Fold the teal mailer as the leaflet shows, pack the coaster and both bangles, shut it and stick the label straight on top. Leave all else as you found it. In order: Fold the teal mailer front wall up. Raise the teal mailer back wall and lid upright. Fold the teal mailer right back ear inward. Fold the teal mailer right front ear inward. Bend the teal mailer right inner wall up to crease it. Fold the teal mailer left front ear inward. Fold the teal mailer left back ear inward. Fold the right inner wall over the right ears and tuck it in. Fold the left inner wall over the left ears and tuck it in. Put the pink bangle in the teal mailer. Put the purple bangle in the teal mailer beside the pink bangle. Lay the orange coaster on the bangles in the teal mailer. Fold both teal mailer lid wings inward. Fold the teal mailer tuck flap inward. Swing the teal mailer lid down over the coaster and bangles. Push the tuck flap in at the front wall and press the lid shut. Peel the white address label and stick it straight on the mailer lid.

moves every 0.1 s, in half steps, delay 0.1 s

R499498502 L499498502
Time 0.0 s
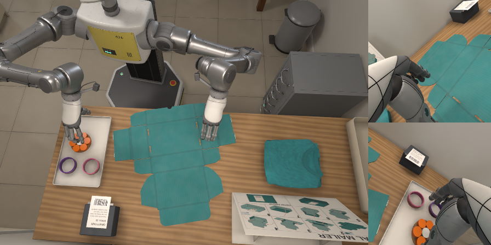C568 R398740341500600500480500402104t509490633i525612635m507613635r489613631e319697390 L521739344500600500520500598104t509510633i525388635m507387635r489387631e567745422

R499496502 L499496502
R499492502e501494498 L499490502e500492500
R499484502e501486498 L499482502e500484500
R499474502e501478498 L499474502e500476500
R499468502e501472498 L499468502e500470500
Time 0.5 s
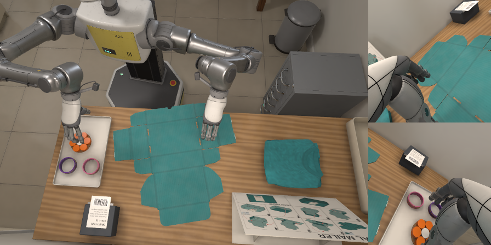C568 R398738341500600500480500402104t509490633i525612635m507613635r489613631e319694389 L521737344500600500520500598104t509510633i525388635m507387635r489387631e567742422

R499460502e502464500 L499460502e500462500
R499454502e502460500 L499454502e500456498
R499448502e502456500 L499446504e500450498
R499444502e502452500 L499442502e500446498
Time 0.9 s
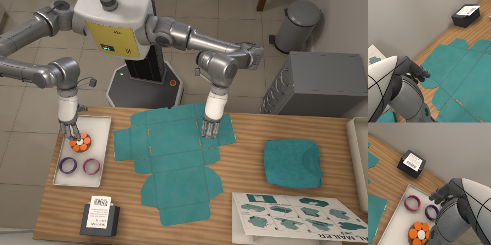C568 R398730341500600500480500402104t509490633i525612635m507613635r489613631e319686390 L521729344500600500520500598104t509510633i525388635m507387635r489387631e567734422

R499448502e502454500 L499446502e500448498
R499452502e502458500 L499452502e500454500
R499460502e501462498 L499460502e500462500
R499456502e501458498 L499456502e500456500
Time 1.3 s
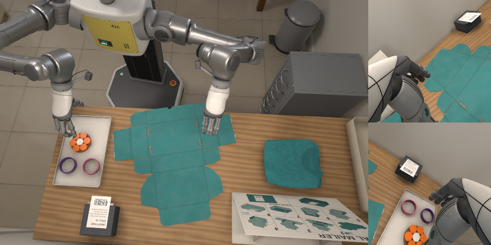C568 R398719341500600500480500402104t509490633i525612635m507613635r489613631e319676390 L521719344500600500520500598104t509510633i525388635m507387635r489387631e567724422

R499454502e501456498 L497452503e500454500
R499452502e501456498 L497450505e500452500
R497452503e501456498 L499450504e500454500
R499450502e501454498 L499450502e500452500
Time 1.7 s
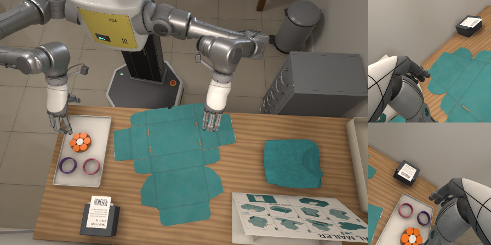C568 R398711341500600500480500402104t509490633i525612635m507613635r489613631e319669390 L521711344500600500520500598104t509510633i525388635m507387635r489387631e567717422

R499450502e502454500 L499450502e500452498
R499454504e502458500 L499452502e500454498
R497460505e501462498 L499458502e500460500
R499456502e501460498 L499456502e500456500
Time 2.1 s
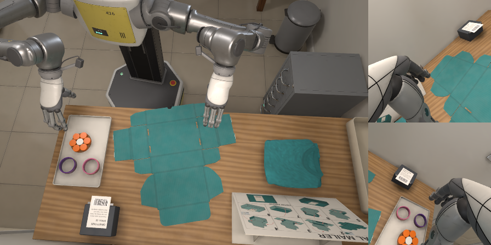C568 R398701341500600500480500402104t509490633i525612635m507613635r489613631e319658390 L521700344500600500520500598104t509510633i525388635m507387635r489387631e567705422

R499454502e501458498 L497456503e500456500
R499452502e501456498 L499452502e500454500
R499452502e501456498 L499450504e500452500
R499454502e501456498 L499452504e500454500
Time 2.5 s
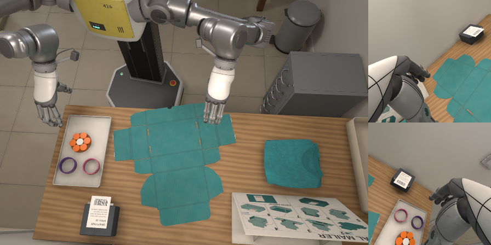C568 R398693341500600500480500402104t509490633i525612635m507613635r489613631e319651390 L521692344500600500520500598104t509510633i525388635m507387635r489387631e567698422

R499454502e501456498 L497454503e500454500
R497452503e501456498 L499452502e500452498
R497448503e502454500 L499446502e500448498
R499452504e502458500 L499452502e500454498
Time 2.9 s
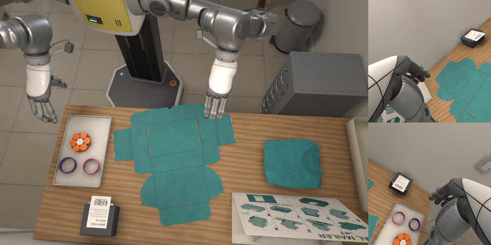C568 R398682341500600500480500402104t509490633i525612635m507613635r489613631e319639390 L521681344500600500520500598104t509510633i525388635m507387635r489387631e567686422

R499458504e503462497 L497458503e500458500
R499456502e501460498 L499456504e500458500
R499456502e501458498 L499454504e500456500
R499454502e501458498 L497454503e500456498
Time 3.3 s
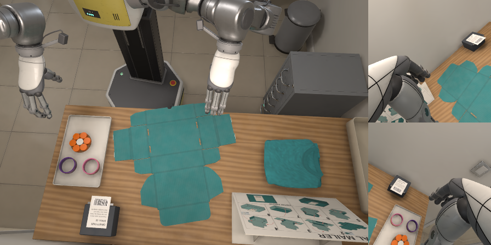C568 R398674341500600500480500402104t509490633i525612635m507613635r489613631e319632390 L521673344500600500520500598104t509510633i525388635m507387635r489387631e567680422

R497454503e501458498 L497452503e500454498
R497452503e502456500 L499450502e500452500
R497456505e502460500 L499456504e500456500
R499460504e503464497 L499460504e500460500
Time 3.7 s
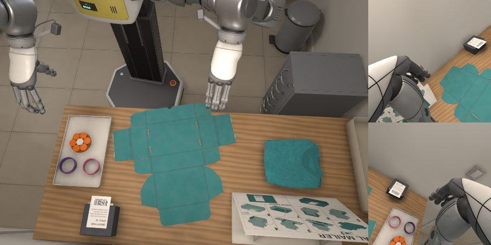C568 R398664341500600500480500402104t509490633i525612635m507613635r489613631e319621390 L521663344500600500520500598104t509510633i525388635m507387635r489387631e567668422

R499460502e503464497 L499460502e500460500
R499462502e501464498 L499460502e500462500
R499468502e501466496 L497466503e500466500
R497476503e501474496 L497474505e500474500
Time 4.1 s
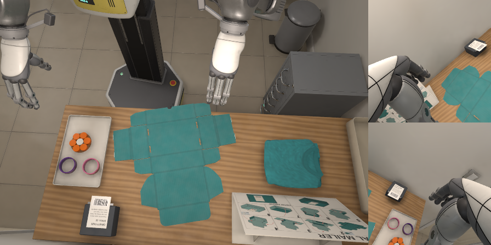C568 R398656341500600500480500402104t509490633i525612635m507613635r489613631e319613390 L521655344500600500520500598104t509510633i525388635m507387635r489387631e567661422

R499484502e500482498 L497484505
Re501496498
L499496502
hold
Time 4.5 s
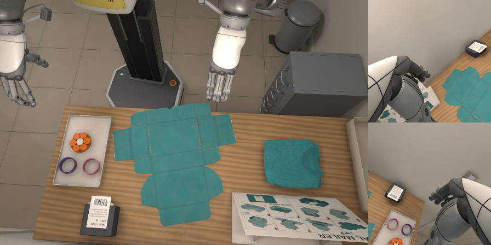C568 R398654341500600500480500402104t509490633i525612635m507613635r489613631e319611389 L521653344500600500520500598104t509510633i525388635m507387635r489387631e567659422

R497496505
R497496505
hold
B498505504
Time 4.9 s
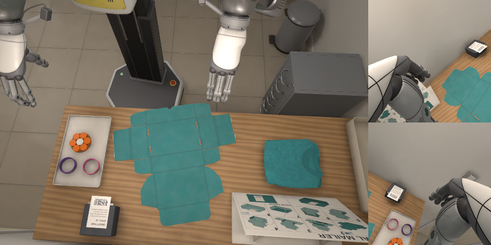C568 R398654341500600500480500402104t509490633i525612635m507613635r489613631e319611390 L521653344500600500520500598104t509510633i525388635m507387635r489387631e567659422

L499496502 B495515512
B490528522
B486539531
B482548538
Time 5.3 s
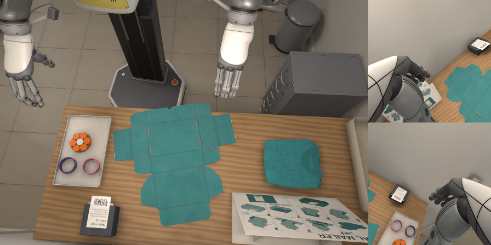C568 R410654341501600500484501401104t509490633i525612635m507613635r489613631e335611386 L532652349501600500516499599104t509510633i525388635m507387635r489387631e580659432

B480553543
B479556546
B478557547
B479555544
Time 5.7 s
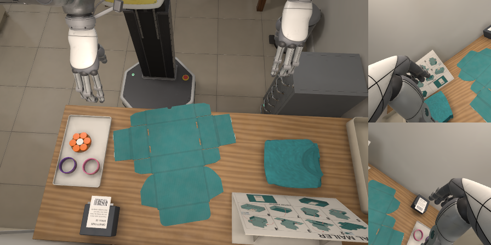C568 R448654345500600500495500400104t509490633i525612635m507613635r489613631e362611381 L568653366500600500505500600104t509510633i525388635m507387635r489387631e602659450

B482549540
B485541534
B489531526
B493521517
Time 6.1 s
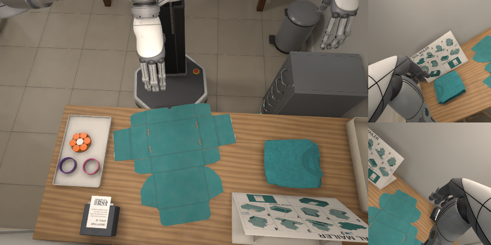C568 R485654353499600500506500400104t509490633i525612635m507613635r489613631e394611378 L602653388499600500494500600104t509510633i525388635m507387635r489387631e625659475

hold
hold
hold
hold
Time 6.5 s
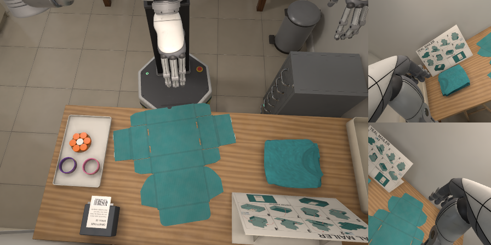C568 R493654355500600500509500400104t509490633i525612635m507613635r489613631e402611378 L609653393500600500491500600104t509510633i525388635m507387635r489387631e631658482

hold
hold
hold
hold
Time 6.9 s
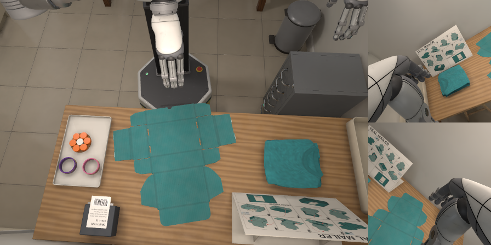C568 R494654355500600500509500400104t509490633i525612635m507613635r489613631e404611378 L610653394500600500491500600104t509510633i525388635m507387635r489387631e631659482

hold
R494498501 L494496501
R501500506501500498500
R512506515506500490500
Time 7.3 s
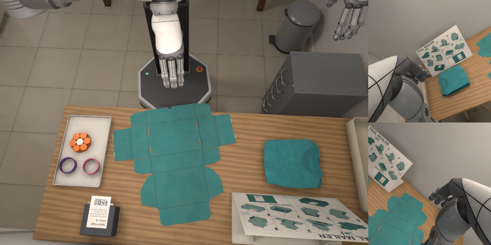C568 R493654355500600500509500400104t509490633i525612635m507613635r489613631e403611378 L609653393500600500491500600104t509510633i525388635m507387635r489387631e631659482

R523514525513502480500e497516495
R530522536523504469500e490522494
R537522548531508459500e485532491
R547520560541512450500e482544488
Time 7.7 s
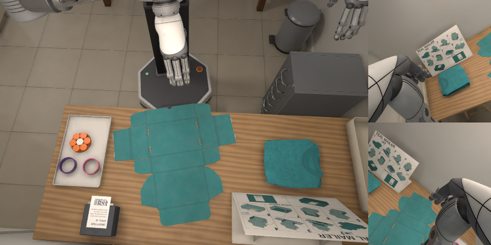C568 R498657359512599509508508401104t509490633i525612635m507613635r489613631e402613378 L610653393500600500491500600104t509510633i525388635m507387635r489387631e631659482

R554512573553516443500e479548489
R558498582566522436500e473556490
R557478586580530432500e471564491
R551456584594536430500e465572492
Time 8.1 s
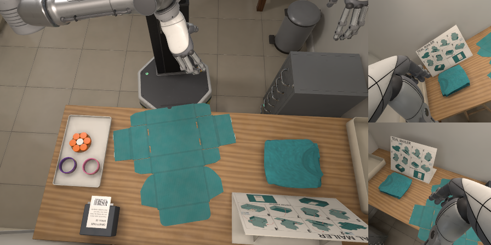C568 R511659375550578537506540408104t509490633i525612635m507613635r489613631e398622376 L609653393500600500491500600104t509510633i525388635m507387635r489387631e631659482

R541434572610542430500e464580495
R527414549623548433500e458586498
R511400518636550436500e455590503
R493392481647550437500e454592508
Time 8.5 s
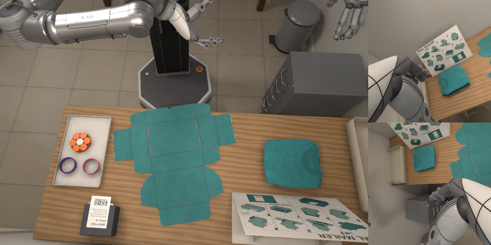C568 R522644389586509549516588455104t509490633i525612635m507613635r489613631e390636375 L609653393500600500491500600104t509510633i525388635m507387635r489387631e631659482

R472390439653548438500e454594514
R446398396653546436500
R421420361650546434500
R398456338648546435500
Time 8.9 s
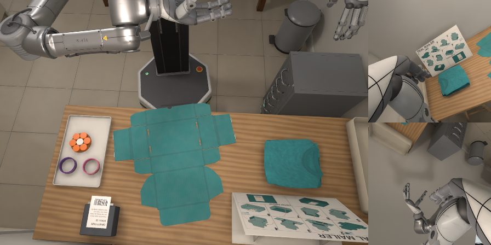C568 R518619376583446489554575538104t509490633i525612635m506613635r489613631e381652377 L609653393500600500491500600104t509510633i525388635m507387635r489387631e631659482

R382502330648544435500
R370548331644546434500
R363590345640546435500
R361624370631548439500e468584543
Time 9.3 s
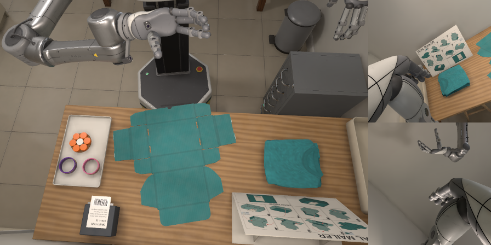C568 R491621335541478412586478546104t509490633i525612635m506613635r489613631e370672386 L609653393500600500491500600104t509510633i525388635m507387635r489387631e631659482

R362650399624548443500
R370664430615550448500
R380666461604550455500
R391662487595550461500
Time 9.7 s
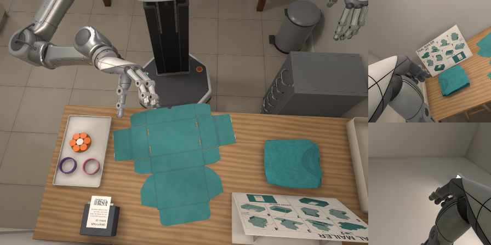C568 R467650316518539410575435487104t509490633i525612635m506613635r489613631e365683393 L609653393500600500491500600104t509510633i525388635m507387635r489387631e631659482

R403648508583546468500
R417630523572542475500e480526534
R429612531561538482500e480518528
R443590533550532487500
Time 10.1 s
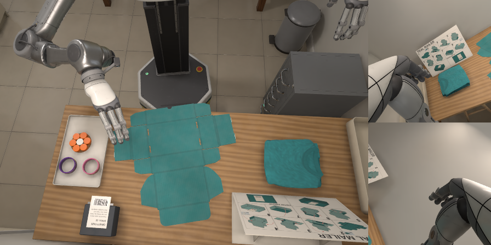C568 R445685318509585448542449425104t509490633i525612635m506613635r489613631e359693404 L609653393500600500491500600104t509510633i525388635m507387635r489387631e631659482

R456570530539526490500
R467548523528518495500
R479528516516510498500
R490510509506506500500
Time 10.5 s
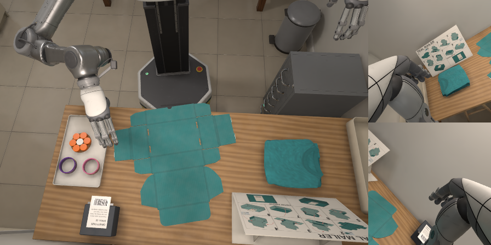C568 R437699325509595469526468409104t509490633i525612635m506613635r489613631e357696407 L609653393500600500491500600104t509510633i525388635m507387635r489387631e631659482

hold
hold
hold
hold
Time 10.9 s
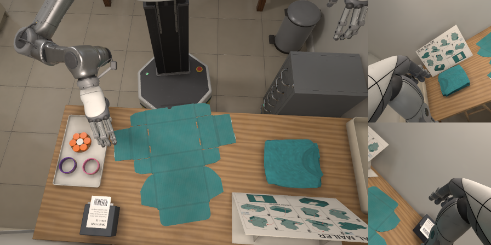C568 R437700325508595470525469408104t509490633i525612635m506613635r489613631e357696407 L609653393500600500491500600104t509510633i525388635m507387635r489387631e631659482

hold
R497498503
R497498505
hold
R497498503
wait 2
R493520498507498502500t500503501i500497501m500497500r500497500 L477528483502500500500t500497501i500503501m500503500r500503500
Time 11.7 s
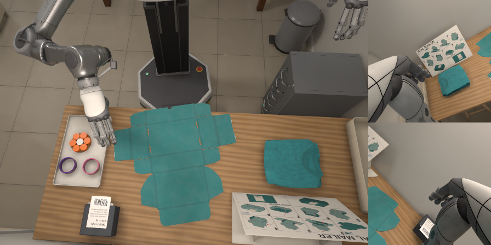C568 R436700325508595470525469408104t509490633i525612635m506613635r489613631e357696407 L609653393500600500491500600104t509510633i525388635m507387635r489387631e631659482

R490542492514498505500t501506501i500494501m500493500r500493500 L454560464502502500500t501494501i500507501m500507500r500507500
R486562485520496505500t501509500i500491500m500490500r500490500 L437580448504504499500t501491500i500509500m500510500r500510500
R483572484524496506500t502510500i500490500m500489500r500490500 L434586443504504501500t502490500i500510500m500511500r500510500
R481578484524496506500t502510500i500491499m500489500r500490500 L432590443504504501500t502491499i500509499m500511500r500510500e498494461
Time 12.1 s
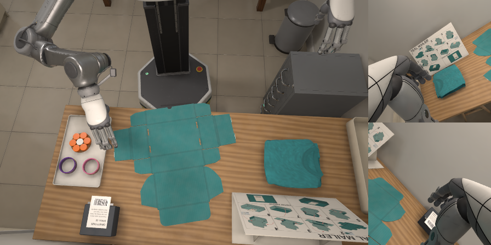C568 R434712323505598483528482406087t510499634i525602636m506603635r489603631e357696406 L599668384500600504492496600086t510500634i525398636m506398635r489397631e631657479

R482578486525496508500t502510500i500491500m500489500r500490500 L432590445502504501500t502491500i500510500m500511500r500511500e497514447
R484580486525496508500t502510500i500490500m500489500r500489500 L430590444502504501500t502490500i500510500m500510500r500511500e492536430
R483580484525496508500t502510500i500489500m500489500r500489500 L432592443502502501500t502489500i500511500m500511500r500511500e485560417
R485576483522498507500t502510500i500489500m500495500r500490500 L431588441502502500500t502489500i500510500m500505500r500505500e478570413
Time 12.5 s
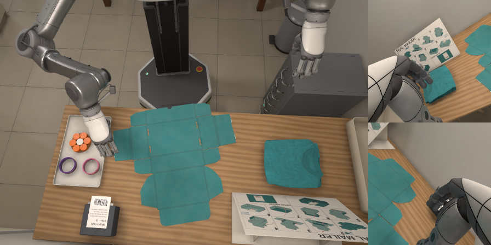C568 R431728320499600501531501405061t512512634i525590636m506589635r489590631e360696404 L586686372500600508494492600061t512488634i525411636m506411635r489411631e630663466

R484580487522498507500t501503500i500496500m500495500r500495500 L429592442502504501500t501496500i500504500m500505500r500505500e467582411
R487582491518498506500t500503500i500497500m500496500r500497500 L430590444504504501500t500497500i500503500m500504500r500504500
R490580492514498505500t500499500m500499500 L430590444504504501500t500499500i500502500m500501500
R493582498507498502500t500508499i500494499m500499499 L432590443502504500500t501488499i500508499m500503499
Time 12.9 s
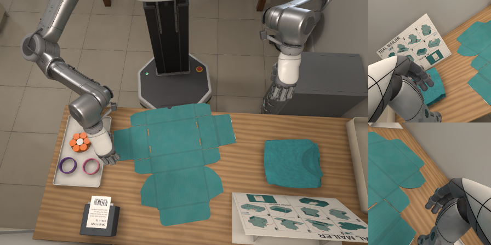C568 R428744318495599514532515406051t513516634i525584636m506584635r489584631e364697402 L574703362500599511496489599050t513483634i525416636m506416635r489416631e625675453

R496578499t500501500i500499500m500499500 L431590441502504500500t500499500i500501500m500501500
R499572502500500500500t500503500i500498500 L429590442502504500500t500494500i500503500m500503500
R499562502t500499500i500502500 L430592444504504499500t499505501i500496501m500500501
R499550502i500501500 L432592443i500498500
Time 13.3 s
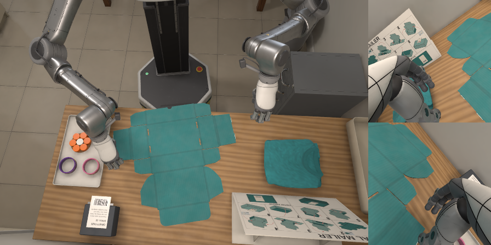C568 R428761318495598517533518407046t514520634i525581635m506583635r489584631e368704404 L559724348500599515499485599042t514477634i525420636m506418635r489417631e611692435

R499540502t500499500 L434594445502502501500m500499500
R499522502 L442600453502504501500
R500506502 L455608462
L471610476
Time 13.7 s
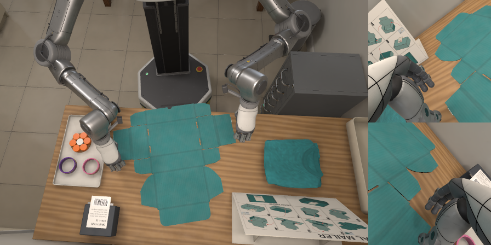C568 R427767318495598517533518407047t513519634i525582635m506583635r489584631e370707405 L548742339500598518501482598047t513481634i525418635m506417635r489417631e601700428

L485610491
L496594499
L500576502
R500498502 L500542502500500500500
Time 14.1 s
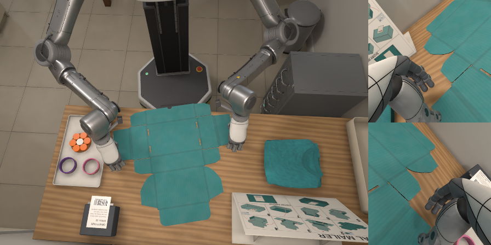C568 R428767318495598516533517407047t513519634i525582635m506583635r489584631e370707405 L545764336500598517502483598048t513481634i525418635m506417635r489417631e592711429

L500516502
hold
hold
hold
hold
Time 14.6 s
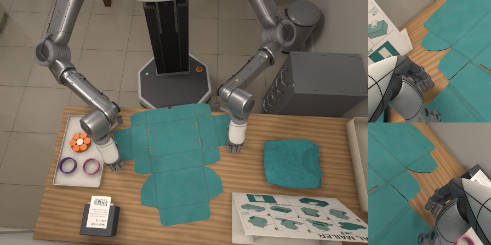C568 R428767318495598516533517407047t513519634i525582635m506583635r489584631e370707405 L545767336500598518502482598048t513481634i525418635m506417635r489417631e591712429

L500496502
R502498501 L501494504
hold
hold
hold
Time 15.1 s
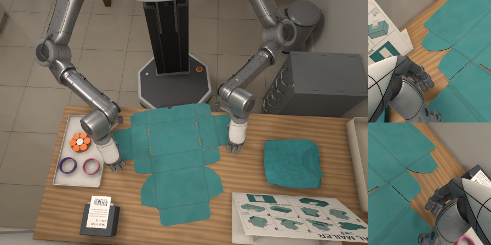C568 R428767318495598516533517407047t513519634i525582635m506583635r489584631e370707405 L545766337500598518502482598048t513481634i525418635m506417635r489417631e592711430

R499514502 L500514502
R499528502 L499530502
R500532506 L499534504
R498524509 L498524509e496506501
R497514521 L499512513
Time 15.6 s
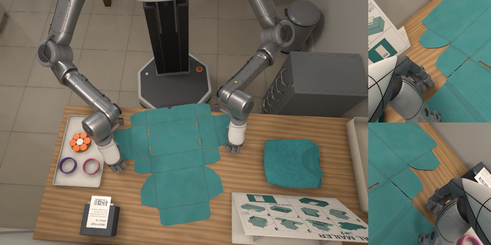C568 R428772318495598517533517407047t513519634i525582635m506583635r489584631e371709406 L545772337500598518502482598048t513481634i525418635m506417635r489417631e591713430

R496504532500502500500 L499504513
R494500543500506500500e483506521 L499500513
R494500543500510502500e483506521 L499500513500502500500
R495500538500508502500 L499500511500508500500
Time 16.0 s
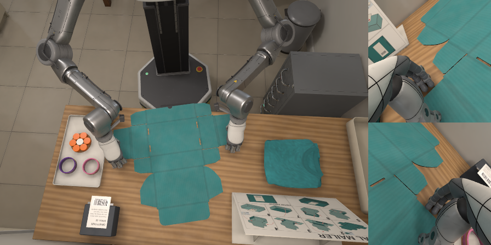C568 R427773324495599516530517406048t513519634i525583635m506583635r489584631e367711411 L545773339500598517502483598048t513481634i525417635m506417635r489417631e592714432

R498500533502506500500 L501500506500514500500
R499500521502504500500
hold
Ri500499500
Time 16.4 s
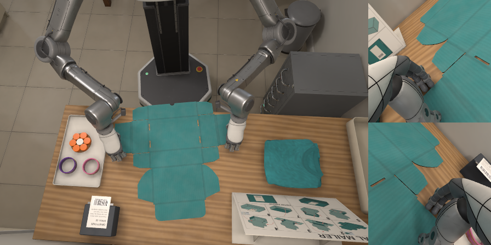C568 R427773329496599516526517405048t513519634i525583635m506583635r489584631e366712414 L545773340501599517508483598048t513481634i525417635m506417635r489417631e593713432

R499500502
R499494502 L501492504
R500460502 L500462502
R510424499500494500500t500501500i500498500m500498500r500498500 L493428504498502499500
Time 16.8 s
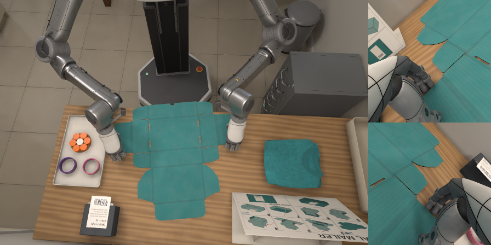C568 R427770329496598517526517405048t513519634i525582635m506583635r489584631e365711413 L545770340501598517508483598048t513481634i525418635m506417635r489417631e594712432

R551422507497476497500t501505500i500495500m500495500r500495500 L465420525485502500500
R593446517495454495500r500495500 L434442556474500503500
R625476528492440494500i500495500m500496500r500495500 L411472579466500503500
R634492530490436492500t499500500i500499500m500499500 L401492588462500504500
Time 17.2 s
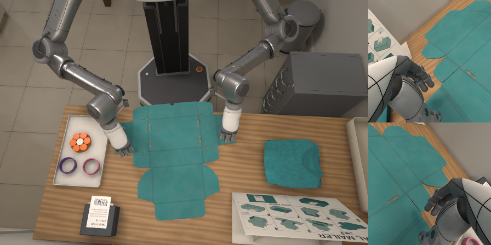C568 R439759331495599513546514412039t514523634i525578635m506578635r489579631e365708409 L537758346501600505508495600048t513481634i525418635m506417635r489417631e596713436

R636506531491434490500t500507499i500496499m500498499 L397504590460500504500
R633508528491434490500t500499500i500499500m500499500 L395506591460500504500e446578588
R624520526492440492500t499500500 L393506591460500504500e437574591
R607534524492448492500t500507499i500496500m500497500 L395506591458502505500e430568597
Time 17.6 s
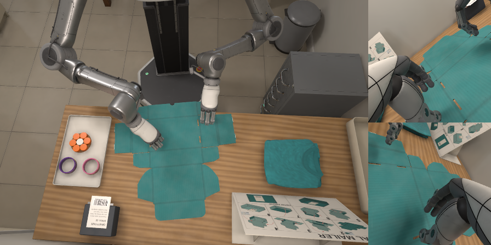C568 R470761337496600503584505446035t514524634i525575635m506576635r489577631e379708400 L513758365499596473508527596048t513481634i525418635m506417635r489417631e584732458

R566554516497468495500t500500501i500501500m501500500 L395508591458502505500e426560599
R527564508499486496500t500503500i500499500m500499500 L397514589460500504500e427548595
R503552503t499496500i500503500m500502500 L412538574468500502500e438534580
R499532502t500498500m500501500 L432564557476502502500e456522561
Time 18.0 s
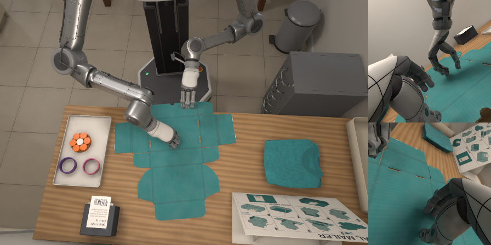C568 R479771339498600502591502459032t515527634i525575635m507575635r489577631e386710398 L496760379497587450507550586048t513481634i525418635m506417635r489417631e573740473

R498516500 L463576532486502502500e475510533
R498510500 L486570512e492504510
R498510500i500502501m500501501 L499544488
L503518472
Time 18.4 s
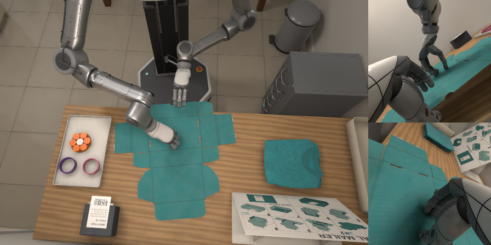C568 R479773339499600501591501459034t514525634i525574635m507575635r489577631e387712399 L489774384496582443507558581048t513481634i525418635m506417635r489417631e567743481

Rm500502501 L504502466
Ri500504501 L502498468
Rm500503501 L501498481
L502494491t500498500i500501500m500501500r500501500
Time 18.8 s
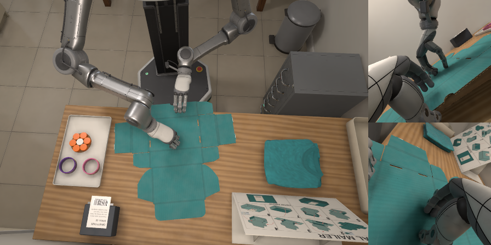C568 R479773339499600501591501459034t514525634i525574635m507575635r489577631e387712399 L490775378496582443507557582049t513482634i525418635m506417635r489417631e566744477

Ri500505502m500504502 L502474491508500500500
Rt500501501 L502452485515500500500t500498499i500501500m500502500r500502500e499498473
Ri500505502 L500444477518500499500m500501500r500504500e498496459
Ri501506501m500503501 L501450473520500497500t501489499i500504500m500502500r500506500e495496450
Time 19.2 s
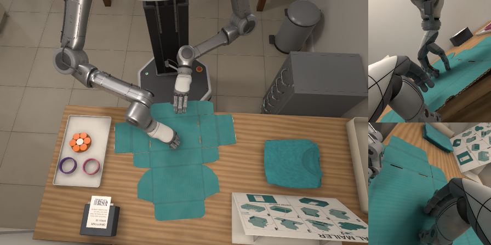C568 R479773338500600501591501459034t514526634i524575636m506577636r489577631e386712399 L490768375496586450507550586051t513486634i525419635m506419635r489419631e566743472

L502456467522500496500t502476496i499510498m500505498
Rt500499499 L503462464522500498500t503472495i499512498m500506498
L502468458518500499500t503467492i499513497m500507498
Ri501506500m500501500 L503476454512500499500t502474493m500504499
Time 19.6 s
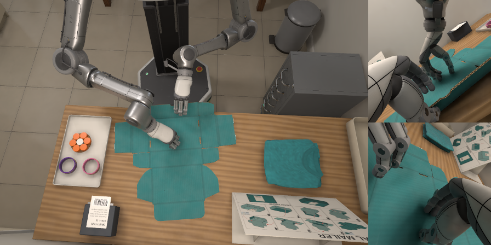C568 R479773338499600501591501459034t514526634i525575635m506577636r489577631e387712399 L491761369497593463508537592024t516469632i524431633m506425633r489424631e564742461

Rt500499500i501506501 L504486451508500498500t501479493i500505498
Ri501506501 L506496451t499489496i500501500e499488455
Ri500503500 L506508451t499493497e500488461
Rt500505500i500498500m500498500 L506514453t498499500i500497501m500499501
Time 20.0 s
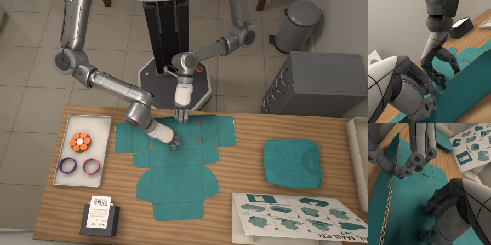C568 R479773338500600500591500459037t514525634i525577635m506578635r489577631e386712400 L492761359497594466508534594008t518455629i524435632m506427633r489424631e563740453

Rt501510498i500495499m500496499 L504512468t497505501i500495501m500497501
Rt501515497i499492499m500495499 L501504489502500500500t496510503i501492502m500496501
Rt501512497m500496499 L493496512516500500500t496514504i501491502m500495501
Rt499492502i500500501m500501501 L483490529531500498500t496515504i501492502m500496501
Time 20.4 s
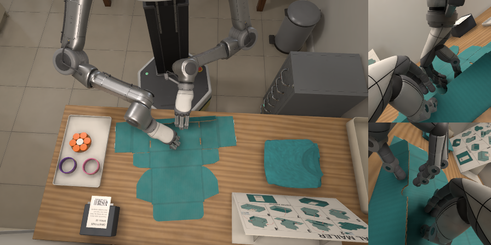C568 R479773338500600501591500459020t517537632i524575635m506574634r489577631e387712400 L492762356498595470508530595023t516464631i524427634m506423634r489424631e562739449

Ri501502501 L477494539536500497500t498506502i500498501m500500501
L480500536530500496500t500497500i500505500m500506500r500504500
Ri501503501 L488500519518500497500t500494499r500507500
Rt499495500m500502500 Lt500493499i500505499
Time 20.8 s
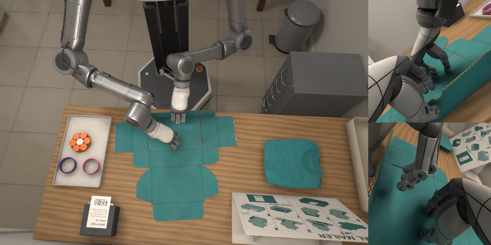C568 R479773338500600501591500459031t515528634i524575635m506575635r489577631e386712400 L488762363499599490508510599027t515470633i525428635m506426635r489427631e558739446

Lt500493499i500504499m500503500r500504500
R500498502500500500500t499496500 Lt500492498r500502500
Ri501503500 Lt500491498i500504500m500503500r500502500
Rt500501500i501502500m500499500 Lt500490498i500504500m500503500r500502500
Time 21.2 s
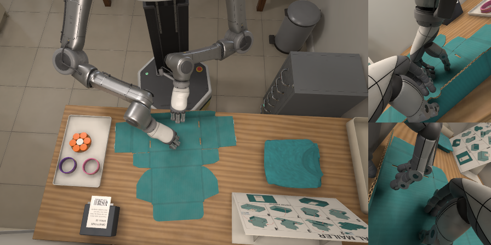C568 R479773338500600501591500459037t514524634i525577636m506577635r489577631e386712400 L488762363500600490508510599017t516464632i525433634m506429635r489431631e557739445

R500500502i501500500 Lt500492498i499504499m500503499r500502500
Ri500499500 Lt500491498i499505499m500504499r500503500
Lt500491497i499505499m500504499r500503500
Lt500491497i500504499
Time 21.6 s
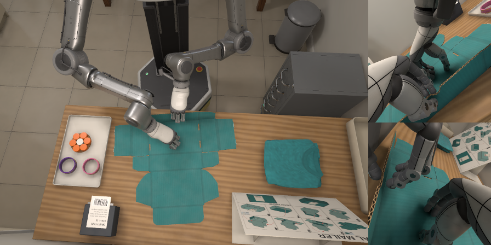C568 R479773338500600501591500459035t514525634i525577635m506576635r489577631e386712400 L488762363500600490508510599005t517458631i524438633m506434634r489435631e557739445

R499502502i500499500 L500500502t500491497i500504499m500503500r500503500
R497510503500500502500 L501502506502500500500t500491497i500504499m500503500
R497514503499502504500 L502504514508498500500t500490497i500505499m500503500
L499506521515498500500t500489496i499508497m500504499r500502500
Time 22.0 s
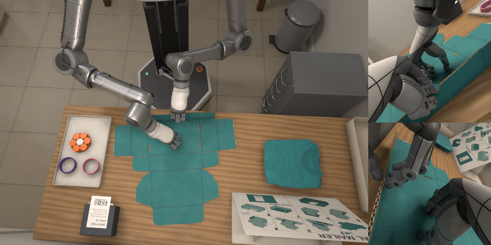C568 R479773338500600500591500458035t514525634i525577635m506576635r489577631e387712400 L488762364500600493508507599001t518455631i524438634m506438633r489438631e557739446

R495514503501500504500 L497508521516498500500t500490497i499509497r500502500
L497506513t500488495i498511496m500503499r500502500
Lt501485493
Ri499498501 Lt501482492i499512496m500503499r500501500
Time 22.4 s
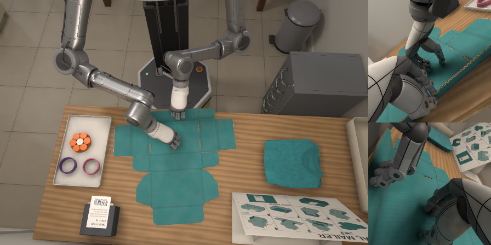C568 R479773338500600500591500458035t514525634i525576635m506576635r489577631e387712400 L488763367499600499507501600000t518456632i524440634m506440633r489440631e556740446

Lt502481492i499512496r500501500
Rt500501501 Lt502480491i499513495
R495514503 Lt502477490i498514495m500504499r500502500
Rt500501500 Lt502476489i498515494m500505499
Rt500500499 Lt503475489
Ri500499500 Lt503474487i497516493
Rt500499500 Lt503473487m499505498
Lt503472486i497517493
Lt503472485i498518492m500506497
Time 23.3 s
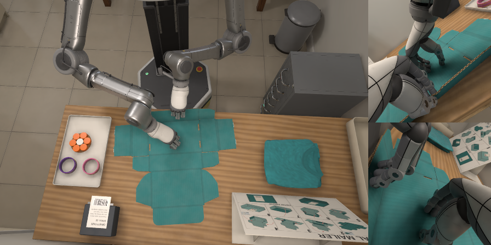C568 R479773338500600500591500458035t514525634i525576636m506576635r489577631e387712400 L488763367499600499507501600000t518455632i524440634m506440634r489442631e556740445

Ri500499500 Lt503473485m500506497
Lt503472485
R495500503t500498500i500502500m500503500r500503500 Lt503472485
R495462503t499493500i500506500m500506501r500506500 Lt503472486
R495418497502506501500t499492500i500508500m500507501r500507500 Lt503472486
R490386484509518496500t499495500i500506500m500505500 Lt503472485
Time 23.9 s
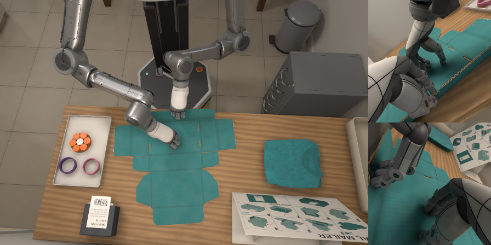C568 R478769338499600501591502458043t514521634i525580636m506580636r489581631e385709398 L488763367499600499507501600000t518455632i524440634m506441633r489442631e556740445

R480396472520536489500i500502500 Lt503472485m500505498
R468436457531554484500 Lt503472485
R461472446538564480500 Lt503472485
R456490441540570477500 Lt503472485
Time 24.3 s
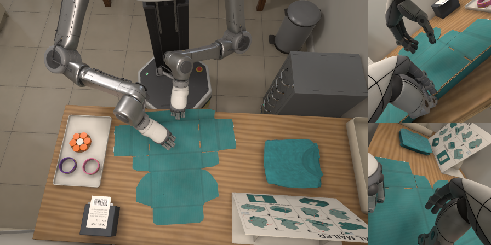C568 R474752332510598516575503434050t513518634i525584636m506583635r489584631e382706397 L488763367499600499507501600000t518455632i524440634m506441634r489442631e556740446

R456494441538572478500 Lt503472485
R457494445538572478500 Lt503472485
R457494447538570478500 Lt503472485
R457494447538570480500 Lt504472485
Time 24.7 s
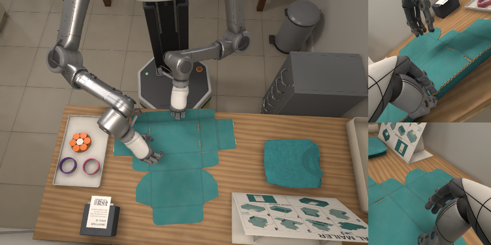C568 R466750320538587531535517408050t513518634i525584636m506584635r489584631e383709398 L488763367499600499507501600000t518455632i524440634m506441634r489442631e556740446

R455496447538572480500 L501490504t504472485
R458494449538572478500 L501458504501500504500t504472485
R458494451538572478500e515502494 L503424503500500508500t503472485
R458492451538570480500e516496490 L502406501501500510500t503473486
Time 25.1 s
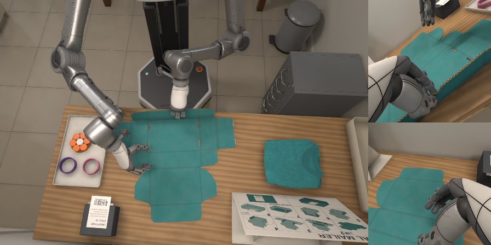C568 R459749310563572529497539408050t513518634i525584636m506584635r489584631e385710398 L488760367498600499506501600000t518455632i525440634m507441634r489442631e555739445

R458494451538570480500e519494487 L502402501501500510500t503473486r500505498
R461494452538570480500 L502402501501500510500t503474486
R463494454538572480500 L502406501501500510500t503474486e490482459
R464492456538572478500 L503414503500500508500t503474486i497519491e490480459
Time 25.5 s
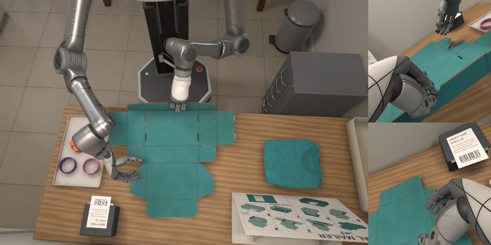C568 R450747298584553506462568437050t513518634i525584636m506584635r489584631e389709396 L488738367490600499506501600000t518454631i525440634m507441634r489442631e553736437

R464494456538572478500 L503434503500500506500t503474486e490484468
R466494455540572479500 L500464502t503474486
R474514461536564480500 Lt503473486
R491554471526548487500 Lt504472486r500508497
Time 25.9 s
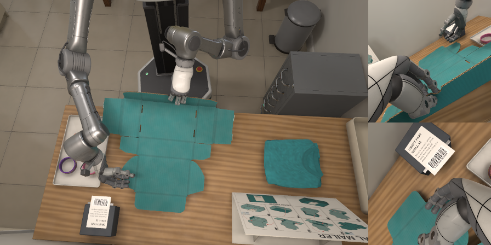C568 R443746287587542475453587482050t513518634i525584636m506584635r489584631e395707392 L488727367486599499506502600000t518455632i530443633m507441634r489440632e551734432

R504588484516530492500 Lt504472486
R513588495 Lt504472486
R521566501500504500500 Lt505471485i491516491
R539534507499502502500 L501498504500500502500t505471485
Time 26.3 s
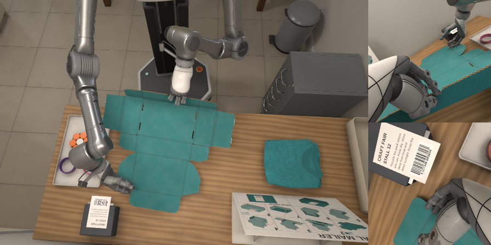C568 R443762282584540464457590500050t513518634i525584636m506584635r489583631e405707390 L488727367487599499506502600000t518456632i530444633m507441634r489440632e551734432

R556510508
R566500508r499503500
R568498507r499503500 Lt505471485i492518491r500505498
R566498508r499504500
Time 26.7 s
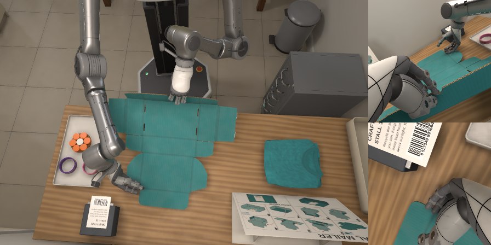C568 R454765283584541463456590500050t513518634i525584636m506584635r489582631e411708390 L488727368486599499507502600000t518456632i529443634m506442633r489442632e551734433

R564500508 L500512500496500501500i492519490m500503499
R560500509 L500542500489500497500
R551500507r499504501e527492493 L500574500482500494500
R530500505 L502590500476502494500
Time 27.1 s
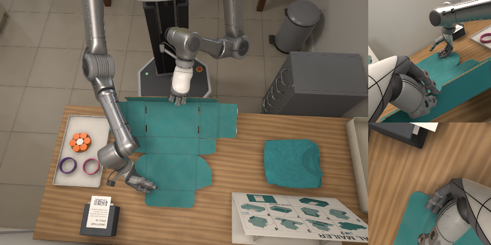C568 R466764284584541463456590500050t513518634i525584636m506583635r489583631e418708390 L488733367488599495506506600000t518455632i527441634m507441634r489442632e554737438

L502596500475502492500
L500598500475502492500e533516566
Rr499502500 L499594502475502492500e528512559
R499498504m500501500 L500582502478502493500i494521488m499505497
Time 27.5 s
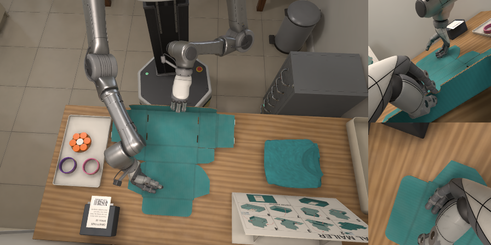C568 R469765284584541463456590500050t513518634i525584636m506583635r488586632e418708390 L489750366493598480508520598000t518455632i527442634m507441634r489442632e559740449

Rr500501500 L500562502484502494500t504482492i496513494m500503498r500503499
Rr500500499 L500532502t501497499i500502500m500501500r500501500
Lt500501500i501499500m500499500r500499500
Rr500498500 L500506500500500500500i501499500m500499500
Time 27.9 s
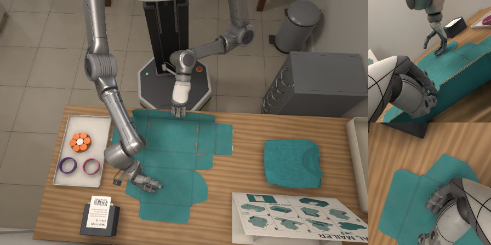C568 R469765285584541463456590500050t513518634i525584636m506584635r488586631e418708390 L489762366497595469510531594000t518455632i527441635m507440634r488441632e562742457

Rr501498500 Lm500499500r500499500
Lt500500499i500499500m500498500r500498500
Lt500503500i500496500m500496500r500495500
Lt498510501i500491500m500491500r500492499
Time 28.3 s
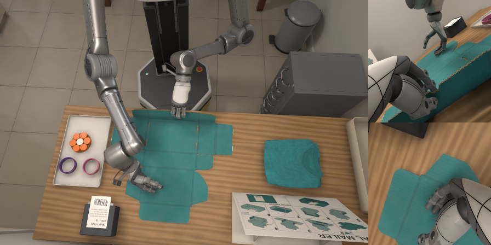C568 R469765284584541463456590500050t513518634i525584636m506583635r489584631e418708390 L489763365497595469511531594002t517457632i527439634m507439634r489440632e562742457

Lt498514502i499490501m500491501r500489499
Lt498514502i498493501m500493501
Lt499507501
Lt500500501
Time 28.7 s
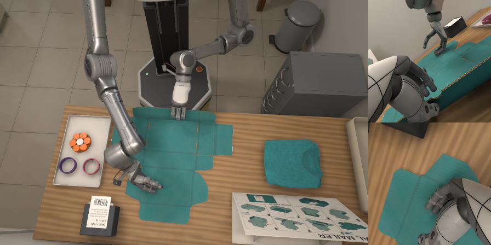C568 R469765284584541463456590500050t513518634i525584636m506583635r489584631e418708390 L489763365497595469510531595027t515472634i526429635m507429635r488428631e562742457

L500484506t500499500i500497500m500497500r500498500
L500448516t500502500i500495500m500495500r500495500
Rm500501501 L498422517499506496500t500501500i500497500m500497500r500497500e505492472
L495420503496524485500t499504500i500495500m500496500r500495500e524474442
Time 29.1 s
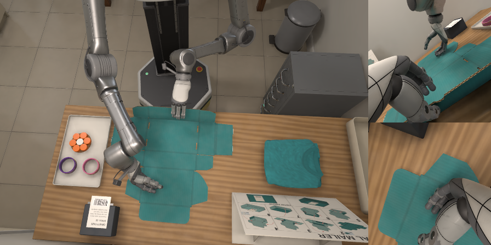C568 R469765284584541463456590500050t513518634i525584636m506583635r489584631e418708390 L489757367496595469511531594032t515474634i525426635m507425635r488425631e562741456

L493438479493542473500t499505500i500495500m500495500r500495500e546454416
L492466454493558465500e561436400
L493490440491566459500e568420394
Rm500500499 L494500436491570457500e565406392
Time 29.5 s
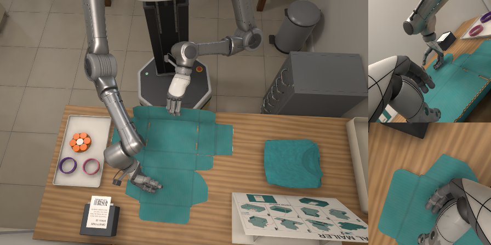C568 R469765284584541463456590500050t513518634i525584636m506584636r489584631e418708390 L488747361505593465546529584042t514478634i525420635m507420635r488419631e573730437

Rm500500499 L494500436490568459500e556398397
L495500439490568461500
L495500450493556467500
L499498471497532482500
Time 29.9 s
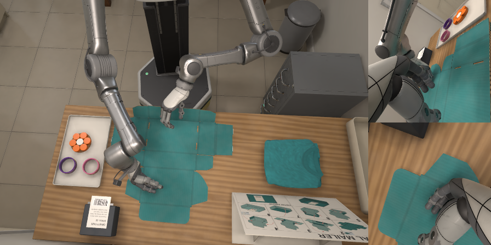C568 R469765284584541463456590500050t513518634i525584636m506583635r489584631e418708390 L487747348513587453585514550043t514479634i525420635m507420635r488419631e582710418

hold
L500498502500502500500
hold
hold
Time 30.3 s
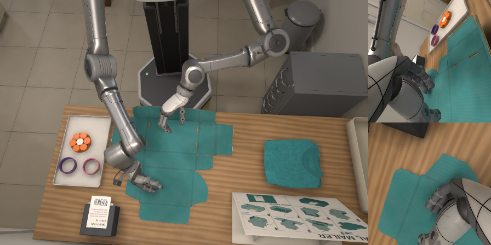C568 R469765284584541463456590500050t513518634i525584636m506583635r489584631e417708390 L486747346513587452590510543043t514479634i525420635m507420635r488419631e582707416

hold
R499498502 L498500500
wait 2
Rm500501501 L499498502
hold
L499500502
R499498504m500501500 L495524512500510500500
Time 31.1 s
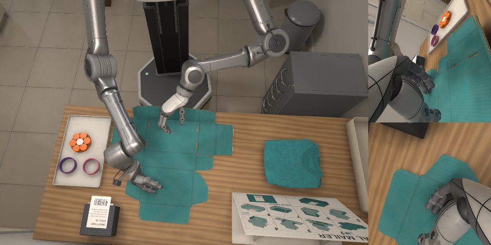C568 R468765284584541463456590500050t513518634i525584636m506583636r489584631e418708390 L486747345513587452590510543043t514479634i525420635m507420635r488419631e582707416

L489554523500522500500
L491582523500524500500
Rm500502500 L496594516498516500500
L498590509
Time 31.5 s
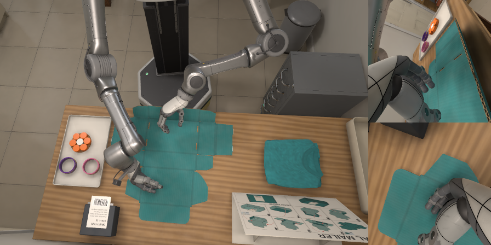C568 R468765284584541463456590500050t513518634i525584636m507583635r489584631e417708390 L484762349507586450595510530043t514479634i525420635m507420635r488419631e582712421

L497572505
L499548502
R497496505 L500530502
R484490517490500492500 L499514502
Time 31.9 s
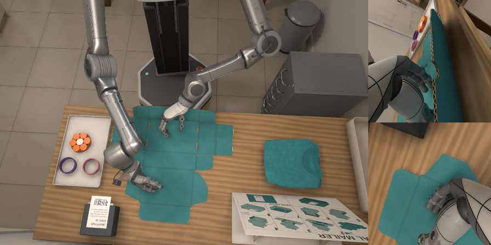C568 R468765284584541463456590500050t513518634i525584636m507583635r489584631e417708390 L484773349506586450595510529043t514479634i525420635m507420635r488419631e579718425

R462482530476500486500 L500516502
R443476544466500480500m500499500 L500516502502500501500
R438466549459498476500 L500516502
R452462545456490472500 Lt500499500
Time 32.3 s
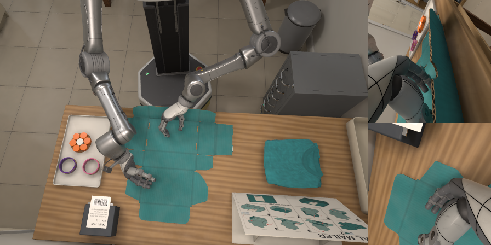C568 R459759292587522457467592480050t513518634i525584636m507584635r489584631e402724406 L484773349507586449595510529043t514480634i525421635m507420635r488419631e579718424

R473458540454480475500
R490452540452474483500 Li500499500
R497446546451472496500
R502444557450474507500 Lt500498500
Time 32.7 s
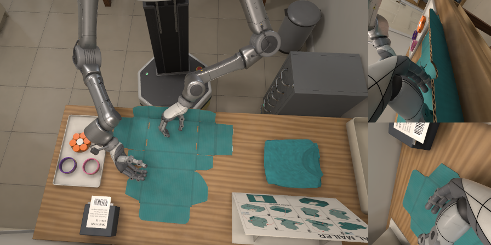C568 R456749301595500468482583448050t513518634i525584636m506584635r489584631e391730418 L484773349507586449595509529043t514480634i525420635m507420635r488419631e579717424

R505446567448478513500 Li500499501
R507454575449482517500e455516559 Li500498501
R508460579450484521500
R509470584449486519500 Lt500497501
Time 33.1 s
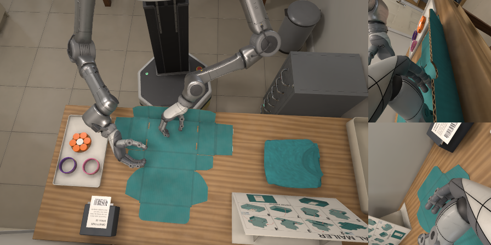C568 R457740316598504480482557420050t513518634i525584636m506584635r489584631e383733430 L484773349507586449595510529043t514480634i524421635m507420635r488419631e579717424

R508480589448490515500
R509490591455494510500
R509498591464496503500 Lt500497500
R508508589469498502500
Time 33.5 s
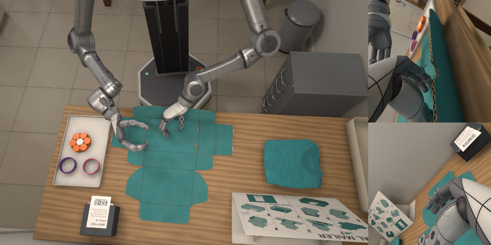C568 R459737334598507483482528406050t513518634i525584636m506584635r489584631e380739447 L484773349507586449595509529043t514479635i524420636m507420635r488419631e579717424

R508516587475500500500 Li501498500
R508522579479500499500
R506524564483498498500
R500508516496498499500
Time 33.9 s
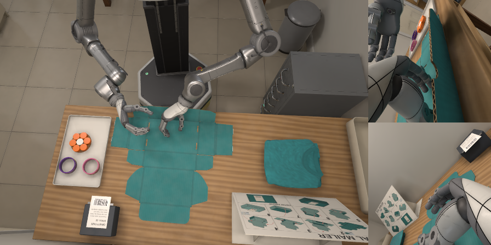C568 R460742350598505482481513403050t513518634i525584636m506584635r489584631e379741463 L484773349507586449595509529043t514479634i525419635m507420635r488419631e579717424

R496486462510498499500
R496474419520500499500 Li501499500
R493478401526500497500
R492486395535502493500
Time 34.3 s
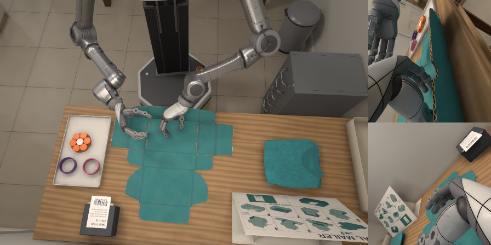C568 R460739340598506483482522404050t513518634i525584636m506584635r489584631e379740456 L484773349507586449595509529043t514479634i525419635m507420635r488419631e579717424

R490498395543504491500
R490510397552508487500e520470400 Lt501497499
R492524403558510483500
R489542426559520489500
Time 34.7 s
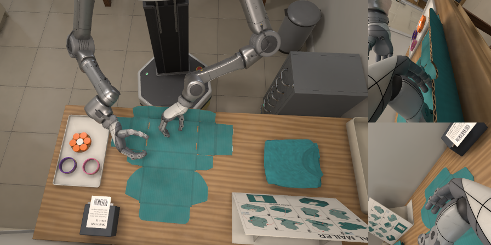C568 R458740316598501481484558420050t513518634i525584636m506584635r489584631e383733430 L484773349507586449595509529044t514480634i525420635m507420635r488419631e579717424

R489558457560528499500 L500516502t501496500i501499501
R489572499557532514500 Lt500496500i500500501
R487578528553534528500 Lt500493500i500503500m500502500
R468570537543530532500 Lt501488499i500505499m500503500
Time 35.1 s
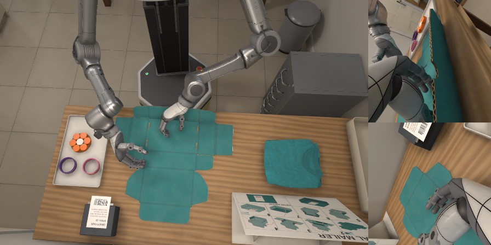C568 R455752311593514467470581449050t513518634i525584636m507584635r489584631e390734426 L484773349506586449595510529044t514480634i525420636m507420635r488419631e579717424

R446556532534524526500 Lt501489499
R433536519519514516500 Lt501492499i500503499m500500499
R432518509508506506500e463494509 Lt500494499i500501500m500499500
R453504504 Lt500496500i500499500
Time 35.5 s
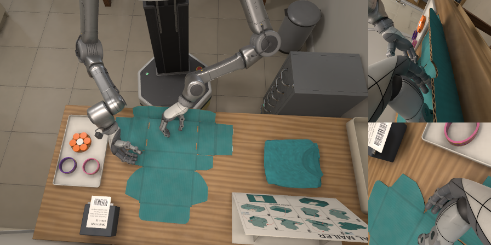C568 R443764316584535459452583472050t513518634i525584636m507584635r489584631e389735429 L484773349507586450595509529040t514479634i525423635m507422635r488419631e579717424

Lm500499501
Lt500497500i500498501m500499500
hold
Li500497501
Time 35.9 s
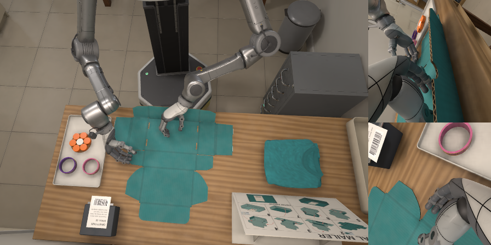C568 R440764316584535459452583472050t513518634i525584636m507584635r489584631e387735430 L484773349507586450595509529041t514480634i524424635m507421635r488419631e579717424

Lt500498500
R500502500
R500502498
hold
hold
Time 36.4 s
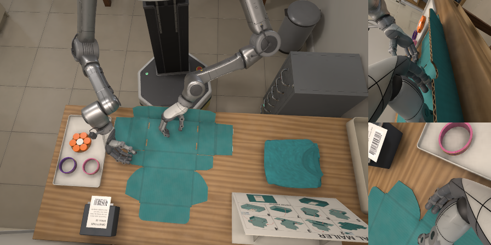C568 R440764316584535459451583472050t513518634i525584636m507584635r489584631e388735430 L484773349507586449595509529042t514480634i524423635m507421635r488419631e579717424

hold
R500460500 L500478502t500495500i501500500m500502500r500505500
R498422492502500500500r499501501 L500436502t501484497i500506499m500505499
R490408461510502498500 L500390502501498504500t502473493i499514497m500509498e528444464
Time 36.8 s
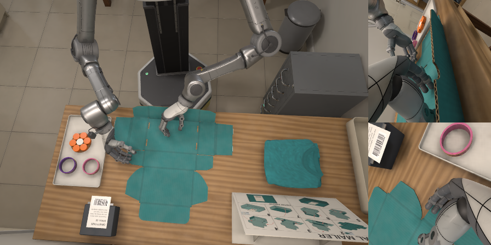C568 R440757315584536459451583473050t513518634i525584636m507584635r489584631e387734428 L484768349506586450595510529035t515474633i525424635m507423635r488423631e580715422

R481424426519504495500 L502378510503492505500t503468489i499518495m499511497e528442464
R474456397528504495500 L506406523513472509500t498509502i501496501m500498501
R471486386530506494500r501500499 L509446537522452515500t496520506i501489503m500495502
R474498399527506493500 L511476545525442518500
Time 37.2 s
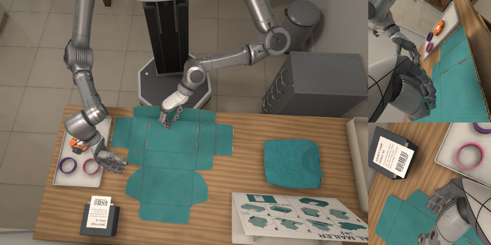C568 R436748299584538463454588486050t513518634i525584636m507584635r488584632e388724412 L485750352508590456590512542013t517459630i524432633m506428634r488424631e584708419

R478498423521504495500 L512490548528438520500
R488496460 L512496548528436520500
R497496488502502501500 L512498548528436520500
L513498550528436520500e459548533
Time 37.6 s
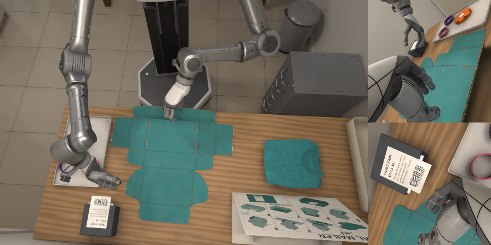C568 R432748286585540466457590498050t513518634i525584636m507584635r489584631e394708394 L487748362509597479562512578033t515474634i525425635m506424635r488424631e579719426

R501498504500502502500 L514504546527440518500
R500500502 L512536530522452513500
L509570512515466509500t500498500i500502500m500501500r500501500
L505580495507482504500t501494500i500505500m500504500r500505500
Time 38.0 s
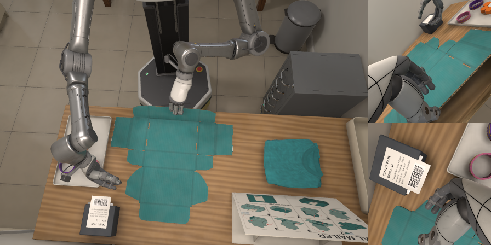C568 R432748286585541465456590499050t513518634i525584636m507584635r489584631e394708394 L490755370501600499526501597033t515474634i525425635m506424635r488424631e570731437

L501568487
L499540490i500505500m500504500r500505500
Lt501496500i500505500m500504500r500505500
Li500505500m500504500r500505500
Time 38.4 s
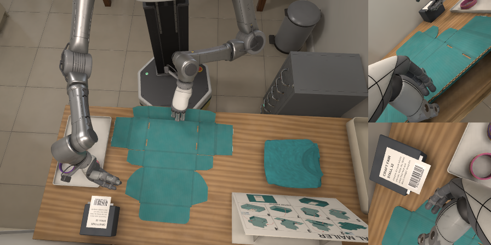C568 R432748286585541465456590499050t513518634i525584636m507584635r489584631e394708394 L490765368500600500523500597023t515468634i525430635m506429635r488430631e569733439

Lt501497500i500505500m500504500r500505500
Lt501497500i500505500m500504500r500505500
Lt501496500i500505500m500504500r500505500
Li500505500m500504500r500505500
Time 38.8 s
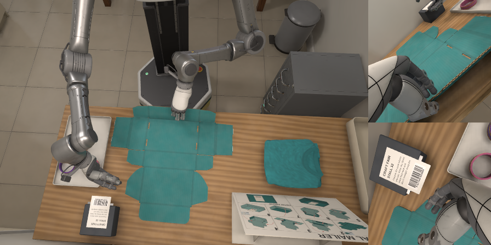C568 R432748286585541465456590499050t513518634i525584636m507584635r489584631e394708394 L490765368500600500523500597012t516464634i525437636m506435635r488437631e569733439

Lt501496500i500505500m500505500r500505500
Lt500501500i500506500m500505500r500505500
Li500501499m500505500r500505500
Li500500499m500505500
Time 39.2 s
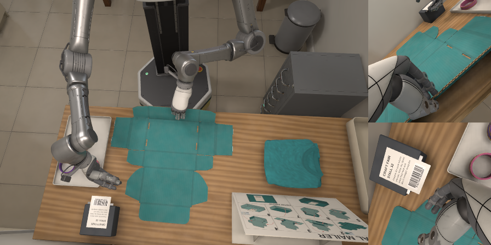C568 R432748286585541465456590499050t513518634i525584636m507584635r489584631e394708394 L490765368500600500523500597007t516464634i525441636m506441635r489443631e569733439

Lm500505500
Lt501486496i498510497m500502498r500503500
Lt503473490i497518494m500504497
Lt504464483i496522490m499508494
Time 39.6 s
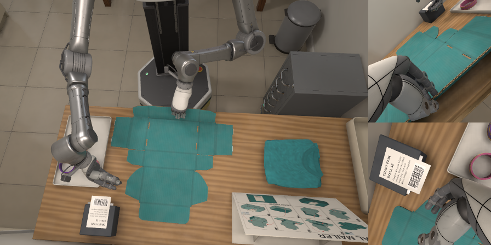C568 R432748286585541465456590499050t513518634i525584636m507584635r489584631e394708394 L490765368500600500523500597003t517462634i525442635m506443635r488446631e569733439

L500494502t503468485
L501466504t503470485i495523489m499509495r500501500e504488483
L501430504500498502500t503470485m500508496e501484471
L500406502500492506500t503470486i496523489r500507497e495484466
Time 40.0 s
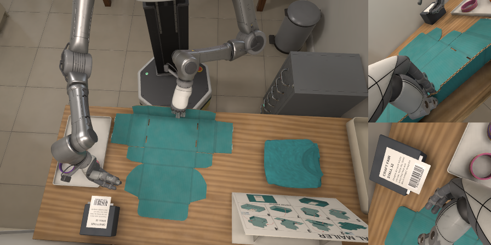C568 R432748286585541465456590499050t513518634i525584636m507584635r489584631e394708394 L490758368499600499522501597000t517458633i524443636m506445633r488447632e569731437

L500402502501488510500t502471486
L500398500501486512500t502471486
L500400500501484512500t502470486m499507497r501507497
L499408502501484512500t502470486
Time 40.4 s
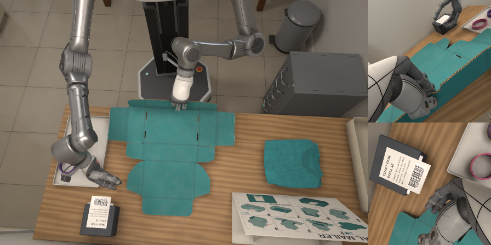C568 R432748286585541465456590499050t513518634i525584636m507584635r489584631e394708394 L489738368491600499513502599000t517458633i525444636m506445633r488448632e566729431

L499422502501488510500t502470486
L500450502501492506500t502470486r501506497
Lt501471486
L500498502500500500500t501471486
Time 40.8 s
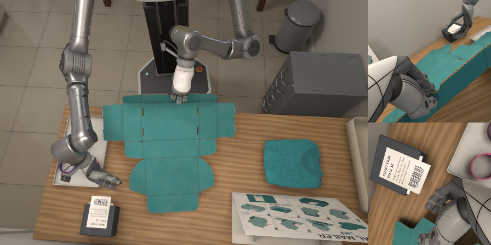C568 R432748286585541465456590499050t513518634i525584636m507584635r489584631e394709394 L489727368486599499506502600000t517458633i525444636m505445634r489448632e562728427

Lt501471486m501506497
Lt501471486
Lt501471486r500506497
Lt501471486m499505497
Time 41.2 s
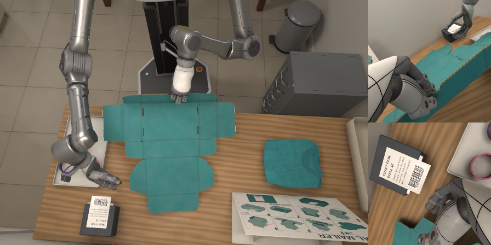C568 R432748286585541465456590499050t513518634i525584636m507584635r489584631e394709394 L489727367486599499507502600000t517458633i525444636m507445634r489448632e562728427

R501496504 Lt501471486e506494499
L503498503t501471486
R503496505 Lt500471486
Lt500471486i495523488r500507496
Lt500471486
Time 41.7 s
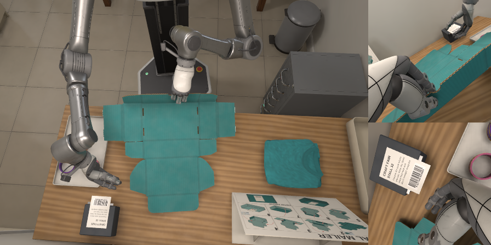C568 R432748286585541465456590499050t513518634i525584636m507584635r489584631e394709394 L489727368486599499507502600000t517458633i525444636m506445634r489448632e563728427

Lt500471487m500505498
R500514506500502500500 Lt500471487
R501544512500504500500 Lt500471487
R508570514500506500500 Lt500471486
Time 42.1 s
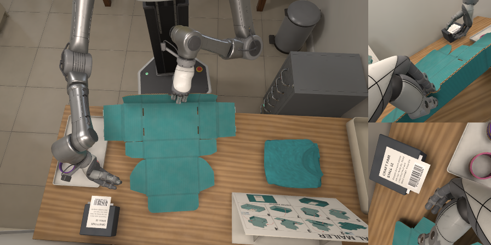C568 R432748286584541465456590499050t513518634i525584636m507584635r489584631e395709394 L489727368486599499507502600000t517458633i525444636m506445634r489448631e563727427

R522576513 Lt500471486
R542560512498504500500e530518505 Lt500471486
R565534510e535512501 Lt499471486
R581512508e544506495 Lt499472486
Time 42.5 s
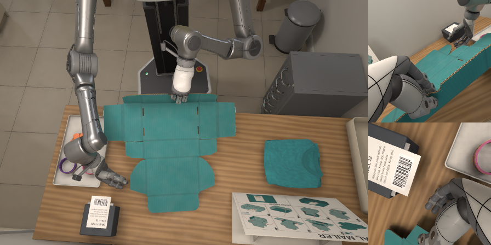C568 R438764288583540462457590500050t513518634i525584636m507584635r489584631e400715397 L489727368486599499507502600000t517458633i525444636m506445634r489448631e563728427

R588500506e549502491 Lt499472487
R584498507 L501518504496500499500t499472487
R578496507 L500550508489498497500t499472487m500504498
R564496506 L499578513482498492500t499472487
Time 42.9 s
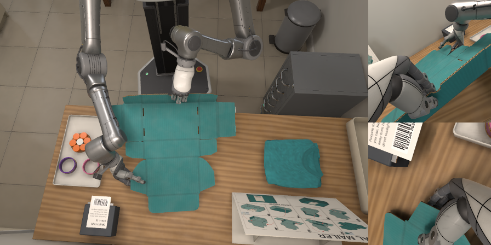C568 R455765289583540462456590500050t513518634i525584636m507584635r489584631e409716397 L489730368487599497507504600000t517458633i525444636m506445634r489448631e564729430

R547496506 L498590515477500491500t499472487e527526565
R533496506 L498596515475500492500t498472487i495524488e525524566
R526498504 L498598515475500492500t498472487r500505497e519524567
R517498504 L497592513477500491500t498472486e511522559
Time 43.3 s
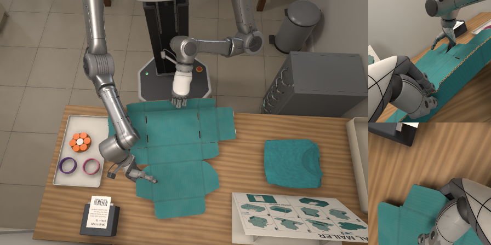C568 R464765290583540462456590500050t513518634i525584636m507584635r489584631e414716396 L489749369493598481507519598000t517458633i525443636m506446634r489450630e568735444

R509498502 L497580511480500493500t498472487i495525487e506516548
L498556509486502495500t499485494i498513494m500502499r500502499
L500526506t500499500i500499500m500499500r500500501
Lt500501500r500499500
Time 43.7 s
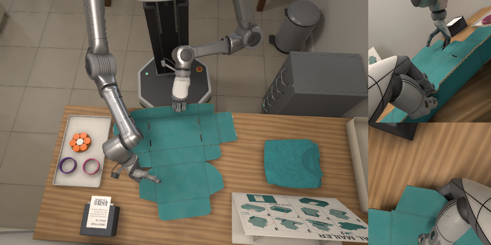C568 R466765290583540462456590500050t513518634i525584636m507584635r489584631e415716396 L489763371497595469508531595000t517459633i525443636m506446634r489450630e569737451

L500498502500500500500m500499500r500499500
Li499500500m500499500r500498500
Lt500500499i500499500m500498500r500498500
Lt499504499i500495499m500494500r500494500
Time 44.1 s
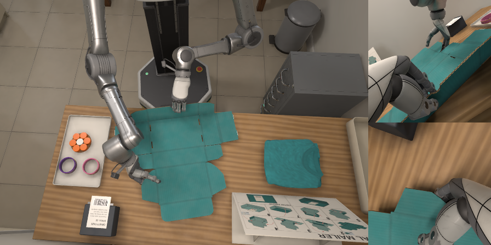C568 R466765290583540462456590500050t513518634i525584636m507584635r489584631e415716396 L489763371497595469508531595002t517461633i525441636m506444634r489449630e569737452

Ri500499499 Lt498509500i500486500m500489501r500492500
Lt498513501i500486499m500487501r500482501
Lt499508501i500492499m500490501
Lt499503501i500499500r500489501
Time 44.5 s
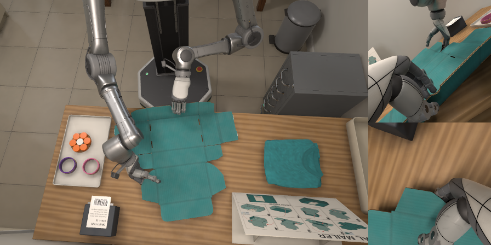C568 R466765290583540462456590500049t513518634i525583635m507584635r489584631e415716396 L489763371497595469508531595025t515471633i524428636m506432635r489435631e569737451

Lt500498500i500501500
Ri500500501 L500478508t500501500i500497500m500496500r500495500
L501442518t500503500i500496500m500495500r500495500
L498420515499510494500t500503500i500497500m500497500e506486467
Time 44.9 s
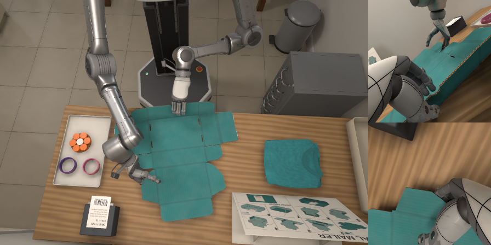C568 R466765290583540462456590500050t513518634i525584635m507584635r489584631e415716396 L489760372497595469508531595029t515472634i524427635m507427635r489427631e569737451

L493422498496528483500t499505500i500496500m500495500r500495500e525464436
L491446471493548471500t499505500i500495500m500495500r500495500
R500498502 L489474451492564463500
L490494438491570459500
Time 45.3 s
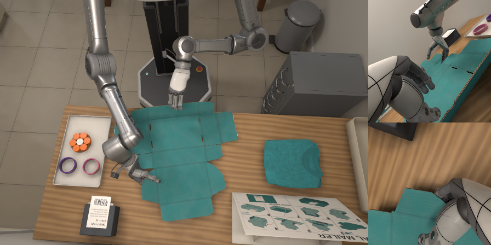C568 R466765290583540462456590500050t513518634i525584636m507584635r489584631e415716396 L488747369503594465535531588040t514477634i525421635m507421635r489420631e576727436

L490500437491572457500
L490500438491572459500e541388403
L490500438492570461500e531382403
L496498452493554471500e516404428
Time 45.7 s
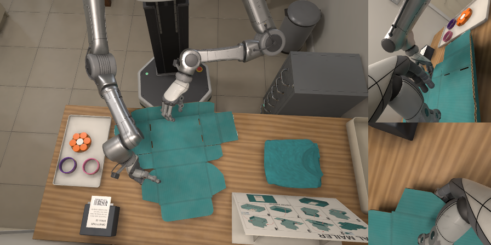C568 R466765290583540462456590500050t513518634i525584636m507584635r489584631e415716396 L486747356512589456580518557043t514479634i525420635m507420635r489419631e584706417

L498498476496528485500
hold
hold
L500498502
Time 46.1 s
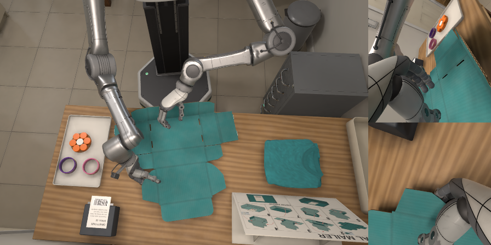C568 R466765290583540462456590500050t513518634i525583636m507584635r489584631e415716397 L485747351513586451591510541043t514479634i525420635m507420635r489419631e585700412

hold
hold
L500498500
R499498502i500500499
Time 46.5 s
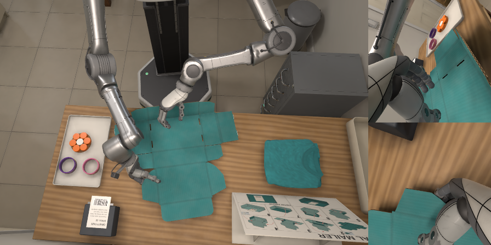C568 R466765290583540462456590500050t513518634i525583636m507584635r489584631e415716396 L486747350512586451591510541043t514479634i525420635m507420635r489419631e585700412

hold
hold
hold
L504532507500492500500
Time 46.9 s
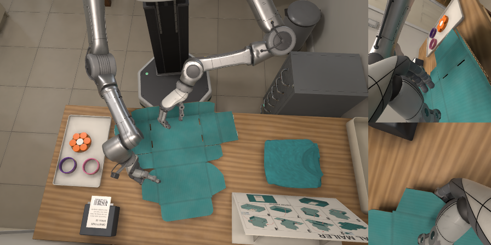C568 R466765290583540462456590500050t513518634i525584635m507584635r489584631e415716396 L486747350512586451591510541043t514479634i525420635m507420635r489419631e585699412

Ri500500501 L509566510500484500500
L509592510500484500500
L506594507500490500500
L501584506
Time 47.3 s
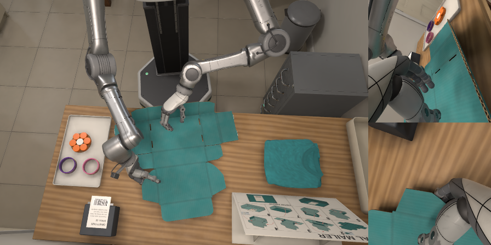C568 R466765290583540462456590500050t513518634i525584635m507584635r489584631e415716396 L487758351516587453587510548043t514479634i525420635m507420635r489419631e583709418

L499566504e483532521
L499544502e488518511
R502494501498498499500 L500526500e493510506
R511484503487486489500 L500516502e495506503
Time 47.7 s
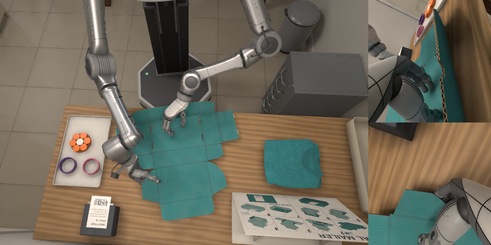C568 R466765290583540462456590500050t513518634i525584636m507584635r489585631e415716396 L487772352517587453586510550043t514479634i524420635m507420635r489419631e579716423

R522476507474474480500i500499500 L500516502e495508505
R529470509466468474500r499498500 Le497508505
R527466510462468473500i500498500r499497500 Lt500499501i501500500
R514462515461468471500r499496500 L501516504
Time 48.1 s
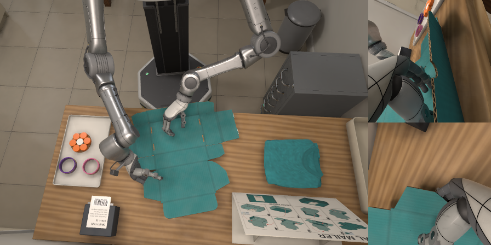C568 R471760291593522472471593477051t513518634i525585636m507584636r489587631e411719400 L487773351518586453586509550045t513481634i524420635m507420635r489419631e579716422

R498458525462470473500 Lt500496500i501501500m500501500
R489450538458472480500r500496500 Lt501491499i500504500m500502500
R488444549452472490500 Lt501489498i500505499
R489444561450476498500r501495500 Lt501490499
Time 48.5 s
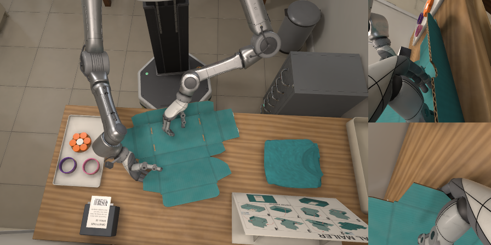C568 R471751296599502486492587451050t513518634i525583636m507584636r488586631e405723404 L487773351518586453586509550044t513481634i524420635m507421635r489419631e579716422

R491448568449480503500 Lt501491499i500504500
R490456575448482507500i500500499 Lt500494500i500501500
R489462579447484510500r500495500 L499516504t500495500i500499500m500499500
R488474584446488508500i500501500r500495499 Lt500496500
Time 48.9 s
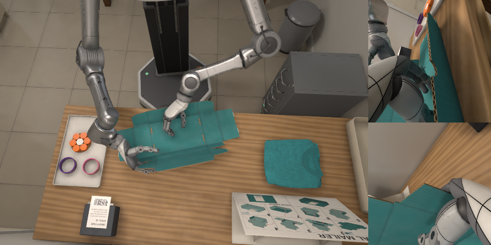C568 R469741310600502501500563422049t513518634i525583635m507584635r489585632e396730416 L487773351518586452586509549041t514480634i524423635m507422635r489419631e579716422

R488484588449492503500r500495499
R488494590458494498500 Lt500497500i501498501
R488500590468496496500
R488510588474498494500 Lt500498500
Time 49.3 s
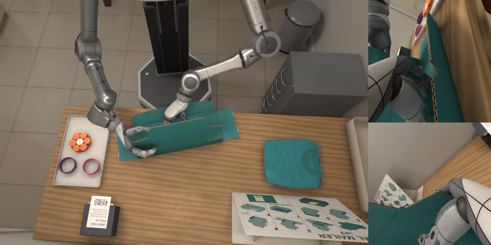C568 R466738330600508505503529404050t513518634i525584635m507584635r489583631e388739439 L487773351518586453586509549042t514480634i524423635m507421635r489419631e579716422

R487518586478498495500r500498500 Lm500499500
R488526575482498494500r500499500
R494522555486498495500
R501504504500500498500r500501500
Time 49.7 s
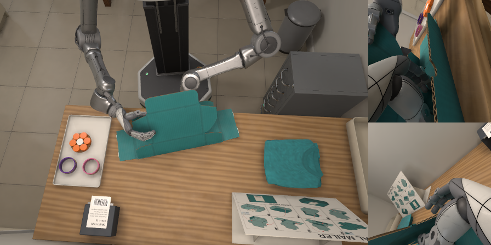C568 R464741346600505505504514401050t513518634i525584635m507584635r489582631e385742454 L487773351518586452586509549042t514480634i524423635m507420635r489419631e579716422

R508482452513500503500 Li501497500
R513474414524500504500r500502500
R515480399530500503500
R514490395537502501500 Lt500497500i500498501
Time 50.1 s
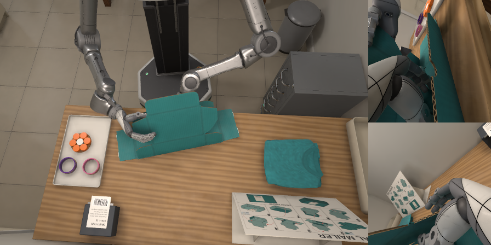C568 R465739339600506506504521402050t513518634i525584635m507584635r489583631e386740445 L487773351518586452586509549042t514480634i524423635m507420635r489419631e579716422

R515500397546506501500r500501500 Lt500494500i500500501m500501500
R513514399555510498500 Lt501493500
R513528406561514497500 Lt501494499
R504546429563522502500 Li501499500
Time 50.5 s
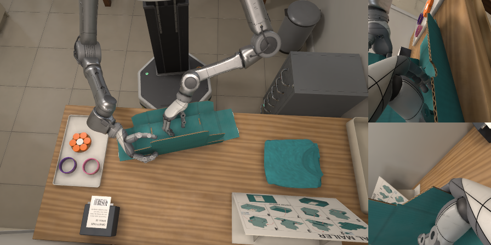C568 R469740315600502504502554416050t513518634i525584635m507584635r489584631e395731418 L487773351518586452587509549042t514480634i524423635m507421635r489419631e579716422

R496564462560528516500 Lt500496500i501498500
R486576502553534530500
R478576526543536540500 Lt500497500
R458570529535530539500 Lm500499500
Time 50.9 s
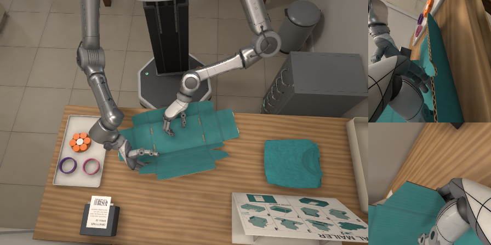C568 R467753308598516487479581445050t513518634i525584635m507584635r489584631e399731416 L487773351518586452586509549042t514480634i524423635m507421635r489419631e579716422

R438554516526522528500
R428532502515512517500 Li500498500
R436514494
R461504493 Lt500496500i500499500m500501500
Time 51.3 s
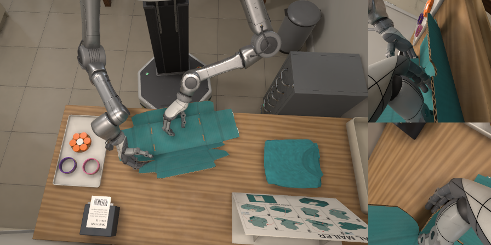C568 R455763311591535479459583462050t513518634i525584635m507584635r489584631e395731417 L487773351518586452586509549042t514480634i524423635m507420635r489419631e579716422

R485500498 Lt500493500i500500501
Lt501491499i500501500
Lt501492499m500501500
Lt500494499i501500500
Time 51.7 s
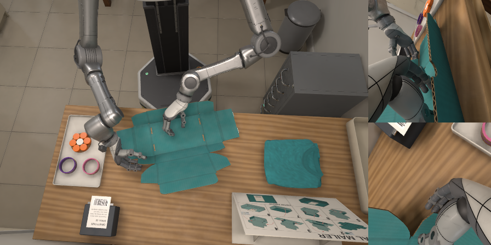C568 R452764310591536479459583462050t513518634i525584635m507584635r489584631e394730417 L487773351518586452587509549042t514480634i524422635m507421635r489419631e579716422

Lt500495500i501500500
R500500500 Lt500496500i501499500m500499500
R500502500 Lt500497500
hold
R500500500
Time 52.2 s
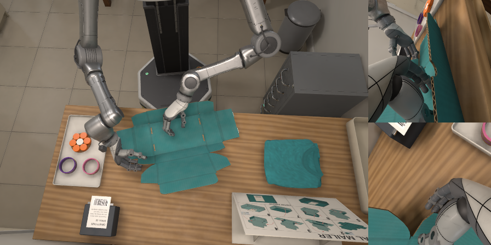C568 R452764310591536479459583462050t513518634i525584635m507584635r489584631e394730417 L487773351518586453586509550042t514480634i524422635m507421635r489419631e579716422

Lt500496500
Lt500494500i500500501m500501500
R505494503487498497500
R516488506466490494500
R516482521454490491500 Lt500495500
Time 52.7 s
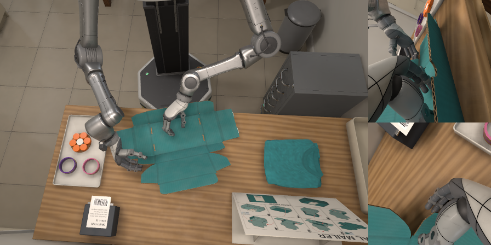C568 R453763310592532478461579452050t513518634i525584635m507584635r489584631e394732420 L487773351518586452586509549042t514480634i524423635m507421635r489419631e579716422

R507476544459494492500 Lt500496500i501498500m500499500
R499476560471498493500
R502478565 Lt500497500
R514480562495500497500
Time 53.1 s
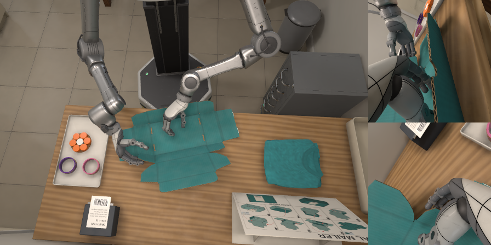C568 R454758320594524475466568435050t513518634i525584635m507584635r489586631e392739435 L487773351518586452586509550042t514480634i524423635m507420635r489419631e579716422

R530482554e504516540
R545484540r500498500e518512522 Lt500498500
R557486522504498499500
R563492504508498500500
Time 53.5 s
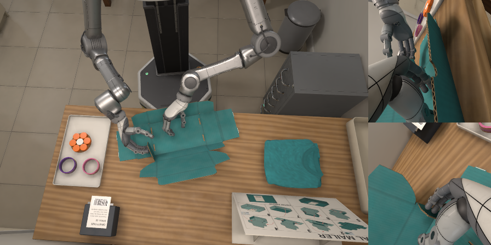C568 R462755329594523475466568436050t513518634i525584635m507585636r489584631e395742441 L487773351518586452586509550042t514480634i524423635m507420635r489419631e579716422

R566500491513500503500
R536500489513500503500
R484494494m500498500
R441490497r500501500 Li500498500
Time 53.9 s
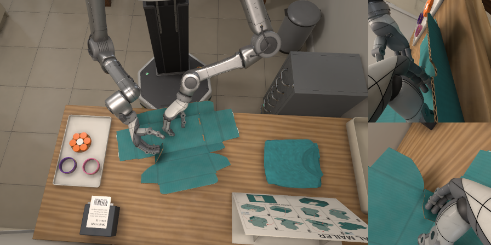C568 R470754327594526477465572441050t513518634i525584635m507584635r489584631e402742437 L487773351518586453586509550042t514480634i524422635m507420635r489419631e578716422

R424492493
R429498487m500501500
R436502483 Lt500497500
R447486487 L501496504t501489499i500505500m500504500r500506500
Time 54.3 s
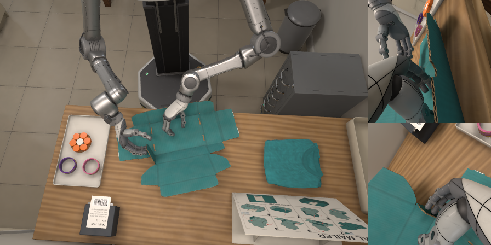C568 R456753325594526477465572441049t513518634i525584635m507583635r489584631e393740436 L487773351519586453586509549043t514480634i524422635m507420635r489419631e579716422

R457450494e460482488 L501460504t502476495i500512498m500507498
R465420507497496505500t501504500i500497500m500496500r500497500e452476483 L500414502t503466489i499519495m500510497
R464404520489486513500t501505500i500493500m500495500r500493500 L499380504499498504500t503470488i499518495m500511497r500502500
R471424530481476521500t501505500i500495500m500495500 L503390514505488511500t497514504i501493503m500498502
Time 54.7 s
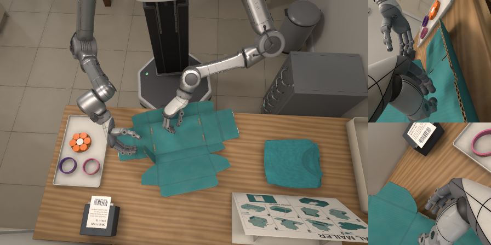C568 R446740325593529479464569437044t514521634i525581635m507580635r489582631e381735434 L487759352517587453586511550000t519449626i524438631m507431632r489425631e582710418

R487462522484480517500t501505500i500495500m500495500r500495500 L505438513507486511500m500496503e512478491
R499492511494490508500t501504500i500495500m500495500r500495500
Rt501504500i500496500 L502500501
Rt500505499i500497499
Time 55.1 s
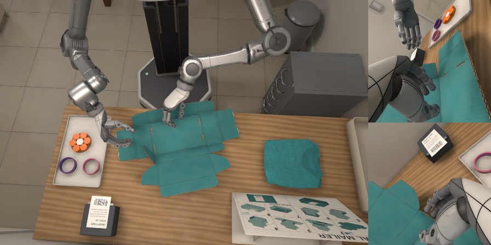C568 R444736328592536485465562430033t514526634i525574635m507575635r489575631e376732433 L488751353515589457582513556029t515472634i525426636m507427635r489426631e584707417

Rt500500499i500499500
Rt500501500i500499500m500499500
R501498512494492508500t500507498i500496499m500497499 L505488511504490507500
R504500522484478519500t501514497i499492498m500496499 L510478522513476517500
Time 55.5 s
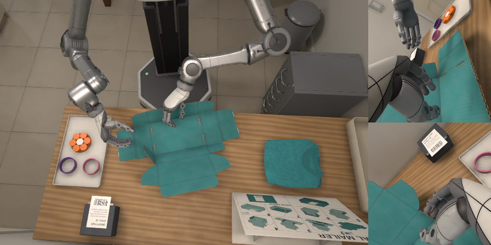C568 R444736329592537487465561428028t515529634i525572635m507573635r489574631e376731433 L488751354515590458581514558030t515472634i525426636m507427635r489426631e584707418

R504504532474466529500t500499500i500502500m500501500 L516478531520464528500
R506508540470460535500t499494502 L520488536524456535500
R507512542466458538500 L521496540526452537500
R507512544467456540500 L521498540526450537500
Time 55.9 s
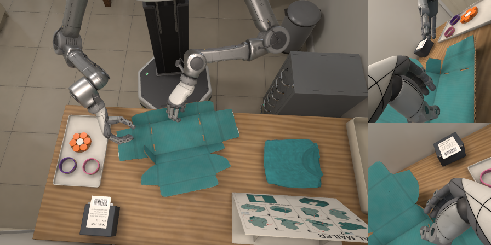C568 R445739336583556500475537410029t515529634i525573635m507574635r489574631e368727434 L491748361503597476556518581030t515472634i525426636m507427635r489426631e585715427

R507514544467456540500 L523500540526448537500e496544557
R509512543467456540500 L523500540526448537500
R510514545467456540500 L523500542526450539500
R510514547467456540500 L523502542526450539500
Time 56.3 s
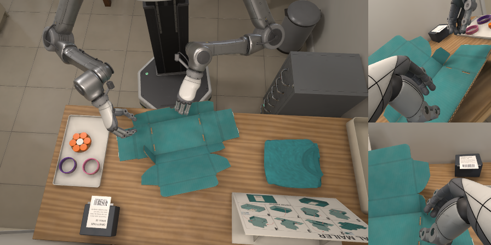C568 R446743345561579507499510400030t515528634i525574635m507574635r489574631e360722435 L495748370481598493519511598030t515472634i525426636m507427635r489426631e585724440

R510514547469456539500 L516528531522458529500
R510514547467456540500 L508562516516470521500t500499500i500502500m500501500r500501500
R510516545466458538500 L500580500507484511500t501496501i500505500m500504500r500504500e486526541
R510518547468458537500 L498574490i500506500m500505500r500505500
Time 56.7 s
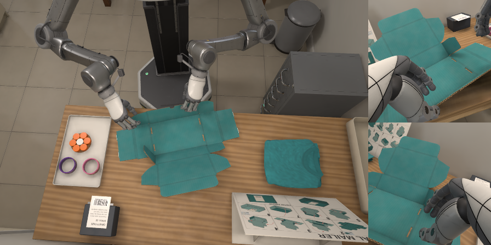C568 R447746355535594500529490405030t515528634i525574635m507574635r489574631e356718435 L496758374466594498495500600027t515471634i525428636m507428635r489427631e581732453

R511518549469456539500 L498548490t501495500i500505500m500505500r500505500
R509516549469456539500 L501520496500500500500i500503499m500501499r500506500
R508510537476468529500 Lt501487496i499508497m500504498r500507500
R503504518 Lt500498500i500503500m500502500r500501500
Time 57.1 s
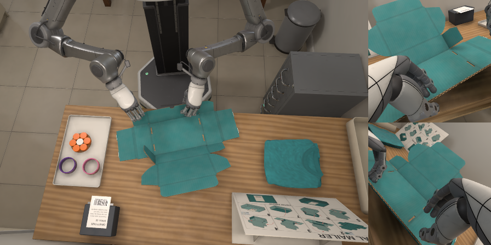C568 R447750362513598488556483419030t515528634i525574635m507574635r489574631e353716436 L496765372466594498495500600018t516467634i525434635m507432635r489433631e580733454

Lt500498501i500502501m500503501r500502500
Lt499506501i500501501m500503501r500505500
Lt499504500i500504500m500504500r500505500
R500498502500500500500 Li500505500m500505500r500505500
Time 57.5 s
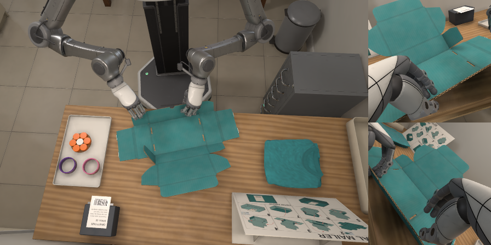C568 R447750363510598486559483421030t515528634i525574635m507574635r489574631e352716436 L496765372466594498495500600012t516465634i525438635m507437635r489439632e580733454

Li500504500m500505500r500505500
Li500505500m500505500r500505500
Li500504500m500505500
Lt501490498i499505498m500502499
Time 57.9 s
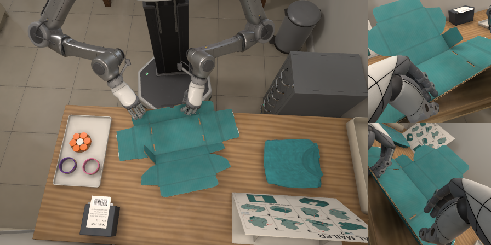C568 R447750363510598486559483421030t515528634i525574635m507574635r489574631e352716436 L496765372466594498495500600009t516467634i525443636m507442635r489444632e580733454

Lt502476493i497511495m500505497r500503500
Lt504465485i496516491m499508495
L500488502t503468486i497518491m499510495r500507497
L499476502t503471486i495519490m499511494r500509496
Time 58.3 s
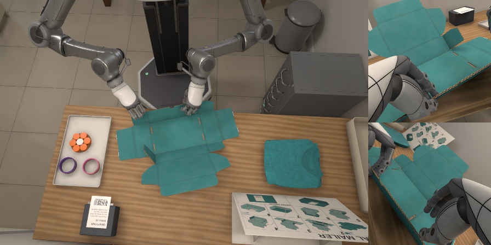C568 R447750363510598486559483421030t515528634i525574635m507574635r489574631e352716436 L496764372466594498495500600000t517460633i527445635m506444634r489445632e580733454

L500472494500508500500t502471487i494518491m500509495
L501480481500518500500t502471487i496520491m500509496
L503490472500524500500t502471486m499508496
L505494470500524500500t502470486
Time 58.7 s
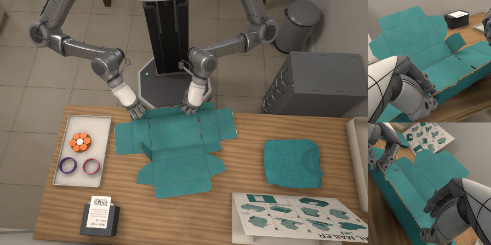C568 R447750363510598486559483421030t515528634i525574635m507574635r489574631e352716436 L496760369466594501505501600000t517460633i526446635m507447634r489449631e584729448

L505500478500518500500t502470486
L502510491t502470486
L500520502t502469486m500507497
L499518504t502469486
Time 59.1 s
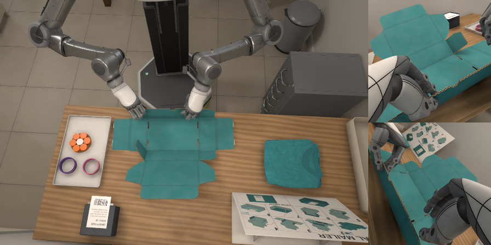C568 R447750363510598486559483421030t515528634i525574635m507574635r489574631e352716436 L497761366466594504513500599000t517460633i526446635m506447634r489449631e586726445

L499516502t502469486m500506497
L500514502t502469486
L500510502t502469485
Lt502469485
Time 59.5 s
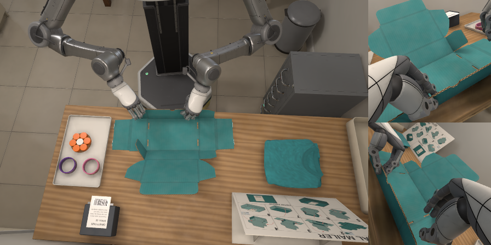C568 R447750363510598486559483421030t515528634i525574635m507574635r489574631e352716436 L497763366466594503513501599000t517461633i526447635m507447634r489449631e585727446

R502500500 Lt502469485
Lt502469485
Lt501469485
Lt501469485
R500498502 Lt501469486m499505498
Lt501469486
Lt501469486
Lt501469486
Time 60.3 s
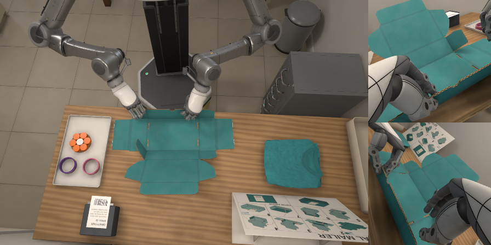C568 R447750363510598486559482421030t515528634i525574635m507574635r489574631e353716436 L496763366466594503513501599000t517461633i526447635m506447634r489449631e585727446

Lt501469486
Lt501469486i494519490
R502498501 Lt501469486
Re522530521 Lt500469486
Re546560542 Lt500469486
Re563574552 Lt500469486
Re573574551 Lt500469486m500504498
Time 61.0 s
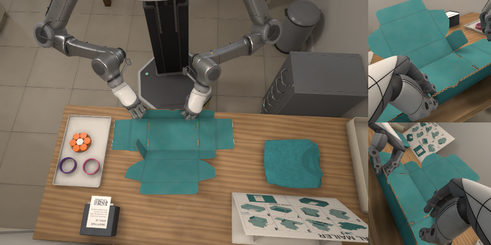C568 R448750363511598486559483421030t515528634i525574635m507574635r489574631e360725442 L496763366466594504513501599000t517461633i525447635m506447634r489449631e585727446

Re581570551 Lt500469486
Re591566547 Lt500469486
Re598560545 Lt500469486
R502498500e603552540 Lt500469486
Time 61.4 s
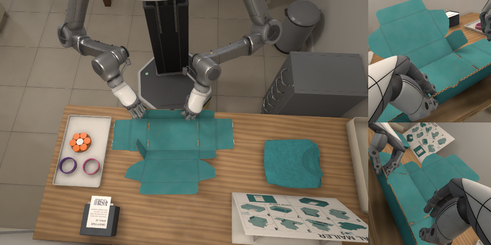C568 R448750363511598486559482421030t515528634i525574635m507574635r489574631e372736450 L496763366466594504513501599000t517461633i525447635m506447634r489449631e585727446

Re572532525 Lt499469486
Lt499469486
Lt499469486
Lt499469485
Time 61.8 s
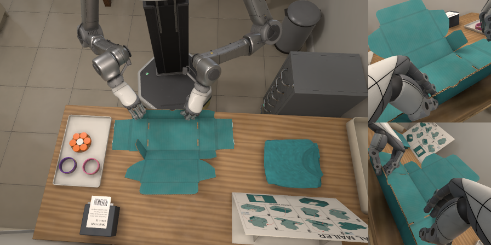C568 R448750363511598486559482421030t515528634i525574635m507574635r489574631e387743456 L496763366466594504513501599000t517461633i525447635m506447634r489449631e585727446

Lt499469485
R500506506500504500500 Lt499469485
R497532521500522500500 Lt499469485i495519489
R496560532500538500500 Lt498469485
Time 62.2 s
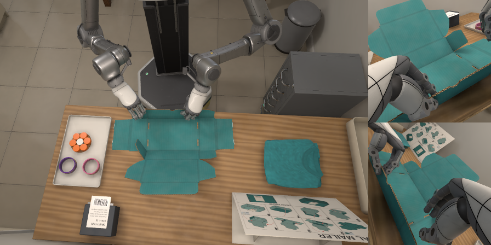C568 R447751364510598486557483420030t515528634i525574635m507574635r489574631e389744460 L496763366466594504513501599000t517461633i525447635m506447634r489449631e585727446

R499570527500530500500 Lt498469486
R500562508500508502500 Lt498469486
R496534478500476502500 Lt498469486m500504498
R495506456500454500500 Lt498469486
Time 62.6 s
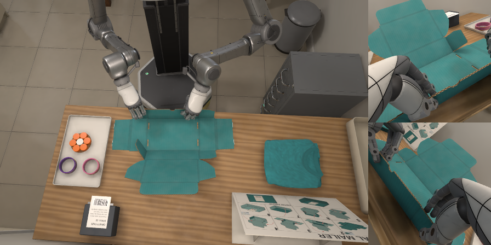C568 R447764368508599485545483412030t515528634i525574635m507574635r489574631e392746468 L496763366466594503513501599000t517461633i524447634m506447634r489449631e585727446

R501490446500442498500 Lt498469486
R512488449500440498500 L500508502502500500500t497469486i496519490m500503499
R528486456500440498500e441446385 Lt497469486
R542486464500440500500e467448387 Lt497469486
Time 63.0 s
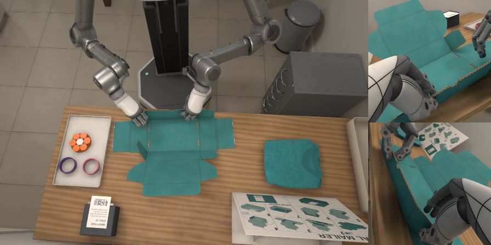C568 R448764358512599488573483433031t515527634i525574635m507574635r489574631e378738451 L496764366466594504513501599000t517461633i524446634m506447634r489449630e585727446

R554488478500440500500e484450390 Lt497469486
R559490489500440498500e499454399 L503508503t497469486
R561494505501440498500t501503499e512460412 Lt497469486
R560498518501442498500 Lt497469486
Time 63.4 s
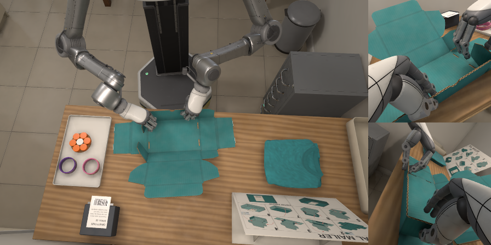C568 R459762353516599495595483474032t514526635i525574635m507574635r489574631e374727426 L496764366466594504513501599000t517461633i525446635m506447634r489450630e585727446

R557500529502456500500t501504499 Lt496469486
R542500528500474500500 Lt496469486
R506496507500500500500 Lt496469486
R470488481500520498500 Lt496469486
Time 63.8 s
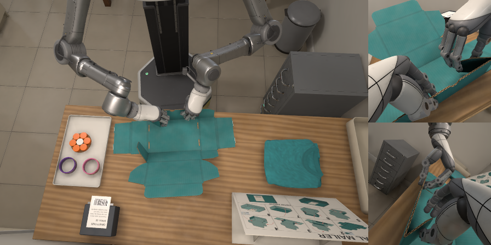C568 R469762358517599500599483499030t515528634i525574635m507574635r489574631e377724420 L496764366466594504513501599000t517461633i525446635m506447634r489450630e585727446

R452472473501534498500 Lt496469486
R453458479500540500500 Lt496469486
R460444490500538500500 Lt496469485
R460438498500528498500t499496500i500503500m500503500r500504500 Lt496469485
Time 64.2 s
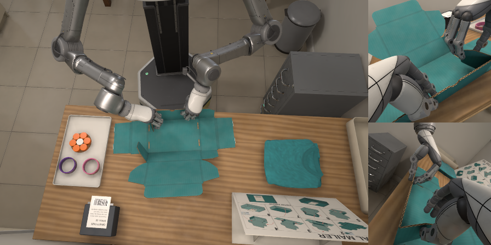C568 R460756353517599496596483476029t515529634i525574635m507574635r489574631e371725425 L496764366466594504513501599000t517461633i525446635m506447634r489450630e585727446

R435460504499504490500t499492500i500506500m500507500r500507500e451484527 Lt495469486
R404486506497482480500t498489500i500509500m500509500r500510500e430470534 Lt495469486
R384500507495472474500t498488500i500511500m500510500r500511500e423460536 Lt495469486
R380500506495468474500t498489500i500511500m500511500r500511500e435460529 Lt495469485
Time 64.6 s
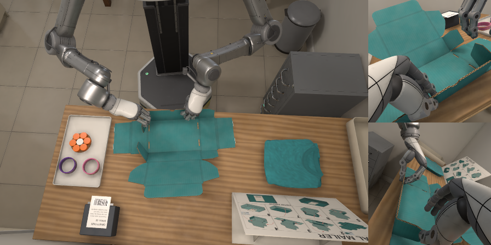C568 R445749354526596495594474476045t514521634i525581635m507582635r489582631e359720432 L496764366466594504513501599000t517461633i525446635m506447634r489450630e585727446

R382502508497468474500t498489500i500510500m500511500r500510500e456470520 Lt495469485
R390510506497470474500t499493500m500507500 Lt495469485
R417540505497476480500 Lt495469485
R450566505499484488500 Lt495469485
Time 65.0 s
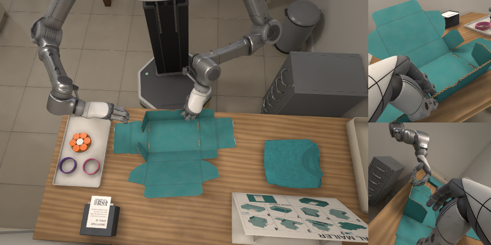C568 R425750355541591498591458494067t512509634i525592635m507593635r489593631e353716435 L496764366466594504513501599000t517461633i525446635m506447634r489450630e585727446

R480572503500492494500 Lt494469485
R496558501 Lt494469485
R500532502 Lt494469485r500503498
Lt494469485
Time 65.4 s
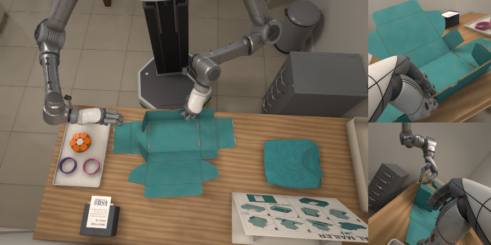C568 R418763355548588501588452501069t512508634i525593635m507593635r489594631e356719435 L496764366466594504513501599000t517461633i525446635m506447634r489450630e585727446

Lt494469485m500503499
R502498501 Lt494469485
Lt494469485
Lt493469486
Lt493469486
R502498500 Lt493469485
Lt493469485
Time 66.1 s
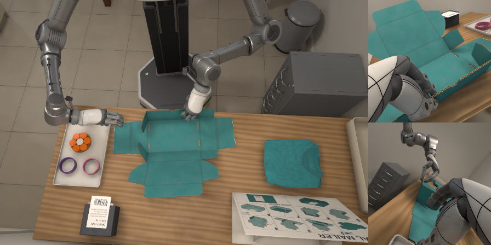C568 R418764356547588501588453501069t512508634i525593635m507593635r489594631e356719435 L496764366466594504513501599000t517461633i525446635m507447634r489449630e585727446

Lt493469485
R502498501 Lt493469485
Lt493469485
R504498493500498500500 L501492504t493469485
R506498476500494500500 L501470504t492469485
R506498474500492500500 L500446500t492469485e512478474
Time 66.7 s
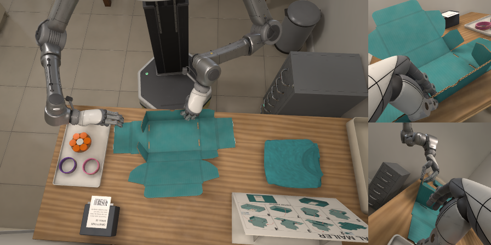C568 R419764354547588501588453502069t512508634i525593635m507593635r489594631e358719432 L496763366466594504513500599000t517461633i525446635m507446634r489449630e585727445

L502436500t492470485
L500436502t492470486
L500442506t492470486
R514498505 L501456504t491471486
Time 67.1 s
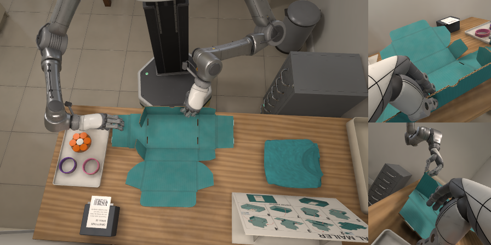C568 R419764351547588503588453505069t512508634i525593635m507593635r489594631e359718429 L496751366466594504513500599000t517460632i525446635m507446635r489448630e588722440

R536498503 Lt491471486
R550500504 L502496500t491471486
R552498503t500501500m500499500r500499500 Lt491471486
R548486502499500502500r499500500 L499514502t491471486
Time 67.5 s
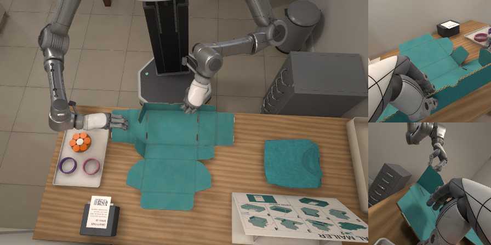C568 R426764352547588503588453504075t511503633i525593635m507593635r489594631e362720429 L497747366466594504513500599000t517460632i525446635m507447634r489449630e588721439

R539468498500500506500t501505500i500499500 L497536503t491471486
R533452493499500504500i500498500r500497500 L497554503t491471486
R533440492t501510501i500495501m500498500r500493500 L497562503t491471486
R535438491t500510501i500493501m500496500r501497500 L500562502t491471487m499504498
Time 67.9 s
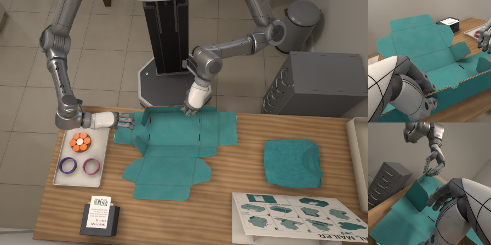C568 R433758350544590502590456505070t511506633i525592635m507593635r488592631e362719426 L497754366466594505513500599000t517460632i525446635m507446635r489448630e586724443

R539438492500500500500t500510500i500493500m500495500r500497500 L501558504t491471487e492514518
R548444494t500501500i500499500m500498500 L501542504t491471486
R554450494t500499500i500499500 L500520502t491470485m500505497
R560458493t500505500i500497500m500498500r500498500 Lt492470486i496518491m500504498
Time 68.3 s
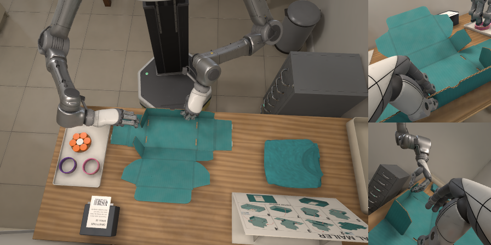C568 R442746349543590503590457505057t513514634i525586636m507588635r488588631e364717421 L496763366466594504513501599000t517461633i524447634m506447634r489448630e585726446

R562466492t500501500i500499500m500498500 L502510501t492470486
R566474493t501504500i500499500m500495500r500497500 Lt492470486
R570480499t500506499i500496499m500497499 Lt492470486r501503499
R571490502t500501500i500499500m500499500 Lt492470486i497518490
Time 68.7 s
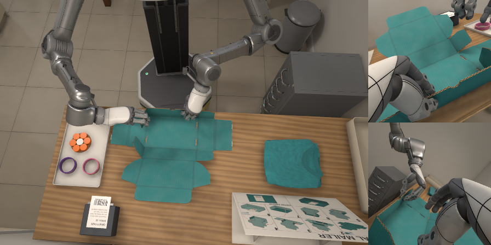C568 R453740347544590503590456505053t513516634i525584636m507586635r489586631e368717417 L496763366466594504513501599000t517461632i523447634m506447634r489449630e585726446

R567504505499500502500m500499500r500499500 Lt492470486
R567514505t500498500i500502500 Lt491470486
R565520504 Lt492470486
R561528505 Lt491470486
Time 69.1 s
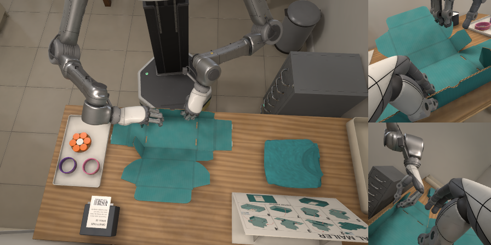C568 R469741348542591503590458505049t513518634i525583635m506584635r489584631e378719413 L496763366466594504513501599000t517461632i524447634m506447634r490448630e585726446

R553538505 Lt491470486i496518491
R542548504 Lt491470486
R532552504 Lt491470486i496517491
R506522500 Lt491470486
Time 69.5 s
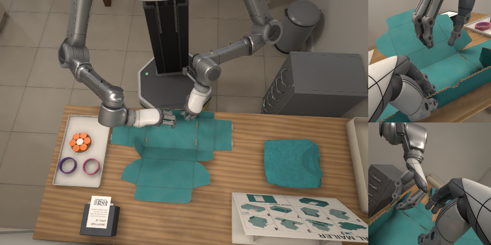C568 R479750348542590503590457505049t513518634i525583635m506584635r489584631e385723413 L496763366466594504513501599000t517461632i525447634m506447634r490448630e585726446

R473476499 Lt491470486i495516491
R441444497 Lt492470486
R421440498 Lt491470486
R410446496 Lt491470486i495516492
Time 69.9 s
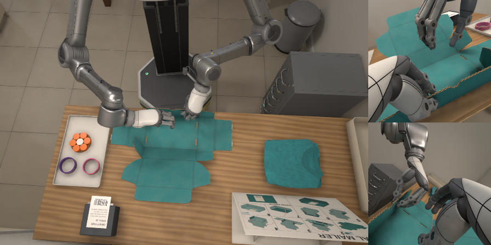C568 R474746348542591502590457505049t513518634i525583635m506584635r489584631e381721413 L496763366466594504513501599000t517461632i525447634m506447634r490448630e585726446

R406456495 Lt491470486
R410456496 Lt491470486
R417446497 Lt491470486
R439446497t501504500i500497500m500497500r500496500 Lt491470486
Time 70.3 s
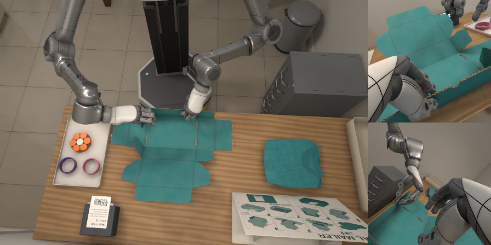C568 R455737347543590502590457505049t513518634i525583635m506584635r489584631e368716415 L496763366466594504513501599000t517461632i526447634m506447634r490448630e585726446

R471458499t501505500i500493500m500493500r500493500 Lt491470486
R496474499i500495500m500495500r500495500 Lt491470486
Rt501504500i500496500m500495500r500495500 Lt491470486
R502496501500500502500t501503500i500496500m500496500r500496500 Lt491470486
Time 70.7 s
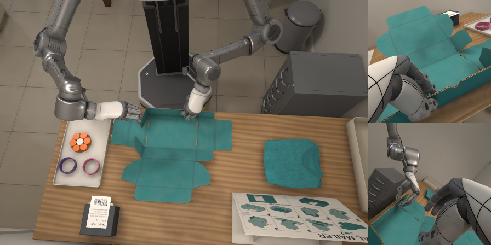C568 R447728346543590502590457505039t514523634i525578635m506578635r489579631e363711415 L496763366466594504513501599000t517461632i526447634m506447634r490448631e585726446

Rt500503500r500496500 Lt491470486
Rt501503500 Lt491470486
Rt500504500i500498500m500499500 Lt491470486
Rt501513497i499493498m500496499 Lt491470486
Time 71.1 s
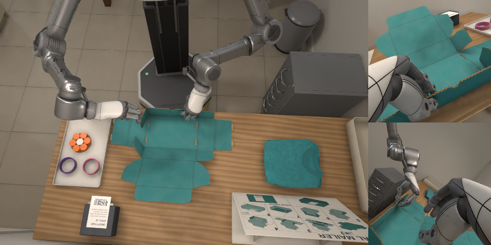C568 R447727347542591502591458505032t515526634i525574635m506574635r489574631e363711415 L496763366466594504513501599000t517461632i526447634m506447634r490448631e585726446

R494500501t499497500i500504500m500504500r500504500 L500504502t491470486
R470506504500498498500t498490501i500509501m500508501r500508500 L502488501t491470486
R442514507501498496500t497484501i501514501m500512500r500511500 L502470501500498500500t491470486
R419520513500496494500t498487500i500512500m500511500r500511500 L506456500499494504500t491470486r500504498
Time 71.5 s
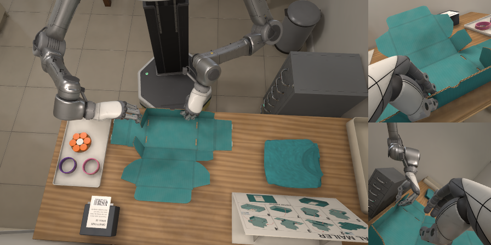C568 R444729347543590502590457505039t514524634i525578635m506579635r489580631e360711418 L497762366466594504513500599000t517461632i526447634m506446635r490448631e586726445

R409528515500496494500t498488500i500511500m500511500r500511500 L511456501500490506500t491470486
R417546513501496496500t498490500i500510500m500510500r500509500 L515464500500488508500t491470486
R432568509501496498500i500506500m500506500 L515468500500486508500t491470486
R460588506 L516472498500486508500t491470486
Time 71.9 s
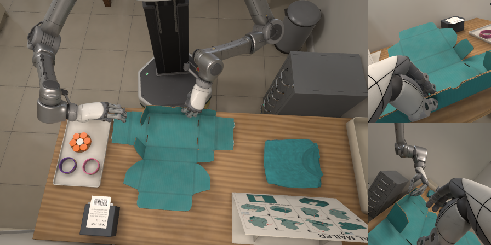C568 R428734349546589503588454507064t512511634i525591635m506591635r489592632e356711423 L498755366462593502507501600000t517461632i526447634m506446635r490447631e587725446

R482596503 L514474498500488508500t491470486
R496594501 L510484499t491470486
R499584502 L504492501500496502500t491470486
R500568502 Lt491470486
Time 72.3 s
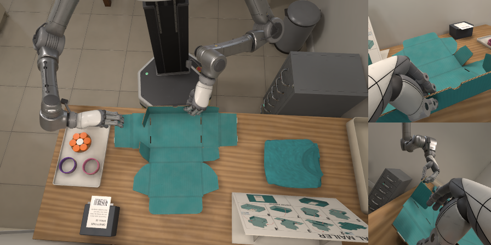C568 R422753349547588505588453508069t512508634i525593635m507593635r489594631e359716426 L501750365458591499499501600000t517460632i526447634m506446635r490447631e587726448

R500552502e515510494 Lt491470486
R500526502e507502494 L501500504t491470486
R500506502 Lt491470486
Lt491470486
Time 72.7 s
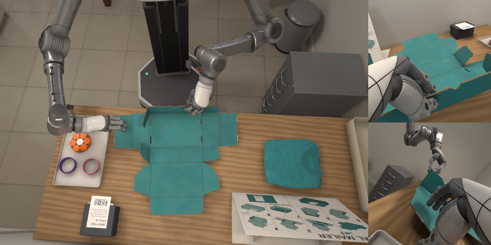C568 R422765349547588505588453508069t512508634i525593635m507593635r489594631e362718425 L501750365458591499498501600000t517460632i526447634m506446635r490447631e587726448

Lt491471486
Lt491471486
Lt491471486
R500498502 Lt491471487m500505497
Lt491471487
Lt491471487
L501498504t491471487m499504498
Lt491471487
Lt491471487
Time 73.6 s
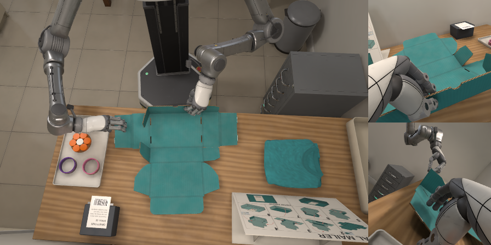C568 R422765349546589505588453508069t512508634i525593635m507593635r489594631e362718425 L501750365458591499498501600000t517460632i526447634m507446634r490447631e587726448

R502496516500504500500 Lt491471487r499505497
R505496536500510500500 Lt491471487
R519496541500510500500 Lt491471487
R536496528500506498500 Lt491471487
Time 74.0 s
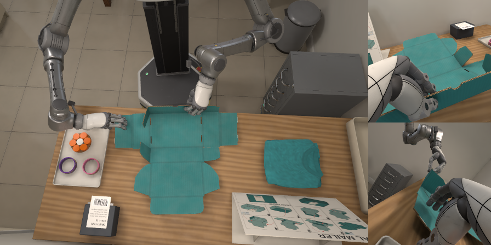C568 R423764354546589502589454504069t512508634i525593635m507593635r489594631e359720432 L500750365458591499498501600000t517460632i526447634m506446634r488447630e587726448

R550500510 Lt491471487
R554504501t500501500 Lt491471486m500505497
R544490495499500502500 L502512500500500498500t491471486
R533468492500502506500t500501500i500499500 L500530502501500496500t491471487m500504498e496502501
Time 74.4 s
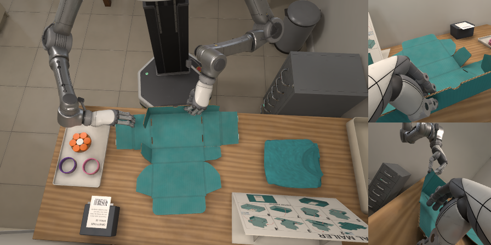C568 R432765355547588502588453503071t511506634i525593635m507593635r489594631e362722433 L501750365458591498498501600000t517460632i526447634m507447634r488447630e587726448

R526446489500502506500t500503500r500496500 L497544505500500494500t491471486e492506502
R527438491t500510500i500495500m500498500r500494500 L499548502500500494500t491471486e489510505
R535436491t501519499i499490500m500495500 L499548502500500492500t491471486
R541440491t502530496i499484499m500491499 L500546502500500492500t491471487
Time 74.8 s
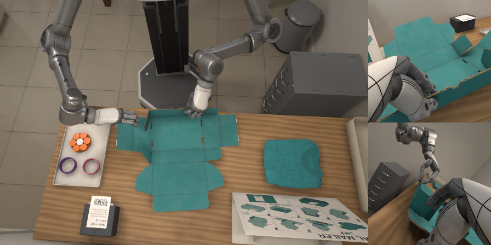C568 R437754353544590501590456502064t512511634i525590635m507592635r489590631e362720429 L501759365462593499498500600000t517461632i526447634m507446634r488447630e586728449

R547444492t501522497i499488499m500493499 L499534502500500494500t491470487
R552450493t499493501i501502500m500497500r500497500 L500516502t492470487
R558456491t497482502m500500501r500498500 Lt492469486r501504498
R563464490i501503501m500497501r500495500 Lt492469486
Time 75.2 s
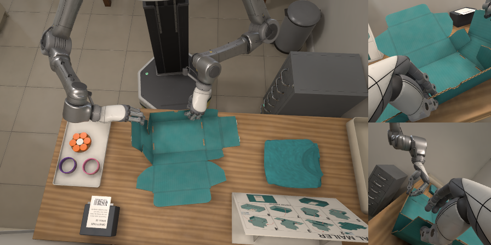C568 R449743350544590501590456502048t514520634i525583635m506585635r489586631e365718422 L501764365466594499498501600000t517461633i526448634m507446634r489448630e584729450

R568472493t498491500i500501500m500498500r500498500 Lt492469486
R569480497m500499500 Lt492469486r500503499
R571492502t500500501i500501500 Lt492469486r500502499
R569504503499500502500t500503500 Lt492469486
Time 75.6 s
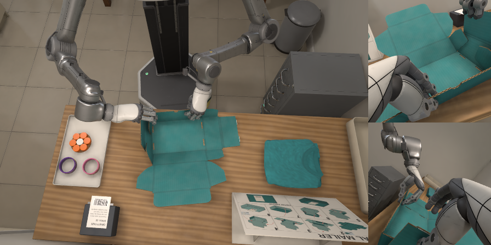C568 R461739349544590502590456502058t512510634i525584635m506583635r489584631e370719418 L501764365466594499498501600000t517461633i526448634m507446634r489448630e584729450

R567516503t501505500 Lt492469486r500503499
R565520504t501506500 Lt492469486
R561528503t501506500 Lt492469486
R554540503t501506500 Lt492469486
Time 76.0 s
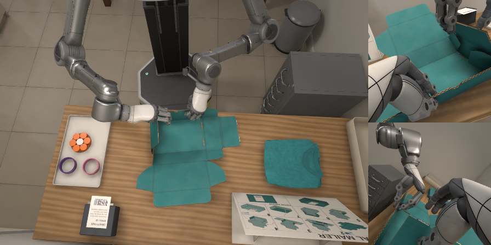C568 R474742350542591501591458503055t512512634i525584635m506584635r489584631e378721414 L501764365466594499498501600000t517461633i526448634m507446634r489448630e584729450

R546550503500500500500t501508500 Lt492469486
R536554503t501508500 Lt492469486
R509526502t501506500 Lt492469486
R473480501t501503500 Lt492469486
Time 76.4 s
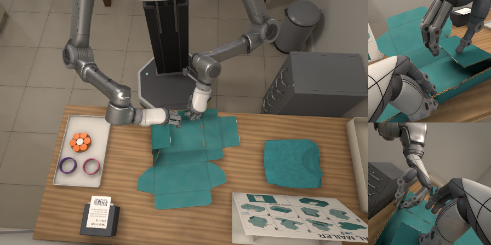C568 R482751350541591502591458503046t514521634i525584635m506584635r489584631e386724414 L501764365466594499498501600000t517461633i526448634m507446634r489448630e584729450

R442452500 Lt492469486
R421442498t500498500 Lt492469486
R409448499t500497500 Lt492469486
R404454498t499497500 Lt492469486
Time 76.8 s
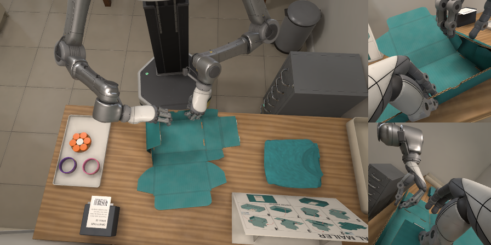C568 R471742349542591501591458502046t514522634i525584635m506584635r489584631e379722414 L501764365466594499498501600000t517461633i526448634m507446634r489448630e584729450

R407452499t500497500 Lt492469486
R413446498t500499500r500499500 Lt492469485
R435446498t501504500i500496500m500496500r500496500 Lt492469485
R467456500i500493500m500493500r500495500 Lt492469486
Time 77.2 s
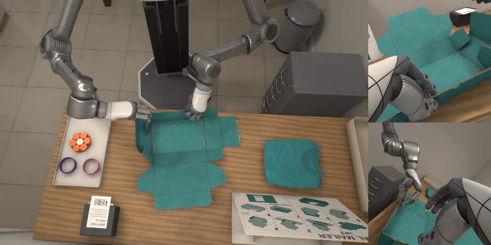C568 R451731349542591501591458503047t513519634i525583635m506583635r489583632e364714417 L501764365466594499498501600000t517461633i526448634m507446634r489448630e584729450

R494472501i500495500m500495500r500495500 Lt492469486
Rt501504500i500495500m500495500r500495500 Lt492469486
Ri500496500m500496500r500495500 Lt492469486
Rt501503500i500496500 Lt492469486
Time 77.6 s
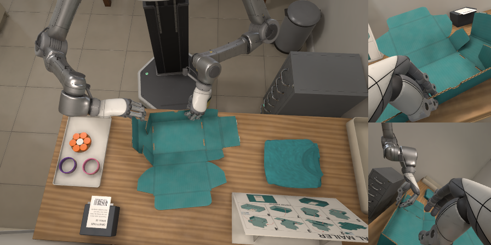C568 R451728349542591501591458503035t514525634i525576635m506576635r489576632e363713417 L501764365466594499498501600000t517461633i526448634m507446634r489448630e584729450

Rt500501500i500499500m500499500 Lt492469486
Rt501509498i499495499m500498499 Lt492469486
R521498511t500502500i500499500m500499500 Lt492469486
R556498527t500505499i500496499m500498499 Lt492469485
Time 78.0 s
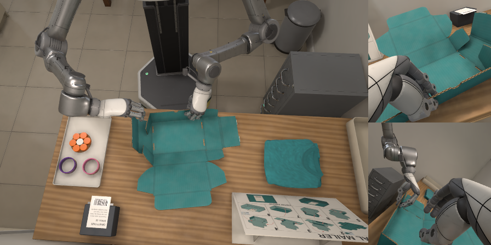C568 R451728349542591501591458502027t515530633i524572635m506574635r489575631e363713417 L501764365466594499498501600000t517461633i526448634m507446634r489448630e584729450

R573508535507516502500t500510498i500494499m500496500 Lt492469485
R567522534516538506500t500498501i500502501m500501501 Lt492469486
R549532531524554506500i500504501m500502501 Lt492469486
R531532523526560506500e528556553 Lt492469486
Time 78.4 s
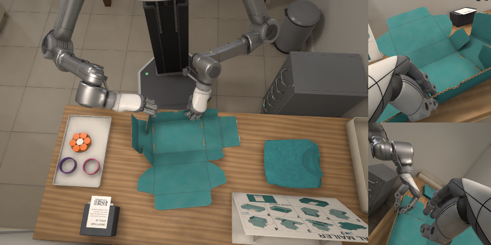C568 R464732356539592502590462479026t515531634i525572635m506573635r489575631e367719421 L501764365466594499498501600000t517461633i526448634m507446634r489448630e584729450

R521532517528564505500e542564557 Lt492469486
R519536516529566507500e556566558 Lt492469486
R519536516527566510500e568562555 Lt492469485
R518536514527564510500e579558550 Lt492469485
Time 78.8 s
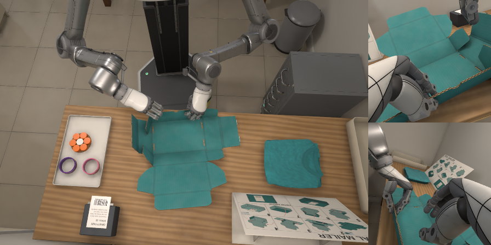C568 R468739359536593504572475435030t515528634i525573635m506574635r489575631e378732432 L501764365466594499498501600000t517461633i526448634m507446634r489448630e584729450

R519536516529564507500 Lt492469485
R518538514529564507500 Lt492469486
R518554514525558508500 Lt492469486
R519576512521548509500t500501500i500499500m500499500r500499500 Lt492469486
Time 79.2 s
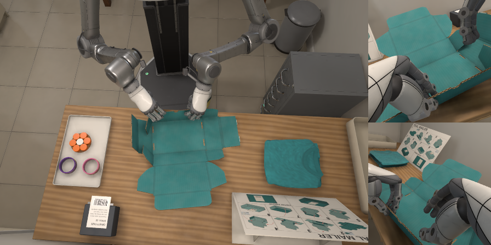C568 R472747362535594507538493408030t515528634i525574635m506574635r489575631e395742442 L501764365466594499498501600000t517461633i526448634m507446634r489448630e584729450

R517586508514530507500t501505500i500496500m500496500r500496500 Lt492469486
R512582505t501506500i500495500m500495500r500495500 Lt494471487r500502499
R505556503t501505500i500495500m500495500r500495500 Lt495485495i497507497m500502499r500501500
R500526502t501504500i500495500m500495500r500494500 Lt500500499i500499500m500499500r500499500
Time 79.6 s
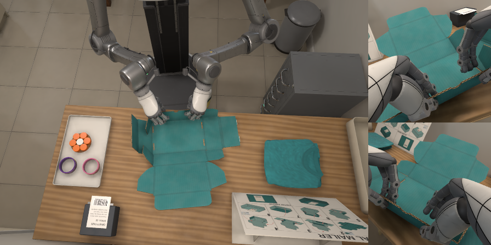C568 R475763363533594509525501403020t516533634i525569636m506569636r489570632e402745449 L501764365466594499498501600000t517462633i525448634m507446634r489447630e584729450

Rt501504500i500495500m500495500r500495500 Lt500501500
Rt501504500i500495500m500495500r500494500 Li501499500m500499500r500499500
Rt500499500i500494500m500494500r500494500 Li500499500m500499500r500499500
Rt500499500i500494500m500494500r500494500 Lt500500499i500498500m500498500r500498500
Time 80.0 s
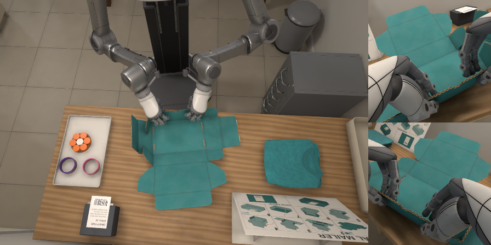C568 R475763363533594509525500403011t516536635i525563636m506564636r489564632e402745449 L501765365466594499498500600002t516464633i526446634m507445634r489446630e583730450

Ri500494500m500494500r500494500 Lt499504500i501494500m500494500r500494500
Ri500494500m500494500r500495500 Lt499506500i500488500m500490500r500491500
Rt501507499i500497499m500498499 Lt499505501i499490501m500491501r500490501
Rt502520494i498491496m500496497 Lt500501501r500492501
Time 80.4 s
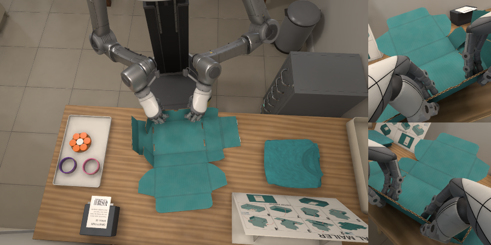C568 R475763363533594509525500403004t516535635i525556636m506556636r489556632e402745450 L501765365466594499498500600017t515469633i526436635m507436634r489437630e584729450

R500500500t504532487i497485492m500493495r500495500 Lt499503501i499495501m499494501r500492501
R500502498t504534484i496480490m499490495 Lt499506500i500493500m499492500r500491500
R500504498t503532485i495479490m499489495r500493497 Lt499505500i500493500
R500508500t503532485r500492496 Lt500502500m500496500
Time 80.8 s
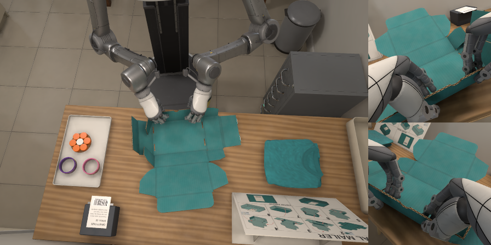C568 R475764362533594509525500403000t517541633i524556635m506555634r489554632e402745449 L501765365466594499498500600030t515474634i525428635m506428635r489427631e584729450

R500508502t503532485i496480490 L501478504500504500500t500499500
Rt503532484m499491495r501495497 L504448507500508500500t500498500
Rt503532484 L519426510496516493500
Rt503532484 L541420514492522484500e563440473
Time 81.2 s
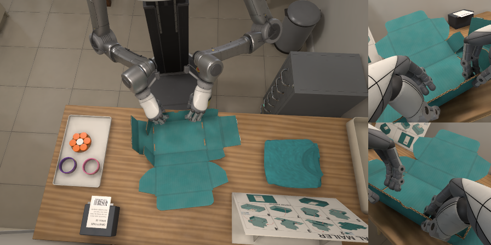C568 R475765362533594509525500403000t517541633i525555635m506555634r489553631e402745450 L503756366467594500504501600030t515473634i525426635m506427635r489426631e588725447

Rt503532485 L564438515483528473500e578430488
Rt503532485r500496498 L578464515475532467500
Rt502532485 L576486515475530467500
Rt502532484 L566492514478524473500
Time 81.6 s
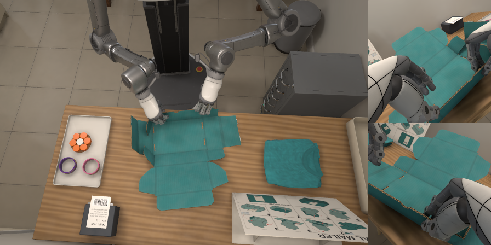C568 R475765362533594509525500403000t517541634i524555635m506555634r489553631e402745450 L518748368487599490525513596030t515472634i525426635m506427635r489426631e603713449

Rt502532484 L541496508487516481500
Rt502532484 L517498504
Rt502532485
Rt502532485 L498498500500500500500
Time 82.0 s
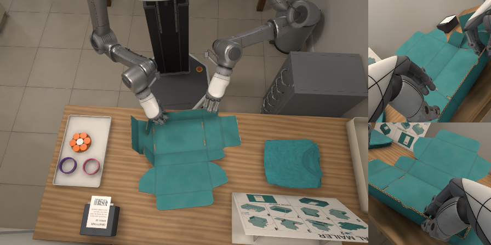C568 R475765362533594509525500403000t517541633i524555635m506555634r489553631e402745450 L524747369494599485534516593030t515472634i525426635m506427635r489426631e607709451

Rt502532485
Rt502532485
Rt501532485 Le488522509
Rt501532485 Le466554529
Rt501532485 Le445576543
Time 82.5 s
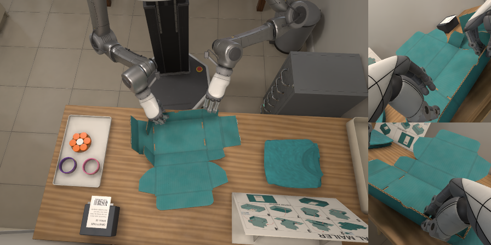C568 R475765362533594509525500403000t517541633i524555635m506555634r489553631e402745450 L524747369494599485534516593030t515472634i525426635m506427635r489426631e605713454

Rt501532485 Le431582547
Rt501532485 Le422582543
Rt501532485 Le413578541
Rt501532485 Le404574537
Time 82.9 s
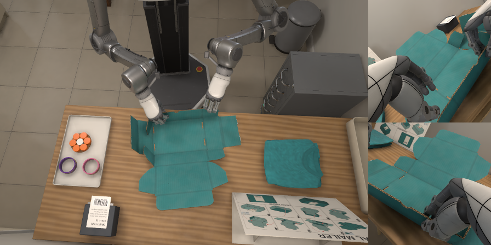C568 R475765362533594509525500403000t517541633i524555635m506555634r489553631e402745450 L524747369493599485534516593030t515472634i525426635m506427635r489426631e594726461

Rt501532485 Le395568533
Rt500532485 Le392560528
Rt500532485 L499500502e424538518
Rt500532485
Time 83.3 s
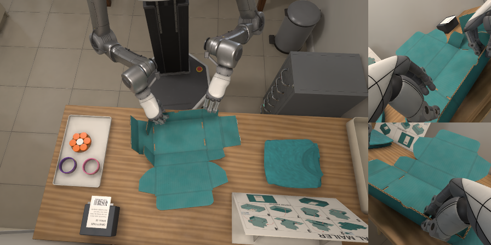C568 R475765362533594509525500403000t517541633i524555635m506555634r489553631e402745450 L524747369493599485534516593030t515472634i525426635m506427635r489426631e570741470

Rt500532485
Rt500532485r500495498
Rt500532484i496481490m500492495
R499500502t500532484 L498506500
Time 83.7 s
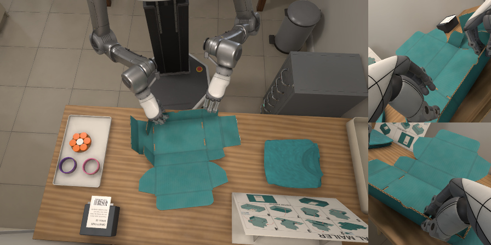C568 R475765362533594509525500403000t517541633i524555635m506554634r489553631e402745450 L524747369494599485534516593030t515472634i525426635m506427635r489426631e570741470

R499504502t500532485m500492496 L499542504500498498500
R499506502t499531485 L500576506
R499506502t499531485 L500586506498498500500
Rt499531485 L501568498498504500500
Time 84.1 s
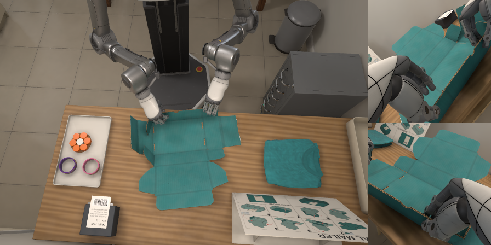C568 R475765363533594508525500403000t517541633i524555635m506555634r489553631e402745450 L524758370495599485533516593030t515472634i525426635m506427635r489426631e568742474

Rt499531485 L507536478500526500500
Rt499531485r500495497 L510506458500546500500
Rt499531485 L505490447500558502500
Rt499531485 L490486447500560502500
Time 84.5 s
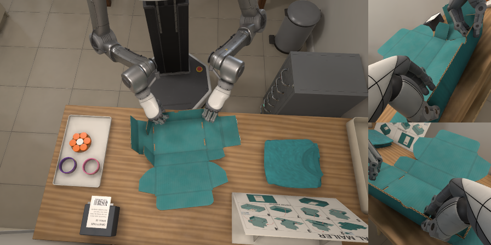C568 R475765362533594508525500403000t517541633i524555635m506555634r489552631e402745450 L525765364492599486552516584030t515473634i525426635m506427635r489426631e576739471

Rt499531485r500496498 L475484451500560502500
Rt498531485 L460484459499560502500e535440394
Rt498531485 L449488472499560502500e511448400
Rt498531485 L442490482500560502500t500498500e496454404
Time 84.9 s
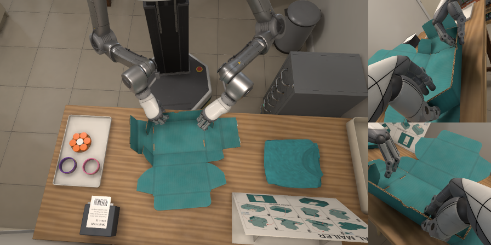C568 R475765362533594508525500403000t517541633i524556635m506555634r489552631e402745450 L519763355486599491582517555031t515474634i525426635m506427635r489426631e590726450

Rt498531485 L437492498500560500500
Rt498531485 L437494510500558502500t500497500
Rt498531485 L440498524500544502500
Rt498531485 L453500525500526500500t501496500
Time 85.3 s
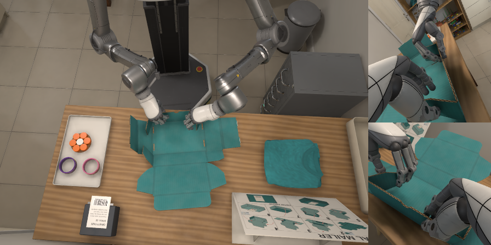C568 R475765362533594508525500403000t517541633i524555635m506555634r489552631e402745450 L506762356483599498597517516031t515473634i525426635m506427635r489426631e586717431

Rt498531485 L493494506500500500500
Rt497531485 L533486483500480500500
R499506502t497531485 L552472478500466500500
Rt497531485 L548460486500460500500
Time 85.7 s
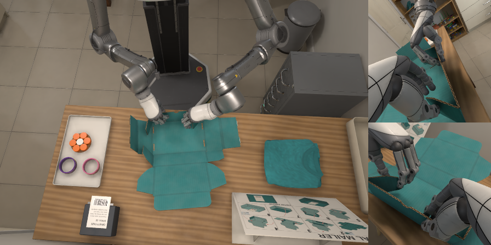C568 R475765362533594508525500403000t517541633i524555635m506555634r489552631e402745450 L509760354484599496595517525028t515470634i525426635m506427635r489426631e589717433

Rt497531485 L538442494500462500500t500501500
Rt497531485 L532438496505464503500t500503500i500499500m500499500r500499500
Rt497531485 L531456484518458512500t499506500i500495500m500495500r500495500
Rt497531485 L531480469531448523500t499506500
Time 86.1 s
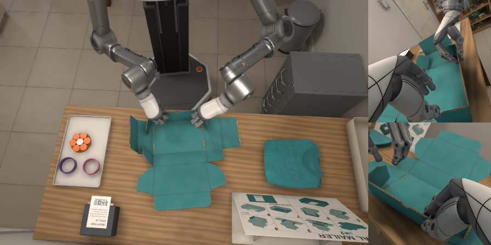C568 R475765362533594508525499403000t517541633i524555635m506555634r489552631e402745450 L517749352481598496584518551032t515473634i525425635m506425635r489424631e593717439

Rt497531485 L532492463538442527500
Rt497531485i496481491 L532494463539440529500
Rt496531485 L532494463539440529500e477524506
Rt496531485 L532494465539440529500
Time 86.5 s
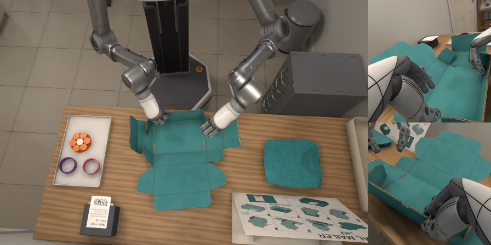C568 R475765362533594508525500403000t517541633i525556635m506555634r489552631e402745450 L523748345460591511552513585039t514477634i525421635m506422635r489421631e590720440

Rt496531485 L532494465539440529500
Rt496531485 L532494465538440527500t500501500i500499500m500499500r500499500
Rt496531485i495482491 L533498467538440527500t499504500i500496500m500495500r500495500
Rt496531485 L531500467539440529500t499505500i500495500
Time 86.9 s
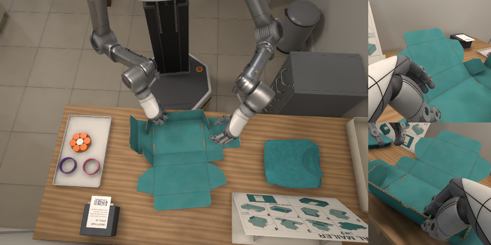C568 R475765362533594508525500403000t517541633i525555635m506555634r489552631e402746450 L528746338439578513516496599040t514477634i525421635m506421635r489420631e587723441

Rt496531485i495482491 L529508470539440529500m500496500
Rt496532485i493484492m500493496 L529514470539440529500
Rt496532484i494483491 L529520470538440527500
Rt496532485 L529522470538440527500
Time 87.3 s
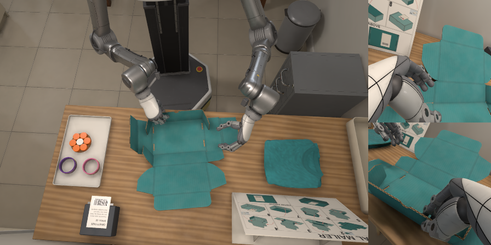C568 R475765362533594508525500403000t517540633i529555635m507554634r489552630e402746450 L534748331421561502478468592049t513482634i525416635m507416635r489416631e581727441

Rt496533484i492485493m499494497 L527520470538440527500
Rt496532485i494483492 L526520473539442529500
Rt496532485 L526520471539442529500
Rt496532485i491484492 L526522471540440527500
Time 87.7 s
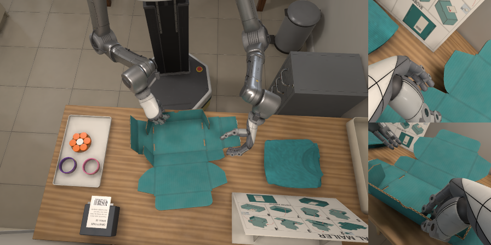C568 R475765362533594508525500403000t517540633i529555635m506554634r489552630e402746450 L541752323412543479454435560050t513482634i525416635m507416635r489416631e571731438

Rt496532485 L524528473538442525500
Rt496532485 L519536477533450525500
Rt496532485 L511548487520468515500
Rt496532485i491483492 L503552495
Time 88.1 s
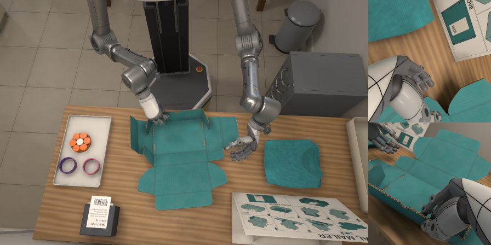C568 R475765362533594508525500403000t517540633i530554635m506554634r489552630e402746450 L545759318416536458452417526050t513482634i525416635m507416635r489416631e564732434

Rt497532484i491483491 L500536502
Rt497532485
Rt496532485i494481490
Rt496532485
Rt496532485
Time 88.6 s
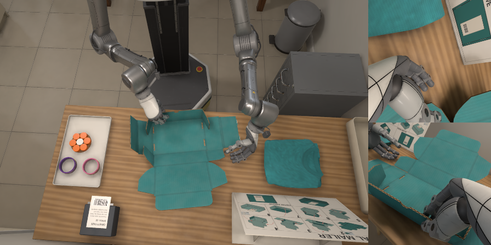C568 R475765362533594508525500403000t517541633i526555635m506554634r489552630e402746450 L546764318417536458451417525050t513482634i525416635m507416635r489416631e563732435

Rt496532485 L498498500
Rt496532485 L496498501
Rt496532485
Rt496532485 L496496501
Rt496532485
Rt496532485
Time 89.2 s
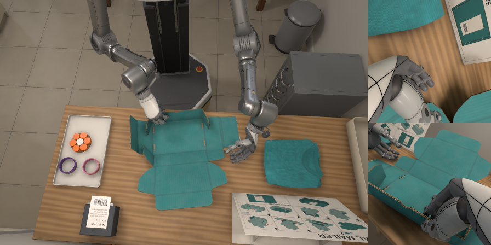C568 R475765362533594508525500403000t517541633i526555635m506554634r489552630e402745450 L545764317417536458451417525050t513482634i525416635m507416635r489416631e563732434

Rt496532485
R499506502t496532485 L483498498
R499508502t496532485 L457498494
Rt496532485 L439496497496500499500
Rt496532485 L435492504492500500500
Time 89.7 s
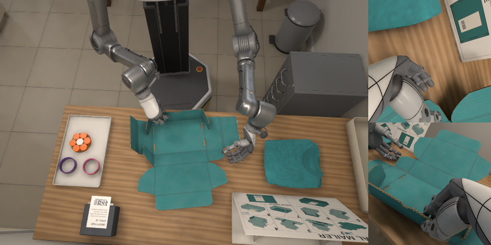C568 R475765362533594508525500403000t517540633i526555635m506554634r489552630e402745450 L542764317417536458451417525050t513482634i525416635m507416635r489416631e561733434

Rt495532485 L450486521483500498500
Rt495532485 L469474539472500497500
Rt495532485 L481468554470500497500e506532579
Rt495532485 L480468559475500498500r499501500e522524577
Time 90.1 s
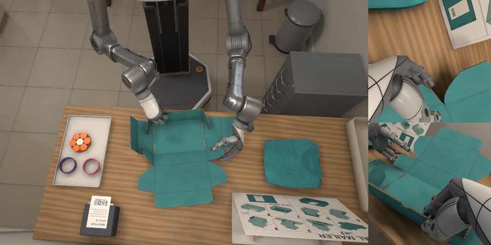C568 R475765362533594508525500403000t517541633i526555635m506554634r489552630e402745450 L531760322418531453449422537050t513482634i525416635m507416635r489414631e555740446

Rt495532485 L467472550e510516553
Rt495532485 L453474533500502502500r499502500
Rt495532485 L441476511511502503500r500503500e492496484
Rt495532485 L436482492519502503500e503484454
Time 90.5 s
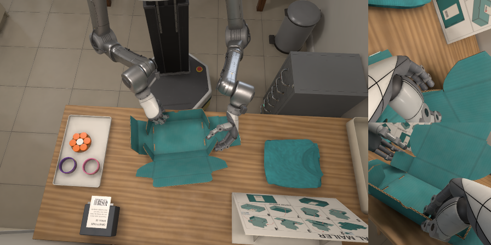C568 R475765363533594508525500403000t517540633i526555635m506554634r489552630e402745450 L524754330418529451449425542050t513482634i525416635m507416635r488414631e556742452

Rt495532485 L439492479523500502500e497478439
Rt495532485 L445504471523500502500m500502500r500499500e489476435
Rt495532485 L476502479515500502500m500502500r500499500e505480455
Rt495532485 L520494499
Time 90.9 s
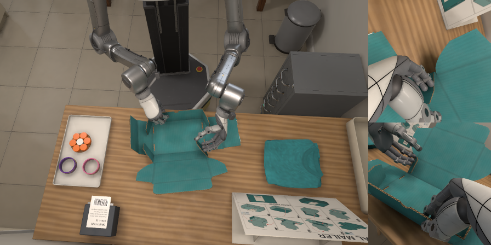C568 R475765362533594508525500403000t517540633i526555635m506554634r489552630e402745450 L512754326417534456450418530050t513482634i525416635m507416635r489416631e555737441

Rt495532485 L559488514
Rt495532485 L572490516500502500500m500499500
Rt495532485 L571496511
Rt494532485 L565502504t500499500m500500501
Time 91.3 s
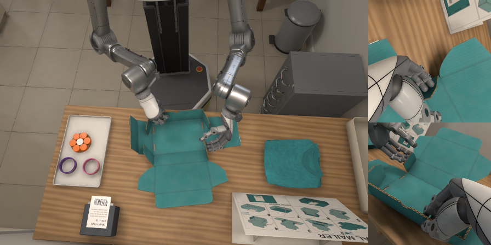C568 R475765362533594508525500403000t517541633i526555635m506554634r489552630e402745450 L522752327417535456451418529050t513482634i525416635m507417635r489416631e561737443

Rt494532485 L568496501498502500500t501496500i500504500m500504500r500504500
Rt494532485 L581480500492508500500t501495500i500505500m500505500r500505500
Rt494532485 L562474492478520502500t501495500i500505500m500505500r500505500
Rt494532485 L517482479464536503500t500495499m500502500
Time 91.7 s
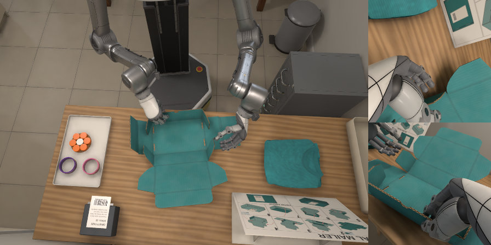C568 R475765362533594508525500403000t517540633i526555635m506554634r489552630e402745450 L539750328415533459452419534042t514479634i525420635m507420635r489420631e573733445

Rt494532485 L479492468453544504500t501486497i499507499m500504499
Rt494532485 L465494461450548505500t500497500i500502500m500501500
Rt494532485 L463494462450548505500t499503501i500499500
Rt494532485 L461494462450548505500t499507501
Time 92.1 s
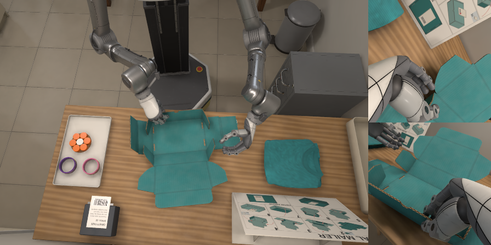C568 R475765362533594508525500403000t517540633i526555635m506554634r489552630e402745450 L535748322404519479472435570030t515470633i525425635m506423635r489421631e575729439

Rt494532485m500494497 L441496470457540503500m500499500
Rt494532485 L410500480469528502500
Rt494532484i495481490 L399502491484514500500
Rt494532485m499495498 L411504498494506500500
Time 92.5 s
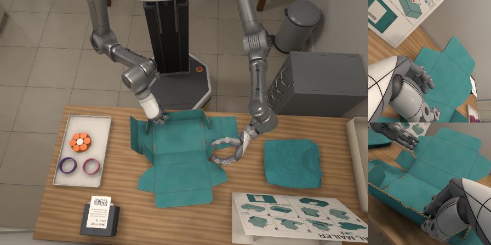C568 R475765362533594508525500403000t517540633i526555635m507554634r489552630e402745450 L521748317401514500494456590038t514476634i525422635m507422635r489421631e568727429

Rt494532485 L443502502
Rt494531485 L474500503
Rt493531485m500494497
Rt493531485
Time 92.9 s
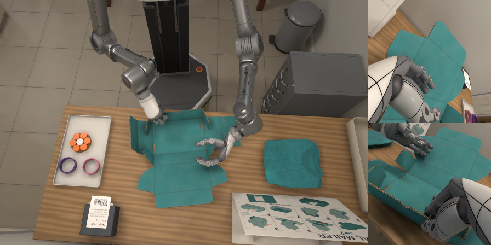C568 R475765362533594508525500403000t517541633i524555635m506554634r489552630e402745450 L511748317401514501495457590038t514476634i525422635m507422635r489421631e565728429

Rt493531485
Rt493532484m499495497
Rt493532484 L500500506
R500508498504502501500t493531484 L499504519
R499508494509502502500t493531485 L496506534
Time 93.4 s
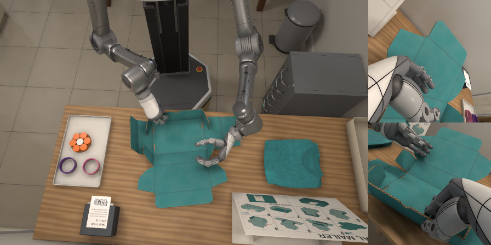C568 R475765362533594509525500403000t517541633i524555635m507554634r489552630e402745450 L511749318401514501495457590038t514476634i525422635m507422635r489421631e565729430

R500508492511500501500t493531485m499494498 L496504540496500499500
R500508492511500501500t493532485r500497499 L496500542492500500500
R499508490511500501500t493532485 L496498542484502500500
R499508490511500501500t492532485m500495497 L496500542475504500500
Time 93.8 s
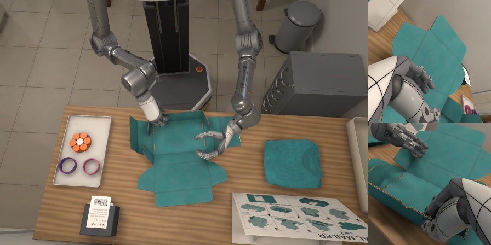C568 R475765361533593514525506403000t517540633i524554635m506554634r489552630e403745446 L511749326401515500494461592038t514476634i525422635m507422635r489421631e566732437

R499508490511500501500t492532485m500494497 L496504542471506499500
R498508492511500501500t492532485m500495497 L496508540471508499500
R499508496507500502500t492532485 L494510541471508501500
Rt492531485 L494514541470508504500
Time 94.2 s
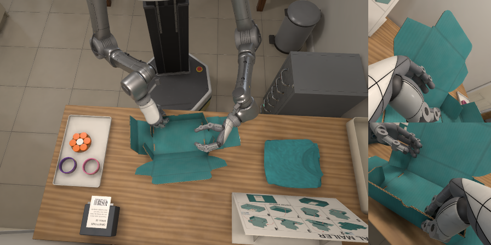C568 R475765359532592521525513404000t517540633i524554635m506553634r489551630e404743442 L510750334401517501498481598038t514476634i525422635m507422635r489421631e567736446

R498506500t492532485i497482491m500496498 L494516541470508504500r499501500
Rt492531485 L494520541470508504500
Rt492531485 L493524539470506504500
Rt492531485 L493528537468508504500
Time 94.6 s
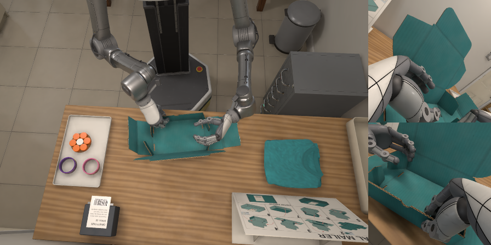C568 R475765359532592521525513404000t517540633i524555635m507554634r489551630e404743441 L510753343401517502503506600038t514476634i525422635m507422635r489421631e563740454

Rt492531485 L494530534468508504500
Rt492531485 L493530529470508506500
Rt492531485 L492524517483504504500
Rt492531485 L491518506r498501500
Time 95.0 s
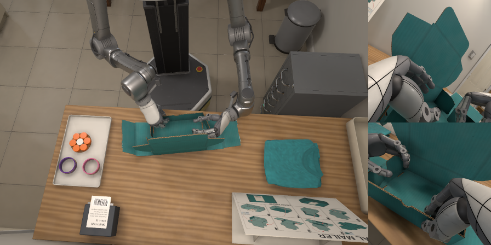C568 R475765359532592521525513404000t517541633i524555635m507554634r489551630e404743441 L509757348402517502507528596038t514476634i525422635m507422635r490421631e559742456

Rt492531485r500497498 L494512501503502505500
Rt492531485 Lr497502501
Rt492531485
Rt492531485r500498499 Lt500502500
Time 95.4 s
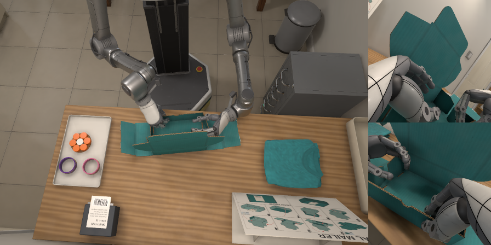C568 R475765359532592521525513404000t517541633i524555635m507554634r489551630e404743441 L508757348402517502507529595036t514475634i525422635m507422635r489421632e558742456

Rt492531485
Rt492531485 Lt499503501
R500500500t492531485 Lr497501499
Rt492531485
Rt492531486 Lt500502500
Rt492531485 Lr498500500
R500500500t492531486
Rt492531485
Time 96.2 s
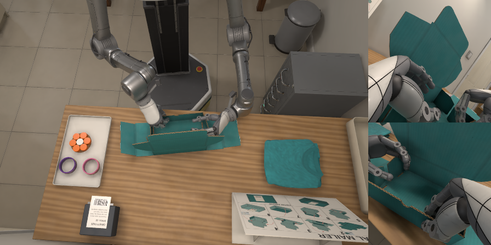C568 R475765359532592521525514404000t517541633i524555635m507554634r489552630e404743441 L508757348402518502507529595038t514477634i525422635m507422635r488422631e558742456

Rt492531486 Lr498500500
Rt492531485
Rt497527489i496484492 Lr498499500
Rt496513495i498492497m500498499r500499499
Rt500500499i498500500m500501500r500501500
Rt500500499i495501500 Lt500501499
Ri499501500m500501500r500501500
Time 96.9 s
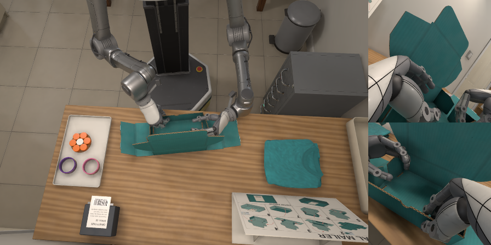C568 R475765359532592521525514404000t517539633i525556635m507555634r489552630e404743441 L508757348402518502507529595038t514477634i525422635m507422635r488421631e558742456

Rt500501500i500501500m500501500r500501500
Rt500499500i500502500m500502500r500503500
Rt499495500i500508500m500507500r500507501 Lr499501501
Rt499492501i500511500m500511501r500509500
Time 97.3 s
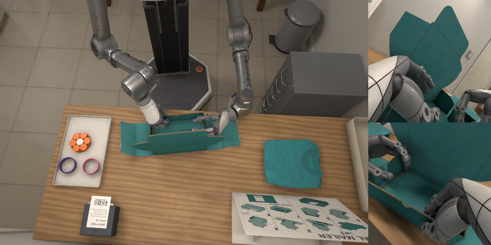C568 R475765359531592521525514404003t517538633i525557635m507556634r489554630e404743441 L508757348402518502507529595037t514475633i525422635m507422635r488421631e558742456

Ri500508500r500509500 Lt499503501
Rt500499501i500503500r500508501
R497482505496500499500t500498500i500503500m500505500r500509501
R494456510491500498500t499495500i500507500m500507500r500510501
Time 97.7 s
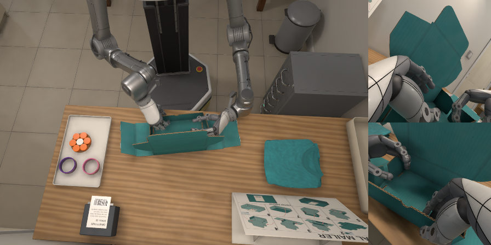C568 R475765359531593521525514404020t515531634i525567635m507567635r489566631e404743441 L508757348402518502508529595039t514477634i525422635m507422635r489421632e558742456

R487428514483494498500t498491500i500510500m500510500r500511500 Lr498502499
R479412514479488497500t498489500i500511500m500511500r500511500
R466424503477472498500t498489500i500511500m499511500r500511500 Lt500501500
R453450485479456499500t498489500i500511500m499511500r500511500
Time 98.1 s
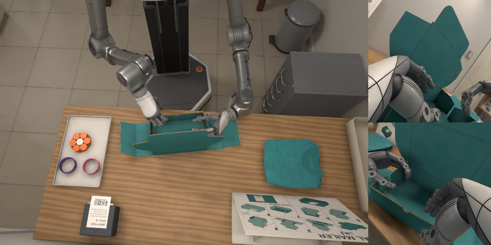C568 R472750361532594511530501405041t514521634i525578635m507579635r489579631e397742441 L508757348402518502508529595038t514477634i525422635m507422635r489423631e558742456

R443474471479444499500t498489500i500511500m500511500r500511500 Lr498500500
R440486466482440501500t498489500i500511500m500511500r500511500
R440492466482438501500t498489500i500511500m500511500r500511500
R442494465482440501500t499493500 Lt500501500
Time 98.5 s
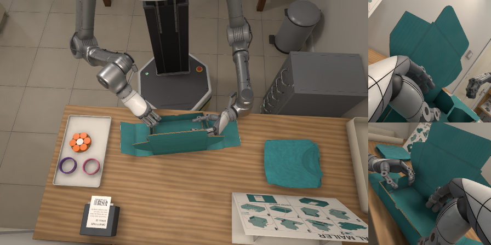C568 R461745356527596509564489424069t512508634i525592635m506593635r489593631e377731431 L508757348402518502507529595038t514477634i525422635m507422635r489422631e558742456

R441494464481440499500t500497500e430434454
R442492465482440501500e446436452
R442492465482440501500t500501500e460440450 Lr498500501
R440492466482440501500e472444449
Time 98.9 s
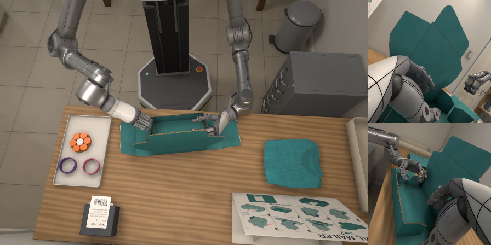C568 R450744350524597507587482455079t511503634i525598635m506598635r489599631e367722425 L508757348402518502507529595038t514476634i525422635m507422635r489422631e558742456

R442500465484442500500 Lr497500501
R444512467484442500500
R456542474486456502500
R473572484492474502500
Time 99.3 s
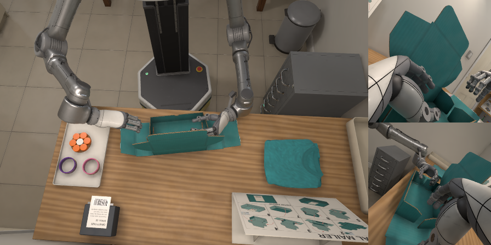C568 R437745342521598503598478502078t511504634i525598635m506598635r489599631e364711414 L508757348402518502508529595038t514476634i525422635m507422635r488421632e558742456

R490584494496488501500 Lr498501499
R500576498i500499500m500499500r500499500
R523552500498500517500r500498500
R554530501497502538500i500501500m501500500r499500500
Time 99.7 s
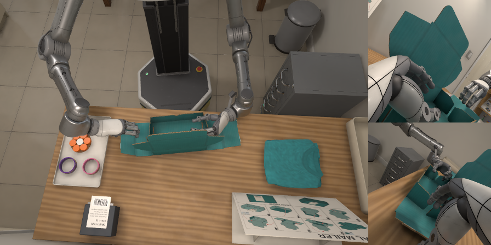C568 R435761341520598502597480510078t511504634i525598635m506598635r489598631e368714413 L508757348402518502507529595038t514476634i525422635m507422635r488422631e558743456

R575512501497502536500i500501500m501500500r500501500 Lt500501500
R575508503498500515500i500500501m500500501r500501500
R559502505500502484500t500499500i500499500 Lr499500500
R537494501501506456500t500503500i500497500m500499500r500497500
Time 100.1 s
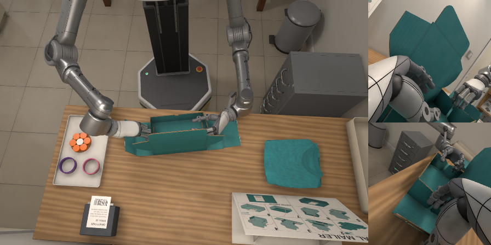C568 R448764341503600501599496510079t511503634i525598636m507598636r489598631e376716409 L508757348402518502507529595037t514476634i525422635m507422635r488422631e558743456

R520488491500516444500t500503500i500499499r500498500
R513482480500530442500t500501500i500501500m500501499r500501500
R509478471497540447500t499497500i500505500m500504500r500506500 Lr498500501
R506476467495546450500t500499500i500501500m500501500r500502500 L500512502
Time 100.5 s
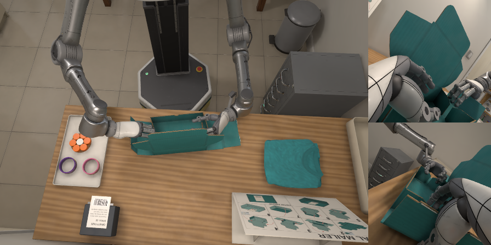C568 R453761339539592498592461496077t511504634i525597635m507597635r489597631e376724418 L508757348402518502508529596037t514476634i525422635m507422635r489422631e558743456

R507474471492542454500t500497500i500503500m500503500r500503500
R506472476491534459500m500501500 Lt500502500
R508470483489522464500t499495500i500506500m500505500r500505500
R512472489489510466500t500498500i500502500m500501500r500502500 Lt500503500
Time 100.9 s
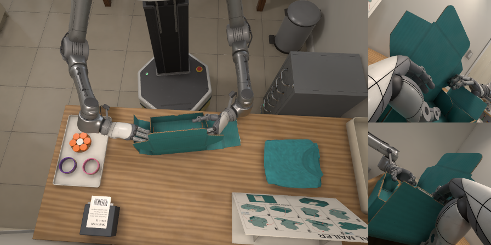C568 R456755332562576480572435477085t510500634i525600635m507600635r489601631e381732429 L508757348402518503508529595037t514475634i525422635m507422635r489421632e558742456

R519470495486502462500t499496500i500504500m500504500r499506500
R527472499485498456500i500502500 Lr498501499
R523480511489486457500t499496500i500505500m500506500r499509499
R518488520493466465500t500499500i500502500m500502500r500505499
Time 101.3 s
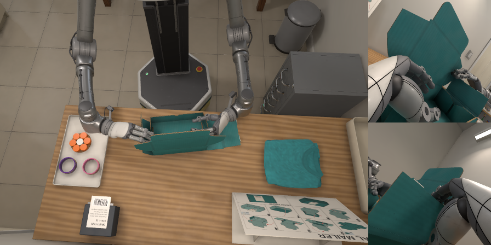C568 R460749332580554473551416483096t509493633i525605635m507605635r488606632e391736430 L508757348402518503508529595038t514476634i525422635m507422635r489422631e558742456

R509494529495450474500m500502500r500501500 Lr498501500
R502500531497440482500t500503501
R498500525499452490500t501504501r500498500
Rt501505501
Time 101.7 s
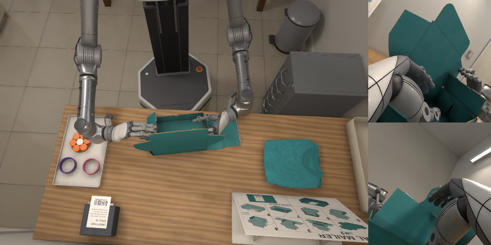C568 R462747337592539497539408499100t509491633i525607635m507607635r488609631e395731418 L508757348402518502508529596038t514476634i525422635m507422635r489423631e558742456

Rt501505501 Lr498500501
Rt501505501 Lr498499501
hold
Rr500498500
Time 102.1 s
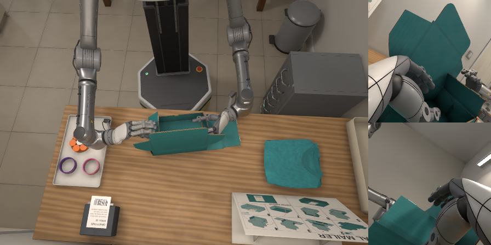C568 R462747339592538506538407503097t509494634i525607635m507607635r488608631e396728413 L508757348402518503508529596038t514476634i525422635m507422635r488422632e558742456

R500502502r500497500 L499510502t499503500
R500504502t500509502i500495501m500498500r500495500 L499508502
R499508502500498502500t500520502i499489501m500494500
R500508502t501530501i499484502m500491500r500497500
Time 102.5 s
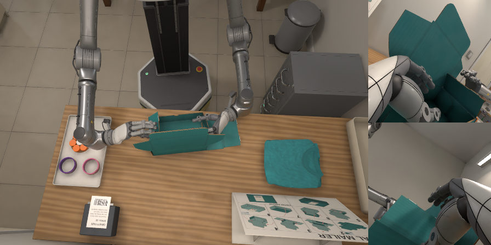C568 R462748339592538507538408503092t510497635i525604636m507606635r488604631e396728413 L508757348402518503508528596038t514477634i525422635m507422635r488422632e558743456

R500506502501500504500t501530499i499485501m500491500r500498500 L500508502r499500499
R500506502t501528496i499485499m500491499r500495500
R501508504499500502500t499516496i500490498m500491499 Lt500501500
R501508504499498502500t498486499i501502498m500492500r500488500 Lt500501500r499500500
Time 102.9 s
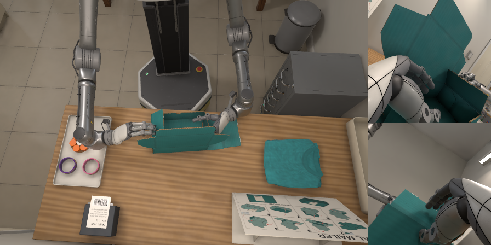C568 R461750340591541507540409503040t515531633i523582636m507593635r488599631e396727413 L508757348402517502507529596040t514479634i525422635m507422635r489421631e558743456

R500508502t496474500i501509500m500499501r500494500 Lt500495500i500502500m500501500
R500506500500500502500t497480500i501502500m500496501r500490500 Lt501491498i500504499m500503499r500500501
R500506502501500504500t498488499i501500500m500498500r500496500 Lt501488498i499506499
R500508502499500504500i500500499m500499500r500499500 Lt500492499i500504500
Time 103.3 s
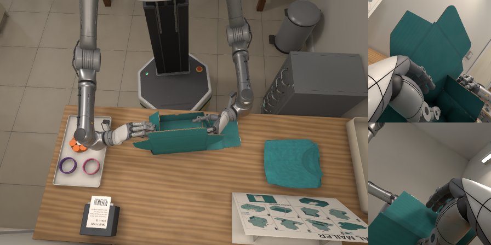C568 R461752340590542508542409503063t512508633i525587636m507588636r489588631e396727412 L508757348401517503507528596029t515471633i525426634m506424635r490420632e558743456

R500508502500500506500t500501500 Lt499499500i500500501r499501500
R502508501500500508500t500500501i500502500 Lt499503501i500498501m500499501
R507510502497498521500t501505501 Lt499505501i500497500
R513512503495496536500i500498501m500499500r500498500 Lt499504501
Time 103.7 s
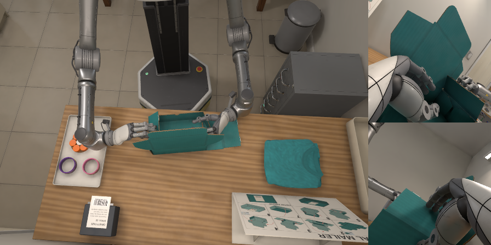C568 R461754340588547508547412504067t511506634i525589635m507589635r489590631e395727412 L508757348401517503507529596028t515470633i525426635m507424635r490421632e558743456

R517512502494496549500t501510500i500495500m500497500r500499500 Lt499504501i500498500m500499500
R519512503495498553500t500508500r500494500
R517512504495500551500t500507499i500496499m500496499r500493500e472484495
R516512504495500551500t500506499i500496499m500495499r500492500e475482490
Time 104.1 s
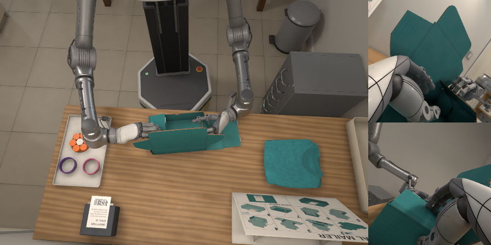C568 R464758340564577507576436508055t513515634i525585635m507588635r489585631e389725413 L508757348401517503508528596034t515474634i525424635m507423635r490421632e558742456

R513512503492500548500t500505500i500495500m500494500e481484488 Lt500501500
R511514501487502545500t500504500r500496500e487488489 Li500499500
R509514502481502540500t500504500i500495500m500495500r500497500 Lt500502500
R506516500478502537500t500505500i499495500m500495500r500496500
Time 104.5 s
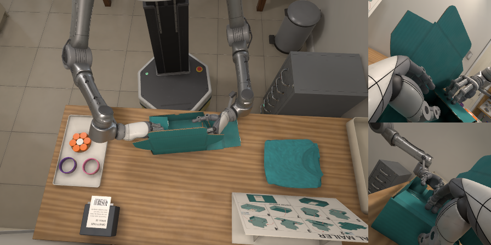C568 R465761340536593500593464512046t514520634i525581635m507583635r489578631e385723411 L508757348401517503508528596035t515474634i525423635m507423635r490421632e558742456

R504518501476502529500t500505500i499495500m500495500r500496500
R500520500476502521500t500505500i499495500
R498520500477502514500t500505499i500494499m500496499r500496500
R496520499478502510500t499505499i500494499m500496499r500496500
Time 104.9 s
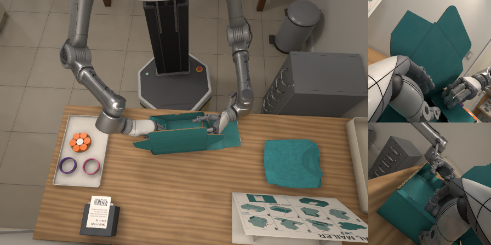C568 R465765339520597484597482515037t514524634i524577635m507578635r489574631e384723413 L508757348401517503508528596035t514475634i525423635m507423635r490421632e558742456

R496520499481502507500t499504499
R496522499483502504500t499503500i500495500r500498500
R496520499485502506500t500503500m500498500
R494520501486504508500t500504500i500495500r500498500
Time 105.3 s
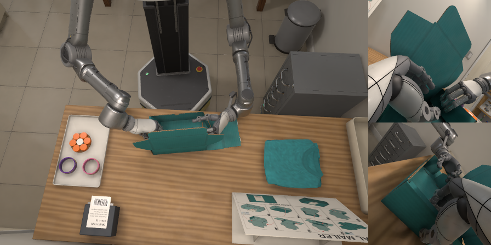C568 R464769338516595472598488515030t515528633i525574635m507574634r489571631e383726417 L508757348401517503508528596036t514475634i525423635m507423635r490421632e558742456

R496514501488502511500t500506499i500494499m500497500r500497500
R496506501493500512500t500507499i499493499m500496500
R496502499497498513500t500507499i499493499m500496500r500497500
R494500500498498515500t500507499i499493499m500496500
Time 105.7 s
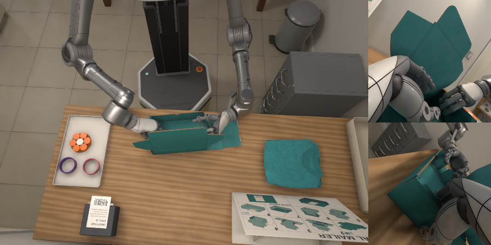C568 R463770338509594466599496515021t516533633i525570635m507571634r489568631e383727419 L508757348401517503508528596036t514475634i525423635m507423635r490421632e558742456

R496500499499498511500t500508498i500492498m500496499r500497500
Rt500508498i500491498m500495499r500497500
R496498501500500502500t499508497i499489497r500496500
R494498500t499509497m499496499
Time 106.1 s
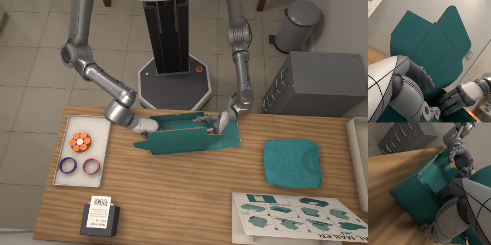C568 R462771338504594466599502516013t517538632i525567635m507566634r489564631e383726417 L508757348401517503508528596036t514475634i525423635m507423635r490421632e558742456

R492496500t499510497i498488497m499496499
R492496500t499510497m500495499r500497499
R494496501t499511497i499488496m500495499
Rt499511497i499489496m500495499
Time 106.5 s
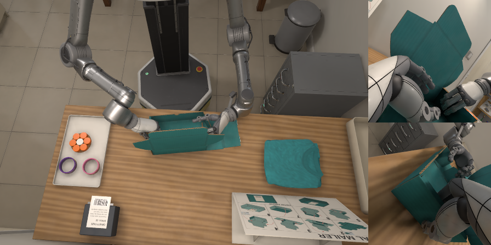C568 R461770338503594466599502516005t517542631i525563635m506563634r489562631e383726417 L508757348401517503508528596036t514475634i525423635m507423635r490421632e558742456

Rt499512496i499487496r500498499
Rt499513495i498486495m500494498
Rt499515495i498485495m500493498
Rt499516493i497484494m500492497
Rt499518493
Rt499520492i497482493m499491496r500498499
Rt499520492
R500498500t499521490i498481492
Rt499522490m500490496
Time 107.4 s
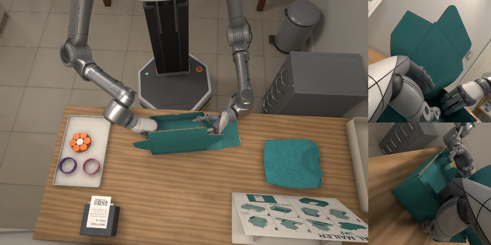C568 R461770338503594466599502516004t517542632i525562635m506561635r489561630e383725417 L508757348401517503508528596036t514475634i525423635m507423635r490421632e558742456

Rt499512495i499490496m500495498r500499500
Rt500501500i499500500m500501500r500501500
R499500502t500499500i499501500
Ri499501500m500501500r500501500
Ri499501500m500501500r500501500
Rt500499500r500502500
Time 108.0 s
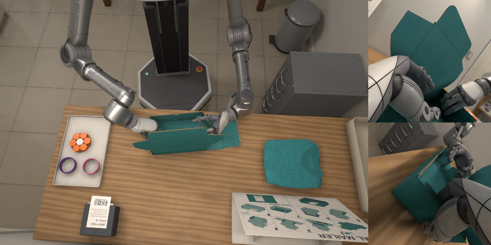C568 R461770338503594466599502516008t517540632i524565636m506564635r489563630e383726417 L508757348401517503508528596036t514475634i525423635m507423635r490421632e558742456

Rt499495500i500504499m500505499r500505500
Rt499492501i500506499m500507499r500506500
Rm500505500r500505501
Rt499496501i501502500r500503501
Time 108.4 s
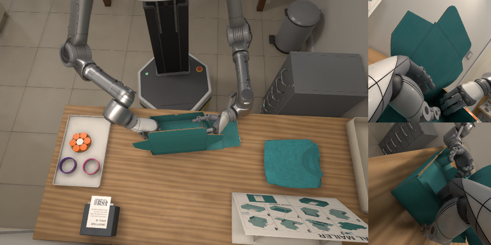C568 R461770338503594466599502516021t516533633i524570635m506570634r489569631e383726417 L508757348401517503508528596036t514475634i525423635m507423635r490421632e558742456

R502498501m500500501 L500502500
R505496505498502499500t500499501r500501500 L500496500502500501500
R507496504485502498500 L500492500502500500500
R506494500468502498500
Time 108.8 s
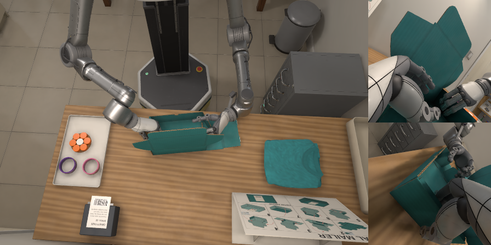C568 R462770338504593463599502515023t515531634i525570635m506570635r489570631e382727419 L508756348402518503508528596036t514475634i525423635m507423635r489421632e559742457

R503494495458500496500 Lt500501500m500499500
R502494491453500495500
R499496490451500494500 L499498502
R501498489451500494500
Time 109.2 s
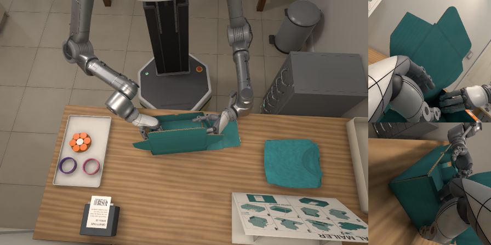C568 R462768335506577436599503514023t515531634i525570635m506570635r489570631e381732429 L508756348402517503508527596037t514476634i525423635m507422635r489421632e559742457

R500500492462500495500t501503500i500498500m500496500r500497500
R501506496479500499500t500504499i500499500m500499500
R500510500t501513497i499495499m500497499r500495500
R500512502t500502500i500499500m500498500r500498500
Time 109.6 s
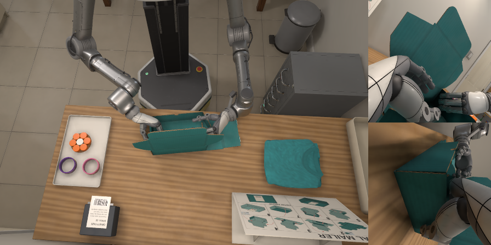C568 R463769333507564424599504513016t516536634i525568635m506568635r489567631e382736435 L508756348401517503508527596037t514476634i525423635m507422635r489421632e559742456

R499514502t499497501i500497501m500497500r500498500
R500512502t499498500i500502500m500501500r500499500
R499512502t501513496i499493498m500497498
Rt503526491i498488495m500493497
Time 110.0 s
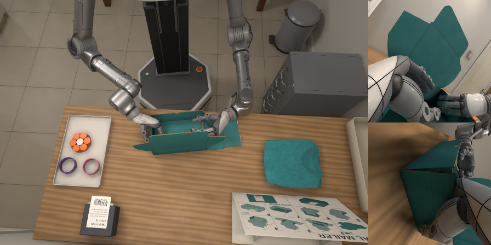C568 R463770333507565424599504513013t516537633i524566634m506566635r489565631e383736435 L508756348402517503508527596037t514476634i525423635m507422635r489421632e559742456

R498510500t499497501i500501501m500501501
Rt500505498i500501500m500501500r500498500
Rt501513495i500496499m500499500 Lr500501499
Rt501516494i499493497
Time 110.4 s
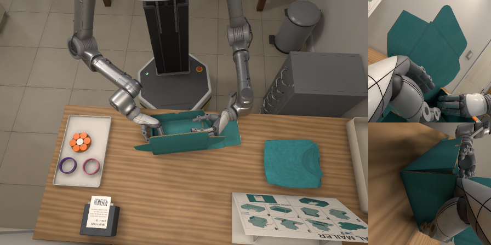C568 R463771333507566425599504512009t517539633i524564634m506565634r489564631e383736435 L508756348402517503508527596037t514476634i525423635m507422635r489421632e559742456

Rt501515494m500497499
Rt501514495
R498510500t501514496i500495499r500498500
R499512502t501514496 Lr500500501
R499514502t501513496
Rt500511496i500497499m500499500 Lr500500501
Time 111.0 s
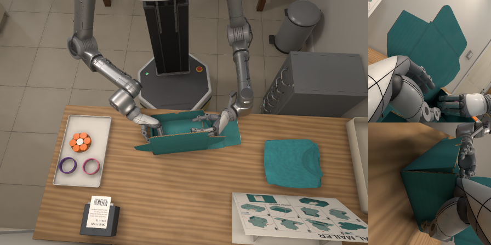C568 R463771333506566425599504512005t517541633i524562634m507562633r489562631e383736435 L508756348402517503508527596037t514476634i525423635m507422635r489422631e559742456

Rt500507497i500499499m500500501
R498514500t500505499i499500500m500501501
Rt500503499i500501500
R498514500t500503499
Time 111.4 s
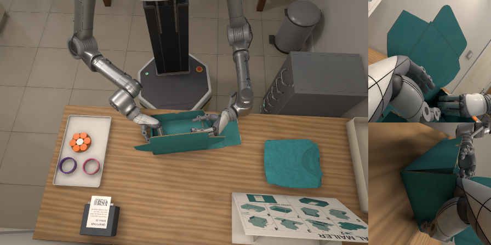C568 R463771333506566425599504512007t517540633i524563634m507563634r489562631e383736435 L508756348402517503508528596037t514476634i525423635m507422635r489422632e559742456

Rt500503499m500501500 Lr500499499
R498510500t500503499
R498504500t500505499i500499500e504506509
R498502500t500503499i500500501r500501500
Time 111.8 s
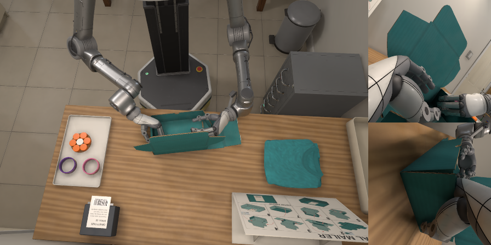C568 R463771333506566425599504512009t517539633i524564634m507564634r489562631e383736435 L508756348402517503508527596037t514476634i525423635m507422635r489421631e559742456

R498502500t499498500i500504501m500504501r500506500 Lr499500500
Rt498491501i500508501m500508501r500510500
Rt498489501i500509501m500509501r500510500
Ri500506500m500506500r500507500 Lr500501501
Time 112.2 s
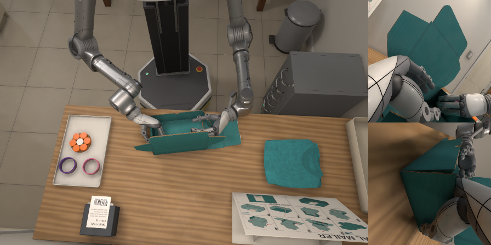C568 R463771333507565425599504513023t515532634i525571635m507571635r489571631e384736436 L508756348402517503508527596037t514476634i525423635m507422635r488421631e559742456

Rr500504500
hold
hold
R498484507511498501500
R501448518534498504500
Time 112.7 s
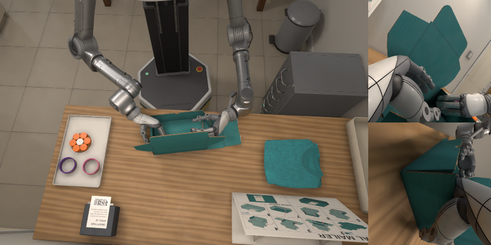C568 R463771334507566425599504513029t515528634i525573635m507574635r489574631e383736435 L508756348402517503508527596037t514476634i525423635m507422635r488422632e559742456

R501416529553498505500
R499406537566498506500 Lr500500499
R499408544571502504500
R499418544571510502500
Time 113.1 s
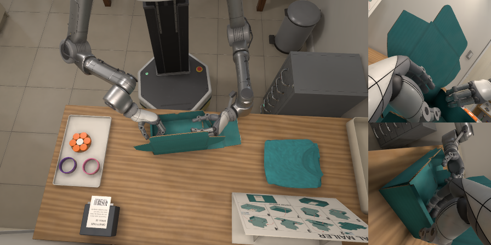C568 R463758339505586449599503515030t515528634i525573635m507574635r489574631e379728422 L508756348402517503508527596037t514476634i525423635m507422635r488422632e559742457

R504438540561526497500
R510468532545546490500e524514504
R515490527531562486500e530542538
R517500525525566485500e534552551
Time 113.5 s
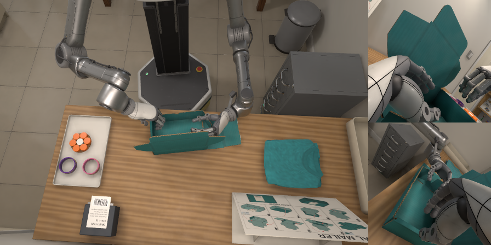C568 R464747349504599490600495491030t515528634i524573635m507574635r489574631e382725417 L508756348402517503508527596037t514476634i525423635m507422635r489422631e559742457

R518500522523568486500e539552556
R518502522523568486500 Lr500499501
R518502522521568486500
R517504525521566486500
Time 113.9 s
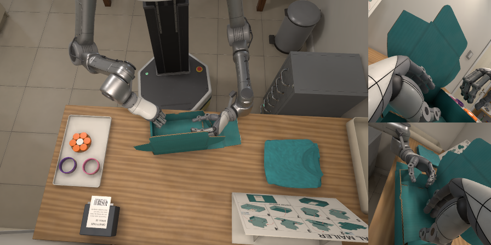C568 R468747354513599503583491445030t515528634i524573635m507574635r489574631e391735428 L508756348402517503508527596037t514476634i525423635m507422635r489421631e559742457

R517504525521566486500
R517502525521566486500e560536557 Lr500501500
R519518524519562487500e545526553
R520546522516554490500e523520548
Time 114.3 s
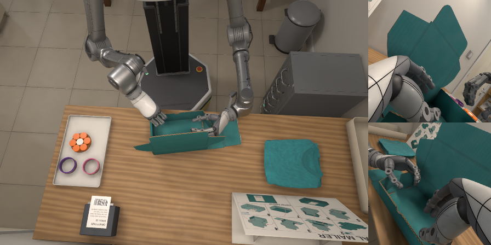C568 R472748359527596509547495412030t515528634i524573635m507574635r489574631e403743440 L508756348402517503508527596037t514476634i525423635m507422635r489421632e559742456

R517568516511538493500t501505500i500498500m500497500r500497500e507514542
R513572509505518497500t501507500i500496500m500495500r500495500e502510532 Lr500501499
R507556504m500495500r500495500
R503530503t501505500i500496500m500495500r500495500
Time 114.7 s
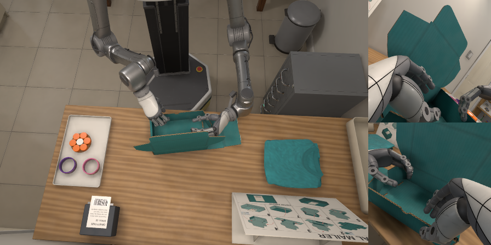C568 R476761361533594510527501404022t516533634i524571635m507570635r489571631e404745448 L508756348402517503508527596037t514476634i525423635m507422635r489422631e559742456

Rt501505500i500496500m500495500r500495500
Ri500496500m500495500r500495500 Lr500499500
Rt501505500i500496500m500495500r500495500
Rt501504500i500496500m500495500r500495500
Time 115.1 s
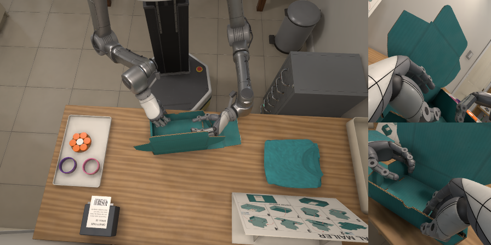C568 R476763361533594509527500404012t516538634i525566635m507565635r489566631e404745448 L508756348402517503508527596037t514476634i525423635m507422635r489422631e559742456

Rt501504500i500496500m500495500r500495500
R500498500t500500499i500495500m500495500r500495500 Lr500500501
Rt500499500i500495500m500495500r500495500
Ri500495500m500496500r500496500
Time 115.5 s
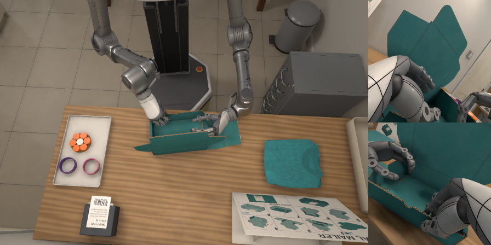C568 R476763361533594509527500404003t517541635i525562635m507559636r489559631e404745448 L508756348402517503508527596037t514476634i525423635m507422635r489421631e559742456

Ri500495500m500499500 L499482502
Rt501507498i499497499m500498499r500496500 L499454502
R499502502t502522491i498490495m499494496 L519440503t499503500i500496500m500497500r500497500
R499508502t504533484i497484491m499491494 L556444508t499507500i500493500m500493500r500493500
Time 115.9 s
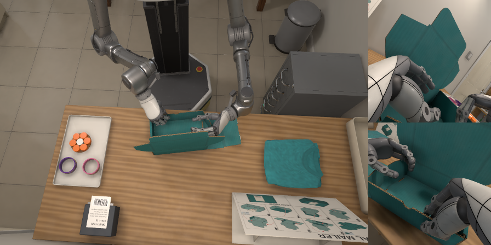C568 R476763361533594509527500404001t517539635i525557636m507556636r489555632e404745448 L508752348402517503508527596037t514476634i525423635m507422635r489422632e560742457

R499508502t504534483i497482491m499490495 L586458513493506496500t498510500i500490500m500490500r500490500
Rt504533484i496482491m500490495r500494497 L599468516480512487500t498511500i500489500m500489500r500489499
Rt503532484r500493497 L589478516469520477500t498510500i500490500m500491500r500491499
Rt503532484 L569494517459526469500m500494500
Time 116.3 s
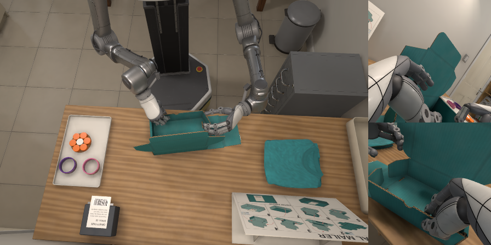C568 R476764361533594509527500404000t517543633i526557635m507555635r488553631e403745449 L525743351403524506514535593060t512487634i525411635m507410635r489410631e573737456

Rt503533483 L550502516454532464500r500497500
Rt504533483r501495498 L542508518453532462500
Rt504533483 L542508518453532461500
Rt504533483 L540510521453532461500
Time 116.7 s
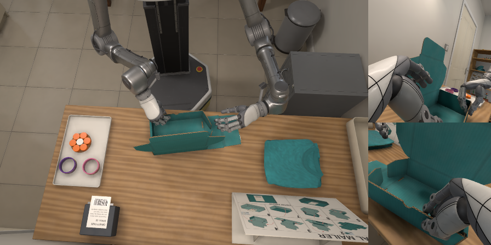C568 R476764361533594509527500404000t517542634i528556634m508555634r489552631e404745449 L537745354415550513543554572070t512492634i525406635m507406635r489406631e581731449

Rt504533483r500496498 L538508521453532462500
Rt504533483 L538508521453532462500
Rt504533483i493482491 L538510521453530462500
Rt504533484m498491496r500495497 L539512523453530462500
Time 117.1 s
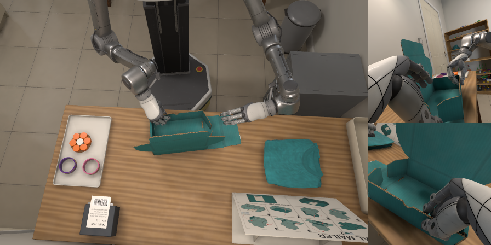C568 R476764361533594509526500404000t517542633i528556635m508555634r489552632e404745449 L546748358434575509571558540070t512492634i525406635m507406635r489406631e587726447

Rt504533484 L534532520459528467500
Rt504532484r500494497 L527564516468522473500
Rt504532484m499490495 L515580511481512484500
R499506502t504532484i500482492 L504576507492506492500
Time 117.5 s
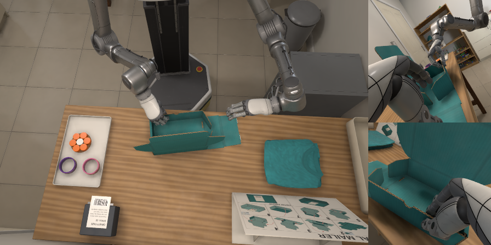C568 R476764361533594509527500404000t517543633i521557634m507555635r488552631e403745448 L554758361452588496587548512070t512492634i525406635m507406635r489406631e589725448

Rt503532484 L499552502
Rt503532484 L498524500
Rt503532484r501494497 L498504500
Rt503532484
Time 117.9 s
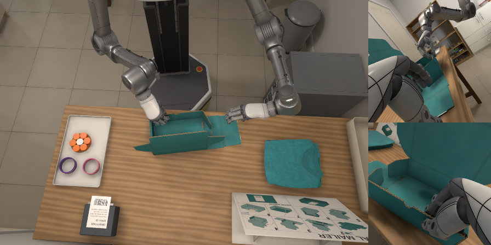C568 R476764361533594509527500404000t517543633i524557635m507555635r488552631e403745449 L554768362453588495588547510070t512492634i525406635m507406635r489406631e587726447

Rt503532484
R500508502t503532484
R500512502t503532484 L497498503500498500500
R499498504t503532484i497483491 L495498503
R499472504t503532484
R500448502t503532484
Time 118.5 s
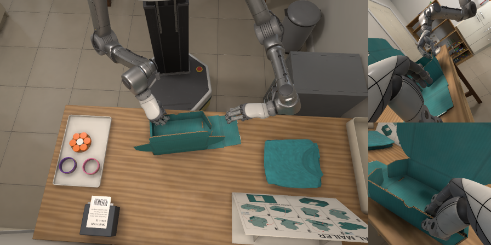C568 R476764361533594509527500404000t517543633i525557635m507555635r489552631e403745448 L554768362454588495588547510070t512492634i525406635m507406635r489406631e587727448

R500434500t503533483i492486493r500493496
R499448502t503533483m498491495 L488496501
R497470503t503533484i493484492r501491496 L471496499
R497492503t503531485i498481490r501494497 L456498497
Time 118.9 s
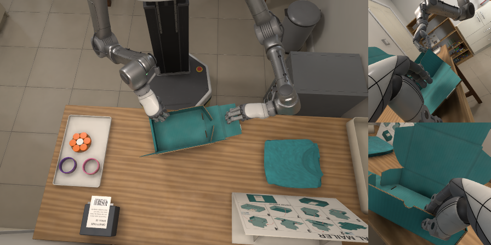C568 R476753361533594509527500404000t518544633i522558635m506555635r488552631e405744444 L552768362453588495588547511070t512492634i525406635m507406635r489406631e586727448

Rt502530485i500480490 L454498497
R498514500t502529486i501479490m500490495 L462498497
R499538502t502529486 L479498499
R500558502t502530485i495480490 L488490501t500498500
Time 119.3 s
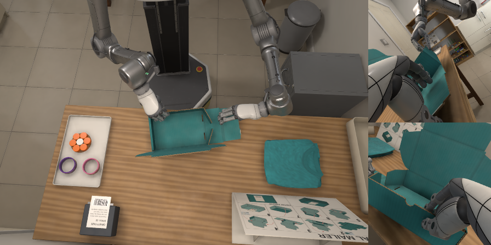C568 R476754361533594509527500404000t517544633i525558635m506555635r489552631e404745445 L545768361454589495588546511072t511495634i525406635m507406635r489406631e583729448

R500564502t502531485i497481491 L485474498500500498500t501495500
R500550502t502531484 L480460495501500496500
R499526502t502532484i500483492 L475454490t501495500
Rt502533484i502485493m500491495 L470456487500500500500t501496500
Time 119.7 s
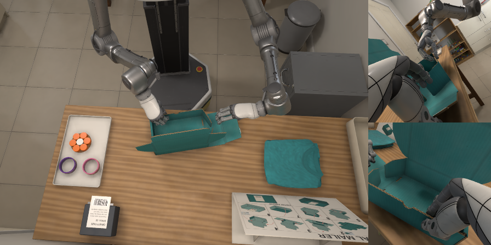C568 R476764361533594509528500404000t517542634i519555634m506554635r489552631e404745449 L542762360455589495589545511071t511493634i525406635m507406635r489406631e584728447

R498514500t502533484r500495497 L467460484t501496500
Rt502533484i497486493 L463464483
Rt502533484i493487494m500492496r500496498 L456470482
Rt502534484m500493496r500497499 L452478483
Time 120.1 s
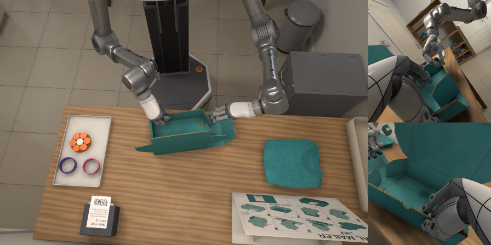C568 R476764361533594509527500404000t517541634i528555634m506553634r489551630e404745449 L535755357455589495589545511070t511493634i525406635m507406635r489406631e582728444

Rt502534484i495486493 L452486483t501495500
Rt502533484i497485493 L479496489
Rt502533484i497484492r500496498 L524506498
Rt501533484 L561522503500500506500
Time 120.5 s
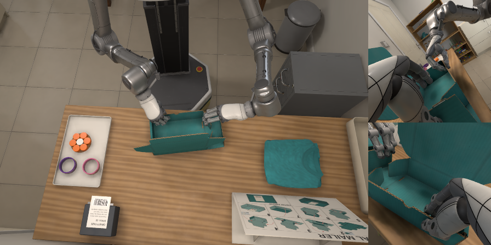C568 R476764361533594509527499404000t517542634i523556634m507554634r489552630e404745449 L529753354455589496589545511069t512491634i525406635m507406635r489406631e580728441

Rt501532484i500483492m498491496 L571540504499500513500
Rt501532484 L561554503498500515500t500499501i500499500m500499500r500499500
Rt501532484 L537564501497500511500
Rt501532484i498484492 L515554500500500506500t500501500
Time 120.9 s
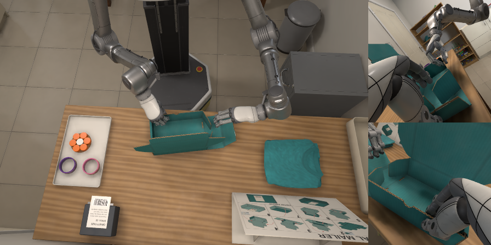C568 R476764361533594509527499404000t517542633i524556634m505554634r489552630e404745449 L542762354448585494584553510067t512489634i525406635m507406635r489405631e581727441

Rt501532484m501491495 L502528501500500502500t500503500
Rt500532484 L500504500
Rt500532484i502483492
Rt500532484
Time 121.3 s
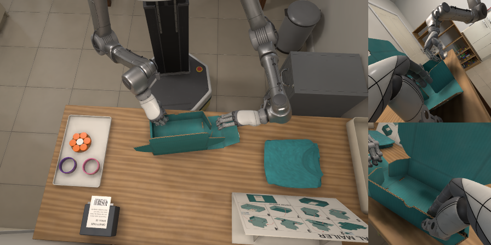C568 R476764361533594509527499404000t517543633i518556634m506555634r488552630e404745449 L543767354446584494583555510070t512491634i525406635m507405635r489405631e581727440

Rt499531484i500483492
R499512504t500532484i493487494 L500498498
R501496504t500533484m499492496 L501498496
R499468504t500532485i497484493
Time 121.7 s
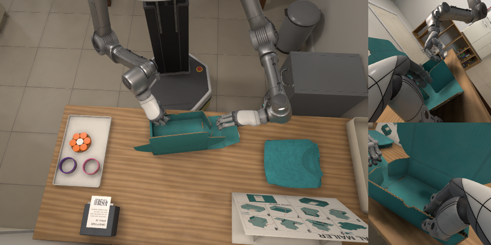C568 R476764361533594509527500404000t517543633i524557635m507555634r488552630e404745449 L543767354446584494583554510070t512492634i525405635m507405635r489405631e581727440

R499442502t499531485i498483492m498490495 L485498500500500498500
R499432502t499531485e495490464 L465498501499500496500
R499448502t499530485i498481491e487488464 L448500499500500494500i500501500m500501500r500501500
R496472501t498529486i502479490e488490476 L441500497500500494500t500495500i500504500m500502500
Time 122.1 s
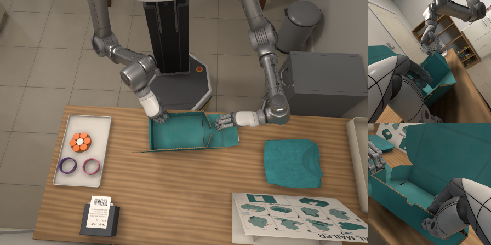C568 R476754361533594509527500404000t518544633i518558635m505554634r489550630e403744443 L539767353447585494584553510070t512492634i525406635m507405635r489405631e579728440

Rt498529485i501478489e496496491 L441500495500500494500t500500499i500501500m500501500r500502500
R500498502t498530485i497480490r500499500 L445500496500500494500t500496500i500502500m500501500r500505500
R503514503t498530485m501492496 L458500496t500502500i500498500m500499500r499500500
R500540502t498531485i498480490 L477500500500500498500t500502500i500499500r500499500
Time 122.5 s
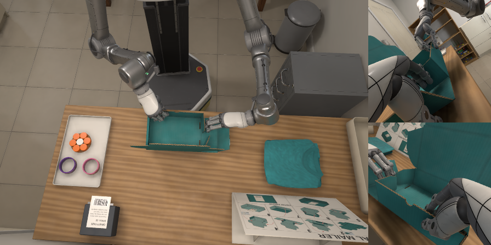C568 R476752361532594509527500404000t517543633i521558635m505554634r489550629e402744443 L528768352451587495587549510066t512490634i525408635m507407635r489408631e574730439

R499562502t498531485i501479490 L491490496499496496500t499505500i500496500m500496500r500495500
R499566502t497531485 L493476487501490489500t500503500m500495500r500496500
R501552504t497531484i499481491 L493466481500478492500i500495500r500496500
R501528504t497532484i498483492 L496462476499468502500t500499500i500494500m500497500r500496500
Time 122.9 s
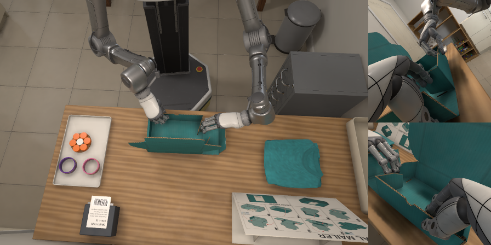C568 R476762361532594509527500404000t517542634i524557635m507554634r489549630e401745447 L527766350455589494588546513078t510499633i525406635m507404635r489404631e574730439

R501514504t497532484m499493496r500499500 L501464471494460518500t500499500i500493500m500496500r500495500
Rt497532484i496485493 L505468462489454528500i500495500
Rt498534484i492488495m500496498 L503472464486458533500t500499501i500497500m500496500r500496500
Rt498535483r500499500 L497470472484470533500t500500501i500498500m500496500r500496500
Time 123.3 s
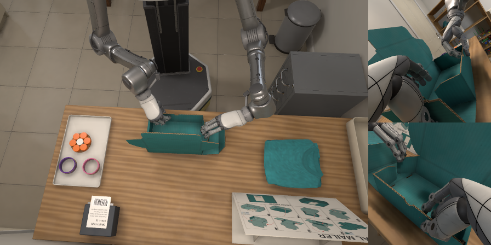C568 R476765361533594509526500403000t517541634i527557635m506552634r489548629e402745448 L527758342449583476575556536088t510503633i525398635m507399635r489399631e570736448

Rt498533484i496483492m500494497 L489468482481484532500t500499501i500497500m500496500r500496500
Rt497532484i496481491m499492496 L485468489481492530500t500497501i500496500m500496500r500496500
Rt497531485i497480491r500501500 L480470493480498534500t501495502i500496500m500496500r500496500
Rt497530485i499479490 L473470490476502541500i500497500m500496500r500496500
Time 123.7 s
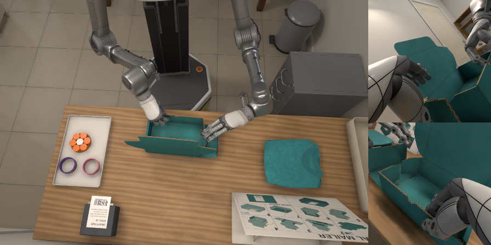C568 R476765361533594508526499404000t517543633i522559635m507555634r489548630e402745448 L525753338438569462559573536100t509511632i525394635m507395635r488394631e565738450

Rt497530485r501500500 L471478499477516541500t501491503i500499500m500498500r500498500
Rt497530486i500478490r500498499 L477488516486536533500t501491502
Rt496530486i500479490 L487496530491552523500t500496501r500502500
Rt496530485 L495500536496558517500t500494501i500504501m500502500
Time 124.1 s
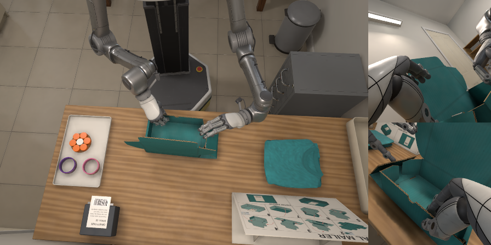C568 R476765361533594508527499404000t517543633i522559635m506554634r489549630e402745448 L520748339419546463541589520098t509505634i525392635m507391635r488391631e560738444

Rt496530485i497480490r501500500 L498500532499548511500t500488501i500508501m500504500r500501500
Rt496530485i499479490 L499498519500528506500t500482502i500511502m500506500
Rt496530485i497480491 Lt500486501
Rt496531485i495484493m500493497r500498499 Lt498512498i500494499m500498500
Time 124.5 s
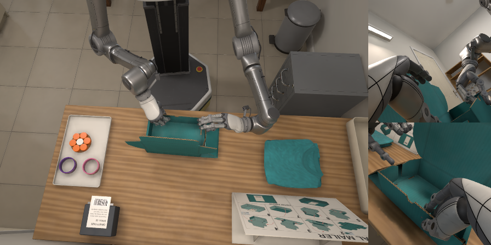C568 R476765361533594509526500404000t517543633i525558635m506554634r489550630e402745448 L518747345408538490537593505076t512491636i525401637m507396635r488392631e562730430

Rt496530485i496483492 L500498502i500491498m500496500
Rt496530485
Rt496530486i496482492
Rt495530486i499481491r500496498 L500500502
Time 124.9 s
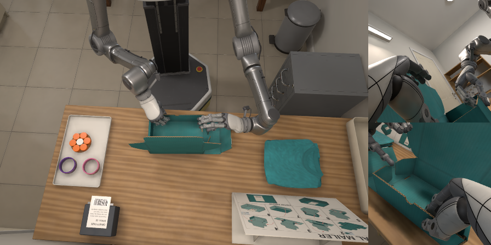C568 R476765361533594509527500404000t517543633i522558635m507555635r489550630e402745448 L519747345408537490537593505094t510503634i525393636m507393635r488392631e562730430

Rt495530486 Lt500502499
Rt495530486 L500500502t500503499
R499508504t495530486i501480490
Rt495530486m499492496
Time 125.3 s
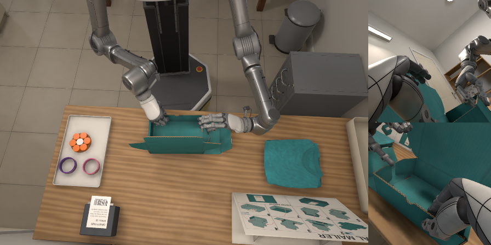C568 R476765361533594509527499404000t517543633i519557634m507554635r489549630e402745448 L519748345408538490537593505094t510503634i525393635m507393635r488392631e562729430

Rt495530486 Lt499504499
Rt494530486i498483492 L502492501t500501499i500502500m500501500r500502500
R501510504t494530486i497484493 L515462502501500496500t500497500i500505500m500504500r500505500
R501514504t494530485r500496498 L529436501501502487500t500490501i500505501m500503500
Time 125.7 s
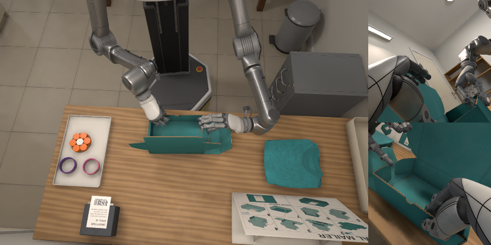C568 R476765361533594509527500404000t517543633i523558635m507554635r489549630e402745448 L519747345408538490537593505094t510504633i525395635m507394635r488393631e563730430

Rt494530486i499482492 L541446500500504467500t501476501i500512501m500507500
R499514504t494530486i500481491 L548478496501508448500t500500499i500501500m500501500
Rt494529486r500495497 L552500493504510437500t499506499i500498499
Rt494529486 L552508493504510435500i500494499
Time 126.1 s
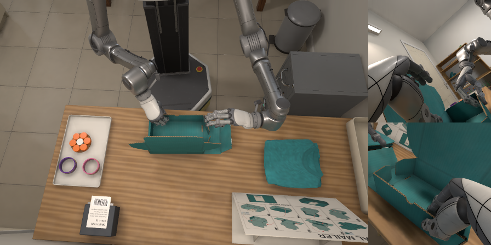C568 R476765361533594509527499404000t517543633i521557635m507554635r489549630e401745448 L529739345421561494561579504075t512492634i525402636m507399635r489397631e575724430

R499514504t493529486 L548518494504510437500
Rt493529486r500496498 L544536495503510439500
Rt493529486 L530572496502506458500
Rt493529486 L515602500501502479500
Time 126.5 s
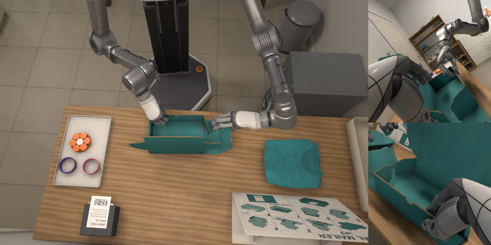C568 R476765361533594509527499404000t517543633i521557635m507554634r489549629e401745448 L540747344454589500589546500086t510500634i525398635m507397635r489397631e581717425

Rt493529486 L503608503
Rt493529486r500495497 L496588501499500496500
Rt492529486 L482552501499500494500
Rt492529486 L465522501498500492500m500501500
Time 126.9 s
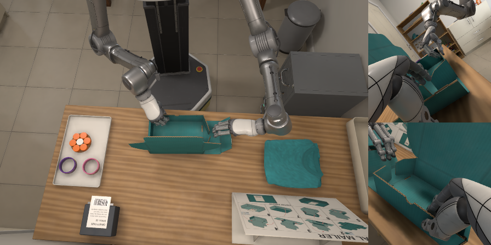C568 R476765361533594509527499404000t517543633i521557635m507554634r489549629e401745448 L541767344459591501591541500086t510500634i525398635m507397635r489397631e576719424

Rt492529486m499493497 L455506501498500492500
Rt492529486 L453502504500500494500
Rt492529486 L455500501
Rt492529486 L459500500500500498500
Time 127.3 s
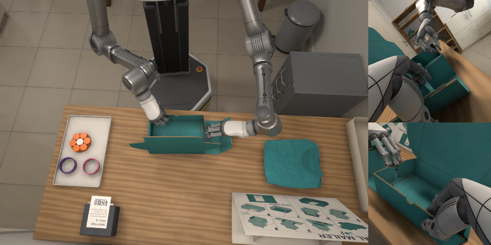C568 R476765361533594509527499404000t517543633i521557635m506554635r489549629e402745448 L532769344463593501593537500086t510500634i525398635m507398635r489397631e573722425

Rt492529486 L473500501
Rt492529486
Rt492529486
Rt492529486 L498498500
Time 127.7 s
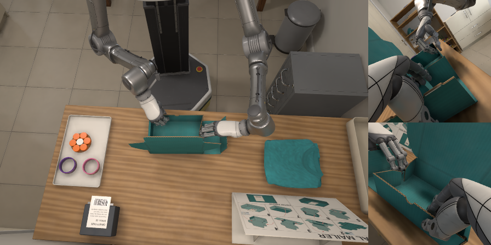C568 R476765361533594509527499404000t517543633i521557635m506554635r489549629e402745448 L528769344464593501593536500086t510500634i525398635m507398635r489398631e572723426

Rt492529486
Rt492529486
Rt492529486
Rt492529486r500495497 L496498501
Rt492529486
Rt492529486
Rt492529486
Rt492529486
Rt492529486 Lt500497500i500501500r500503500
Rt492529486 L496500499501500504500t500490501i500505501m500503500r500506500
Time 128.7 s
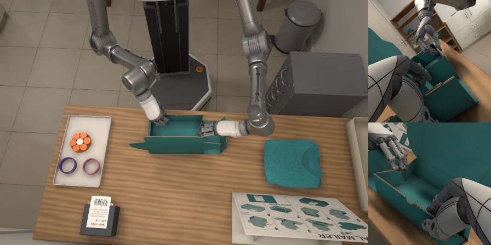C568 R476765361533594509527499404000t517543633i521557635m506554635r489549629e401745448 L528769344464593501593536500086t510500634i525398635m507398635r488398631e572723426

Rt492529486 L494498500t501481501i500510501m500506500r500505500
Rt492529486r500494496 L494494500500500498500t501473500i499514501m500507500
Rt492529486 L492490500498500492500t502465497i499516500m500508500
Rt492529486 L488488501500500492500t501470497i499510499
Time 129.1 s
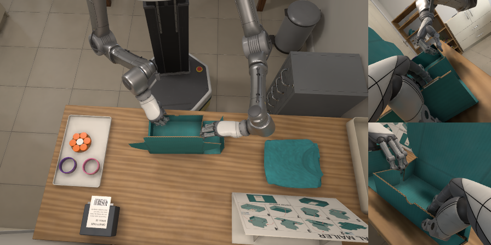C568 R476765361533594509527499404000t517543633i521557635m506554634r489549629e401745448 L528768344464593501593536500068t512492635i524411637m507404635r489403631e572723426

Rt492530486m500494497r500496497 L484484502t502472495i500510498m500510499r500502500
Rt493530485 L480478503t501482497i500503499m500507499r500506500
Rt493531485 L478474504501502512500t500486498i501499500m500504500r500505500
Rt493531485r500497498 L480472503501502529500t499497500i501491501m500496501r500501500
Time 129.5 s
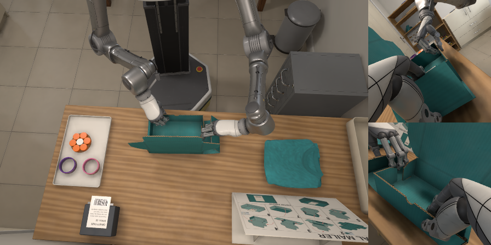C568 R476765361533594509527499404000t517542633i521556634m506553634r489548628e401745448 L528765343468595500595532500050t513484634i524422635m507414635r489406631e572722426

Rt493530485 L484472502500500541500t500499500i501492500m500498500r500502500
Rt493530485 L488476503500500548500t499504500i501490500m500495500r500499500
Rt493530485 L490478502500500548500t500498500i500496500m500499500r500502500
Rt493530486 L492480500502500547500t500497500i500495500m500496500r500497500
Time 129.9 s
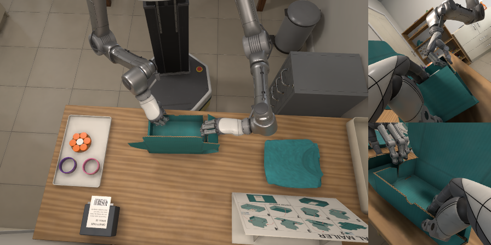C568 R476765361533594509527499404000t517542633i521557634m506553634r489548628e401745448 L525758344444583500583556500069t511495634i525411635m507410635r489409631e571723425

Rt493530486 L490480501500498541500i500496500m500496500r500496500
Rt493530486 L486484502501498535500t500497501i500492500m500493500r500493500
Rt493531486 L485488504499498529500t501496501i500495500m500495500r500496500
Rt493530486 L485488504501498529500t500500501i500494500m500494500r500494500
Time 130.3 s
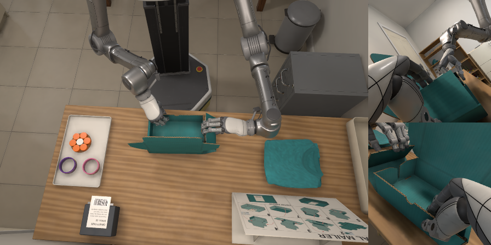C568 R476765361533594509527499404000t517542633i521557634m506553634r489548628e401745448 L524753343425566499566575501075t511496634i525404636m507404635r489404631e568723424

Rt493531485 L482488503501496529500t500499500i500498500m500498500r500498500
Rt493531485 L479486499501496527500t499504500i500496500m500495500r500495500
Rt493531485 L473488499499494527500t499503500i500498500m500498500r500498500
Rt493531485 L468490496499490527500t499509500i500495500m500495500r500495500
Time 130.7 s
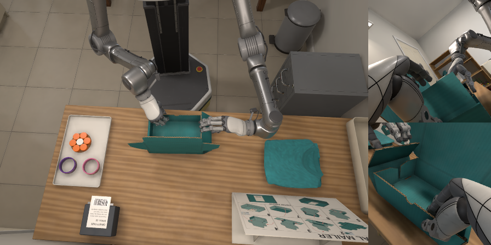C568 R476765361533594509527499404000t517542633i521557634m506553634r489548628e401745448 L521749343415552497552585502079t511495634i525400636m507399635r489399632e565725424

Rt493531485 L470496497500488523500t498512499i500494500m500494500r500494500
Rt493531485 Lt498513499
Rt493531485 Lt499508499
Rt493531485
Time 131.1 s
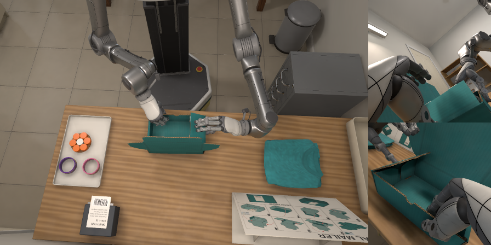C568 R476765361533594509527499404000t517542633i521557634m506553634r489548628e401745448 L516747342409542492541591505099t509509633i525393636m507393635r488393632e561727426

Rt493531485 Lt500499500
Rt493531485 Lt500498500
Rt494531485 L498500500m500502500r500501500
Rt494531485 L494502500499498502500t500494501m500501500r500503500
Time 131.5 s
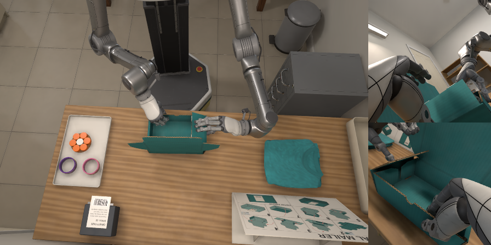C568 R476765361533594509527499404000t517542633i521557634m506553634r489548628e401745448 L516748342409542492541591505101t509510633i525393636m507393635r488393632e561727426

Rt494531485 L489506497499496502500t500489503i500504501m500502500r500505500
Rt494531485 L489510497500498498500t500489503
Rt494531485 L493510498502502491500t500490502i500505500m500503500r500504500
Rt494531485 L496510501501504487500t500492501i500503500
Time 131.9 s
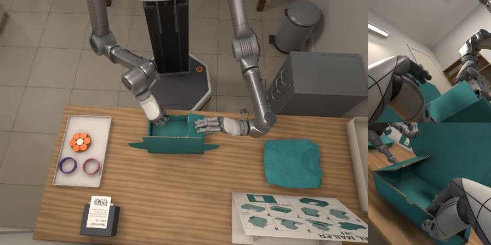C568 R476765361533594509527499404000t517542633i521557634m506553634r489548628e401745448 L515749342410542491542591505091t510503635i525397637m507395635r489397632e561727425

Rt494531485 L494512501501504487500t500492500i500502500
Rt494531485 L494512501501506487500t499492500i500503500m500503500r500501500
Rt494531485 L494512501501506487500t499492500i500504500r500502500
Rt494531485 L495512503501506487500t499491500i500505500m500504500r500503500
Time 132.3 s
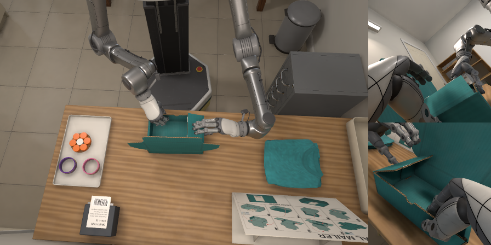C568 R476765361533594509527499404000t517542633i521557634m506553634r489548628e401745448 L515752342414551494550586504079t511495635i525401636m507398635r489399631e562726424

Rt494531485 L495512503501506487500t499494500i500504500m500504500r500504500
Rt494531485 L494512501501506487500t499501499i500500499m500502500
Rt494531485 L492512502502506485500t499502499
Rt494531485 L490512501502506477500t499499499i500501500m500503500r500503500
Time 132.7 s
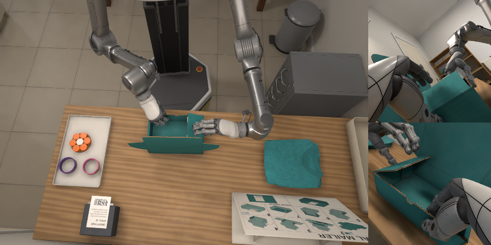C568 R476765361533594509527499404000t517542633i521557634m506553634r489548628e401745448 L514755342419559497559581502072t512492635i525404636m507402635r489403631e562725423

Rt494531485 L490512501502508467500t500496500i500503500m500504500r500505500
Rt494531485 L488512501499506457500t500495500i500504500m500504500r500505500e516492498
Rt494531485r499498498 L485512500500504451500t500495500i500504500m500504500r500505500e519494501
Rt494531485 L486512502497502449500t500496500i500504500m500504500r500504500
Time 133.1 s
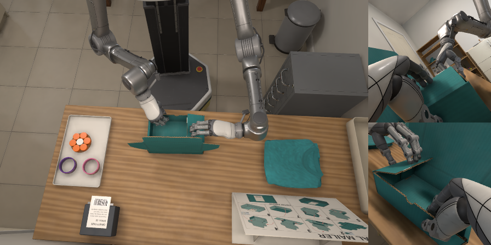C568 R476765361533594509527499404000t517542633i521557634m506553634r489548628e401745448 L513758342437577501577563500067t512489634i525407636m507405635r489408631e565724423

Rt494531485r500498499 L488512501494500452500t500496500i500504500m500504500r500504500
Rt494531485r501500500 L490512501487498456500t500495500i500504500m500505500r500504500
Rt494531485 L492514500483498459500i500504500m500504500r500504500
Rt494531485r500499499 L496518501479498466500t500495499i500504500m500504500r500504500
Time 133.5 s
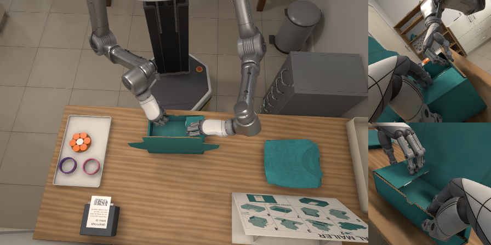C568 R476765361533594509527499404000t517542633i521557634m506553634r489549627e402745448 L512762342466594496594534497058t513485634i525411636m507410635r489413631e567724425

Rt494531485 L500518500477498475500t500495499i500505500m500505500r500504500
Rt494531485 L502520500477498483500t500495499i499506499r500504500
Rt494531485r500499500 L504522499479498489500t500496500m500504500r500504500
Rt494531485 L504522501481498490500t500496500i499506500m500504500r500504500
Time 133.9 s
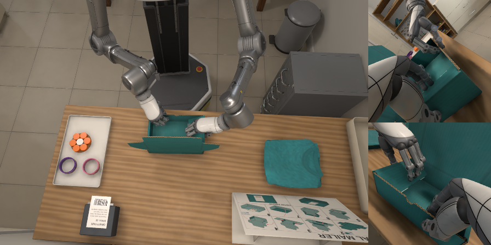C568 R476765361533594509527499404000t517542633i521557634m506553634r489549627e402745448 L512765341482596481598517495048t514480634i525415635m507416635r489418632e568727430

Rt494531485 L506522500483498492500t500496500i500505500m500504500r500504500
Rt494531485 L506522500485496491500t500496500i500505500m500504500r500503500
Rt494531485 L506522500487496489500t500496500i500506500m500503500r500503500
Rt495531485 L504514501491498488500t500496500m500503500r500503500
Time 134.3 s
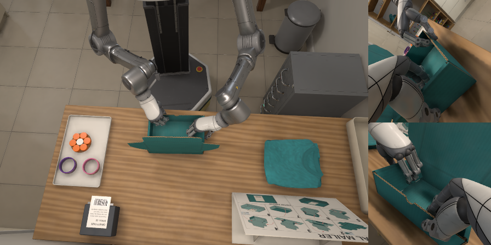C568 R476765361533594509527499404000t517542633i521557634m506553634r489549628e402745448 L514769340487595471599512495041t514476634i524418635m507420635r489423631e568729433

Rt495531485 L504504499495502487500t500496499i500506499m500503499r500504500
Rt495531485 L504500499498504486500t500496499i500506499m500504499r500504500
Rt495531485 L504500499498502486500t500495499i500507499m500504499r500503500
Rt495531485 L504500499499500490500t500495499m500503500r500502500
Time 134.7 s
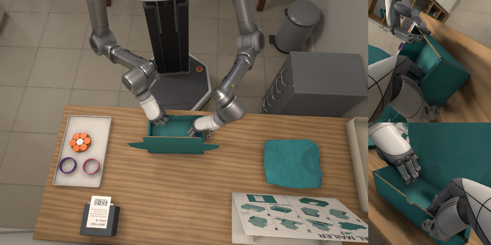C568 R476765361533594509527499404000t517542633i521557634m506553634r489549628e402745448 L515771340497594467600501493031t515471633i525423635m507424634r489427631e569730434

Rt495531485 Lt500495499i500507499m500503500
Rt495531485 Lt500494499i499507499m500503500r500502500
Rt495531485 L502498501t500494499i499508499m500503500r500502500
Rt495531485 L504498501t500492498m500503499r500502500
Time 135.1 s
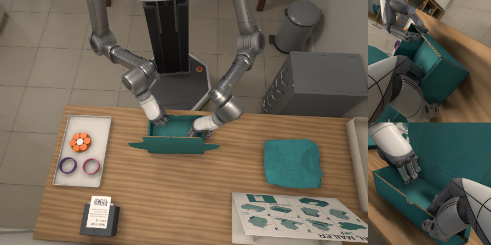C568 R476765361533594509527499404000t517542633i521557634m506553634r489549628e402745448 L515771340500594467600498494024t516467633i525426635m507428635r489430631e569729433

Rt495531485 L506496500t500491498i499510498m500504499r500502500
Rt495531485 L506496500t500489497i499511497m500505499r500502500
Rt495531485 L506494500t500489497i499512497m500506499r500502500
Rt495531485 Lt500488497i499514497r500503499
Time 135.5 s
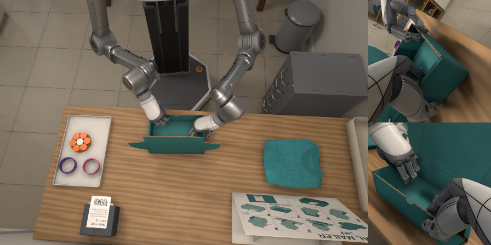C568 R476765361533594509527499404000t517542633i521557634m506554634r489549628e402745448 L516771340499594467600498494023t516465633i525425635m507428635r489431632e569729433

Rt495531485 Lt500487496m499507498r500504499
Rt495531485 Lt500486495i499515496
Rt495531485 Lt500485495i498516496m499508498
Rt495531485 Lt501484494m500508497
Rt495531485 Lt501483494i498517495r500504499
Rt495531485 Lt501482494m500508497
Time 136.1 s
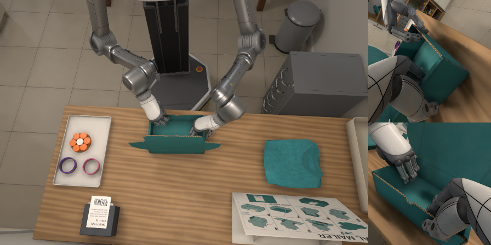C568 R476765361533594509527499404000t517542633i521557634m506554634r489549628e402745448 L516770340499594467600499493021t516465633i525426636m506429635r489432632e569729433

Rt495531485m499493496 L506496499t501481493i499518495
Rt495531485 L506494499t501479493m500509497
Rt495531485r500499500 L506494499t501478492i498518494r500504499
Rt495531485m500494497 Lt501478492i498519494
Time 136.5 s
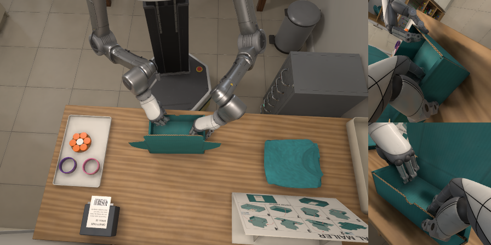C568 R476765361533594509527499404000t517542633i521557634m506553634r489549628e402745448 L516770340499594467600499494020t516464633i525426636m507429635r489432632e569729433

Rt495531485 Lt501477490i498520493m499510496r500505498
Rt495531485 Lt501475490i498521493m499512496
Rt495531485 Lt501475489i497520493
Rt495531485 Lt501475489i497518494
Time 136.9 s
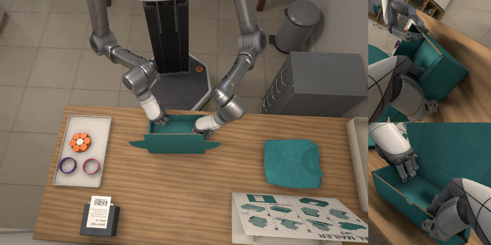C568 R476765361533594509527499404000t517542633i521557634m506554634r489549628e402745448 L517770340500594467600498494009t517460632i525434634m506435634r489436630e570729433

Rt495531485 Lt501474489i498516495m500508498r500502500
Rt495531485 Lt501474488i498514495
Rt495531485 Lt501474488i498514495m500507498r500502500
Rt495531485 Lt501473487i498516494m500508497
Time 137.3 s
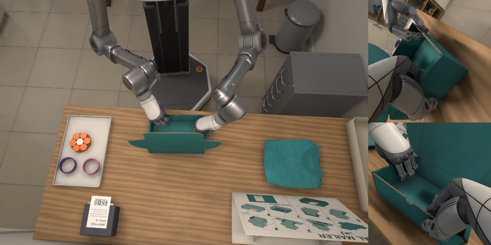C568 R476765361533594509527499404000t517542633i521557634m506554634r489549628e402745448 L517770340500594466600498494004t517458632i524437634m507438634r489438630e570729433

Rt495531485 L497496503t501473487
Rt495531485 L497494503t501472487i498516494m499509497r500502499
Rt495531485 Lt501471487
Rt495531485 Lt501471486
Rt495531485 Lt501471486i498516493m500509496
Rt495531485 Lt500471486
Rt495531485 Lt500471486
Rt495531485 Lt500471486
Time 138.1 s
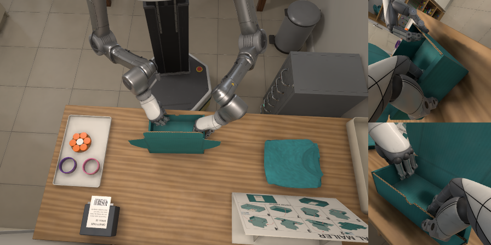C568 R476765361533594509527499404000t517542633i521557634m506554634r489549628e402745448 L517770340500594466600498494004t517458632i525438635m507438635r489438630e570729433

Rt495531485 Lt500471486
Rt495531485 Lt500471486
Rt495531485 Lt499477490i498513495m499507497r500501500
Rt495531485 Lt499491497i499505499m500503499
Rt495531485 Lt500501500i500499500m500499500r500499500
Rt495531485 L498496500
Rt495531485 Lm500499500r500498500
Rt495531485 Lt500499500i500499500m500499500
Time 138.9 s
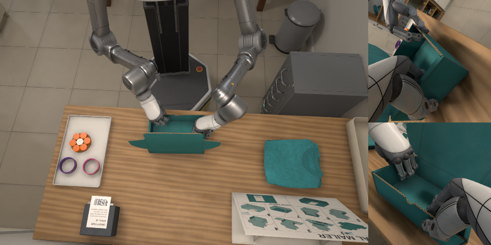C568 R476765361533594509527499404000t517542633i521557634m506554634r489549628e402745448 L517769340500594467600498494008t517461633i525436635m507437635r489437630e570729433

Rt495531485 Lt500501500i500497500m500497500r500497500
Rt495531485 Lt499506500i500493500m500494500r500494500
Rt495531485r500498499 Lt499508500r500494501
Rt495531485 Lt499507501i500497501
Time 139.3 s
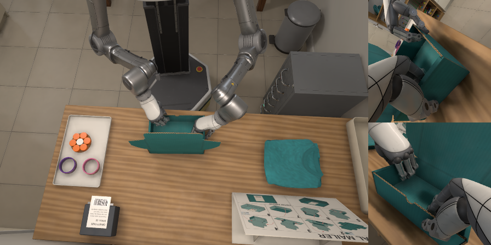C568 R476765361533594509527499404000t517543633i521557635m506554634r489549628e402745448 L517769340500594467600498494018t516466633i525430635m507432635r489432630e570729433

Rt495530486 L499500502t499503501m500498500r500498501
Rt495530486 L494502501498500500500
Rt495530486 L490504501494500500500
Rt495530486 L491502498479500499500
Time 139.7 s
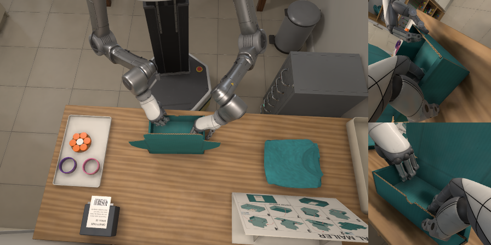C568 R476765361533594509527499404000t517543633i521557635m506554634r489549628e402745448 L517770340499594466600498494023t515469634i525430636m507430635r489430631e570729433

Rt495530486 L497498495465500501500
Rt495530486 L500496492455500501500e496530555
Rt495530485 L499494490452500500500e492530556
Rt495530485 L499496488451500500500e490528556
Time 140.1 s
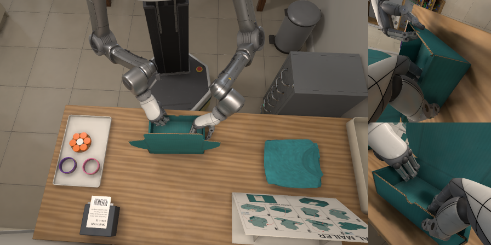C568 R476765361533594509527499404000t517543633i521557635m506554634r489549628e402745448 L516769337499580440600497494023t515469634i525430636m507430635r489430631e569735444

Rt495530485 L499498488452500500500t500499500i500503499m500501500r500501500e491524552
Rt495530485 L500502492469500500500i500501499r500503500e492514533
Rt495530485 L498508499t501493499i500505499r500505500
Rt495530485 L498512500496500501500t500499500i500500501r500501500
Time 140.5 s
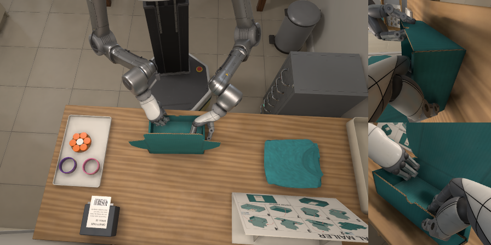C568 R476765361533594509527499404000t517543633i521558635m506554634r489549628e402745448 L516769334499565424600496495019t516467634i525432635m507431635r489433631e568738451

Rt495530485 L499514502t500497500i500503500m500504500r500502500
Rt495530486 L499512502t500502500i500502500
Rt495530486 L498512500t500497499m499500500r500503500
Rt495530485 L500510500t501484495i499508497m499501498r500503500
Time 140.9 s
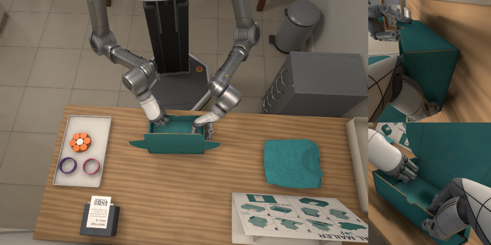C568 R476765361533594509527499404000t517543633i521558635m506554634r489549628e402745448 L516771335499565424600496495016t516467634i525435635m507434635r489434631e567738452

Rt495530485 Lt503473490i498513495m500505497
Rt495530485 Lt503471488i498514494m500507497
Rt495530485 Lt503472488i499509496r500501500
Rt495530486 Lt502474490i499509497m500502500r500502500
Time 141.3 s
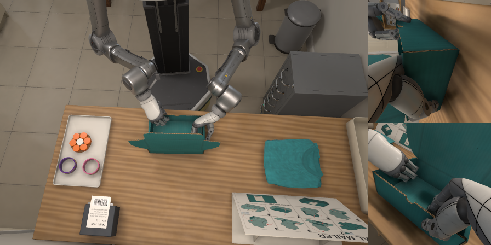C568 R476765361533594509527499404000t517543633i521558635m506554634r489549628e402745448 L516771334500565424600495497005t517462633i524441633m506439632r489437631e567738451

Rt495530486 Lt502477491i499508497
R499512502t495530485m500494497 Lt501481493i499506498m500498501
R496510493502498501500t495530485 L497504495498502500500t501486495i499503499m500497501
R493506479502496501500t495530485 L494502485498500500500t500490497i500501500m500496502
R489504466500494502500t495530485 L494502475499496502500t500493498i500501500
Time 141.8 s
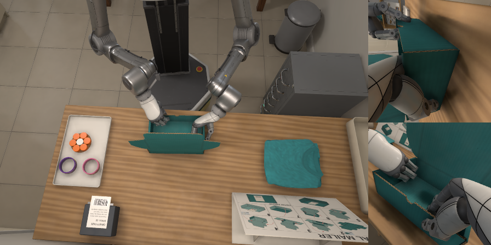C568 R476765361533594509527500404000t517543633i521557635m506554634r489549628e402745447 L516771334501565424600495497006t517462633i524441633m506438633r489439631e567738451

R490504459500492500500t495531485 L495502472499494502500t500494498i500501500m500498501
R490504459500492500500t495531485 L495502474498494500500t500495499i499500500
R490504461500492500500t495531485 L495502474498494500500t500495499m500499500
R491504465500492500500t495531485 L496502476498494500500t500493498i500501500
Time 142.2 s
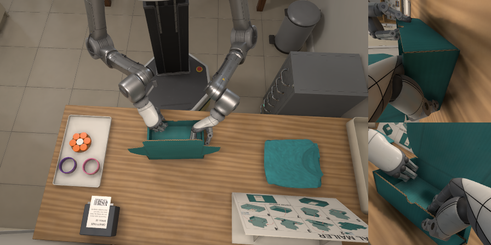C568 R474765353532594511532500405000t517543633i521557635m507554634r489549628e400742440 L516771329504566425600496502009t516463633i524440634m506435634r489439631e563738448

R490506468500492500500t495531485 L496500478498494500500t500492498
R493504479t495531485 L497496486t500491497i500503499m500501500
Rt498525489i500483492m499495498r500499499 L499492494t500493498i500502499r500501500
Rt498510497i501494498m500498500r500499500 L500490500t500498500i500501500
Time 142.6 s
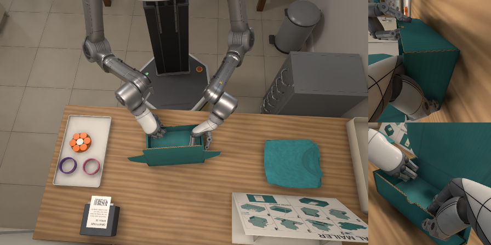C568 R473765347532594513536500407000t517543633i521557635m506554634r489549628e398740434 L515771324507566425600496506009t516463634i524440634m506435634r489439631e560738445

Rt500499500i501500500m500501500r500501500 L499492502t500501500i500499500m500499500r500499500
R498506500i501501500 Lt500502500m500498500
Ri500501500r500502500 Lt500502500i500499500r500498500
Rt500500499i499501500m500501500 Lt500502500m500498500r500498500
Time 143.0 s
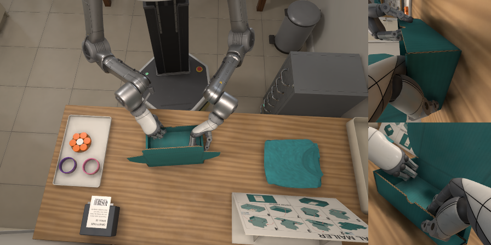C568 R473766347532594513536500407001t517540633i521559635m506555634r489550628e398740434 L515770324507565424600496506012t516464634i524438634m506434634r489438631e560738445

Rt500498500i499502500m500503500r500503500 Lt500503500i500497500m500497500r500497500
Rt499494500i500507500m500510500r500509501 Lt499506500i500491500m500493500r500492500
Rt498491501i501510500m500512501r500515502 Lt499506501i500491501m500494501r500490500
Rt499494501i503507500r500514503 Lt499505500i500492501r500491500
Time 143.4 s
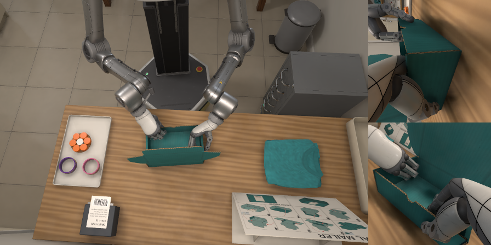C568 R473766347532594513537500407010t516537633i521564635m506561634r489556629e398740434 L515770324507565424600496505021t515468634i524433635m506429634r489432631e560738445

Rr500509502
Ri503500500r500504501
R499494502t500499500i502501500m500502500r500503500 L500494502502500500500
R494464508500506500500t499496500i501505500m500505500r500506500 L499472511519500501500e502490477
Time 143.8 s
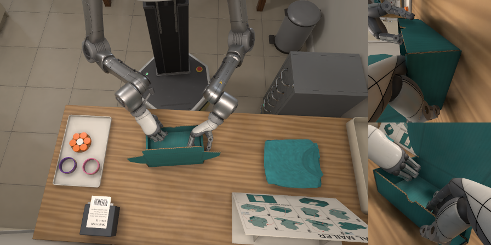C568 R473766347532594513537500407020t516532634i524569635m506568635r489568631e398740434 L515770324507565425600496505029t515472634i524427635m506427635r489426631e560738445

R486430510498514500500t500499500i500501500m500502500r500502500 L499444521540500504500e510476452
R462416497499520504500t500498500i500502500m500502500r500502500 L500424531555500506500e517462431
R437424479500522508500 L499422535561500505500t500502500i501498500m500498500r500499500e517452421
R414450454499520511500 L503420536564496506500t499505500i501494500m500494500r500495500
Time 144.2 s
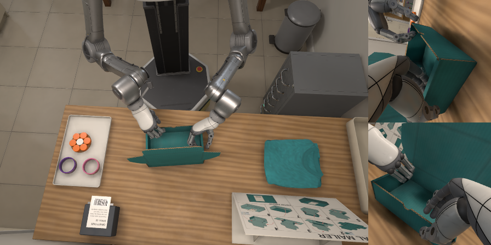C568 R469755347532594509529500404025t515530634i525571635m506571635r489571631e397739433 L515761329505581441600497505029t515472634i524427635m506427635r489425631e562734438

R401478437497516513500 L508422539563490511500t499507500i500492500m500492500r500493500
R395498430498512515500 L531428540552476518500m500494500
R395498430498510515500 L551434538539462523500
R394498432498512515500 L567444536525450527500
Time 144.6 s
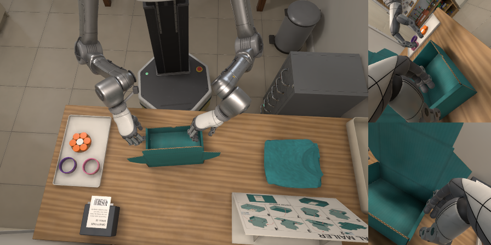C568 R447749333523597505516501401027t515529634i525572635m506572635r489572631e388733425 L519746338500598481599503516043t514478634i525419636m506419635r489419631e567726428

R396496432498512515500 L573452533517446525500e515520544
R395498430498512517500 L569462528512450522500e509522543
R395498428498512517500 L557468522511458518500
R395500428498512515500 L535482514507474511500
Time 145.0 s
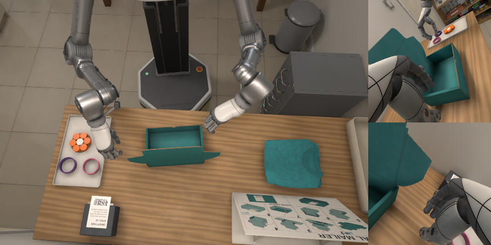C568 R425749319513599503508502400027t515529634i525572635m506572635r489572631e381725418 L532736345488599490586516549044t514479634i524419636m506419635r489418631e570731437

R393500430496512516500 L514492505503488503500
R398502433496512516500
R405508438496510516500
R436526459496508509500
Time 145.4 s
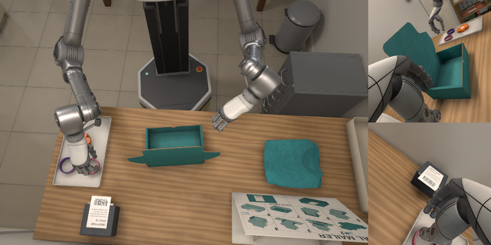C568 R406750306505600501501501400027t515529634i525572635m506572635r489572631e378720412 L535735345486599491580517557044t514479634i524419636m506419635r489418631e570731438

R471544483497504505500 L501498504
R495538497
R502516501
hold
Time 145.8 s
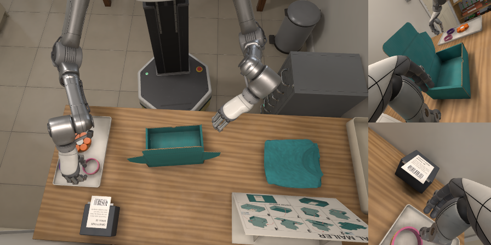C568 R397757299500600500497500400027t515529634i525572635m506572635r489572631e378718410 L535735346486599491581517557044t514479634i524419636m506419635r489418631e570731438

hold
hold
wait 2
L503498503
hold
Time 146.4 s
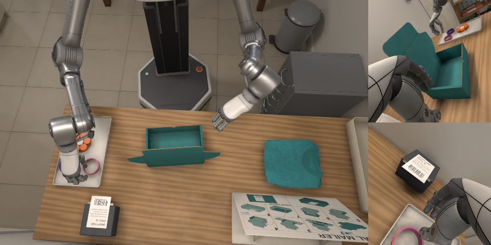C568 R397757300500600500497500400027t515529634i525572635m506572635r489572631e378718410 L535735346486599491581517557044t514479634i524419636m506419635r489418631e570731438

hold
hold
R500530502
R500562502
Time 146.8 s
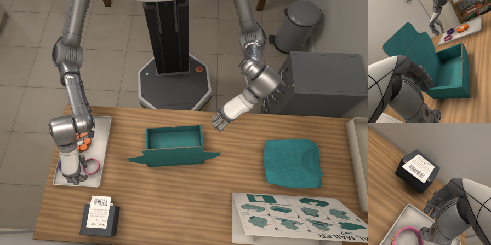C568 R397759299500600500497500400027t515529634i525572635m506572635r489572631e379719411 L535735346486599491581517557044t514479634i524419636m506419635r489418631e570731438

R499576502
R500562502
R500536502
hold
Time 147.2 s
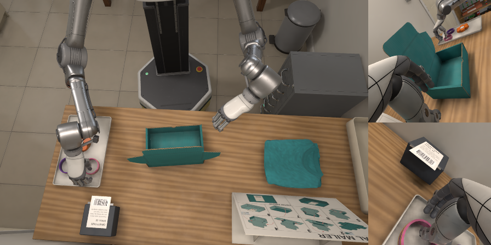C568 R397772300500600500497500400027t515529634i525572635m506572635r489572631e382721412 L535735346486599491581517557044t514479634i524419636m506419635r489418631e570731438

R500498502
Rt500502500m500498500r500499500
Rt501505500i500497500m500495500r500496500
hold
Rt501504500i500496500m500495500r500496500
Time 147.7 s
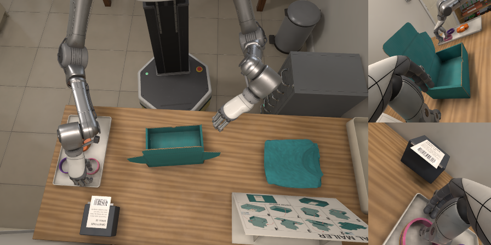C568 R397772299500600500497500400021t516532634i525571635m506569635r489570631e382722412 L535735346486599491581517557044t514479634i524419636m506419635r489418631e570731438

Rt501504500i500496500m500495500r500496500
Rm500495500r500496500
Rt501504500i500496500m500495500r500495500
Rt501504500i500496500m500495500r500495500
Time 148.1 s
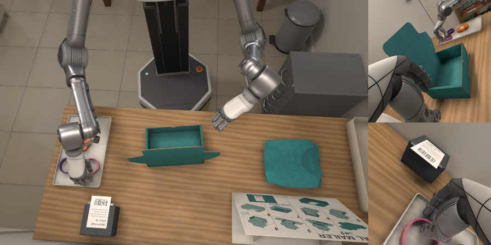C568 R397772299500600500497500400012t516537634i525566635m506563635r489565631e382722412 L535735346486599491581517557044t514479634i524419636m506419635r489418631e570731438

Ri500496500m500495500r500495500
Rt501503500i500496500m500495500r500495500
Rt501503500i500496500m500496499r500495500
Rt501504500i500496500r500496500
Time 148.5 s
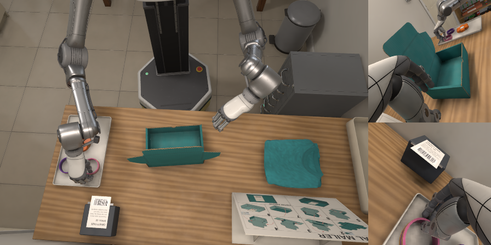C568 R397772299500600500497500400003t517541634i525561635m506557636r489559631e382722412 L535735346486599491581517557044t514479634i524419636m506419635r489418631e570731438

Ri500496500m500498500
Rt500501500i499500500m501500500r500498500
Rt500506498i499497499m500498499r500497500
Rt501513495i499494497m500496497
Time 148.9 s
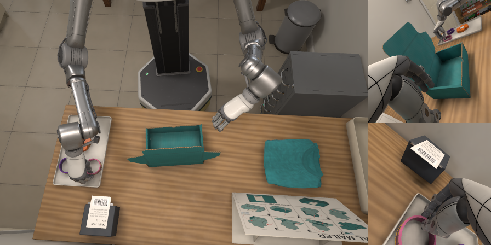C568 R397772299500600500497500400000t517542635i525559636m507556636r489555631e382722412 L535735346486599491581517557044t514479634i524419636m506419635r489418631e570731438

R500496502t502517493i499491496m499494497
R500486502t501515494e494492493
R501472504t501515494m499493497r500499500
R499452502t501514495
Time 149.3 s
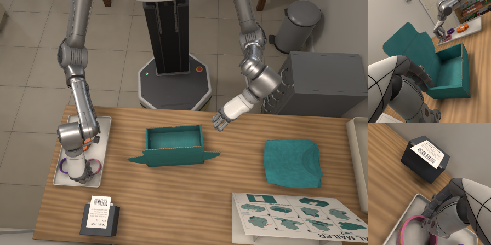C568 R397771299500600500497500400000t518544634i525558635m506556635r489553631e381721412 L535735346486599491581517557044t514479634i524419636m506419635r489418631e570731438

R499442502t501514495
R500456502t501515495
Rt501515494m500494497
Rt501515494
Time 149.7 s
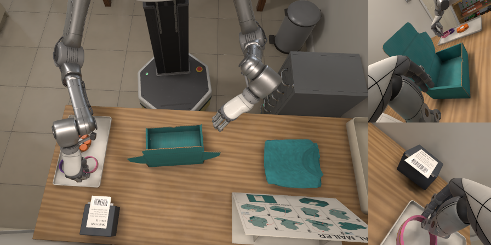C568 R397762300500600500497500400000t517544634i525558635m506556635r489552631e379719411 L535735346486599491581517557044t514479634i524419636m506419635r489418631e570731438

Rt501515494
R503492503t501515494
R510458508t501515494
R523426517500498500500t501515495
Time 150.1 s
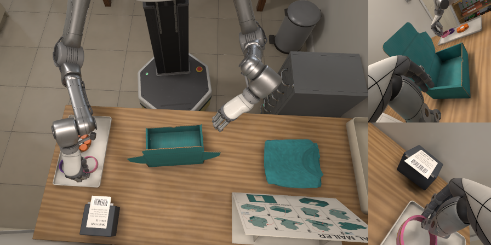C568 R397761300500600500497500400000t518544634i525558635m507556635r489552631e378719411 L535735346486599491581517557044t514479634i524419636m506419635r489418631e570731438

R556430541500494500500t501514495
R589458564500492500500t501515495
R609478577502492500500t501515494
R611480579502492500500t501515494
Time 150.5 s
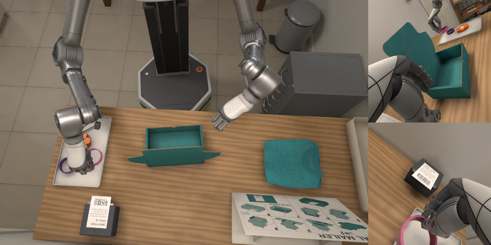C568 R407750307500600499500499400000t517544634i525558635m507556635r489552631e378721413 L535735346486599491581517557044t514479634i524419636m506419635r489418631e570731438

R613482578502490500500t501515494
R611484577502490500500t500514494e536524513
R615484571502490500500t500514494m499493496e545520505
R621488562502490500500t500514494e557518496
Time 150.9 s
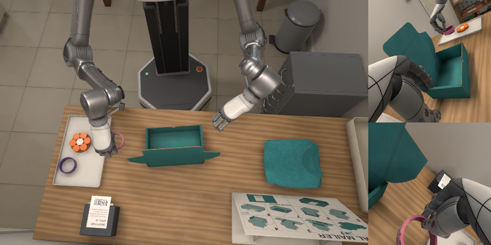C568 R429746322500600499506499400000t518544634i525558635m507556635r489552631e385727418 L535735346486599491581517557044t514479634i524419636m506419635r489418631e570731438

R628492539502490500500t500515495e570512482
R633496518502490500500t500515495i499493498m500494497
R632500501500490500500t500515495
R632504493500490500500t500515494
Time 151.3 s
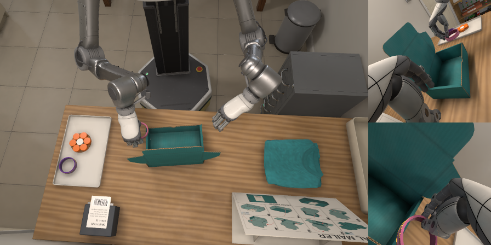C568 R459745330500600500514500401000t517544634i525558635m506556635r489552631e403730414 L535735346486599491581517557044t514479634i524419636m506419635r489418631e570731438

R631504489500490500500t500514495i498492497e579476455 L499498502
R631506487500490498500t500514495m499493497e552454437
R623524487500490498500t500514495e537446435
R607550489500492498500t500514495e537454449
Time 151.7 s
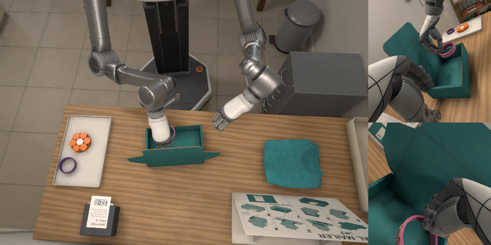C568 R483746328499600500520501402000t517544634i525558635m507556635r489552631e414725406 L535735346486599491581517557044t514479634i524419636m506419635r489418631e570731438

R569582495t500515495e533486485
R531602498t500515495e522512513
R506598500499498496500t500515495
R496578501t500515494
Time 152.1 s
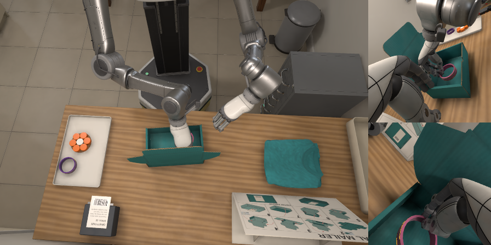C568 R499764326499600501524501403000t517544634i525558635m506556635r489552631e421722402 L535735346486599491581517557044t514479634i524419636m506419635r489418631e570731438

R495546503t500514494
Rt500514494
Rt500514494
Rt500514495
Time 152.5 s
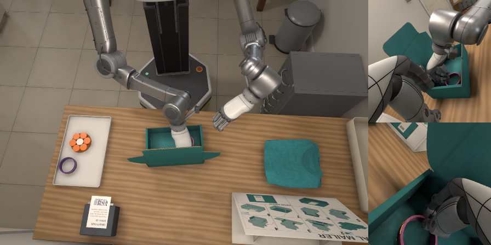C568 R499772326500600500524500403000t517544634i525558635m506556635r489552631e421723404 L535735346486599491581517557044t514479634i524419636m506419635r489418631e570731438

R496500501t500514495
Rt500514495
Rt500508497i499496498m500497498
Rt500501500i500501500m500500501
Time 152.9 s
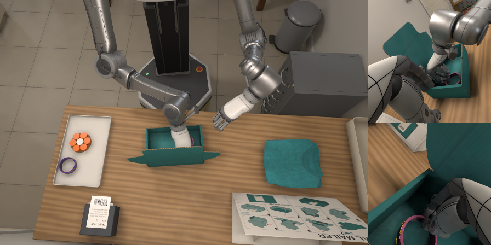C568 R499772326500600500524500403000t517544634i525558635m506555635r489552631e421724404 L535735346486599491581517557044t514479634i524419636m506419635r489418631e570731438

Rt500499500m500501500r500501500
Ri500501500
Rt500499499i500501500m500501499r500502500
Ri500501500m500501500r500502500
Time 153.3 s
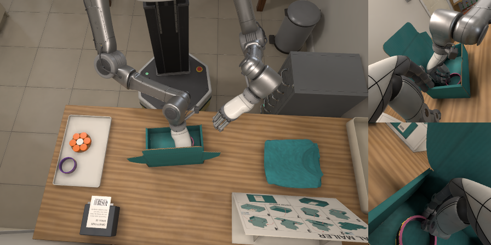C568 R499772326500600500524500403000t517542634i525560635m506557636r489553631e421724404 L535735346486599491581517557044t514479634i524419636m506419635r489418631e570731438

Rt499495500i500504500m500506500r500506500
Rt499493500i500507500m500509500r500511500
Rt499494501i500505500r500511500
Ri500503500r500509500
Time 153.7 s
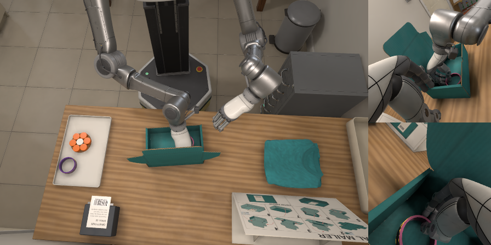C568 R499772326500600500524500403012t516536634i525565635m506564635r489561631e421724404 L535735346486599491581517557044t514479634i524419636m506419635r489418631e570731438

Rr500504500
hold
R499476502
R499438502
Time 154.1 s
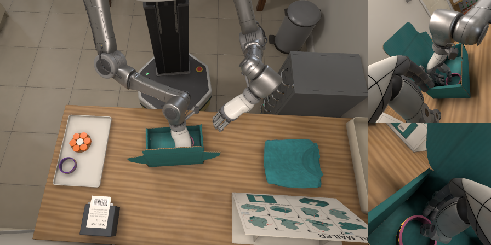C568 R499772326500600500524500403016t516534635i525566635m506566635r489567631e421724404 L535735346486599491581517557044t514479634i524419636m506419635r489418631e570731438

R492404502t500497500i500503500m500503500r500503500
R483384504t499495500i500505500m500505500r500505500e482470470
R453392510500504502500e461476477
R416420520500506502500e435492496
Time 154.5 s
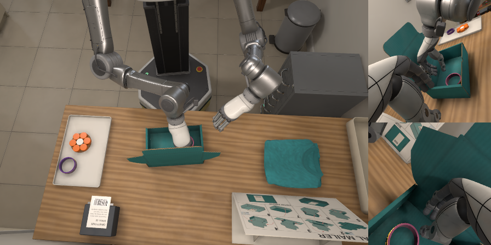C568 R497753327500600500524500403023t515531635i525570635m506570635r489571631e419720401 L535735346486599491581517557044t514479634i524419636m506419635r489418631e570731438

R385456527500508500500e413510516
R371480529500508500500e401516532
R367494530502508501500e401514540
R367498530502508501500e402510544
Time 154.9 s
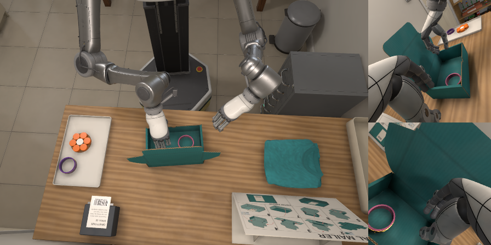C568 R471744332500600499518499402026t515530635i525571635m506571635r489572631e397722406 L535735346486599491581517557044t514479634i524419636m506419635r489418631e570731438

R367500528502508501500e401504548
R365500522500510502500e401498550
R366500508500510502500
R368502491502508500500
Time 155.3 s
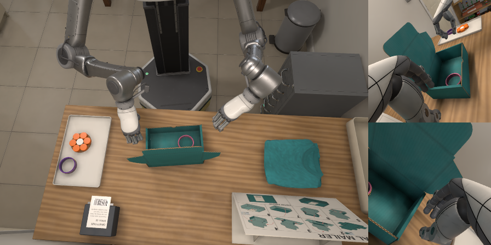C568 R444744336500600500512500401026t515530635i525571635m506571635r489572631e377722416 L535735346486599491581517557044t514479634i524419636m506419635r489418631e570731438

R373504471502508500500
R377506455500508502500
R382506444499508502500
R385504437498506500500
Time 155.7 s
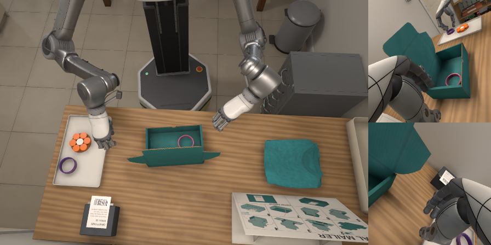C568 R421746329500600500507500400026t515530635i525571635m506571635r489572631e366719421 L535735346486599491581517557044t514479634i524419636m506419635r489418631e570731438

R385506437498506500500
R387506436498508500500e472462487
R388506436498508500500
R386504434498508500500
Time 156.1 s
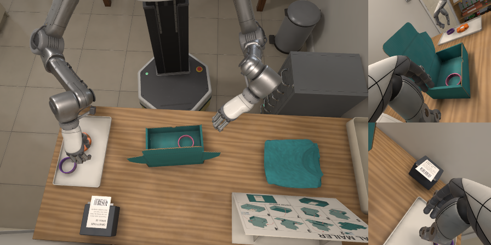C568 R395748314500600500502500400026t515530635i525571635m506571635r489572631e358709419 L535735346486599491581517557044t514479634i524419636m506419635r489418631e570731438

R389508438498506500500
R394510441498506500500
R416522454499506502500
R454544475
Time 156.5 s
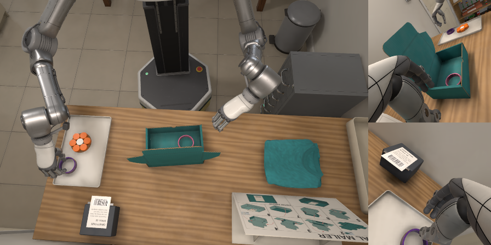C568 R373751302501600500498500400026t515530635i525571635m506571635r489572631e357704414 L535735346486599491581517557044t514479634i524419636m506419635r489418631e570731438

R487546491
R500526500
hold
hold
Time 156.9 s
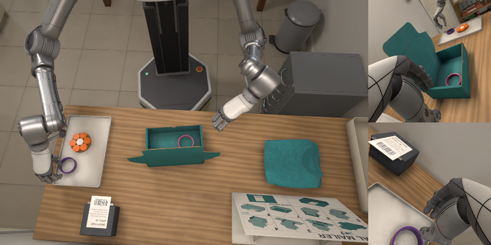C568 R371757301500600500497500400026t515530635i525571635m506571635r489572631e359705414 L535735346486599491581517557044t514479634i524419636m506419635r489418631e570731438

R503498503
hold
hold
R503498503
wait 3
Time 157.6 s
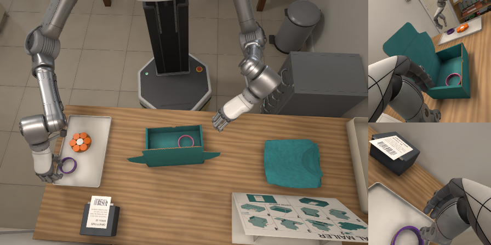C568 R372757301500600500497500400026t515530635i525571635m506571635r489572631e359706414 L535735346486599491581517557044t514479634i524419636m506419635r489418631e570731438

R500528502
R500560502
R502574501
R502562501
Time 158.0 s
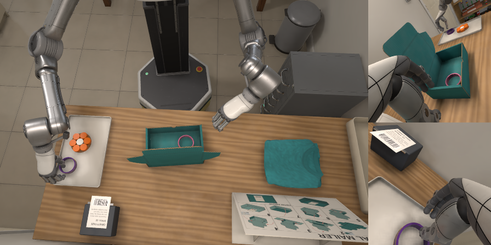C568 R372767301500600500497500400026t515530635i525571635m506571635r489572631e362709414 L535735346486599491581517557044t514479634i524419636m506419635r489418631e570731438

R500536502
R501512504
hold
Rt501503500i500499500m500498500r500499500
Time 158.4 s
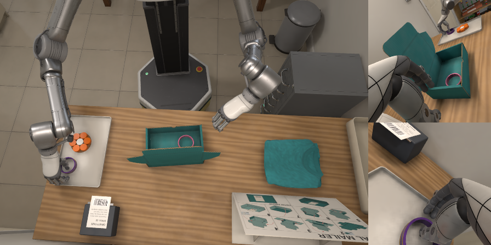C568 R372772301500600500497500400026t515530635i525571635m506571635r489572631e364711414 L535735346486599491581517557044t514479634i524419636m506419635r489418631e570731438

Rt501506500i500496500m500495500r500495500
Rt501506500m500495500
Rt501506500i500496500m500495500r500495500
Rt501505500i500496500m500495500r500495500
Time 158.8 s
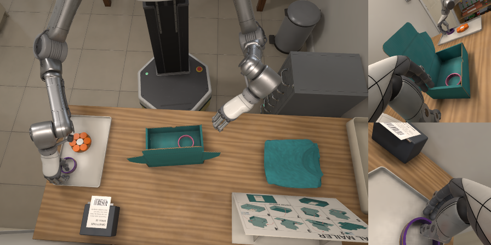C568 R371772301500600500497500400015t516536635i525568635m506566635r489567631e364711414 L535735346486599491581517557044t514479634i524419636m506419635r489418631e570731438

Rt501505500i500496500m500495500r500495500
Rt501505500i500495500m500495500r500495500
Rt501505500i500495500m500495500r500495500
Rt501505500i500495500m500495500r500495500
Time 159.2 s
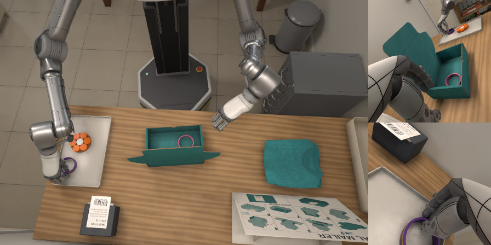C568 R371772301500600500497500400003t517542635i525562635m506560636r489561631e364711414 L535735346486599491581517557044t514479634i524419636m506419635r489418631e570731438

Rt501504500i500495500m500495500r500495500
Rt500499500i500495500m500500499r500496500
Rt501507497i499497498m500498498r500496500
Rt502514494i499495497m500496497
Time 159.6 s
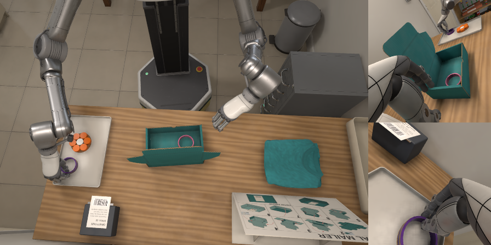C568 R371772301500600500497500400000t517542635i525558636m506558635r489555631e364711414 L535735346486599491581517557044t514479634i524419636m506419635r489418631e570731438

Rt502520492i498494496m500494497
R500496502t502517494i499492497m500494498
R500486502t501516495i498491497
R502472501t501515494
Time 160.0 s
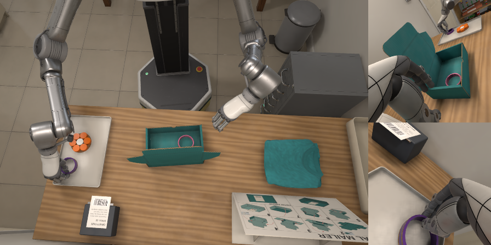C568 R371771301500600500497500400000t518545634i525560635m507559636r489554631e364710414 L535735346486599491581517557044t514479634i524419636m506419635r489418631e570731438

R502452501t501515494
R501442504t501515494
R501456504t501515494
Rt501515494
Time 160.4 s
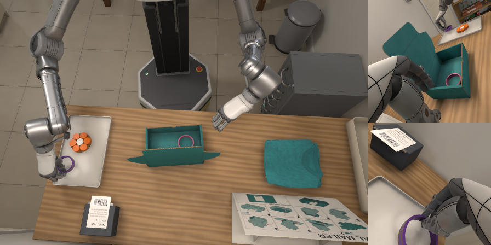C568 R371762301499600500497500400000t518545634i524560635m507558636r489554631e361708414 L535735346486599491581517557044t514479634i524419636m506419635r489418631e570731438

Rt501515494
Rt501515494
R505490503t501515494
R512456507t501515494
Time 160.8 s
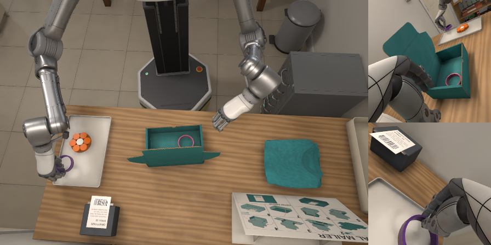C568 R372762301500600500497500400000t518545634i524560635m507558636r489554631e361708414 L535735346486599491581517557044t514479634i524419636m506419635r489418631e570731438

R528426513500498500500t501515494m499494497
R566434531500496500500t501515494e487492505
R601462546502494500500t501515494
R622482555502494500500t501515494m500494497
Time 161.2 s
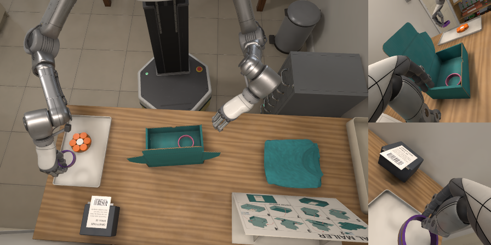C568 R384750306499600500500500400000t518545634i524560635m506558636r489554631e358707416 L535735346486599491581517557044t514479634i524419636m506419635r489418631e570731438

R626486556502494500500t501515494
R627488558500492500500t501515494
R627488558500492500500t500515494
R627488558502492500500t500515494
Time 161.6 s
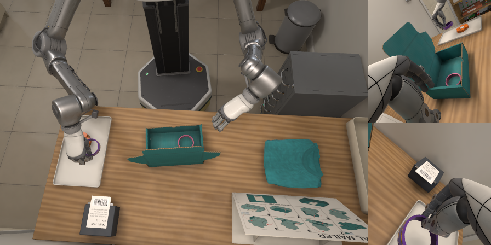C568 R409748317499600499504499400000t518545634i524560635m506558635r489554631e363714418 L535735346486599491581517557044t514479634i524419636m506419635r489418631e570731438

R628486556502494500500t500515494
R627488554502494500500t500515494e553524480
R628488550501492498500t500515494
R629492537502490500500t500515494
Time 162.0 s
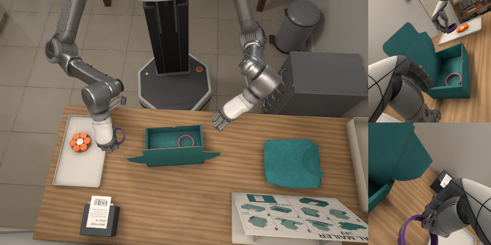C568 R435745328500600500509500400000t518545634i524560635m506558635r489554631e374719415 L535735346486599491581517557044t514479634i524419636m506419635r489418631e570731438

R631494520500488500500t500515494
R634502501500486500500t500515494
R630508485500486498500t500515494
R624526476500486498500t500515494e590494458
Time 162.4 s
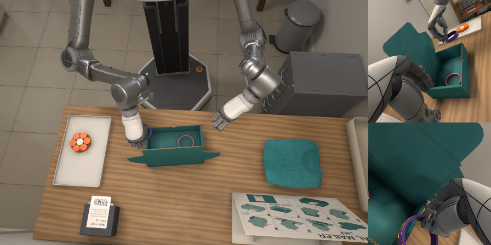C568 R462746328499600500518500402000t518545634i524560635m506558635r489554631e392722407 L535735346486599491581517557044t514479634i524419636m506419635r489418631e570731438

R608550478500488500500t500515494e579496471
R571582486500492500500t500515494
R533604493500496498500t499515494
R506602500t499515494
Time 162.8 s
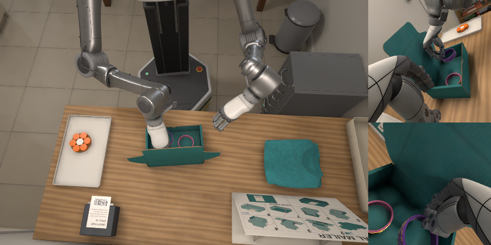C568 R478761325499600501524501403000t518545634i524559635m506558635r489554631e405723405 L535735346486599491581517557044t514479634i524419636m506419635r489418631e570731438

R499580502t499515494
R495546503t499515494
Rt499515494
Rt499515494
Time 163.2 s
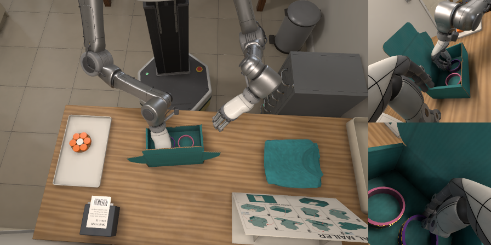C568 R479772325500600501524501403000t518545634i524559635m506558635r489554631e406726408 L535735346486599491581517557044t514479634i524419636m506419635r489418631e570731438

Rt499515494
Rt499515494
Rt499515494
R496498501t499515494
Rt499515494
R496498501t499515494
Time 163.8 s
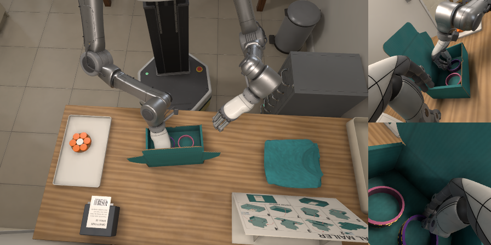C568 R478772325500600500524500403000t518545634i524559635m506558635r489554631e406726408 L535735346486599491581517557044t514479634i524419636m506419635r489418631e570731438

Rt499515494
Rt498515494
Rt498515494i499490496
Rt499509497i500494498m500497499
Rt500502500i500499500m500499500
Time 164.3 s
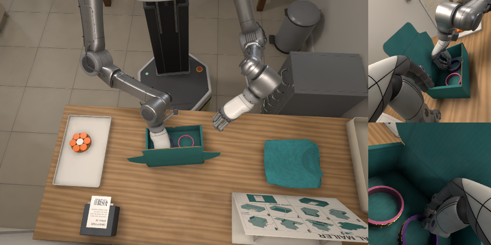C568 R478772325500600500524500403000t518545634i525559635m506558635r489554631e406726408 L535735346486599491581517557044t514479634i524419636m506419635r489418631e570731438

Rt500499500i499501500m500501500r500501500
Ri499501500
Rt500500499i499501499m500501499r500502500
Rt500500499i500501500m500501500r500502500
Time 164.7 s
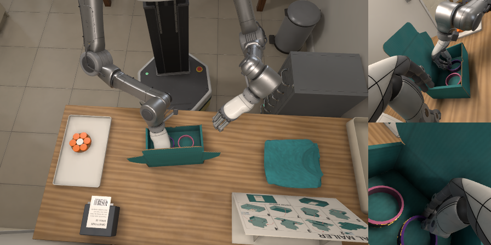C568 R478772325500600500524500403001t517542634i524561636m506559636r489555631e406726408 L535735346486599491581517557044t514479634i524419636m506419635r489418631e570731438

Rt499497500i500505500m500505500r500505500
Rt499492500i500507500m500507500r500509500
Rr500509500
Ri501502500r500508500
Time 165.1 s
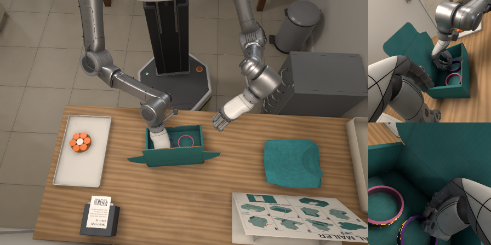C568 R478772325500600500524500403012t516538634i524566635m506565635r489562631e406726408 L535735346486599491581517557044t514479634i524419636m506419635r489418631e570731438

hold
hold
R498486500
R499452502
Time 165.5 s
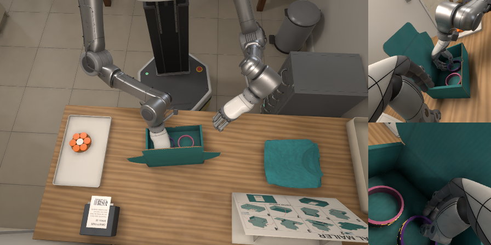C568 R478772325500600500524500403016t516535634i525567635m506567635r489567631e406726408 L535735346486599491581517557044t514479634i524419636m506419635r489418631e570731438

R497416503t499497500i500503500m500504500r500503500e485478475
R489390507t499493500i500506500m500507500r500507500e479470468
R473390515500502500500t498490500i500509500m500510500r500510500
R440412530500504500500t498489500i500511500m500511500r500511500
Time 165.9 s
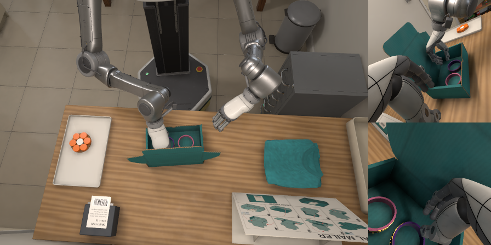C568 R477758325500600500524500403022t515532634i525570635m506570635r489570631e403723405 L535735346486599491581517557044t514479634i524419636m506419635r489418631e570731438

R410442544500506502500t498489500i500511500m500511500r500511500
R392472553502508501500t498489500i500511500m500511500r500511500
R386490556502510500500t498489500i500511500m500511500r500511500
R384498557502510500500t498489500i500511500m500511500r500511500e408504561
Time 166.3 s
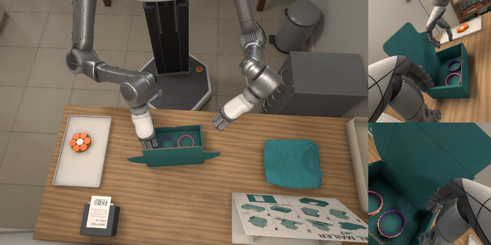C568 R459745334500600500519500402052t513517634i525585635m506586635r489586631e385723412 L535735346486599491581517557044t514479634i524419636m506419635r489418631e570731438

R383498551500510502500t498489500i500511500m500511500r500511500
R379500544500510502500t498489500i500511500m500511500r500511500
R376504532502510501500t498489500i500511500m500511500r500511500
R376506515502510501500t498489500i500510500m500511500r500511500
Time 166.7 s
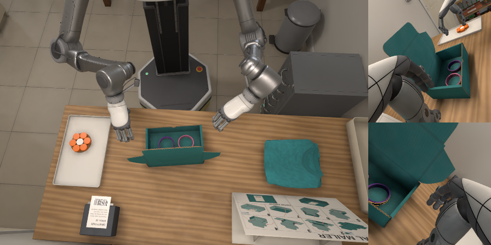C568 R438744342500600499513499401077t511505634i525597635m506598635r489599631e371723423 L535735346486599491581517557044t514479634i524419636m506419635r489418631e570731438

R376510501502510501500t498489499i500511500m500511500r500509500
R379512486500510500500r500507500
R378512476500510500500r500504500e443466533
R379512471500510500500e449462526
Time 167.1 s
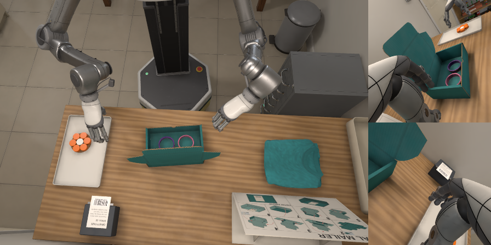C568 R410747342500600500505500400104t509491633i525612635m506612636r489612632e353717436 L535735346486599491581517557044t514479634i524419636m506419635r489418631e570731438

R381512471499510502500
R388514473499510502500
R408524478
R447540487500504500500
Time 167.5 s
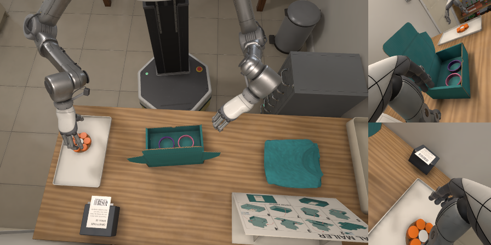C568 R386750336500600501498501400104t509490633i525612635m506612636r489613632e346711440 L535735346486599491581517557044t514479634i524419636m506419635r489418631e570731438

R483546496
R500530502
R503508503
hold
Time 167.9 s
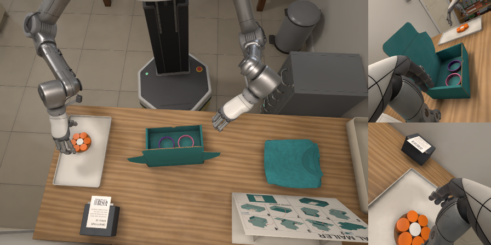C568 R381757335500600501498501400104t509490633i525612635m506612636r489613632e347713442 L535735346486599491581517557044t514479634i524419636m506419635r489418631e570731438

hold
hold
hold
R504498501
R505496503
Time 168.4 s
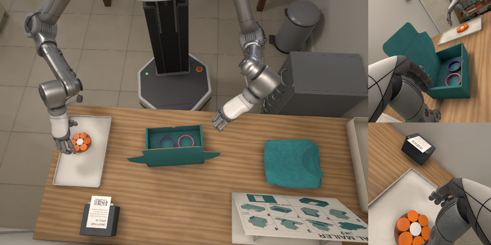C568 R381757335500600501498501400104t509490633i525612635m506612636r489613632e347713442 L535735346486599491581517557044t514479634i524419636m506419635r489418631e570731438

hold
hold
hold
R500530502
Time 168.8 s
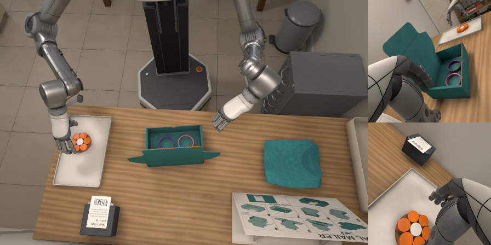C568 R382757335500600501498501400104t509490633i525612635m506612636r489613632e347713442 L535735346486599491581517557044t514479634i524419636m506419635r489418631e570731438

R500562500
R500576502
R500562500
R501536504
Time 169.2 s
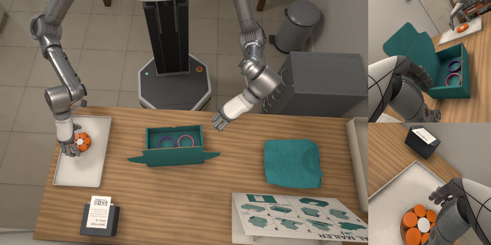C568 R381771335500600501498501400104t509490633i525612635m506612635r489613632e351718443 L535735346486599491581517557044t514479634i524419636m506419635r489418631e570731438

R501512504
hold
Rt500503501i500496501m500499500r500499500
Rt501507501i500493501m500495500r500495500
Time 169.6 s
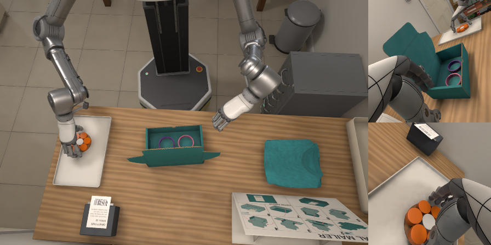C568 R381772335500600501498501400104t509490633i525611635m506612635r489613632e352719444 L535735346486599491581517557044t514479634i524419636m506419635r489418631e570731438

Rt502510501i500490501m500492500r500492500
Rt502511500i500490500m500490500r500490500
Rt501509500i500490500m500489500r500489500
Rt499496500i500503500m500489500r500489500
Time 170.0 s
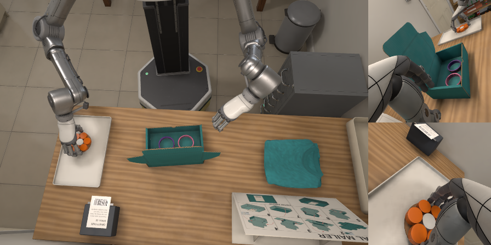C568 R381772335500600501498501400087t510499634i525602636m506604635r489603632e352719444 L535735346486599491581517557044t514479634i524419636m506419635r489418631e570731438

Rt500506501i499500500m500501500r500497500
Rt501516502i499496501m500501500
R500496502t502525501i499490501m500501500
R500486502t501518501m500495500
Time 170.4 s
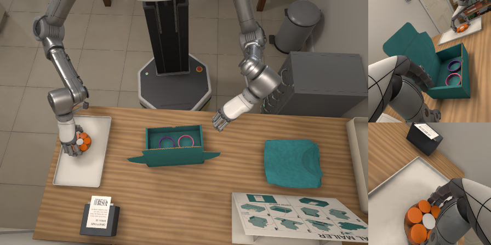C568 R381772335500600501498501400086t510501634i525602636m506604635r489598632e352719444 L535735346486599491581517557044t514479634i524419636m506419635r489418631e570731438

R502472501t500516500r500496500
R502452501t500515500i499489501m500493500
R502442501t500515500
R500456502t500516501m500494500
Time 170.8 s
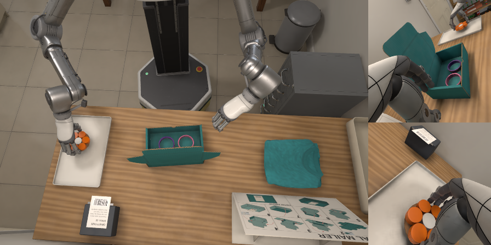C568 R381764335500600500498500400086t510501634i525602636m506603635r489598631e350716443 L535735346486599491581517557044t514479634i524419636m506419635r489418631e570731438

Rt500517501i499491501m500495500r500498500
Rt500517501
Rt500517501
R502492501t500516501
R509458502498498500500t500516501
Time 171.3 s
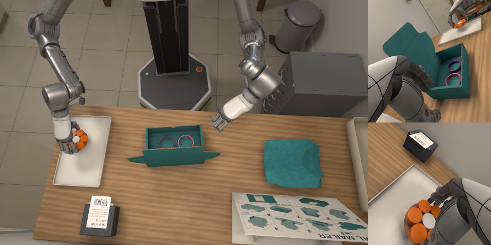C568 R381762335500600501498501400086t510501634i525602636m506603635r489598631e349715442 L535735346486599491581517557044t514479634i524419636m506419635r489418631e570731438

R523428500498494500500t500516501
R560432499500480500500t500517501
R599458499502466500500t500517500e506484451
R621476498500458500500t499517500
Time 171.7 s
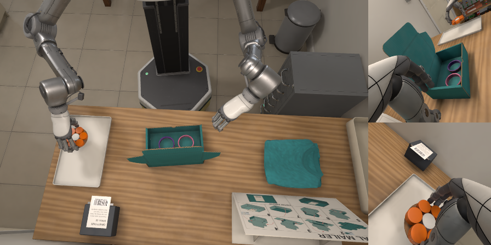C568 R387752335500600500504500400086t510501634i525602636m506603635r489598631e347712439 L535735346486599491581517557044t514479634i524419636m506419635r489418631e570731438

R625480497500458500500t499516500
R627482496500458500500t499516501
R626482499502456500500t499516501
R626484499500456498500t499516501
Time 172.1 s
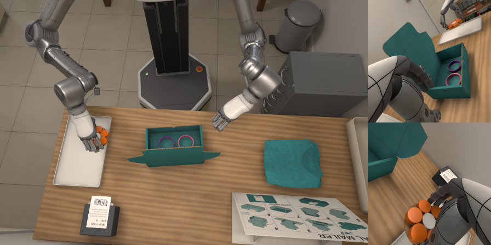C568 R415748333499600500536500407086t510501634i525602636m506603635r489598631e354711425 L535735346486599491581517557044t514479634i524419636m506419635r489418631e570731438

R625484497500456498500t499516501
R625486497500454498500t499516501
R625490497500450498500t499516500
R628496498500446498500t499516500
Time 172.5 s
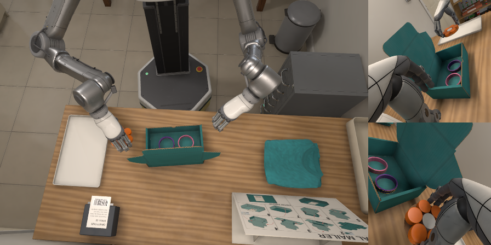C568 R441745333499600500564500423086t510501634i525602636m506603635r489598631e365710411 L535735346486599491581517557044t514479634i524419636m506419635r489418631e570731438

R625498497500442498500t499516500
R625502497500440500500t499516501
R623506497500438500500t499516501
R621516498501440498500t499516501
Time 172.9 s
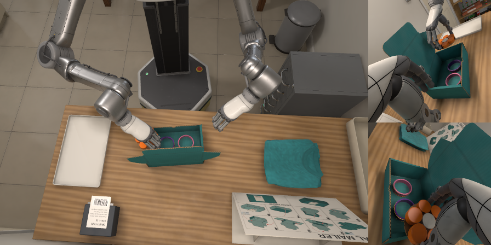C568 R466746332499600500589501455086t510501634i525602636m506603635r489598631e380705396 L535735346486599491581517557044t514479634i524419636m506419635r489418631e570731438

R611532496501444498500t499516501
R578564498500460498500t499516501r501498500
R541588500500478498500t498516500
R511588503t498516500
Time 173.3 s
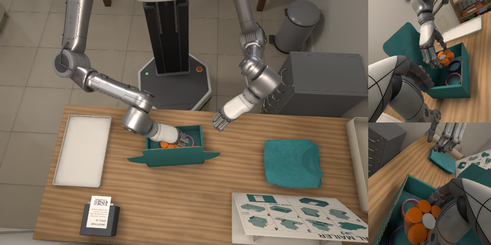C568 R486756331499600501599501488086t510501634i525602636m506603635r489598631e397704390 L535735346486599491581517557044t514479634i524419636m506419635r489418631e570731438

R500568502t498516500
R497540503t498516501
Rt498517501
Rt498517501
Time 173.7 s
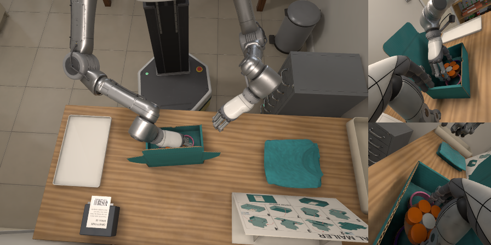C568 R487768331500600501599500490086t510501634i525602636m506603635r489598631e400708392 L535735346486599491581517557044t514479634i524419636m506419635r489418631e570731438

Rt498516500
Rt498516500
Rt498516500
R497498503t498516501
R495498503t498516501
Rt498516501
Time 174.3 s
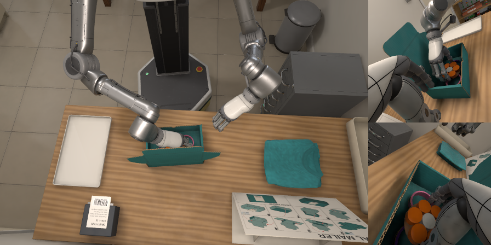C568 R486768331500600501599500489086t510501634i525602636m506603635r489598631e399708392 L535735346486599491581517557044t514479634i524419636m506419635r489418631e570731438

Rt498516500
Rt498516500
Rt498516500r500498500
Rt499508501i500495501m500498500r500499500
Rt500500501i500499500m500499500r501500500
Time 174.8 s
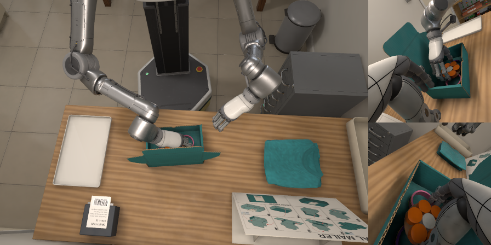C568 R486768331500600501599500489086t510501634i525602636m506603635r489598631e399708392 L535735346486599491581517557044t514479634i524419636m506419635r489418631e570731438

Ri500501500m500501500r500501500
Rt500500501
Rt500501500i500502500m500502500r500502500
Rt500499500m500502500r500502500
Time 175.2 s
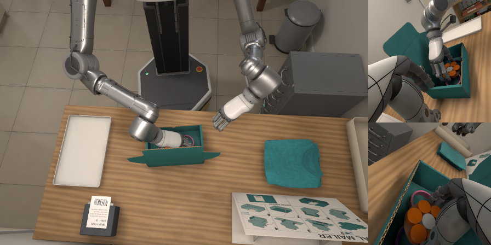C568 R486768331500600501599500489090t510499635i525604636m506605635r489599631e399708392 L535735346486599491581517557044t514479634i524419636m506419635r489418631e570731438

Rt499495499i500504500m500505500r500505500
Rt499493499i500507500m500506500r500510500
Rt499494499r500510500
Rr500508500
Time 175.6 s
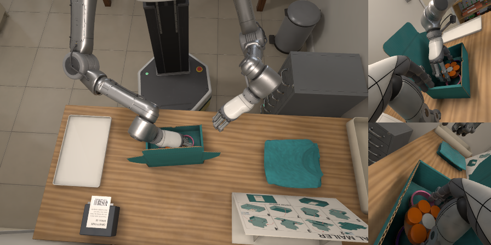C568 R486768331500600501599500489103t509492634i525611635m506611636r489608632e399708392 L535735346486599491581517557044t514479634i524419636m506419635r489418631e570731438

hold
hold
R498476500
R498438500i500502499
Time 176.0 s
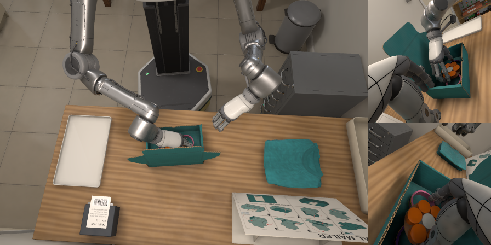C568 R486767331500600501599500489103t509491633i525610636m506611635r489612632e399707392 L535735346486599491581517557044t514479634i524419636m506419635r489418631e570731438

R490402502498502499500t501504501i500499500m500497500r500497500
R475386506498504499500t501507501i500496500m500493500r500494500
R443398511499510494500t502510500i500495499m500490500r500491500
R405424516499518490500t502509500i500496499m500489500r500490500
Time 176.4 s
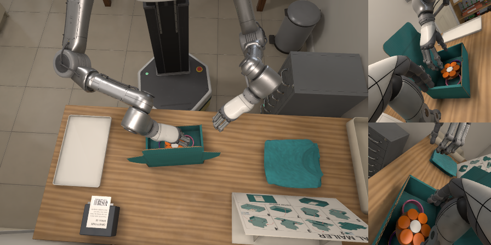C568 R481746331502600498599498486089t510498635i525603638m506605635r489606632e389701390 L535735346486599491581517557044t514479634i524419636m506419635r489418631e570731438

R377454519499524488500t501508499i500497498m500489500r500489500
R367468522499526488500t501508500i500496499m500489500r500489500
R367476522499526488500t502510500i500493499m500489500r500489500
R371480521497524488500t502511500i500491500m500489500r500489500
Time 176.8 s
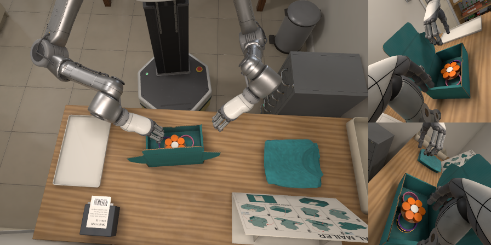C568 R456738335510599496594489469069t512509634i525597636m506591635r489592632e365701404 L535735346486599491581517557044t514479634i524419636m506419635r489418631e570731438

R385482519498522490500t502510500i500490500m500495500r500490500
R405484516500518492500t500503500i500489500m500495500r500495500
R437490512500512494500t500502500i500494500m500496500r500496500
R470496506500506498500t500502500i500496500
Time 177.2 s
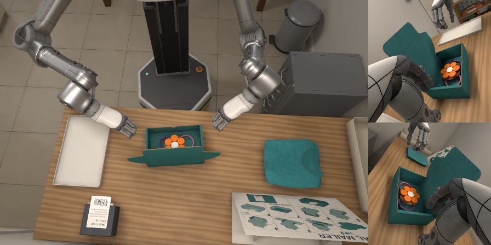C568 R438735338515599493589483458051t513517634i525585635m506584636r489584632e352699415 L535735346486599491581517557044t514479634i524419636m506419635r489418631e570731438

R494498501t501503500i500497500
Rt500504500i500496500m500499500
Rt500501500i500499500
Rt500501500i500499500
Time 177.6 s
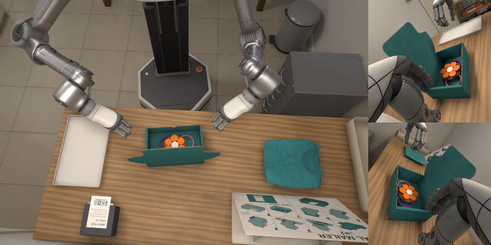C568 R436735338515599492589483457045t514520634i525581636m506581635r489582632e349699418 L535735346486599491581517557044t514479634i524419636m506419635r489418631e570731438

hold
R501500504
R503500503
hold
hold
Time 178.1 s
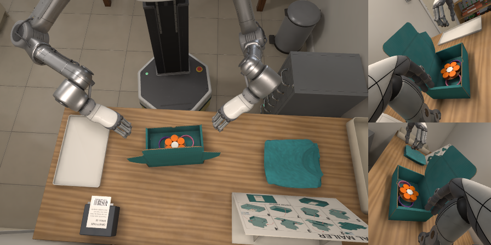C568 R436735338515599492589483457044t514520634i525581636m506581635r489582632e349699418 L535735346486599491581517557044t514479634i524419636m506419635r489418631e570731438

hold
B504500499
B513502496
B523503492
B528504490
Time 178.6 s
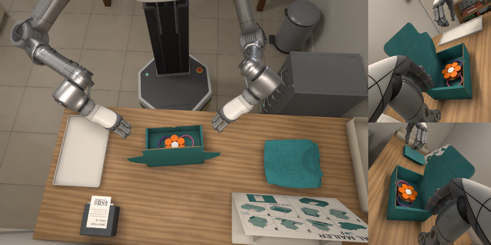C568 R435734336515598492588483456044t514520634i525581636m506581635r489582632e350699416 L534734343486599491581517556044t514479634i524419636m506419635r489418631e570731435

B524503492
hold
hold
hold
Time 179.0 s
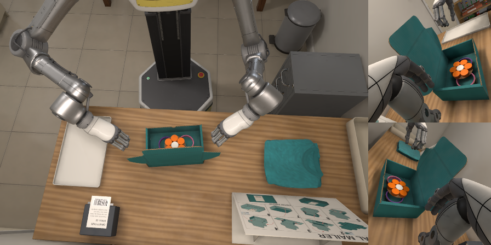C568 R435735327515599493587483454044t514520634i525581636m506581635r489582632e350699411 L534736332486599492582517555044t514479634i524419636m506419635r489418631e571731425

hold
hold
hold
hold
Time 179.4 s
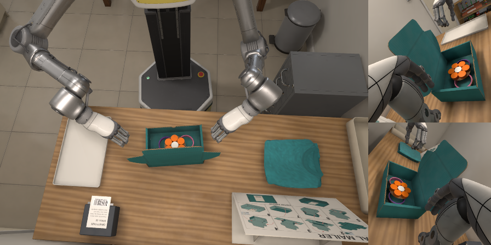C568 R434735329515599492587483455044t514520634i525581636m506581635r489582632e350699411 L533735334486599491582517555044t514479634i524419636m506419635r489418631e571731425

hold
R500494508
hold
Rm500501500 Lt500501500
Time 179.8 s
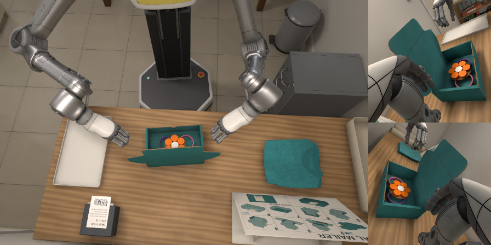C568 R434735329515599492587483455044t514520634i525581636m506581635r489582632e350699411 L533735334486599491582517555044t514479634i524419636m506419635r489418631e571731425

R510492491498486500500t499496500i500504500m500504500r500504500 L496490493496512501500t499504500i500497500m500496500r500496500
R522478482492466500500t499494500i500507500m500507500r500507500 L487476481492532500500t499507500i500494500m500494500r500494500
R532466473487452499500t499494500i500506500 L481468474489548499500
R534462471487448499500 L478464471487552499500
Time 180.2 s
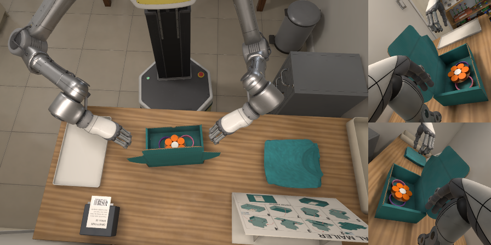C568 R437732326516598491593482469053t513516634i525586636m506586636r489587632e351697407 L531732331484598490589518542053t513484634i525415636m506414635r489414631e572729422

R534462473487448499500 L478464471485552500500t500501500
R534462473487448499500 L478462473485552500500
R534462473487446499500 L478462473487552499500e488442429
R534462473487446499500 L478462473487552499500e488436429
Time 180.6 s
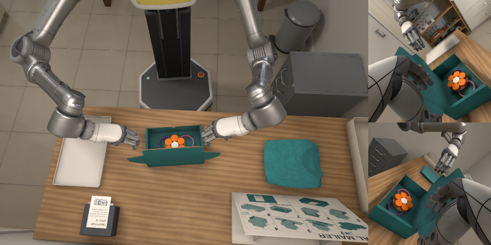C568 R445724319521597489597480512057t513514634i525587636m506588636r489588632e362690391 L526724324480597487598520499057t513486634i525413635m506413635r489413631e573715405

R534462473488448501500 L478464471487552499500e499424430
R534464473488448501500 L480464470487552499500e501414432
R534472473487448499500 L478472473488552501500e498410435
R534486473487448499500 L478486473488550501500e490410438
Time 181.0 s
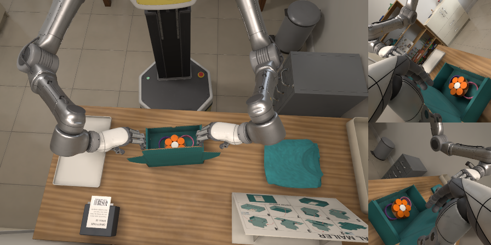C568 R452718313526596489585482549057t513514634i525587636m506588636r489588632e377683378 L521718317476596487591518462057t513486634i525413635m506413635r489413631e573699391

R527516478490460501500 L484516479489538499500e483440457
R516548490494476501500 L493548489494522500500e478480479
R504566499 L496566499e481510497
R499558502t500502500m500499500 L499558502t500499500
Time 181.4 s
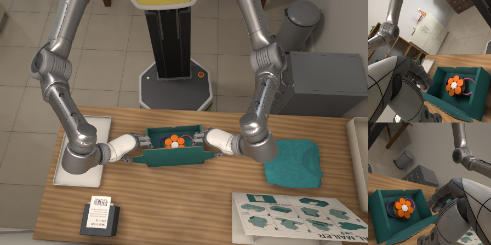C568 R456726310528595491574484566057t513514634i525587636m506588636r489588632e388683373 L519726314473595487582516444057t513486634i525413635m506413635r489413631e571693387

R497538505t500504500i500499500r500497500 L500536506t500498500i500501500r500502500
R496516509498500500500t501508500i500497500m500498500r500495500 L503516512t500493500i500504500m500502500r500504500
R496502509t500502500i500498500r500499500 Lt500498500i500502500r500502500
R495498505t500501500i500496500m500496500r500497500 L503498505t500497500i500504500m500505500r500503500
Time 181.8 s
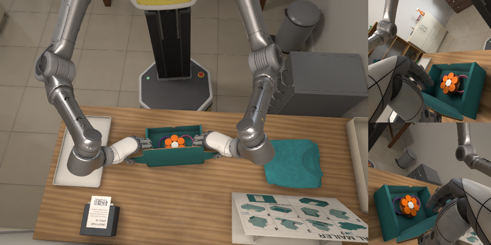C568 R456731310528595490574485566051t513519634i525586636m506586636r489585632e388686374 L519731315473595487582516445052t513482634i524415636m506413635r489415631e570696388

R494498501t500502500i500495500m500495500r499496500 L504498501t500497500i500505500m500505500r500504500
R493500498t500499500i500499500m500498500 L506498500m500505500
R496498499t500506499i500497499m500499499r500495500 L506498500t501496500i500505500m500505500r500505500
R495498503t500501500i500498500m500498500r500498500 L505498505m500504500
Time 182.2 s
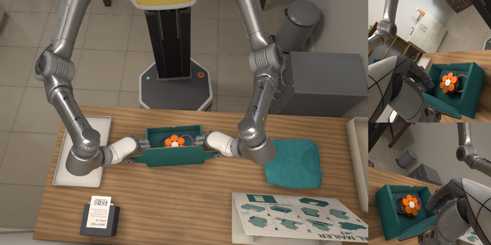C568 R455731310528595490574485566047t513519634i525582636m506582635r488582632e387686374 L520731315473595487582516445044t514479634i524420636m506419635r489419631e571696388

R494498508t501504500i500495500m500495500r500495500 L506498507t501497500i500505500m500505500r500501500
R494498508t500498500r500499500 L506500509t500497500i500502500m500501500r500501500
R496498507i500495500m500495500 L504500509t501489498i500506498m500501499r500502500
R496498507i500495500m500495500 L504498509t501483496i499508498m500503499r500503499
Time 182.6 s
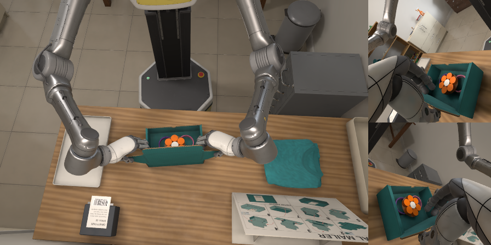C568 R453731311528595490574485566041t514520634i525577635m506577635r489579632e386686375 L521731315473595487582515445035t514475634i524425635m506423635r489421632e572696389

R496498507i500495500m500495500 L504498507t500490498i500504499m500501499
R494498508i500495500m500495500 L504498507t500493499i500502500m500501500
R494500508i500495500m500495500 L504498507t499494499i500501500m500501500
R496500509t500501500i500498500m500498500r500499500 L504498507t500491497i500503499
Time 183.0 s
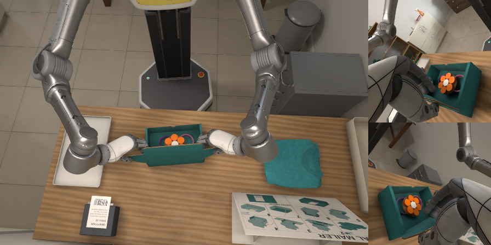C568 R452731312528595490574485566035t513519634i525570635m506571635r489579632e385687376 L522731316473595487582515445023t516467633i524430634m506425634r489420631e573697390

R496498509t500507499i500498499r500498499 L502498510t499492497
R496498509t501514498i499496498m500499499r500497499 L501498510t500488497i500507499m500506499r500503500
R496498509t501516497i499494498m500498498 L501498510t500490497
R499498513t501514497i499495498 L501498510t500490497m500505499r499503500
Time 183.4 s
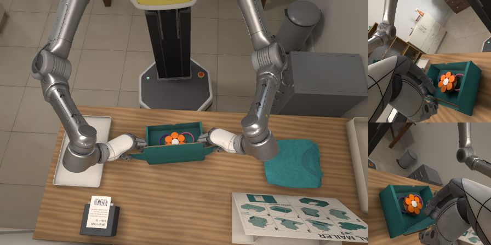C568 R452732313528595490574485566023t515529633i524566634m506569634r489577631e383687376 L523731318473595487582515445011t517461631i524437633m506430634r489419632e574698391

R502498514t500507499i500498500 L497498513t500491498i499504500m500504500
R504498517t499506499i500499500m500499500 L494498516t500491498
R504498515t499507498i500498500r500498500 L495498514t500491498m500504500
Rt500509498m500499500r500498500 Lt500490497i500503499m500505499r500504499
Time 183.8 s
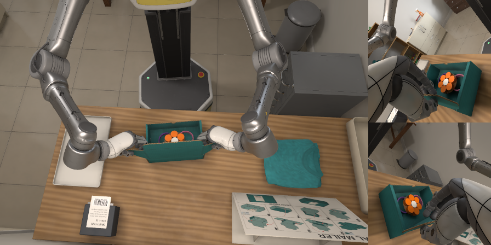C568 R452731316528595490574485566016t516533632i524563633m506568634r489577631e381688378 L522731320473595487582515444006t517459631i523441633m506433634r489419632e575700392

R501498506500502500500t500512497i500494499m500495500 L498500507500496500500t500490497i500503499
R506498509500506500500t500511497i500494499m500494500 L494500510500494500500t500490497i500503499m500505499
R512498514500522500500t500510497i500494499 L487500514500478500500t500490497
R519498518500544500500t500510497i500496499m500495499r500498500 L479498516500458498500t500490497m500505499
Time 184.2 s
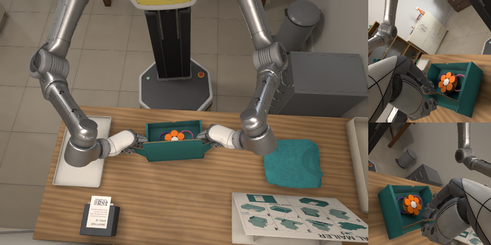C568 R453732316528595489576485564007t517537632i524557632m506564634r489576631e381689378 L522732321474595486583515447003t517458631i523443632m507435634r489422631e576701393

R523500519500560500500t500511497r500498500 L473498515500442498500t500489496i500502500
R527500518500566500500t500511497i500498500m500496499r500498500 L469500514500434500500t500489496i500503499
R531500515500566500500t500510497i499498500m500496499r500498500 L468500510500432500500t500489496i500504499r500501500
R532500510498566500500t500510497i499497499r500498500 L466500505498434500500t500489496
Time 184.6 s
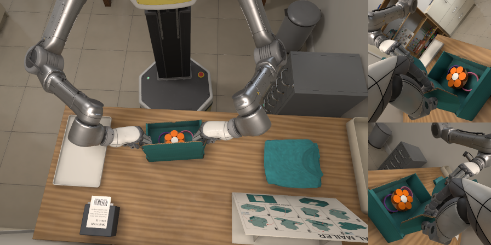C568 R457732319520596480595486528001t517540631i524555632m506561634r489573631e372695386 L517731323483596477598514485000t518457631i524443633m507438634r489423631e580710403

R533500506498560500500t500510497i499496499m500496500 L465500501498440500500t500489496m500502499e472548536
R532500504498552499500t500510497i500495499r500499500 L467500500498448500500t500489496i499506498m500502500e463544526
R530500503500544498500t500510497i499494498 L470500497498456500500t500488496r499498501
R525500502500536498500t500512496i499492497 L474498496498464500500t500488496
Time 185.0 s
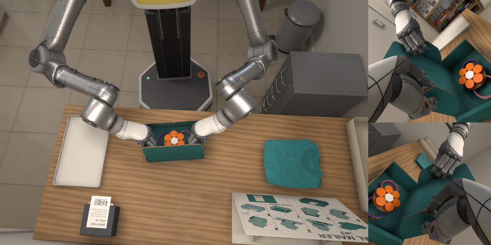C568 R463731320509596473598487485000t517540632i524555633m506557634r490569630e371703393 L511731323495596472595513527000t518457632i524442633m507440633r489428630e575721412

R521500501498526500500t500513496m500497499r499502501 L479498497500474500500t500487495i499507497m500502499
R515500502498516500500t500513496i499492497m500497499 L485500500500484500500t500486495i499508497
R503500503500500500500t500514495m500497499 L497500503500500500500t500486495
R491500506500482500500t500515495i499491497 L506500507500518500500t500486495m500501500r499496502
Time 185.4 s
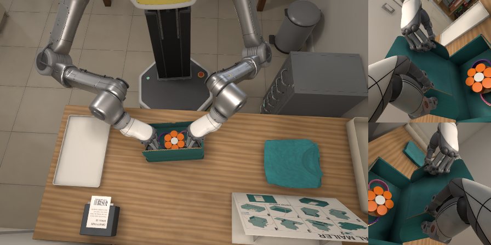C568 R465731319506596472596487474000t517540632i524554633m506555633r489568630e373706394 L509731322498596471591514538000t518457632i524442634m507441633r489429630e572723413

R481502505500464500500t500515495 L518500506500536500500t500486494
R471502501502452500500t500515495 L528500505500550500500t500486494i499509496r500499501
R467500498502442500500t500515495m500498500r500498500 L533500502500560502500t500487495r500503499
R466500494502434500500t500515495 L533500500502566501500t500487495r500504499e520446456
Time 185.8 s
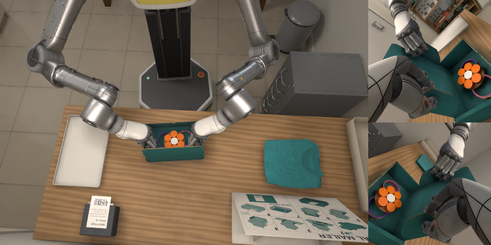C568 R460731320514596475599487505000t517540633i525554634m507556634r489570631e368697391 L514732323489596473599513508000t518456632i525442634m507440634r489426631e579716409

R471500493501438498500t500515495i497490496m500496499 L529498499502560501500t500487496i498509497
R480498493501452498500t500514495m499495498r500498500 L522498496500548502500t500488495i498508497
R487498497500470500500t500507498i499496498m500497499r500499500 L514498498500530502500t500494498i499504499m500501500
R494498500500486500500t500500499i501500500m500500499r500501500 L506498500500514500500t500500499i501500500m500501500r500499500
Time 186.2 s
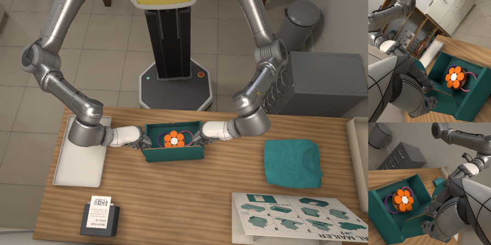C568 R456731319523595481592485537000t517540633i523553634m506557635r489568631e370692386 L518732323480595478596515475000t518456632i524442634m507440634r489429631e580709403

Rt500500499i501501500m500501500r500502500 Lt500501500m500499500r500498500
Rt500500499i501501500r500503500 Li500499500r500497500
Rt500500499i500502500m500501500 Lt500500499m500499500
Rt500499500i500502500m500502500r500503500 Lt500501500i500498500m500498500r500497500
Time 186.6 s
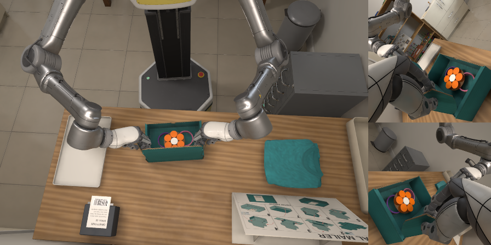C568 R456731319524595482591485540002t517538632i525555634m506558635r489570631e371691385 L518732323479596479595514472002t517458632i525441634m507439634r488427631e580708402

Rt499495501i500506500m500507500r500505500 Lt499504500i500496500m500496500r500497500
Rt499492501i500511500m500509500r500505500 Lr500498500
Rt499493501i500511501m500508500r500503500 Li500496500m500497500r500500501
Rt499497501r500500501 Lt499503501i500496501m500497501r500501500
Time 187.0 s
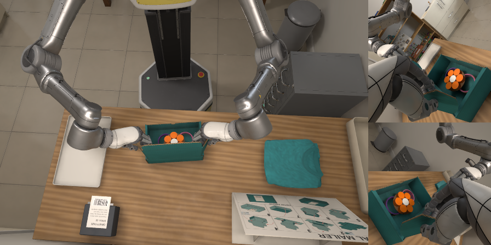C568 R456732318523596482591485540016t516533633i525563634m507566635r489575631e371691385 L518732323479596479595514472009t517461632i525437634m507435634r488424631e580708402

R499480504500498500500t500500501r500498500 L501478504500502500500t499504502i500496501r500502500
R497450505500494500500 L501448506500506500500t499504502i500496501r500502500
R497428505500490500500t500502500i500501500r500497500 L503426505500508500500m500499500r500502500
R497422505500490500500 L503424505500510500500t500502500r500503500
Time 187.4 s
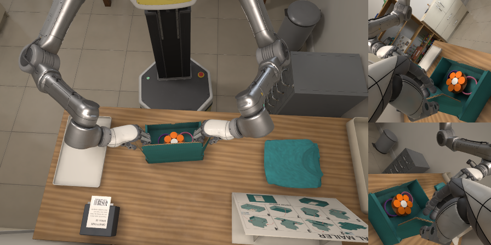C568 R455723319524595483589485543021t515532634i525568635m507569635r489573631e371687383 L518723323479596480594514469018t516466634i525432635m507432635r489426631e581704399

R499444504500492500500r500497500 L501444506r500503500
R499472504r500497500 L501472504r500503500
Lr500503500
R500498502 Lr500502500
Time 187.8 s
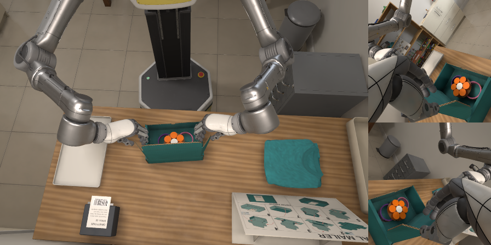C568 R455716319525595483588485546020t516532634i525569635m507569635r489570631e371684382 L519716324478596480593514467019t516467634i525432635m507432635r489429631e582700397

Rt500499500i500501500m500501500r500501500 Lt500501500i500499500m500499500
R500508525t500497500i500503500m500503500r500503500 L499476502r500499500
R497526559 L499440502i500499500
R495554584497510503500 L492416500500488502500
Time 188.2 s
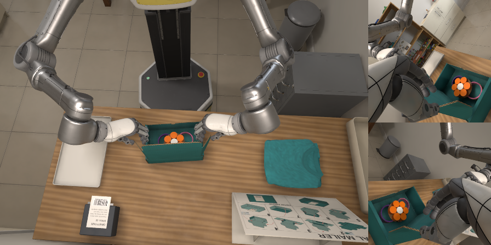C568 R455719324524596484588485546025t515530634i525571635m507571635r489572631e368686385 L519711323478596481593515467021t515468634i525431635m507431635r489430631e582698396

R497578592491524504500 L481414499503470503500
R505600585483538506500 L468436496506452507500
R512614571477550508500 L463466491506440509500
R517616551477550508500e503608592 L460490488506436509500
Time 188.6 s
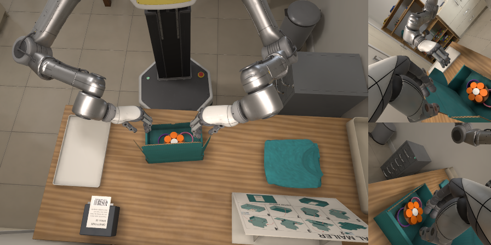C568 R455735339516595472595493529026t515530634i525572635m507572635r489572631e359695397 L514698322481596478598518491021t515468634i525431635m507431635r489430631e583696395

R517614533479542505500 L460496488506434509500
R511604510485528504500 L458498488507434511500e463542508
R504588493 L458498488506432509500e451542502
R501556487 L458496488506432509500e444538498
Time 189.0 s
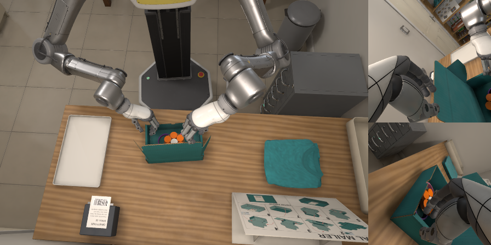C568 R457759343503591458600498504026t515530634i525572635m507572635r489572631e363717415 L505697319486596476588523542021t515468634i525431635m507431635r489430631e576704397

R500526494 L457496486506432509500e436532492
L458496488506434509500e427526488
L456494489506434507500
L456494489506432507500
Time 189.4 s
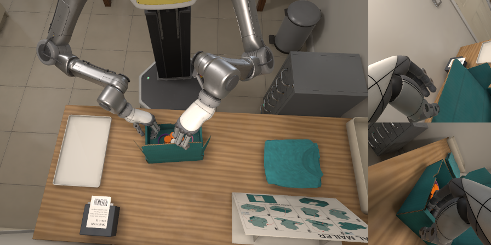C568 R457762342503591458600498504026t515530634i525572635m507572635r489572631e364718416 L498696316491597476562524575021t515468634i525431635m507431635r489430631e567709395

L458496488506432507500
L460506490508436506500
L463524491507442504500e440494482
L474542494505458503500e473498492
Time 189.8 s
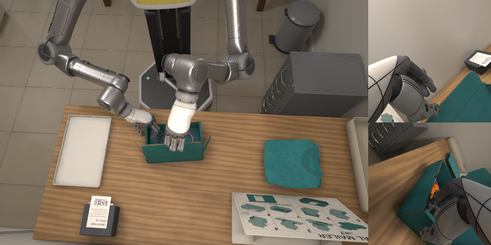C568 R457762342503591458600498504026t515530634i525572635m507572635r489572631e364718416 L488698313497598479516521596021t515468634i525431635m507431635r489430631e547710391

Rr500499500 L491556496500478500500e498512509
R502498501t501504500i500497500m500497500r500496500 L502548501t501496500i500504500m500503500r500504500
Rt501505500i500496500m500496500r500495500 L505526503t501495500i500505500m499504500r500505500
Ri500496500m500496500r500495500 Li500505500m500504500r500505500
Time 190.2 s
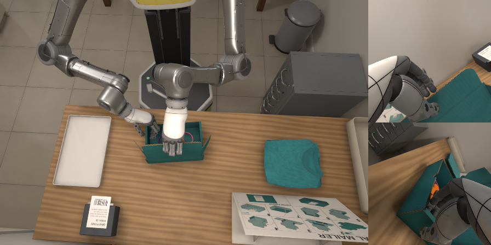C568 R457762341503591458600498504023t515531634i525570635m507570635r489570632e364718416 L487706312499598479507521598018t516466634i525433635m507432635r489432631e546712393

Rt501503500i500496500m500496500r500495500 Lt501496500i500505500m500504500r500505500
Rt500503500i500496500m500496500r500495500 Lt501496500i500505500m500504500r500505500
Rt500503500i500496500m500496500r500494500 Li500505500m500504500r500505500
Rt500503500i500495500m500495500r500494500 Lt501496500i500506500m500505500r500505500
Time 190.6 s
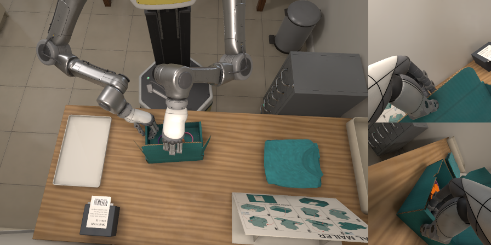C568 R457762342503591458600498504013t516536634i525565635m507565635r489564632e364718416 L487707312499598479507521598007t517461634i525439636m507437635r489438631e547713393

Rt500503500i500495500m500495500r500494500 Lt501496500i500506500m500505500r500505500
Rt500499500i500495500m500495500r500500499 Lt500501500m500505500r500505500
Ri500495500m500495500 Lt500499500i499503499m499500500r500504500
Rt500501500i500498500m500499500r500498499 Lt501493498i498505498m500500499r500504500
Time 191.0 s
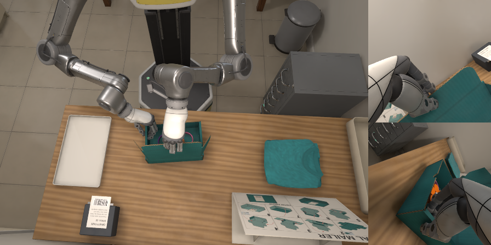C568 R457762342503591458600498504008t516535634i525560636m507560636r489561631e364718415 L487707312499598479507521598002t517461635i525443636m506443635r489445631e546713393

Rt501508498i499498499m500499499r500499500 Lt502486496i498507497m500501499
Rt502514496i499496497m500498498 Lt502484494i498509496
Rt502516495i499493497m500496498r500498499 Lt501486495m500502499r500503499
Rt501515495i499493497r500497499 L500498516496500501500t501486495i498510496m500502499r500504498
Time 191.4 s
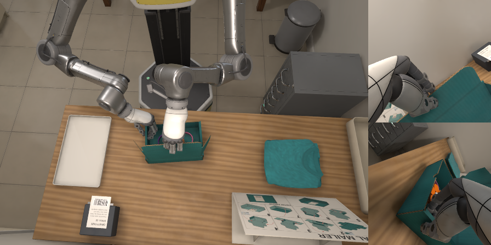C568 R457762341503591458600498504006t516538634i525559635m507560635r489561632e364718415 L487707312499598479507521598000t517458634i525443636m507443634r488446632e546713393

Rt501513496 L499500537488500501500t501487495
Rt501513496 L498504550482500503500t501486495
Rt501513496 L499506554480500501500t501486495
Rt501513496 L499512552480500501500t501486495
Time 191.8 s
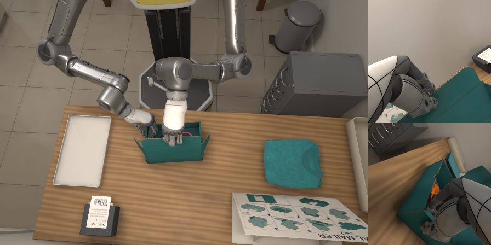C568 R457762342503591458600498504005t517538634i525559635m507560635r489560631e364718416 L487707320498595469507532595000t517458634i525443636m507444634r488447632e549719399

Rt501513496 L499516552480500501500t501486495
Rt501513496 L498522550478500502500t501487495
Rt501513496r500497499 L500528548478500502500t501487495
Rt501513496m499496498 L499534546480500501500t500487496
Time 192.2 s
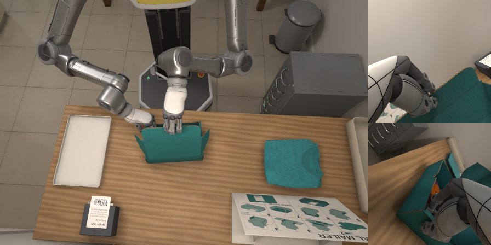C568 R457762342503591458600498504005t516538634i525559635m507560635r489560631e364718415 L486710330497588454506547588000t517457634i525443636m507443634r488446632e553727410

Rt501513496 L498540542482500503500t500488496m500502499e527532555
Rt501513496 L500548531t500488496
Rt501513496 L501556518t500488496i498510497
Rt501514496 L500548508506500499500t500493498i499504499m500501500r500501500
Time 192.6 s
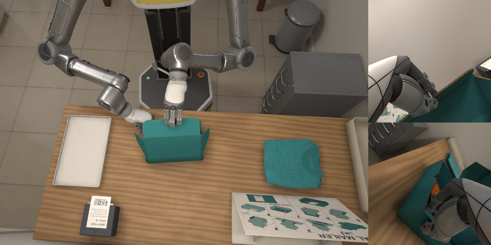C568 R457762342503591458600498504005t516538634i525559635m506560635r488560632e364718415 L486716336496584445506555583002t517461635i525443636m507442634r488447631e557733419

Rt501513496 L501536504510498498500t501497499i500499500m500501500r500499501
Rt501513496r500496498 L501526498512498499500i500498500m500501500r500498500
Rt501513496 L503520497513498501500i500499500r500499500
Rt501513496 L502516500511498501500t502490498m500502500
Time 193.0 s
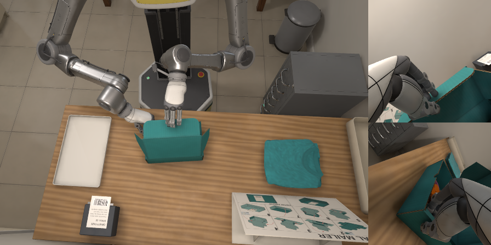C568 R457762342503591458600498504005t516538634i525559635m506560635r488560631e364718415 L486719337497586448505552585012t515469636i525441636m507440634r488445632e556734420

Rt501514496r500497499 L502514501510496499500
Rt501513496 L502512501512496499500t502491497i500497500m500500499r500496500
Rt500514496 L502512500512496499500i500491500m499498500r500497500
Rt500513496 L502516501510496499500t502488496i499495498m499500499r500495500
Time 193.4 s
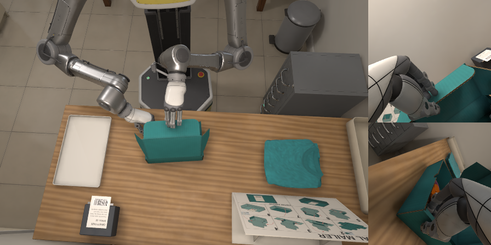C568 R457762342503591458600498504005t516538634i525559635m506560635r488560631e364718415 L486721338498589454503546589016t515468635i525437637m507435635r488442632e553734419

Rt500513496 L503524505508498500500t502493496i499493497m499498499r500491500
Rt500513496 L504532507508498500500t501498497i500494499m499496499r500492499
Rt500513496 L503540505t499505498i500492501m499493500r500491499
Rt500513496 L503540495t499508500m499491500r500491500e509504510
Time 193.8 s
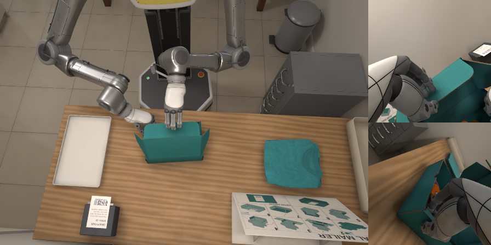C568 R457762342503591458600498504005t516538634i525559635m506560635r488560631e364718415 L486726339499590457502543590020t516465632i525428635m506430634r488433631e553735422

Rt500513496i499494498 L503536481t499507502i500499501m500494501e513498501
Rt500506498i499497499m500498499r500498499 L504508484506500499500t499504502i500499500m501499500r500495501
Rt500499500i500500499m500501500r500501500 L501470506516500500500t499504502i501498500m501500501r501496500
Ri500501500 L500444516520500499500t499504501i501495500m500498501r501495500
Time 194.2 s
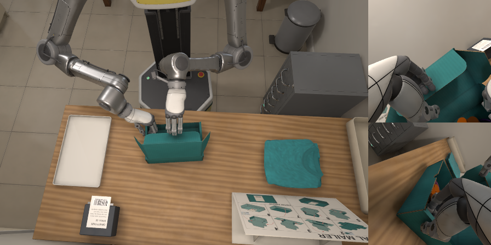C568 R457762341503591458600498504006t516538634i525559635m506560635r488560631e364718415 L486729337499592460502540592031t515472634i525426635m506425635r488426631e554735421

Rm500501500r500501500 L501440510518500499500t500501500i501497500m500500501r500499500e478470446
Rt500499500i500501500m500501500r500501500 L500442500514500498500t500503500i500497500m500497500r500497500e487462441
Rt500501500i500499500m500500499 L501444496513500501500t500501500i499500500m500497500r500499500e493458440
R500476508t499497500i500503500m500503500r500503500 L507438494510502499500e496456443
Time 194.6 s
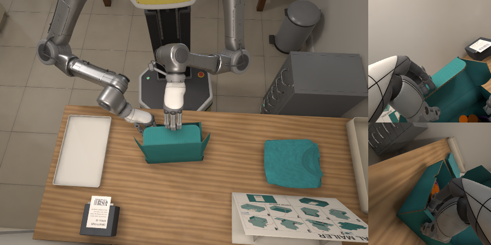C568 R457762341503591458600498504009t516536634i525561635m506562636r488562632e364718415 L486717339500596471502529596037t514475634i525422635m506423635r489422631e550729412

R494442518502502500500i500505500m500505500r500505500 L516426492506504499500m500499500e501456446
R485410512508516498500r500505500 L543432476508516498500m500501500
R471400493517534494500t499495500i500506500m500506500r500507500 L579456455515530496500
R464398472527550491500t499493500i500508500m500508500r500508500 L608476437519540495500
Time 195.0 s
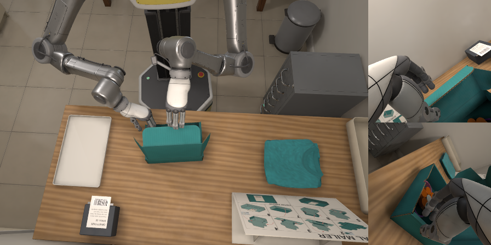C568 R454750343501592461600497496017t516533634i525566635m506567635r488567632e361715415 L491705335499597478510522597038t514476634i524423635m506422635r489422631e551721402

R461404460530556490500t498491500i500510500m500510500r500510500 L614484431519542495500
R458408457530558490500t499494500 L614488431517542496500
R454408456530560488500 L611492434517542496500
R460412448530558488500i500502500 L594518447515536496500
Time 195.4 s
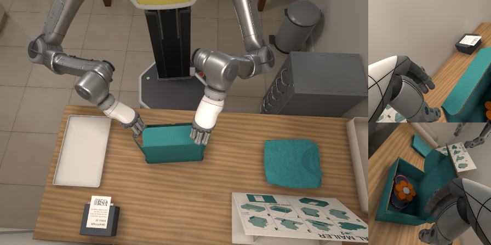C568 R444728335498599484588494452036t514524634i525576635m506577635r488578632e360708407 L516702320499600494543506590037t514476634i524423635m506422635r489422631e573708397

R471422435529554491500 L565560465510524498500
R498446420519540495500 L536584480504512499500
R528478408510520498500 L515582494
R546500414 L504554501500500500500
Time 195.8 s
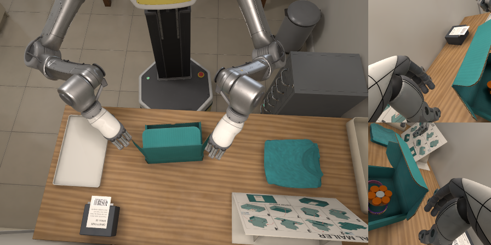C568 R443718319501600500570500429037t514524634i525577635m506577635r488578632e367701394 L525716315500600500553500585037t514476634i524423635m506422635r489422631e578709401

R544508431 L501524504
R528506458
R512502482
hold
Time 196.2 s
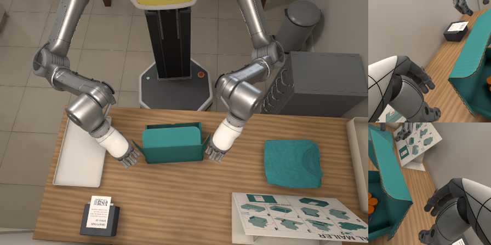C568 R449719309501600501570500429037t514524634i525577635m506577635r488578632e375699387 L526719315500600500553500585037t514476634i524423635m506422635r489422631e578711403

L499498502
hold
hold
hold
R500500502
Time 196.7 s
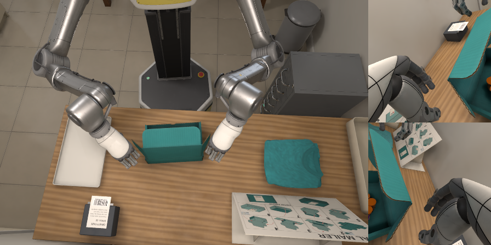C568 R449719309501600500571499429037t514524634i525577635m506577635r488578632e375700387 L526719315500600500553500585037t514476634i524423635m506422635r489422631e578711403

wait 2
R502500501t500501500i500499500m500499500r500499500 L499500502
R508510506498496499500 L489508505497506503500
R515520511497490495500 L479518505495510505500
R518532512497490495500 L475530506495510505500
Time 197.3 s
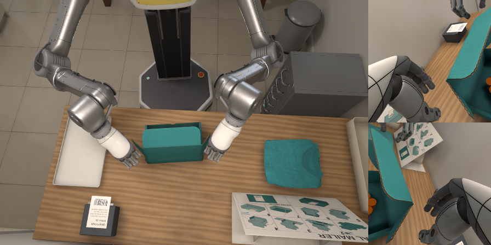C568 R450721309501600499572498431036t514525634i525576635m506576635r488577632e376700388 L524720315498600498555502583037t514476634i524423635m506422635r489422631e577711403

R519538510499494496500 L476538504497506503500
R518538506500498498500 L480538503
R519532503 L482534503500502500500
R517526504 L482526501
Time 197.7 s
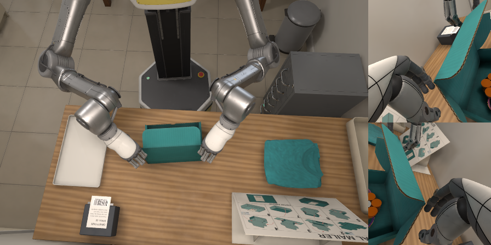C568 R454729310504600498574496433035t514525634i525576635m506576635r488577632e378705390 L519729315497600497558504581037t514476634i524423635m506422635r489422631e575716406

R520518505t500499500i500502500m500502500r500501500 L480518501t500502500i500499500m500499500r500499500
R519508512498506500500t500498500m500503500r500502500 L477510508498498500500i500498500r500498500
R519502518498516499500t500499500i500501500m500501500 L475504515499496502500
R518498522497522497500t500498500i500502500m500502500r500502500 L480498518497490503500m500499500
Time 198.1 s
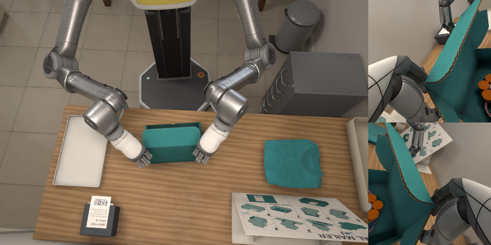C568 R458732312504600497571495430039t514523634i525578635m506579635r488579632e380709391 L514732316496600497558505582040t514478634i524421635m506421635r489420631e572718407

R518498520497526497500i500501500m501500500r500501500 L484498517497482503500t500499500i500501500m500501500r500501500
R513498517497528497500m500501500 L489498513497474503500m500501500
R508500514497528497500t500502499i500499500m500498500r500498500e527532518 L492500510497472503500t500497500i500502500m500502500r500502500
R507500513497528497500t501506499m500499500 L493502512495472503500t501494499i500502500
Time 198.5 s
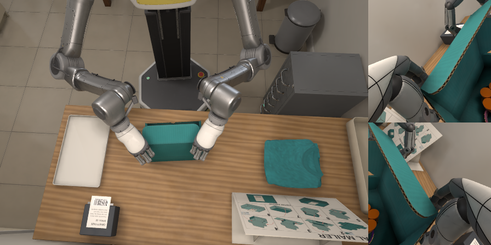C568 R461732315506600495558492419042t514521635i525579635m507579635r488580632e383713394 L512732318495600494546508588041t514479634i524422635m506422635r489421631e569722409

R505502513495528495500t501511498i499497499m500498499 L494502516491474506500t501489498i500504499m500502499
R505504519489522490500t501515497i499495499m500497499 L494504524486482510500t500498500i500501500m500501500r500501500
R503506528484514486500t501515497i499494499 L495508530480490511500
R500508533480506485500t501513498m500498500r500496500 L496510534477498514500m500499500
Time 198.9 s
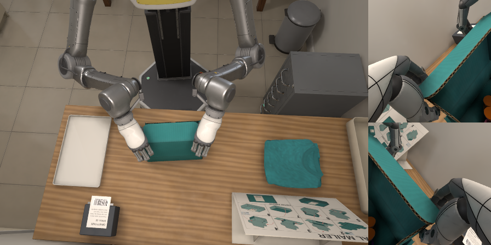C568 R461732317510599488543485411031t515528633i524575634m507576634r488578632e386720400 L511732321491599486531517593035t514475634i524424635m506424635r489422631e566728415

R499510535477500483500t499494501i501503501m500501501r501500500 L497512536477502514500
R497512536477496483500t498490502m500502501 L501516535477506514500
R496516534479492483500t498488502r500502500 L500518533477508514500t500498499
R496520532479490483500t499493501 L502520531477510514500
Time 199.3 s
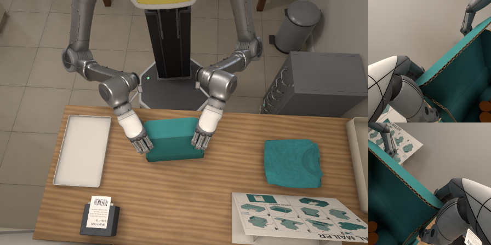C568 R461735324523593472541465416038t514523634i525577635m507577635r489577632e383731417 L511735328479593469531537588038t514477634i524423636m506423635r489423631e568737434

R495522530479488481500 L502520531477510516500
R493522529481486482500 L503522528479514516500t500498500i501501500
R492522527483484484500r500501500 L505524526481518515500t500499500r500499500
R494524524483482484500t500502500i499500500 L504526524483520513500
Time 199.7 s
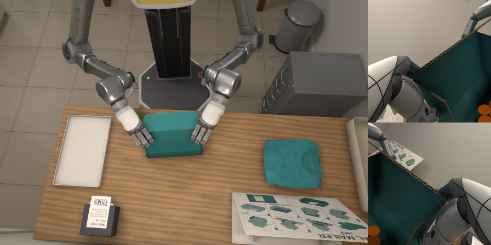C568 R461738329535586463543451424042t513519635i525578635m507577635r488578632e379734428 L510738332468585459534551579038t514476634i525421636m506423635r489423631e570739445

R495526520485478483500m500501500 L505526521485520512500
R494526518488476486500t501503499 L505524519488522511500
R492524517491478490500t501503499m500499500r500499500 L504524517492522508500i499503499
R494520516500482500500t501504499i501498500m499500500 L504522515502518500500
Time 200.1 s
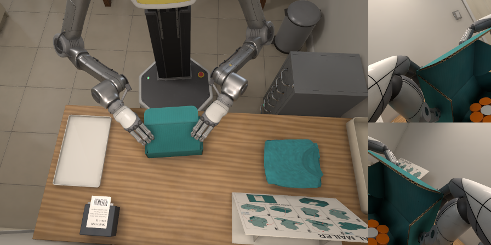C568 R460743333550578462548439438041t514521634i524579635m507578635r488578632e367730434 L511743337454578457541562567038t514476634i525421636m506423635r489422631e585734451

R496516517509486510500t500505500m500499500r500497500 L502518516512512489500m500499500r500501500
R498512517513492519500t501510499i500495499m500498499r500495500 L500512516518508481500t500496499i500504499m500501500r500505500
R500512516516496523500t501515498i499492499m500496499 L498512515519504479500t501490498i500506499m500502499r500506500
R502512516517502525500t501513497i499491498 L496512516519498479500t501485497i500509499m500504499
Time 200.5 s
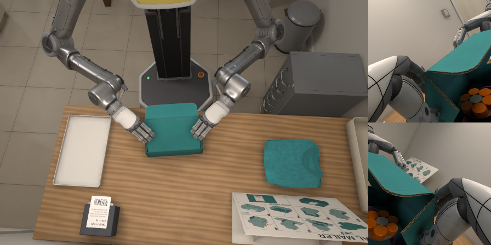C568 R459746336545584470557447437035t515526634i525579635m506576635r488574632e362724430 L511746339459585466550552569037t514475634i525422635m506423635r489424631e590730448

R502512516516506523500t500511498i499491499m500496500r500498500 L495512514517494479500t500488498
R503512514516508523500t499504499i500494499r500497500 L495512514517492479500t500491498i499508499r500501500
R505512511516508523500t499501500i500497500m500499500r500498500 L495512512519492479500t499496499i499506499m500501500r500502500
R506512509517506525500i500501500m500501500r500501500 L494512508519494479500t498500501i500503500m500501501r500503500
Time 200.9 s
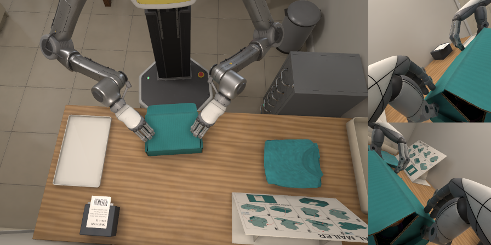C568 R459750339530593479562465430025t516532633i525574635m506572635r488571632e363723425 L511749342473593476553535577025t516468633i525426635m506426634r489428631e588730444

R506512507519504524500i500501500m500501500r500501500 L493512506519496479500t499500500i500502500r500501500
R505510505519504524500t500502499m500501500r500501500 L495510503519496479500i500499500m500499500r500499500
R503506505516502521500 L495508505518498483500t501496499i499500500m500501499r500499500
R500496506500490500500r500501500 L501496506500510502500i500499500m500500499r500499500
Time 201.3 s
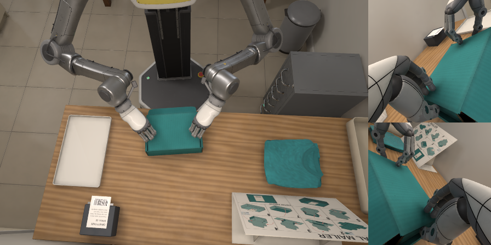C568 R459752341512599491564486425028t515530633i525575635m506573635r488572632e367720415 L511752344489599490555515582027t515470633i525427635m506426634r489429631e585728434

R493484506484478477500t500501500i500502500m500502500r500502500 L508484508483522521500t501497499
R488474503476472463500t500497500i500505500m500505500r500505500 L512474505472528534500t500498499m500499500r500499500
R488468495475474459500t500499500i500502500m500502500r500501500 L512468497470526537500i500499500m500498500r500498500
R490464478481482468500t499494500i500504500m500504500r500505500 L511464479476518529500t499505500i500495500m500495500r500495500
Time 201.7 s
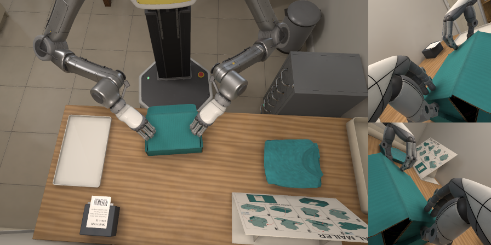C568 R459749341530594484570467437031t515529633i525578635m506576635r488575632e360717420 L511748344472594480562534570025t516468633i525426635m506426634r489428631e592726439

R494458462489492480500t499494500m500504500r500506500 L509458463486508518500i500494500r500495500
R505450453501508504500t499494501i500502500 L502450452501492498500t499506500r500495500
R506446453514522523500t499496501 L501444454515480480500t499504501i500499500m500499501r500496500
R498444459525532535500t499494501i500503501m500504501r500504500 L508422475515480480500t499507501i500497500m500496501r500494500
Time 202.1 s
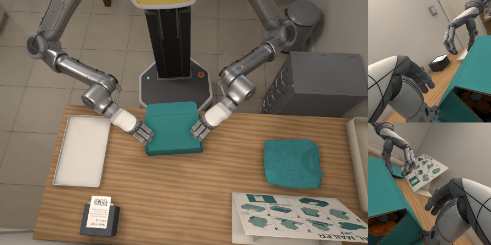C568 R459739331534592481568462437042t514523634i525581635m506580635r488581632e358712414 L512739335468592477561539569037t515474633i525420635m506422634r489422631e595721433

R485446465531536540500t499492500i500507500m500507500r500507500 L515408494513486484500t498510501i500494500m500492501r500492500
R479452468535538541500t498490500i500510500m500510500r500510500 L500426506524484479500t498512501i500490501m500489501r500490500
R481456466533530541500t500499500i500499500m501500500r500499500 L477450508538478470500t498512500i500489500m500489500r500489500
R496482460523498531500t500499500i500499500m500500501r500500499 L460470506546474463500t498510500i500491500m500491500r500490500
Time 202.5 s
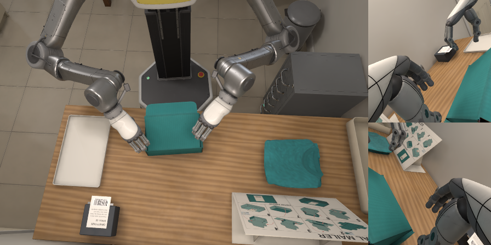C568 R454730325505600500556497417058t513514634i525588635m507588635r488589632e366701395 L513725335485598490555517582060t512487634i525411636m506411635r489410632e593712417

R514510457513464517500t500498500i500502500m500502500r500502500 L455478503548472463500r500494500
R525530461503444505500t499493500i500508500m500508500r500508500 L456482505550472460500i500497500
R531534467497436497500t498490500i500511500m500510500r500510500 L453484508548474461500e414428390
R534536471494434493500t498489500i500511500m500511500r500511500 L432496507538480470500e421418403
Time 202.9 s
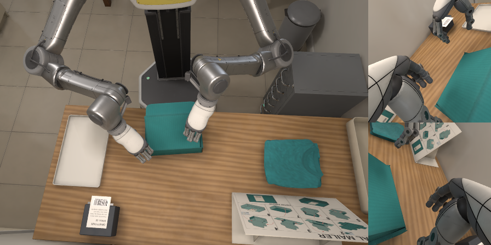C568 R458735316496600505580506440068t512509634i525593635m507593635r488594632e373694385 L505721337510597524537474589071t511493634i525405635m506406635r489405632e577700394

R536538470496434493500t498489500i500511500m500511500r500511500 L414514502526486479500e430418419
R535544468496434493500t499492500i500508500m500508500r500508500 L419524498512492489500e442438443
R533550469496438493500 L437522498e453476471
R530570480497454495500 L465514501e472498489
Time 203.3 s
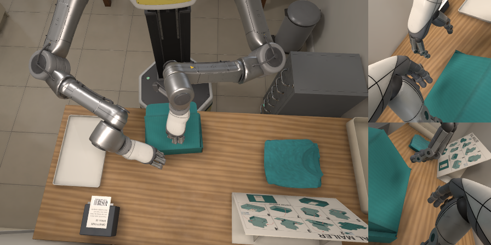C568 R465744309500600502598501482090t510498634i525605636m507604636r488605632e384691378 L490725337518591536527460588072t511493634i525405635m506405635r489405632e565688382

R523586492497472497500 L488504503
R513586503
R505568505
R501538504 L501498504500500500500
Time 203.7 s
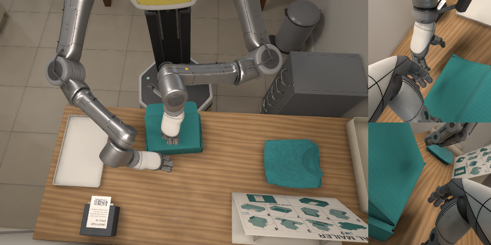C568 R468759308501600501600499495091t510498634i525605636m507604636r488605632e392695377 L488726337517592536527461588072t511493634i525405635m506405635r489405632e564688381

R500512502498500500500
L500498502
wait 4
R501496504
hold
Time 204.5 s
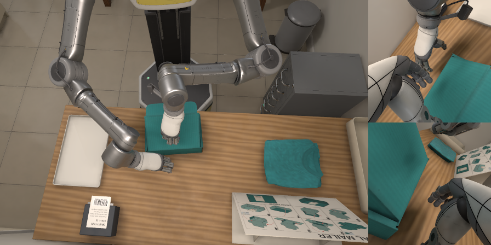C568 R468763308501600500600499495091t510498634i525605636m507604636r488605632e394698378 L488726337517592536527461588072t511493634i525405635m506405635r489405632e564688381

hold
hold
R513500511 L501520537482498509500t500499500r500503500
R528502520 L500538572463496516500t500495500i500503500m500501500
R541504531 L502546588457496519500t500499500i500502500r500501500
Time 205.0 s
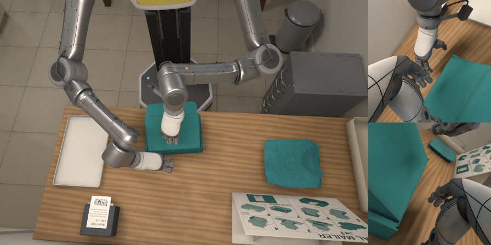C568 R470763309501600500600499495091t510498634i525605636m507604636r488605632e395699378 L488729341514595528528469591071t512493634i525405635m506405635r489406632e570695387

R545504532 L501536576463496518500t500498500r500501500
R543506530500498500500 L498524548478498512500t500492500i500504500m500503500
R538506525 L497512521491500506500t500498500i500503500r500502500
R525504525 L499510504489502507500t500498500i500502500m500501500r500502500
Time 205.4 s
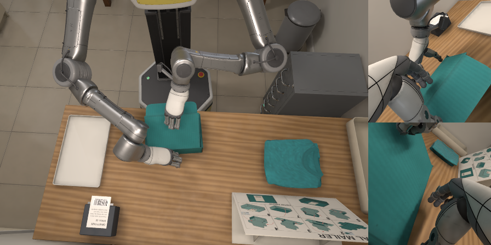C568 R478764315501600500600499496091t510498634i525605636m507604636r488605632e397701379 L487735352503600507528492596063t512487634i525409635m506408635r489407632e576705396

R516502523 L503512503478504510500t500495500i500504500m500503500r500504500
R508498516 L503514505472506513500t500499500i500502500r500502500
R502498510 L504516507471508516500t500498500m500501500r500503500
L505518503471508516500t500493499i500504500m500502500r500502500
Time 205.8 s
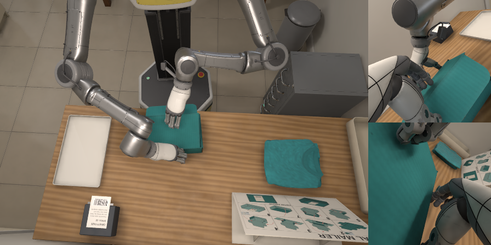C568 R481765318501600500600499496091t510498634i525605636m507604636r488605632e397702380 L487737352496600493531508595058t513486634i525412635m506411635r489411632e581710405

L504520501471508516500t501490499i500505500m500503500r500503500
L504524501471510516500t500492500r500505500
L505528503473512517500t500495500i500501500m500501500
L503530505475512517500t500501500i500499500m500502500r500501500
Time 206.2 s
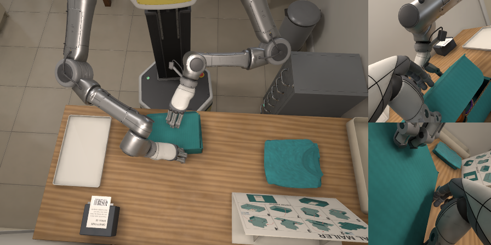C568 R481765318501600501600499496091t510497634i525605635m507604636r488605632e397702380 L488741352486596476534527590051t513482634i525416635m506413635r489414632e586715414

L502534508477510516500t500502500i500498500r500498500e519528565
L502536510481508513500m500501500e510530563
Rt500499499 L501534512486504510500i500501500r500499500e501528553
Ri501500500 L499526513500500500500t500498500i499500500e494514516
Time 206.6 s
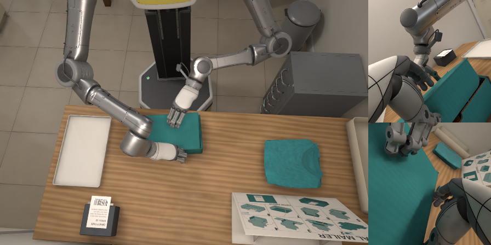C568 R481765318501600501600499496091t510497634i524605635m507604636r488605632e397702380 L488748353473589463537545581055t513485634i525415635m506415635r489414632e590723430

L495518514516494490500t500499500i500499500m500499500r500499500e490494476
L495510512523490484500t500498500
L494506510527488483500t500501500i500498500m500498500r500498500
Rt500500501i501500500 L494504510527490483500t500501500
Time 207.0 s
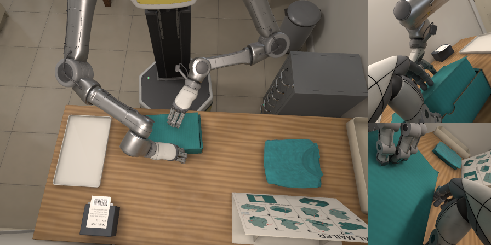C568 R481765318501600501600499496092t510497633i525605635m507604636r488605632e397702380 L487751355481594471535534587055t513485634i525413635m506413635r489413632e587721424

Rt500501501 L494504510527490483500i500498500r500498500
L494508508528492482500t500501500
L495512505528494482500
L497516505527498485500
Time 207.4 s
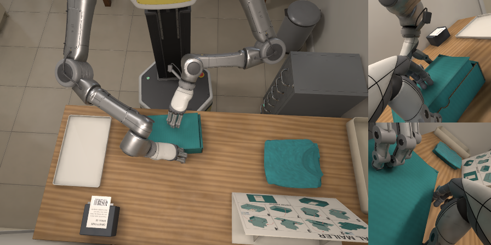C568 R481765318501600501600499496091t510497634i526605635m507604636r488605632e397702380 L487753357493599489532513594059t513486634i525411635m506410635r489412632e581719414

Ri499500500 L497518503524500488500i500501500m500503500
L499512502514500492500
R500490502 L500500502m500503500e496490483
R501458496 L502470501e503482481
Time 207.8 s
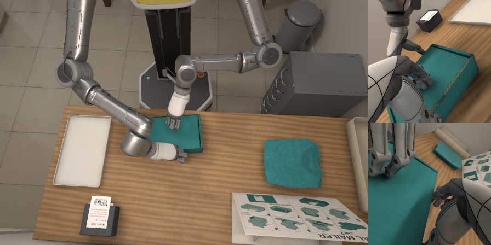C568 R481765318501600501600499496091t510497634i525605635m507604636r488605632e397702380 L487756358501600502532498595059t513486634i525411635m506411635r489411632e578717409

R498420490i500498500m500499500r500499500 L507440496502502500500t500498500i500502500r500502500e510468473
R481392490499498496500t501504500i500495500m500495500r500495500 L534430479504516501500t501495500i500505500m500503500r500505500
R459390502500496492500t501507500i500492500m500492500r500492500 L564444461509532502500t501492500i500508500m500506500r500509500
R423412520500494485500t502510500i500490500m500490500r500490500e413470516 L591462446511542503500t502490500i500510500m500509500r500510500
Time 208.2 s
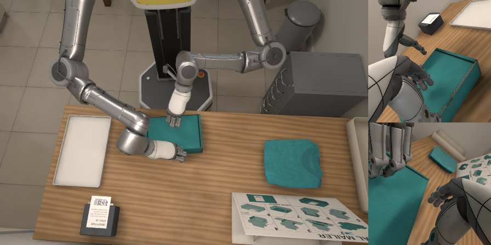C568 R480752317502600500600498496088t510498634i525603636m507603635r488604632e393697378 L489747357501600503536496593054t513484634i525414635m506414635r489413632e581711406

R394444538501492479500t502510500i500490500m500489500r500490500 L600474441513546503500t502490500i500511500m500511500r500511500
R378468546502490475500t502510500i500489500m500489500r500489500 L599482442511546503500t502490500i500511500m500511500r500511500
R378476546502490475500t502510500i500489500m500489500r500489500 L589482444509542504500t501491500i500511500m500511500r500511500
R399482540503490481500t502510500i500489500m500489500r500489500 L575486454507534504500t501491500i500505500m500510500r500506500
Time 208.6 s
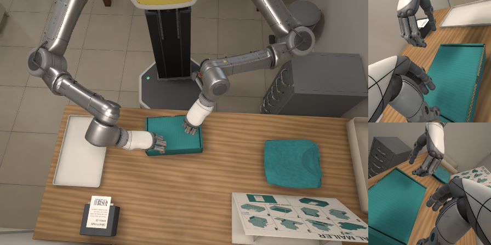C568 R462738322515599499599485502063t512510634i525590636m507590636r488591632e372693385 L508741345502599511563490577030t515473634i525427636m506426635r489427632e599691405

R424486532502492485500t502510500i500489500m500489500r500489500 L559488464507526504500t500497500i500505500m500505500r500506500
R457492519t502509500i500489500m500489500r500489500 L536494480505516503500t500497500i500504500m500503500
Rt502509500i500495500m500494500r500494500 Lt500501500i500501500
R499500502502500500500t501509500i500495500m500494500r500495500 Lt500495499i500502499m500502499
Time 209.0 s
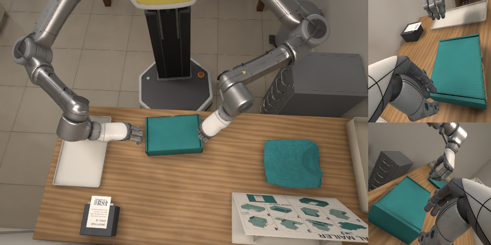C568 R446735329526597501596474507034t514524634i525574636m507574636r488575632e360694395 L521739338502599516577488562014t516465634i525435636m506435635r489436632e604680405

Rt500501500m500498500r500496500 Lt500499500i500501500m500501500
Rt500505499i500493499m500496499 L499498502i500501500
Rt500501500i500498500m500499500 Lt500496499i500503499m500501500
R494500500486502503500t500501500i500499500m500499500 L500498500t500500501i500501500m501500500
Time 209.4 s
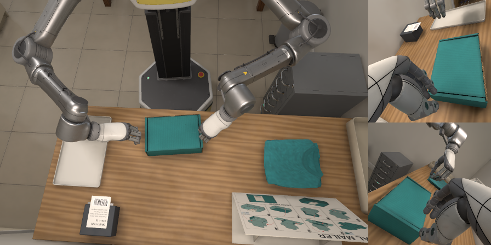C568 R446735329526597502596474506024t515530634i525569635m507570635r488570632e360694395 L521739338502599516577488562011t516464634i525436635m506436635r489436632e604680404

R484502494461508508500t500505499i500497499m500498499 L502500500t500498500i500501500m500501500
R477502491441514511500t500501500i500501500m499500500 Lt500494498i499503499m500502499
R473504492435516513500m500501500 Lt500499500i500499500m500499500
R473504492433514513500m500501501 Lt500502500m500499500
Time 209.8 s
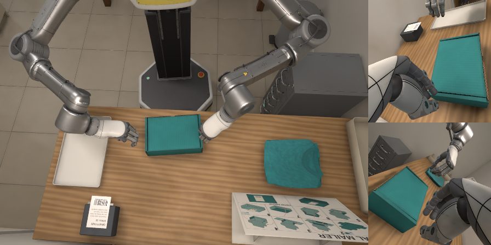C568 R442736326519594473598482506020t516532634i525568635m506569635r488570632e352695405 L521740337502599516577488562005t517459633i524439634m506438635r489436632e604680404

R477506489431514514500 Lt499504501
R476510488431514514500
R476512486432512516500
R475514482436508525500
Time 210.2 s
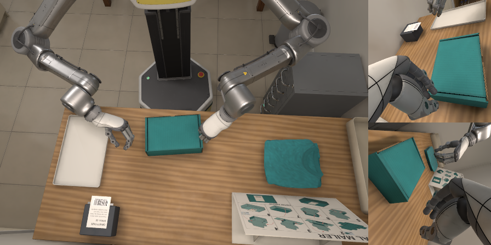C568 R436737321506573432600494502022t515531634i525570635m506570636r488570632e351708420 L521740337502599516577488562010t516463634i525436635m506437635r489436632e604680404

R475518475439502536500
R474522470450496548500
R475528467463490557500
R477526467475488562500e510492468
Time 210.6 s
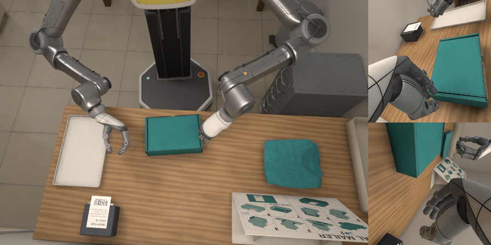C568 R430739314491542410598521500022t515531634i525570635m506570636r488570632e355716424 L521739337502599516577488562010t516463634i525436635m506437635r489436632e604680404

R477526467482486565500e507480455 L500498502
R477526467486486568500e507472447
R477526467488486567500e508468444
R477526469490486567500e513472447 L500498502
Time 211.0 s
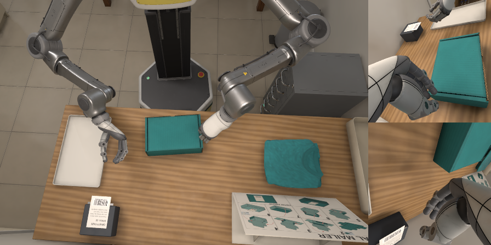C568 R426744308486526404581559504022t515531634i525570635m506570636r488570632e356713418 L521739337503599516577488562010t516463634i525436635m506437635r489436632e604680404

R477526469490486567500e518478450
R477524467490486565500e523484453
R479524466490486565500
R478526464490486565500
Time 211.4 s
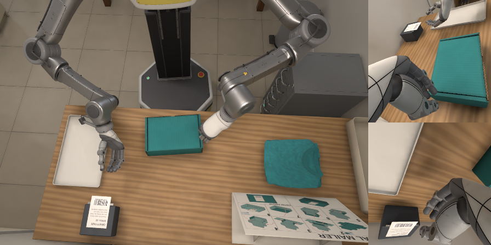C568 R420750299488510401539592504022t515531634i525570635m506570636r488570632e360707406 L521740337503599516577488562010t516463634i525436635m506437635r489436632e604680404

R477530458491486562500
R480534454494490547500
R489536449496496526500
R496528460
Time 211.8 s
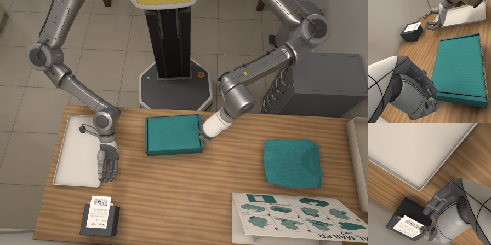C568 R416756290494500400501600500022t515531634i525570635m506570636r488570632e367707399 L521739337503599516577488562010t516463634i525436635m506437635r489436632e604680404

R499512482500500500500
hold
hold
hold
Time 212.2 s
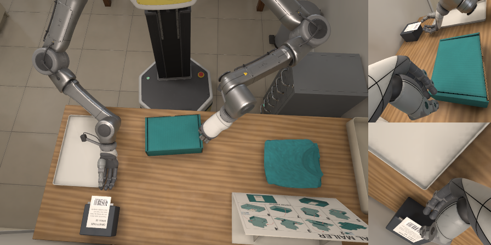C568 R416759286494500400500600500022t515531634i525570635m506570636r488570632e369708398 L521739337502599516577488562010t516463634i525436635m506437635r489436632e604680404

R498500478
R497500455
R498498445
R498498453
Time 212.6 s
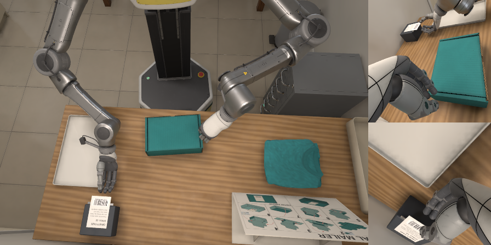C568 R416759280494500400500600500022t515531634i525570635m506570636r488570632e373707394 L521739337503599516577488562010t516463634i525436635m506437635r489436632e604680404

R499496471
hold
hold
Rt500501500i500499500m500497499r500498500
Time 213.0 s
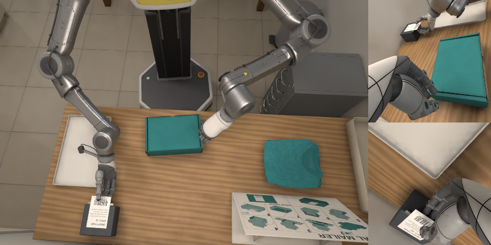C568 R416759274494500400500600500022t515531634i525570635m506570636r488570632e376706392 L521739337502599516577488562010t516463634i525436635m506437635r489436632e604680404

Rt501504500i500495500m500494499r500494500
hold
Rt501504500i500495500m500496500r500494500
Rt500503500i500495500m500496500r500494500
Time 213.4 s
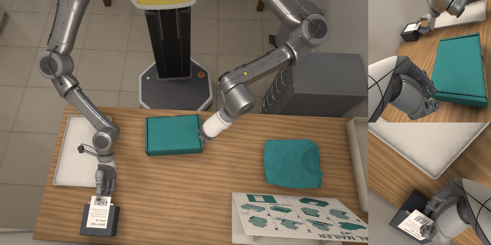C568 R416759274494500400500600500014t516535634i525565635m506564635r488565632e376706392 L521740337502599516577488562010t516463634i525436635m506437635r489436632e604680404

Rt500503500i500495500m500496500r500494500
Rt500503500i500495500m500496500r500494500
Rt501503501i500495500m500496501r500495500
Rt501503501i500495500m500496501
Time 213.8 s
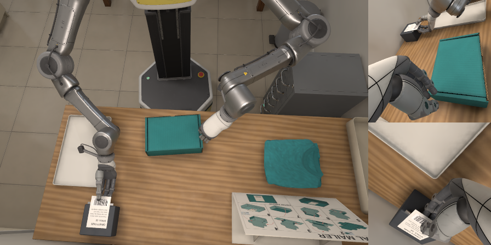C568 R416759274494500400500600500005t517538634i525560636m506560635r488558632e376706392 L521739337502599516577488562010t516463634i525436635m506437635r489436632e604680404

Rt501504500i500496500m500496500
Rt501506500
Rt501505499i500497499m500498499r500498500
Rt501513496i499493497m500496498r500496500
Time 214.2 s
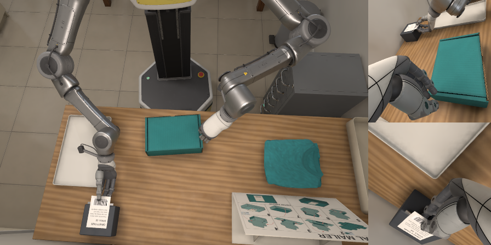C568 R416759274494500400500600500000t517541635i525556636m507556636r488555632e376706392 L521739337502599516577488562010t516463634i525436635m506437635r489436632e604680404

Rt502520492i497489495m499493497
Rt502521491i497488494m499493496
R500496506t502521491i497487494m499492496
R500490525t502520492
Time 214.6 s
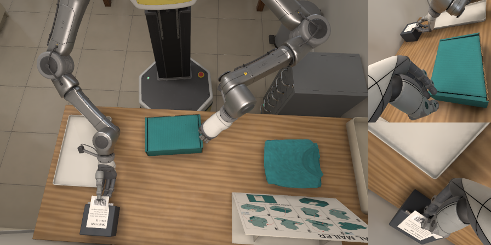C568 R416759274494500400500600500000t517544634i525555635m506556635r488551632e376706392 L521740337502599516577488562010t516463634i525436635m506437635r489436632e604680404

R501484545t502520492i497487495
R501480553t502520492
R501478551t501520492
R502474549t501520492
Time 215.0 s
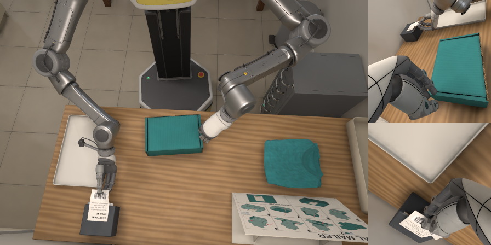C568 R416757281494500400500600500000t517544634i525555635m506556635r488551632e370706395 L521739337502599516577488562010t516463634i525436635m506437635r489436632e604680404

R504472548t501520492
R504468547t501520492
R504466547t501520492
R512448548t501520492
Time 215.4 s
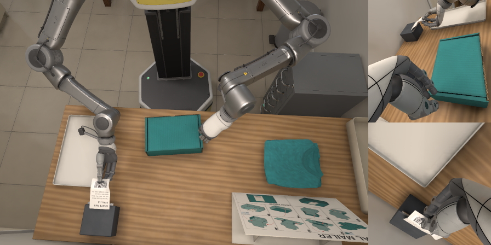C568 R417751292494500400500600500000t517544634i525555636m506555635r488551632e362704400 L521740337502599516577488562010t516463634i525436635m506437635r489436632e604680404

R528434551500498500500t501520492
R558452564502496500500t501520492
R586484579502496501500t501520492
R603506589502496501500t501520492
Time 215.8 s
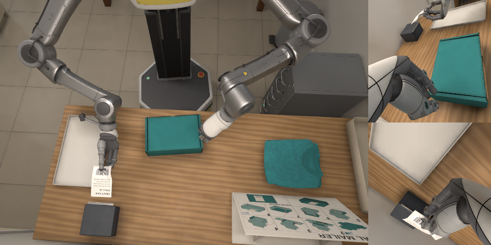C568 R425741304496502400500600502000t517544634i525555636m506555635r488551632e361703401 L521739337502599516577488562010t516463634i525436635m506437635r489436632e604680404

R606508590502494500500t501520492
R606510592502494500500t500520492
R604510593502494500500t500520492
R604510591502494500500t500520492
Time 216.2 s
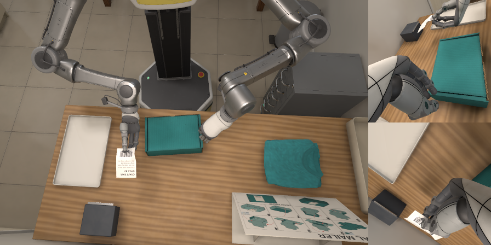C568 R446743322500504400500600504000t517544634i525555636m506555635r488551632e372713401 L521739337502599516577488562010t516463634i525436635m506437635r489436632e604680404

R601508588504494499500t500520492
R601508588504494501500t500520492
R596508583502494501500t500520492
R583506574502496500500t500520492
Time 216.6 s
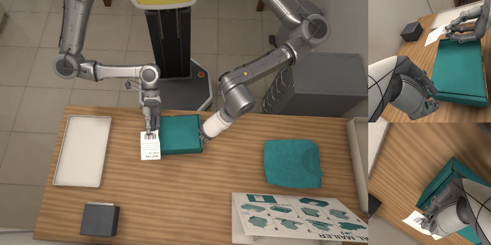C568 R467745340505506400499600506000t517544634i525555636m506555635r488551632e388723402 L521739337502599516577488562010t516463634i525436635m506437635r489436632e604680404

R565504560502496500500t500520492
R536502534t500520492
Rt500520492
Rt500520492
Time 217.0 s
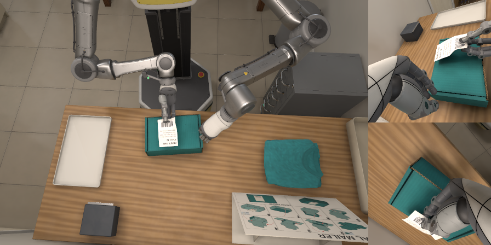C568 R479746350507507400499600507000t517544634i525555636m506555635r488551632e396726403 L521739337502599516577488562010t516463634i525436635m506437635r489436632e604680404

Rt499520492
Rt499520492
Rt499520492
Rt499520492
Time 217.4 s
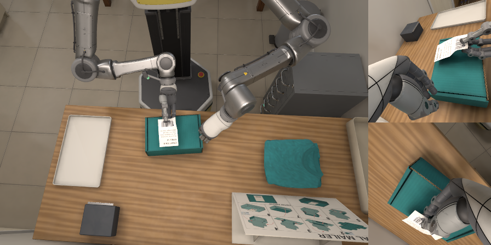C568 R479746350507507400499600507000t517544634i525555636m506555635r488551632e396726403 L521739337502599516577488562010t516463634i525436635m506437635r489436632e604680404

R496500501t499520492
Rt499520492
Rt499520492
Rt499520492
Rt499520492
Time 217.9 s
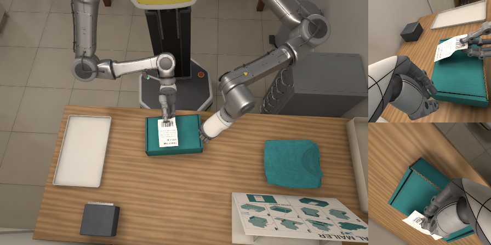C568 R478747350507507400499600507000t517544634i525555636m506555635r488551632e395726403 L521740337502599516577488562010t516463634i525436635m506437635r489436632e604680404

R500502502508502500500t499520492 L475500500500502498500
R500508500525502502500t498520492 L437502496500506498500
R500508498529502501500t498520492 L399506491500508500500
R498504499518500499500t498520492 L375508487500510500500
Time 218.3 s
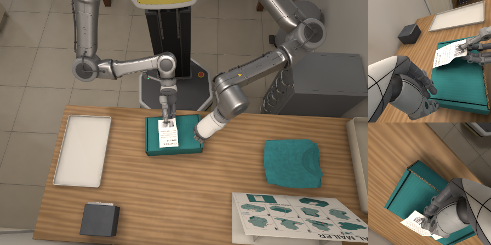C568 R479748350506520402499598520000t517544634i525555636m506555635r488551632e397726402 L511740336503599516579488560010t516463634i525436635m506437635r489436632e597683398

Rt498520492e505502503 L369518488500510500500
Rt498520492 L379534494498508500500
Rt498520492 L405548500
Rt498520492 L436552502
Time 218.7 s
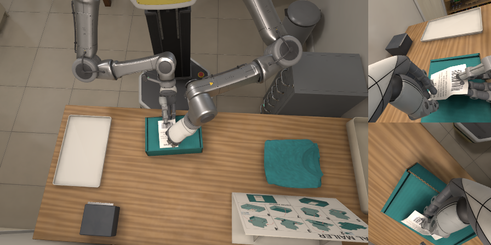C568 R478749350506523403499597523000t517544634i525555636m506555635r488551632e397727402 L488746334504599516582487555010t516463634i525436635m506437635r489436632e582688390

Rt498520492 L466548503498500500500
Rt498520492 L486542503
R500498502t498520492 L499528502
Rt497520492
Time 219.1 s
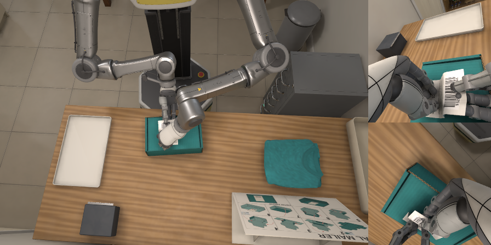C568 R478749350506523403499597523000t517544634i525555636m506556635r488551632e397727402 L482755334504599515583488555009t516463634i525437635m506438634r489436632e573695389

Rt498510496i499493497m500496498 L503508503m500498502
Rt500501500i500499500m500499500 Lm500497502r500499500
Rt500499500i500501500m500501500r500501500 Li500498501
Lm500495503
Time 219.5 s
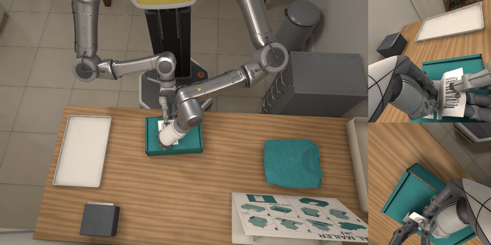C568 R478749350506523403499597522000t517542635i525556636m506556636r488551632e397727402 L481755334504599515583488555008t516463634i525438635m506439634r489437631e573695389

Ri499501500m500502500r500502500
Rt500500499i500501500m500502500r500502500 Lm500494503
Rt499496500i500506500m500506500r500506500 Li501497501
Rt499493500i500513501m500509500r500508500 Lt500500501m501493504
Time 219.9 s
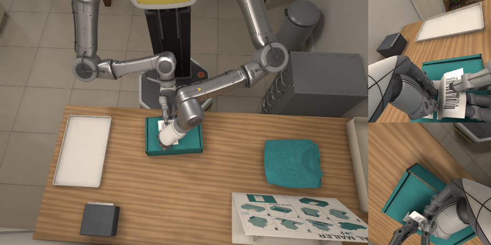C568 R478749350506522403499597522000t517542634i525558636m506558635r488554632e397727402 L481755334504599515583488555008t516463634i524438635m506439634r489436631e573696389

Rt499495500i500511499m500509500r500508500
Rt500499500i500503499m500508500r500507500 Lm501492504
Ri500497499m501508501 Li500497501
Rt500501500m501508501 Lm500491504
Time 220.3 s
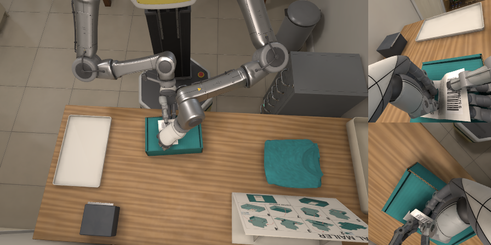C568 R478748350506523403499597523011t516537634i525566635m506562634r488564632e397726402 L482755334504599515583488555009t516463635i525437635m507439634r489436631e573695389

R500500515i500498500m501509502 Lt500500499i500497501
R497494538 Li500497501m500490505
R495490559m500508502
R494484566m500501501 Lm500489505
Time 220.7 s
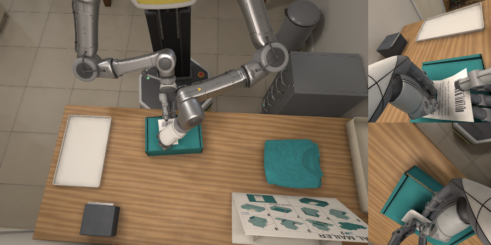C568 R478747356506523403499597523014t516537634i525565635m507570635r488564632e397728404 L482755334504599515583489555009t516463634i525437636m506438634r489436631e573695389

R475488548498498500500t499495500i500504500m499500500r500505500 L503502503502494500500
R439498518496494501500t499492500i500508500m500502500r500508500 L501488506502482500500m501489505
R405506493496490499500t498489500i500511500m500506499r500510500 L498484515502472500500i501500500
R392508489496488499500t498489500i500511500m500509500r500511500 L493488531500468500500i500502499
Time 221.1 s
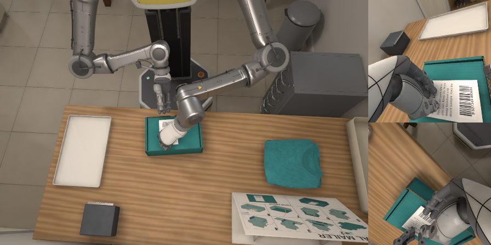C568 R470746361509521403498598521023t515532634i525570635m506571636r488570632e391728407 L482753335503599516578488562014t516463634i525434636m507430638r489436631e574696390

R390506489494486500500t498489500i500511500m500511500r500511500 L491494546500466500500m500502499e508528523
R392506491494486500500t498489500i500511500m500511500r500512500 L493498553500466500500m499507496
R392508491494486500500t498490500i500510500m500510500r500510500 L495506545500474500500m499508496
R394508488494488500500 L498520525500486500500
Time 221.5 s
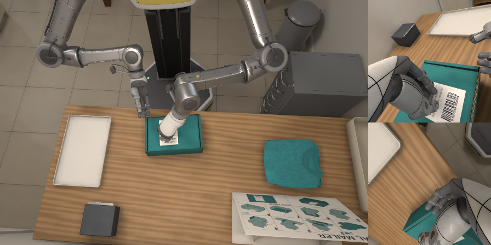C568 R446748359520517403497599517053t513517634i525586635m507586635r488586632e357713417 L480753344499599516560488579011t516463634i525436635m506434636r489436631e576704396

R402508488496488499500 L500524506
R417508490496490499500 L502514500
R443504494496492501500
R473502499 Lm501498502
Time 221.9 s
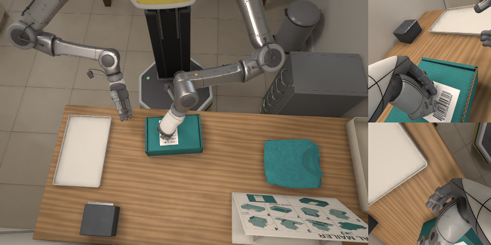C568 R428749356527514405496599513059t512513634i525588635m506589635r488589632e341698426 L479755345498599515558489580009t516463634i525437635m506438634r489436631e575706397

L513506509502488500500
L526508520502466500500m501497502
L528508538502450500500m500497502
L514508556502446500500
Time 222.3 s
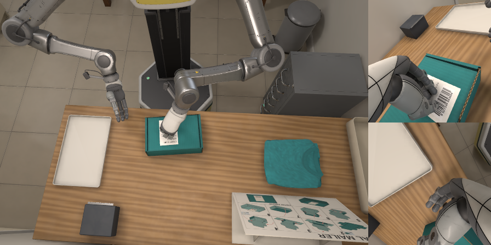C568 R428750356527514405496599513059t512513634i525588635m506589635r488589632e340697426 L483755348495599515541488590009t516463634i525436635m507437634r489436631e576710402

L488508557502452500500m500497502
L460508539501462498500m500496503
R500498500 L449508511501474498500
L452506483502484500500e443506480
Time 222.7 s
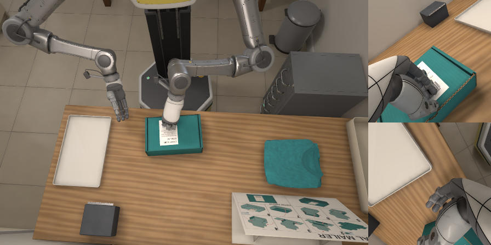C568 R428749356527514405496599513059t512513634i525588635m506589635r488589632e340697426 L477756355491599513515488598008t516463634i525438635m506439634r489436631e567719405

L469504460502492500500m500494504
L490504445500496500500m500492504
L504504435i501497501
L509504432i501496501m501490504
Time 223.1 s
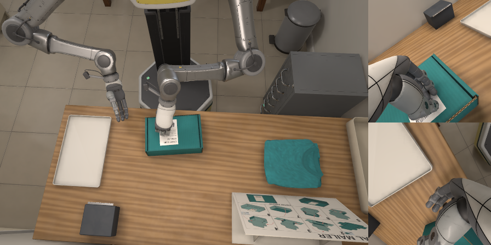C568 R427749356527514405496599513059t512513634i525588635m506589635r488589632e340697426 L473756346491599513510488599007t516463634i524439635m506441634r489437631e561718401

L515504436i501496502m501489505
L525504446i500496502m501488505r499498501
L540506463i500495502m501487505e525484494
L558506483r500499500
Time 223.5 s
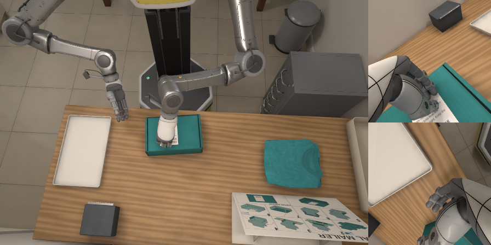C568 R427749356527514405496599513059t512513634i525588635m506589635r488589632e340697426 L475755334491599513510488599008t516463634i525438635m506439634r488435632e560714397

L555488498m501487504
L536452503r500501500
L531420509499512502500t499503500i500497499m500489502r500497500
L552406516491532504500t499507500i500495499m499499498r500494500
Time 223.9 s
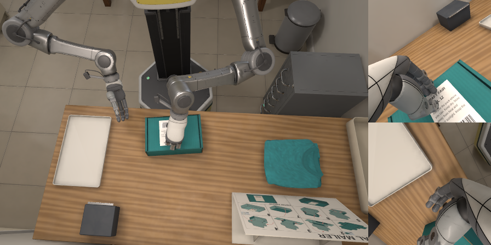C568 R428749356527514405496599513059t512513634i525588635m506589635r488589632e340697426 L485747333490599512513489599017t516463634i525433636m508425639r488435632e569709397

L585418524486552508500t498510500i500493499m499500497r500490500e622442526
R503498503500500500500 L604434529484562510500t498511500i500491500m499498497r500489500e643434550
R505498503 L616448532482566511500t498511500i500490500m500493499r500489500e645424566
L616452532482568511500t498511500i500489500m500490500r500489500e634412573
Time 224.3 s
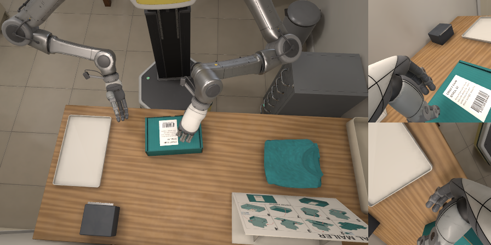C568 R428749356527514405496599513059t512513634i525588635m506589635r488589632e340697426 L504733338489599505550501586036t514475634i525423636m506422635r488422632e596697406

L615452530482570511500t498511500i500489500m500489500r500489500e621394570
L615452528482570511500t499508500i500492500
L615452528481568513500t499505500
L612452527483564513500
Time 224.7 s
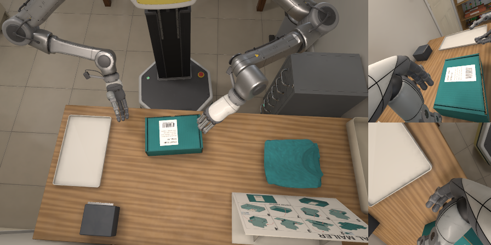C568 R428749356527514405496599513059t512513634i525588635m506589635r488589632e340697426 L526724344483598499584516551058t513486634i525412636m506412635r488411632e618675420

L601454524484558510500
L586460521486552510500
L557470514489538507500
L527484508
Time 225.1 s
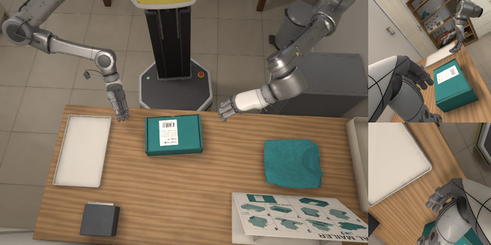C568 R428749356527514405496599513059t512513634i525588635m506589635r488589632e340697426 L544717348475597495595525517059t512487634i525412636m506412635r488411632e623668427

L507494502500506502500
hold
hold
hold
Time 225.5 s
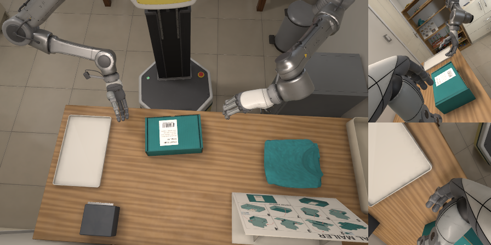C568 R428749356527514405496599513059t512513634i525588635m506589635r488589632e340697426 L545716348474596496595526515059t512487634i525412636m506412635r488411632e623668427

hold
hold
hold
hold
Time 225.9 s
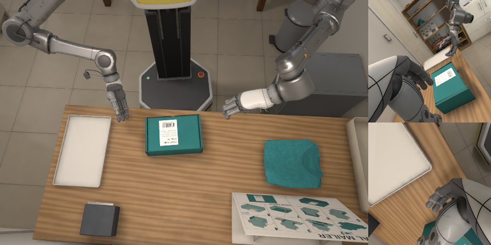C568 R428749356527514405496599513059t512513634i525588635m506589635r488589632e340697426 L545716348474596496595526515059t512487634i525412636m506412635r488411632e623668427

hold
hold
hold
hold
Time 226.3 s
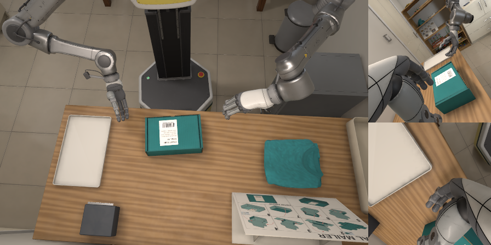C568 R428749356527514405496599513059t512513634i525588635m506589635r488589632e340697426 L545716348474596496595526515059t512487634i525412636m506412635r488411632e623668427

done
